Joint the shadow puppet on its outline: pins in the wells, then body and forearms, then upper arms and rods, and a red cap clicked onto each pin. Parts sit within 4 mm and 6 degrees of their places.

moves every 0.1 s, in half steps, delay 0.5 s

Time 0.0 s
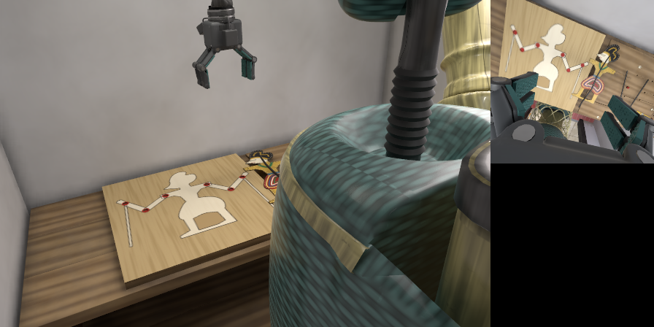C527 R485556479499600500588500548112e600476453

hold
R507506508
R517518521500500500460
R533532540500500500460
R546544555500500500460e536526528
R555552564500500500460e540534533
R557554570500500500460e542534531
R557556570500500500466e540534529
R557556568e538534527
R559556570e538536527
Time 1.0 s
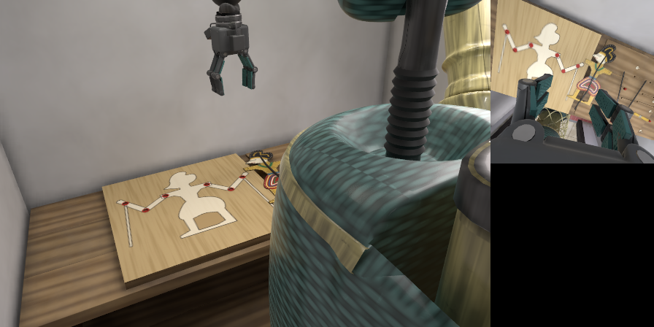C527 R491563487500600500588500548062e605479457

R559556570e536538528
R557556570e534538526
R557556568e532538524
R557554568e530538522
R557554568e528538522
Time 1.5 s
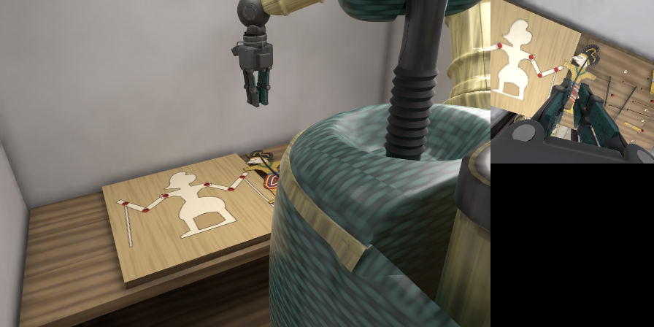C527 R507578507499600500588501548017e616489466

R559556570502500498500e526538522
R559556570e524538522
R557558568e522540523
R553558567e519542521
R546568555e511540521
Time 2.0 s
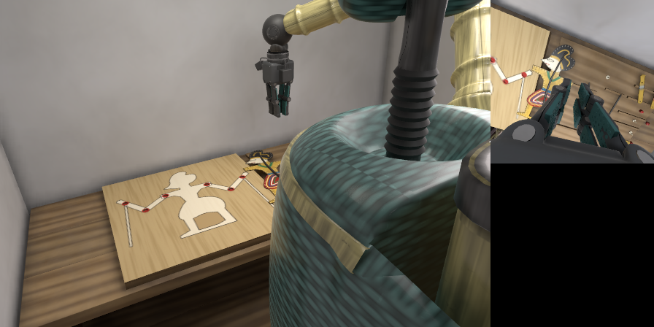C527 R524594526499600500588501547017e625500473

R535578542e506538524
R520572525e500532522
R507556510
R500532500
hold
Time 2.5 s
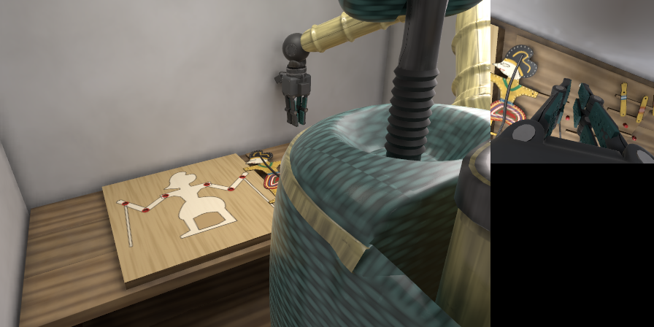C527 R540613546500600500588500548017e630512479

hold
R500498500
hold
R498506498
R496516498
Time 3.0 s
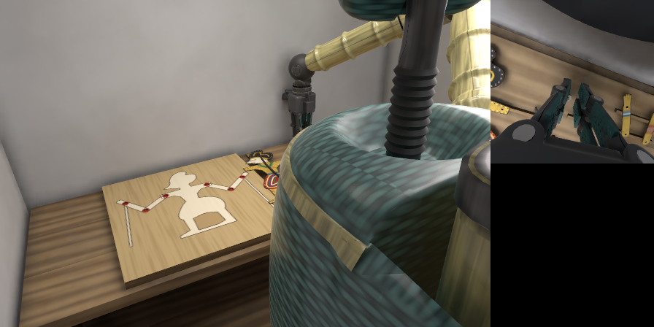C527 R542624548500600500588500547017e630517483

R496522500500498500500
R498518500
R500512498
R500506498
R500504500
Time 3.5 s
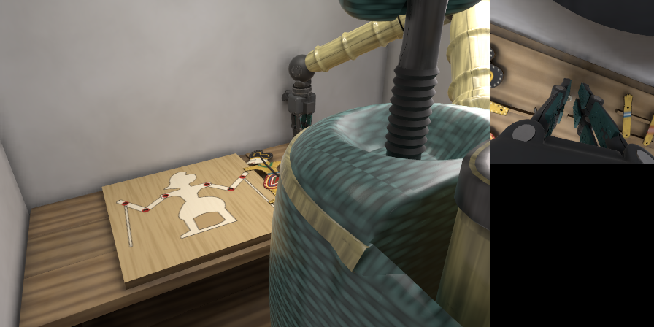C527 R541626548500600500588500547017e629518483

R500502500500500500483
hold
hold
hold
hold
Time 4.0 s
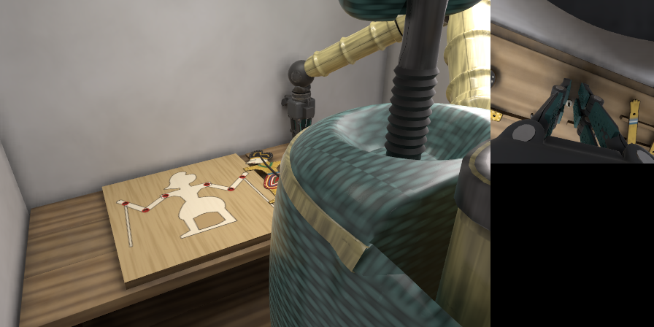C527 R541629548500600500588500548017e628519484

hold
R498482498500500500506
R498464498e509490491
R500446494e515486485
R501442490e515480481
R501456482e513480483
R498480476e511488489
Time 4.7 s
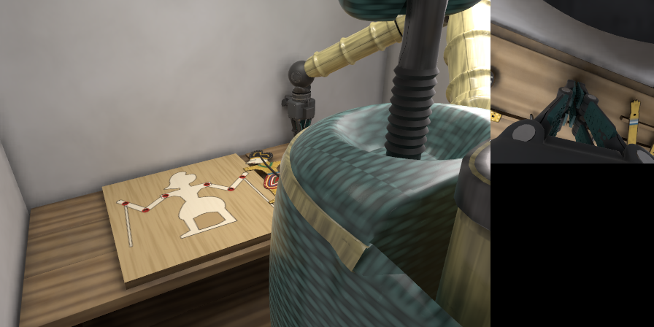C527 R541629548500600500588500548003e629518484

R499494484
hold
hold
hold
B499500501
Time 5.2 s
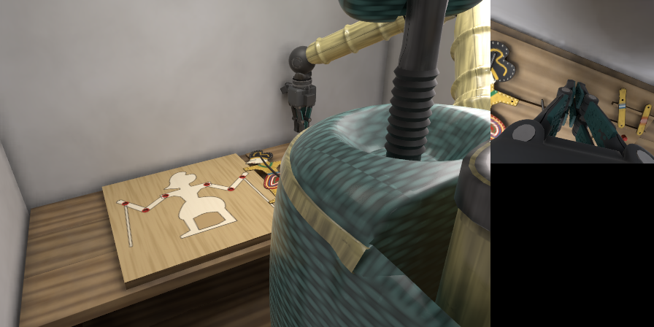C527 R541617545500600500588500548003e632514480

B492500505
B479500513
B464499523
R498494494 B453499531
R496496494502500500500 B446498534
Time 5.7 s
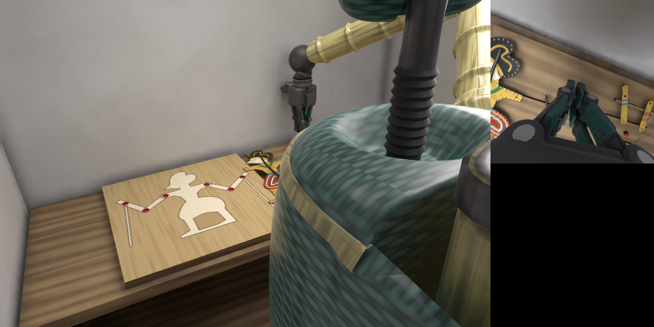C527 R541616544500600500588500548003e632514480

B444498535
B446498533
B453499528
R500500500 B464499521
B478500513
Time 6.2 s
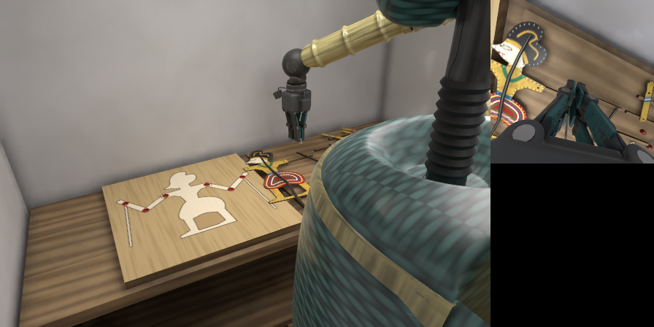C527 R532617524500600500583500556003e629514469

R500504504
R500502504
hold
hold
hold
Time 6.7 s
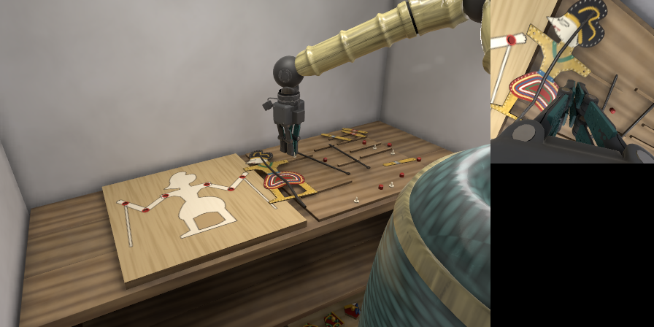C527 R526616502500600501577500564003e627514457

hold
hold
hold
hold
hold
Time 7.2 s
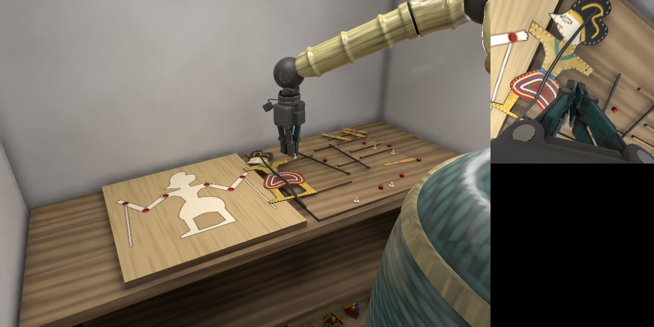C527 R526616503500600500577500564003e628514457

R498500498
R494502496
R489502493e484488495
R487504491500498500500e475478492
R483504489e469476490
R481506489e465474488
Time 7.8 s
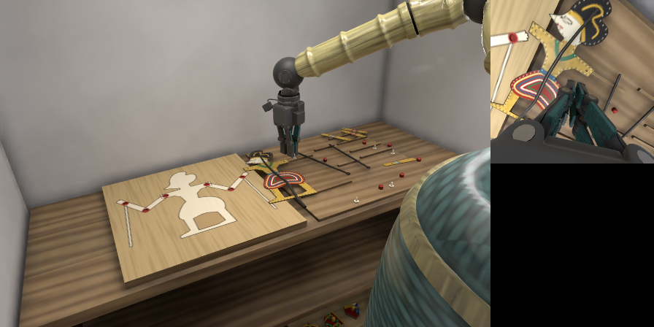C527 R526617503500600500577500564003e627514457

R477506488500498500500e459472487
R475506488e453468485
R473506486e447466482
R471506488e442466478
R471506488e436466474
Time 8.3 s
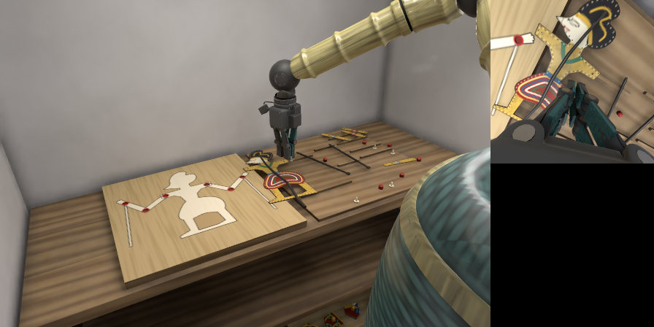C527 R522618501500600500577500564003e620509455

R469506488e434466472
R467504490e430468471
R467502492e428470469
R466502494e428472467
R466502494502502500500e426476467
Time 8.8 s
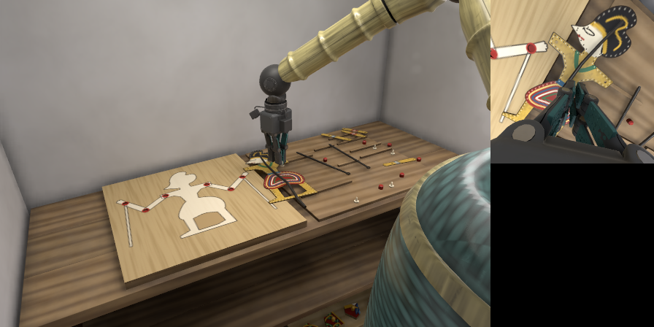C527 R515620497500600500576500565003e605500449

R464500496e425480465
R464498498500502500500e427484465
R464496500e430488467
R464496500500502500500e434492467
R464494502e436496468
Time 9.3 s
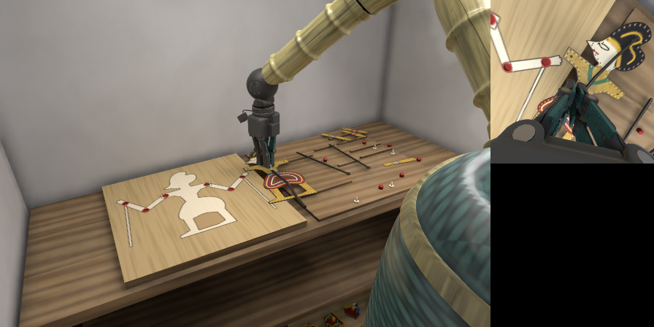C527 R505622495500600500576500565003e585492441

R466494504500502500500e442498470
R468494504e448500474
R472494504502502500500e454502475
R474492504e460500479
R478492502e469502482
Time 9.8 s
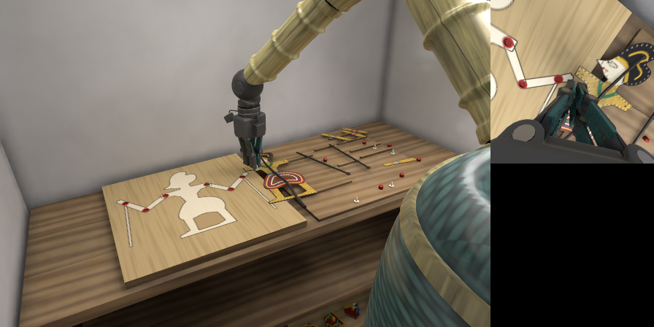C527 R496621495500600500577500563003e566489432

R484494501e477502488
R490496501e483502491
R494496502e492500497
Re496502498
hold
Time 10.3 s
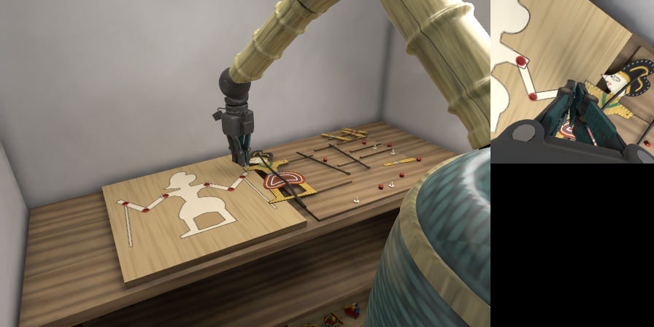C527 R488619496500600500578500562003e554490426

R500500498
hold
hold
R500512500
R500524498498500500500
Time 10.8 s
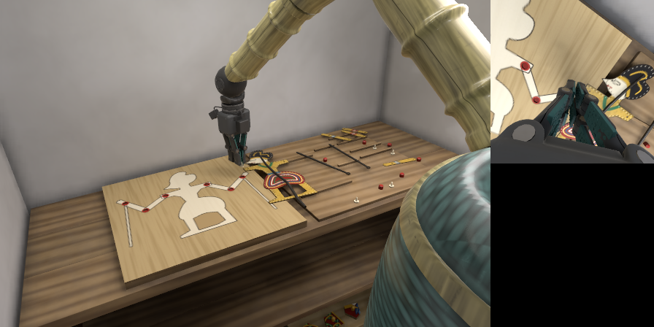C527 R486619497500600501578500562003e551490425

R500530498
R502526500
R502514498
R500502498
hold
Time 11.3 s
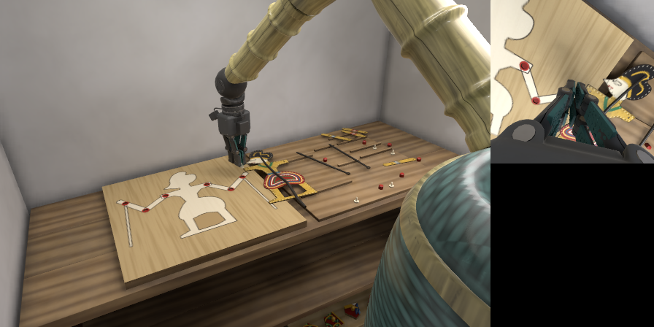C527 R486621497500600500578500562003e551491426

hold
R500504498
R498508498
R498510498
hold
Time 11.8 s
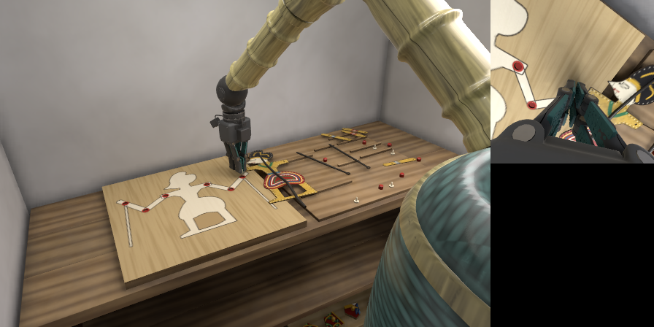C527 R487625496500600500578500562003e550493427

R500506500
R500506500
R500506500
R500506498
hold
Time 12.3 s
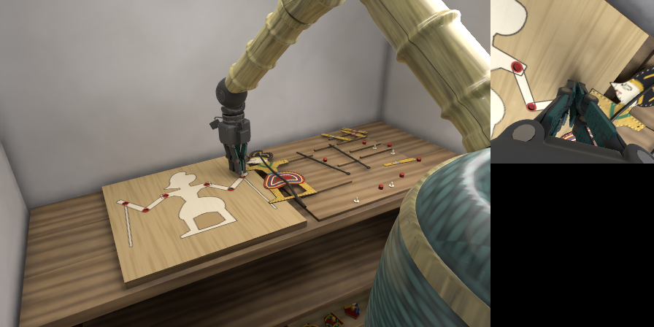C527 R486627496500600500578500562003e549493427

R500502500
hold
hold
hold
R500500498500500500510
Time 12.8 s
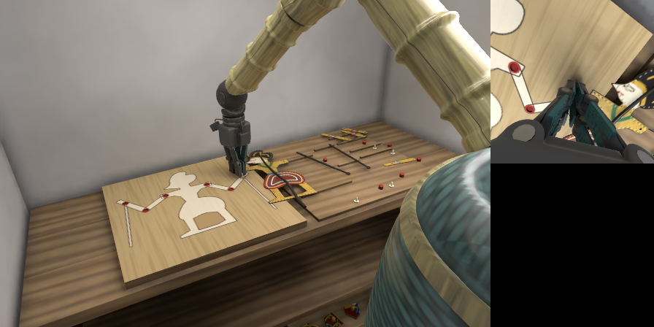C527 R486628496500600500578500562003e549494428

hold
hold
hold
hold
hold
R500480500
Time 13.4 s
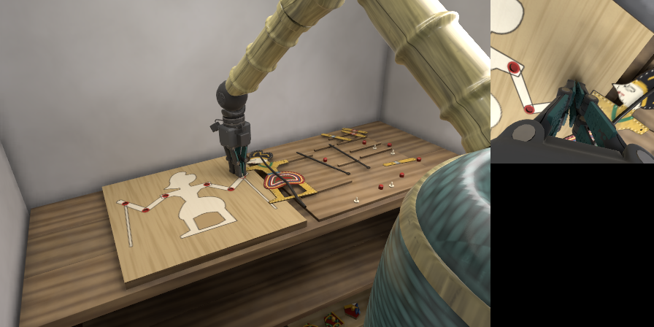C527 R486628496500600500578500562016e549494428

R506462498
R527450486
R550450474
R572466465
R585486458
R589498456
R589498456
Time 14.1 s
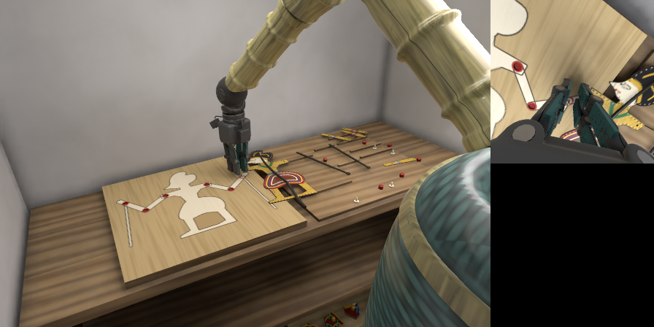C527 R489622495500600500578500562016e552490425

R589498456
R591500456
R589500456
R589500456
R589498456
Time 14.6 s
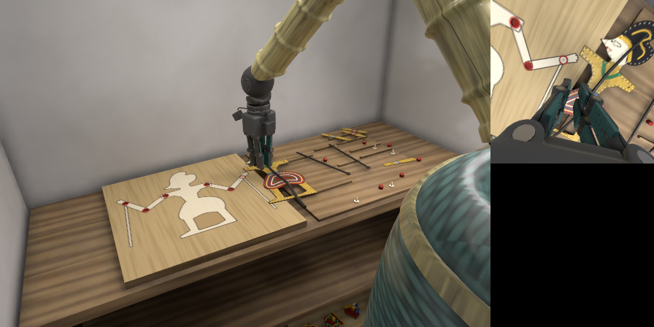C527 R509617485499600500578501562016e568477417

R591498456
R591500456
R587504456
R581514458
R570526465
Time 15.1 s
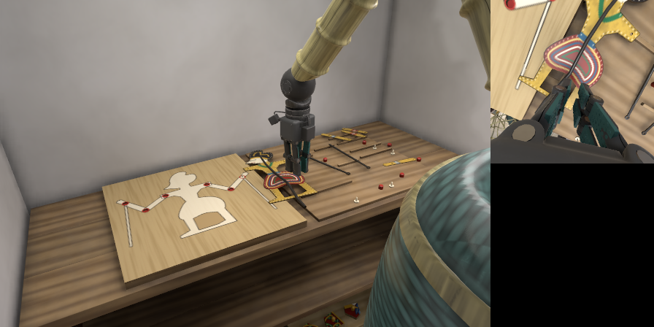C527 R533617473499600500578501562016e583468410

R547534479
R523532488
R508520495
hold
hold
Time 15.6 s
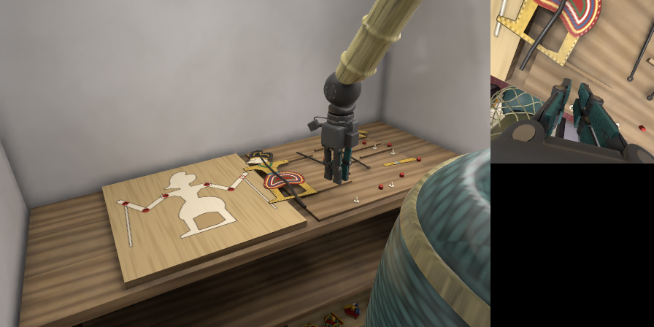C527 R557619461499600500578501562016e596463404

hold
hold
hold
R500508498
R500518498
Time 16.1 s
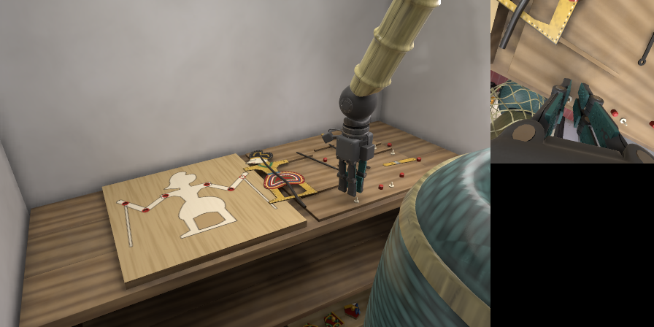C527 R562625459500600500578500562016e596464407

R500520498
R500516498
R500510498
hold
R500502500
R500500500500500500484
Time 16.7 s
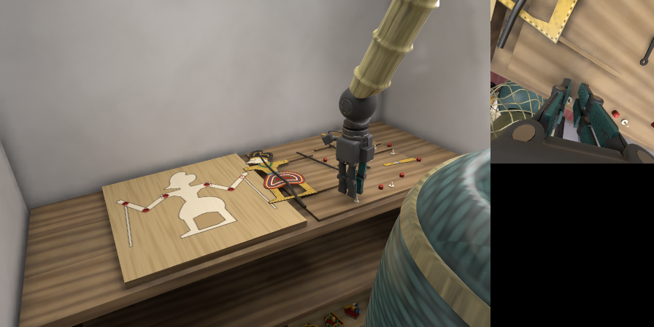C527 R562628459500600500578500562016e594466409

hold
hold
hold
hold
hold
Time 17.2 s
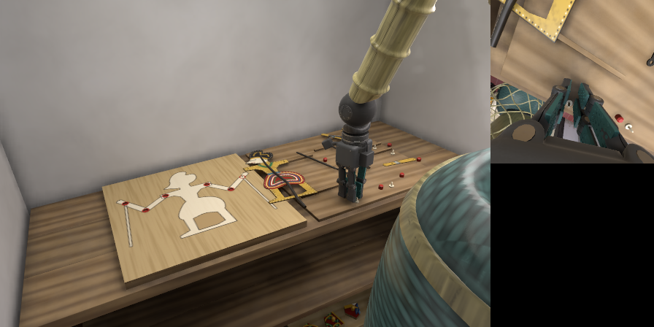C527 R562630459500600500578500562016e593466410

R498480500500500500506
R494460500
R474444504
R449444512
R423462519
R407484522e455510513
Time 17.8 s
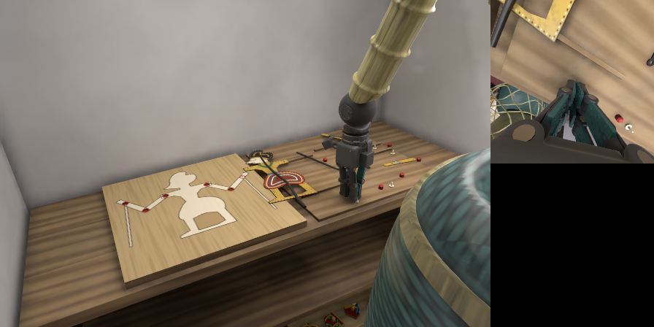C527 R562629459500600500578500562003e594466409

R399498525e445518522
R399500525
R399500523
R399500523
R399502525
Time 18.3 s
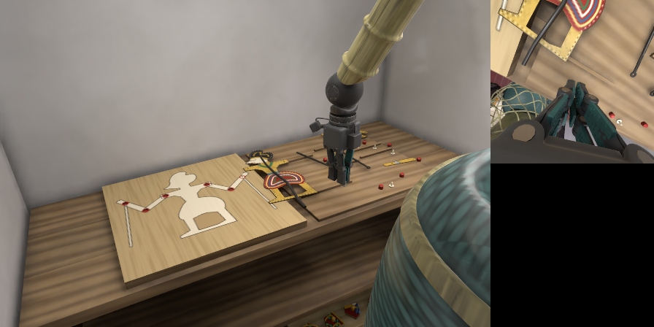C527 R549617462500600500578500562003e589464404

R401500525
R399500523
R399500523
R401502525
R401504523
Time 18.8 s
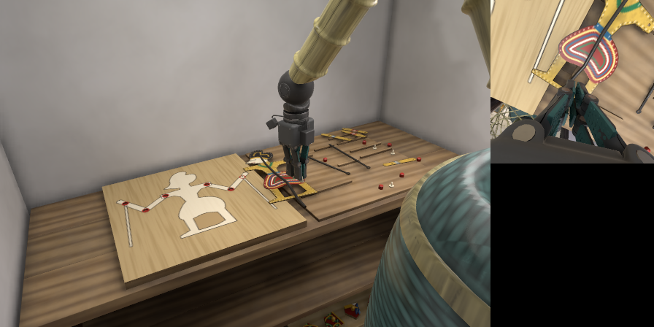C527 R521617469500600499578500562003e571470409

R407514522
R419526520
R447534514
R474534506
R492520503
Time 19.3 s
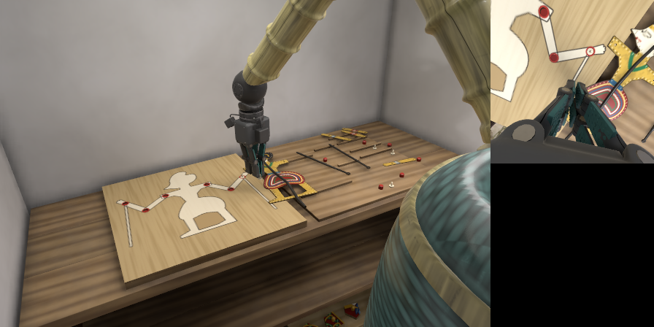C527 R494617475500600499578500562003e554480413

hold
hold
hold
hold
R500504498
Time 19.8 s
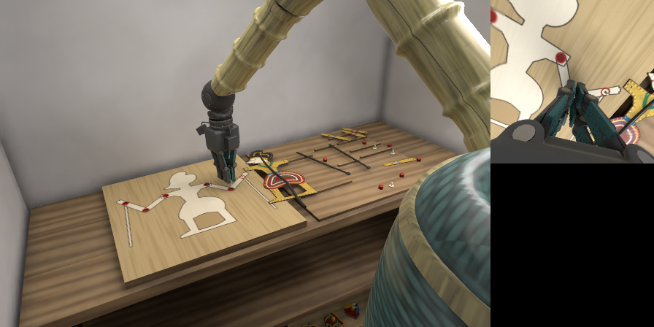C527 R478624479500600499578500562003e544488417

R502508496
R502508498
R500506500
R500506500
R500506500
R500504500
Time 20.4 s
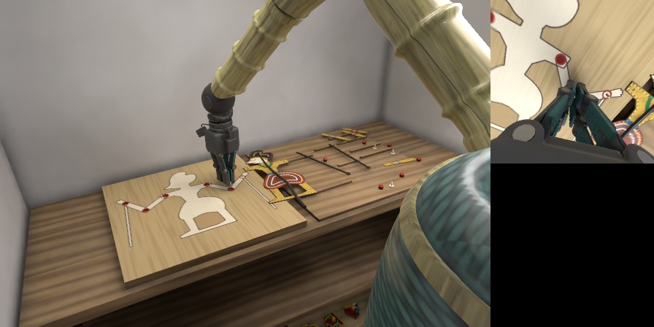C527 R478626479500600500578500562003e544489417

R500504500
R500506498
hold
R500504500
R500500500
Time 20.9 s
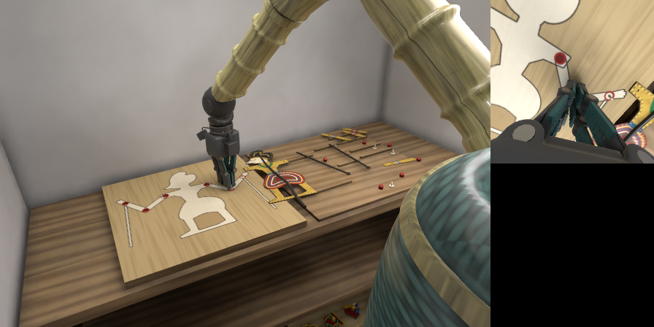C527 R478627479500600499578500562003e543489417

hold
hold
R500500500500500500510
hold
hold
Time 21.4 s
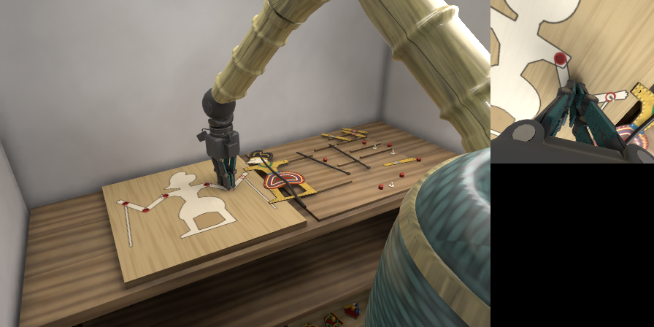C527 R478628479500600499578500562003e543490418

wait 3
R500480500
R506460500
R536448498500502500500
R568454497500504500500
R590470500500508500500
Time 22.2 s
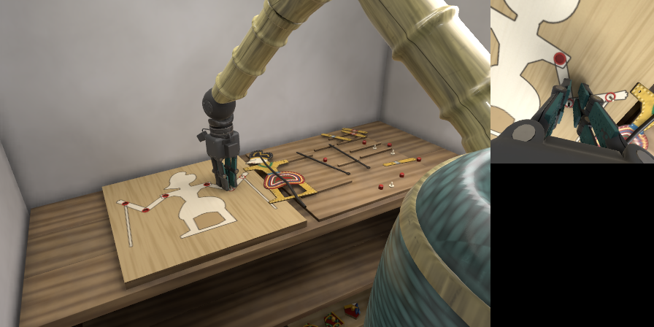C527 R478628479500600499578500562016e543490418

R600488497500510500500
R604498497500510500500
R606500497500510498500
R606500499500510498500
R604498499500510498500
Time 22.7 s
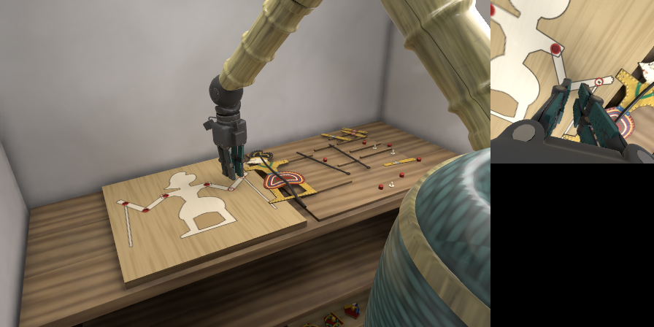C527 R489618479499600500580501560016e554480414

R604498499500510498500
R606500497500510498500
R606500497500510500500
R606498497500510500500
R606498499500510498500
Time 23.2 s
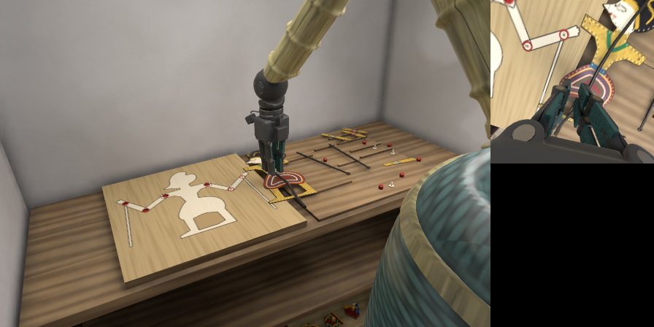C527 R517617478499600500585501553016e570472412

R604498497500512498500
R604500497500512498500e562488494
R606500499500510498500e562490496
R606500499500510498500
R604502499500510498500
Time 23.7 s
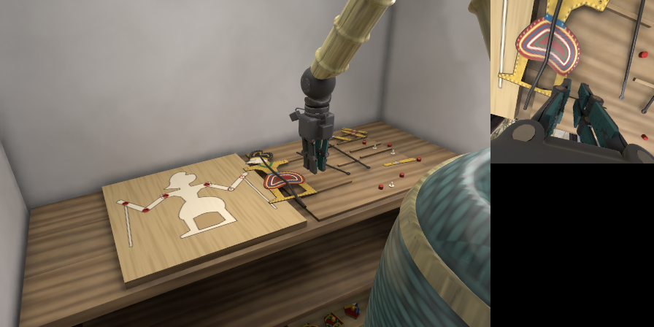C527 R547617477499600500590501544016e588467410

R596514497500508498500
R586526498500504498500
R556534500
R530534500
R510520499
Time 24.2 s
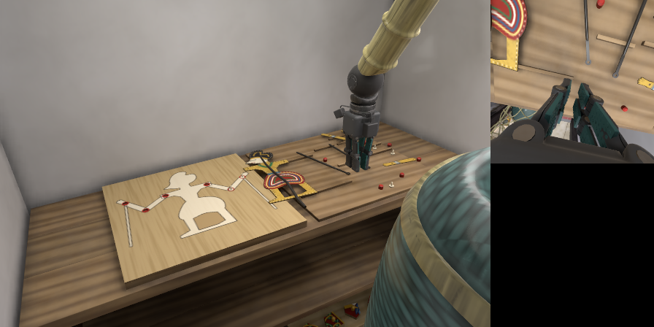C527 R579618477499600500594501534016e605465408

R502506500
hold
R498498500
hold
hold
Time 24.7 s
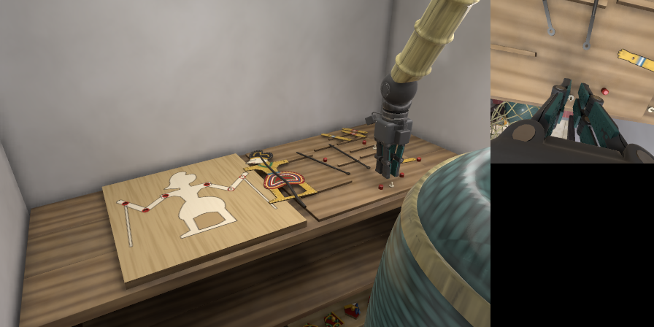C527 R592625476499600500595501532016e612467413

hold
hold
hold
R498508500
R498516500
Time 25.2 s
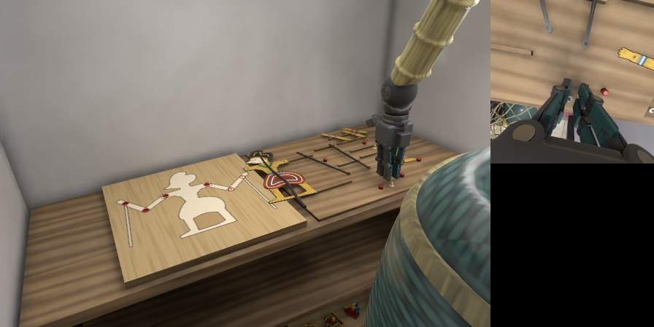C527 R592625477500600500595500532016e611467413

R500518500
R500514500
R500508498
R500504498
R500502500
hold
R498500500500500500484
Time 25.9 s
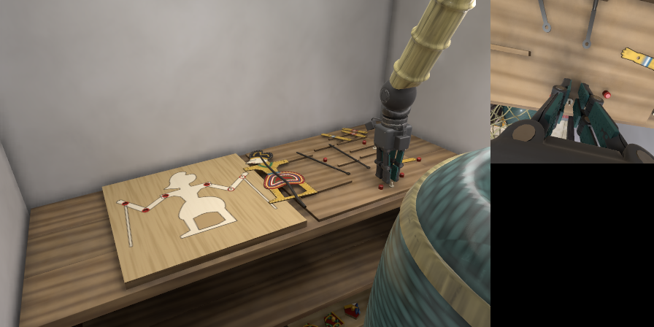C527 R592629477500600500595500532016e610469416

hold
hold
hold
hold
hold
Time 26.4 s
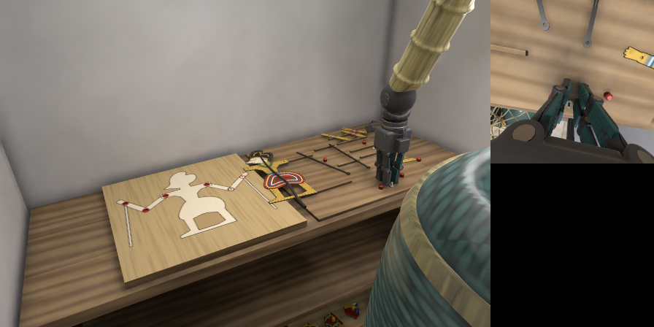C527 R592630477500600500595500532016e610469416

R500480498500500500506
R496460498
R474444502
R448442504
R422460507
R404482507
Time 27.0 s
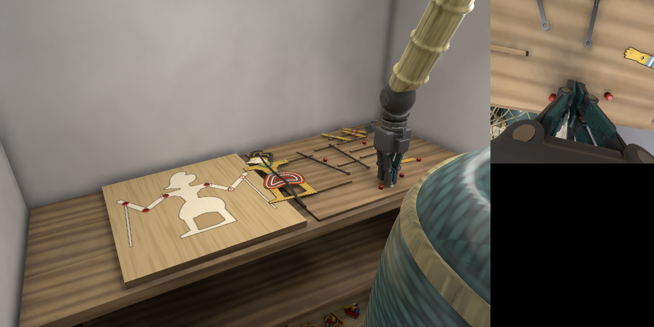C527 R592629477500600500595500532003e610469415

R396496509
R396500509
R398500509
R398502509
R396502509
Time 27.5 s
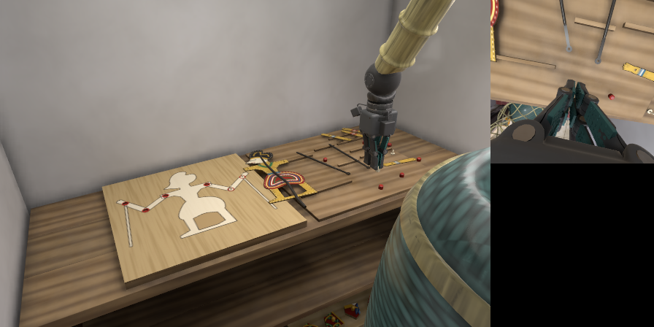C527 R576617478500600500595500532004e601465408

R396500509
R398500509
R398500509
R398500509
R398500507
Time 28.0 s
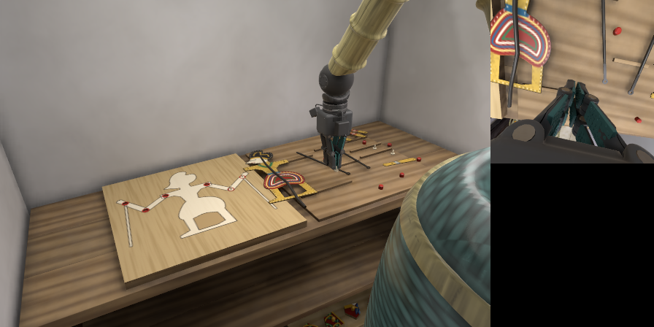C527 R548617481500600500595500532004e583468411

R398500507e446526506
R398500509
R398500509
R398500509
R396500509
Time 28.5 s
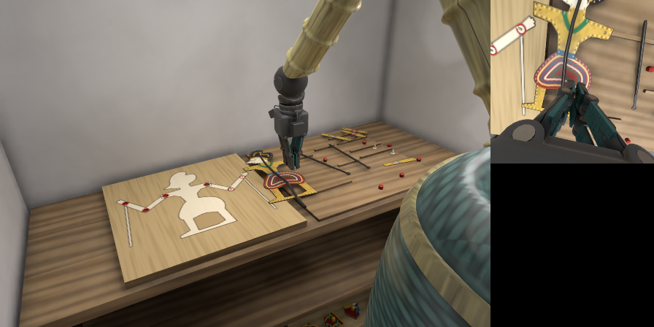C527 R520617483500600499595500532004e565474412

R398500509
R398502509
R400504509
R406514508
R418528506
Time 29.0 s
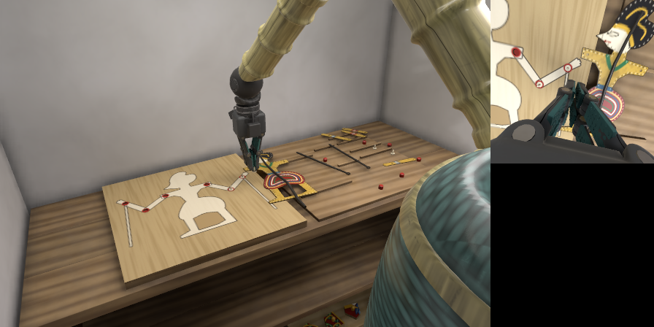C527 R492617486500600499595500532004e548483413

R446536504
R472534502
R492518501
hold
R500498500
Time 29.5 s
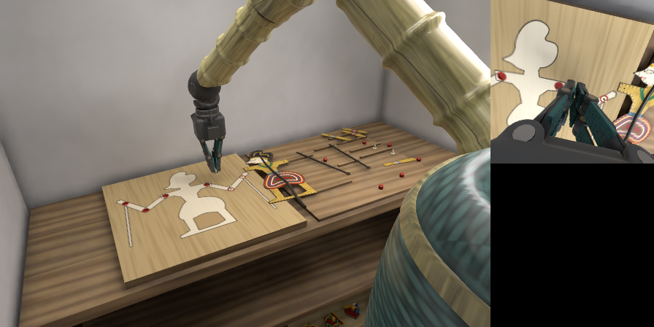C527 R465620488500600499595500532004e532495415

hold
hold
R502504498
R502506498
R502508500
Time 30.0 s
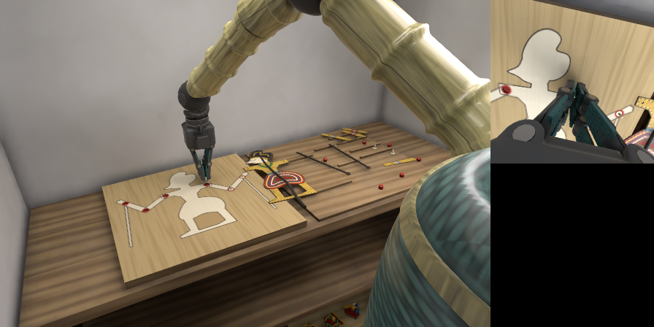C527 R462625489500600500595500532004e529499416

R500506500
R500506500
R500506498
R500506500
R500506500
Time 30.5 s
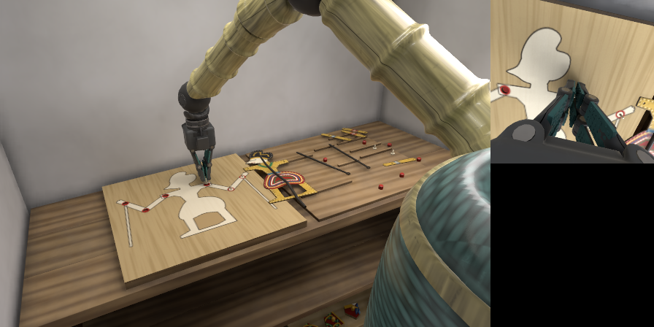C527 R462626488500600500595500532004e529500416

hold
R500502498
hold
hold
R500500500
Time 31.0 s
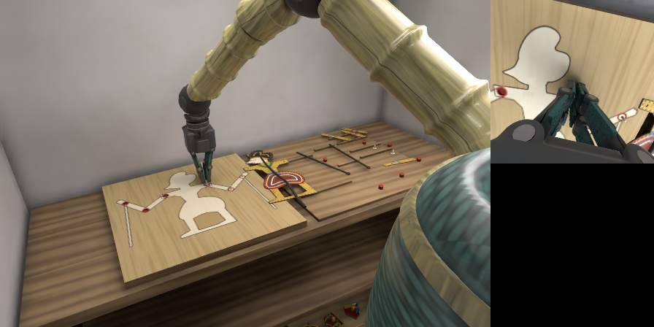C527 R462628489500600500595500532004e529501417

hold
R502500500
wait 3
R500500500500500500510
hold
hold
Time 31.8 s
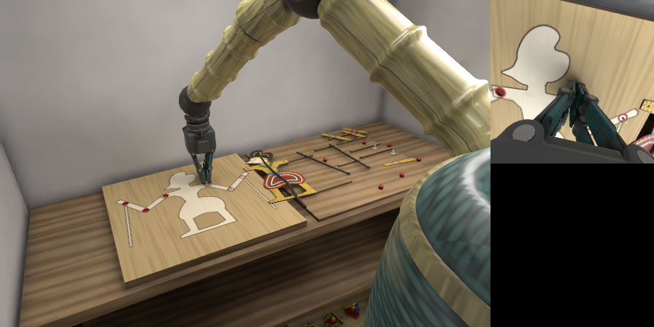C527 R462628488500600500595500532004e529501417

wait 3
R502480500
R508458501
R537448507
R567454515500498500500
R590472524500494500500
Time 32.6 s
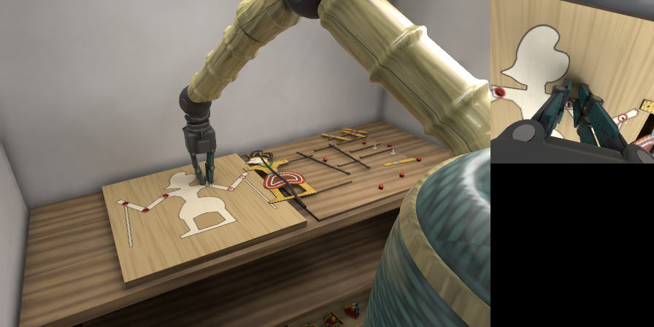C527 R462628489500600500595500532016e529501417

R600488527500494500500
R602498527500494498500
R604500527500492498500
R602498527500492500500
R604498525500492500500
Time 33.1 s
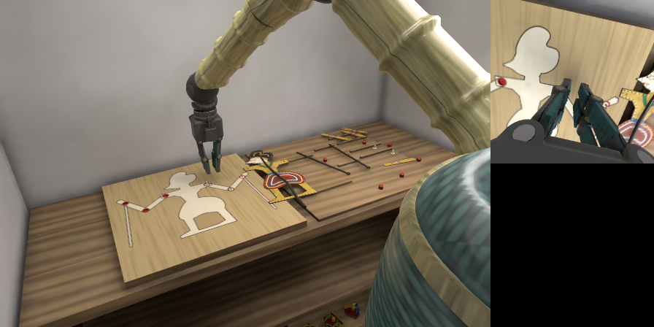C527 R472618491499600500594500533016e539491416

R604498527500492498500
R604500525500492498500
R604500527500492498500
R604500525500492500500
R602498527500492500500
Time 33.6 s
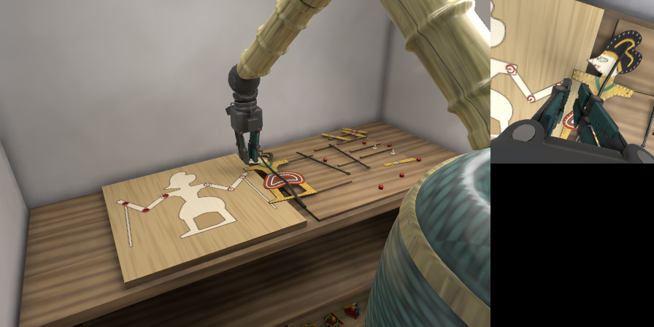C527 R501617498499600500592501539016e558484422

R602498527500492498500
R602498525500492498500
R604498525500492498500
R604498525500492500500
R604500527500492500500
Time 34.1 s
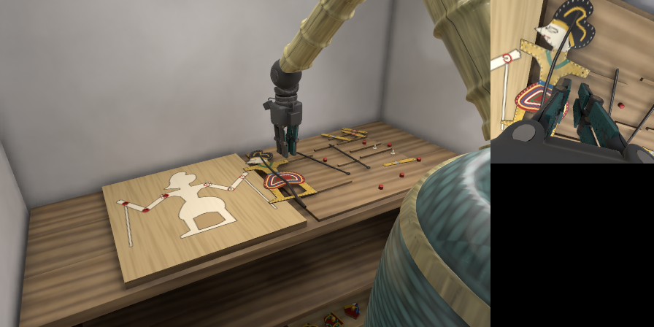C527 R530617506499600500588501547016e578481427

R604500527500492498500e575504511
R602498527500492498500
R602498525502492498500
R602498525502492500500
R602498525500494500500
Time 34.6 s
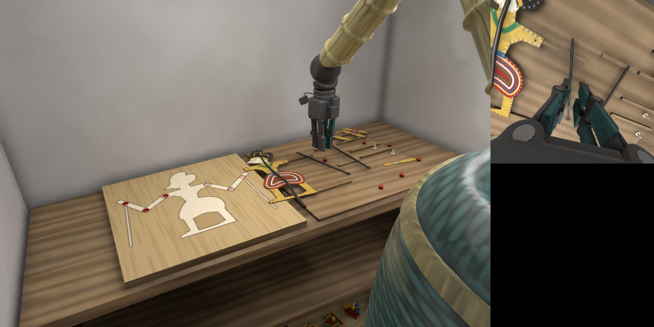C527 R559617513499600500584501553016e599481431

R604502527500494498500
R596516523
R582526520500498498500
R557532514
R528534506
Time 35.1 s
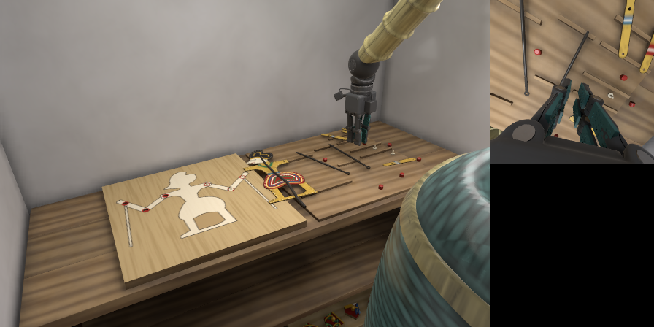C527 R587617520499600500580501560016e620483433

R510520501
R500504500
hold
hold
hold
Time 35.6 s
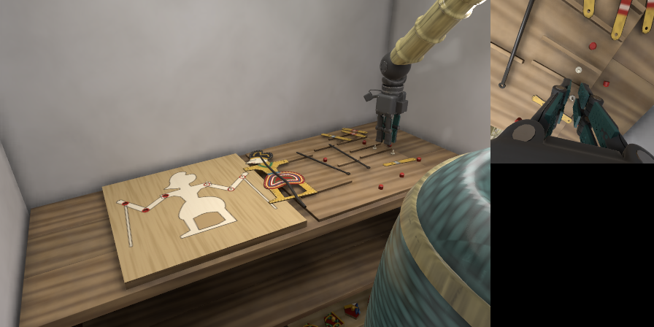C527 R609624526499600499578501562016e630489437

hold
hold
R498498498
hold
hold
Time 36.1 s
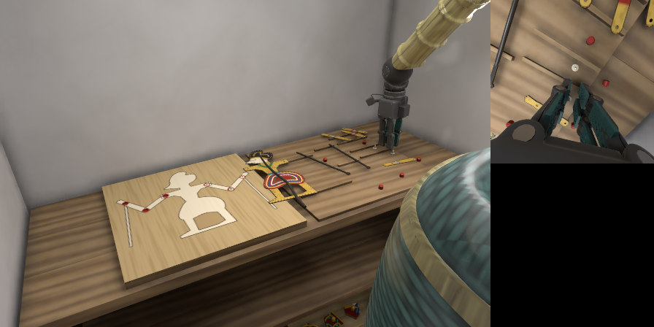C527 R609625526500600500578500562016e630489437

hold
R500504498
R500510498502498502500
R500514498
R500512498500500500500
R498510498
hold
R500502498
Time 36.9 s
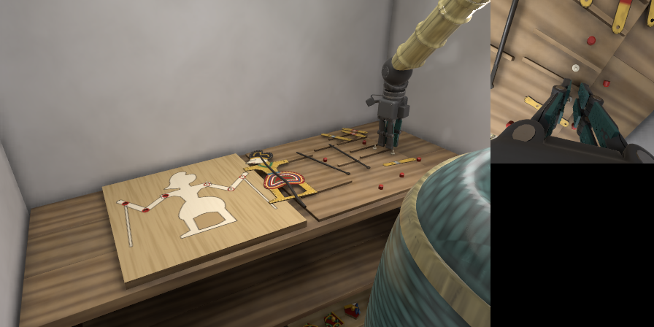C527 R609627526499600501578500563016e630490437

R500500500500500500484
hold
hold
hold
hold
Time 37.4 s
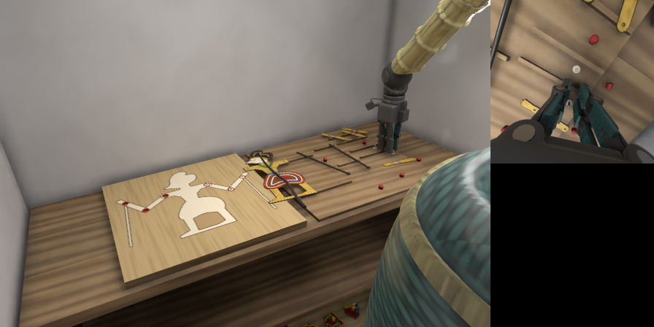C527 R609629526499600500578500562016e630491439

hold
R498478498500500500506
R494456496e507482479
R469442488e494472474
R443444482
R418464476
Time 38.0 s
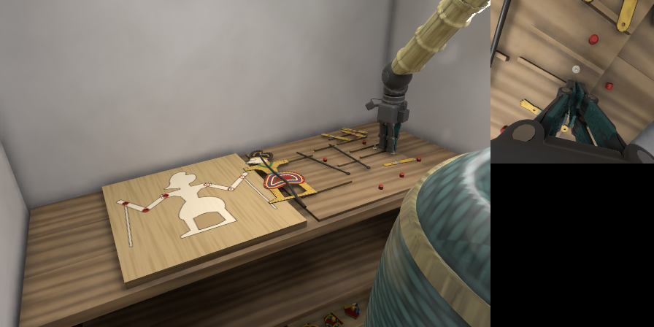C527 R609629526499600500578500562003e630491439

R402486471
R398498471
R398500469
R398498469
R398498469
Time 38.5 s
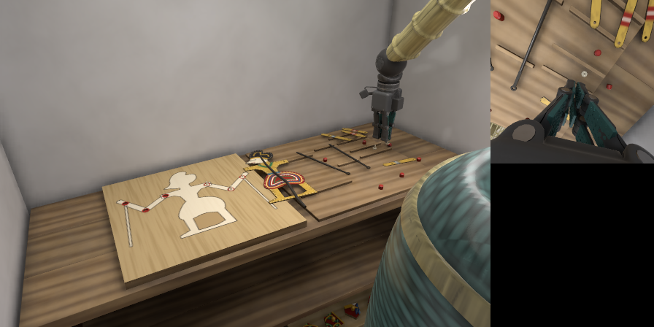C527 R598617522500600500578500563004e625483433

R398500469
R398500471
R398498471
R400500469
R398500469
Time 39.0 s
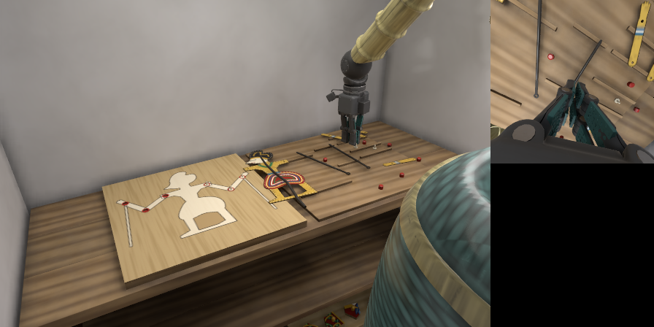C527 R570617514500600500578500562004e606480431

R398498471e441504490
R400500469e443506490
R400500469e439506488
R398498471e437508488
R396498471e437510486
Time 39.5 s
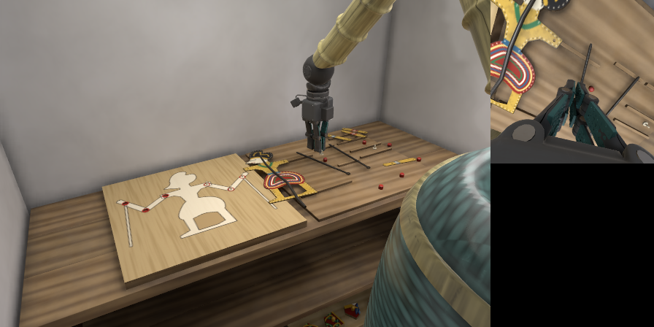C527 R542617506500600500578500562004e587479428

R400500469e437512484
R400500469e437514484
R398500469e439516484
R398500471e439518484
R398500471e439520482
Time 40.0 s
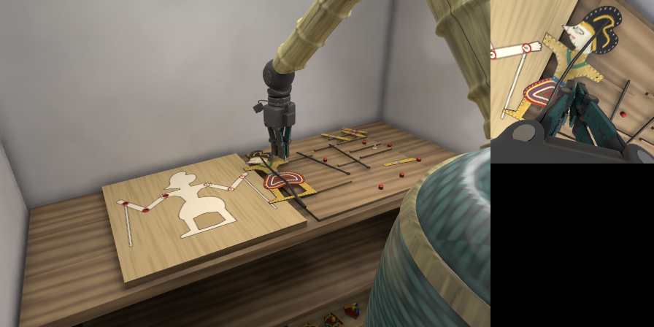C527 R513617498500600500578500562004e569482425

R398500469e439522482
R398500469e439524482
R400500469e441526482
R400500469e443530482
R398500469
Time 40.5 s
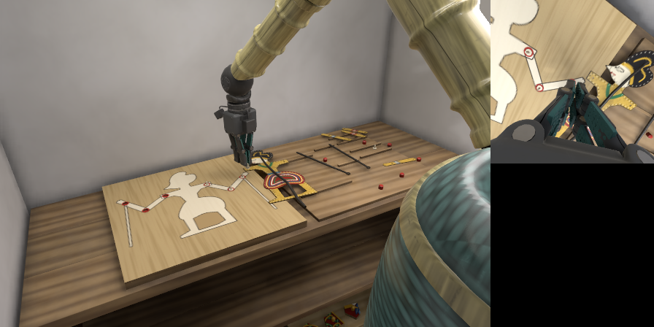C527 R485617490500600500578500562004e551486420

R400500471
R400502471
R404512471
R416524474
R443532484
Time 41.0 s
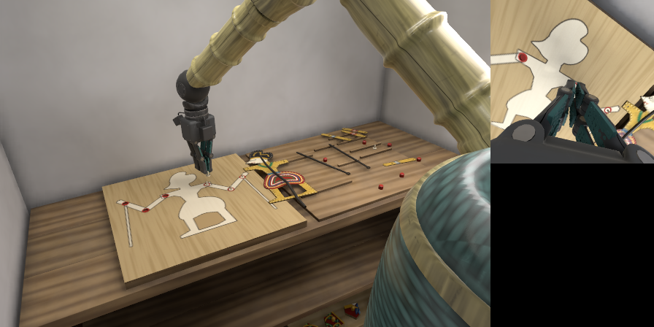C527 R457617481500600500578500562004e533495415

R469532492
R490520497
hold
hold
hold
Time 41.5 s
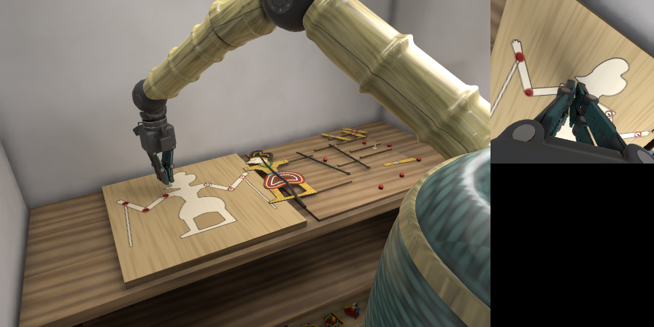C527 R434621475500600500578500562004e519507412

hold
hold
hold
R502500500
hold
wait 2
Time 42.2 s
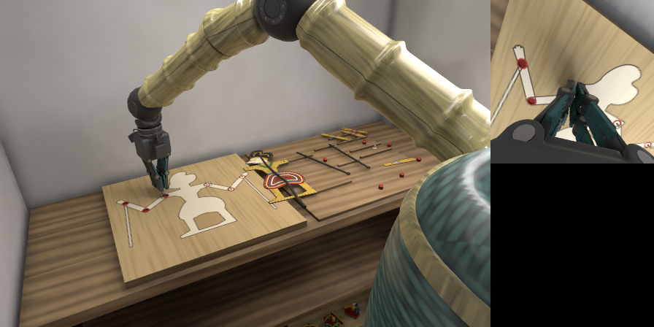C527 R432624474500600500578500562004e517508412

R500506502
R498510502
R498510502
R500506500
R500504500
R500504500
R500506500
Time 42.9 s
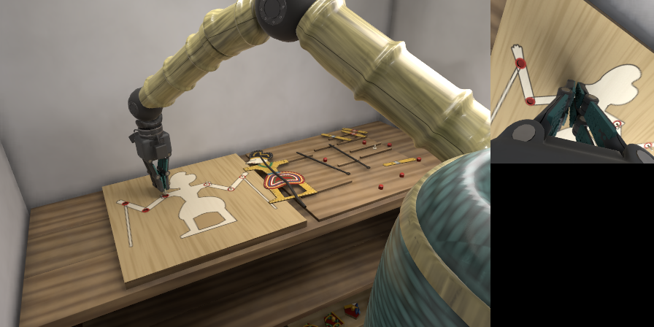C527 R432625475500600500578500562004e517509412

R500506500
hold
R500502500
hold
hold
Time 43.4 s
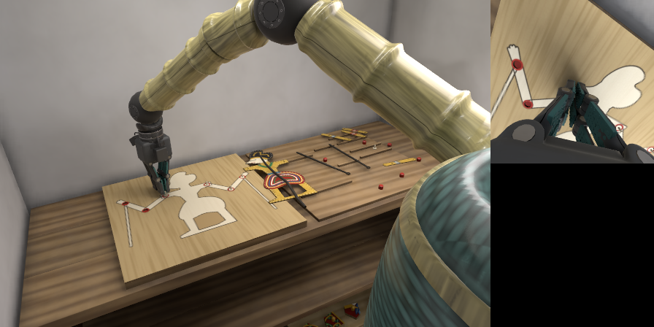C527 R432626475500600500578500562004e517510413

R502500500500500500510
hold
hold
hold
hold
hold
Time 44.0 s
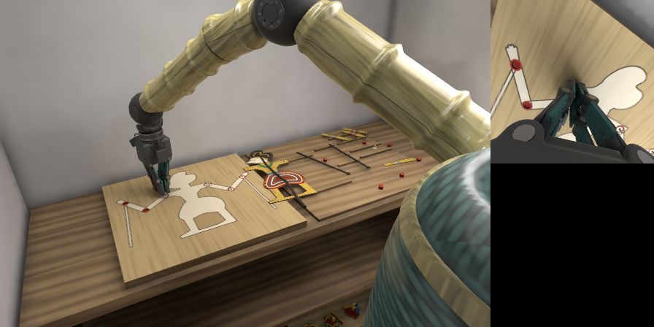C527 R432627475500600500578500562004e517510413

R500480500
R506460502
R535450512
R568458523500498498500
R589474534500494500500
R597490537500492500500
R599498537500492500500
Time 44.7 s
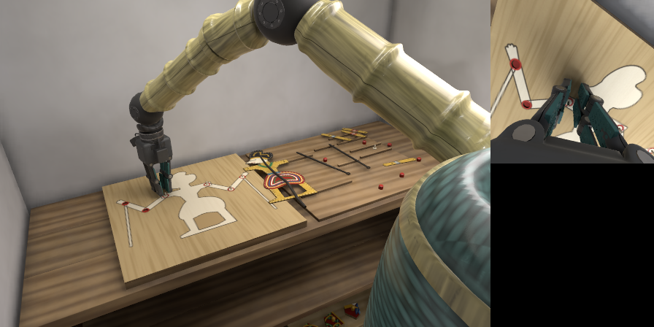C527 R433625475500600500578500562016e518508412

R599500537500490498500
R601500535500490498500
R599498537500490500500
R601498537500490498500
R599498537500490498500
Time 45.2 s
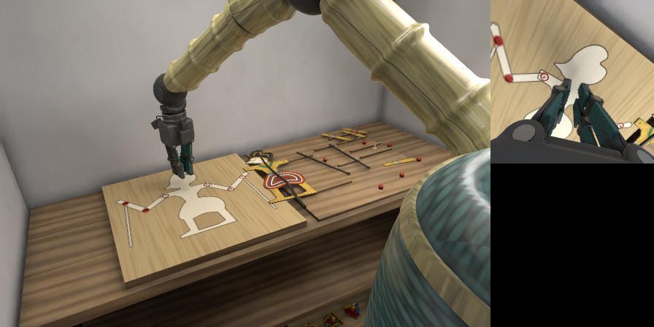C527 R453617483499600500575500566016e534496417

R599500535500490498500
R601498537500490500500
R599498537500490500500
R601498537500488498500
R599498535500488498500
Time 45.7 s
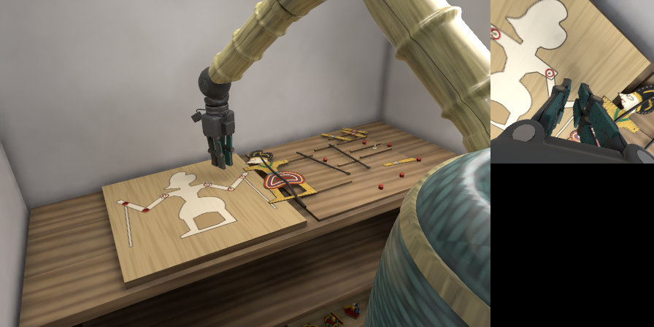C527 R481617493500600500568500573016e552489424

R599498537500490498500
R599500537500490500500
R601500537500490500500
R599498535500490498500e578502521
R599498535500490498500e577504519
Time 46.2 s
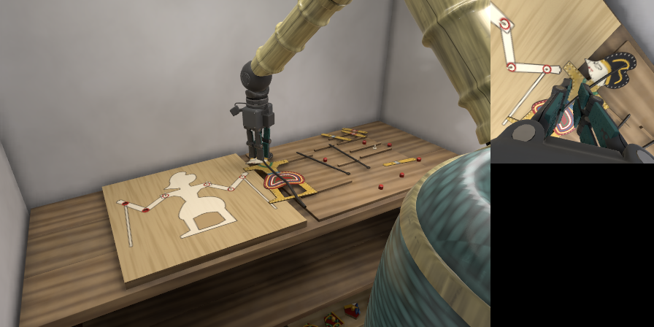C527 R509617503500600500560500580016e572486431

R599500535500490500500
R599500537500490500500
R599498537500490498500
R599498535500490498500
R599498535502490500500
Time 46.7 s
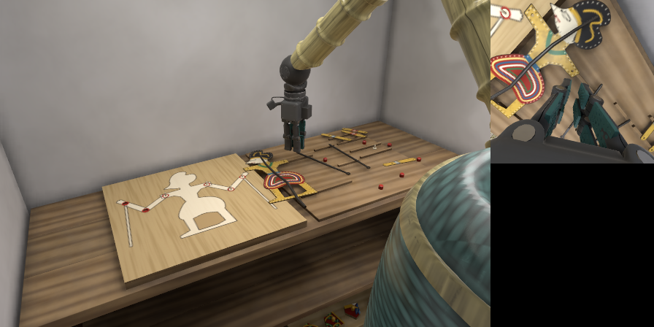C527 R536617513500600500552500585016e594486436

R599498537502490500500
R599498537500490498500
R597502535500492498500
R591514534500496498500
R582526530500496498500
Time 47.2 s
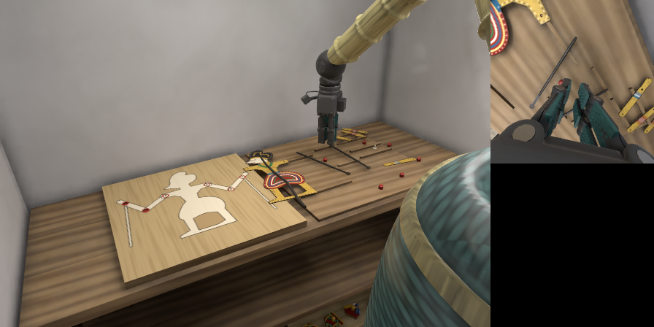C527 R564617524499600500544500590016e614488439

R553534518
R527534508502500500500e517520513
R508520501e509512507
hold
hold
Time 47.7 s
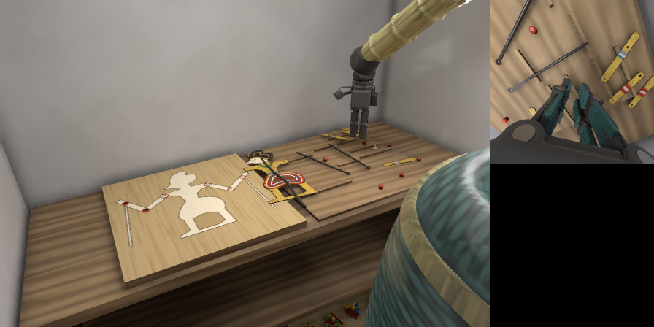C527 R591619534500600500537500593016e630495442

hold
hold
hold
R498498498
hold
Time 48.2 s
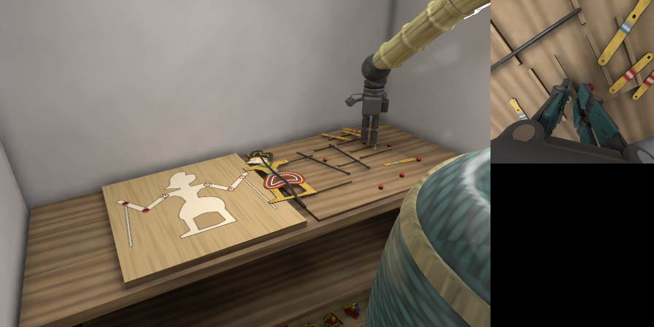C527 R597625536500600500536500593016e633498444

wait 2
R500504498
R500512498
R500514498
R500512498
R500508498
R500506498
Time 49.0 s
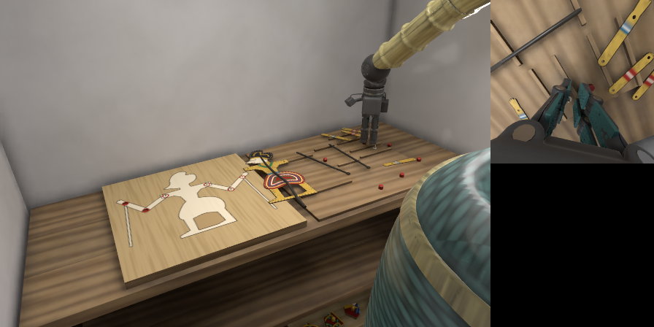C527 R596625536500600500536500593016e633498444

hold
hold
R498498500500500500484
hold
hold
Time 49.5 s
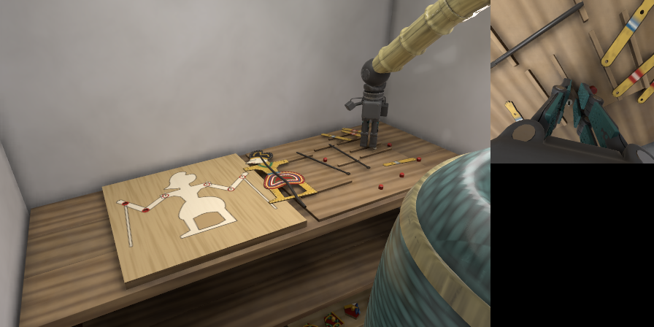C527 R596629535500600500536500593016e632499445

R500498498
hold
hold
R498478498500500500506
R494458496
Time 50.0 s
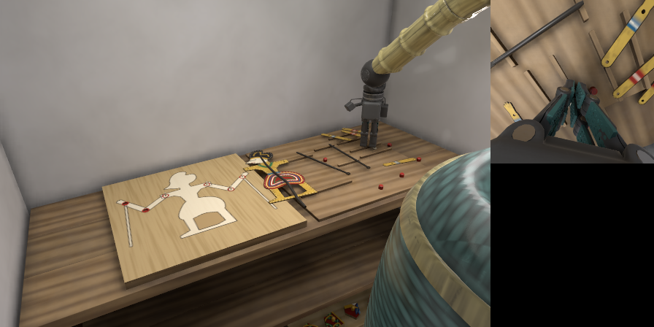C527 R596629535500600500536500593003e632499446

R473444486
R446446476
R423462465
R409484458
R403498457
R405500456e447484494
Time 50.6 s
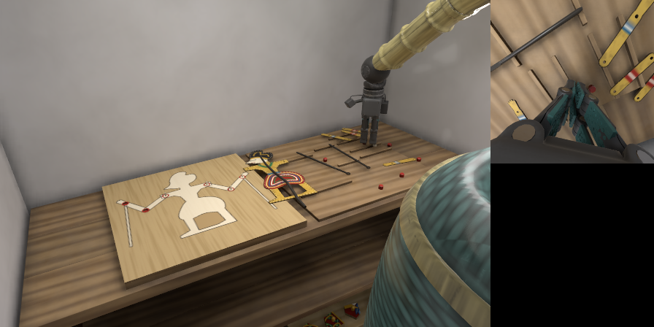C527 R595623535499600500536500593004e632495442

R405498456e449486493
R405498454e443486492
R403500457e439488490
R403500457e439490490
R405500454e439492490
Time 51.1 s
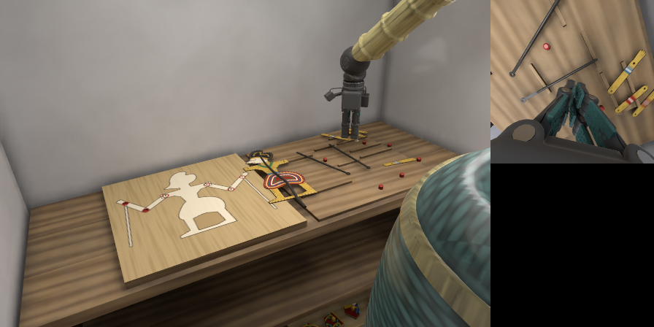C527 R573617525500600500536500593004e617488438

R407498456e439492488
R405498456e439494486
R405500456e437498486
R407500456e437500486
R405498456e439500486
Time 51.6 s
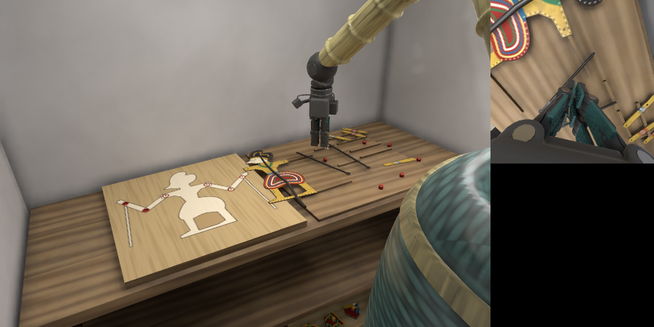C527 R546617513500600500536500593004e599484436

R405498456
R405500456
R405500456
R405500456
R407500456
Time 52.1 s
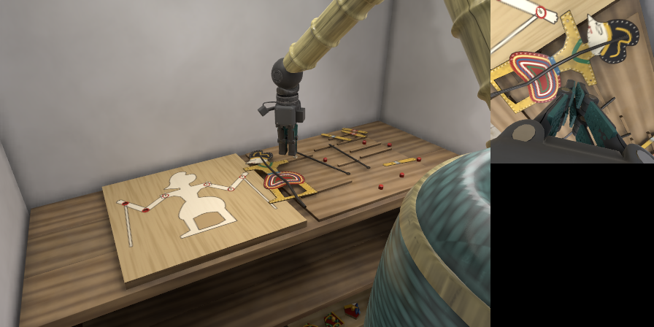C527 R520617501500600500536500593004e581483431

R405500456
R403500455
R405500456
R405500456
R407500456
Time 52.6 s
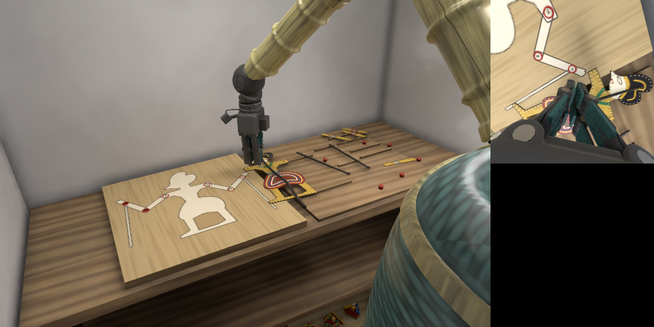C527 R494617489500600500536500593004e563485426

R407500456
R405500456
R405500456
R403500457
R403500455
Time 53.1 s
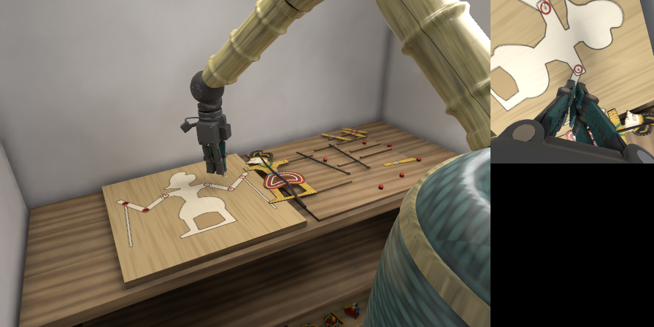C527 R467617477500600500536500593004e545490419

R407504456
R413512458
R421522463
R446532476
R471532488
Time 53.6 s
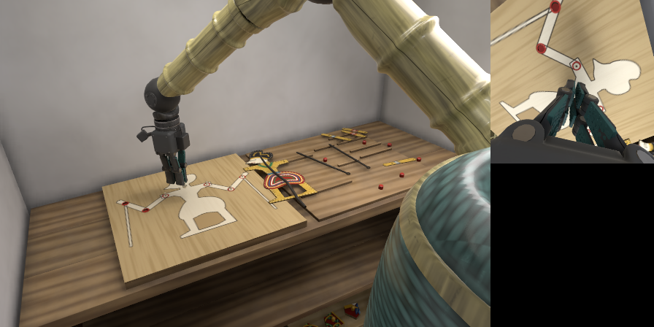C527 R441617465501600500536500593004e527498412

R490518497
hold
R502500500
hold
hold
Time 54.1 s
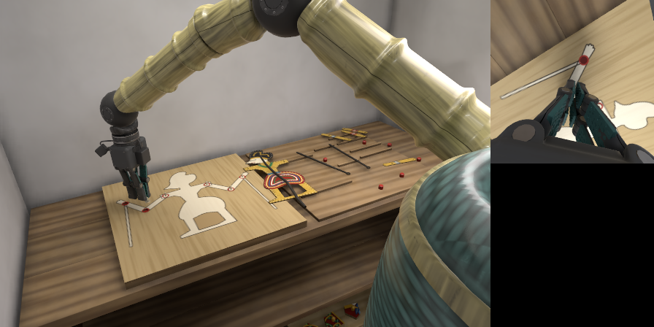C527 R421622456501600500536500593004e515508408

hold
R502500500
hold
hold
hold
R500504500
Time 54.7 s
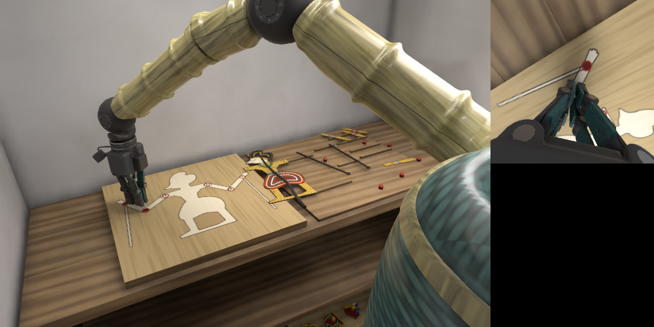C527 R420624456500600500536500593004e514509408

R500508500500502500500
R500508498
R500506498
R500504500
R500506500
R500506500
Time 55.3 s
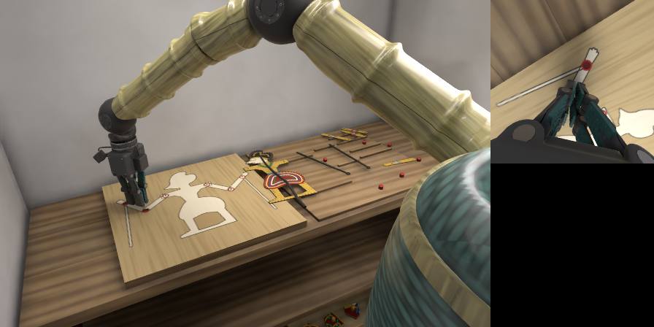C527 R420625456500600500537500593004e514509409

R502506500
hold
R500502500
hold
hold
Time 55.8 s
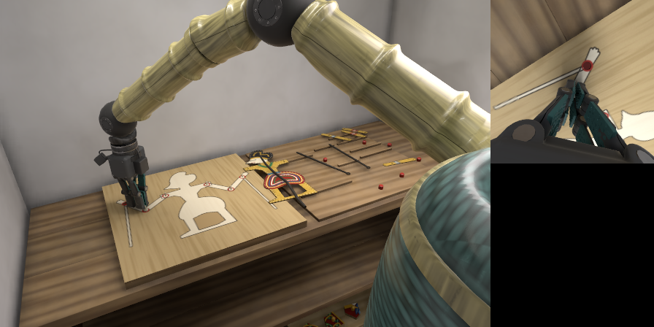C527 R420626456500600500537500593004e514510409

R500500500500500500510
hold
hold
R500500500
hold
hold
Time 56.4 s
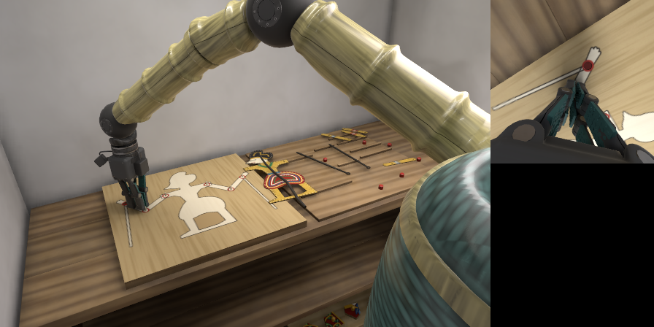C527 R420627456500600500537500593004e514510409

R502478500
R510458501
R541452507500502500500
R575464513500506500500
R596478519500512500500
R606490519500516500500
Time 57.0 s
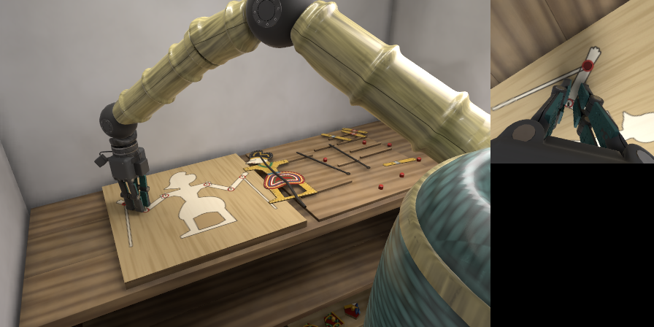C527 R420626456500600500537500593016e514509409

R606498519500522500500e561450508
R608498519500526498500
R608498521500528498500
R608498519500530498500
R606500519500530498500
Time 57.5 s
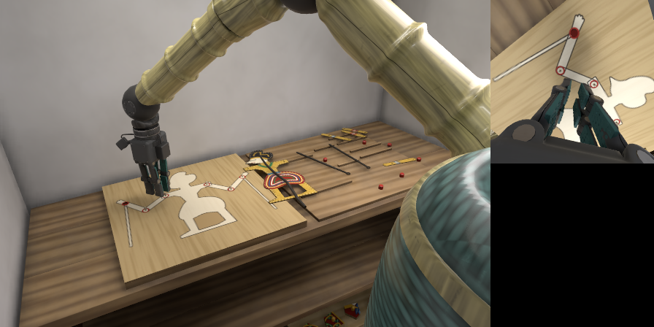C527 R441618459499600500545500589016e528494408

R608500521500530500500
R608498521500532500500
R606498519498530498500
R606498519498530498500
R606500519500530498500
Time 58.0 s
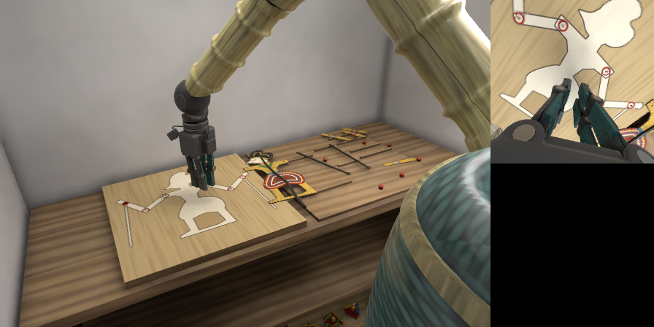C527 R470618464500600500567500574016e543483408

R608500519500530498500
R606498519500530498500
R606498519500530498500
R606498519500530498500
R606498519500530498500
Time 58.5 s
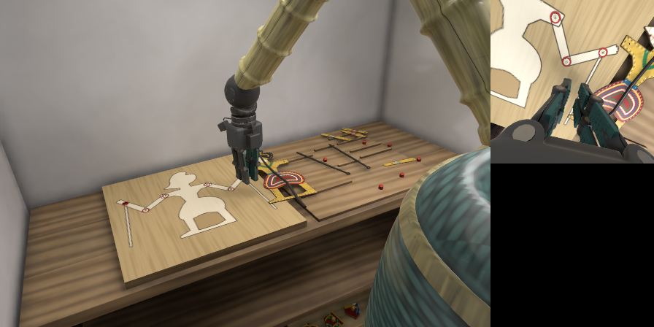C527 R500618470499600500586501552016e557475407

R606498519500530498500
R606500519502530498500
R608500521502530500500
R606498519500530500500
R606498519500530498500
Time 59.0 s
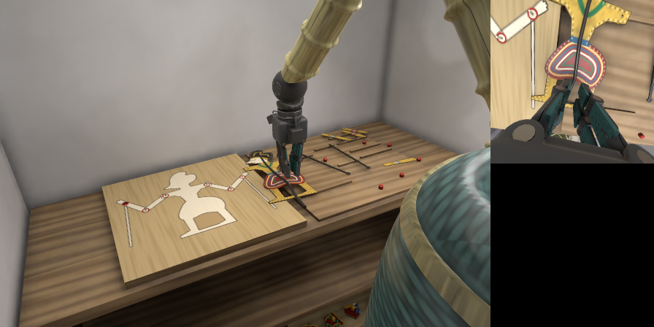C527 R529618475500600499597501525016e570469407

R606498521500530498500
R606498519500530498500
R608500519500530498500
R606498519500530498500
R606498521502530498500
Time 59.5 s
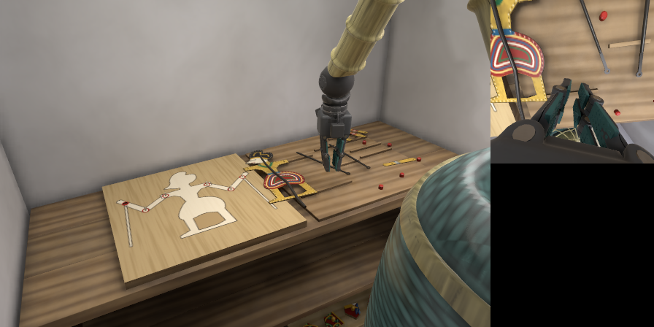C527 R559618480499600500600501496016e582467408

R606498521502530498500
R606498521500530498500
R606498521500530498500
R606498519500530498500
R606498519500528498500e545508515
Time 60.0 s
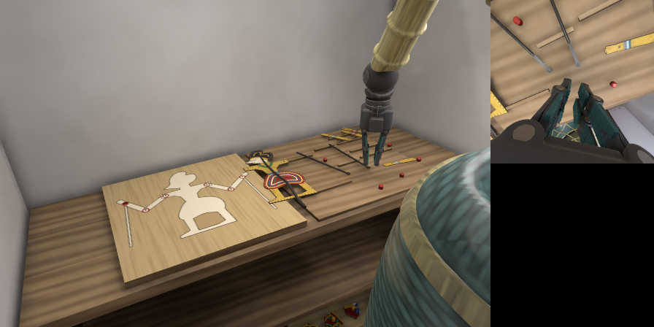C527 R588618486499600500595501468016e594466410

R606500519502522498500e551510517
R604506519502518500500e547514519
R593522518500512498500e546522529
R579540515500508498500e545530537
R553546510
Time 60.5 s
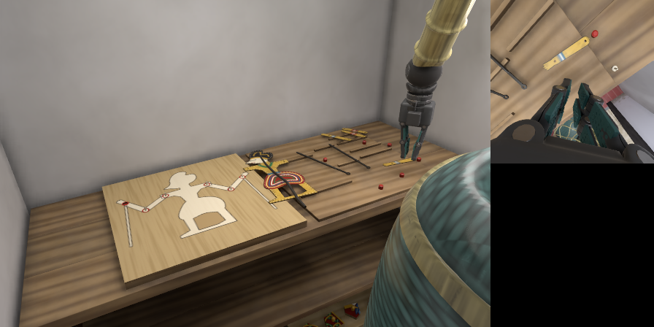C527 R618618491499600499582500442016e606468414

R524542504
R506520502
R500504500
hold
hold
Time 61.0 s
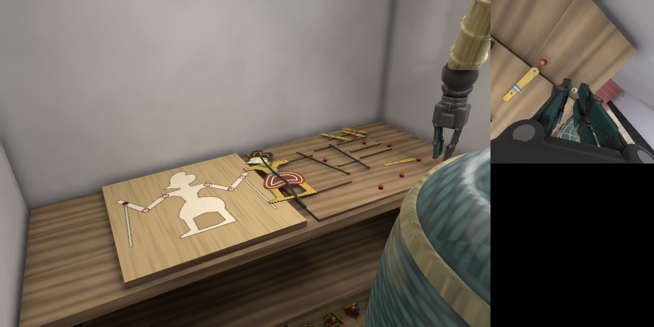C527 R641625495499600499575501434016e620474422

hold
hold
R498498498
R498498498
R498498498
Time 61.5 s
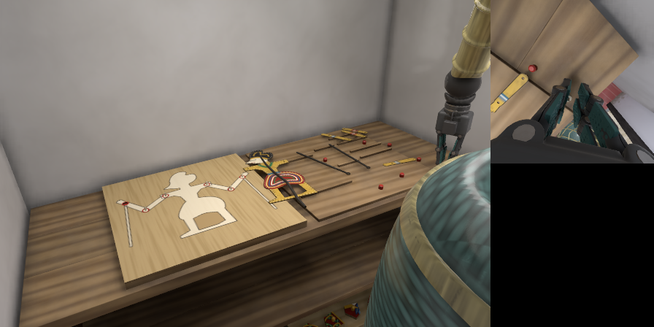C527 R642628495499600500575500434016e621476424

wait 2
R500508500
R500516502
R500518502
R500516500
R500510500
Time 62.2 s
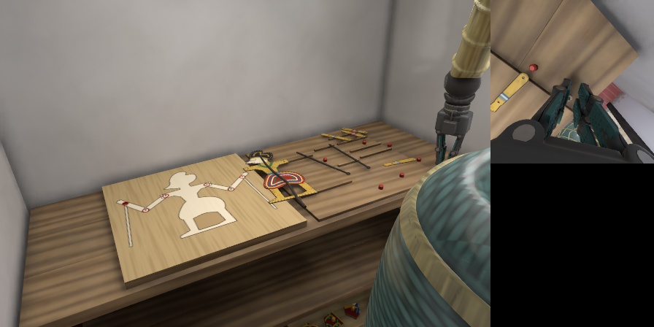C527 R642628495499600500575500434016e620476424

R498504500
hold
R500500498
R500500498500500500484
hold
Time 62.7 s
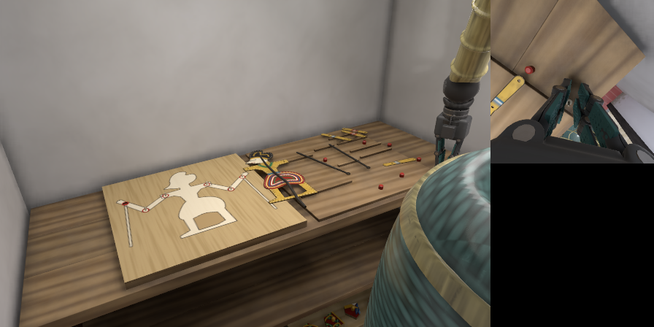C527 R642632496499600500575500434016e621478427

hold
hold
hold
hold
R500478500500500500506
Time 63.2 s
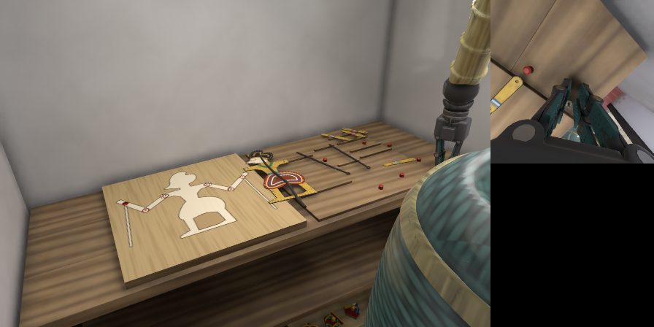C527 R642633496499600500575500434011e621478427

R496454498
R478432496
R453424493500498498500
R425446491500496498500
R403476489498496500500
R393494487498494502500
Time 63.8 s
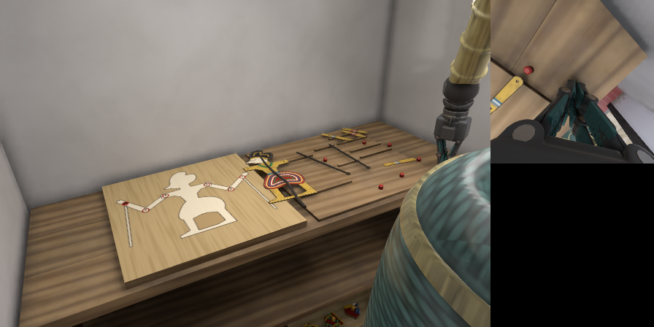C527 R642630496499600500575500434004e620476424

R391498488500492502500
R393500485500492502500
R391500486500492502500
R391500488500490500500
R391500488500490500500
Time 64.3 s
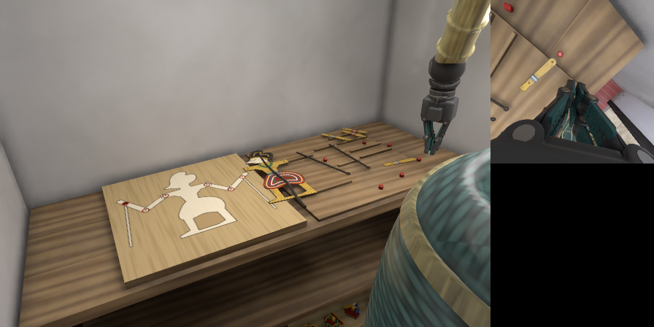C527 R623617494500600500577499436004e604469415

R391500486500492502500
R393500485500492502500
R393500487500490502500e455502487
R393500487500490502500
R393500487500490502500
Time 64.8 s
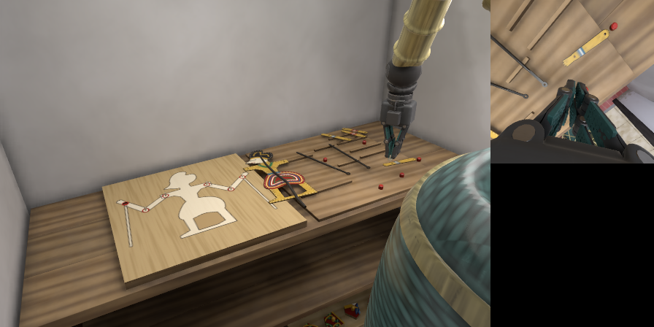C527 R594617490501600500582499443004e586468411

R391498488500490502500
R391498488500492500500
R393500487498492500500
R393500489500490502500
R393500487500490502500
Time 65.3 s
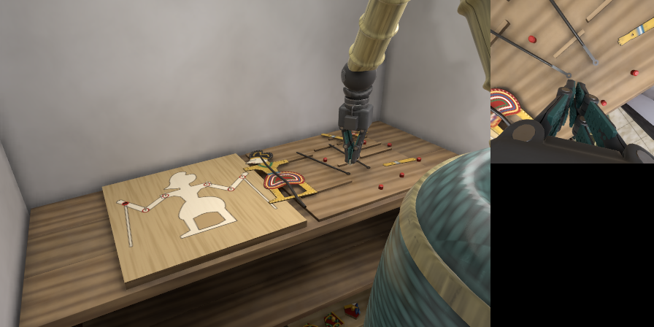C527 R564617486500600500587500450004e571469407

R393500487500492502500
R391500488500492502500
R393500487500490502500
R393500487500490502500
R393500487500492502500
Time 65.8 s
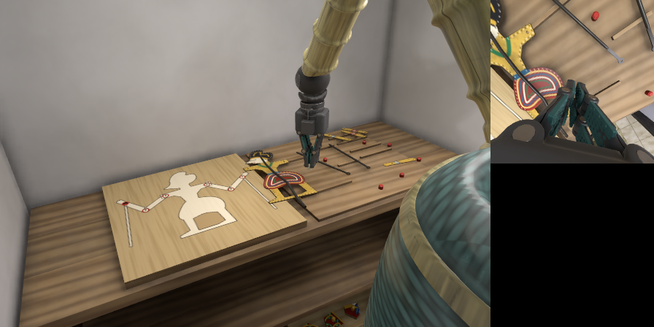C527 R534617483501600500591499458004e555473402

R391500488500492500500
R393500487500490500500
R393500487500490502500
R393500487500490502500
R393500487500490502500e473530514
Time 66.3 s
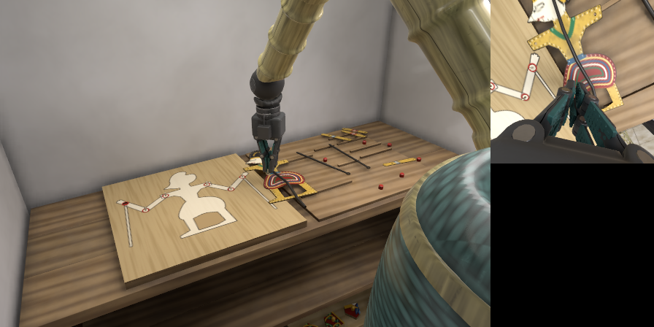C527 R504617480500600500594500466004e540479399

R393500487500490502500e479530521
R395502487500492502500e482532529
R393500487500492502500e473538522
R391500488500490500500e469544522
R391502486500492500500e470548524
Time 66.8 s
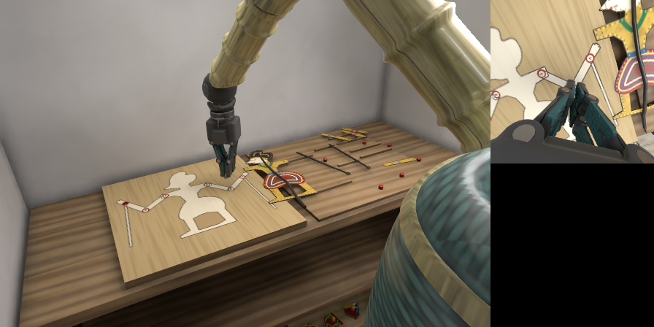C527 R474617476501600499597499475004e527488397

R393502487500492502500e472550528
R395502487500492502500e470556526
R395504487e461566519
R399516487500498502500e461574523
R411528488e461576521
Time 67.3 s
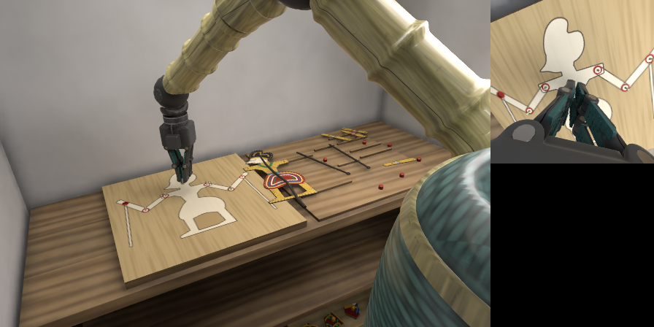C527 R444617473501600499599499483004e519500404

R439536492500498502500e469562510
R468536496
R488520499
hold
R502500500
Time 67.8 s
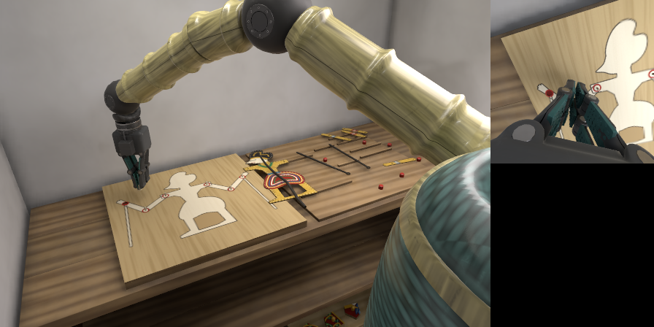C527 R416619469501600499599499487004e508519410

hold
hold
hold
hold
R502500500
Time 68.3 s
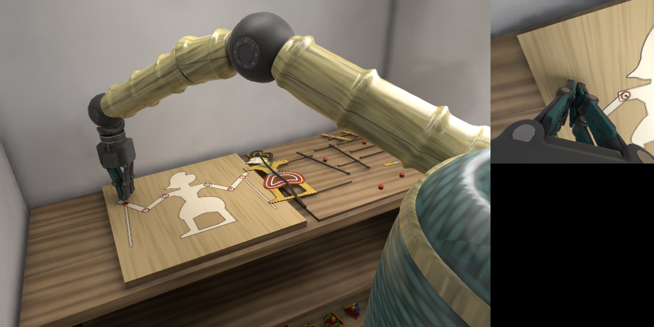C527 R410625469500600499599500488004e505525411

hold
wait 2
R500502498
R500504496502500500500e507498508
R500506496e509500513
R502506500e509502513
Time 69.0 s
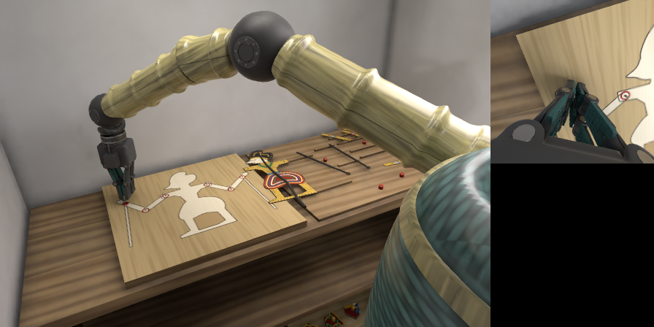C527 R410625469500600499599500488004e506525411

R500506500
R500506500
R500504500
R500504500
R500506500
hold
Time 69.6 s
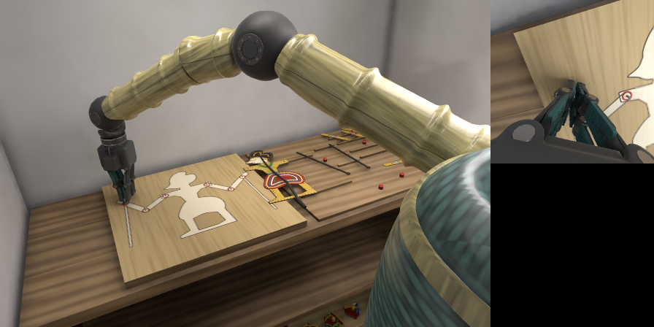C527 R410627468500600500599500488004e507525413

hold
hold
R500500500500500500510
hold
hold
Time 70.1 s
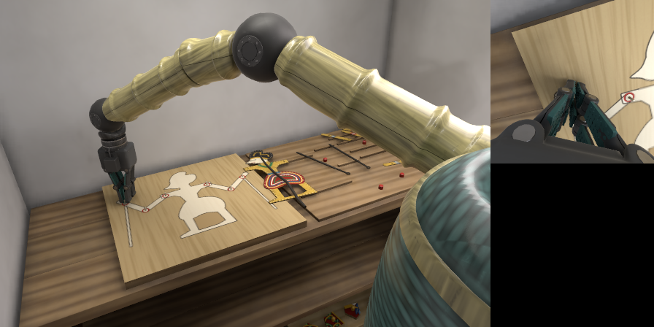C527 R410628468500600500599500488004e507526413

hold
hold
hold
R502478500
R508458501500498500504
R535446510500496502500
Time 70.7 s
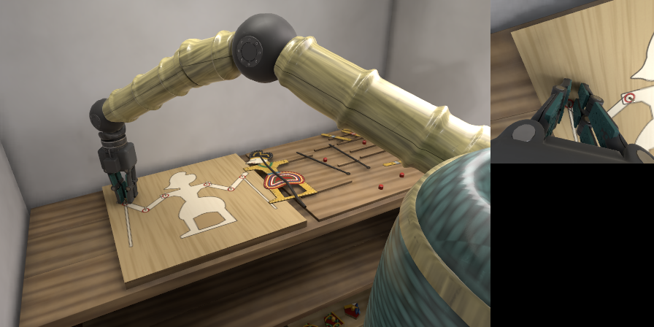C527 R410628468500600500599500488016e507526413

R566452522500494500500
R590468532500490500500
R599488533500486500500
R603498533498484500500
R605498535498484500500e575452535
R605498535500484500500e575458535
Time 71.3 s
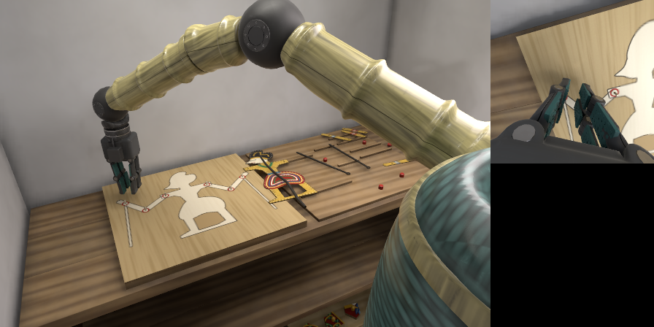C527 R417618471500600500600500491020e513516414

R603498533500484498500e572464531
R603500533500484498500
R603500535500484500500
R605498535500484500500
R605498535500484498500
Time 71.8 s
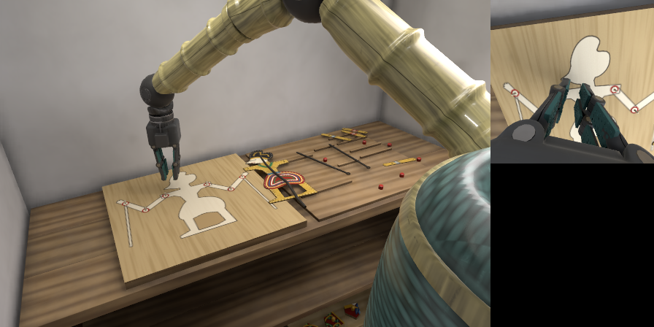C527 R446617480499600500600501506020e533500421

R603500533500484498500
R601500535500484500500e582484528
R603498535500484500500e586488530
R603500533498486500500
R596512531500490498500
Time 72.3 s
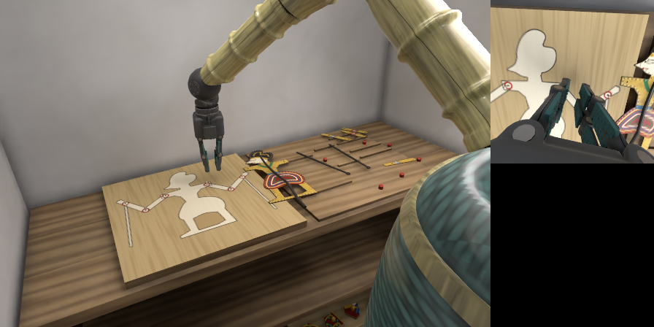C527 R474617490498600500598501521020e554492429

R586524528500492498500
R560530520
R533532510
R512522503
hold
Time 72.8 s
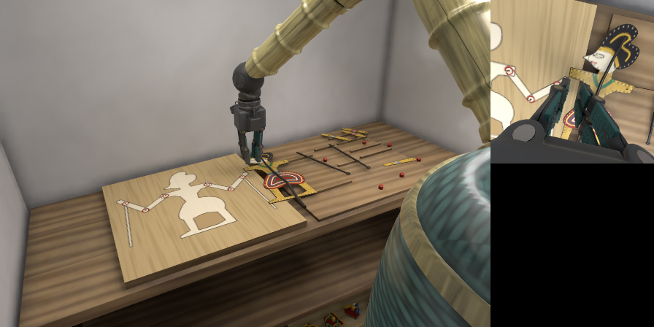C527 R502618499498600500594502534020e576489436

hold
hold
hold
hold
R498498498
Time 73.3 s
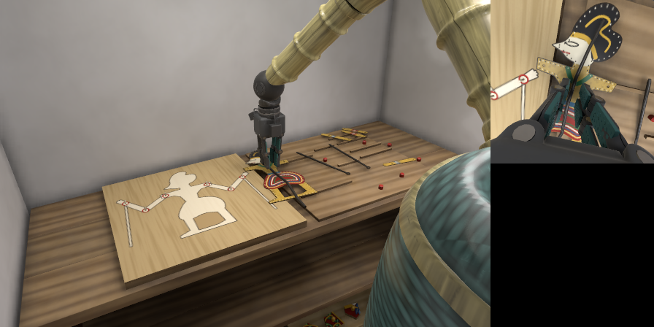C527 R511624502498600499593502536020e581491439

hold
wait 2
R498504500
R498510498
R498514498
R500514498
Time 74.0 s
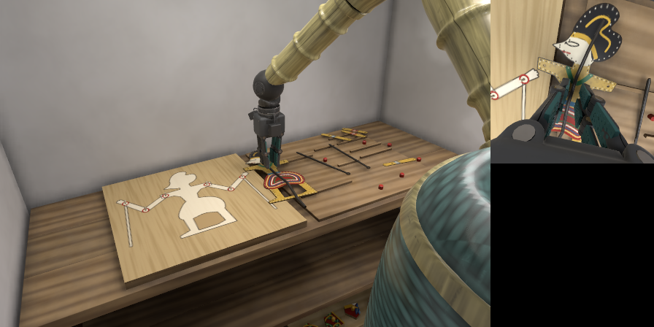C527 R511624502498600499593502536020e581491439

R500510500
R500508500
hold
hold
R500498498500498500480
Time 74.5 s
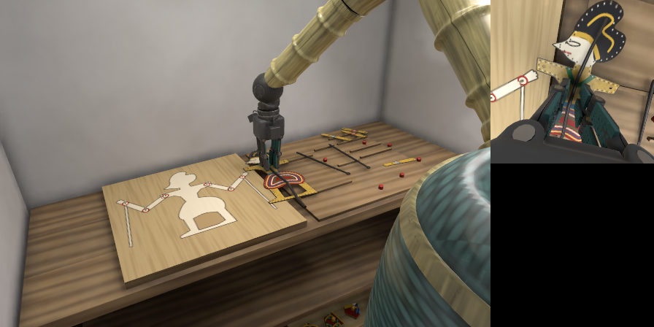C527 R511627502498600499593502536020e580492440

hold
hold
hold
hold
hold
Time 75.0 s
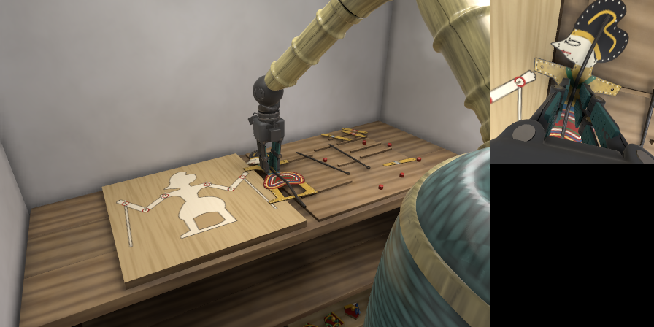C527 R511628502498600499593502537020e579492440

R500480500
R496458498e515484487
R475442486e505478480
R452440473
R427460461500496498500
R412486452
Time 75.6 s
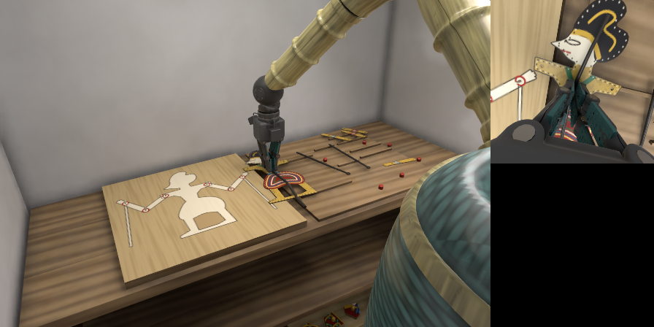C527 R511627502498600499593502537007e580492440

R406498448500496500500
R406500448500494500500e439508482
R406498448500494500500e441510482
R406500450500496500500e438512480
R406502448500496500500
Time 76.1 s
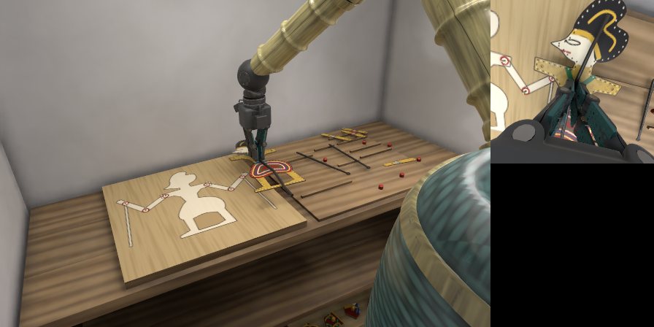C527 R496615494499600500592501538007e572487433

R408502448500494502500
R414512452
R423524457500496500500
R446532472
R471534484
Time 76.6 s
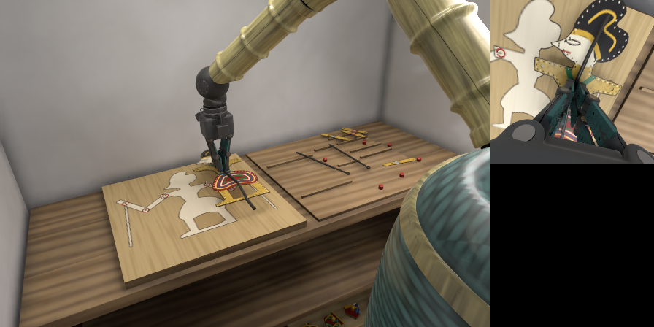C527 R470615480500600500591500543007e554490427

R492518495
R500506498
hold
hold
hold
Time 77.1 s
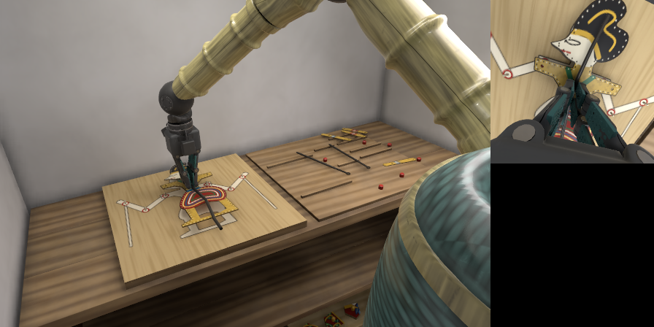C527 R453622470500600500589500545007e540496423

R500502500
R500506498500502502500
R500508498
R500506500
R500504500
R500502500
R500502500
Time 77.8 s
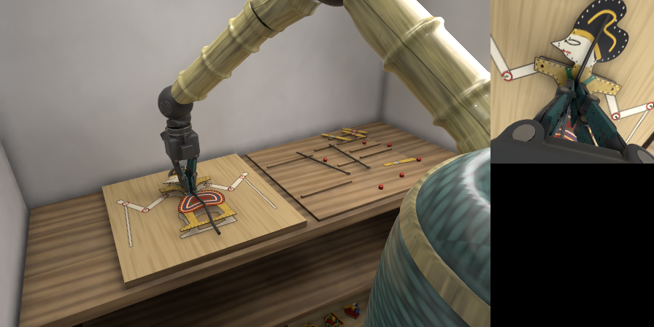C527 R452623470500600500589500545007e539497423

R500504498
R500506498
R500508500
R500508500
R500506500
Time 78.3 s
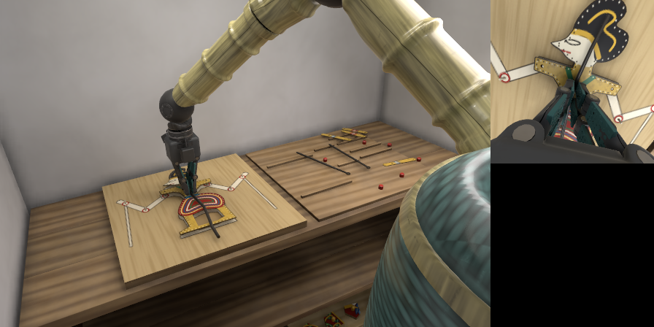C527 R452625470499600500590501544007e539498424

R500504500
hold
hold
hold
R500500498500500500513
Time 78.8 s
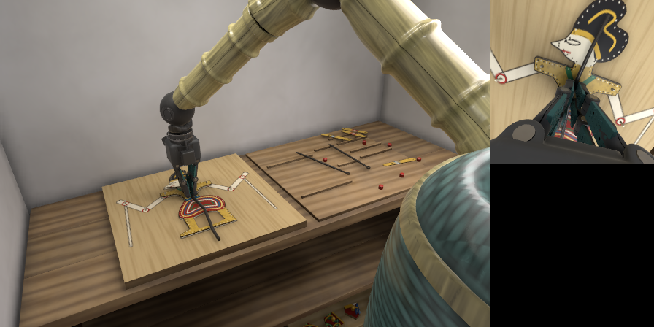C527 R452627470499600500590501544007e538499424

hold
hold
hold
hold
hold
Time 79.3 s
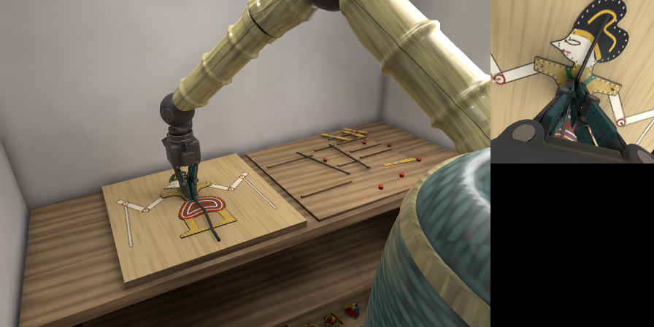C527 R452628470499600500590501544013e538499424

R500480500e512492503
R506460506500500500506
R530450522502498500500
R555454538502496502500
R574472553502494502500
R582490558504492502500
R584498560506490502500
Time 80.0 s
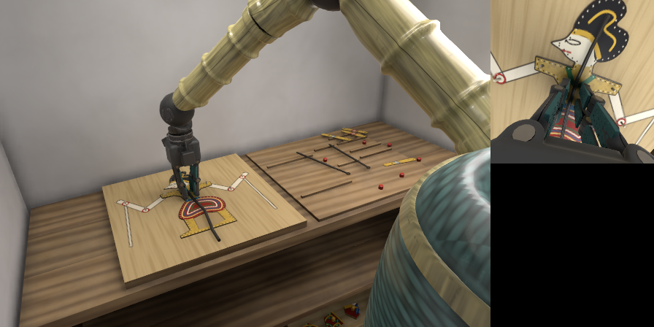C527 R452625470499600500590501544020e541497424

R586498560506490504500e572490529
R586500562506490504500e574494531
R586500562506490504500e572496529
R584498560506490502500e572496525
R584498560506488504500
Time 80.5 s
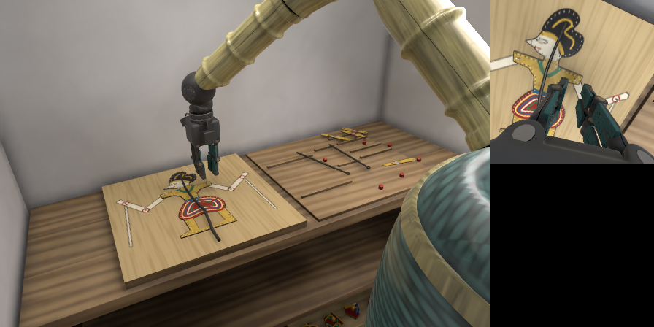C527 R470617483497600503587501549026e557491429

R584500560506488504500
R586500560506490504500
R584498560506490504500
R584498560506490504500
R586500562506490504500e584516522
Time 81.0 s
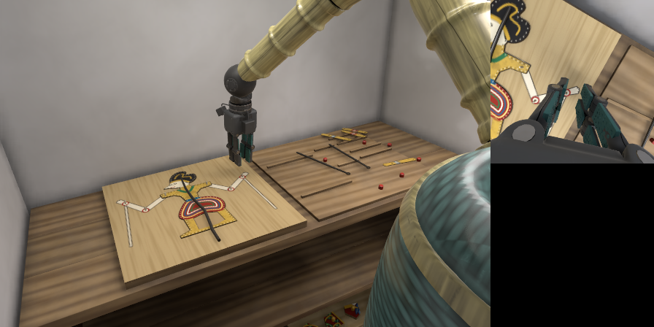C527 R494617500493599508581501558026e578490437

R585500562506488504500e588522524
R584500560506488504500e586524520
R584498560506490506500
R584498560506490506500
R584498560506490504500
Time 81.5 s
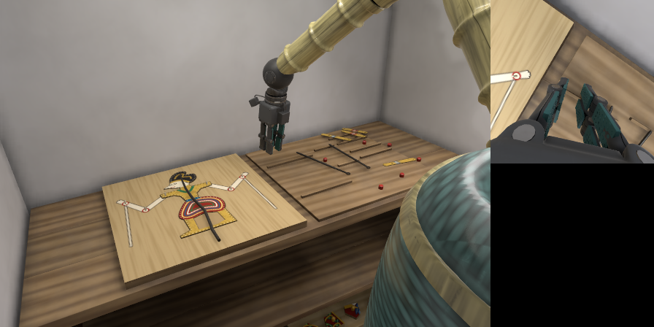C527 R518617517488598513575501566026e600492443

R584500560504490504500
R584500558504490506500e583544514
R584500560504490506500e581548512
R584502560504492504500e571548511
R578510557504494502500
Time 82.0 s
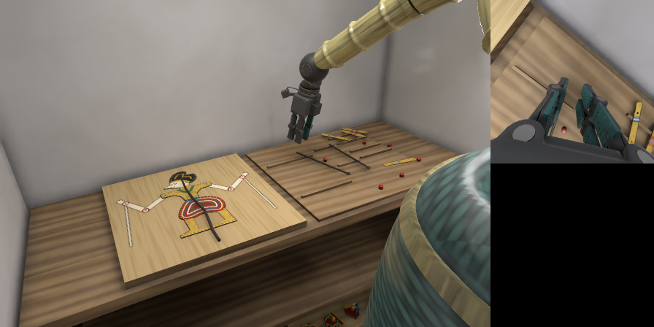C527 R541617534481597516567501574026e624500448

R570520549504496502500
R546530533
R525532518
R508518505
hold
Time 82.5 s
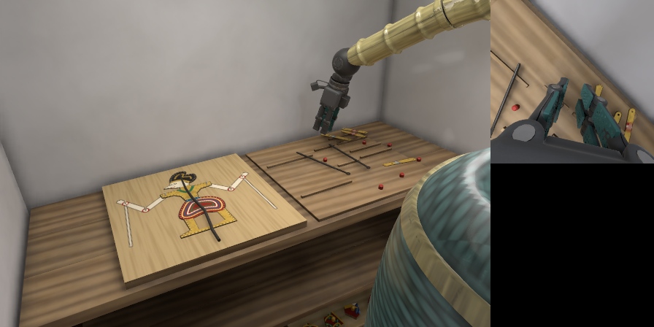C527 R565618551475595518560501580026e644513452

hold
R498498498
hold
R500506500
R498508498498500500500
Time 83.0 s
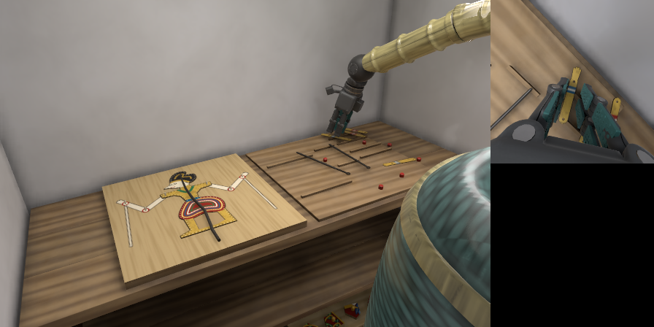C527 R575624557474595518559500581026e647519454

R498510496
R498510496
R500510498
R500506500
hold
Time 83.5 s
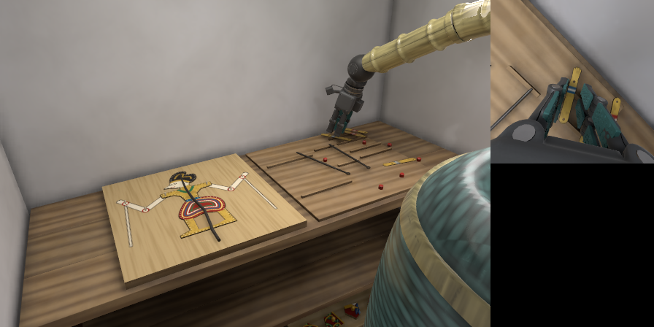C527 R574625557475595519559500580026e647519454

R498498498
R498498498500500500474
hold
hold
R500498498
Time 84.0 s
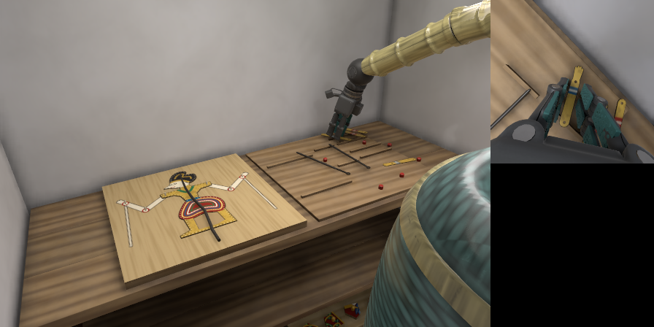C527 R574628557475595518559501580026e646520455

hold
hold
hold
hold
R498478498
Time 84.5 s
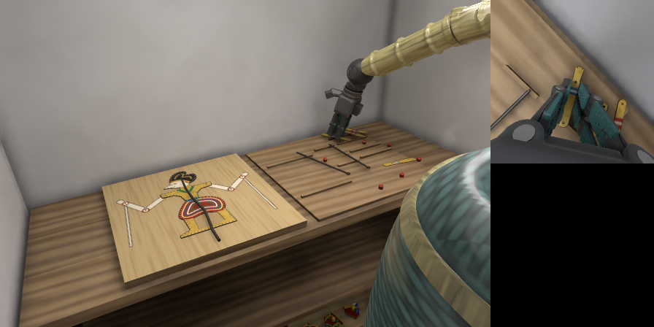C527 R574628557474595518559501580016e646520455

R494458494
R471448480e493470486
R443452464e479462485
R420468451500498498500e463460489
R412488444e453466493
R408498444500498500500
R410500444
R408500442500498502500
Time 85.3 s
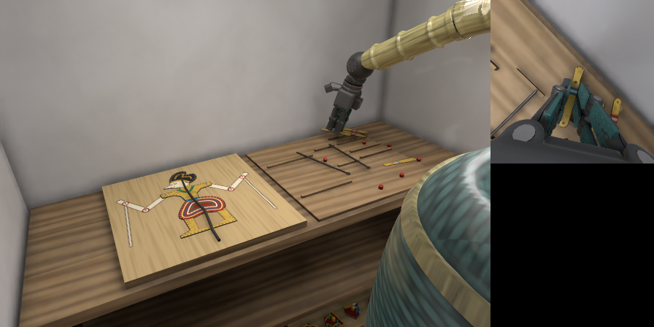C527 R570619554474595518559501580016e644514452

R408498442
R410498444500496500500e441478494
R410500444e441480494
R410500444e437480492
R410498442500498500500
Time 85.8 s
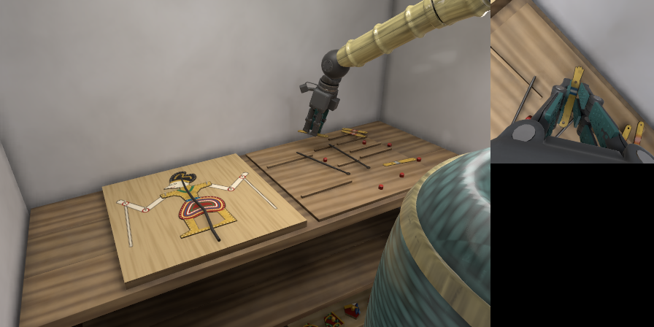C527 R543617538475595518558500581016e629504450

R410498442
R410500442500498500500
R408500442
R408498444500498502500
R410498444500498502500e437494488
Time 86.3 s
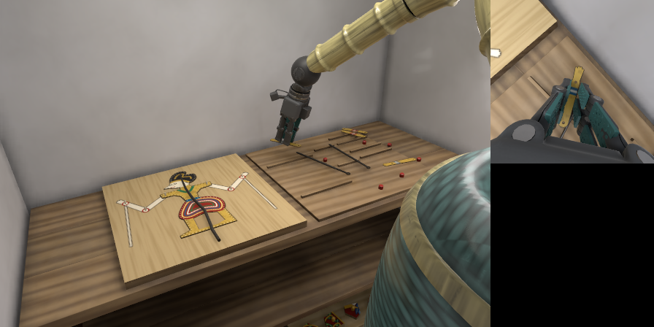C527 R521617524475595518557500582016e611497448

R410500444500496500500e435496486
R410500444
R410498442
R410498442500498502500
R410500444
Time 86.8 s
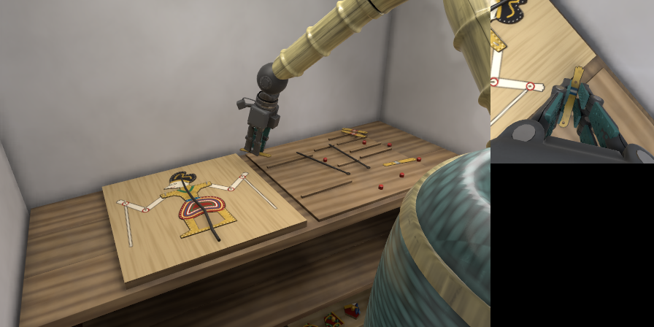C527 R495617509474595517555500583016e590493443

R410502446500498500500
R408500444500498500500
R410500442500496500500e436512478
R410498444
R412500444500498502500
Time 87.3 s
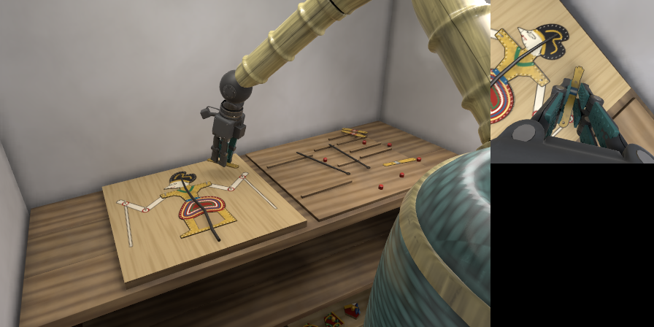C527 R470617493474595517554500584016e569492436

R408500442500498502500
R408500442
R412502444
R416510448500498500500
R422518451e442532480
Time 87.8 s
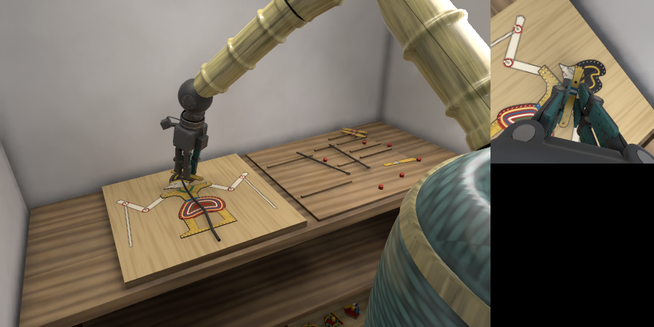C527 R445617478474595516552500586016e549495428

R446526466e459530489
R473530484500500502500e474522494
R489518493
hold
hold
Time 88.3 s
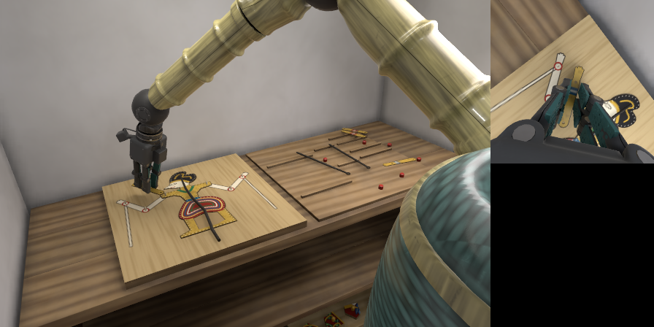C527 R421618463474595516551500586016e531501420

hold
hold
hold
hold
R502500502
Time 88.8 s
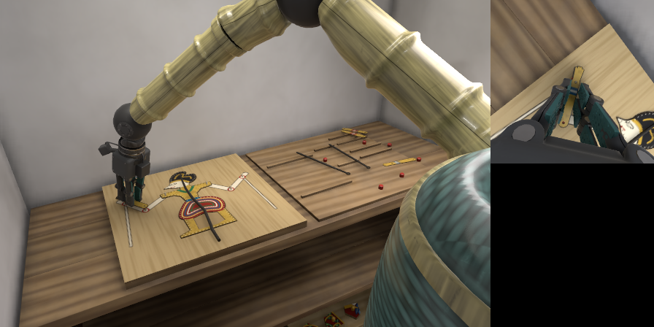C527 R415623459473595516551500586016e527504419

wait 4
R498500500500498502500
R496500500
R498502500500498502500
R500504500
R500504500
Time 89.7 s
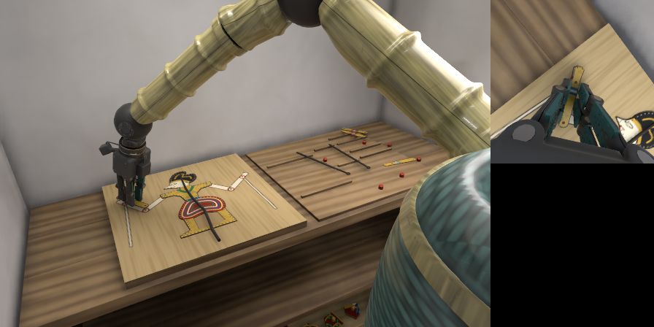C527 R415623459473595516551500586016e527504419

R500504500
R500504498
R500504498
R500504500
R500506500
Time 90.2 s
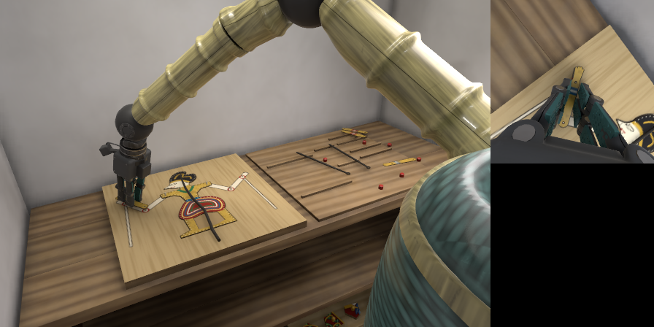C527 R415624460472595515549501587016e527505420

R500506500
R500504500
R500502500
R500502500
hold
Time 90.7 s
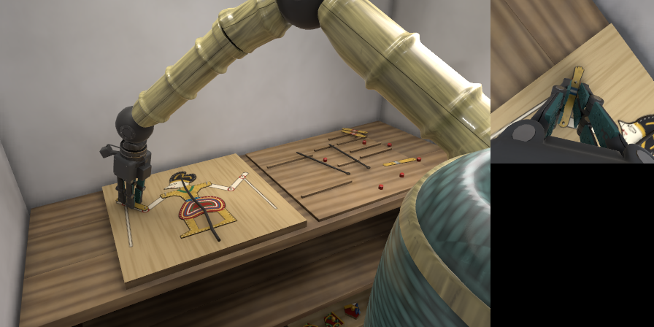C527 R415626459472595515549501587016e527505420

hold
hold
R500500500500500500510
hold
hold
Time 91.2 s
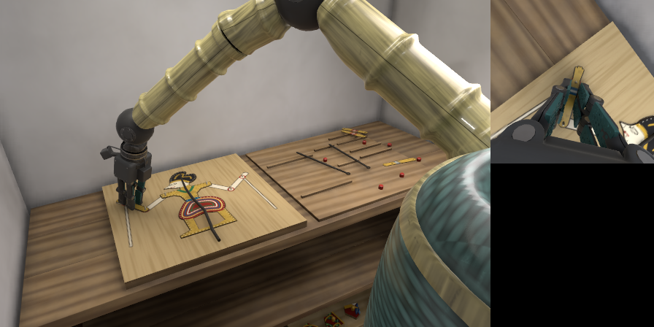C527 R415626459472595515549501587016e526506420

hold
hold
hold
hold
R502480500
R508462501
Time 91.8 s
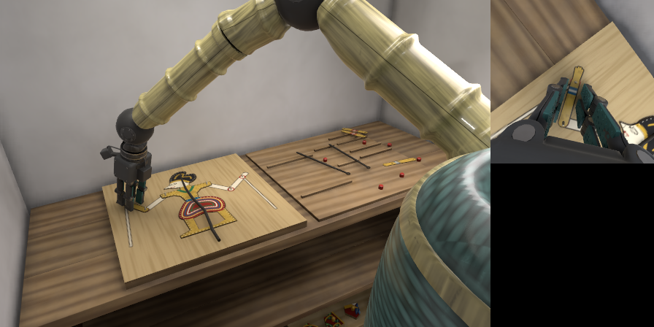C527 R415626459472595515549501587026e526506420

R539454507500498500500
R571462515498496498500
R592478524496496494500
R600492525495494490500
R602500525495490488500e577482543
R604500525493488488500
R606500527493486486500
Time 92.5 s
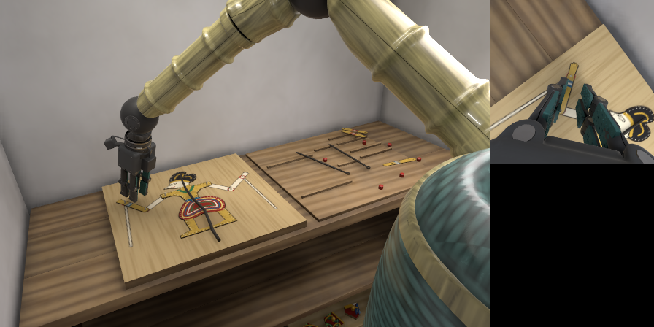C527 R426617462472595514548501588026e535499421

R604500525493486484500
R602500523495486484500
R604502525495486484500
R606500525495486484500e568498525
R604500525495488482500e566498524
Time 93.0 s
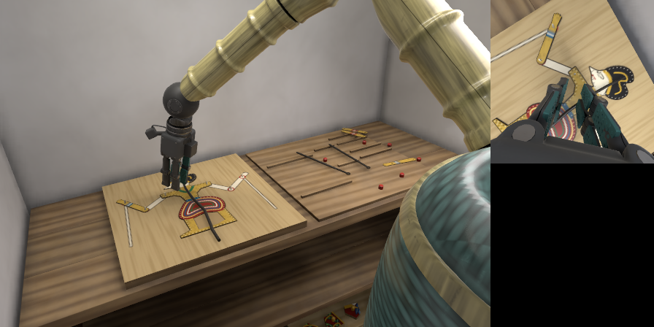C527 R451617468480598508540501592026e556493431

R604500525495486482500
R604500525497486484500
R606500525497486484500
R604498525497486484500
R604500525497486482500e555498506
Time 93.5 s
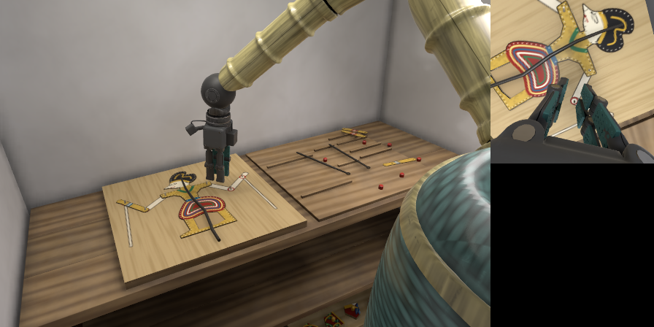C527 R479617475493600501528501596026e575491438

R604500525499486482500e554498504
R604500527499486484500
R604500527499488484500
R604498525499488482500
R604498525501486482500e544494495
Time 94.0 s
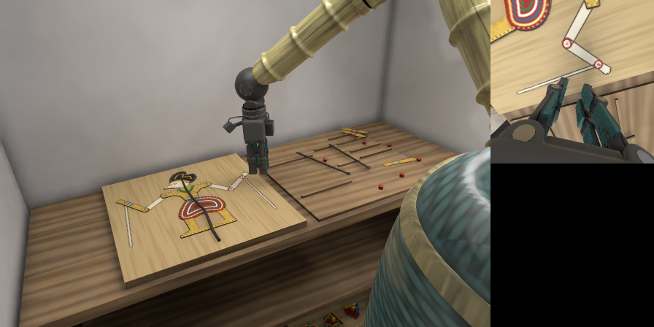C527 R508617482507600498515501599026e592490440

R604498525501486484500e548496495
R606500525501486484500e544496493
R604498527501486482500e537494491
R602498527501486482500e535494490
R602498525503486484500e535492488
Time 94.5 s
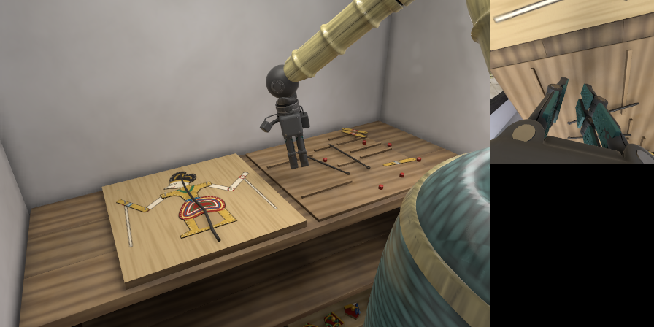C527 R536617489521598500502500600026e607488440

R606498525503488484500e535492488
R606498527503488484500e535492486
R604498527503486484500e531494486
R604496527503486484500e531494486
R604496527503488484500e533494486
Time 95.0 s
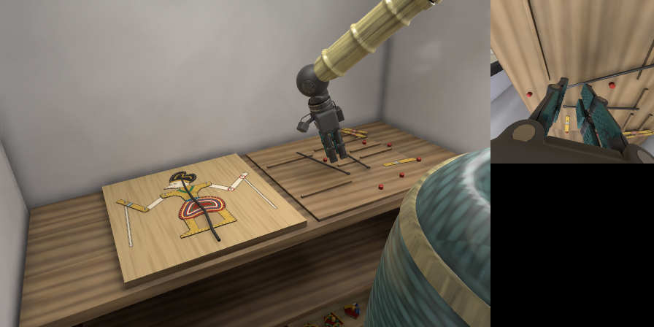C527 R565617495534594504489500599026e619487437

R604498525503490486500e535496486
R602502525503490488500e537498485
R596514523503494492500e536506494
R584526520504496494500e530512502
R557532514
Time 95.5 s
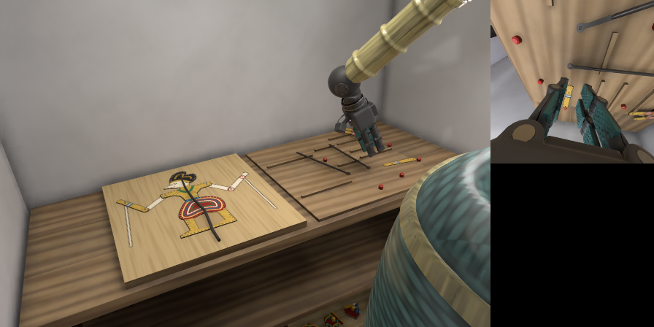C527 R594617503546588511477500597026e630486433

R531532508
R510518503
R504506500
hold
R500498500
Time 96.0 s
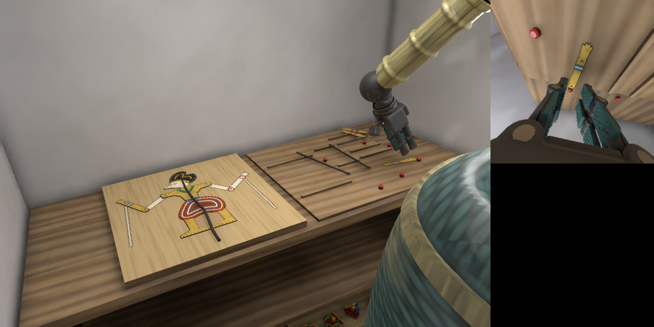C527 R617622508550585515472500596026e640488432

hold
hold
R498498500
hold
R498498498
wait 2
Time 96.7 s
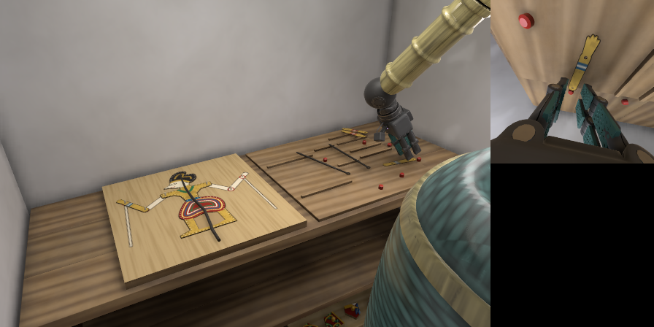C527 R618625509551585515472499596026e639489434

hold
R500506500
R500512500
R500514500
R500512498
R500510498
R498506498
Re508506503
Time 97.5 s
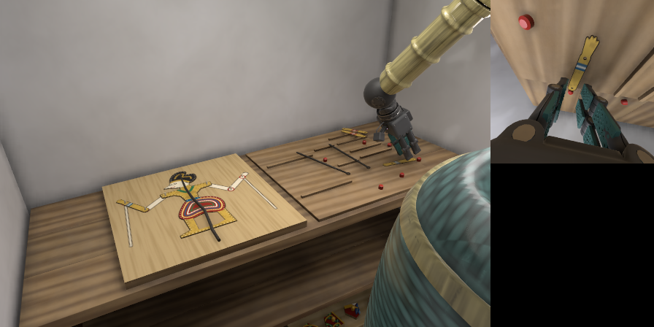C527 R618626509551585515472499596026e638489435

hold
hold
hold
R500502500500500500474
hold
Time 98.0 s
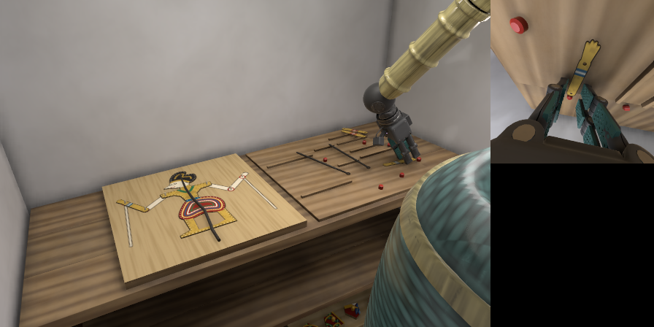C527 R618629509551585515472499596026e638491436

hold
hold
hold
hold
R500482500
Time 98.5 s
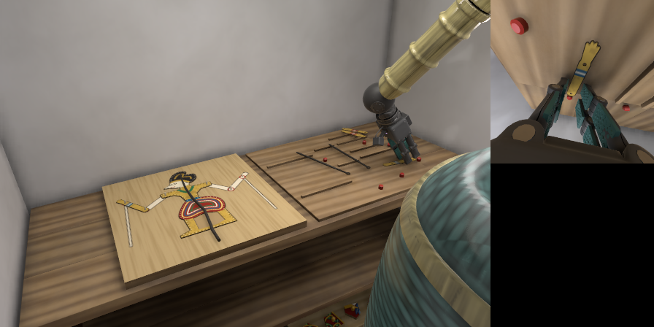C527 R618629509551585515472500596016e639491436

R496460498
R471444492500508500500
R445440488500516500500e473478486
R423462485500528500500e452490505
R414486480498540500500e429502523
R410498480498546500500e424510529
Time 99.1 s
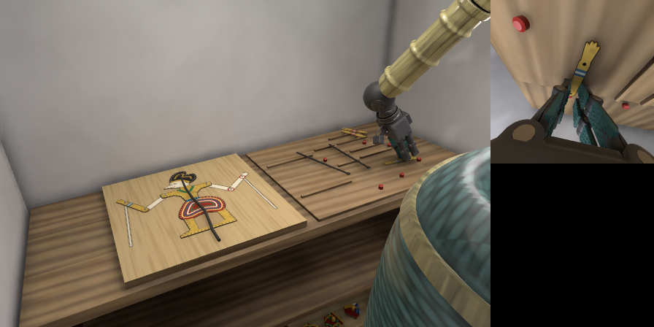C527 R618625509551585515472500596015e639489434

R410500480500548500500e428514529
R414500480500548500500e432516527
R417500482500548500500e438516524
R417500482500548500500
R415500482500548502500
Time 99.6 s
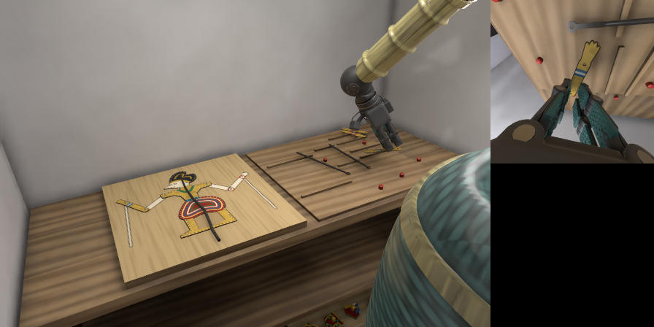C527 R598616504553585500501500600015e624486436

R414500480500548502500
R416500480498548500500
R415500482498548500500e459520517
R415502484500548502500
R417502482500548502500
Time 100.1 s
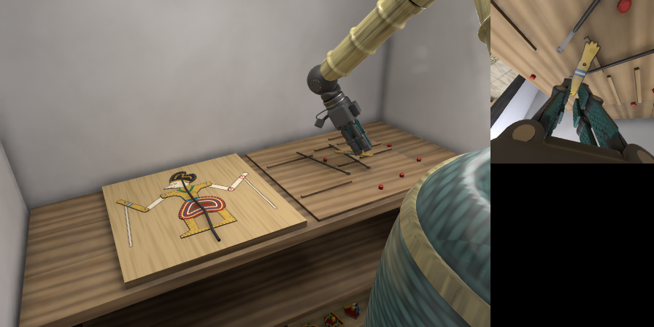C527 R575616499548585477545499589015e606490442

R416500480500548500500
R415500482500548500500
R415500484500548502500
R417500482500548502500e478508504
R417498482500548502500e480506501
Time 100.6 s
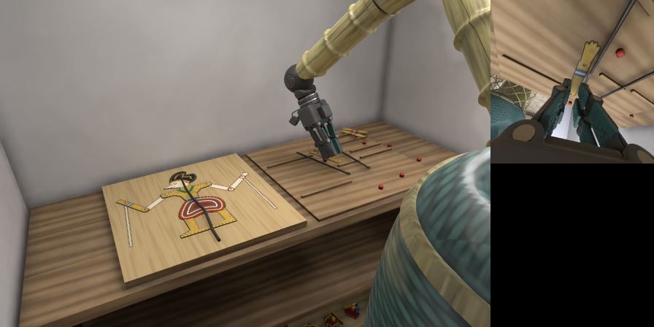C527 R552616494533585458579500561015e594495445

R415500482500550500500e478504498
R415502484500550500500
R415500484500548502500
R415498484502548502500
R413498484502548502500
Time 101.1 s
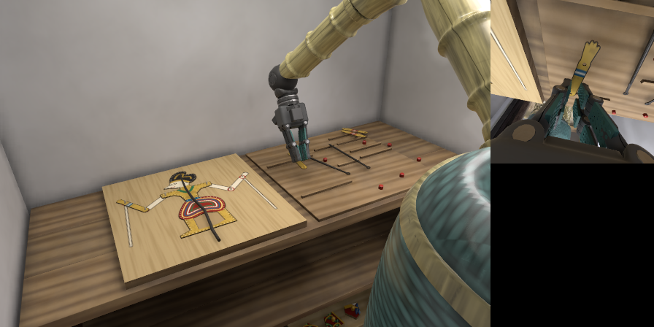C527 R528616489511584448598500521015e584497445

R407500482500544502500
R407508482500534502500
R413514484502524500500
R437522486502514500500
R463524493500506502500
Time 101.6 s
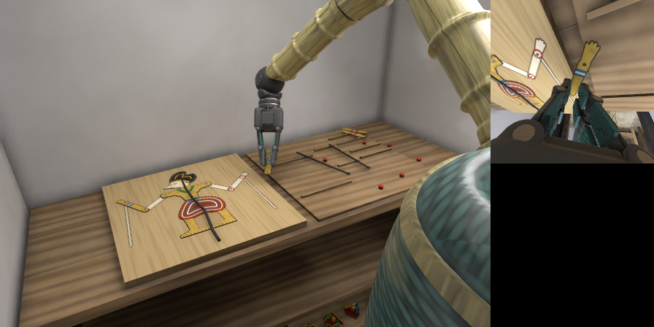C527 R504616485487585448597500476015e576496443

R486516499
R498506500
R500500498
hold
hold
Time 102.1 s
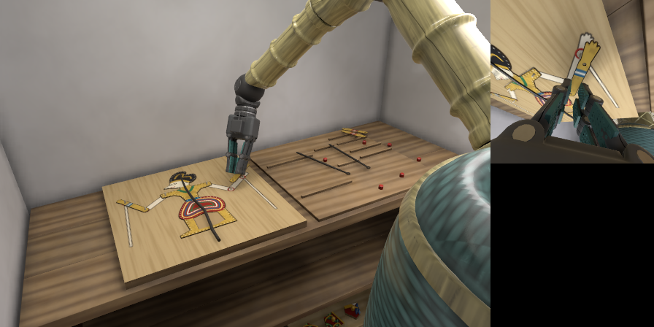C527 R485620481477585452591500458015e566499441

hold
R502500500
R502502500
hold
R500500500
hold
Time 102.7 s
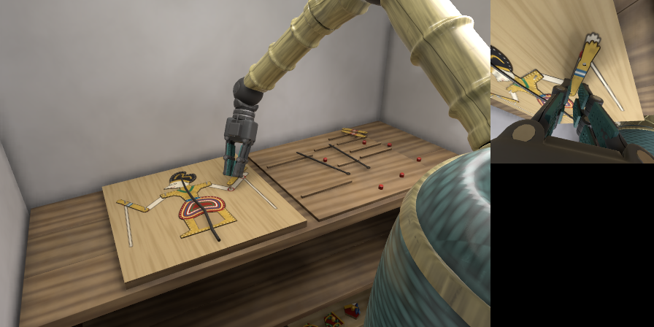C527 R484621481477584451591501458015e565500442

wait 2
R500504498502500498500
R500506498
R500506498
R500504500
R500504500
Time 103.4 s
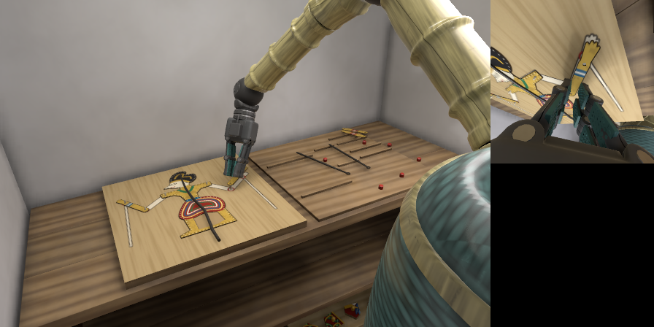C527 R485621481477584451591501458015e566500442

R498504500
R500504498
R500504498
R500506500
R500508500
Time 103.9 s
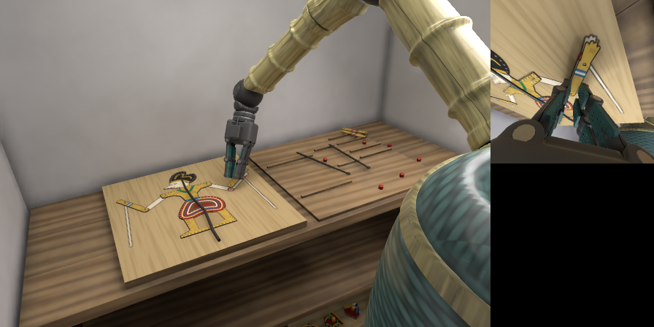C527 R485623481478585452591500458015e565500442

R500510500
hold
R500502500
hold
hold
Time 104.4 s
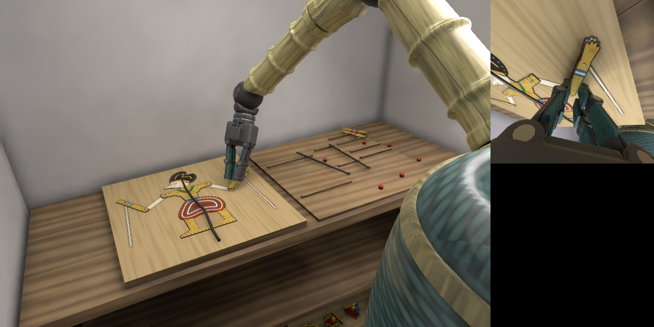C527 R485625481478585452591500458015e564501442

R500500498500500500511
hold
hold
hold
hold
hold
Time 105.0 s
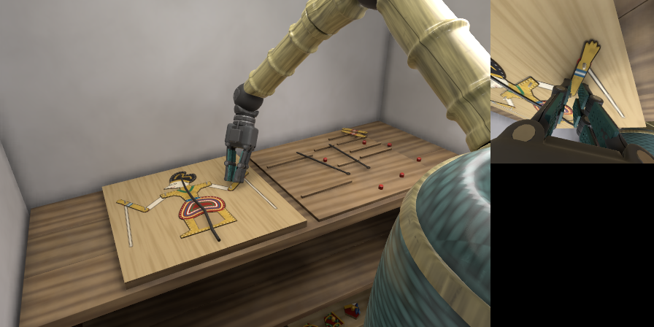C527 R485626481478585452591500458015e564501443

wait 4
R500478500
R506458506500498500500
R534454526504494498500
R561464548508488497500
R577480563514480495500
R585494566518472493500
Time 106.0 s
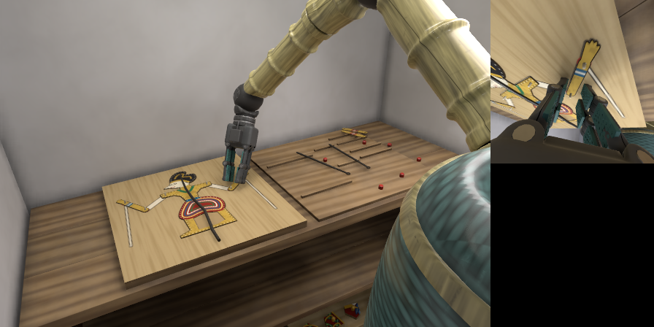C527 R485625481478585452591500458026e564501442

R585500566522468492500
R585500568524468494500
R587498570524468496500
R587500570524466496500e536492504
R587500570526466496500e540492503
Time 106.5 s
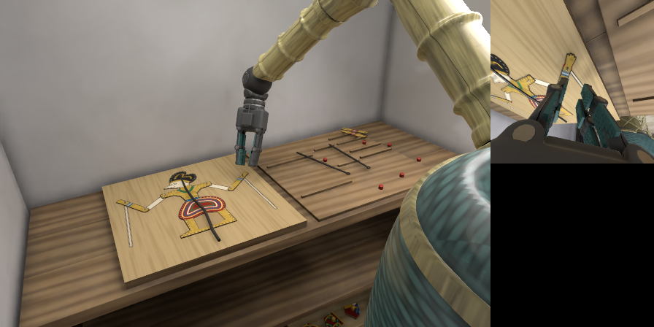C527 R499616492485589457595501469026e571497441

R585500568526466498500
R585498568524466502500
R585498568524466504500
R587500570524466504500
R585500570524468504500
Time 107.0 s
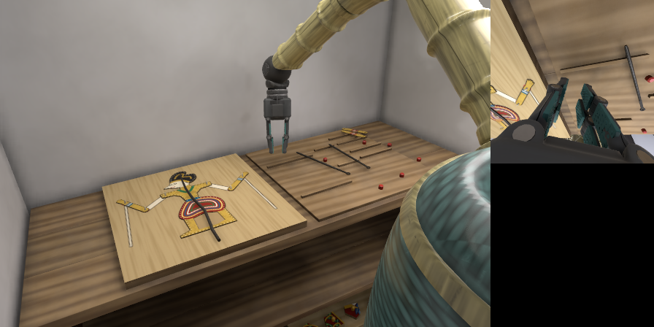C527 R523617511499597475600501499026e580495442

R583500568524468506500
R585498568523466508500
R585498568523466510500e609520514
R585500568523468512500
R583500568521468515500
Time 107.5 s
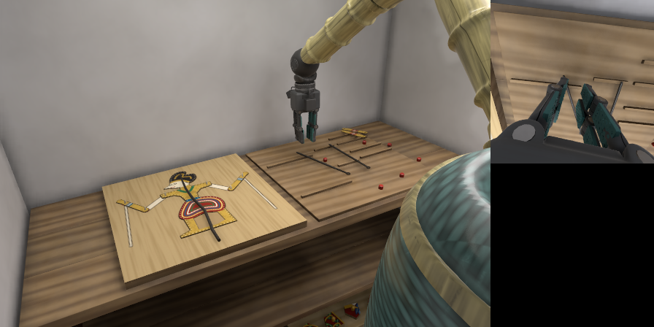C527 R547617531500600497595501530026e597494444

R581500569517470513500
R579510565513478509500
R572522557509486507500
R549530539506492504500
R525530520
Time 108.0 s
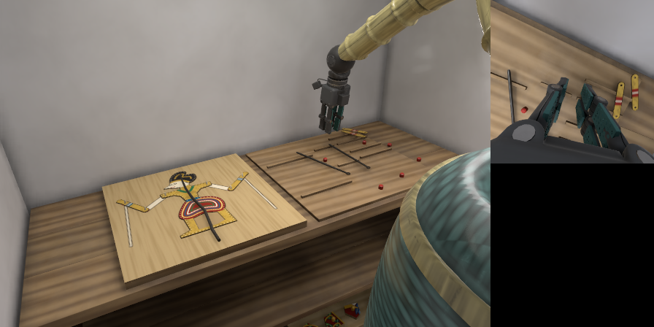C527 R570617549488598516581500558026e627500448

R507518508
hold
R496494494
hold
hold
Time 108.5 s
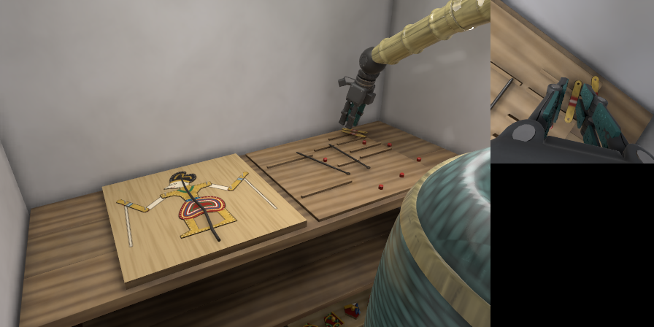C527 R588622564478595522571500571026e642514453

hold
R500502500
hold
hold
R498498498
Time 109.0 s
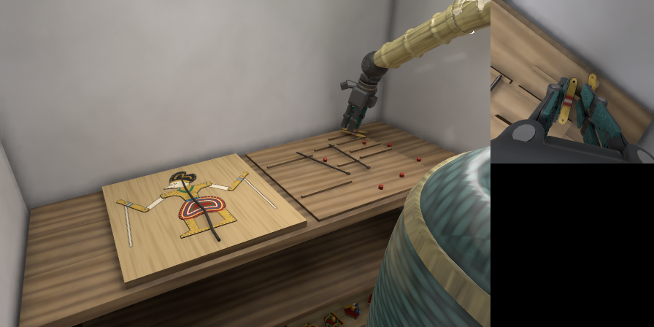C527 R589623565478595522571500570026e642513452

hold
hold
R500504498
R502510498
R502516500
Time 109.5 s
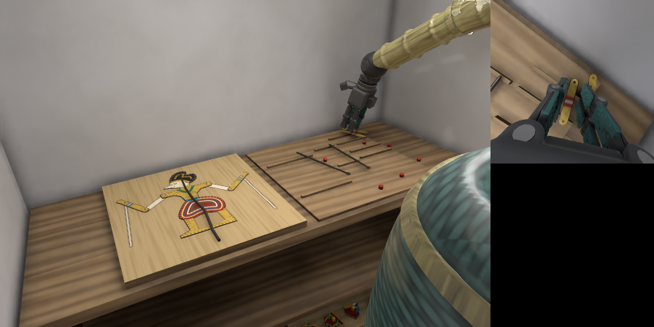C527 R589624565478595522571500570026e642514453

R500514500
R498508498
R500502498
R500500498
R500500498500502500474
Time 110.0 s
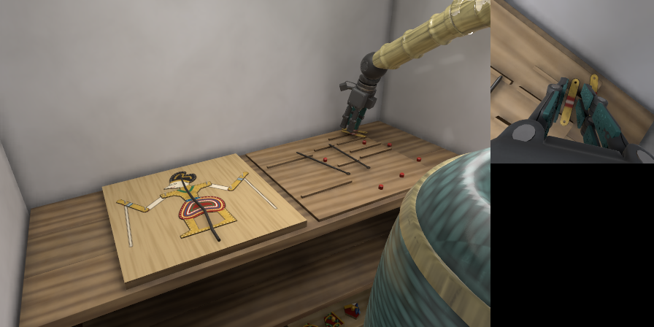C527 R589625564478595522571500570026e642515453

hold
hold
hold
hold
hold
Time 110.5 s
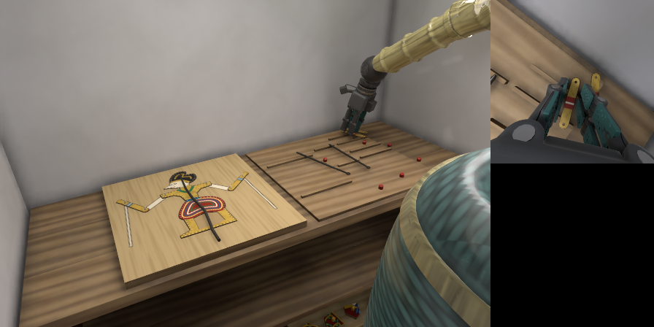C527 R589627564478595522571500570026e642515454

hold
hold
R500496500
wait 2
R500498498
hold
R500494498
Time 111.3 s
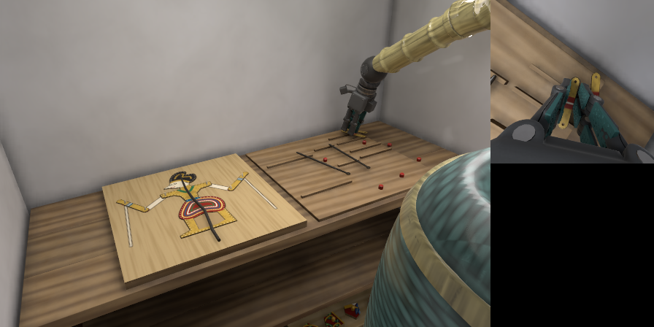C527 R589627564479595522572500570016e642515454

R498478498
R494458494500498500500e509488489
R468448478500496500500
R443452460500492500500
R420468449500486500500
R410486442498480500500
R408496438498472500500
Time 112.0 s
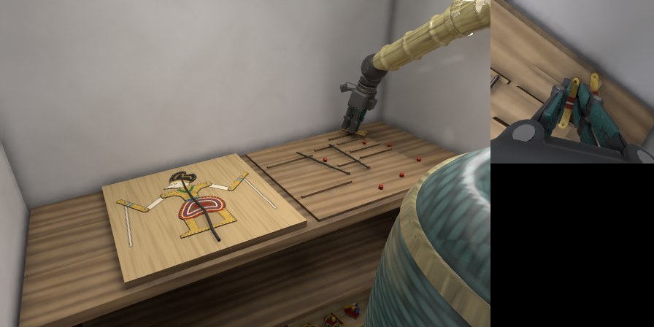C527 R588623564478595522571500570016e643513452

R410500438500468500500
R412502440500466502500
R408500440500464502500e491506509
R408498438498466500500e485508511
R410500438498466500500
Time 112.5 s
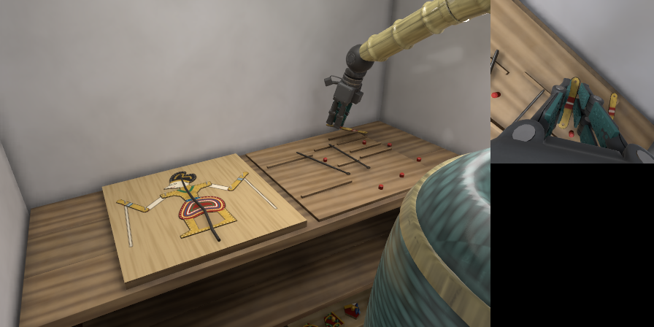C527 R567616551475595518559500581016e637505449

R410500440500464502500
R408498440500464502500
R408500440500466500500
R408500438500466500500
R410500438498466500500
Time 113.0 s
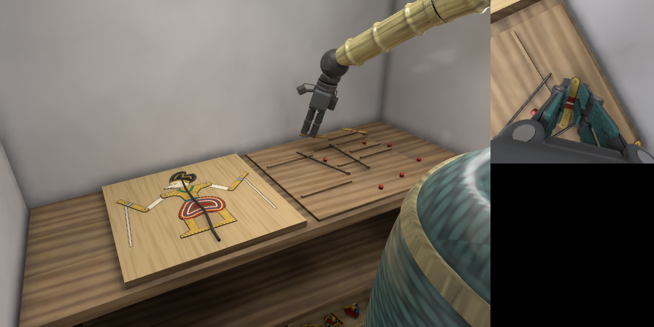C527 R543616534471595510530500595016e631505450

R412498440498466502500
R410500440500466502500e457516515
R410500440500466502500
R410498440500466500500
R408498438500466500500
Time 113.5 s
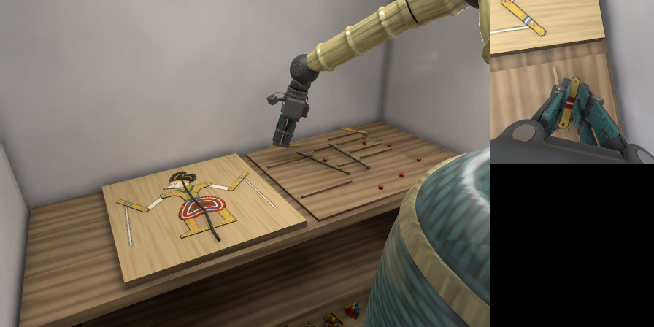C527 R517616517470595500497499600016e620506453

R408500438500466502500
R410500440500466502500
R412500440500466500500
R410500438500464500500
R408498440500464502500e430526505
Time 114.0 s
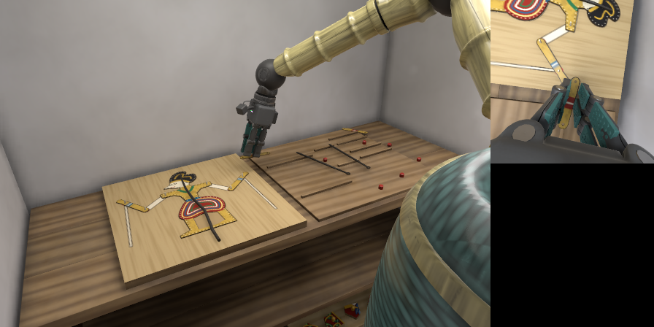C527 R492616501471595490465499594016e604509456

R410500440498466502500e428528503
R412500440498468500500e424526497
R410500438500468500500
R410500440500470502500
R410500440500476502500
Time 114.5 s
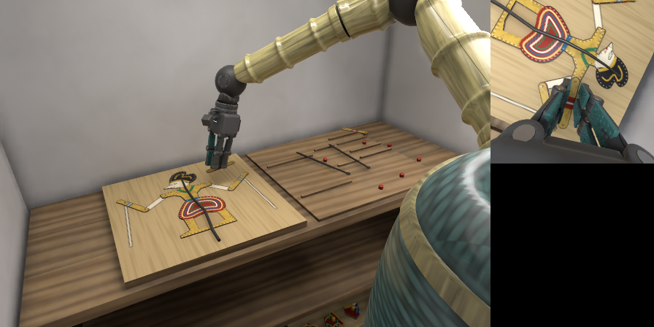C527 R467616484476595481436499577016e584514457

R416508444500484502500
R422514447500490502500
R443524462
R468526478
R487518493500500500500
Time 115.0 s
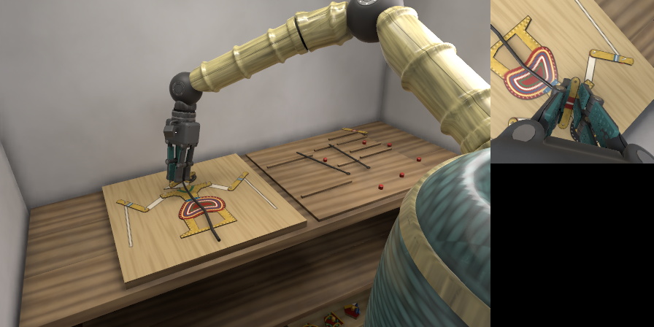C527 R442616468482595474417499555016e561520454

hold
hold
hold
hold
hold
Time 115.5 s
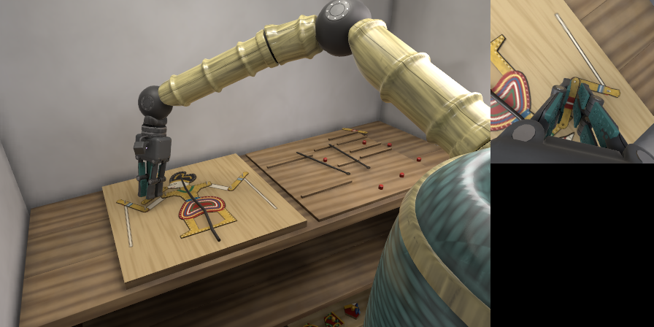C527 R429621460483595474414499551016e549525451

R502500500
hold
R500500500
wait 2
R500500500
R500506500502498502500
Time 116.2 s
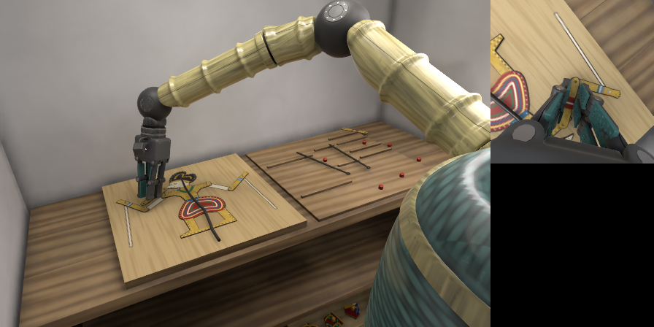C527 R429621460483595474414499551016e549525451

R500510500
R500508500502498500500
R498504500
R498504498
R500504498
R500504500
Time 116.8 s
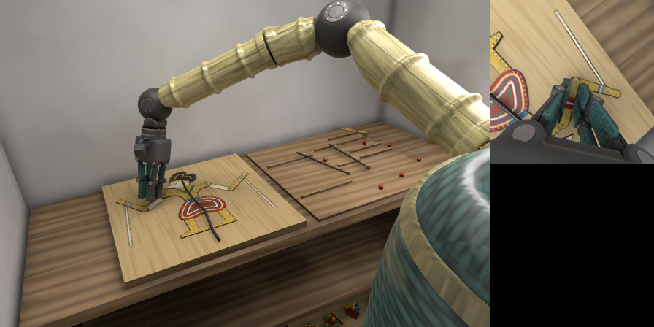C527 R429623460483595474414498551016e549525451

R500504500
R500506500
R500506500
R500506500
R500506500
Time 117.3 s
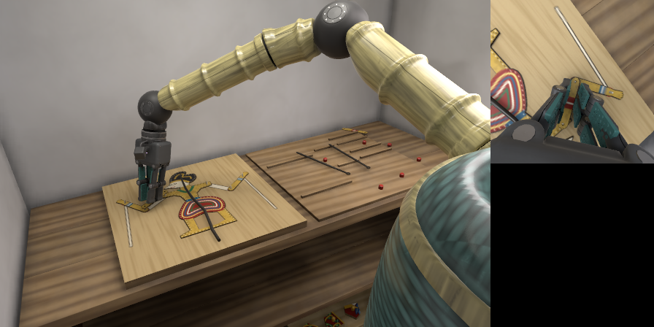C527 R429624460483595475413498550016e548526451

R500504498
R500502498
hold
hold
R500500500500500500510
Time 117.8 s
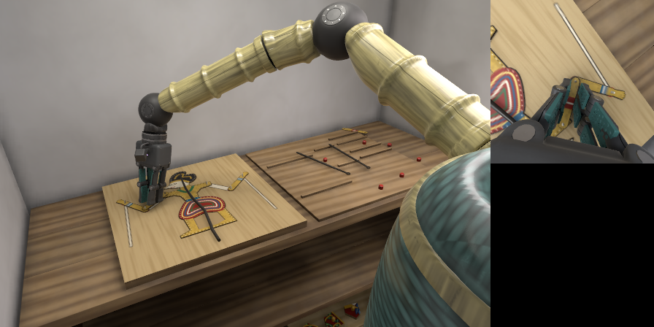C527 R429626460483595475413498550016e548527451

hold
hold
hold
hold
hold
R500484500
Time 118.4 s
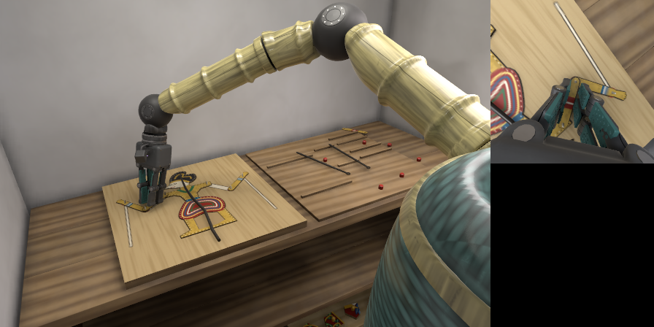C527 R429626460483595475413498550027e548527451

R500468500
R500450500e512482497
R500442498
R500450500
R500466498
R500484500
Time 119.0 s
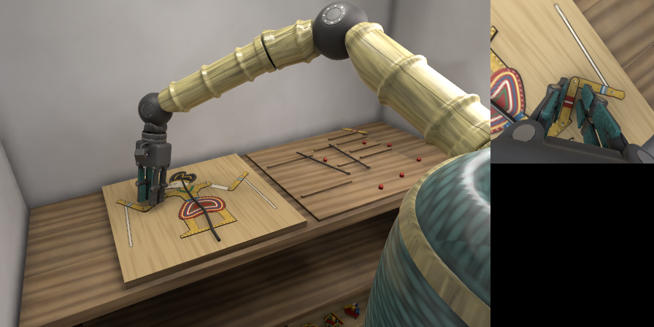C527 R429623460483595475413498550027e548525450

R500494500
hold
hold
hold
hold
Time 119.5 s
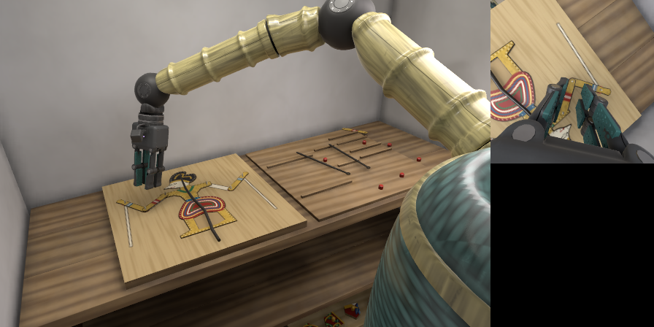C527 R429612460483595475413498550027e550521449

R502500502
R509502511498504500500
R520504523498508498500e512494503
R531508536498510498500e514488501
R539508547498512498500e522486502
R552510561496516498500e528484504
R563512572496522498500e534478502
R574510581496526498500e538474501
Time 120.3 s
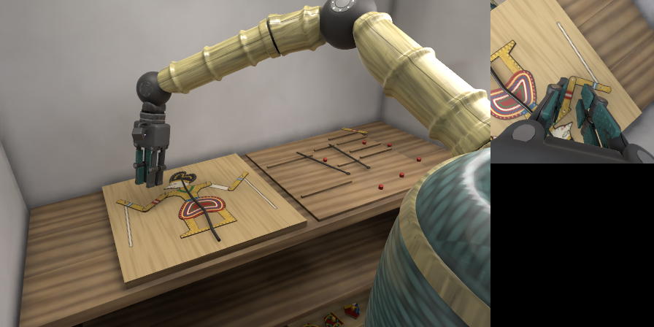C527 R431612462483595474415499553027e552520450

R584508588496528500500e542474503
R593506598496530500500e546472501
R605506601496532500500e548474501
R614500606496536502500e554472500
R624498608496540504500e556470498
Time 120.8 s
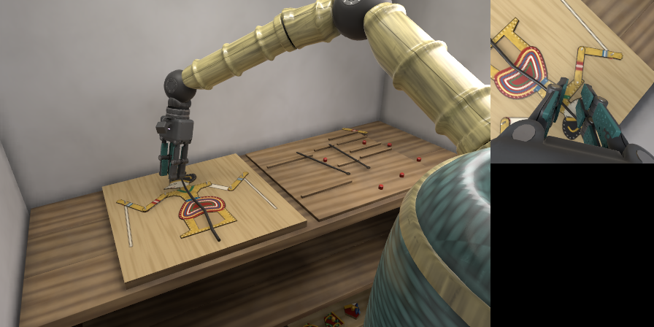C527 R447615480480594474426502567027e560515451

R634496611498542504500e558470498
R638494607500540504500e558474496
R643492602500542506500e558474494
R647490596500542506500e558476492
R647486590502540506500e556478492
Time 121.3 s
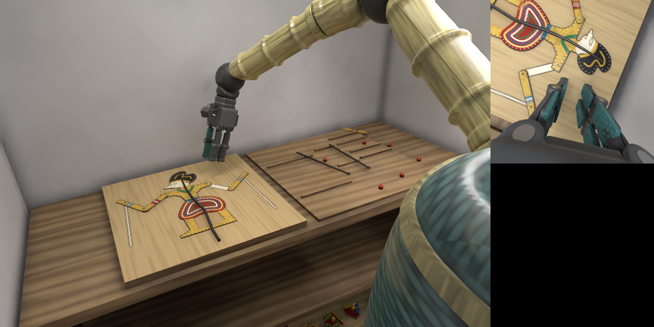C527 R477617508469592478451504587027e575508451

R644488580504538506500e551480490
R639490569504538504500e547482491
R630488559502536504500e543484491
R618488550502530504500e538486493
R605492543504526504500e532488492
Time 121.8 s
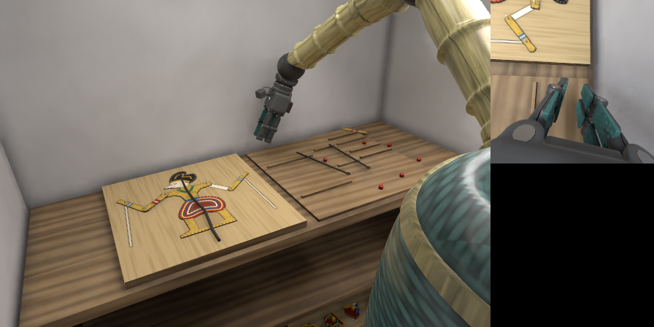C527 R516615536457590492489503599027e592501450

R588494532504522502500e526492492
R570494521502518502500e520494495
R547494515502512500500e512494495
R527496508502506500500e506496498
Re500498498
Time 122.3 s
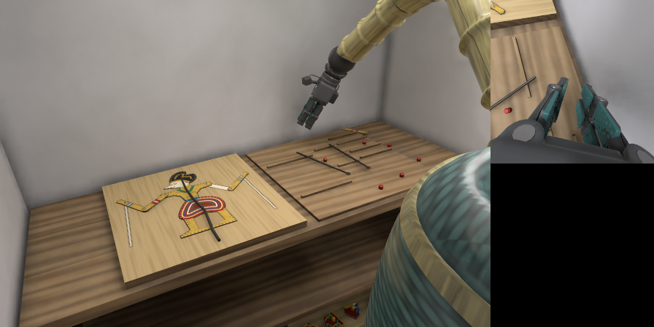C527 R551612552452587509520501598027e604498448

hold
R498500498
hold
hold
hold
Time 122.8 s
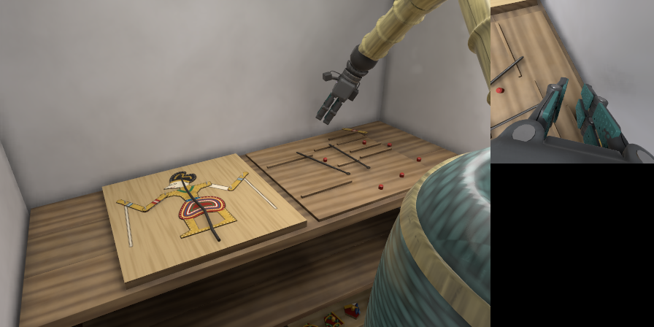C527 R563611556452587515529500596027e608497447

R498498498
R496496496
hold
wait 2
R515504509500502500500
R532508522500504500500
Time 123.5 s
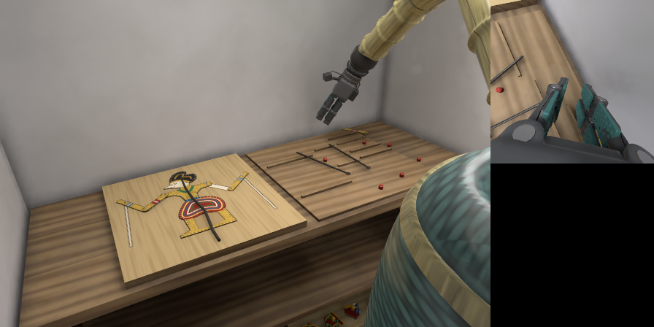C527 R563612556452587515529500596027e608496447

R551512535500510502500
R565516546500518502500
R574520551502526502500
R576522553502528504500
R570528551502526504500e524534522
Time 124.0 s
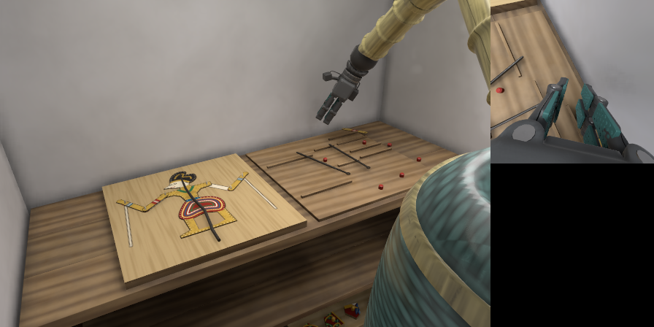C527 R565612557453587515530500595027e609498448

R561534544502522504500e515534521
R540536531502514502500e511532519
R523530516502506500500e509526513
R508516505e504512506
Re502502502
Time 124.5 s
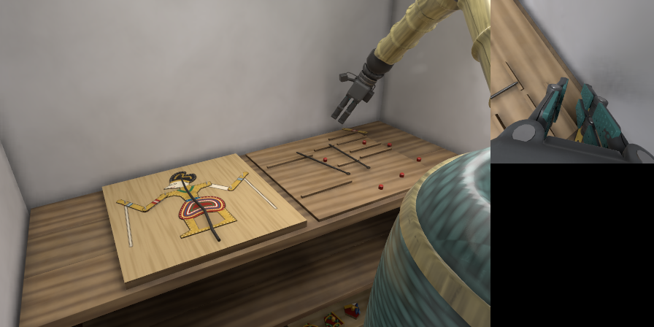C527 R586618572454585526551501586027e617507454

R498496498
hold
R498500498
R498504498
R498508498
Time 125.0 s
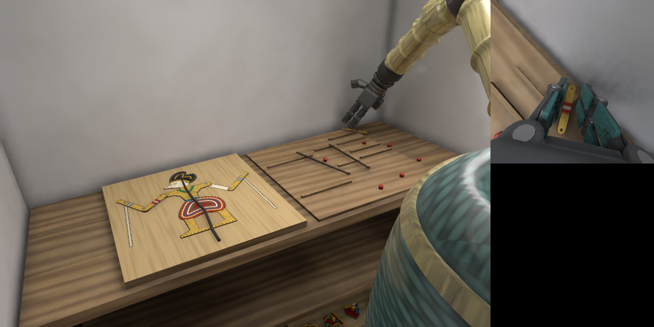C527 R592625577455585529556501583027e619512457

R498512498
R498514498
R498510498
R500504498
R500500498
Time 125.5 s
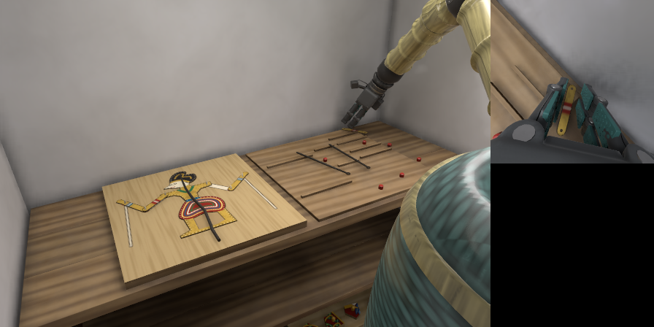C527 R592626576456585530556500583027e619513458

R500500498500500500473
R498498500
hold
hold
R500498498
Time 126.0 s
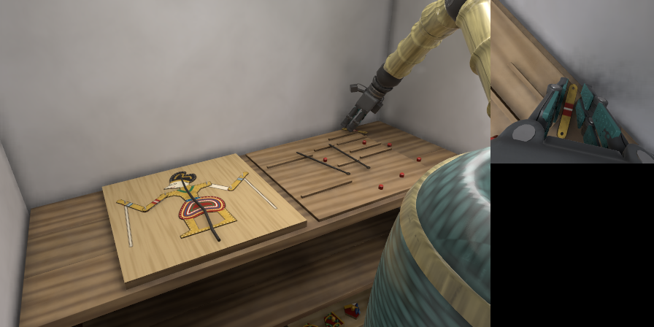C527 R592629576456585530556500583027e620514458

hold
hold
R498478498
R494456494
R472442478
R447442458
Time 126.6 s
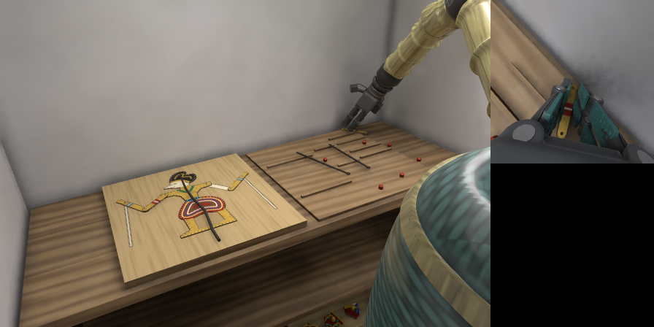C527 R592629576456585529556501583016e619514458

R428462443500498498500
R417484434500496498500e462454469
R413498432e462462473
R413500434498496500500e466466472
R415502434e468468474
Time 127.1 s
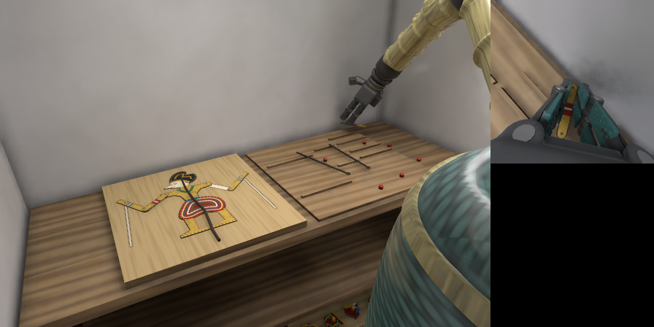C527 R586618572455584530556501583016e617505453

R415500432500496500500e468470474
R411496432500496500500e466470474
R413498432500496500500e462474475
R413500432498496502500e462478477
R413500432498496502500
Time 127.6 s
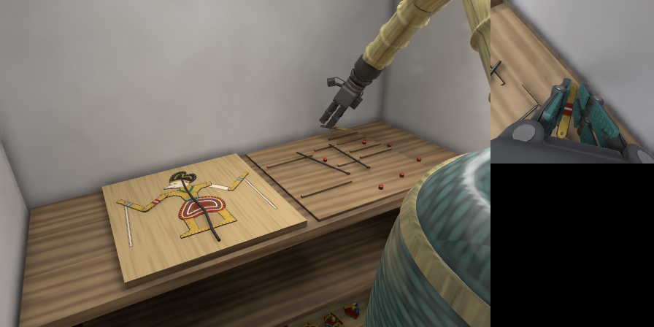C527 R563617554455585528554500584016e607494445

R413498432500494500500
R413498432
R415500434500496500500
R415500434500496500500e452486475
R413500432498496500500e448486474
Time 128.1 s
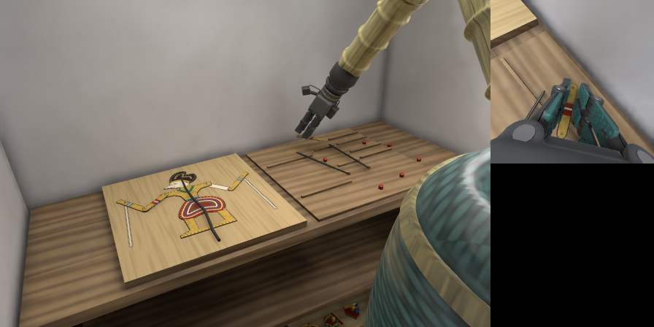C527 R538617535454585527551500586016e597486437

R411500430498496500500e450488473
R413498434500496500500e452490475
R415500434500496502500e452492473
R413500432500496502500e450492471
R413500432500496500500
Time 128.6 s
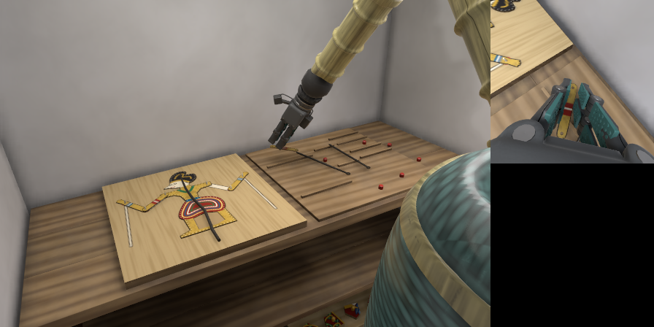C527 R514617517453585525547500588016e585482430

R413498434500496500500
R413500434500496500500
R417506436
R424512441
R447520458
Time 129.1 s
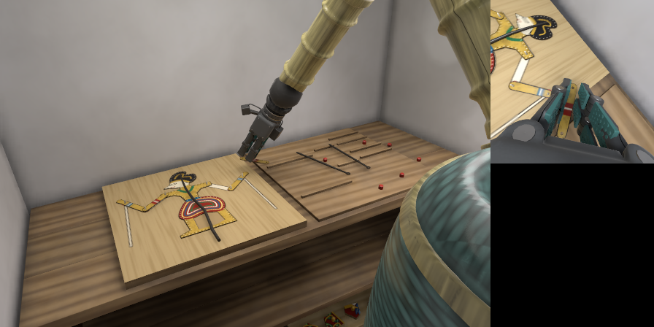C527 R490617498453585524545500590016e570479422

R470526476
R487518489498498502500
hold
hold
hold
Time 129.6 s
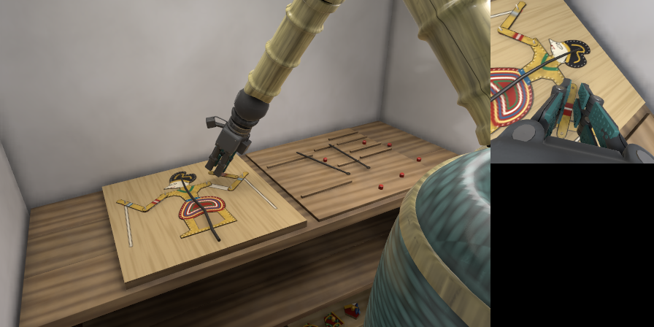C527 R469620482453585523543500590016e555480415

hold
hold
R502502502
hold
R500500500
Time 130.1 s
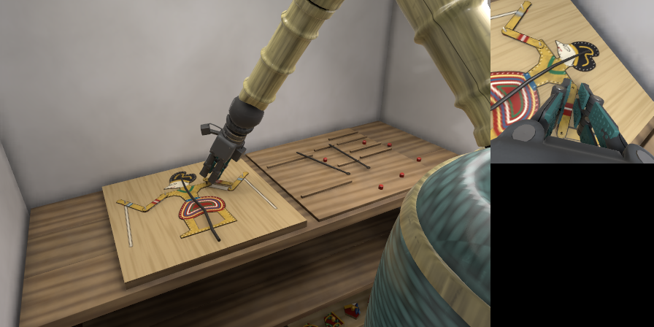C527 R468622481452585522542501591016e555482417

hold
hold
hold
R500502498502502502500
R500502496
R502504498
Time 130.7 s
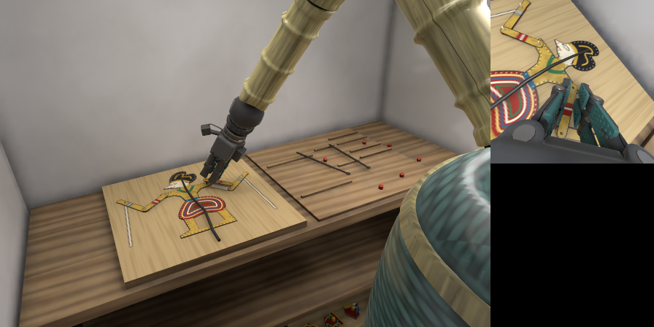C527 R468622481452585522542501591016e555482417

R500504500
R500504500
R500504500
R500504498
R500506498
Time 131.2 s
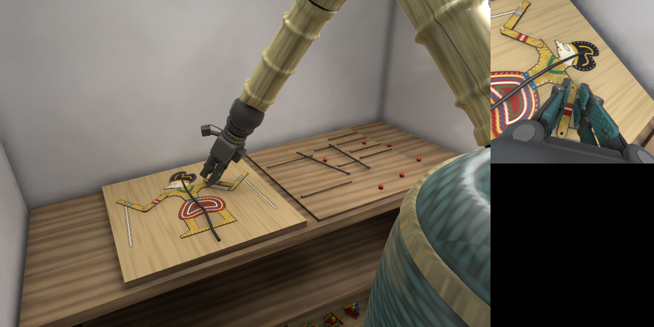C527 R468622481451584523543500590016e557482419

R500506500
R500506500
R500506500
hold
R500502498
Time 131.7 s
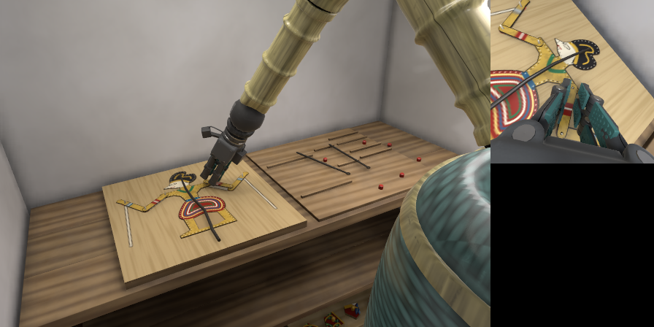C527 R468624481451584523543500590016e557483420

hold
hold
hold
R500502500500500500510
hold
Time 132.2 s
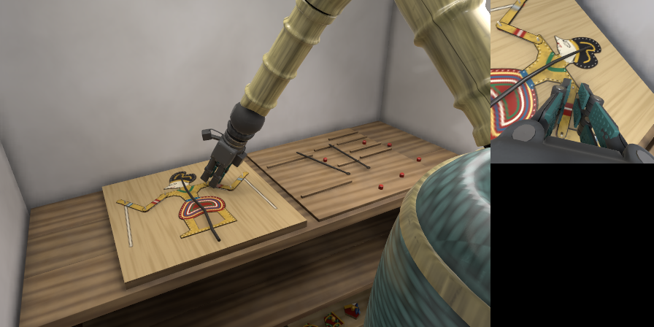C527 R468625481451584523543500590016e557484421

hold
R498500500
hold
hold
hold
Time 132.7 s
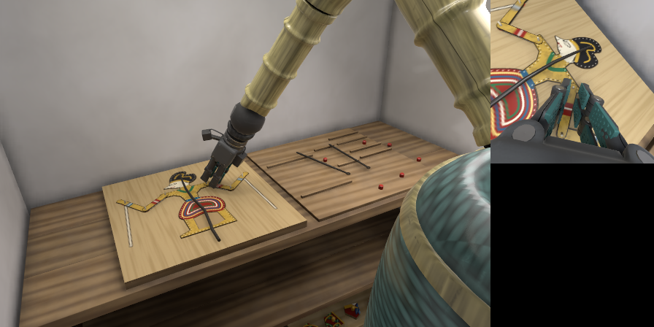C527 R469625481451584523543500590027e557484421

R502480500
R510462501500502500490
R539458511498504498500e503468458
R570470521498506494500e507468459
R588484528495512490500e499474460
R598494531493518486500e481482455
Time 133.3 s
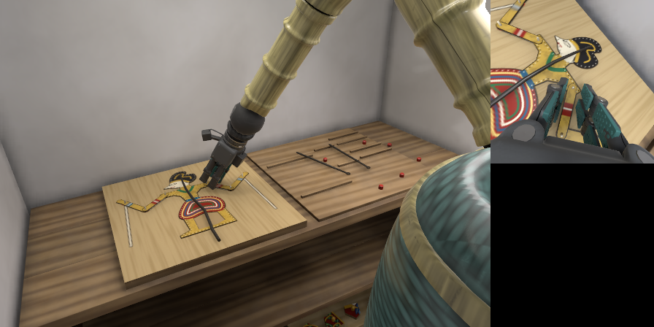C527 R468625481451584523543500590026e557483420

R598498531491520485500e467488454
R598498531491522485500e461494459
R601500533491522485500e460500467
R602500531489522485500e462506475
R600500531489522485500e465510484
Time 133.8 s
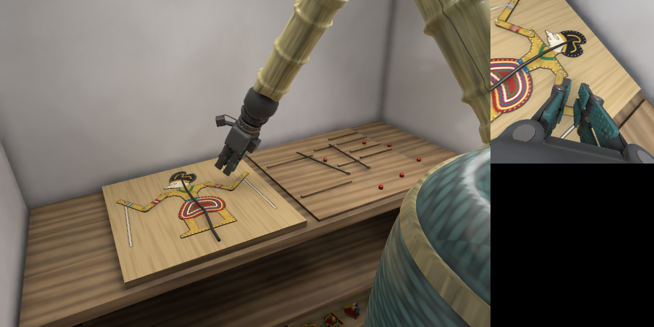C527 R485617486457587524550501587017e558476409

R600500531489522485500e465514492
R600500531489520487500e470518500
R600502531487520487500e475520510
R600502531487522487500e479522517
R600500531487522487500e484524525
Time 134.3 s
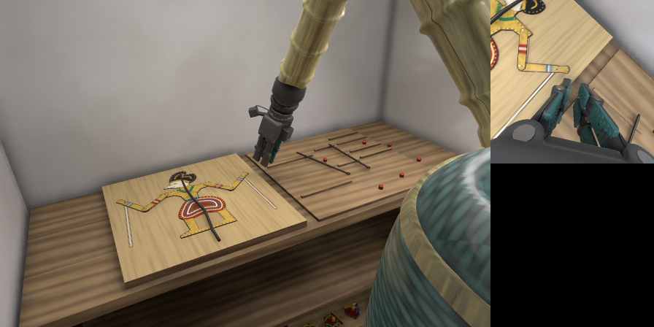C527 R512617494474594522566501575017e550475403

R600500531485522487500e488526531
R598500531485520489500e495526538
R600502531485520491500e503526542
R598504529487520491500
R592518528489514493500
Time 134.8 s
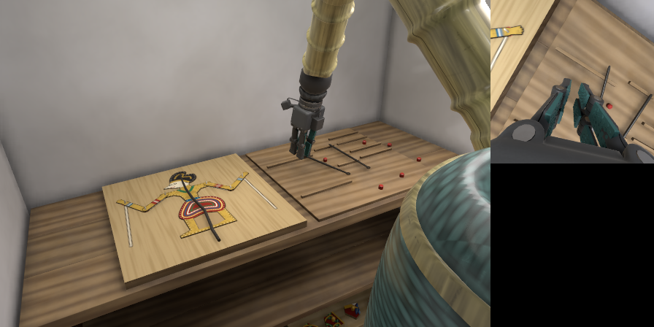C527 R540617503488598514580501561017e546480406

R578530525494510494500
R553538516
R526534506e506520528
R508520501500500498500
hold
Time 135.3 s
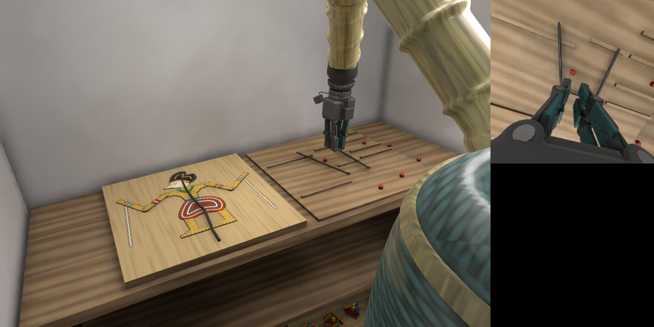C527 R567618511498600502589501545017e549487419

hold
hold
hold
hold
R500498498
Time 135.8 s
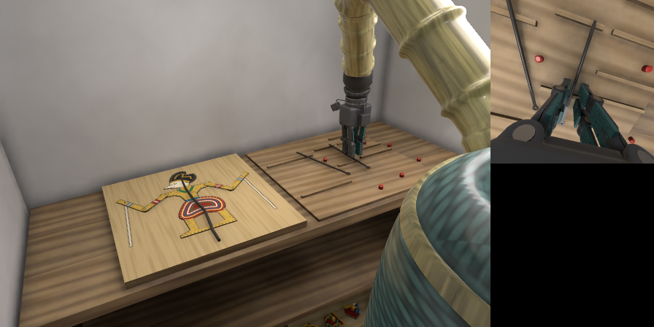C527 R577626514500600499591500542017e551491426

hold
hold
hold
R500506500
R500512500
R500516500
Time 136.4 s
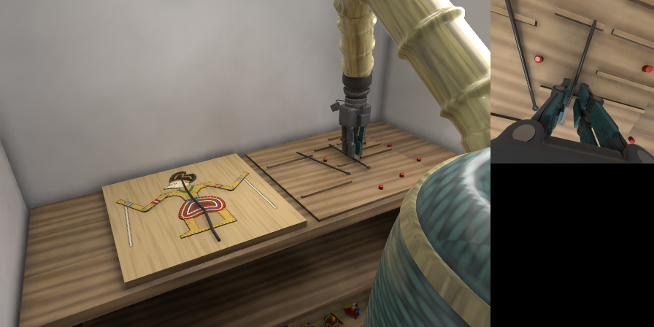C527 R577626514500600500591500542017e551491425

R500514498
R500510498
R498506500
hold
hold
R500500498500500502484
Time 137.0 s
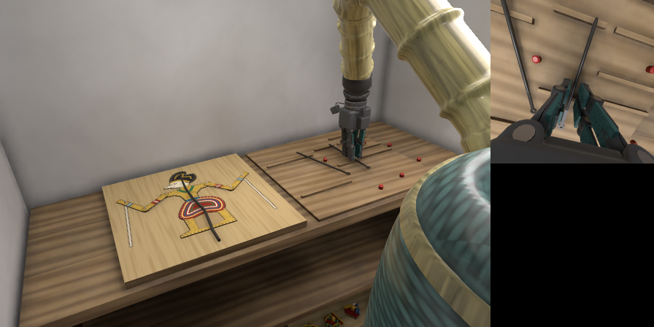C527 R577629514500600500591500542017e551492427

hold
R500500500500500500500
R500498500
hold
hold
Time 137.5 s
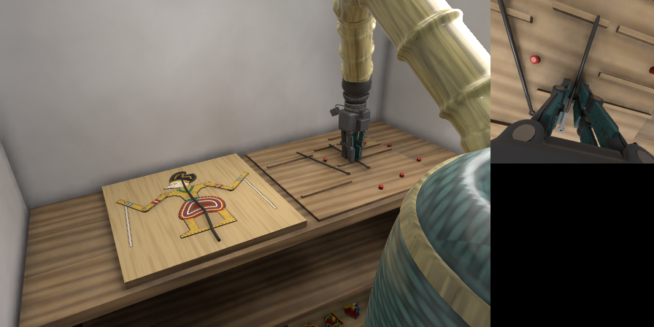C527 R577630514499600500591501542016e552492428

hold
hold
R500480498
R496456496
R479434489500496500500
R457430481500488500500e478470447
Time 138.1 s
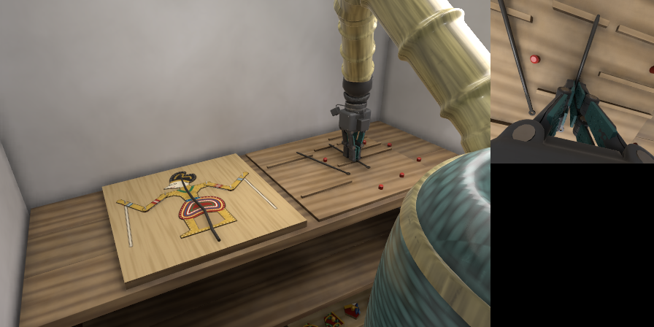C527 R577630514499600500591501542005e552492428

R432452471500478500500e468476444
R411478462500466500500
R409494460500458500500
R415498464500454500500
R419500463498452500500e488488473
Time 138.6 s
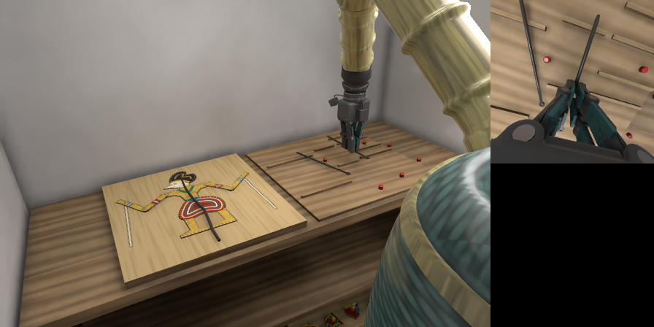C527 R572618512499600500589501546005e550486419

R417500466498450500500e488490473
R417500466500450500500e494490474
R421500465500452502500e496490478
R421498465500452502500
R419498465500452500500
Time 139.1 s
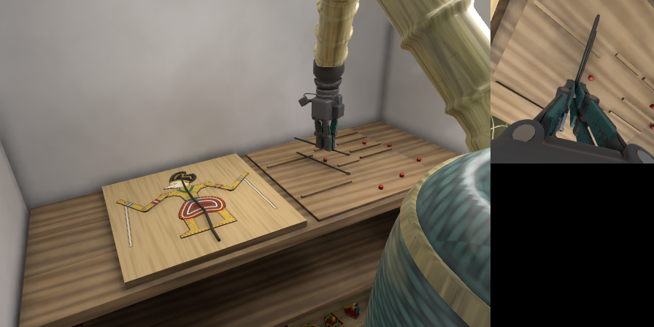C527 R549615502500600500565500576005e544482408

R419500465500452500500
R421502465500452500500
R421500465498452502500e493498488
R419498465498450502500e493500490
R419500465500450500500
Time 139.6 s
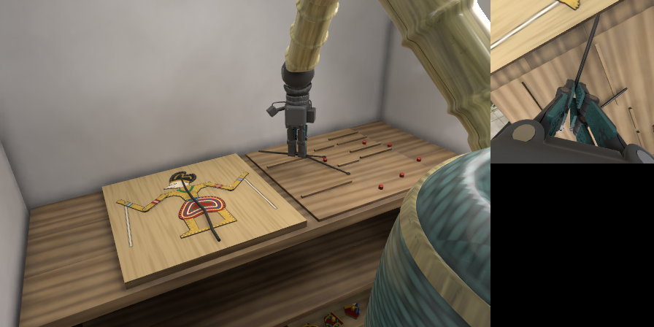C527 R524615491501600500518499598005e542480401

R421500465500452500500
R421500463500452502500
R419500465500452502500
R421500465500452500500e486508499
R419500465498452500500e484510499
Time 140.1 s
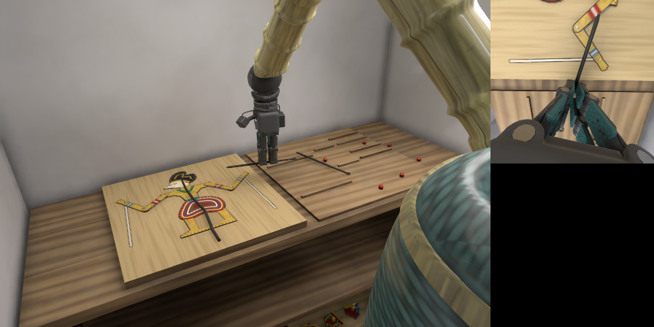C527 R504615483500600500475500597005e539479398

R419500463498452502500e486510503
R421500465500452502500
R421500465500450500500
R419500463500450500500
R419500465500452502500
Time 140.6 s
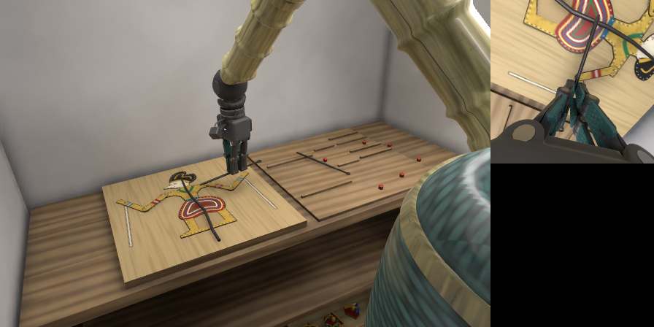C527 R482615473500600500435500576005e536481397

R419500465498452502500e481522509
R419500465498452500500
R419502463500452500500
R421500463500450502500
R419500463500452502500
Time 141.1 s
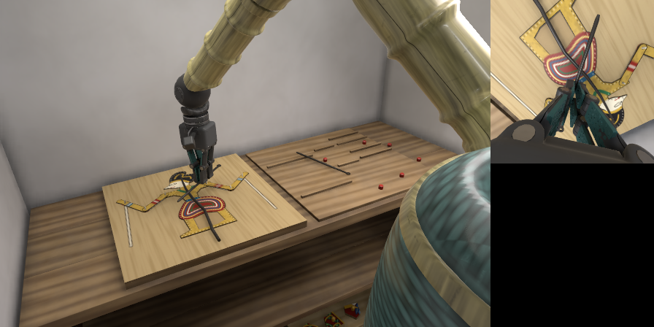C527 R460615464500600501407500538005e531485399

R413502462500454502500e464536504
R407506458500458500500e458544503
R411520460500470500500e463552521
R423534465498480502500e463554523
R448540480498490502500e469544512
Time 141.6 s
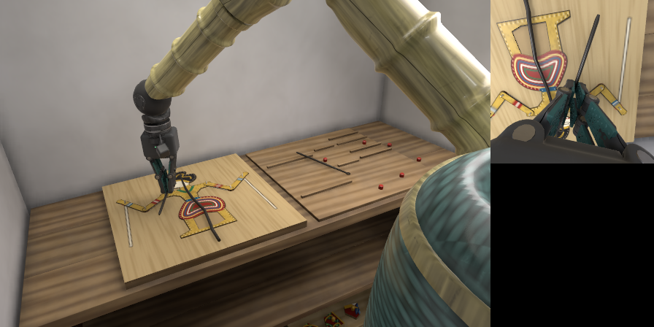C527 R438614454500600500400500492005e525493401

R473538488
R492522495
hold
hold
R500500500
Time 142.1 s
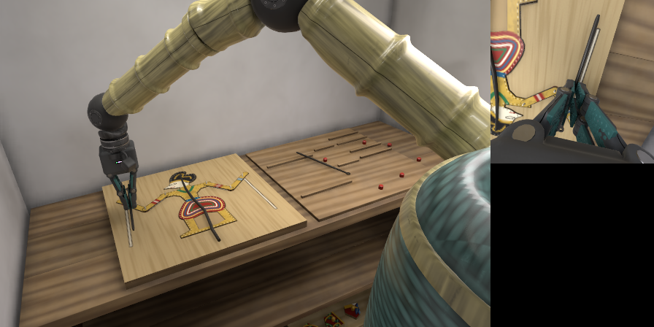C527 R416622445500600499406500466005e514506404

hold
hold
R502500500
hold
hold
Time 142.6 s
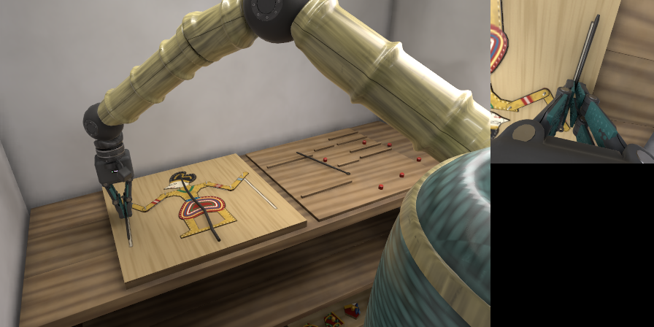C527 R415624444499600499406499466005e513508404

hold
R500502500
R502506500
R502510500
R500508500
R500506500
R500504500
R500504500
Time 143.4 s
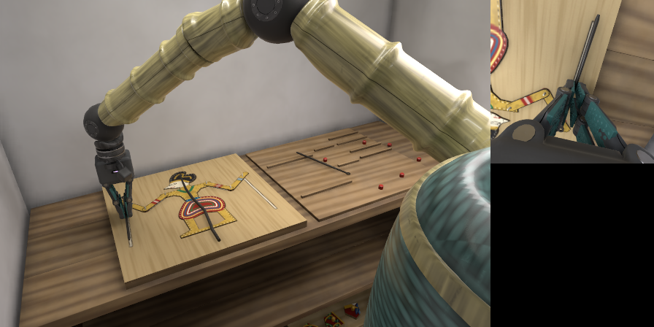C527 R416624445500600499406499467005e513508405

R500504498
R500506498
R500506500
R500506500
R500506500e503504508
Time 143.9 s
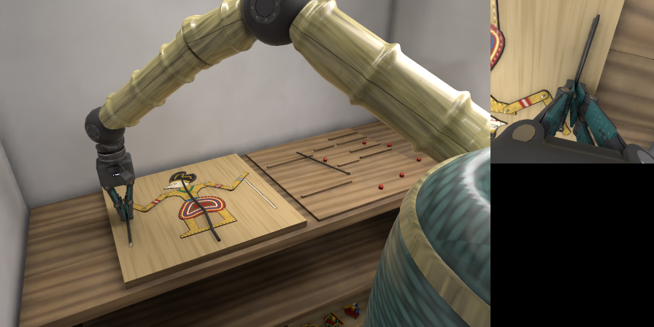C527 R416626445499600499406499467005e512509405

R502504498e507504514
R502502500e507504516
Re507502514
R500500500
hold
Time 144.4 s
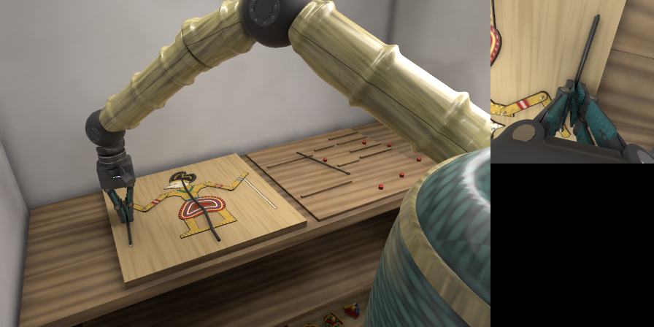C527 R416628445500600499406499467005e512510406

hold
hold
R500500500500500500510
hold
hold
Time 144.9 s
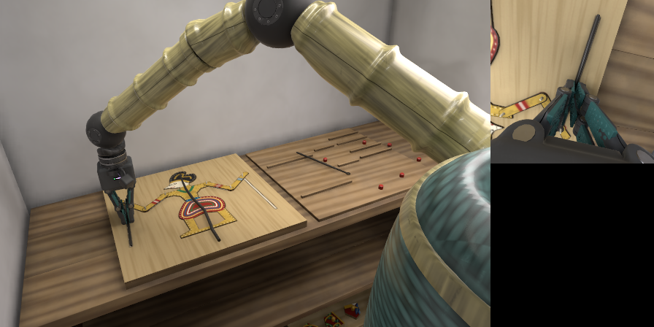C527 R416628445499600499406499467005e513510408

hold
hold
hold
R502480500
R508460503500502500500
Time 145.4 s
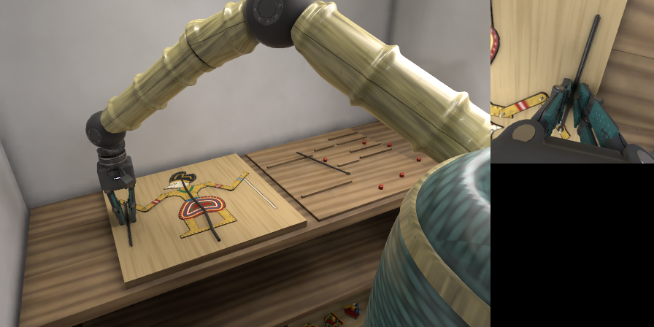C527 R416628445499600500406499467016e513510408

R533448514500510500500
R560452526498518500500
R583468538496532500500
R595488544494546498500
R599498543494556498500
R597498543494560498500e547462507
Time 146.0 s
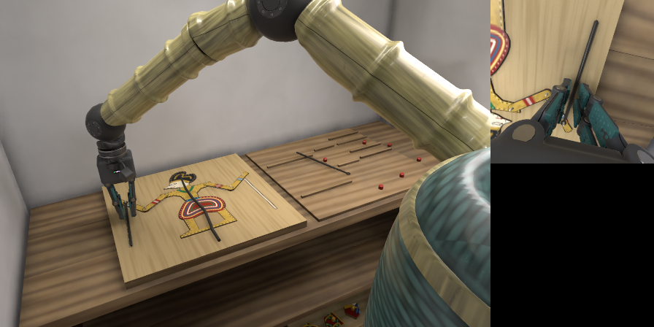C527 R419622446500600500405500469016e517505408

R599496543492562501500e546464505
R599498545492562501500
R599500545494562500500
R597500545494562502500
R597498543494562502500
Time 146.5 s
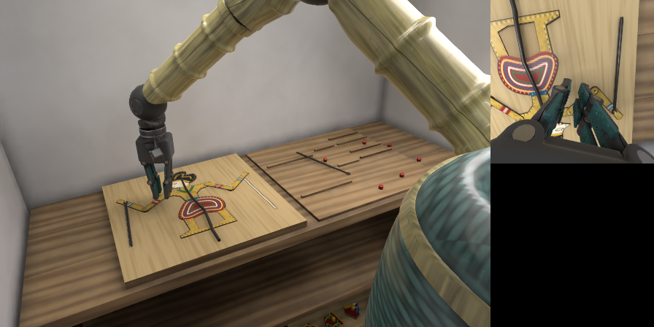C527 R444617457498600495401499513016e532493411

R597498543494562504500e546472501
R599500543496562504500
R597498543496562504500
R597498543496562504500
R597498545498562506500
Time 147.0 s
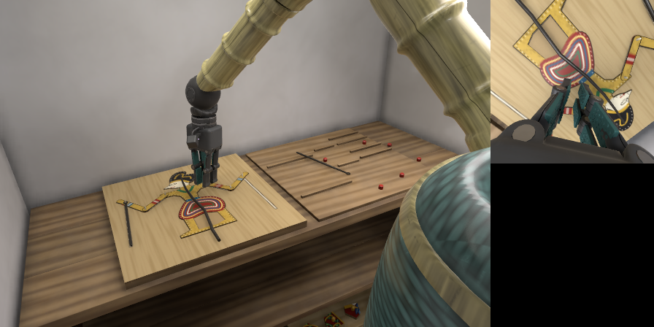C527 R471617469491599491426499567016e547484414

R597498545500562506500e540480495
R597498543500560506500e534482492
R597500543500562506500
R597498545500562506500
R599498545502560506500
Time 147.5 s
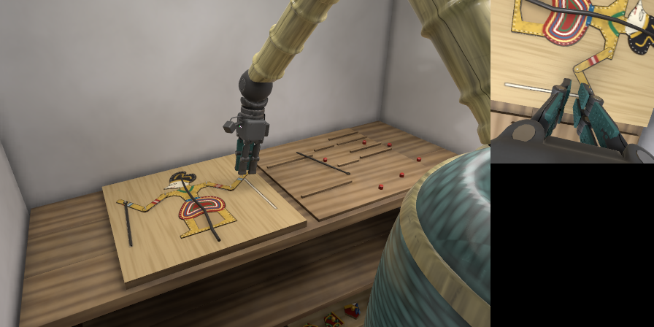C527 R499617481481598496477500597016e561477415

R597498543502560506500
R597500543502558504500e512492495
R597502543504550502500e508496499
R591514542504536502500e521504515
R581526537502524502500e530512530
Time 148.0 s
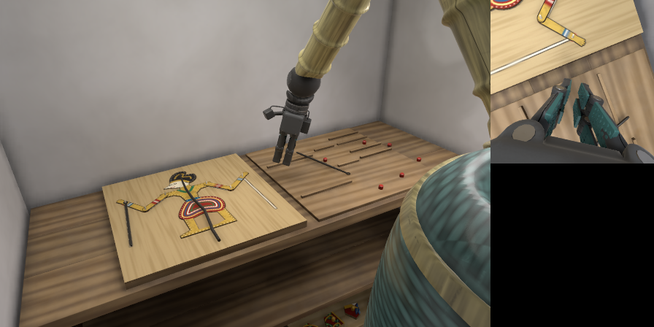C527 R526617494475596509535500594016e572473414

R556536524500512500500e524516534
R527534512502504498500e516516529
R508520503e505510516
hold
hold
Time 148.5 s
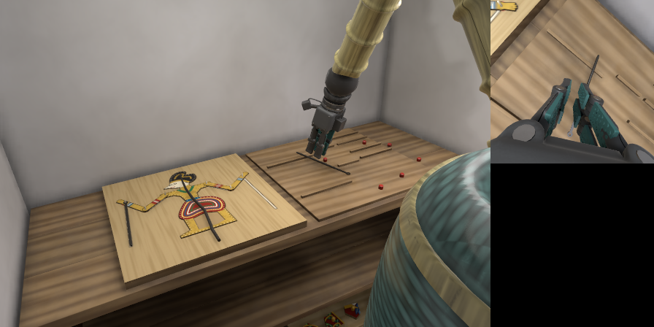C527 R553621506478595521571501571016e579473418

R498500498
hold
hold
hold
R498498498
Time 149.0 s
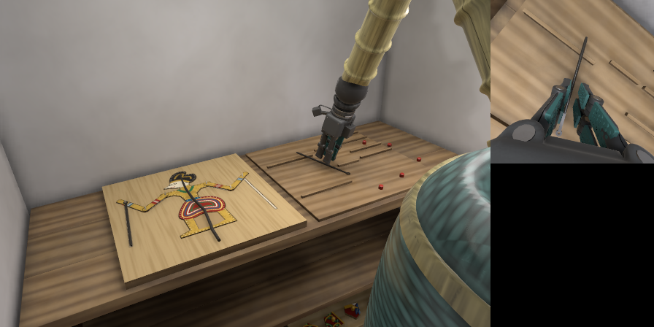C527 R555625507479595522571500570016e582475422

hold
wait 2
R500508498
R500516498
R500518500498500500500
R500514500
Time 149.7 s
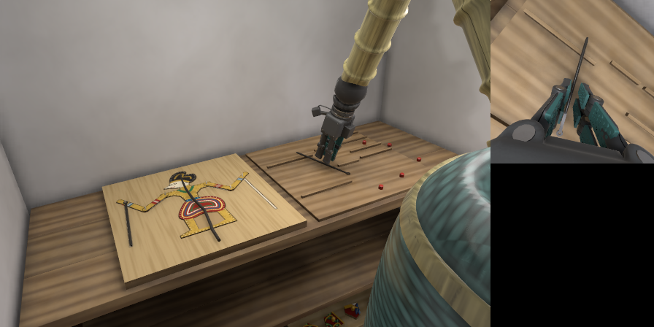C527 R555625507479595522571500570016e581475422

R500510500
R500506500
hold
hold
R500500498500500500484
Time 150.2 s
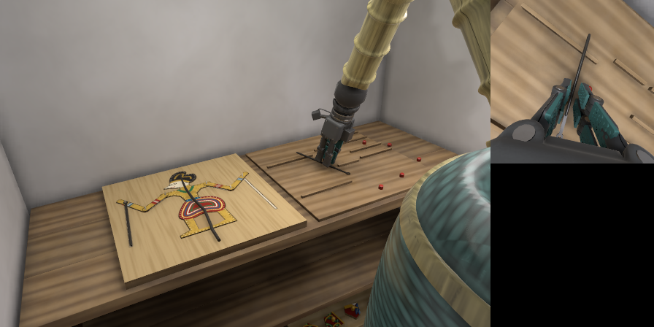C527 R555629507479595521571501570016e582477424

hold
hold
R498498500
hold
hold
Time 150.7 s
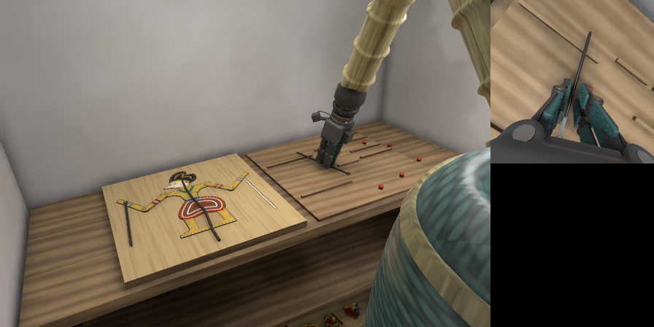C527 R555630507479595521571501570016e582478425

hold
R500478500
R498456498502498500500
R489442491500484500500
R477442484500468500500
R471460484498458498500
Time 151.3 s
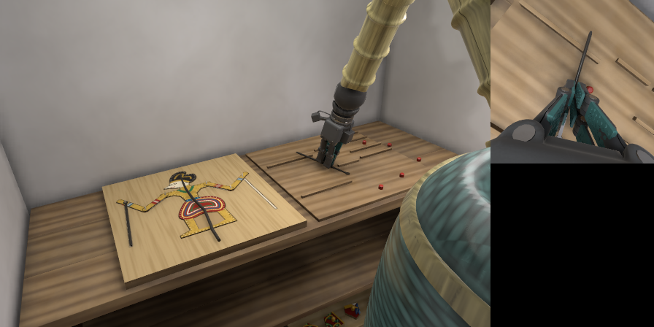C527 R555630507479595521571501570005e582478425

R469478482498452498500e526496498
R467490480498450500500e529502510
R467494480500450500500e531504514
R467496480500450500500
R467500480500452498500
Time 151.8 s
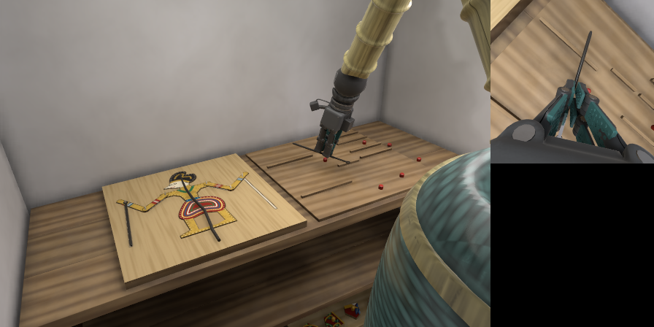C527 R551617505476595518559500581005e585472417

R467500480500450498500
R467500480500450500500
R469500480500450500500
R469500480500452500500e505514520
R466500478498452498500
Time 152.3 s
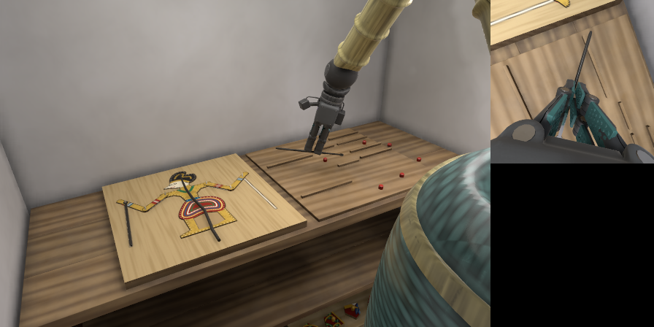C527 R542615499472596504515500599005e592473421

R466500478500450498500
R469500480500450500500
R469500482500452500500
R469500482500452500500
R466500478500450500500e491514515
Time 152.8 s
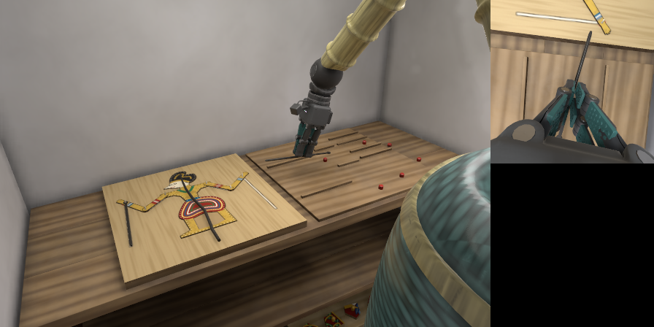C527 R534615494474596492468500595005e595477426

R468498478500450500500
R469500480500450500500
R469500480500452500500
R469500482502452500500
R467500480502450500500
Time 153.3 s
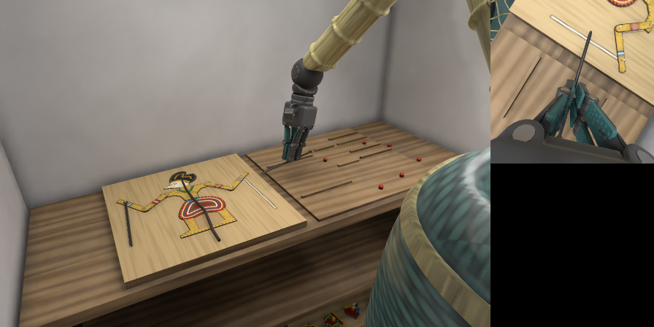C527 R525615489482596481428500570005e594481431

R467500480500450500500e477512510
R469500482500452500500
R469500480500452502500
R469502480502450502500
R467506480502450500500
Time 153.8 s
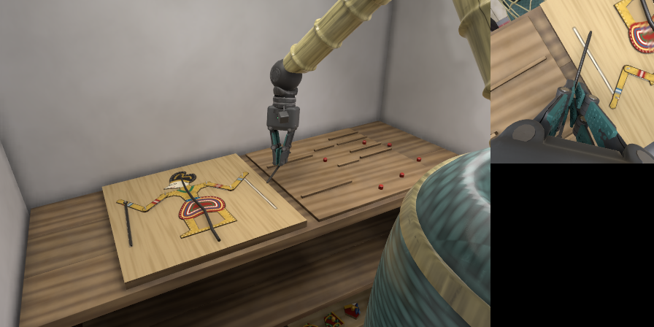C527 R516615484492597476404500529005e590485435

R460514477500452500500
R458522475500456500500
R469530480500472500500
R477532488500488502500
R487522493
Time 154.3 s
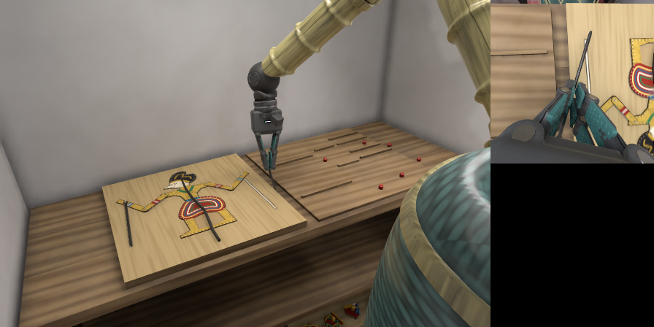C527 R508616479504597476402499481005e584489438

hold
hold
hold
hold
R500504500
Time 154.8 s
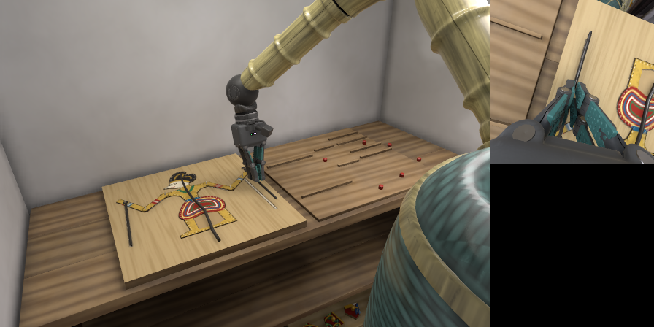C527 R499623474510597478411499455005e577494440

R502508498502500498500
R502510498
R500506500
R500504500
R500504500
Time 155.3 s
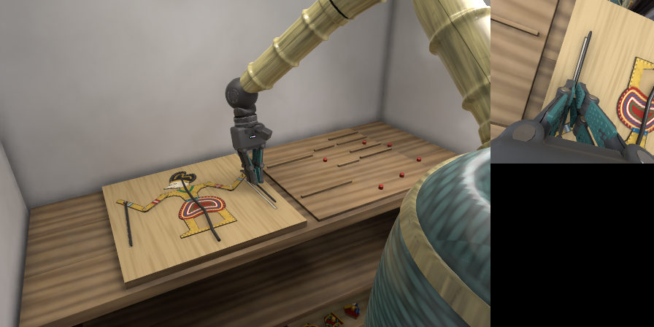C527 R499623474509597478411499455005e577494441

R500504498
R500504500
R500506500
R500506500e494500498
R500504498
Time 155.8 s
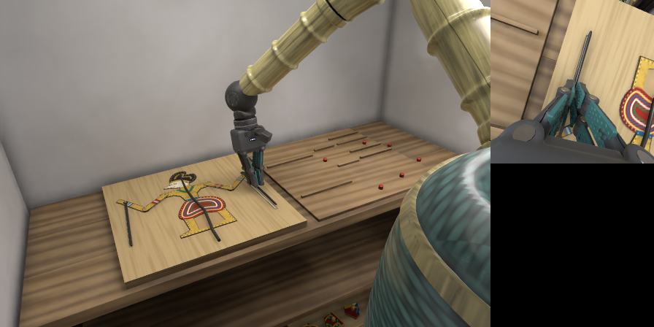C527 R499625474510597479411500455005e575494441

R498504498
hold
R500502500
hold
hold
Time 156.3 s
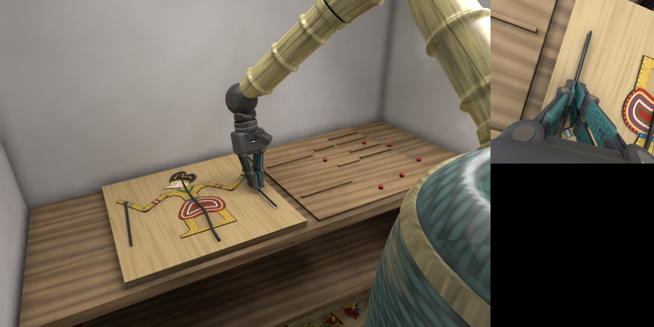C527 R499627474510597479411500455005e574495441

hold
hold
hold
R500500500500500500510
hold
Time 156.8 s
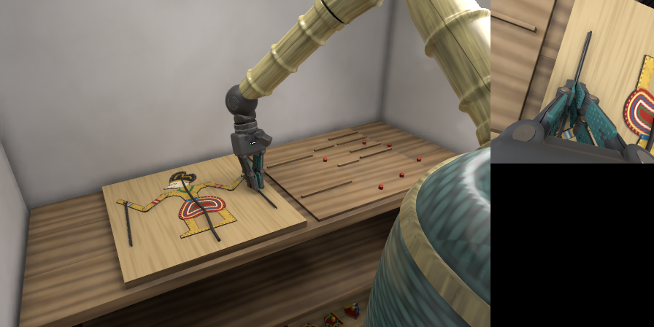C527 R499627474510597479411500455005e574495441

hold
hold
hold
hold
R500482500
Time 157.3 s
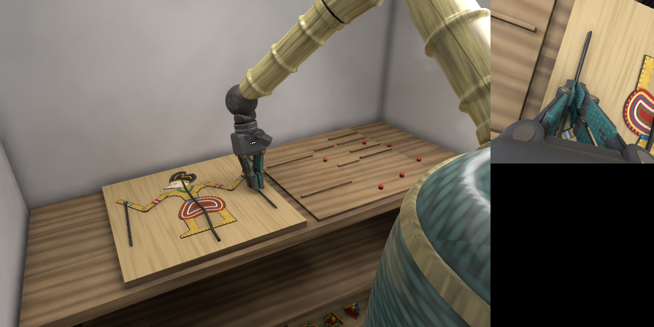C527 R499627474510597479411500455013e574495441

R504462502500504500506
R519454515502522502500
R536462528504542502500
R540476533504554500500
R536488532504558500500
R532496530506560500500e511478479
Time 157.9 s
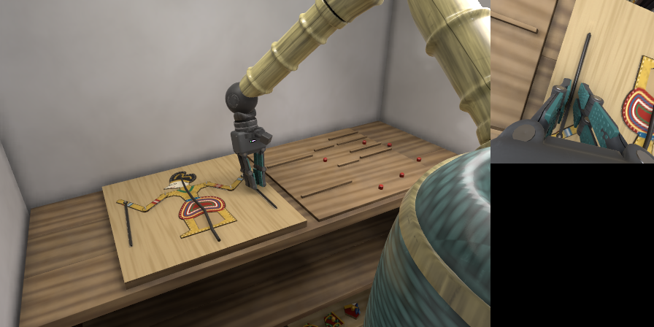C527 R499623474510597479410500456019e576493440

R534498530506560500500e504476476
R534498528506560500500e500478478
R534498530506560500500e498480476
R534500530506558498500
R534500530504558496500
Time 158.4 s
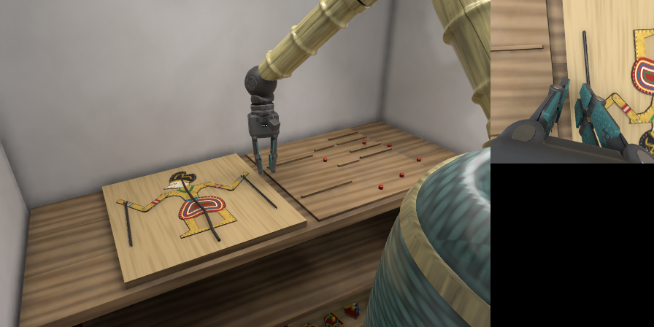C527 R509618482499598481400500504022e584486435

R534498530504560496500
R534498528506560498500
R536498528506558496500
R534498528504558496500
R534498530502560496500e460492477
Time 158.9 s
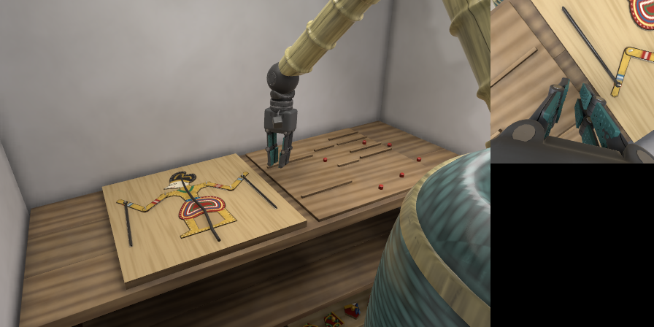C527 R519618490491599488418500558022e583481429

R536498530502560494500
R534498528502558494500
R534500528502558496500
R536500530502560496500
R534500530500560494500
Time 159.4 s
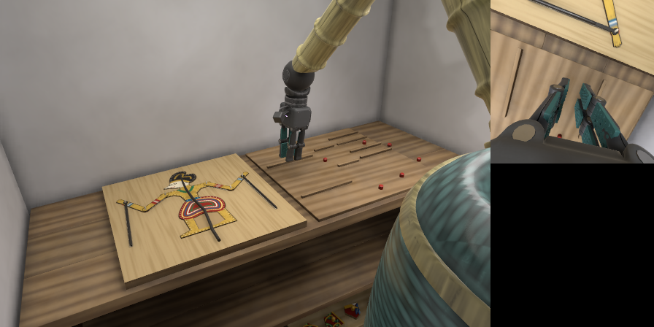C527 R529617499490599496463500593022e576478423

R532498528500558494500
R534498528500558494500e449516493
R536502528498560496500e450522497
R536506530498560496500e456526505
R540516531498554496500
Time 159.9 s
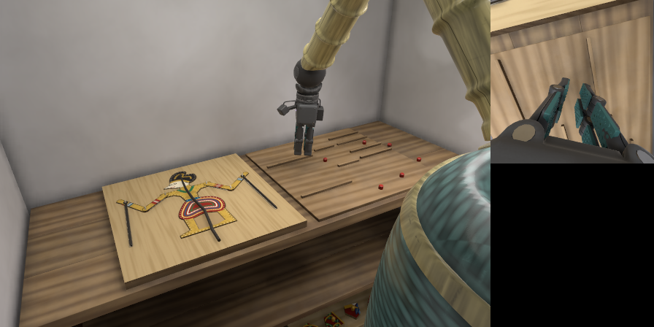C527 R538617507494600501520500598022e565479420

R543524535498548496500
R534532528500530498500
R519534515500512498500
R508518505
hold
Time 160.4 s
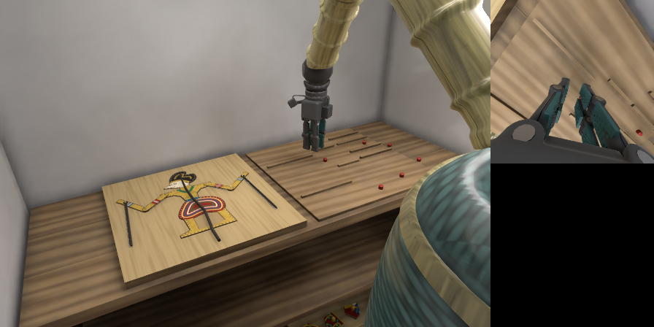C527 R549619515499600501569500573022e554485421

hold
hold
hold
R498514500
R498524498
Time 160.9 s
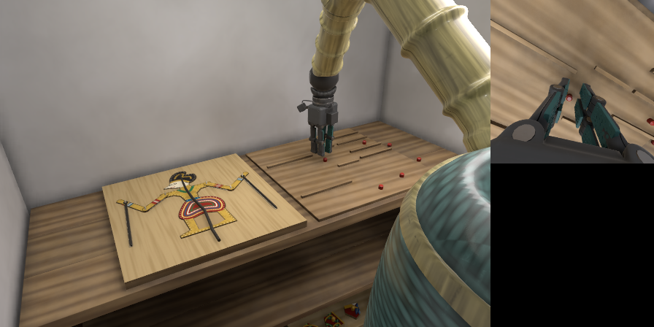C527 R554625519500600500579500562022e553491427

R500524500
R500516500
R500510498
R500506498
R500502500500498502500
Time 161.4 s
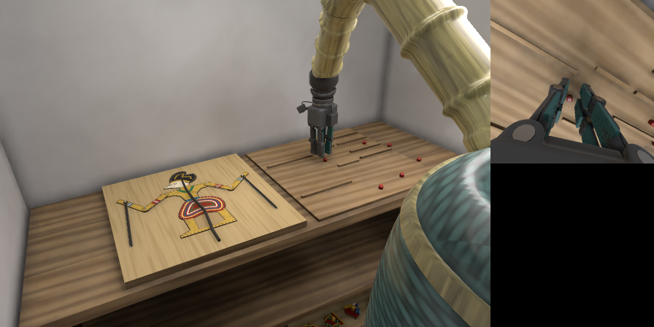C527 R553628519500600500578500562022e553492428

R500500500500498502478
R500500498500500500500
hold
hold
hold
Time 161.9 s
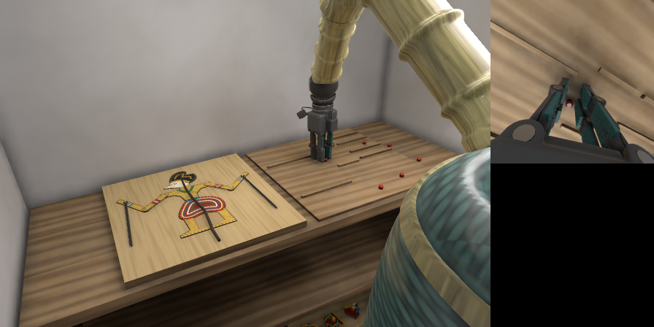C527 R554631519500600500578500563022e553493429

hold
R500480500
R500458500e496482478
R500432498
R498422500
R500434500
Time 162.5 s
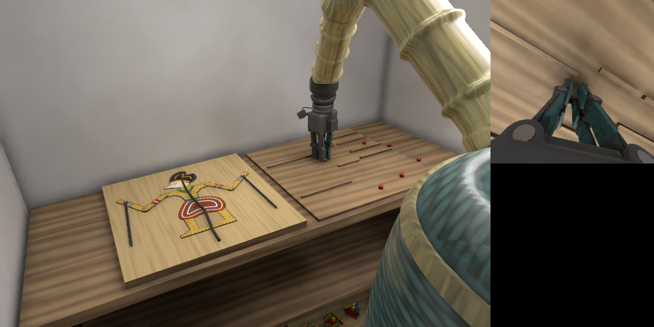C527 R554631519500600500578500563012e553493429

R500454500
R500476500
hold
hold
hold
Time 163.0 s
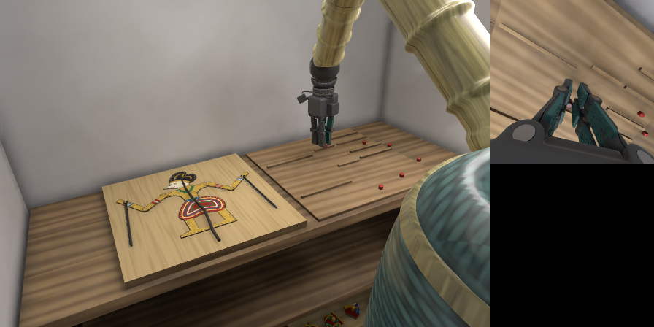C527 R554615519500600500578500563012e554486422

hold
R498500498
R492500499
R478504498500498500500
R456508495500494500500e490504499
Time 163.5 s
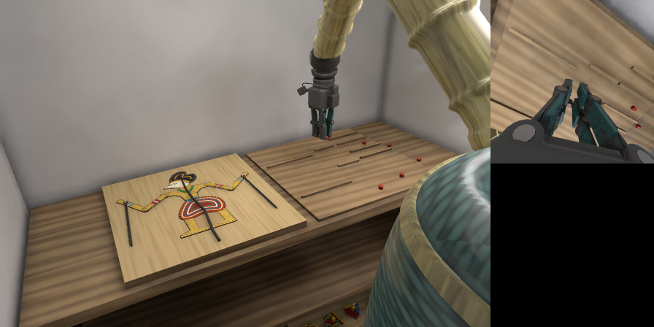C527 R554612519500600500578500563012e555485421

R429510493500492500500e490506501
R407512488500490500500e488508501
R386516482500486500500e484510501
R368518475500484500500e480514501
R351518468500484502500e478516504
R341516459500484502500e476520504
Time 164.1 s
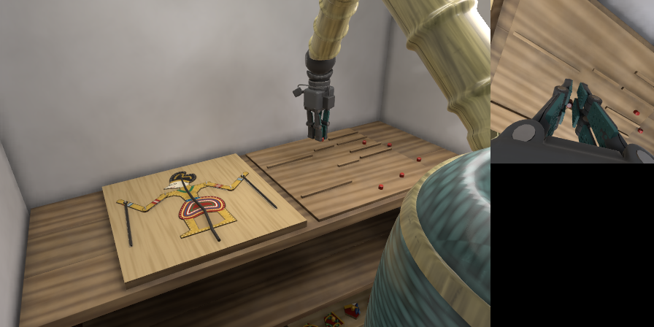C527 R544613518500600500576500565012e552486421

R332512449500484502500e472522504
R329508440500484502500e470526506
R329504434500484502500e470528506
R335498429500486502500e468530508
R343492427500488502500e468530506
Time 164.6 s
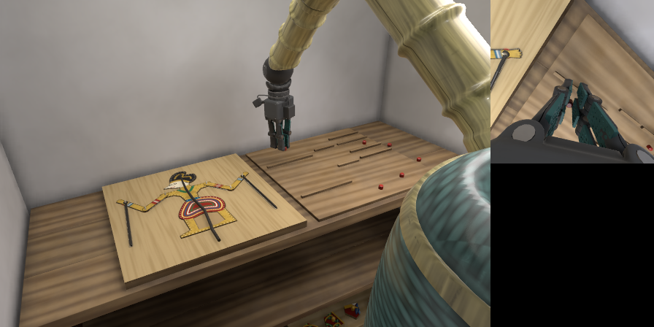C527 R511618512500600500567500574012e546490421

R355486426498492502500e468532506
R371484429498494502500e470534504
R389482435500494502500e472530504
R408480444500496502500e476526504
R427482453e480524503
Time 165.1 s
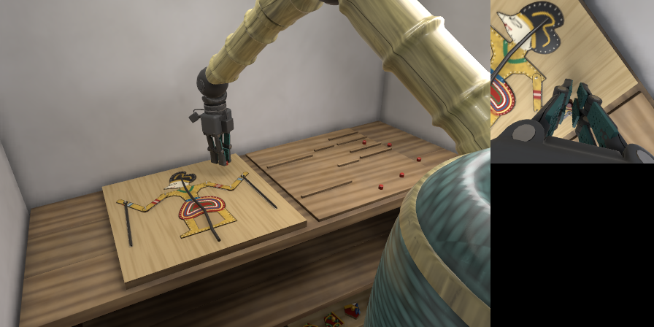C527 R465618495501600500556499583012e536499422

R447486466e484518501
R466492478e490512501
R483494489e496506502
hold
hold
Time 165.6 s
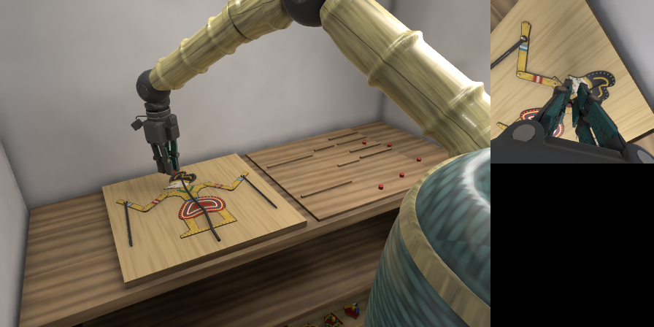C527 R434613478500600500551500586012e528507422

hold
hold
R485504493500498500500
R467512486
R444520480500496500500
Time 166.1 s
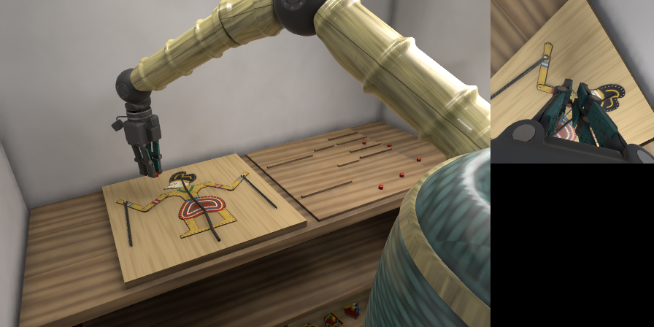C527 R428612474500600500551500586012e526508422

R430528473500492500500
R426532471500492500500
R430534473500492500500
R451532481
R471528488502498502500
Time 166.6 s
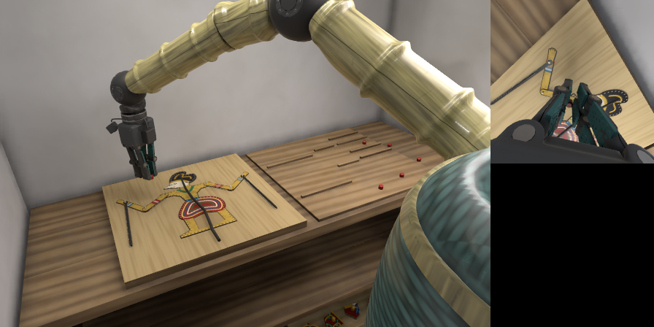C527 R421614471500600500550500587012e521513421

R490516495
hold
hold
hold
hold
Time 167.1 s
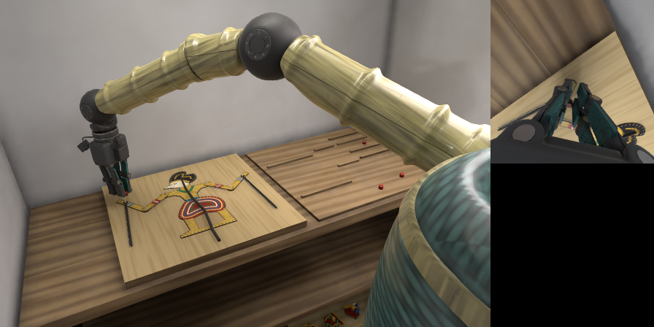C527 R405623465500600500545500589012e509527418

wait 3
R500502500
R500506500
R500508500
R500508500
R502508498
R502508498
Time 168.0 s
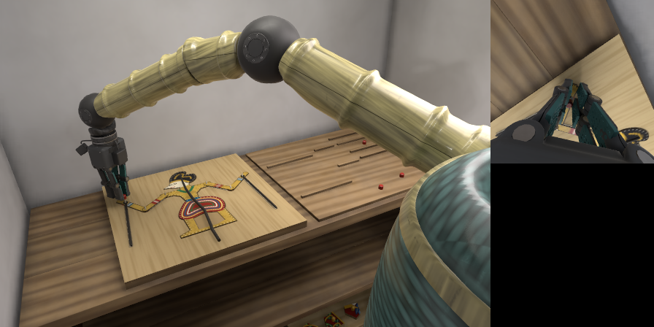C527 R405624465500600500545500589012e509528418

R500506500
hold
hold
hold
R500508500
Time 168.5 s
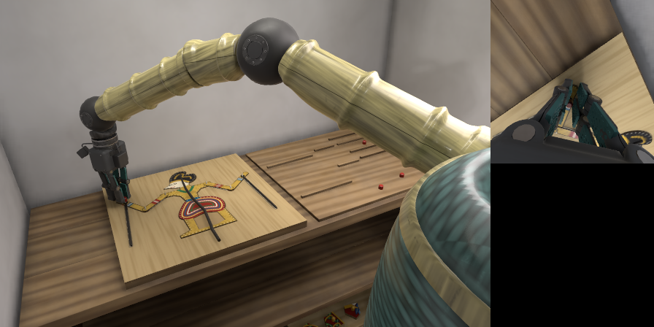C527 R405626465500600500545500589012e509528418

R500516500
R500524498
R500532498
R500532498
R500528500498500500500
R500512500
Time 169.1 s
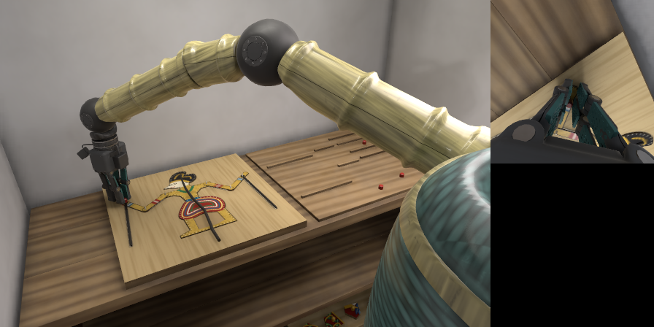C527 R405626465500600500545500589012e508529418

R500500500
R500498500
hold
hold
hold
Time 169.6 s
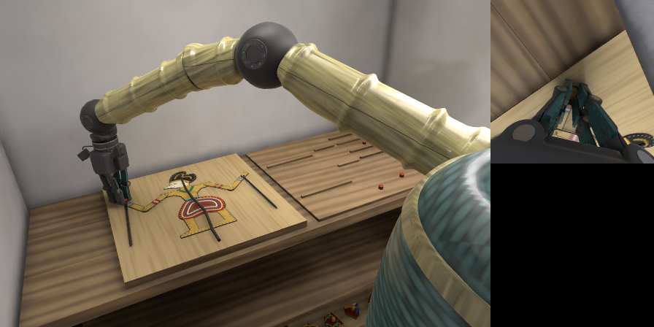C527 R405627465501600499545500589012e508530418

R500500500500500500510
hold
hold
hold
hold
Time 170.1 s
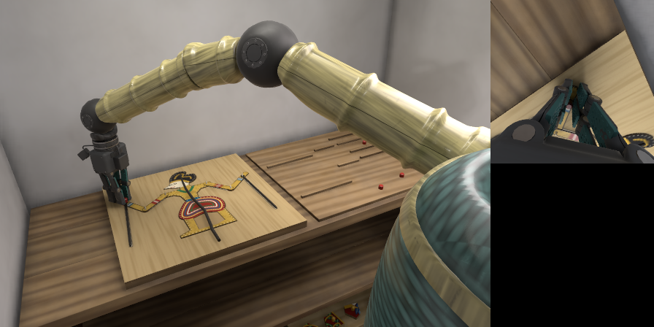C527 R405627465500600499545501589012e508530418

hold
R500488498
R500478498
R500480500
R502490500
R504494500
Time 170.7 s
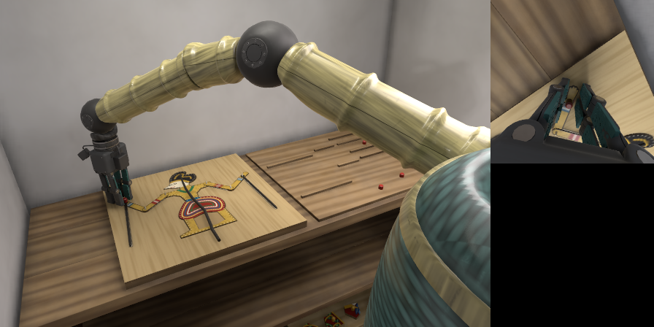C527 R405627465500600499545501589022e508530418

R504492498
hold
hold
R500502500500500500478
R500500500
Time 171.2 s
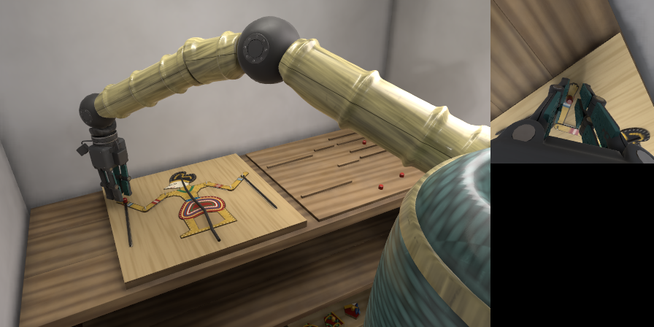C527 R406624465500600499545501589022e509527418

hold
hold
hold
R500504500
R500510500
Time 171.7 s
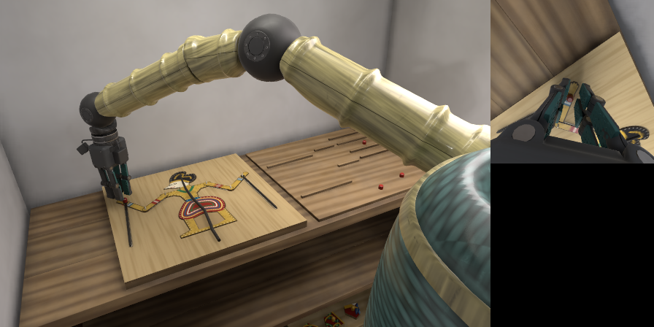C527 R406623465500600499545501589001e509527418

R500516500
R500518500
R502520498
R500528498
R500534498
R500540498
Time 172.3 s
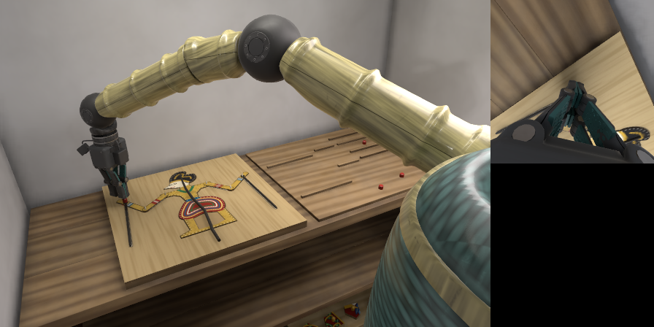C527 R406624465500600499545501589000e509528418

R500540498
R500538498
R500524498
R500510498
R502500498
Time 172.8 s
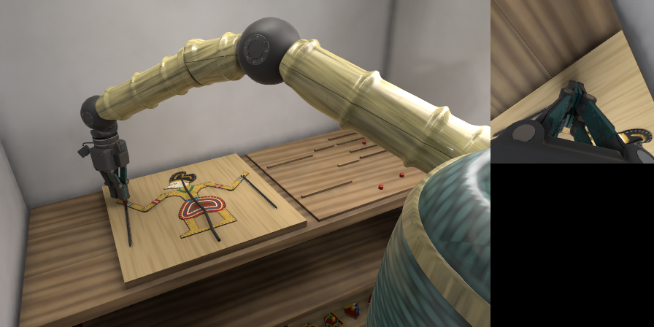C527 R406625465500600499545500589000e508529418

R502494500
R500492500
hold
hold
hold
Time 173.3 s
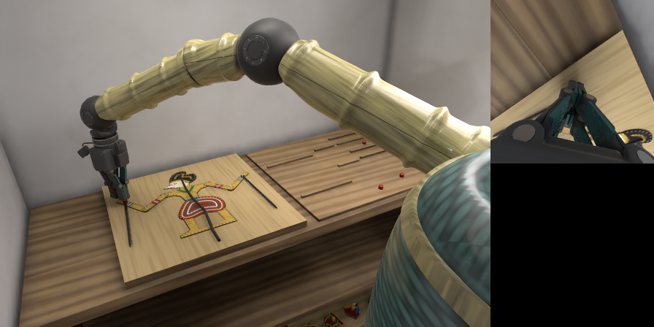C527 R406625465500600499545501589000e509528418

R504482500
R514464501500500500522
R548464503e541444509
R582478504500502500500e561424516
R601488507500504500500e571418513
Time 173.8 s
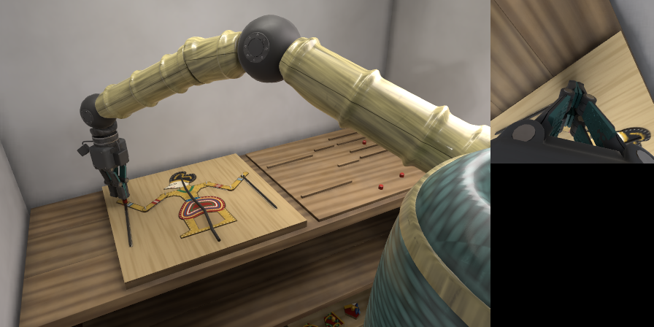C527 R406624465500600499545501589000e509527418

R607494507500506498500e571426511
R609498505500508498500
R607500507500508498500
R607498507500508498500
R607498507498510498500
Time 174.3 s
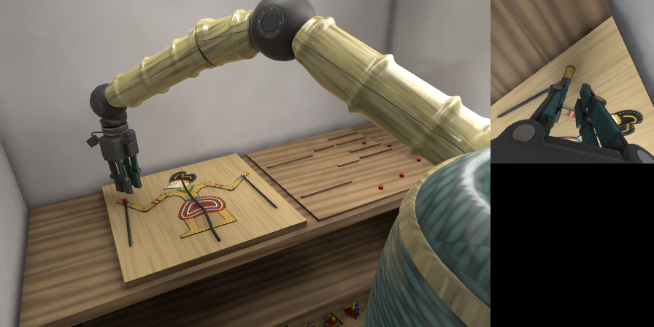C527 R419617466500600500546500589022e521511420

R607498507498510500500
R607500507500508500500
R609500507500508498500
R609498505500508498500
R607498507500510498500e570466501
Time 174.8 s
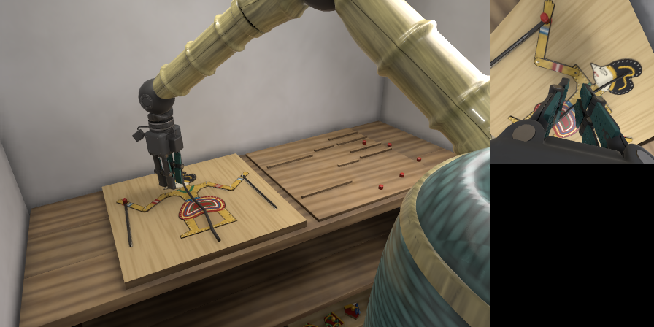C527 R448617467500600500552500585022e541494421

R607498507500510498500
R607498507500508498500
R607498507500508498500
R607498507500508498500
R607500505500508498500
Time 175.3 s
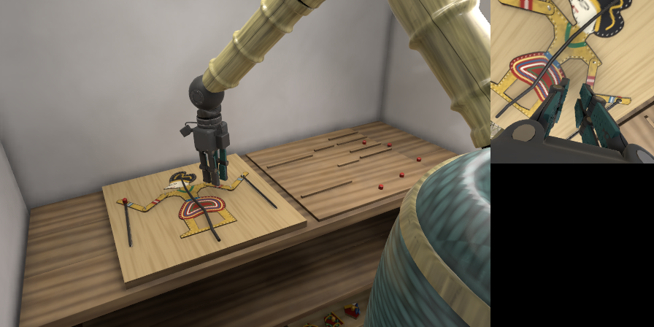C527 R478617469499600500559500581022e560482421

R607498505500510498500
R607498507500510498500
R607498507500508500500
R607498507500508500500e574486495
R607498505500508498500e572488493
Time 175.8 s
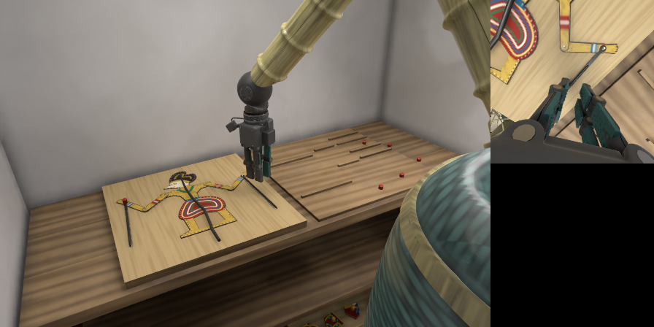C527 R508617470500600500565500576022e579475419

R605498505500508498500
R607500507500510498500
R609498507500510498500
R607498507500508498500
R605502507500506498500
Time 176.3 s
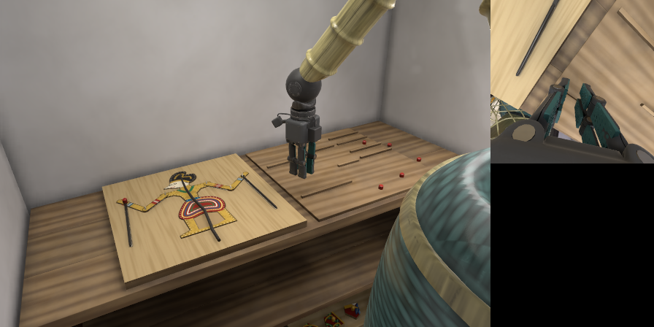C527 R537617472499600500571501570022e599470417

R599514507
R587526506500502498500
R558534504
R530534502e501512518
R510520501e495508512
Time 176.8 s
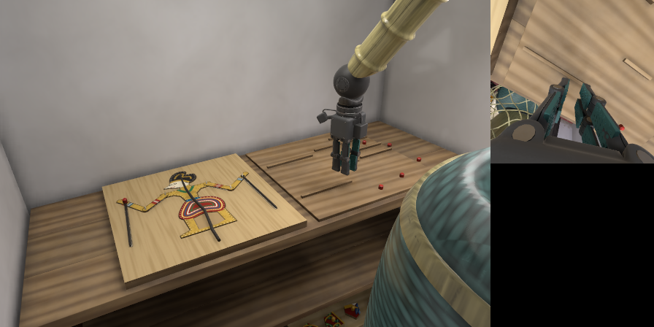C527 R567617473499600500577501564022e619468413

R502506500e494502504
Re494498500
hold
hold
hold
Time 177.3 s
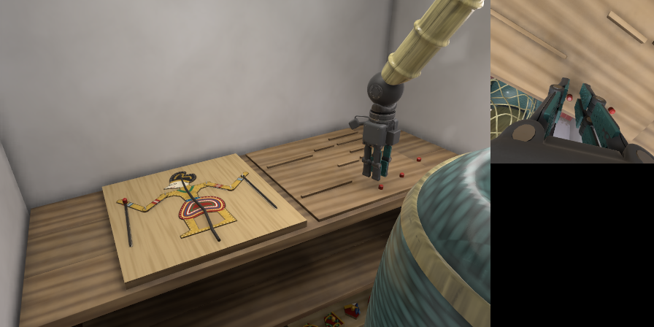C527 R583625474499600499578501563022e625471416

R500512498
R500524496502502500500
R498524496
R500516498
R500510498
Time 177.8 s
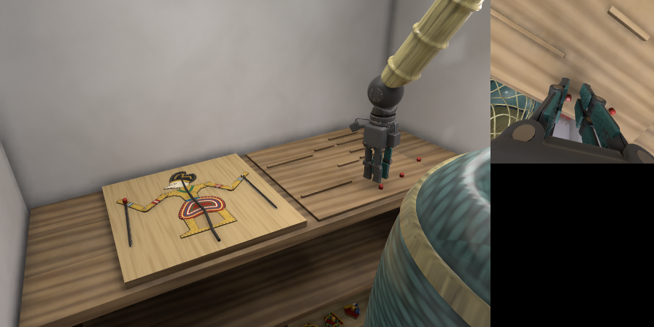C527 R583625474500600499578500563022e625471416

R500506500
hold
hold
R500500498500500500478
hold
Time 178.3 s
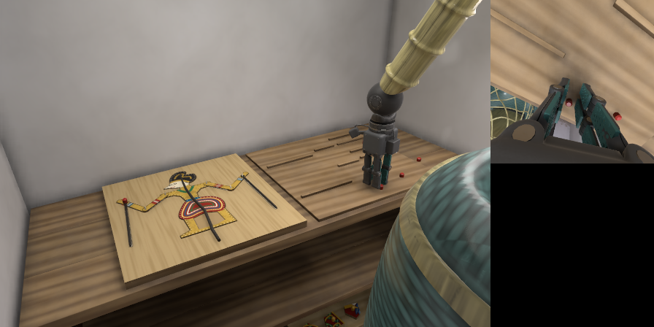C527 R583630474500600500578500562022e621472419

hold
hold
hold
hold
R498478500
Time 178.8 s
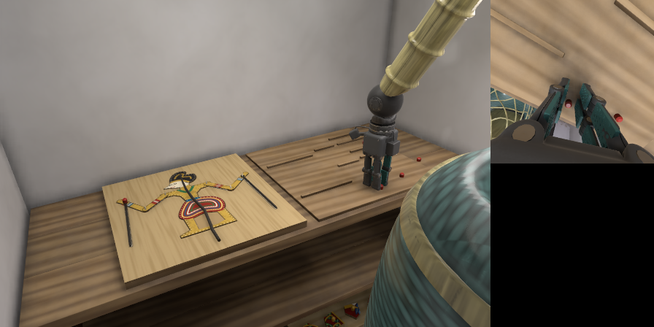C527 R583631474500600500578500562016e621472419

R494456498
R472440496e511478463
R445438494e494478466
R419458492e463484483
R401482489e440494502
R393496489e429502511
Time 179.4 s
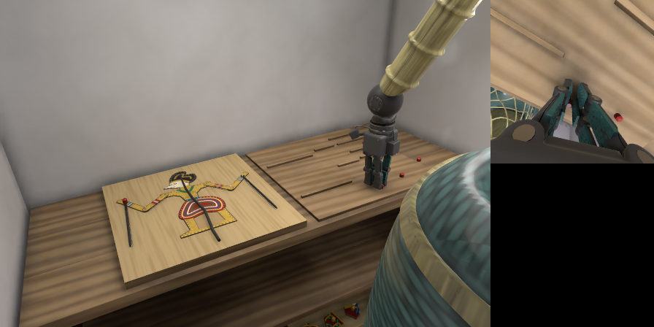C527 R583628474500600500578500562012e623470416

R393500489e429504513
R393502487e429506513
R393502489e429508511
R393502489e428512509
R391500489e430512507
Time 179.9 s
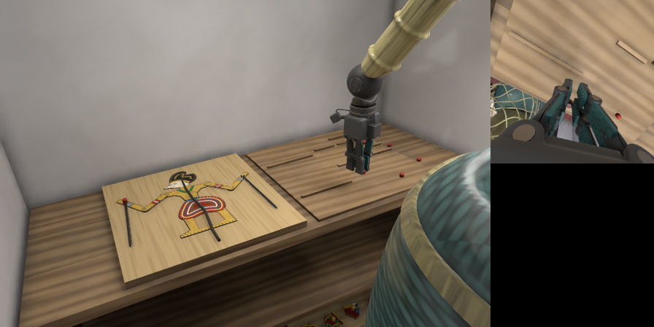C527 R564617472501600500578499562012e610467412

R391500488e430514505
R393502487
R393502489
R393500489
R393500489
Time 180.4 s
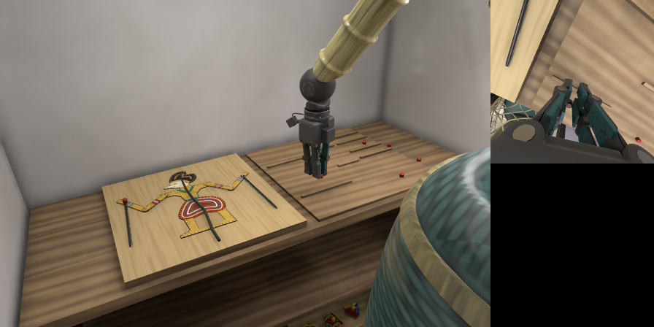C527 R534617469501600500578499562012e589469414

R393500489
R395502487
R395502489
R393500489
R393500487e436534498
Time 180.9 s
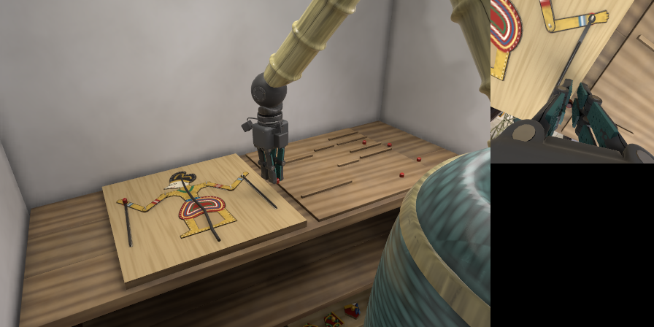C527 R505617466501600500578499562012e569474414

R395500487e438536498
R393500489
R393500489
R395502487
R395502487
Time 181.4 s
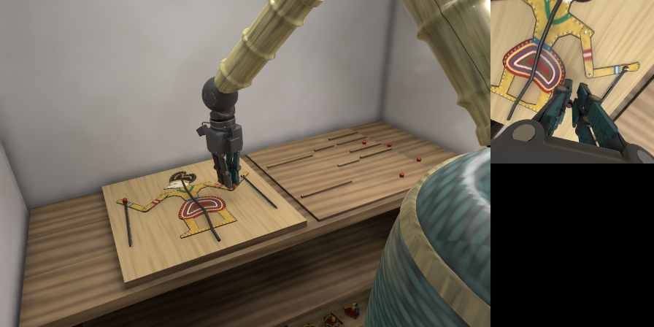C527 R475617463501600500578499562012e549482413

R395502487
R399510489
R411520490
R439530494
R468532496
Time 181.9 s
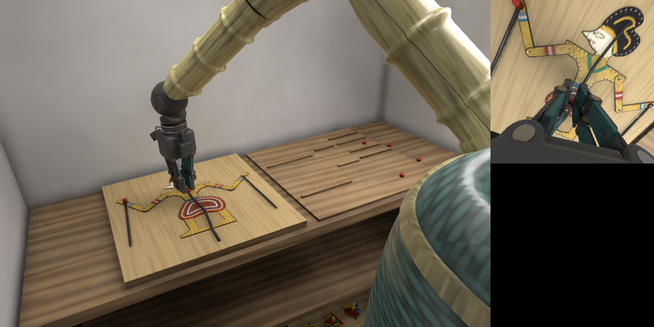C527 R446617460501600500578500562012e530494410

R488520499
hold
hold
hold
R500502500
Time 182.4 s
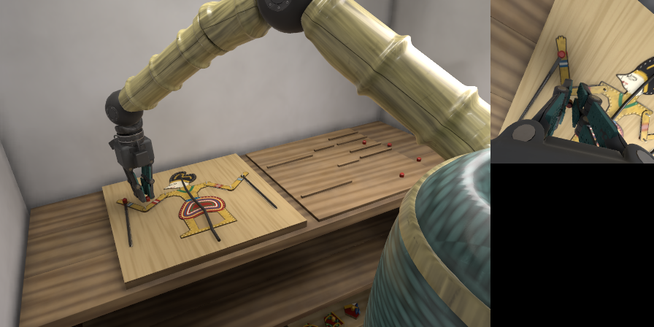C527 R423622457501600500578500562012e516507409

R498504500
R500506500
R500506500
R500508500
R500508500
hold
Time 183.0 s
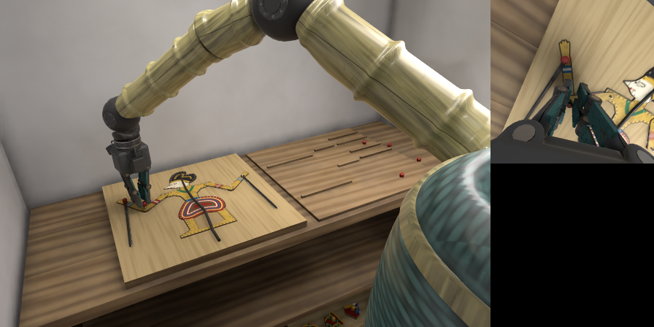C527 R422624457500600500578500562012e516508409

hold
R500500498
hold
hold
hold
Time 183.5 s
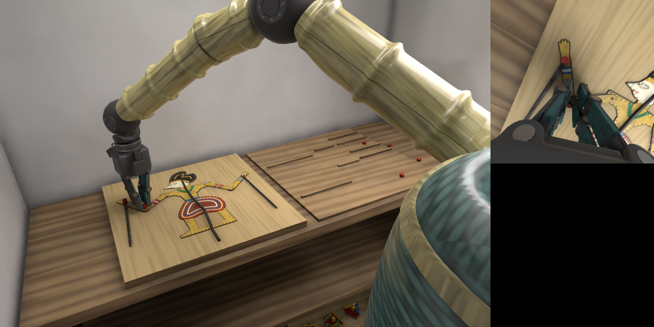C527 R422626457500600500578500562012e515509410

R500508500
R500516500
R500522500
R500528500
R500530500
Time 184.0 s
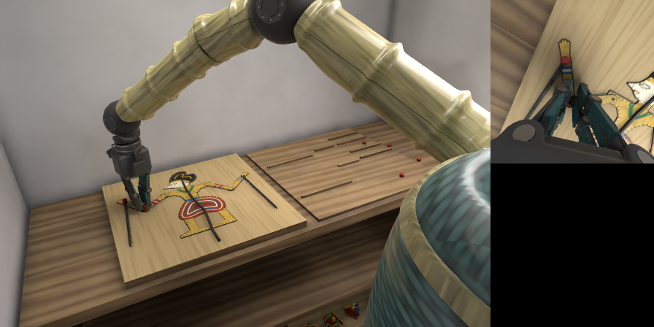C527 R422626457500600500578500562012e515509410

R500526500
R500512500
R500500500
R500498500
hold
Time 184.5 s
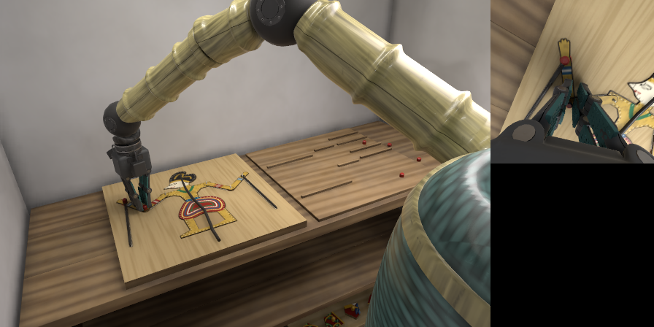C527 R422627457500600499579500562013e515511410

hold
hold
R500500500500500500510
hold
hold
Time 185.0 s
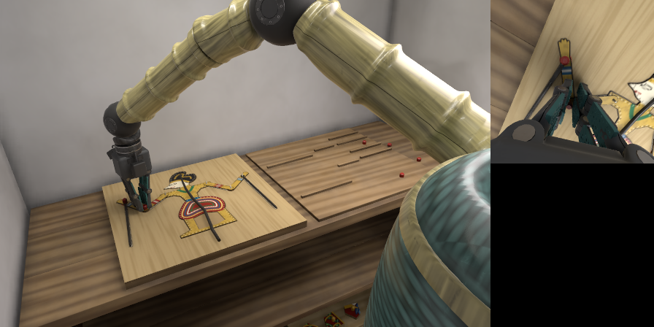C527 R422627457500600500578500562012e515510410

hold
hold
hold
R500488498
R500478498
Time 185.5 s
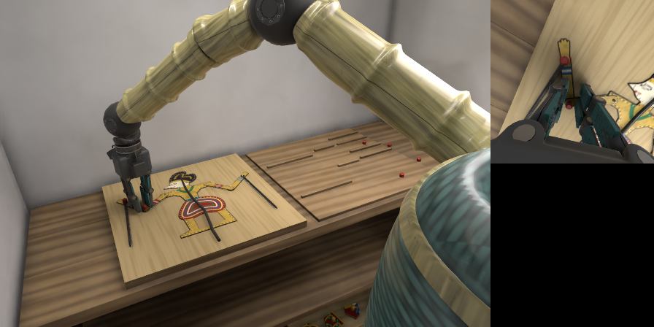C527 R422627457500600500578500562022e515510410

R502482498
R504490498
R504494498
R504494498
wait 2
R500500500500500500478
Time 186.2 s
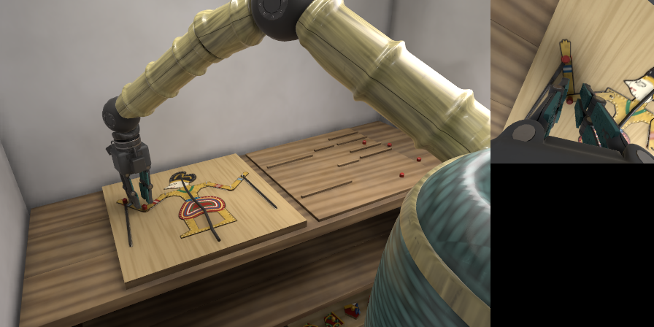C527 R423624457500600500578500562022e516508409

hold
hold
hold
hold
R502504500
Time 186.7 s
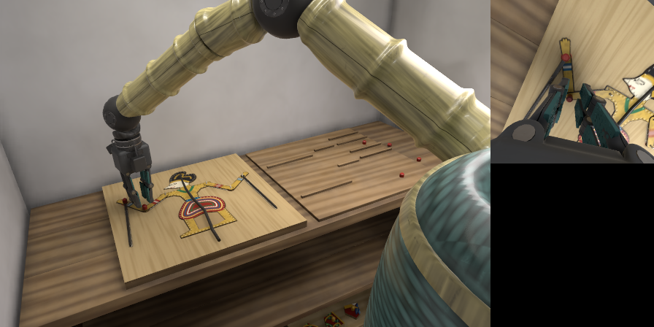C527 R423623456500600500578500562022e516507409

R502510500
R500516500
R500516500
R500518498
R500526498
R500534500
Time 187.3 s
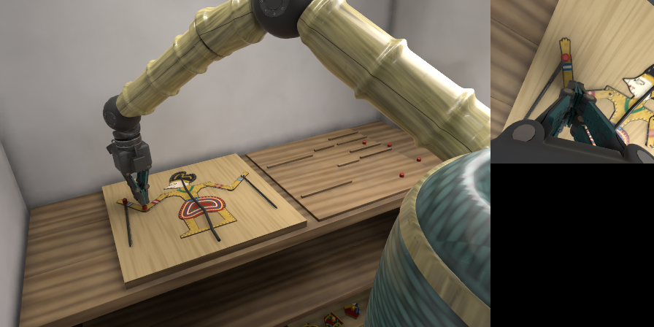C527 R423624456500600500578500562000e516507409

R500538500e495518512
R500538498e495516510
R500536498e494510502
R500524498
R500510498
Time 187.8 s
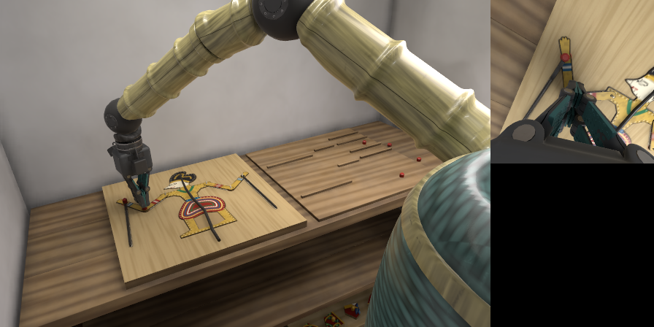C527 R423625456500600500579500562000e516508410

R500502498
R500494498
hold
R500496500
hold
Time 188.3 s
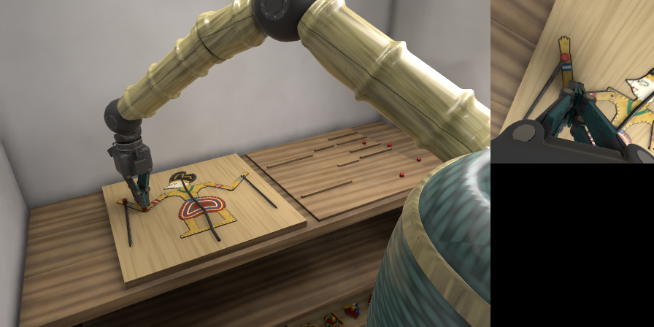C527 R423625456500600500578500562000e516508410

hold
R504480500500500500522
R516462501
R549462509
R583478516
R602490521
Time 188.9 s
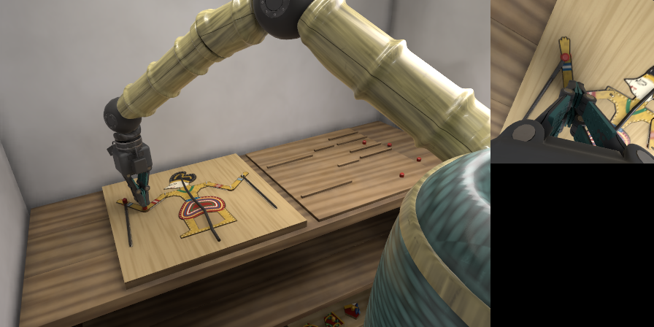C527 R423624456500600500578500562000e517507410

R610496520
R610498518
R610500518
R608500521
R608498521
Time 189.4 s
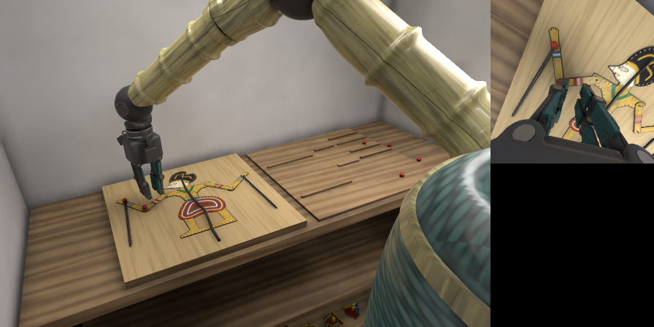C527 R436618459500600500578500562022e529495410

R608498521e571470517
R610498520
R608498521
R608498519
R606500519
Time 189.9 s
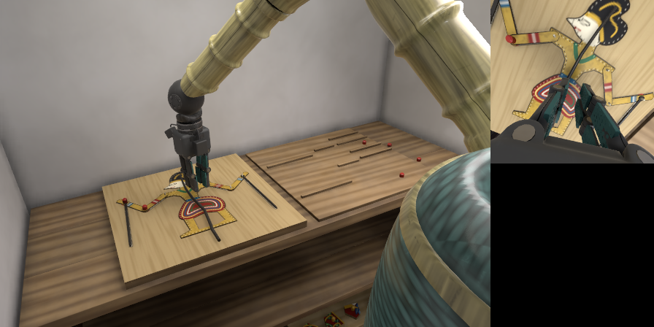C527 R466617464499600500578500562022e548484414

R608500521
R608498521
R608498519
R608498519e577488509
R608500521
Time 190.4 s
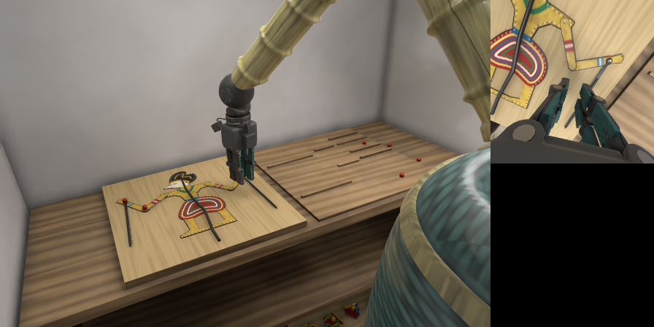C527 R496617469499600500578500562022e568476417

R608498521
R608498519
R608498519
R608498521
R608498521
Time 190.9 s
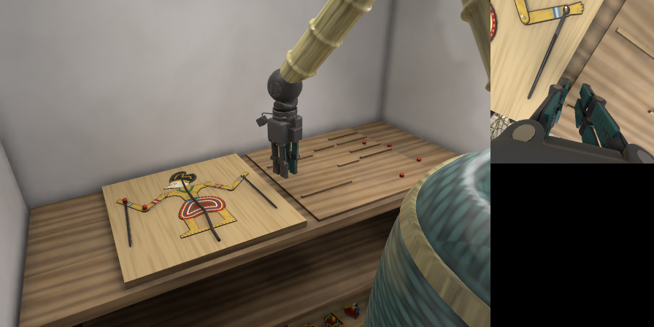C527 R526617475499600500578501562022e590472419

R608498521e576502495
R608498521e576504495
R608498521e572504491
R608498521e569506489
R608500521e567508489
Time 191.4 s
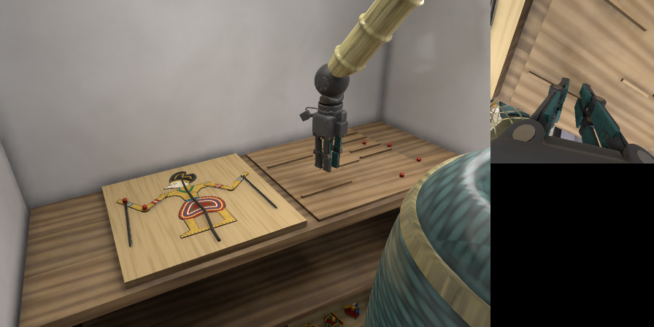C527 R556617480499600500578501562022e611471418

R600512519e558512496
R587526518
R561534512
R532532506
R512520503
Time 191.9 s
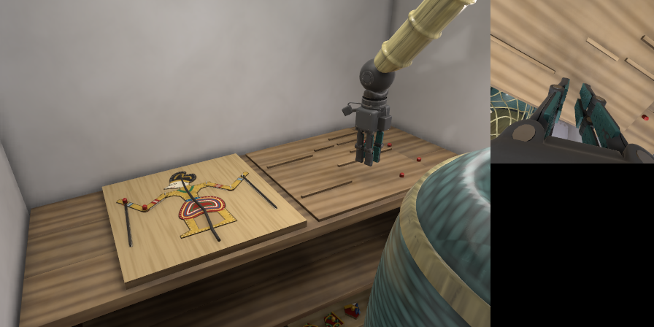C527 R586617486499600500578501562022e633473416

hold
hold
hold
hold
hold
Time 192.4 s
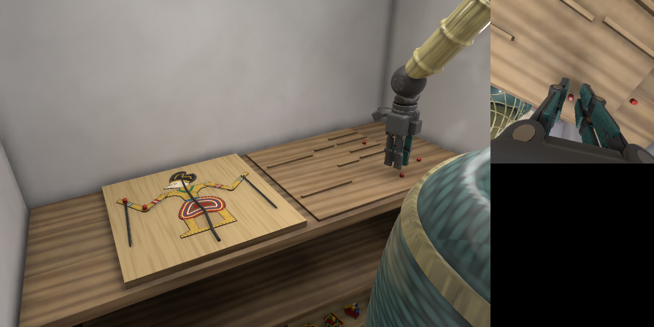C527 R603625489499600500578501562022e640477419

R498514498
R498526496
R500524498
R500516498500498500500
R500508498
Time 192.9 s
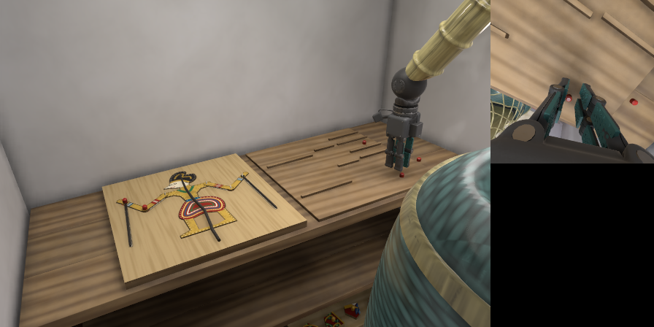C527 R603625489500600500578500562022e640477419

R498506500
hold
R500500498
R500498498500500500478
hold
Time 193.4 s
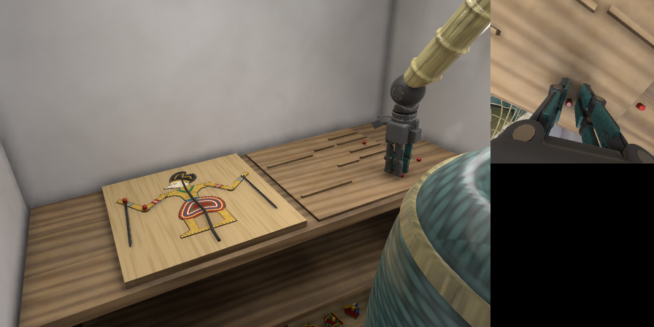C527 R603630489500600500578500563022e638479422

hold
hold
hold
hold
R500480500
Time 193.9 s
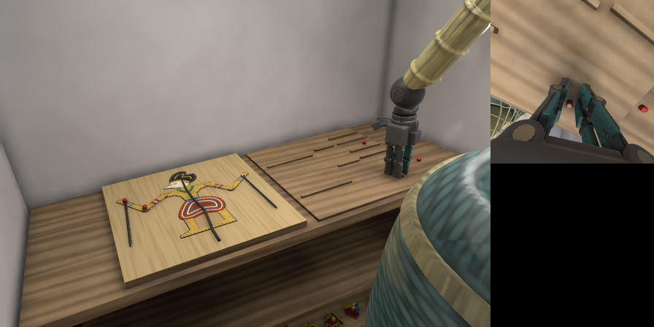C527 R603631489500600500578500563013e638479422

R494458498
R474438496e502476466
R447434494e488476469
R419456494e461480489
R403482493e440488508
R395498491e431496517
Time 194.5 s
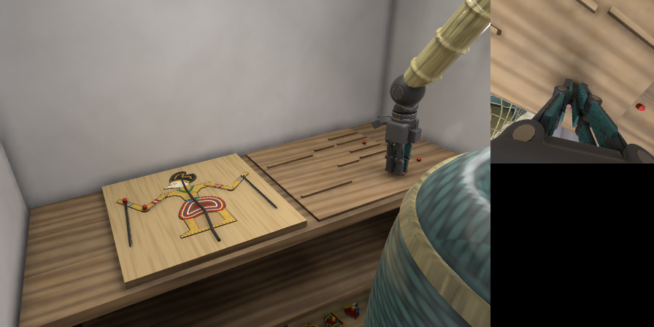C527 R603627489500600500578500563012e639477420

R393500489e431498517
R393500489e431500515
R393500491e431502515
R393500491e431504515
R393500491e431506513
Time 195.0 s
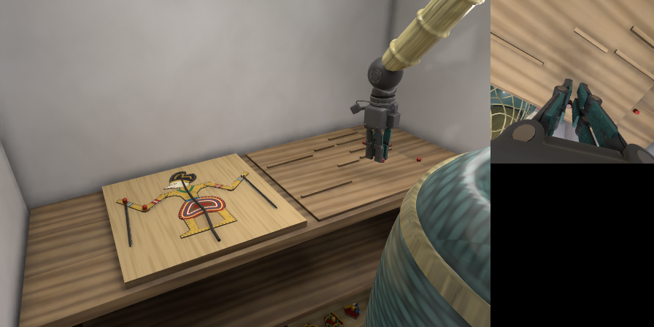C527 R581617487501600500578499563012e626472417

R393500491e431508511
R393500491e430510509
R393500491e428510507
R395502489e428512505
R395500491e430514505
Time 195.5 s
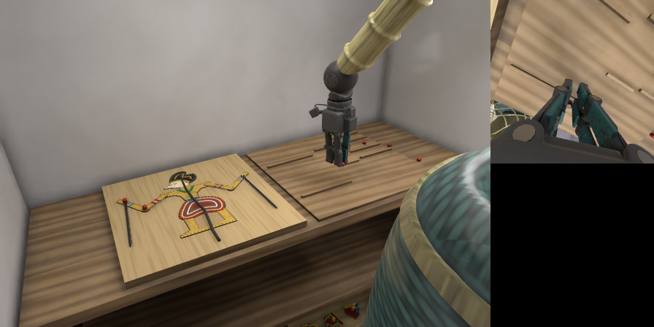C527 R549617484501600500578500563012e605472421

R395500491e430516503
R395500491e430518503
R395500489e432522501
R393500489e432524501
R395500491e430526499
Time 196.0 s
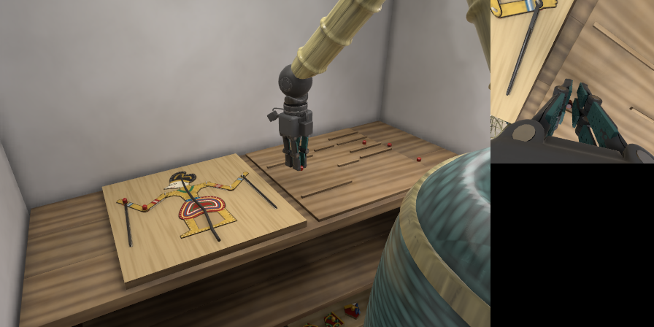C527 R523617482501600500578500563012e585475423

R395500491e430526497
R393502491e432530497
R395500491e434532497
R395500491e433534495
R395500489e433536495
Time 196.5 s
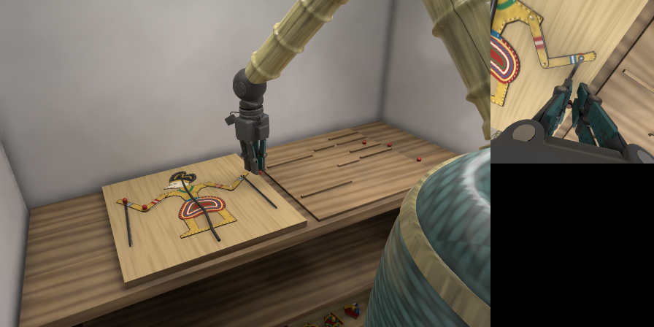C527 R491617479501600500578500563012e565481422

R395500489e433540493
R395500489e433544493
R395504491e433548493
R401512491e435552494
R411522490e440554496
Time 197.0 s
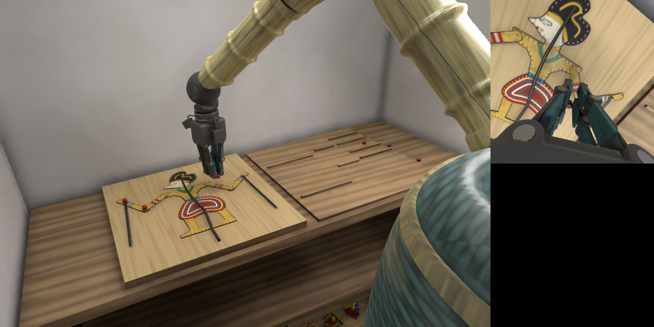C527 R461617477501600500578500563012e545491421

R439528494e456544499
R468530498e474530502
R488520501500502502500e490516505
Re498504502
hold
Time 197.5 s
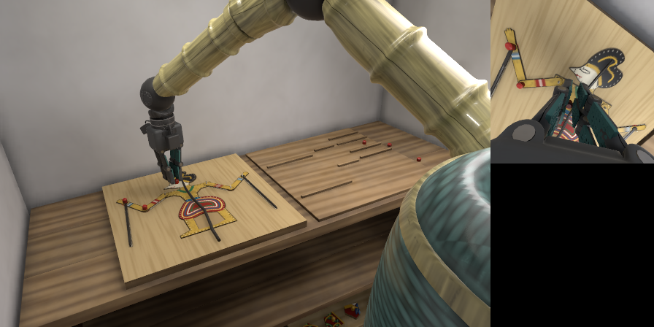C527 R435620474501600499578500563012e527505419

hold
R500502500
R500504500502500500500
R500504500
R500504500
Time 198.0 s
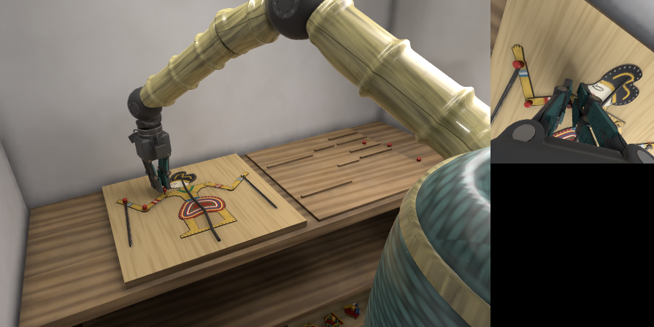C527 R432624474500600500578500562012e523509420

R500508500
R500510500
hold
hold
hold
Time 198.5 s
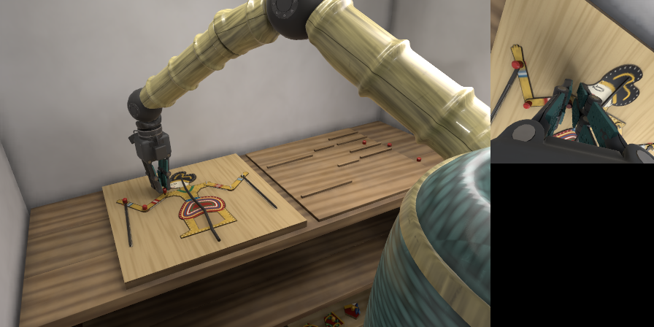C527 R432625474500600500578500562012e522510420

R500500500500500500510
hold
hold
hold
hold
R500500498
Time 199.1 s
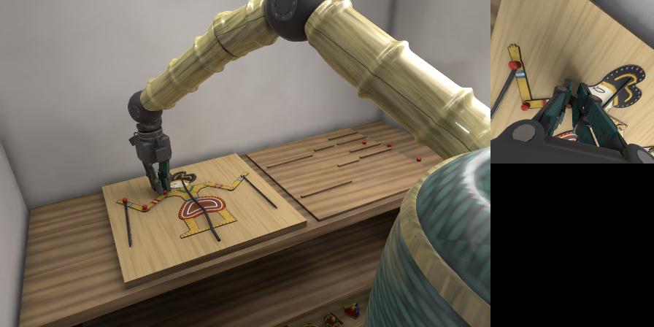C527 R432626474500600500578500562018e522510420

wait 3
R500490500
R500480500
R502482498
R504492496
R504496496
R504496496
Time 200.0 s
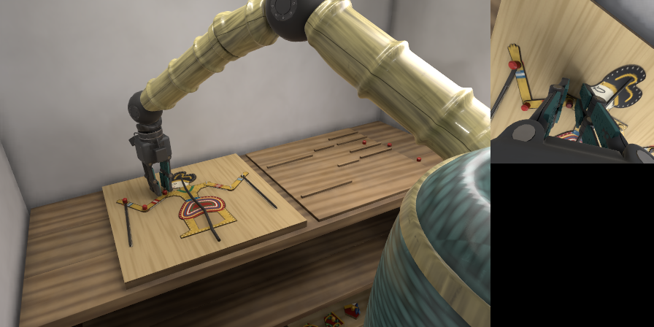C527 R432626474500600500578500562022e522510420

hold
hold
R500500500500500500478
R500500500
hold
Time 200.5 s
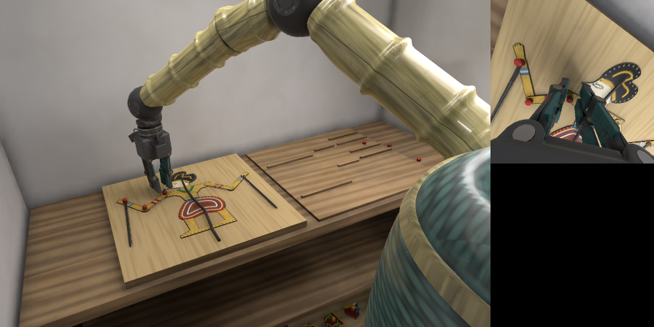C527 R433623473500600500578500562022e523508419

hold
hold
R500504500
R500510500
R500516500
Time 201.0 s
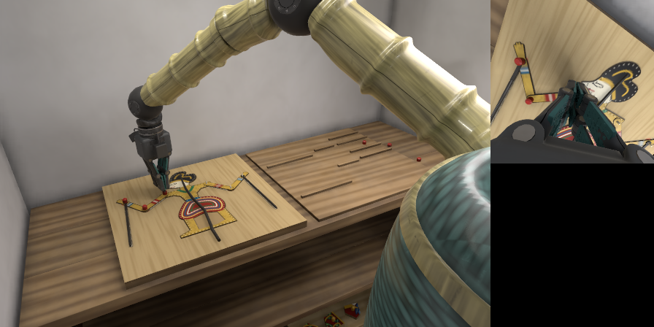C527 R433623473500600500578500562000e523508419

R500516500
R500518498
R500526498
R500532500
R500538500
hold
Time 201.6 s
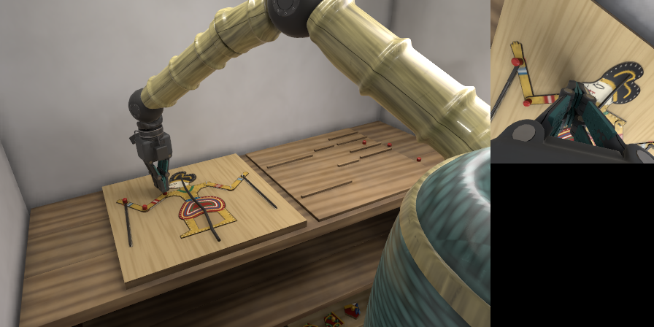C527 R433625474500600500578500562000e523509419

R500534500
R500522500
R500510500
R500500500
R500494498
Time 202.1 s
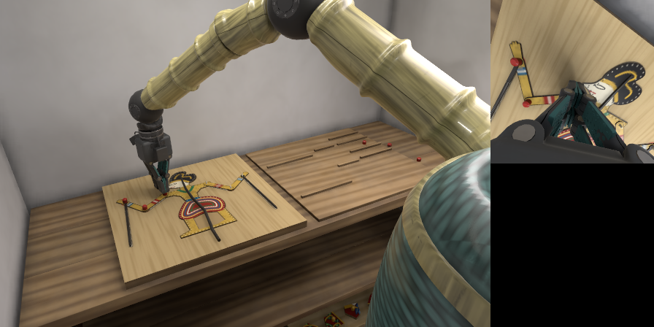C527 R433625474500600500578500562000e522510420

R500492498
R500494500
hold
hold
R506480500
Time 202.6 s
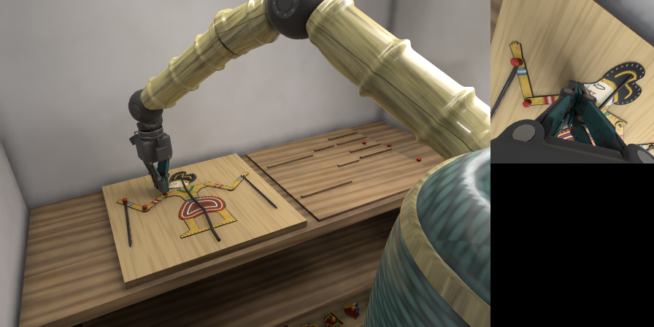C527 R433625474500600500578500562000e523509419

R516462503500500500522
R549464511500502500500
R583480518500506500500
R602490523498510500500e569452515
R606496523498512500500e569456515
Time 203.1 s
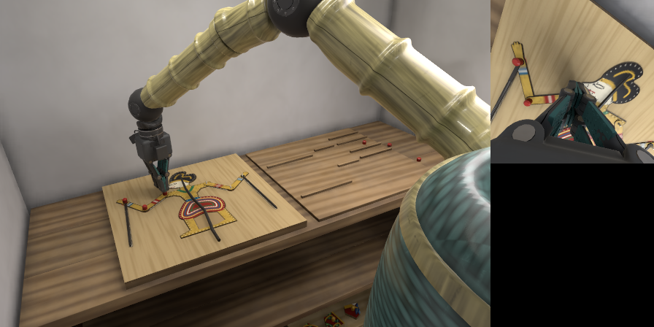C527 R433624473500600500578500562000e524507418

R606500523500516500500e563460510
R606498523500520498500e559462506
R608498523500522498500
R606498525500522498500
R606500523500522498500
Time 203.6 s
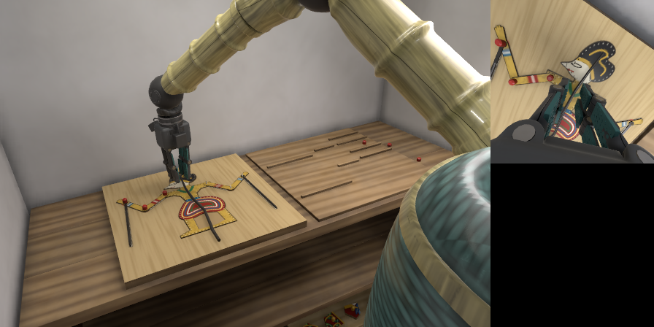C527 R452617478499600500582500558022e539495420

R608498523500522498500
R606498523500520500500
R606498523500520500500
R606500523500522498500
R606498523500522498500
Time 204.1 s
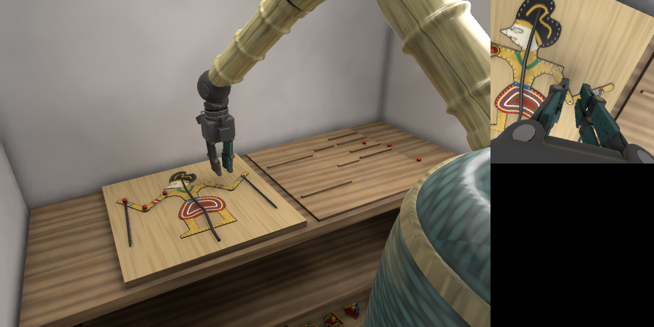C527 R482617484500600500591500541022e555485421

R606498523500522498500e558484504
R606498525500522498500
R608500525500522498500
R606498523500520500500
R606498521500520500500
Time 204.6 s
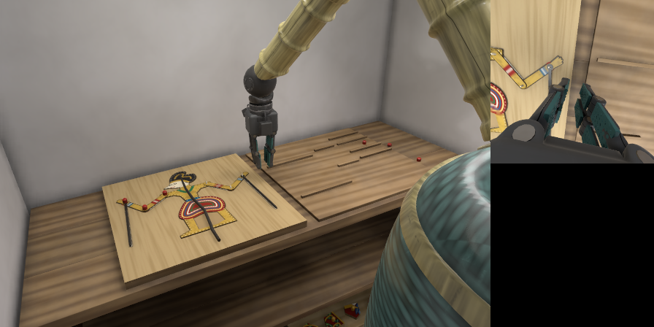C527 R511617490499600500598500522022e570479422

R608498523500522498500
R606500523500522498500
R604498523500522498500
R606498523500522498500
R606498523500520498500e552498504
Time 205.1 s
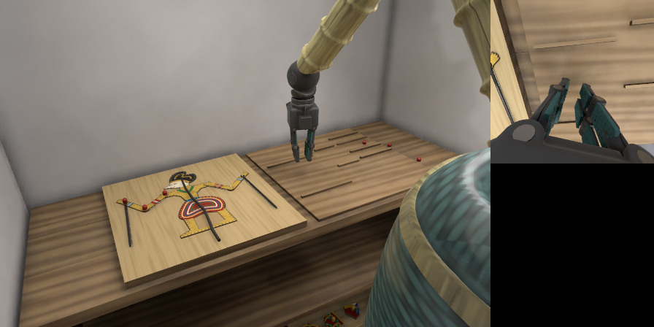C527 R541617497499600500600501501022e587475423

R606498523502520498500
R608500523502522498500
R606498523500522500500
R606498523500522500500
R608498523500520498500
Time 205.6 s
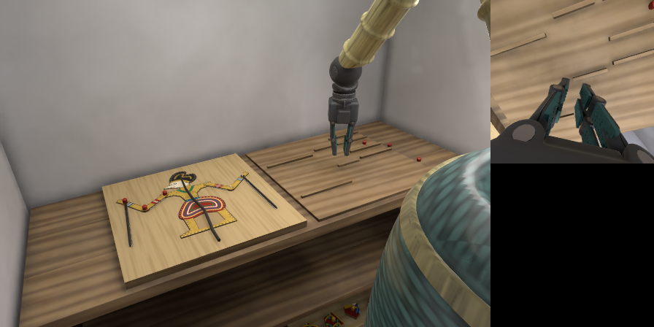C527 R570617503499600500598501480022e601474423

R604498523500520498500
R604500523500518498500e549512507
R604504523502514498500e553516510
R596524521502510498500
R577540519500506498500
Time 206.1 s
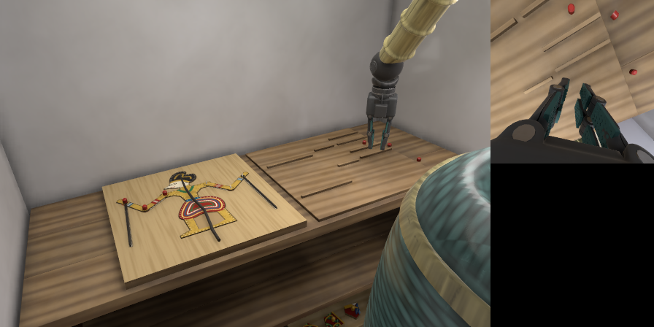C527 R600617509499600500592501461022e615475425

R549546511
R524540504
R508522499502500500500
hold
hold
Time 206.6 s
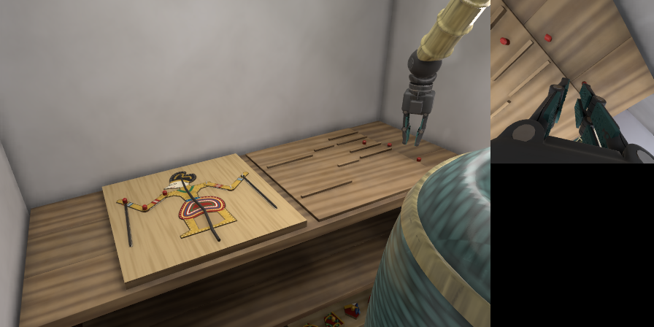C527 R628621516499600500586500449022e628481429

hold
hold
hold
hold
R498498498
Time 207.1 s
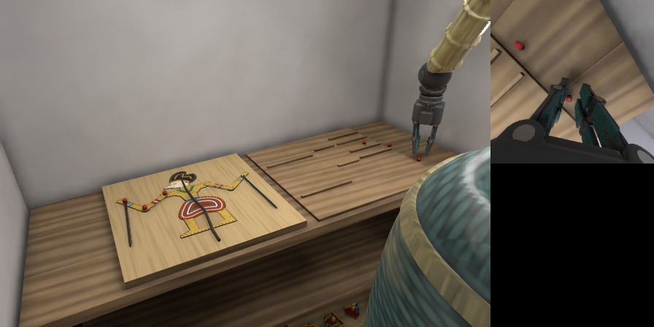C527 R633628517499600500585500448022e631484432

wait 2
R498498500
hold
R500506498
R500518498
R500524498
R500520500
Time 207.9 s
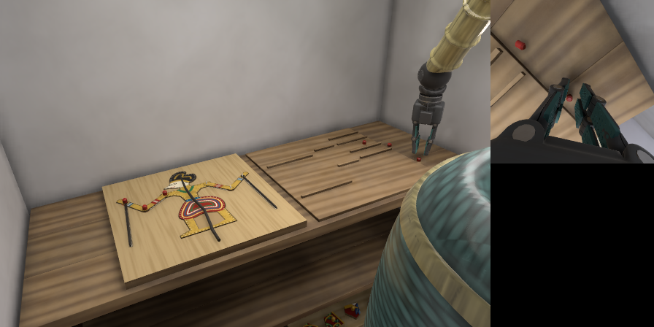C527 R633628517500600500586500448022e630484432

R500512498
R498506498
hold
R500500500
R500500500500502500478
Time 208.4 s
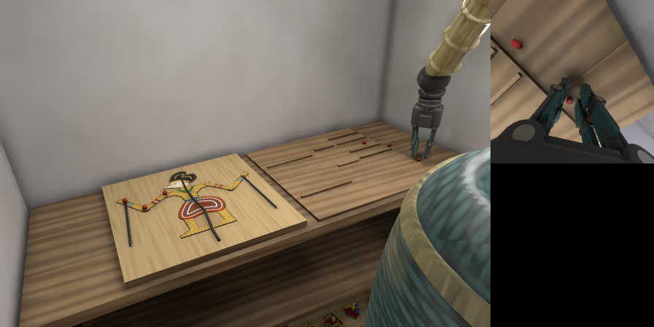C527 R633632517499600500586500448022e630486434

R500498498
hold
hold
hold
hold
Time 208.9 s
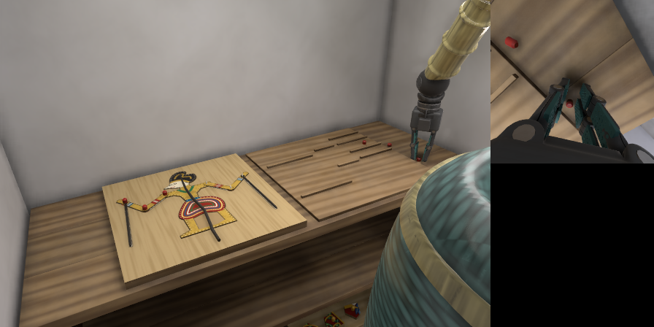C527 R633633517500600500585500448022e630487435

R500478500
R496456498
R480434495500498500500
R457426491e477462461
R429444487500496498500e462468469
R409472484498494498500
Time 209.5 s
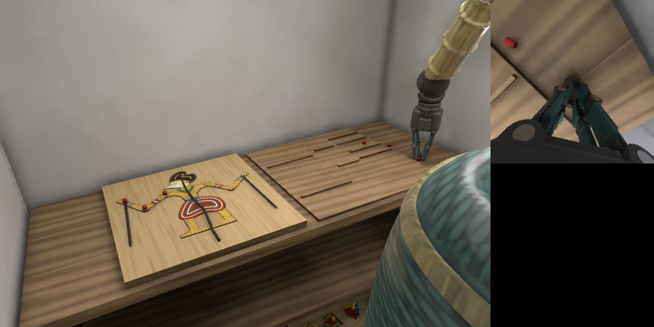C527 R633633517499600500585500447013e630486434

R395490483498492500500
R394498481500492502500
R394500479500492502500
R394500481500490502500
R395500483500490500500
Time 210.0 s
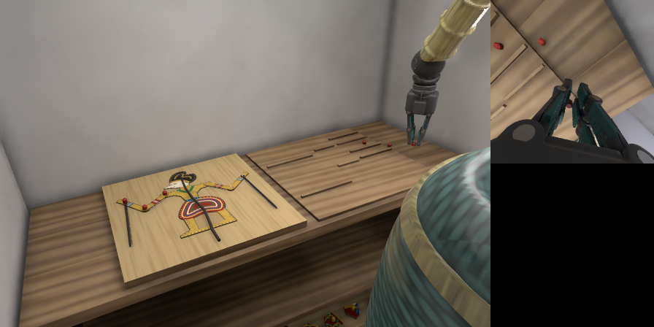C527 R621618515500600500586500450013e621478426

R394500481500492500500
R394500479500492502500e450498495
R394500481500492502500e454500497
R394500481500490502500e450502497
R396500481498490500500e446504496
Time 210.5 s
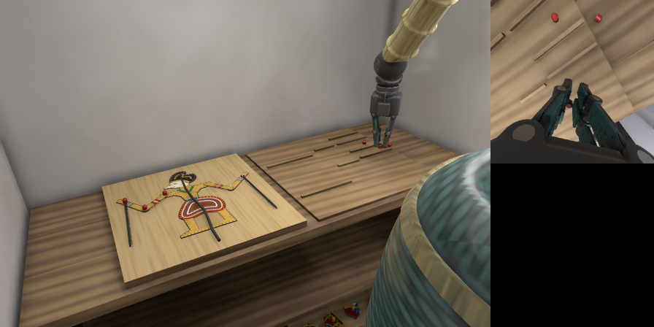C527 R592617510500600500590500457013e604475425

R394498481500492500500e443506494
R394498481500492502500e443506494
R397500483500492502500e445508494
R397500483500492502500
R394500481500490500500
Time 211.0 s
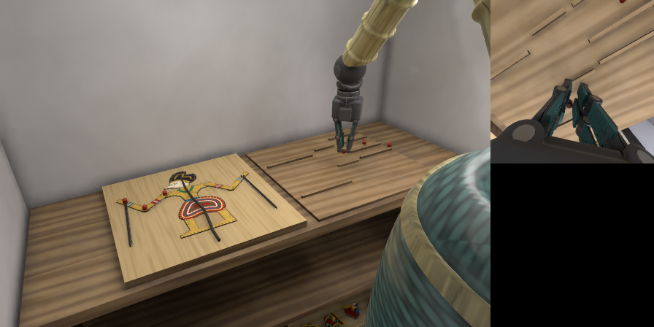C527 R563617505500600500594500465013e588475423

R392498481500490500500
R394500481500492502500
R394502481500492502500
R396500481500492502500
R394500481500490500500
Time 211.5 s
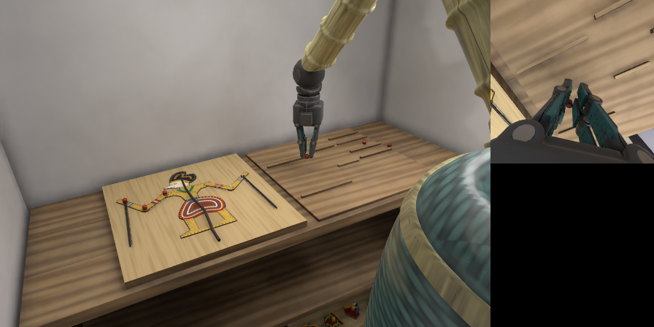C527 R534617500500600500596500472013e571478421

R394500481500490500500
R394500481500492502500
R394500481500492502500
R396502481500494502500e450530497
R401510483500496502500e450536499
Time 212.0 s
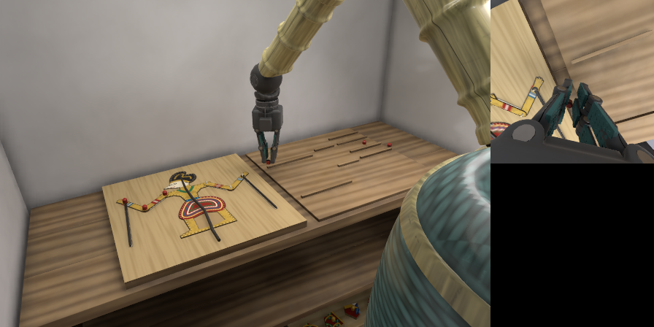C527 R505617495501600500598499481013e554483418

R411520484e450538499
R439528490500498500500
R468530494
R488520497
hold
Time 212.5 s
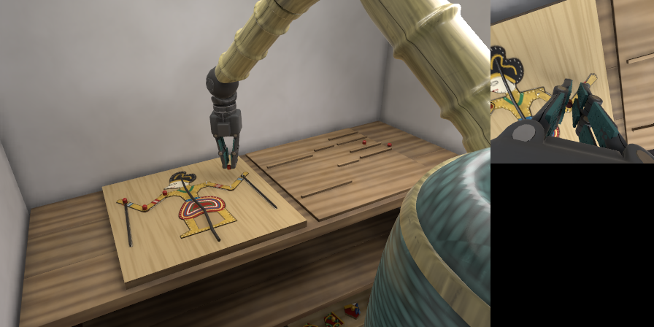C527 R476618490501600499599499488013e539492416

hold
hold
hold
hold
R502500500
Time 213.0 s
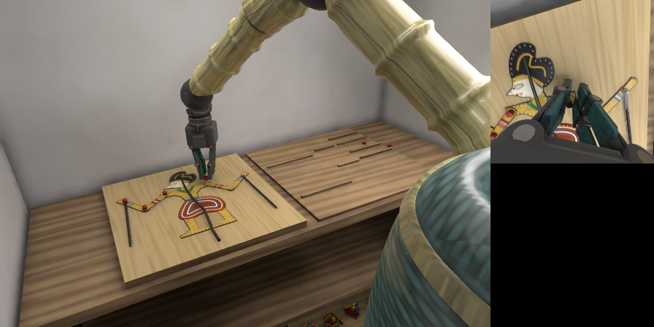C527 R464624488501600499599499489013e532498417

hold
hold
R500500500
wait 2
R500502500
R500504500
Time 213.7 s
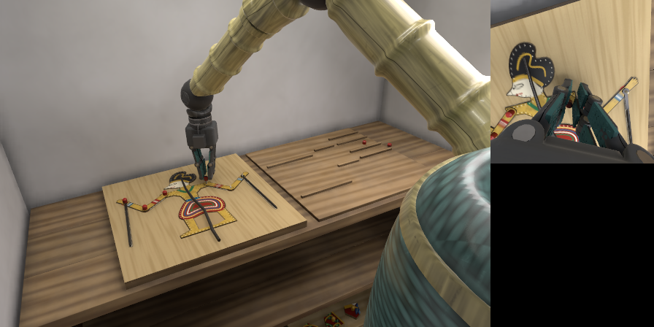C527 R464624488501600499599499489013e532497417

R500506500500500502500
R500506500
R500506500
R500508500
R500506500
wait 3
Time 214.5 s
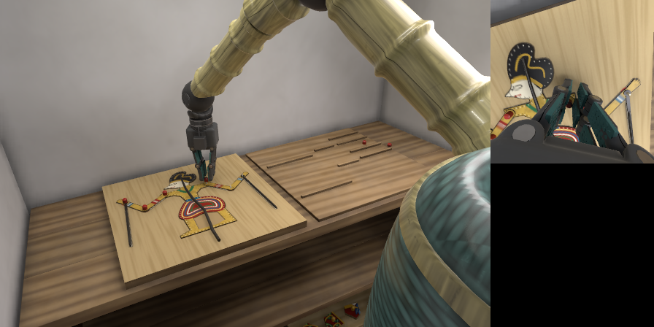C527 R464625488500600499599500489013e532498418

hold
R500500498500500500510
hold
hold
hold
hold
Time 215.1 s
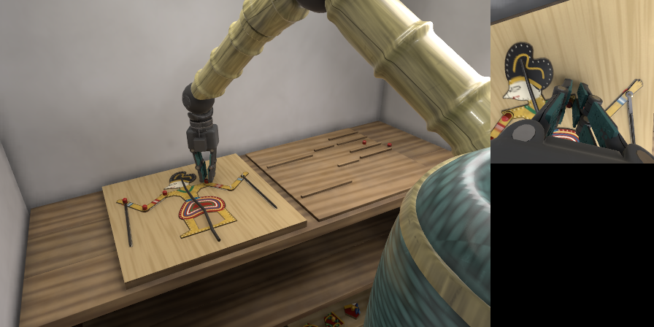C527 R464626488500600499599500489013e532499418

hold
R500488500
R500480500
R500482498
R500494496
R500500496
R500498496
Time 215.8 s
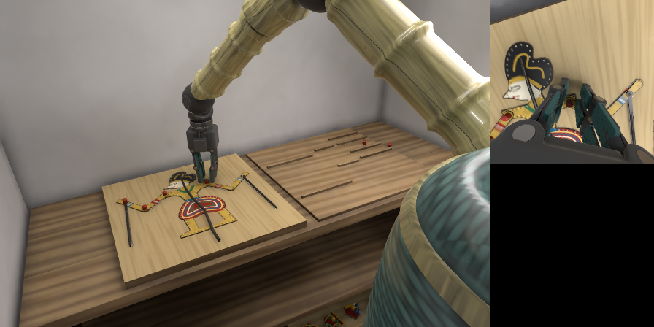C527 R464626488500600499599500489023e532498418

hold
hold
R500500500500500500477
hold
hold
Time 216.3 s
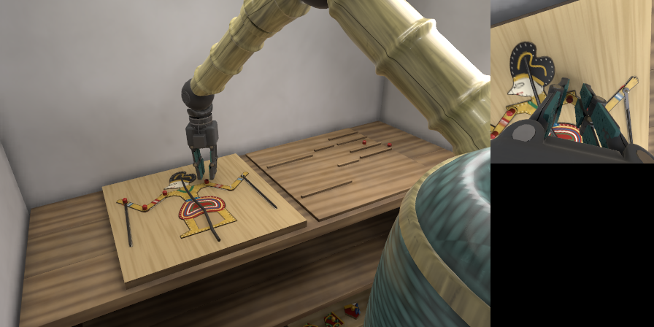C527 R464623487500600499599500489023e533497417

hold
R500502500
R500506500
R500510498
R500514498
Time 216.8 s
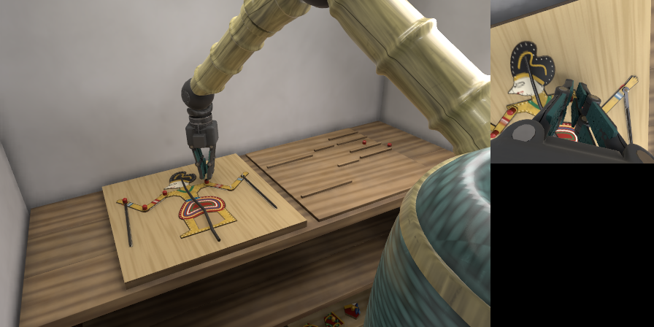C527 R464623487500600499599500489000e533497417

R500516498
R500518500
R500524500
R500530500
R500536498
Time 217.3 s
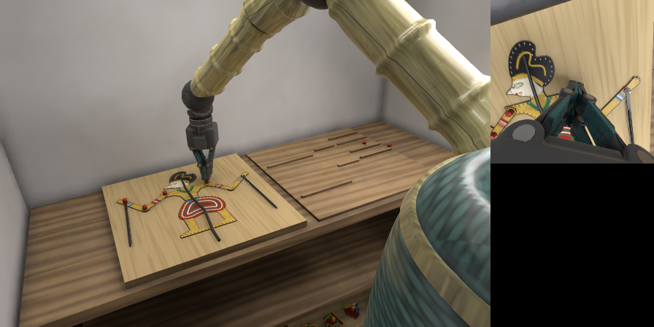C527 R464625487499600499599500489000e532497417

hold
R500534500
R500522500
R500510500
R500500498
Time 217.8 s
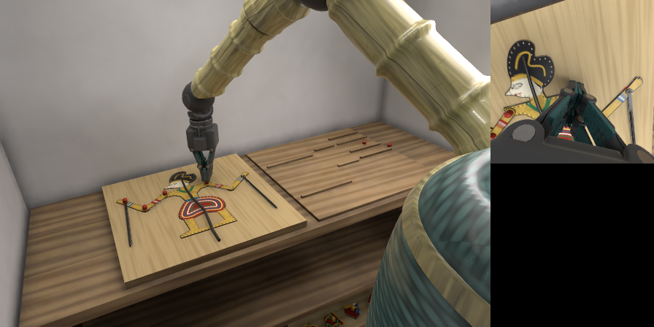C527 R464625487499600499599501489000e532498418

R500494498
R502494500
hold
R500498500
hold
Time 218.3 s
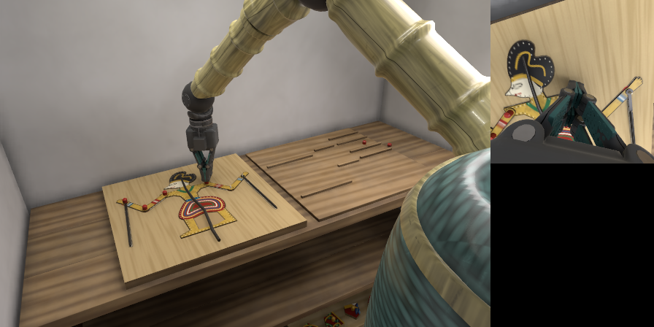C527 R464625487499600499599501489000e532498417

hold
hold
R502482500
R510464503500502500522
R541464517500504500500
R572476531500506500500
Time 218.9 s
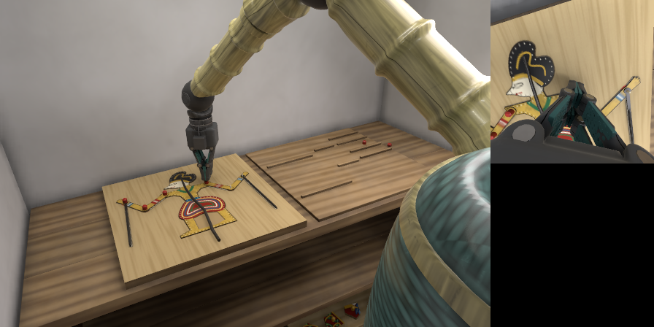C527 R464624487500600499599500489000e532497417

R589490540500512500500
R593496542500516500500
R593498542500518498500
R597498543500522498500
R595498542500522500500e548486521
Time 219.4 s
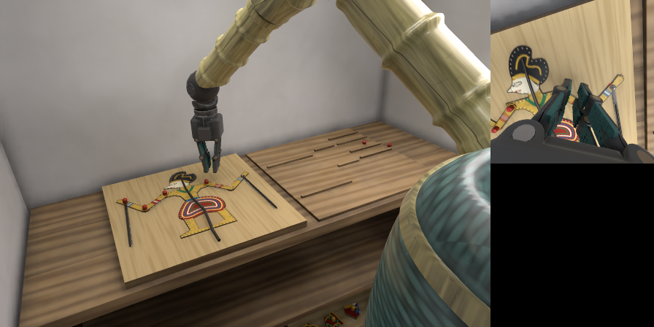C527 R473618491500600500599500486022e538492417

R595498542500522500500e548490521
R595500542500522498500e543492519
R593500542500522498500
R595498542502522500500
R597500541502522500500
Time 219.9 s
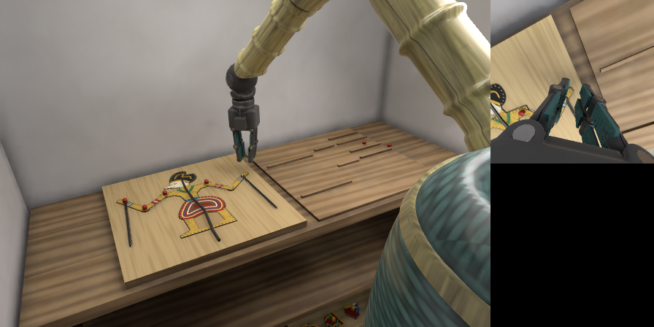C527 R499617502499600499595501468022e551487422

R595500542500522498500
R593500542500522498500
R595500542500522498500
R595498540500522500500
R593498540500522500500
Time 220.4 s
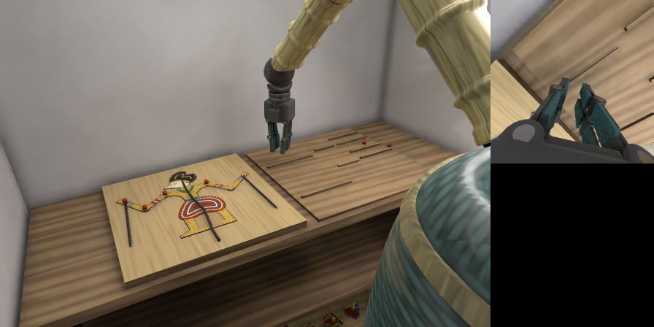C527 R525617514499600500586501449022e564486427

R595500542500522498500
R595500542502522498500
R593498542502522500500e546510523
R595498542500522500500e548514525
R595498542500522500500e542516525
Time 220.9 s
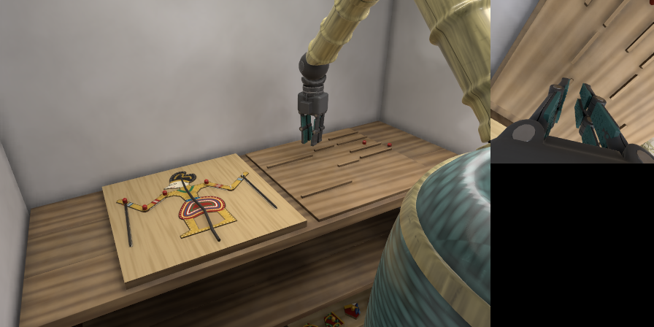C527 R552617525499600499573500432022e575487433

R593500542500520498500e540518523
R591502540502518498500
R587516536502514500500
R576528533500508500500
R552536522
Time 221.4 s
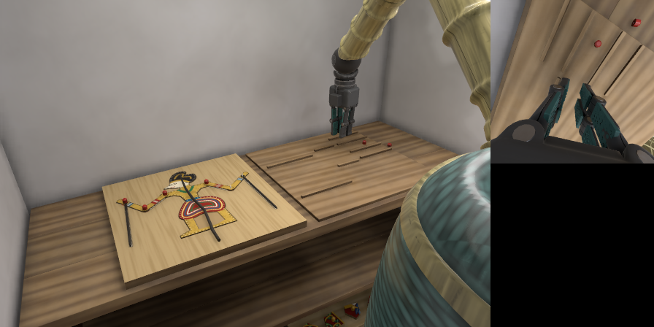C527 R578618537499600499557500418022e587490440

R525534510
R506518502502500498500
hold
hold
R500498500
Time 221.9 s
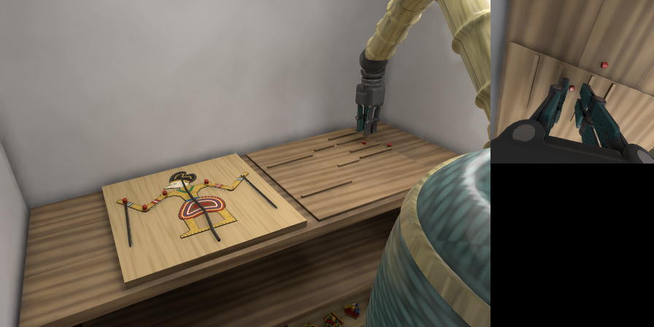C527 R600623547499600499548499412022e598497448

R500502500
R498510498
R498518498
R498518500
R498516500
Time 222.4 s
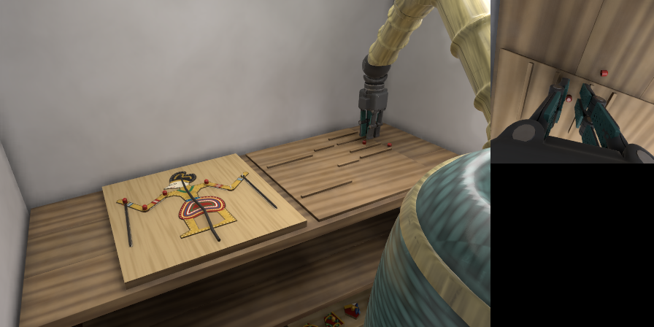C527 R601626547500600499548500412022e598499449

R498510498
R500504498
R500500498
R500500498500500500478
hold
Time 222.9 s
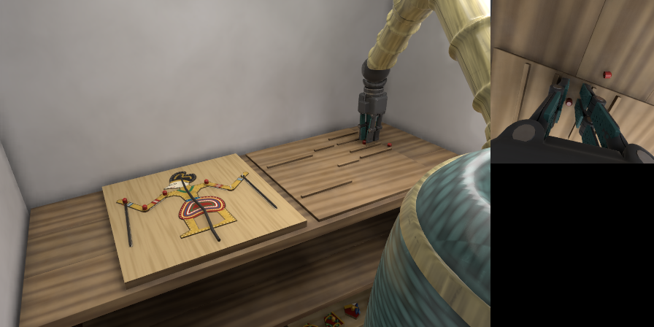C527 R600630547500600499548500412022e597501450

hold
hold
hold
hold
hold
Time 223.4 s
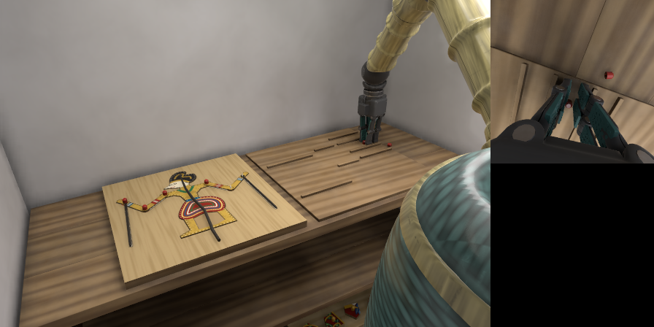C527 R600631547500600499548500412012e597501451

hold
R498496498
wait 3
R500480498
R496458496
R475438486500498500500
R452436471500492500500
R431456459500486500500
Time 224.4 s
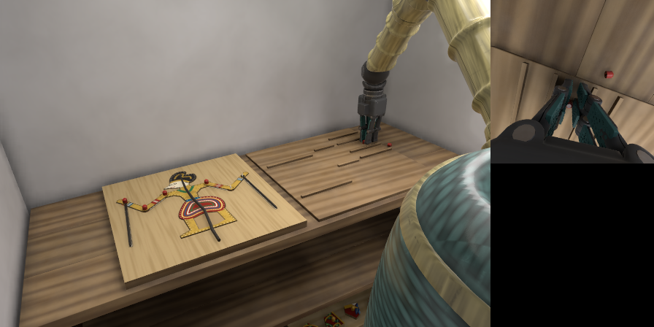C527 R600631547500600499548500412012e597501450

R416480450500482500500
R410496448500478500500
R406500448498476500500e468476472
R408498446498476500500e470480474
R408498446500476500500e468480472
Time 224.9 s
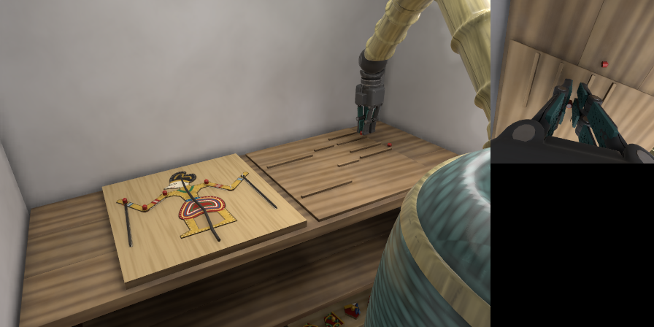C527 R593618543499600500552500414012e593492442

R408500446500476500500e466484472
R408500448500476502500e466486474
R408500448498478502500e464488474
R408498448498478500500e464490476
R408498448500476500500
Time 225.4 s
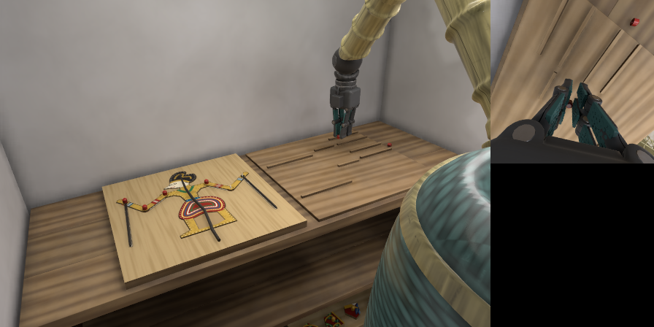C527 R568617529500600500569500427012e583485434

R408498446500476502500
R408500446500476502500
R408500448500476500500
R408500448498476500500
R408500446498476500500
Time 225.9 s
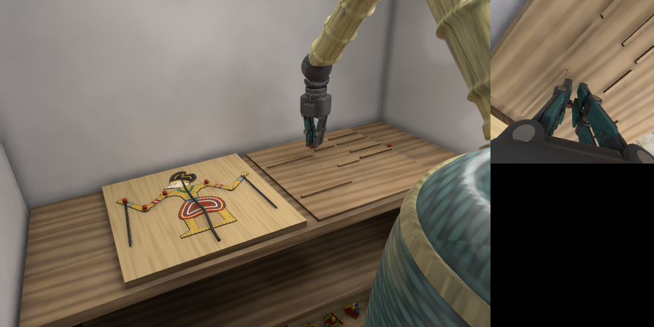C527 R543617514500600500583500444012e572482426

R410500448500476502500
R410498448500476502500
R408498448500478500500
R408502448500480500500
R412512450500484500500e461512487
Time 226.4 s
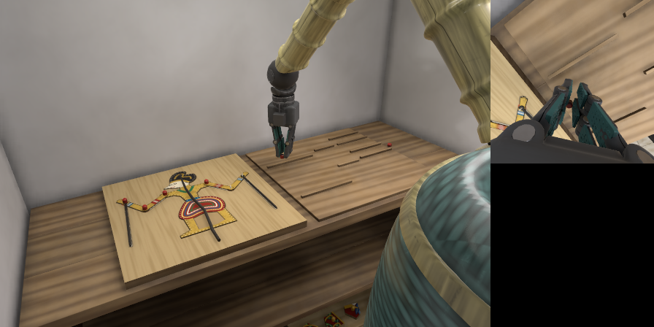C527 R515617498500600500595500467012e560481419

R423520455498490502500e461518493
R448528472498496502500e468518498
R471530484e478516504
R489520493
hold
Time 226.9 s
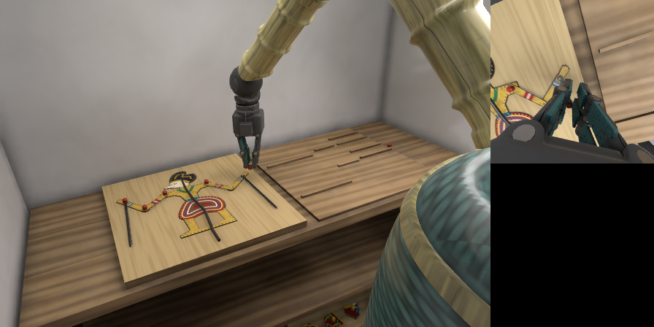C527 R492617485501600500599500485012e548483413

hold
hold
hold
R500500500
R500500500
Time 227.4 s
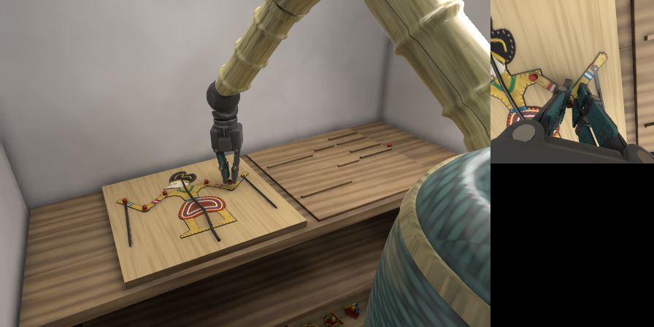C527 R482624480500600500599500488012e542486413

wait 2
R502504500
R502508500
R502508500
R500506498
R500508498
R500510500
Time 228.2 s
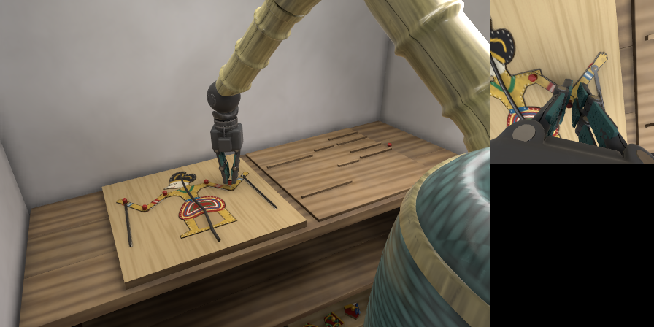C527 R482624480500600500599500488012e542487413

hold
hold
hold
R500500498
R500500498500500500510
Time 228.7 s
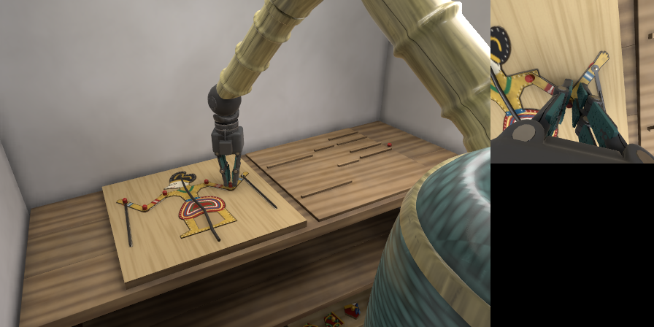C527 R482627480500600500599500488012e542488414

hold
hold
R500500500
hold
hold
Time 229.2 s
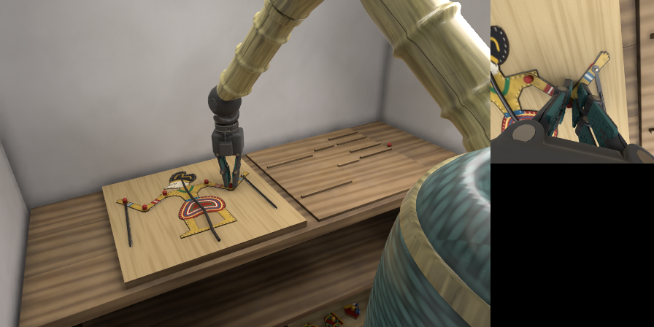C527 R482627480500600500599500488017e542488414

R500488500
R500480500
R500484498
R500492496
R498496494
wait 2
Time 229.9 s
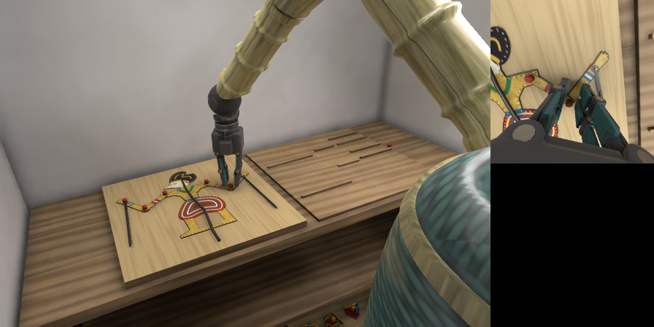C527 R482624480500600500599500488022e542487413

R500500498500500500478
hold
hold
hold
hold
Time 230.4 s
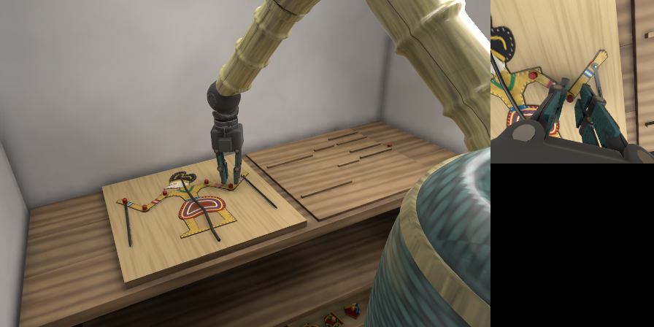C527 R482623479500600500599500488022e542486413

hold
hold
hold
R500500500
R500504500
R500510500
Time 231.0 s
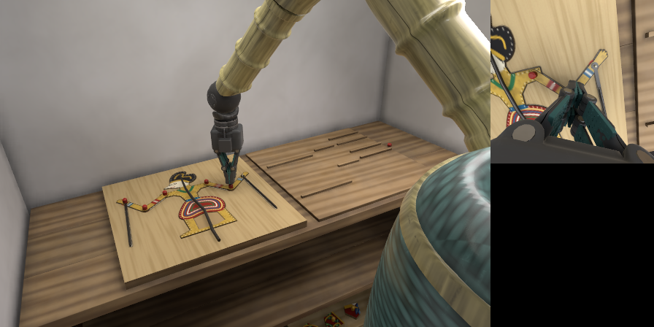C527 R482623479500600500599500488000e542486412

R500514500
R500514500
R500518498
R500524500
R502530500
R502532500
R502534498
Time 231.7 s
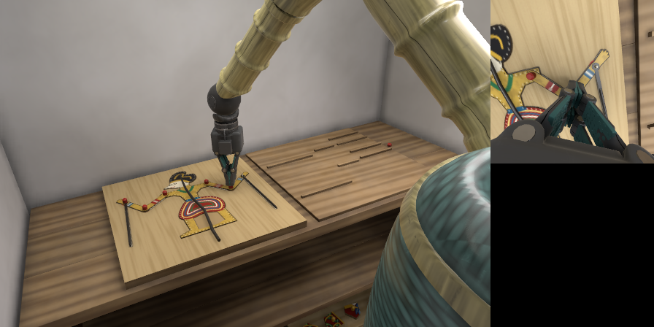C527 R482625479500600500599500488000e542487413

R500532498
R500520498
R500508498
R502500498
R502494498
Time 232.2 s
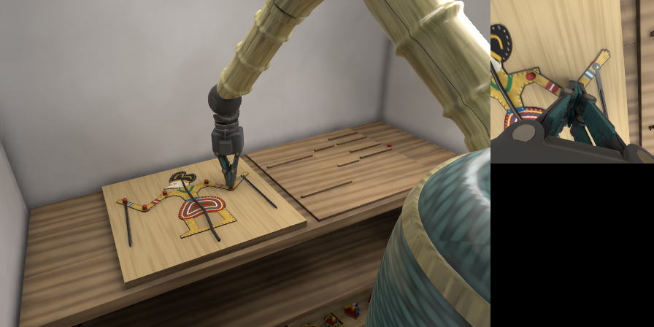C527 R482625479499600499599501489000e542487414

R500494500
hold
hold
hold
R502480500
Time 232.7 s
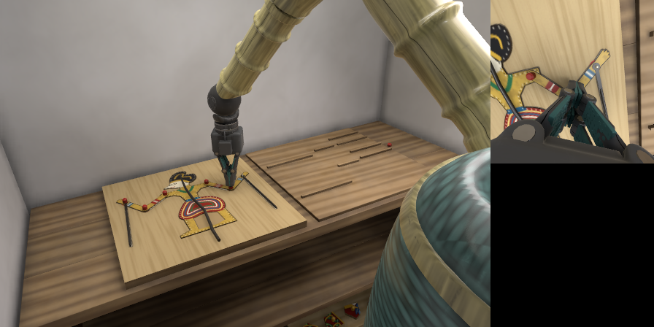C527 R482625478500600499599500488000e542487413

R512462503500500500521
R543462517500496500500
R574476531500494500500
R591488542500490500500
R597496541500484498500
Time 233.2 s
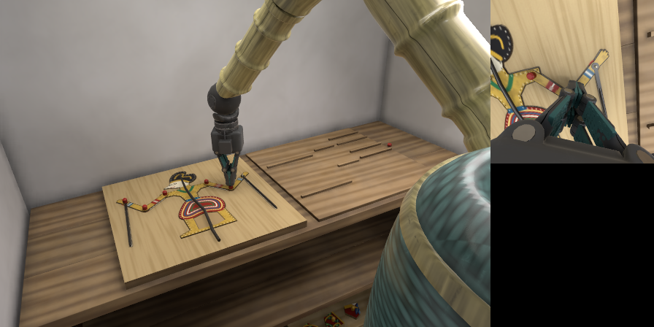C527 R482623479500600500599500488000e543486412

R597498541500480498500e579490537
R599500541500480500500
R599502543500480500500
R597500541500478498500
R595498540502478498500
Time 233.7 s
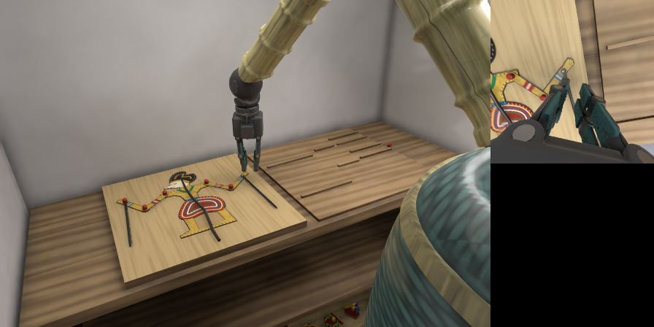C527 R501617487500600500600500497021e557480416

R597498541502480500500
R597500541500478500500
R599500541500478498500
R597500541500480498500e582510522
R595498542500480498500e584512522
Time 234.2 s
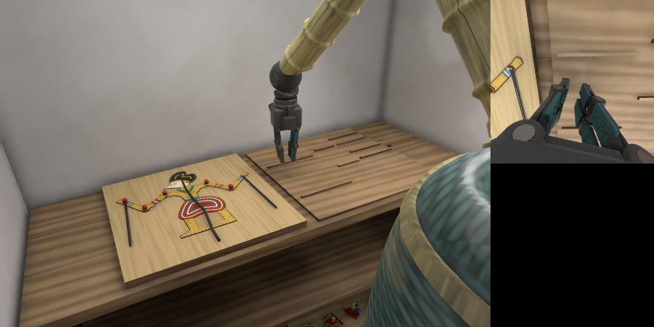C527 R529617498500600500599500517021e580479425

R597498541500478500500
R597500541502478500500
R597500539502480498500
R597498539500480498500
R595498542500480500500
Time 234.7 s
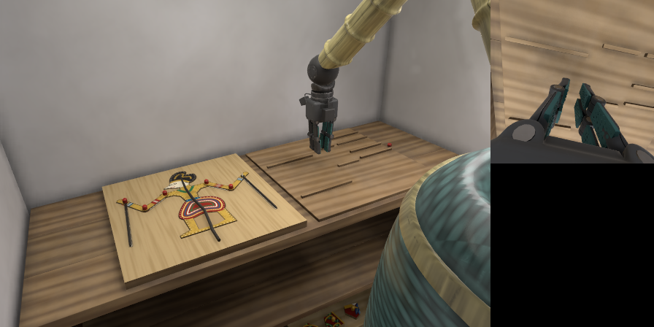C527 R556617510500600500593500537021e603481432

R597500541500478500500e579528509
R599500541500478498500e577530509
R595498542502480498500e571530507
R595500542502482500500
R595506540500482500500
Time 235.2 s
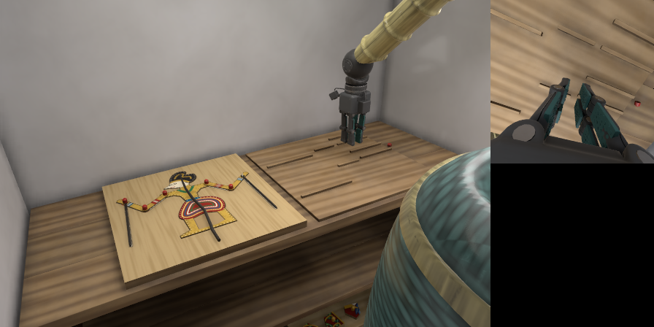C527 R583617522499600500584501555021e626487436

R585522536500486498500
R572538529502492498500
R545542519
R523536508
R506522502e505514510
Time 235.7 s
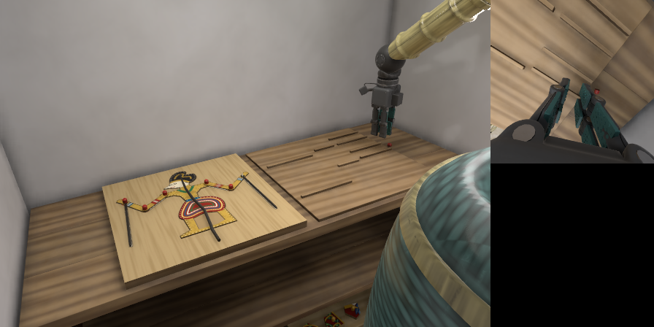C527 R610618533499600500571501570021e646496438

hold
hold
hold
hold
hold
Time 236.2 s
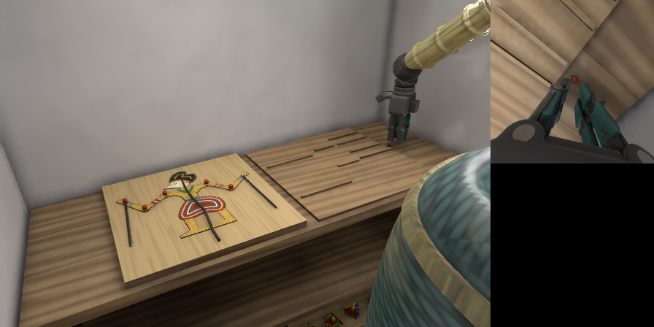C527 R622628538499600500569500572021e652503442

hold
R500500500
hold
hold
hold
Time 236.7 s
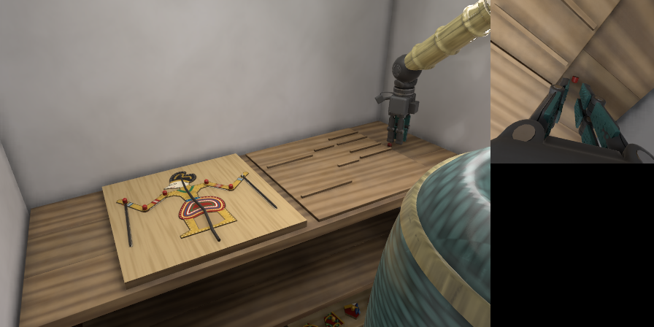C527 R621627538500600501569500572021e652503442

R498500498
R500506498
R500510500498500500500
R500512500
R500510498
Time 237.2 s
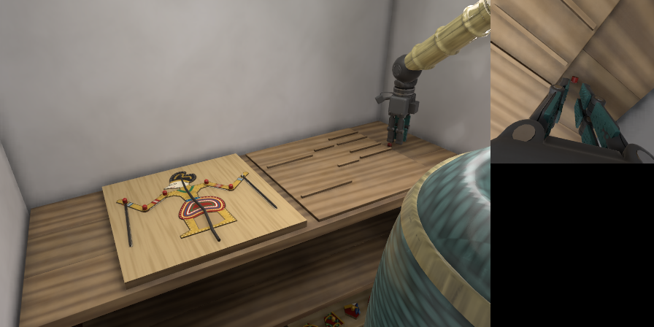C527 R621627538499600501569500572021e652503442

R498508498
R498508498
R500510498
R500508498
R500504498
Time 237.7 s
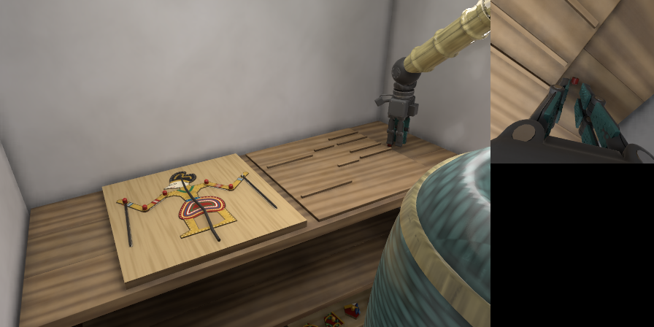C527 R621630538499600500569501572021e651505443

R498502500
R498500500500500500488
hold
R500498498
hold
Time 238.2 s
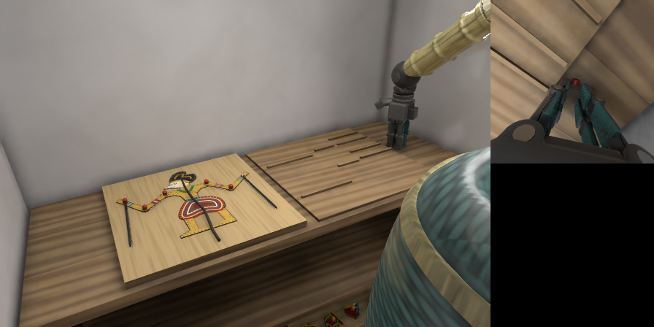C527 R621633538499600500569500572021e651506444

hold
R500498498500500498495
hold
hold
R498482500
R500466500496498496500
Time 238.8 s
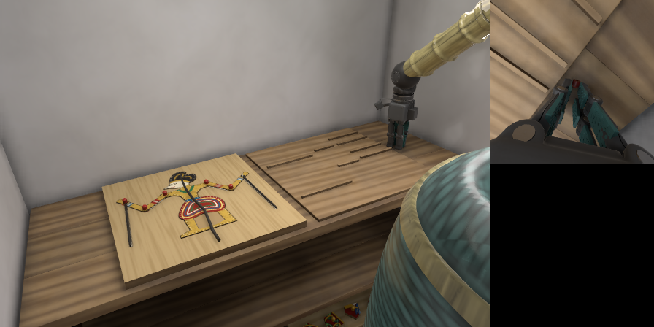C527 R621633538499600500569501572014e651506444

R500462498487496485500
R498468496478494475500
R496474496474492472500
R500476496474492470500
R502476498476494470500e422516531
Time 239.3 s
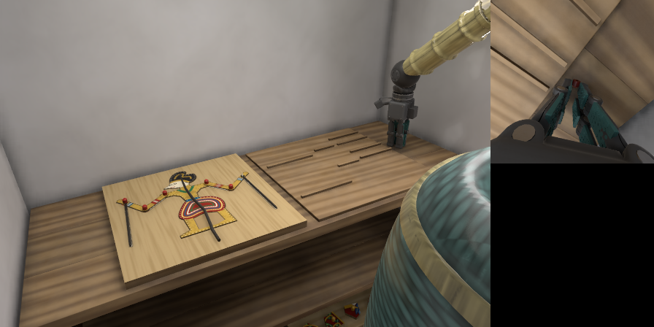C527 R621629538501600499569500573014e650504443

R502478500476494470500
R504482500476492470500
R502482498476492470500
R502496496478494469500
R502510498478492467500
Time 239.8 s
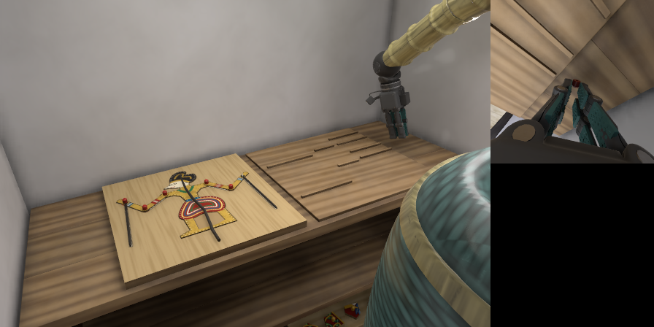C527 R622622537527594478564500577014e630505450

R504520500478492467500
R502520498478492467500
R502518498480492467500
R500518498480494469500
R500520498484494475500
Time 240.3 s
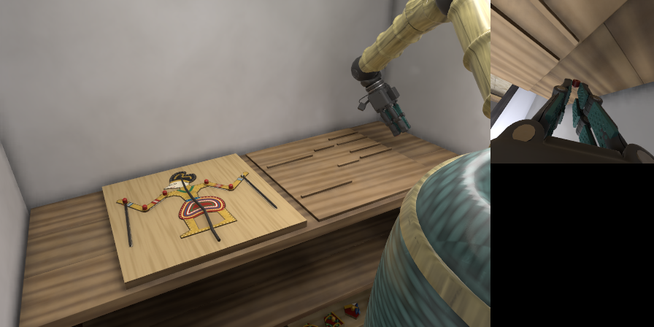C527 R623620537553575461558500581014e608513459

R502522498489496481500e469544514
R502514498495498490500
R500510498
R500506498500500500500
R500506498
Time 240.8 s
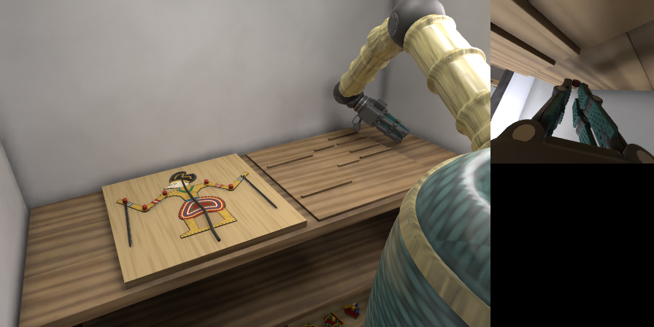C527 R623626537574549453553501585014e590529466

hold
hold
hold
hold
hold
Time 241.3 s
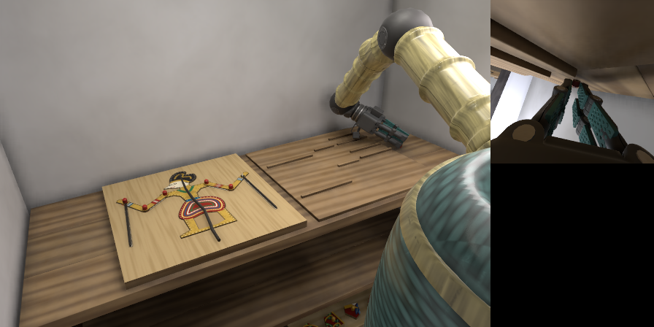C527 R624630537576544453553500585014e588533467

R500500500500500500514
hold
R498498498
hold
hold
hold
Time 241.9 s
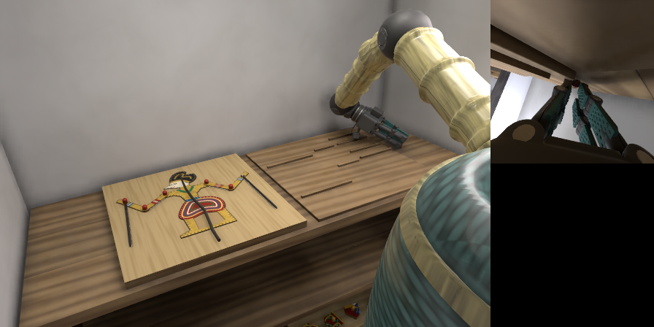C527 R624630537576544453553500585014e588533467

R500490500
R500476498
R500466498
R498464498
R498472500
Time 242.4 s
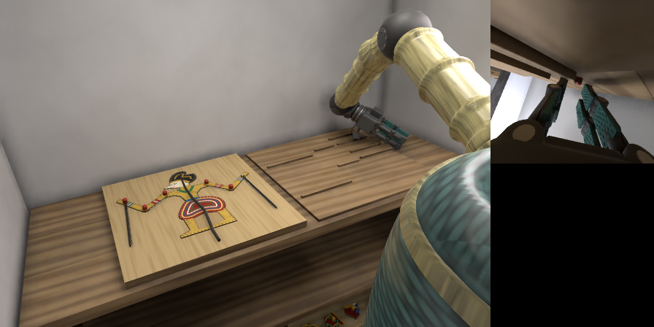C527 R624630537576544453553500585028e588533467

hold
hold
hold
R498486500502500502500
R498474502504502506500
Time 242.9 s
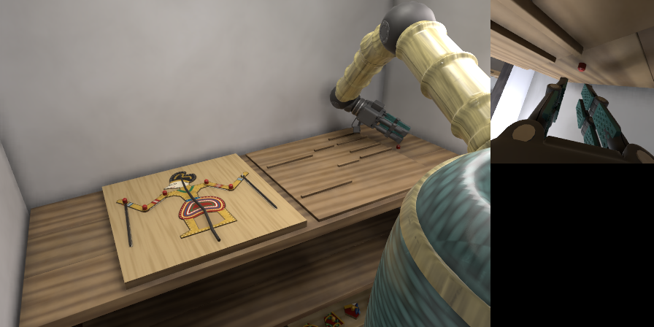C527 R623622537576544453553500585028e588529465

R496480504515510521500
R493496509525518538494e579456486
R495504508531522544500e599452481
R494508506535522544500
R494510504537522542500
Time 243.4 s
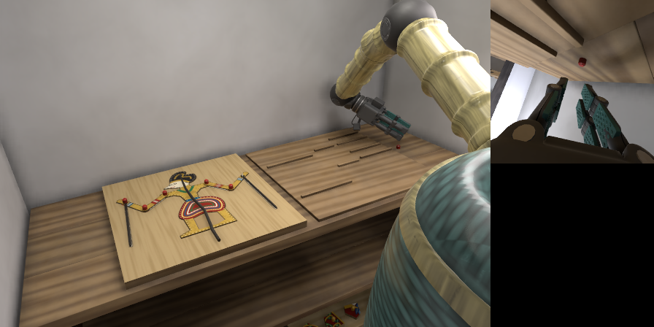C527 R623620538575546453553500585028e590526465

R494510504537522542500
R496510504539520539500
R496512504541520537500
R496510502543522535500e609464448
R498510502542522533500
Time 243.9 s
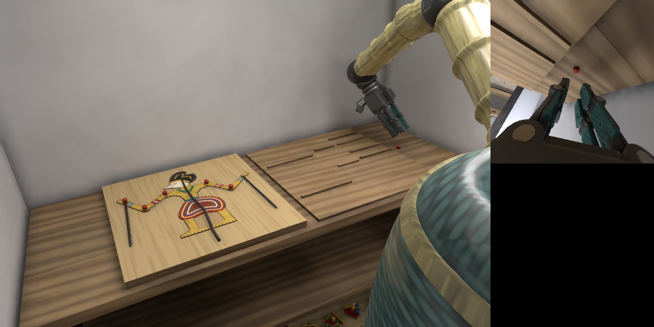C527 R622621540543582461568500573022e613514459

R498516502532514524500
R498520500517508513500
R498514500508504505500
hold
hold
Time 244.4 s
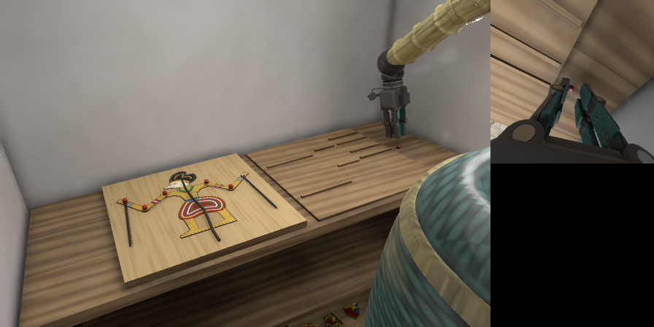C527 R620624541506599492581500558022e641503446

hold
R500512500
R502524500
R502524498
R502516498
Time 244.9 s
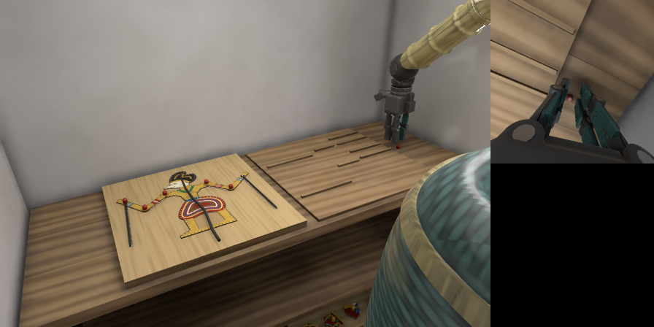C527 R620627541500600500584500555022e645503444

R500508498
R498504498
hold
hold
R500498500500500500478
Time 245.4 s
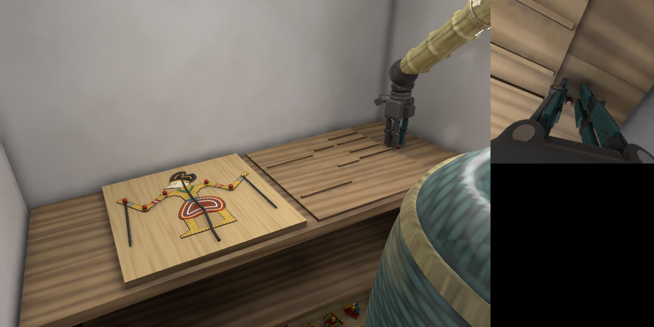C527 R621632541500600500584500555022e645505446

hold
hold
hold
hold
hold
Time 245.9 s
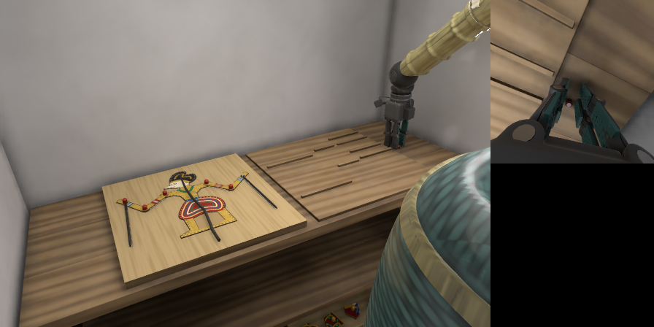C527 R621633541500600500583500555022e645506446

R500480498
R496458496
R481434491
R463426485
R434442476e475466482
R412468468
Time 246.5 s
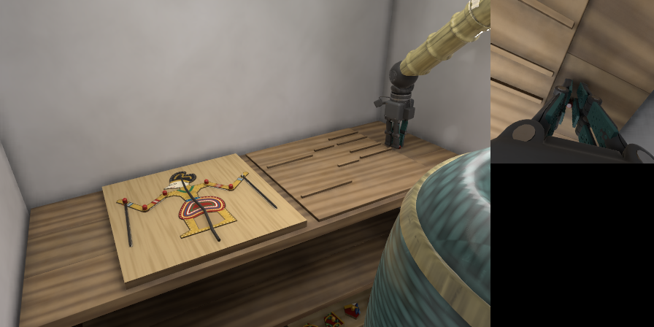C527 R621632542500600500584500555012e645505445

R403488467
R403498467
R405502466
R404502469
R401500467e450486499
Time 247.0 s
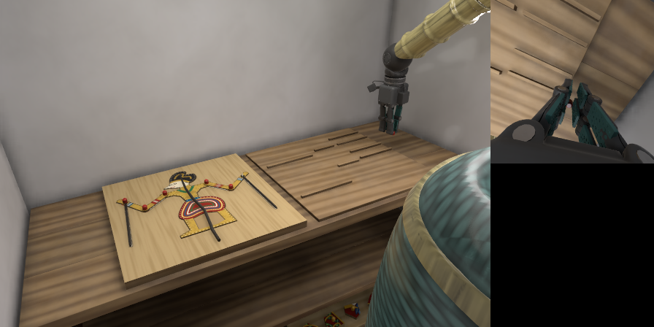C527 R608617537500600500583500555012e639495440

R401496465e448488498
R403498465e444488496
R401500467e442490496
R403500467e440492496
R403498465e437492494
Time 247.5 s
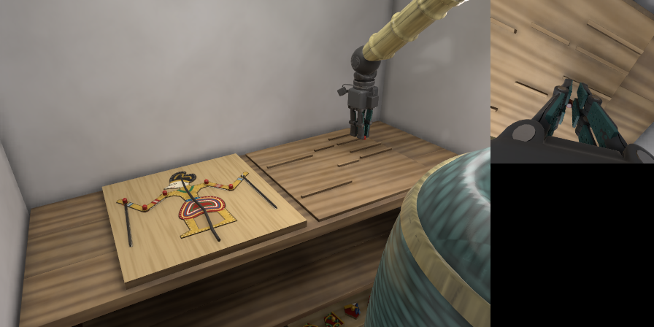C527 R581617528500600500584500555012e623489439

R401498465e437494494
R401500467e437498494
R403500467e437498494
R403500467e437500492
R403498467e437502490
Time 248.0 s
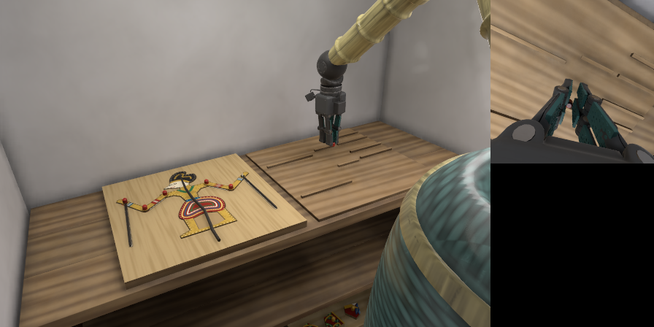C527 R554617518500600500583500555012e605486438

R403500467e437504490
R403498465e437504490
R401500465
R401500467
R403502467
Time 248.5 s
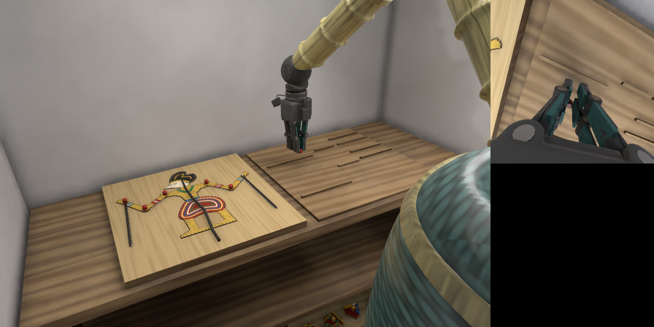C527 R527617509500600500584500555012e587486435

R410510468
R420520471
R444528480
R471530490
R490518497
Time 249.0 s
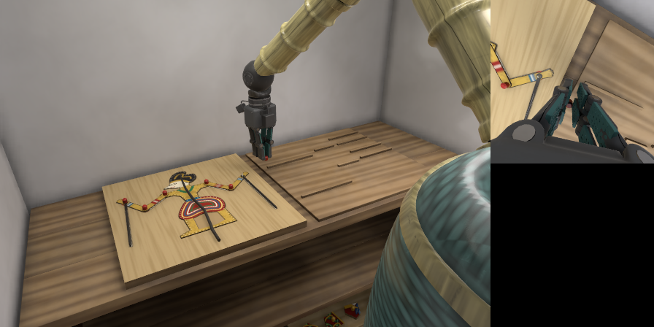C527 R500617500500600500584500555012e568488432

hold
hold
hold
R500500500
hold
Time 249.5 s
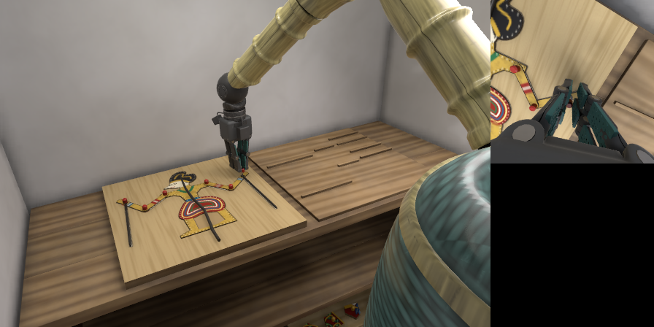C527 R487624496500600500584500555012e557493431

R500500500
R502500500
hold
hold
hold
R500502500
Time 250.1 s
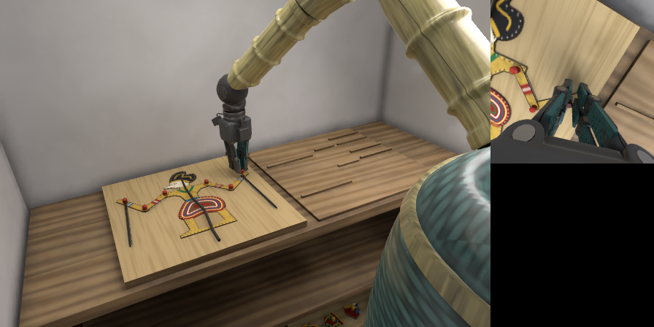C527 R487624496500600500583500555012e557493431

R500504502
R500506500
R500506500
R500508500
R500510500
hold
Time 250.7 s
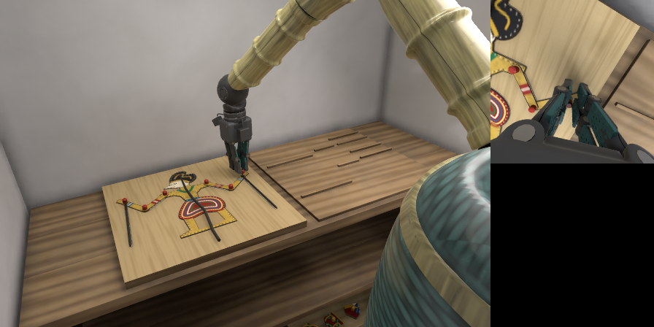C527 R487624496500600500583500555012e557493432

hold
hold
hold
R500500500500498500510
hold
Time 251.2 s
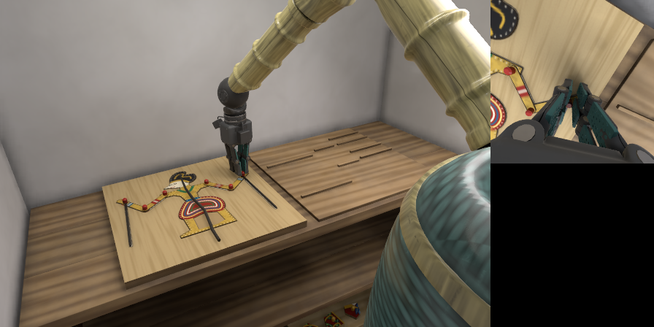C527 R487626496500600500584500555012e557494432

hold
R498500498
hold
hold
hold
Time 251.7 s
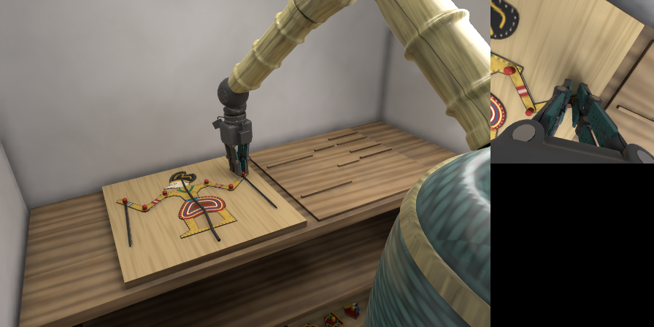C527 R487626496500600500583500556022e557494433

R500488500
R500480500
R502482498
R502492496
R502498496
R504498496
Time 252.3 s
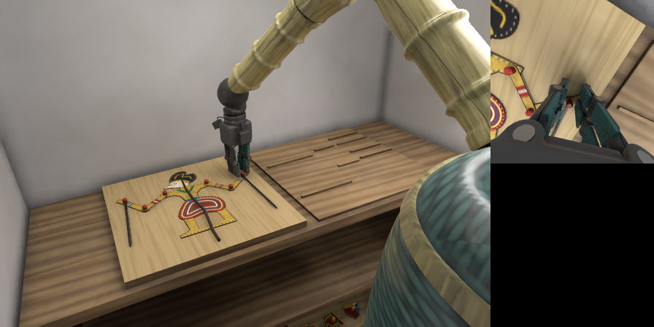C527 R487626496500600500583500556022e557494432

hold
hold
R500500500500500500478
hold
hold
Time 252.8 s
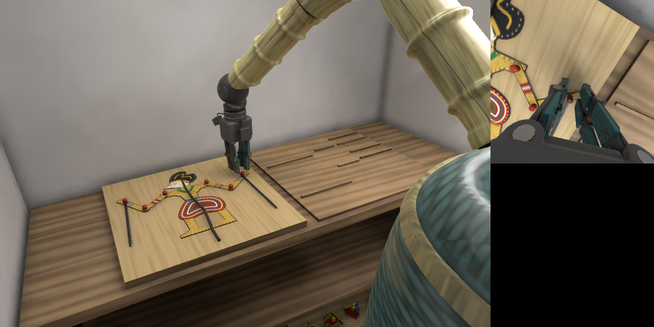C527 R488623495500600500583500556022e558492431

hold
R498502498
R500506498
R500510500
R500512500
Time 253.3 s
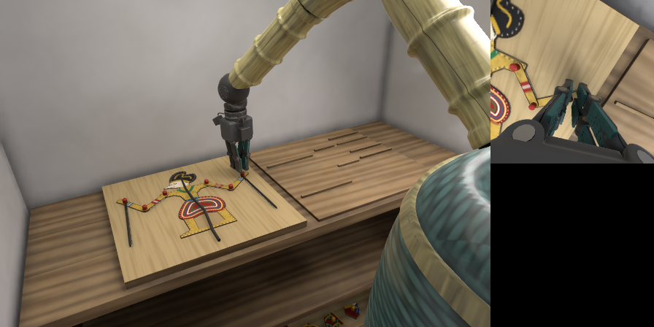C527 R488623495500600500583500556000e558492431

R500514500
R500518498
R500524500
R500530500
R500534500
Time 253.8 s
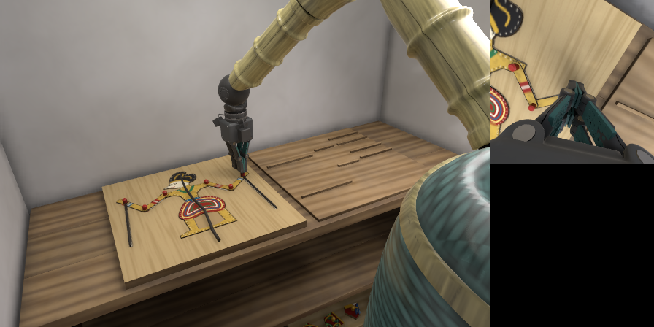C527 R488625495500600500583500556000e557493432

hold
hold
R502522500e500506504
R502510500e504500502
R500500500e504496498
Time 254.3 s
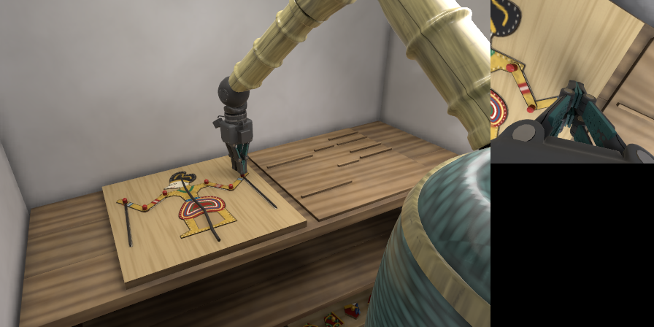C527 R488625495500600500583500556000e557494432

R500494498e502496498
R500494498e502496498
Re500498500
hold
hold
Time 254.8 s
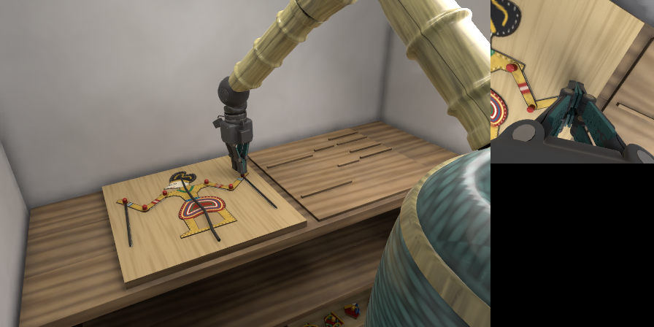C527 R488625495500600500583500556000e558493432

R500482500
R502462500500500500540
R510440495500500500540
R522430492500500500540
R545434487500500500540
R571450479500500498540
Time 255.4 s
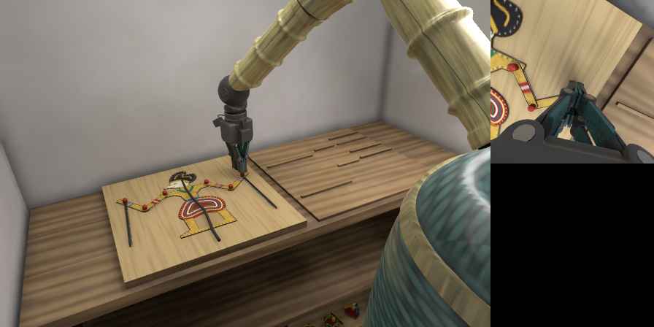C527 R488624495500600500583500556000e559492431

R586464474500500498540
R588472474500502500540e575460477
R584476474498502500524
R577480477
R557484482
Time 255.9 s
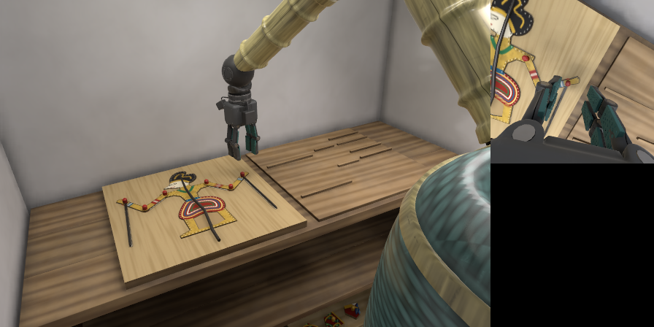C527 R495608493500600500583500556056e569481424

R539490487
R520496495
hold
hold
hold
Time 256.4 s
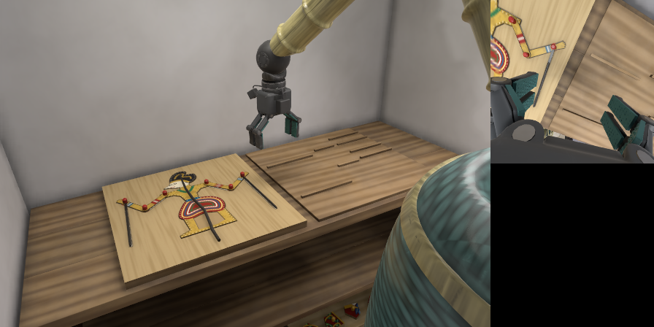C527 R519601486499600500583501555112e588472418

R500498498
hold
hold
hold
hold
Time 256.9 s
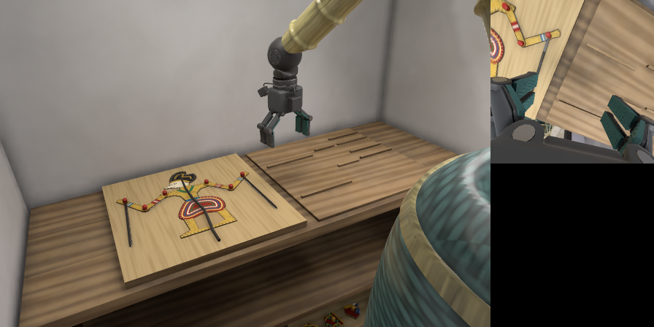C527 R522600485500600500583500555112e589471417

hold
hold
hold
hold
hold
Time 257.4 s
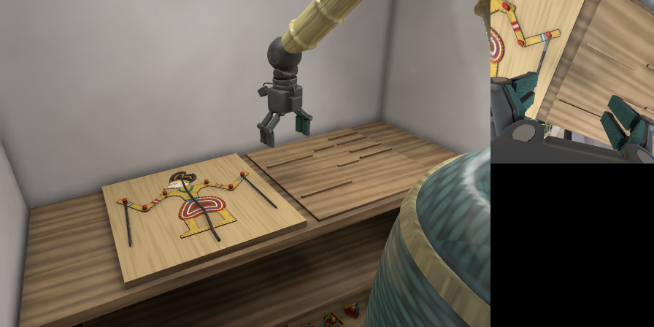C527 R522600485500600500583500555112e589471417

hold
hold
hold
hold
hold
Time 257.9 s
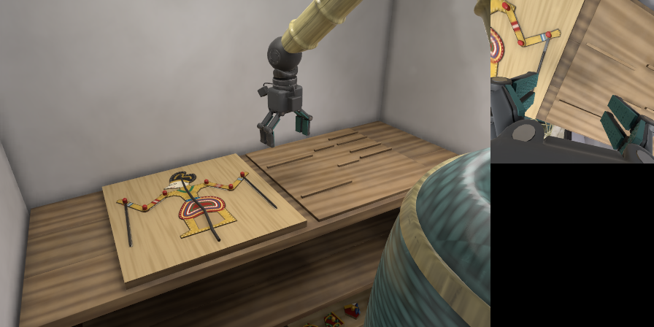C527 R522600485500600500583500555112e589471417

done
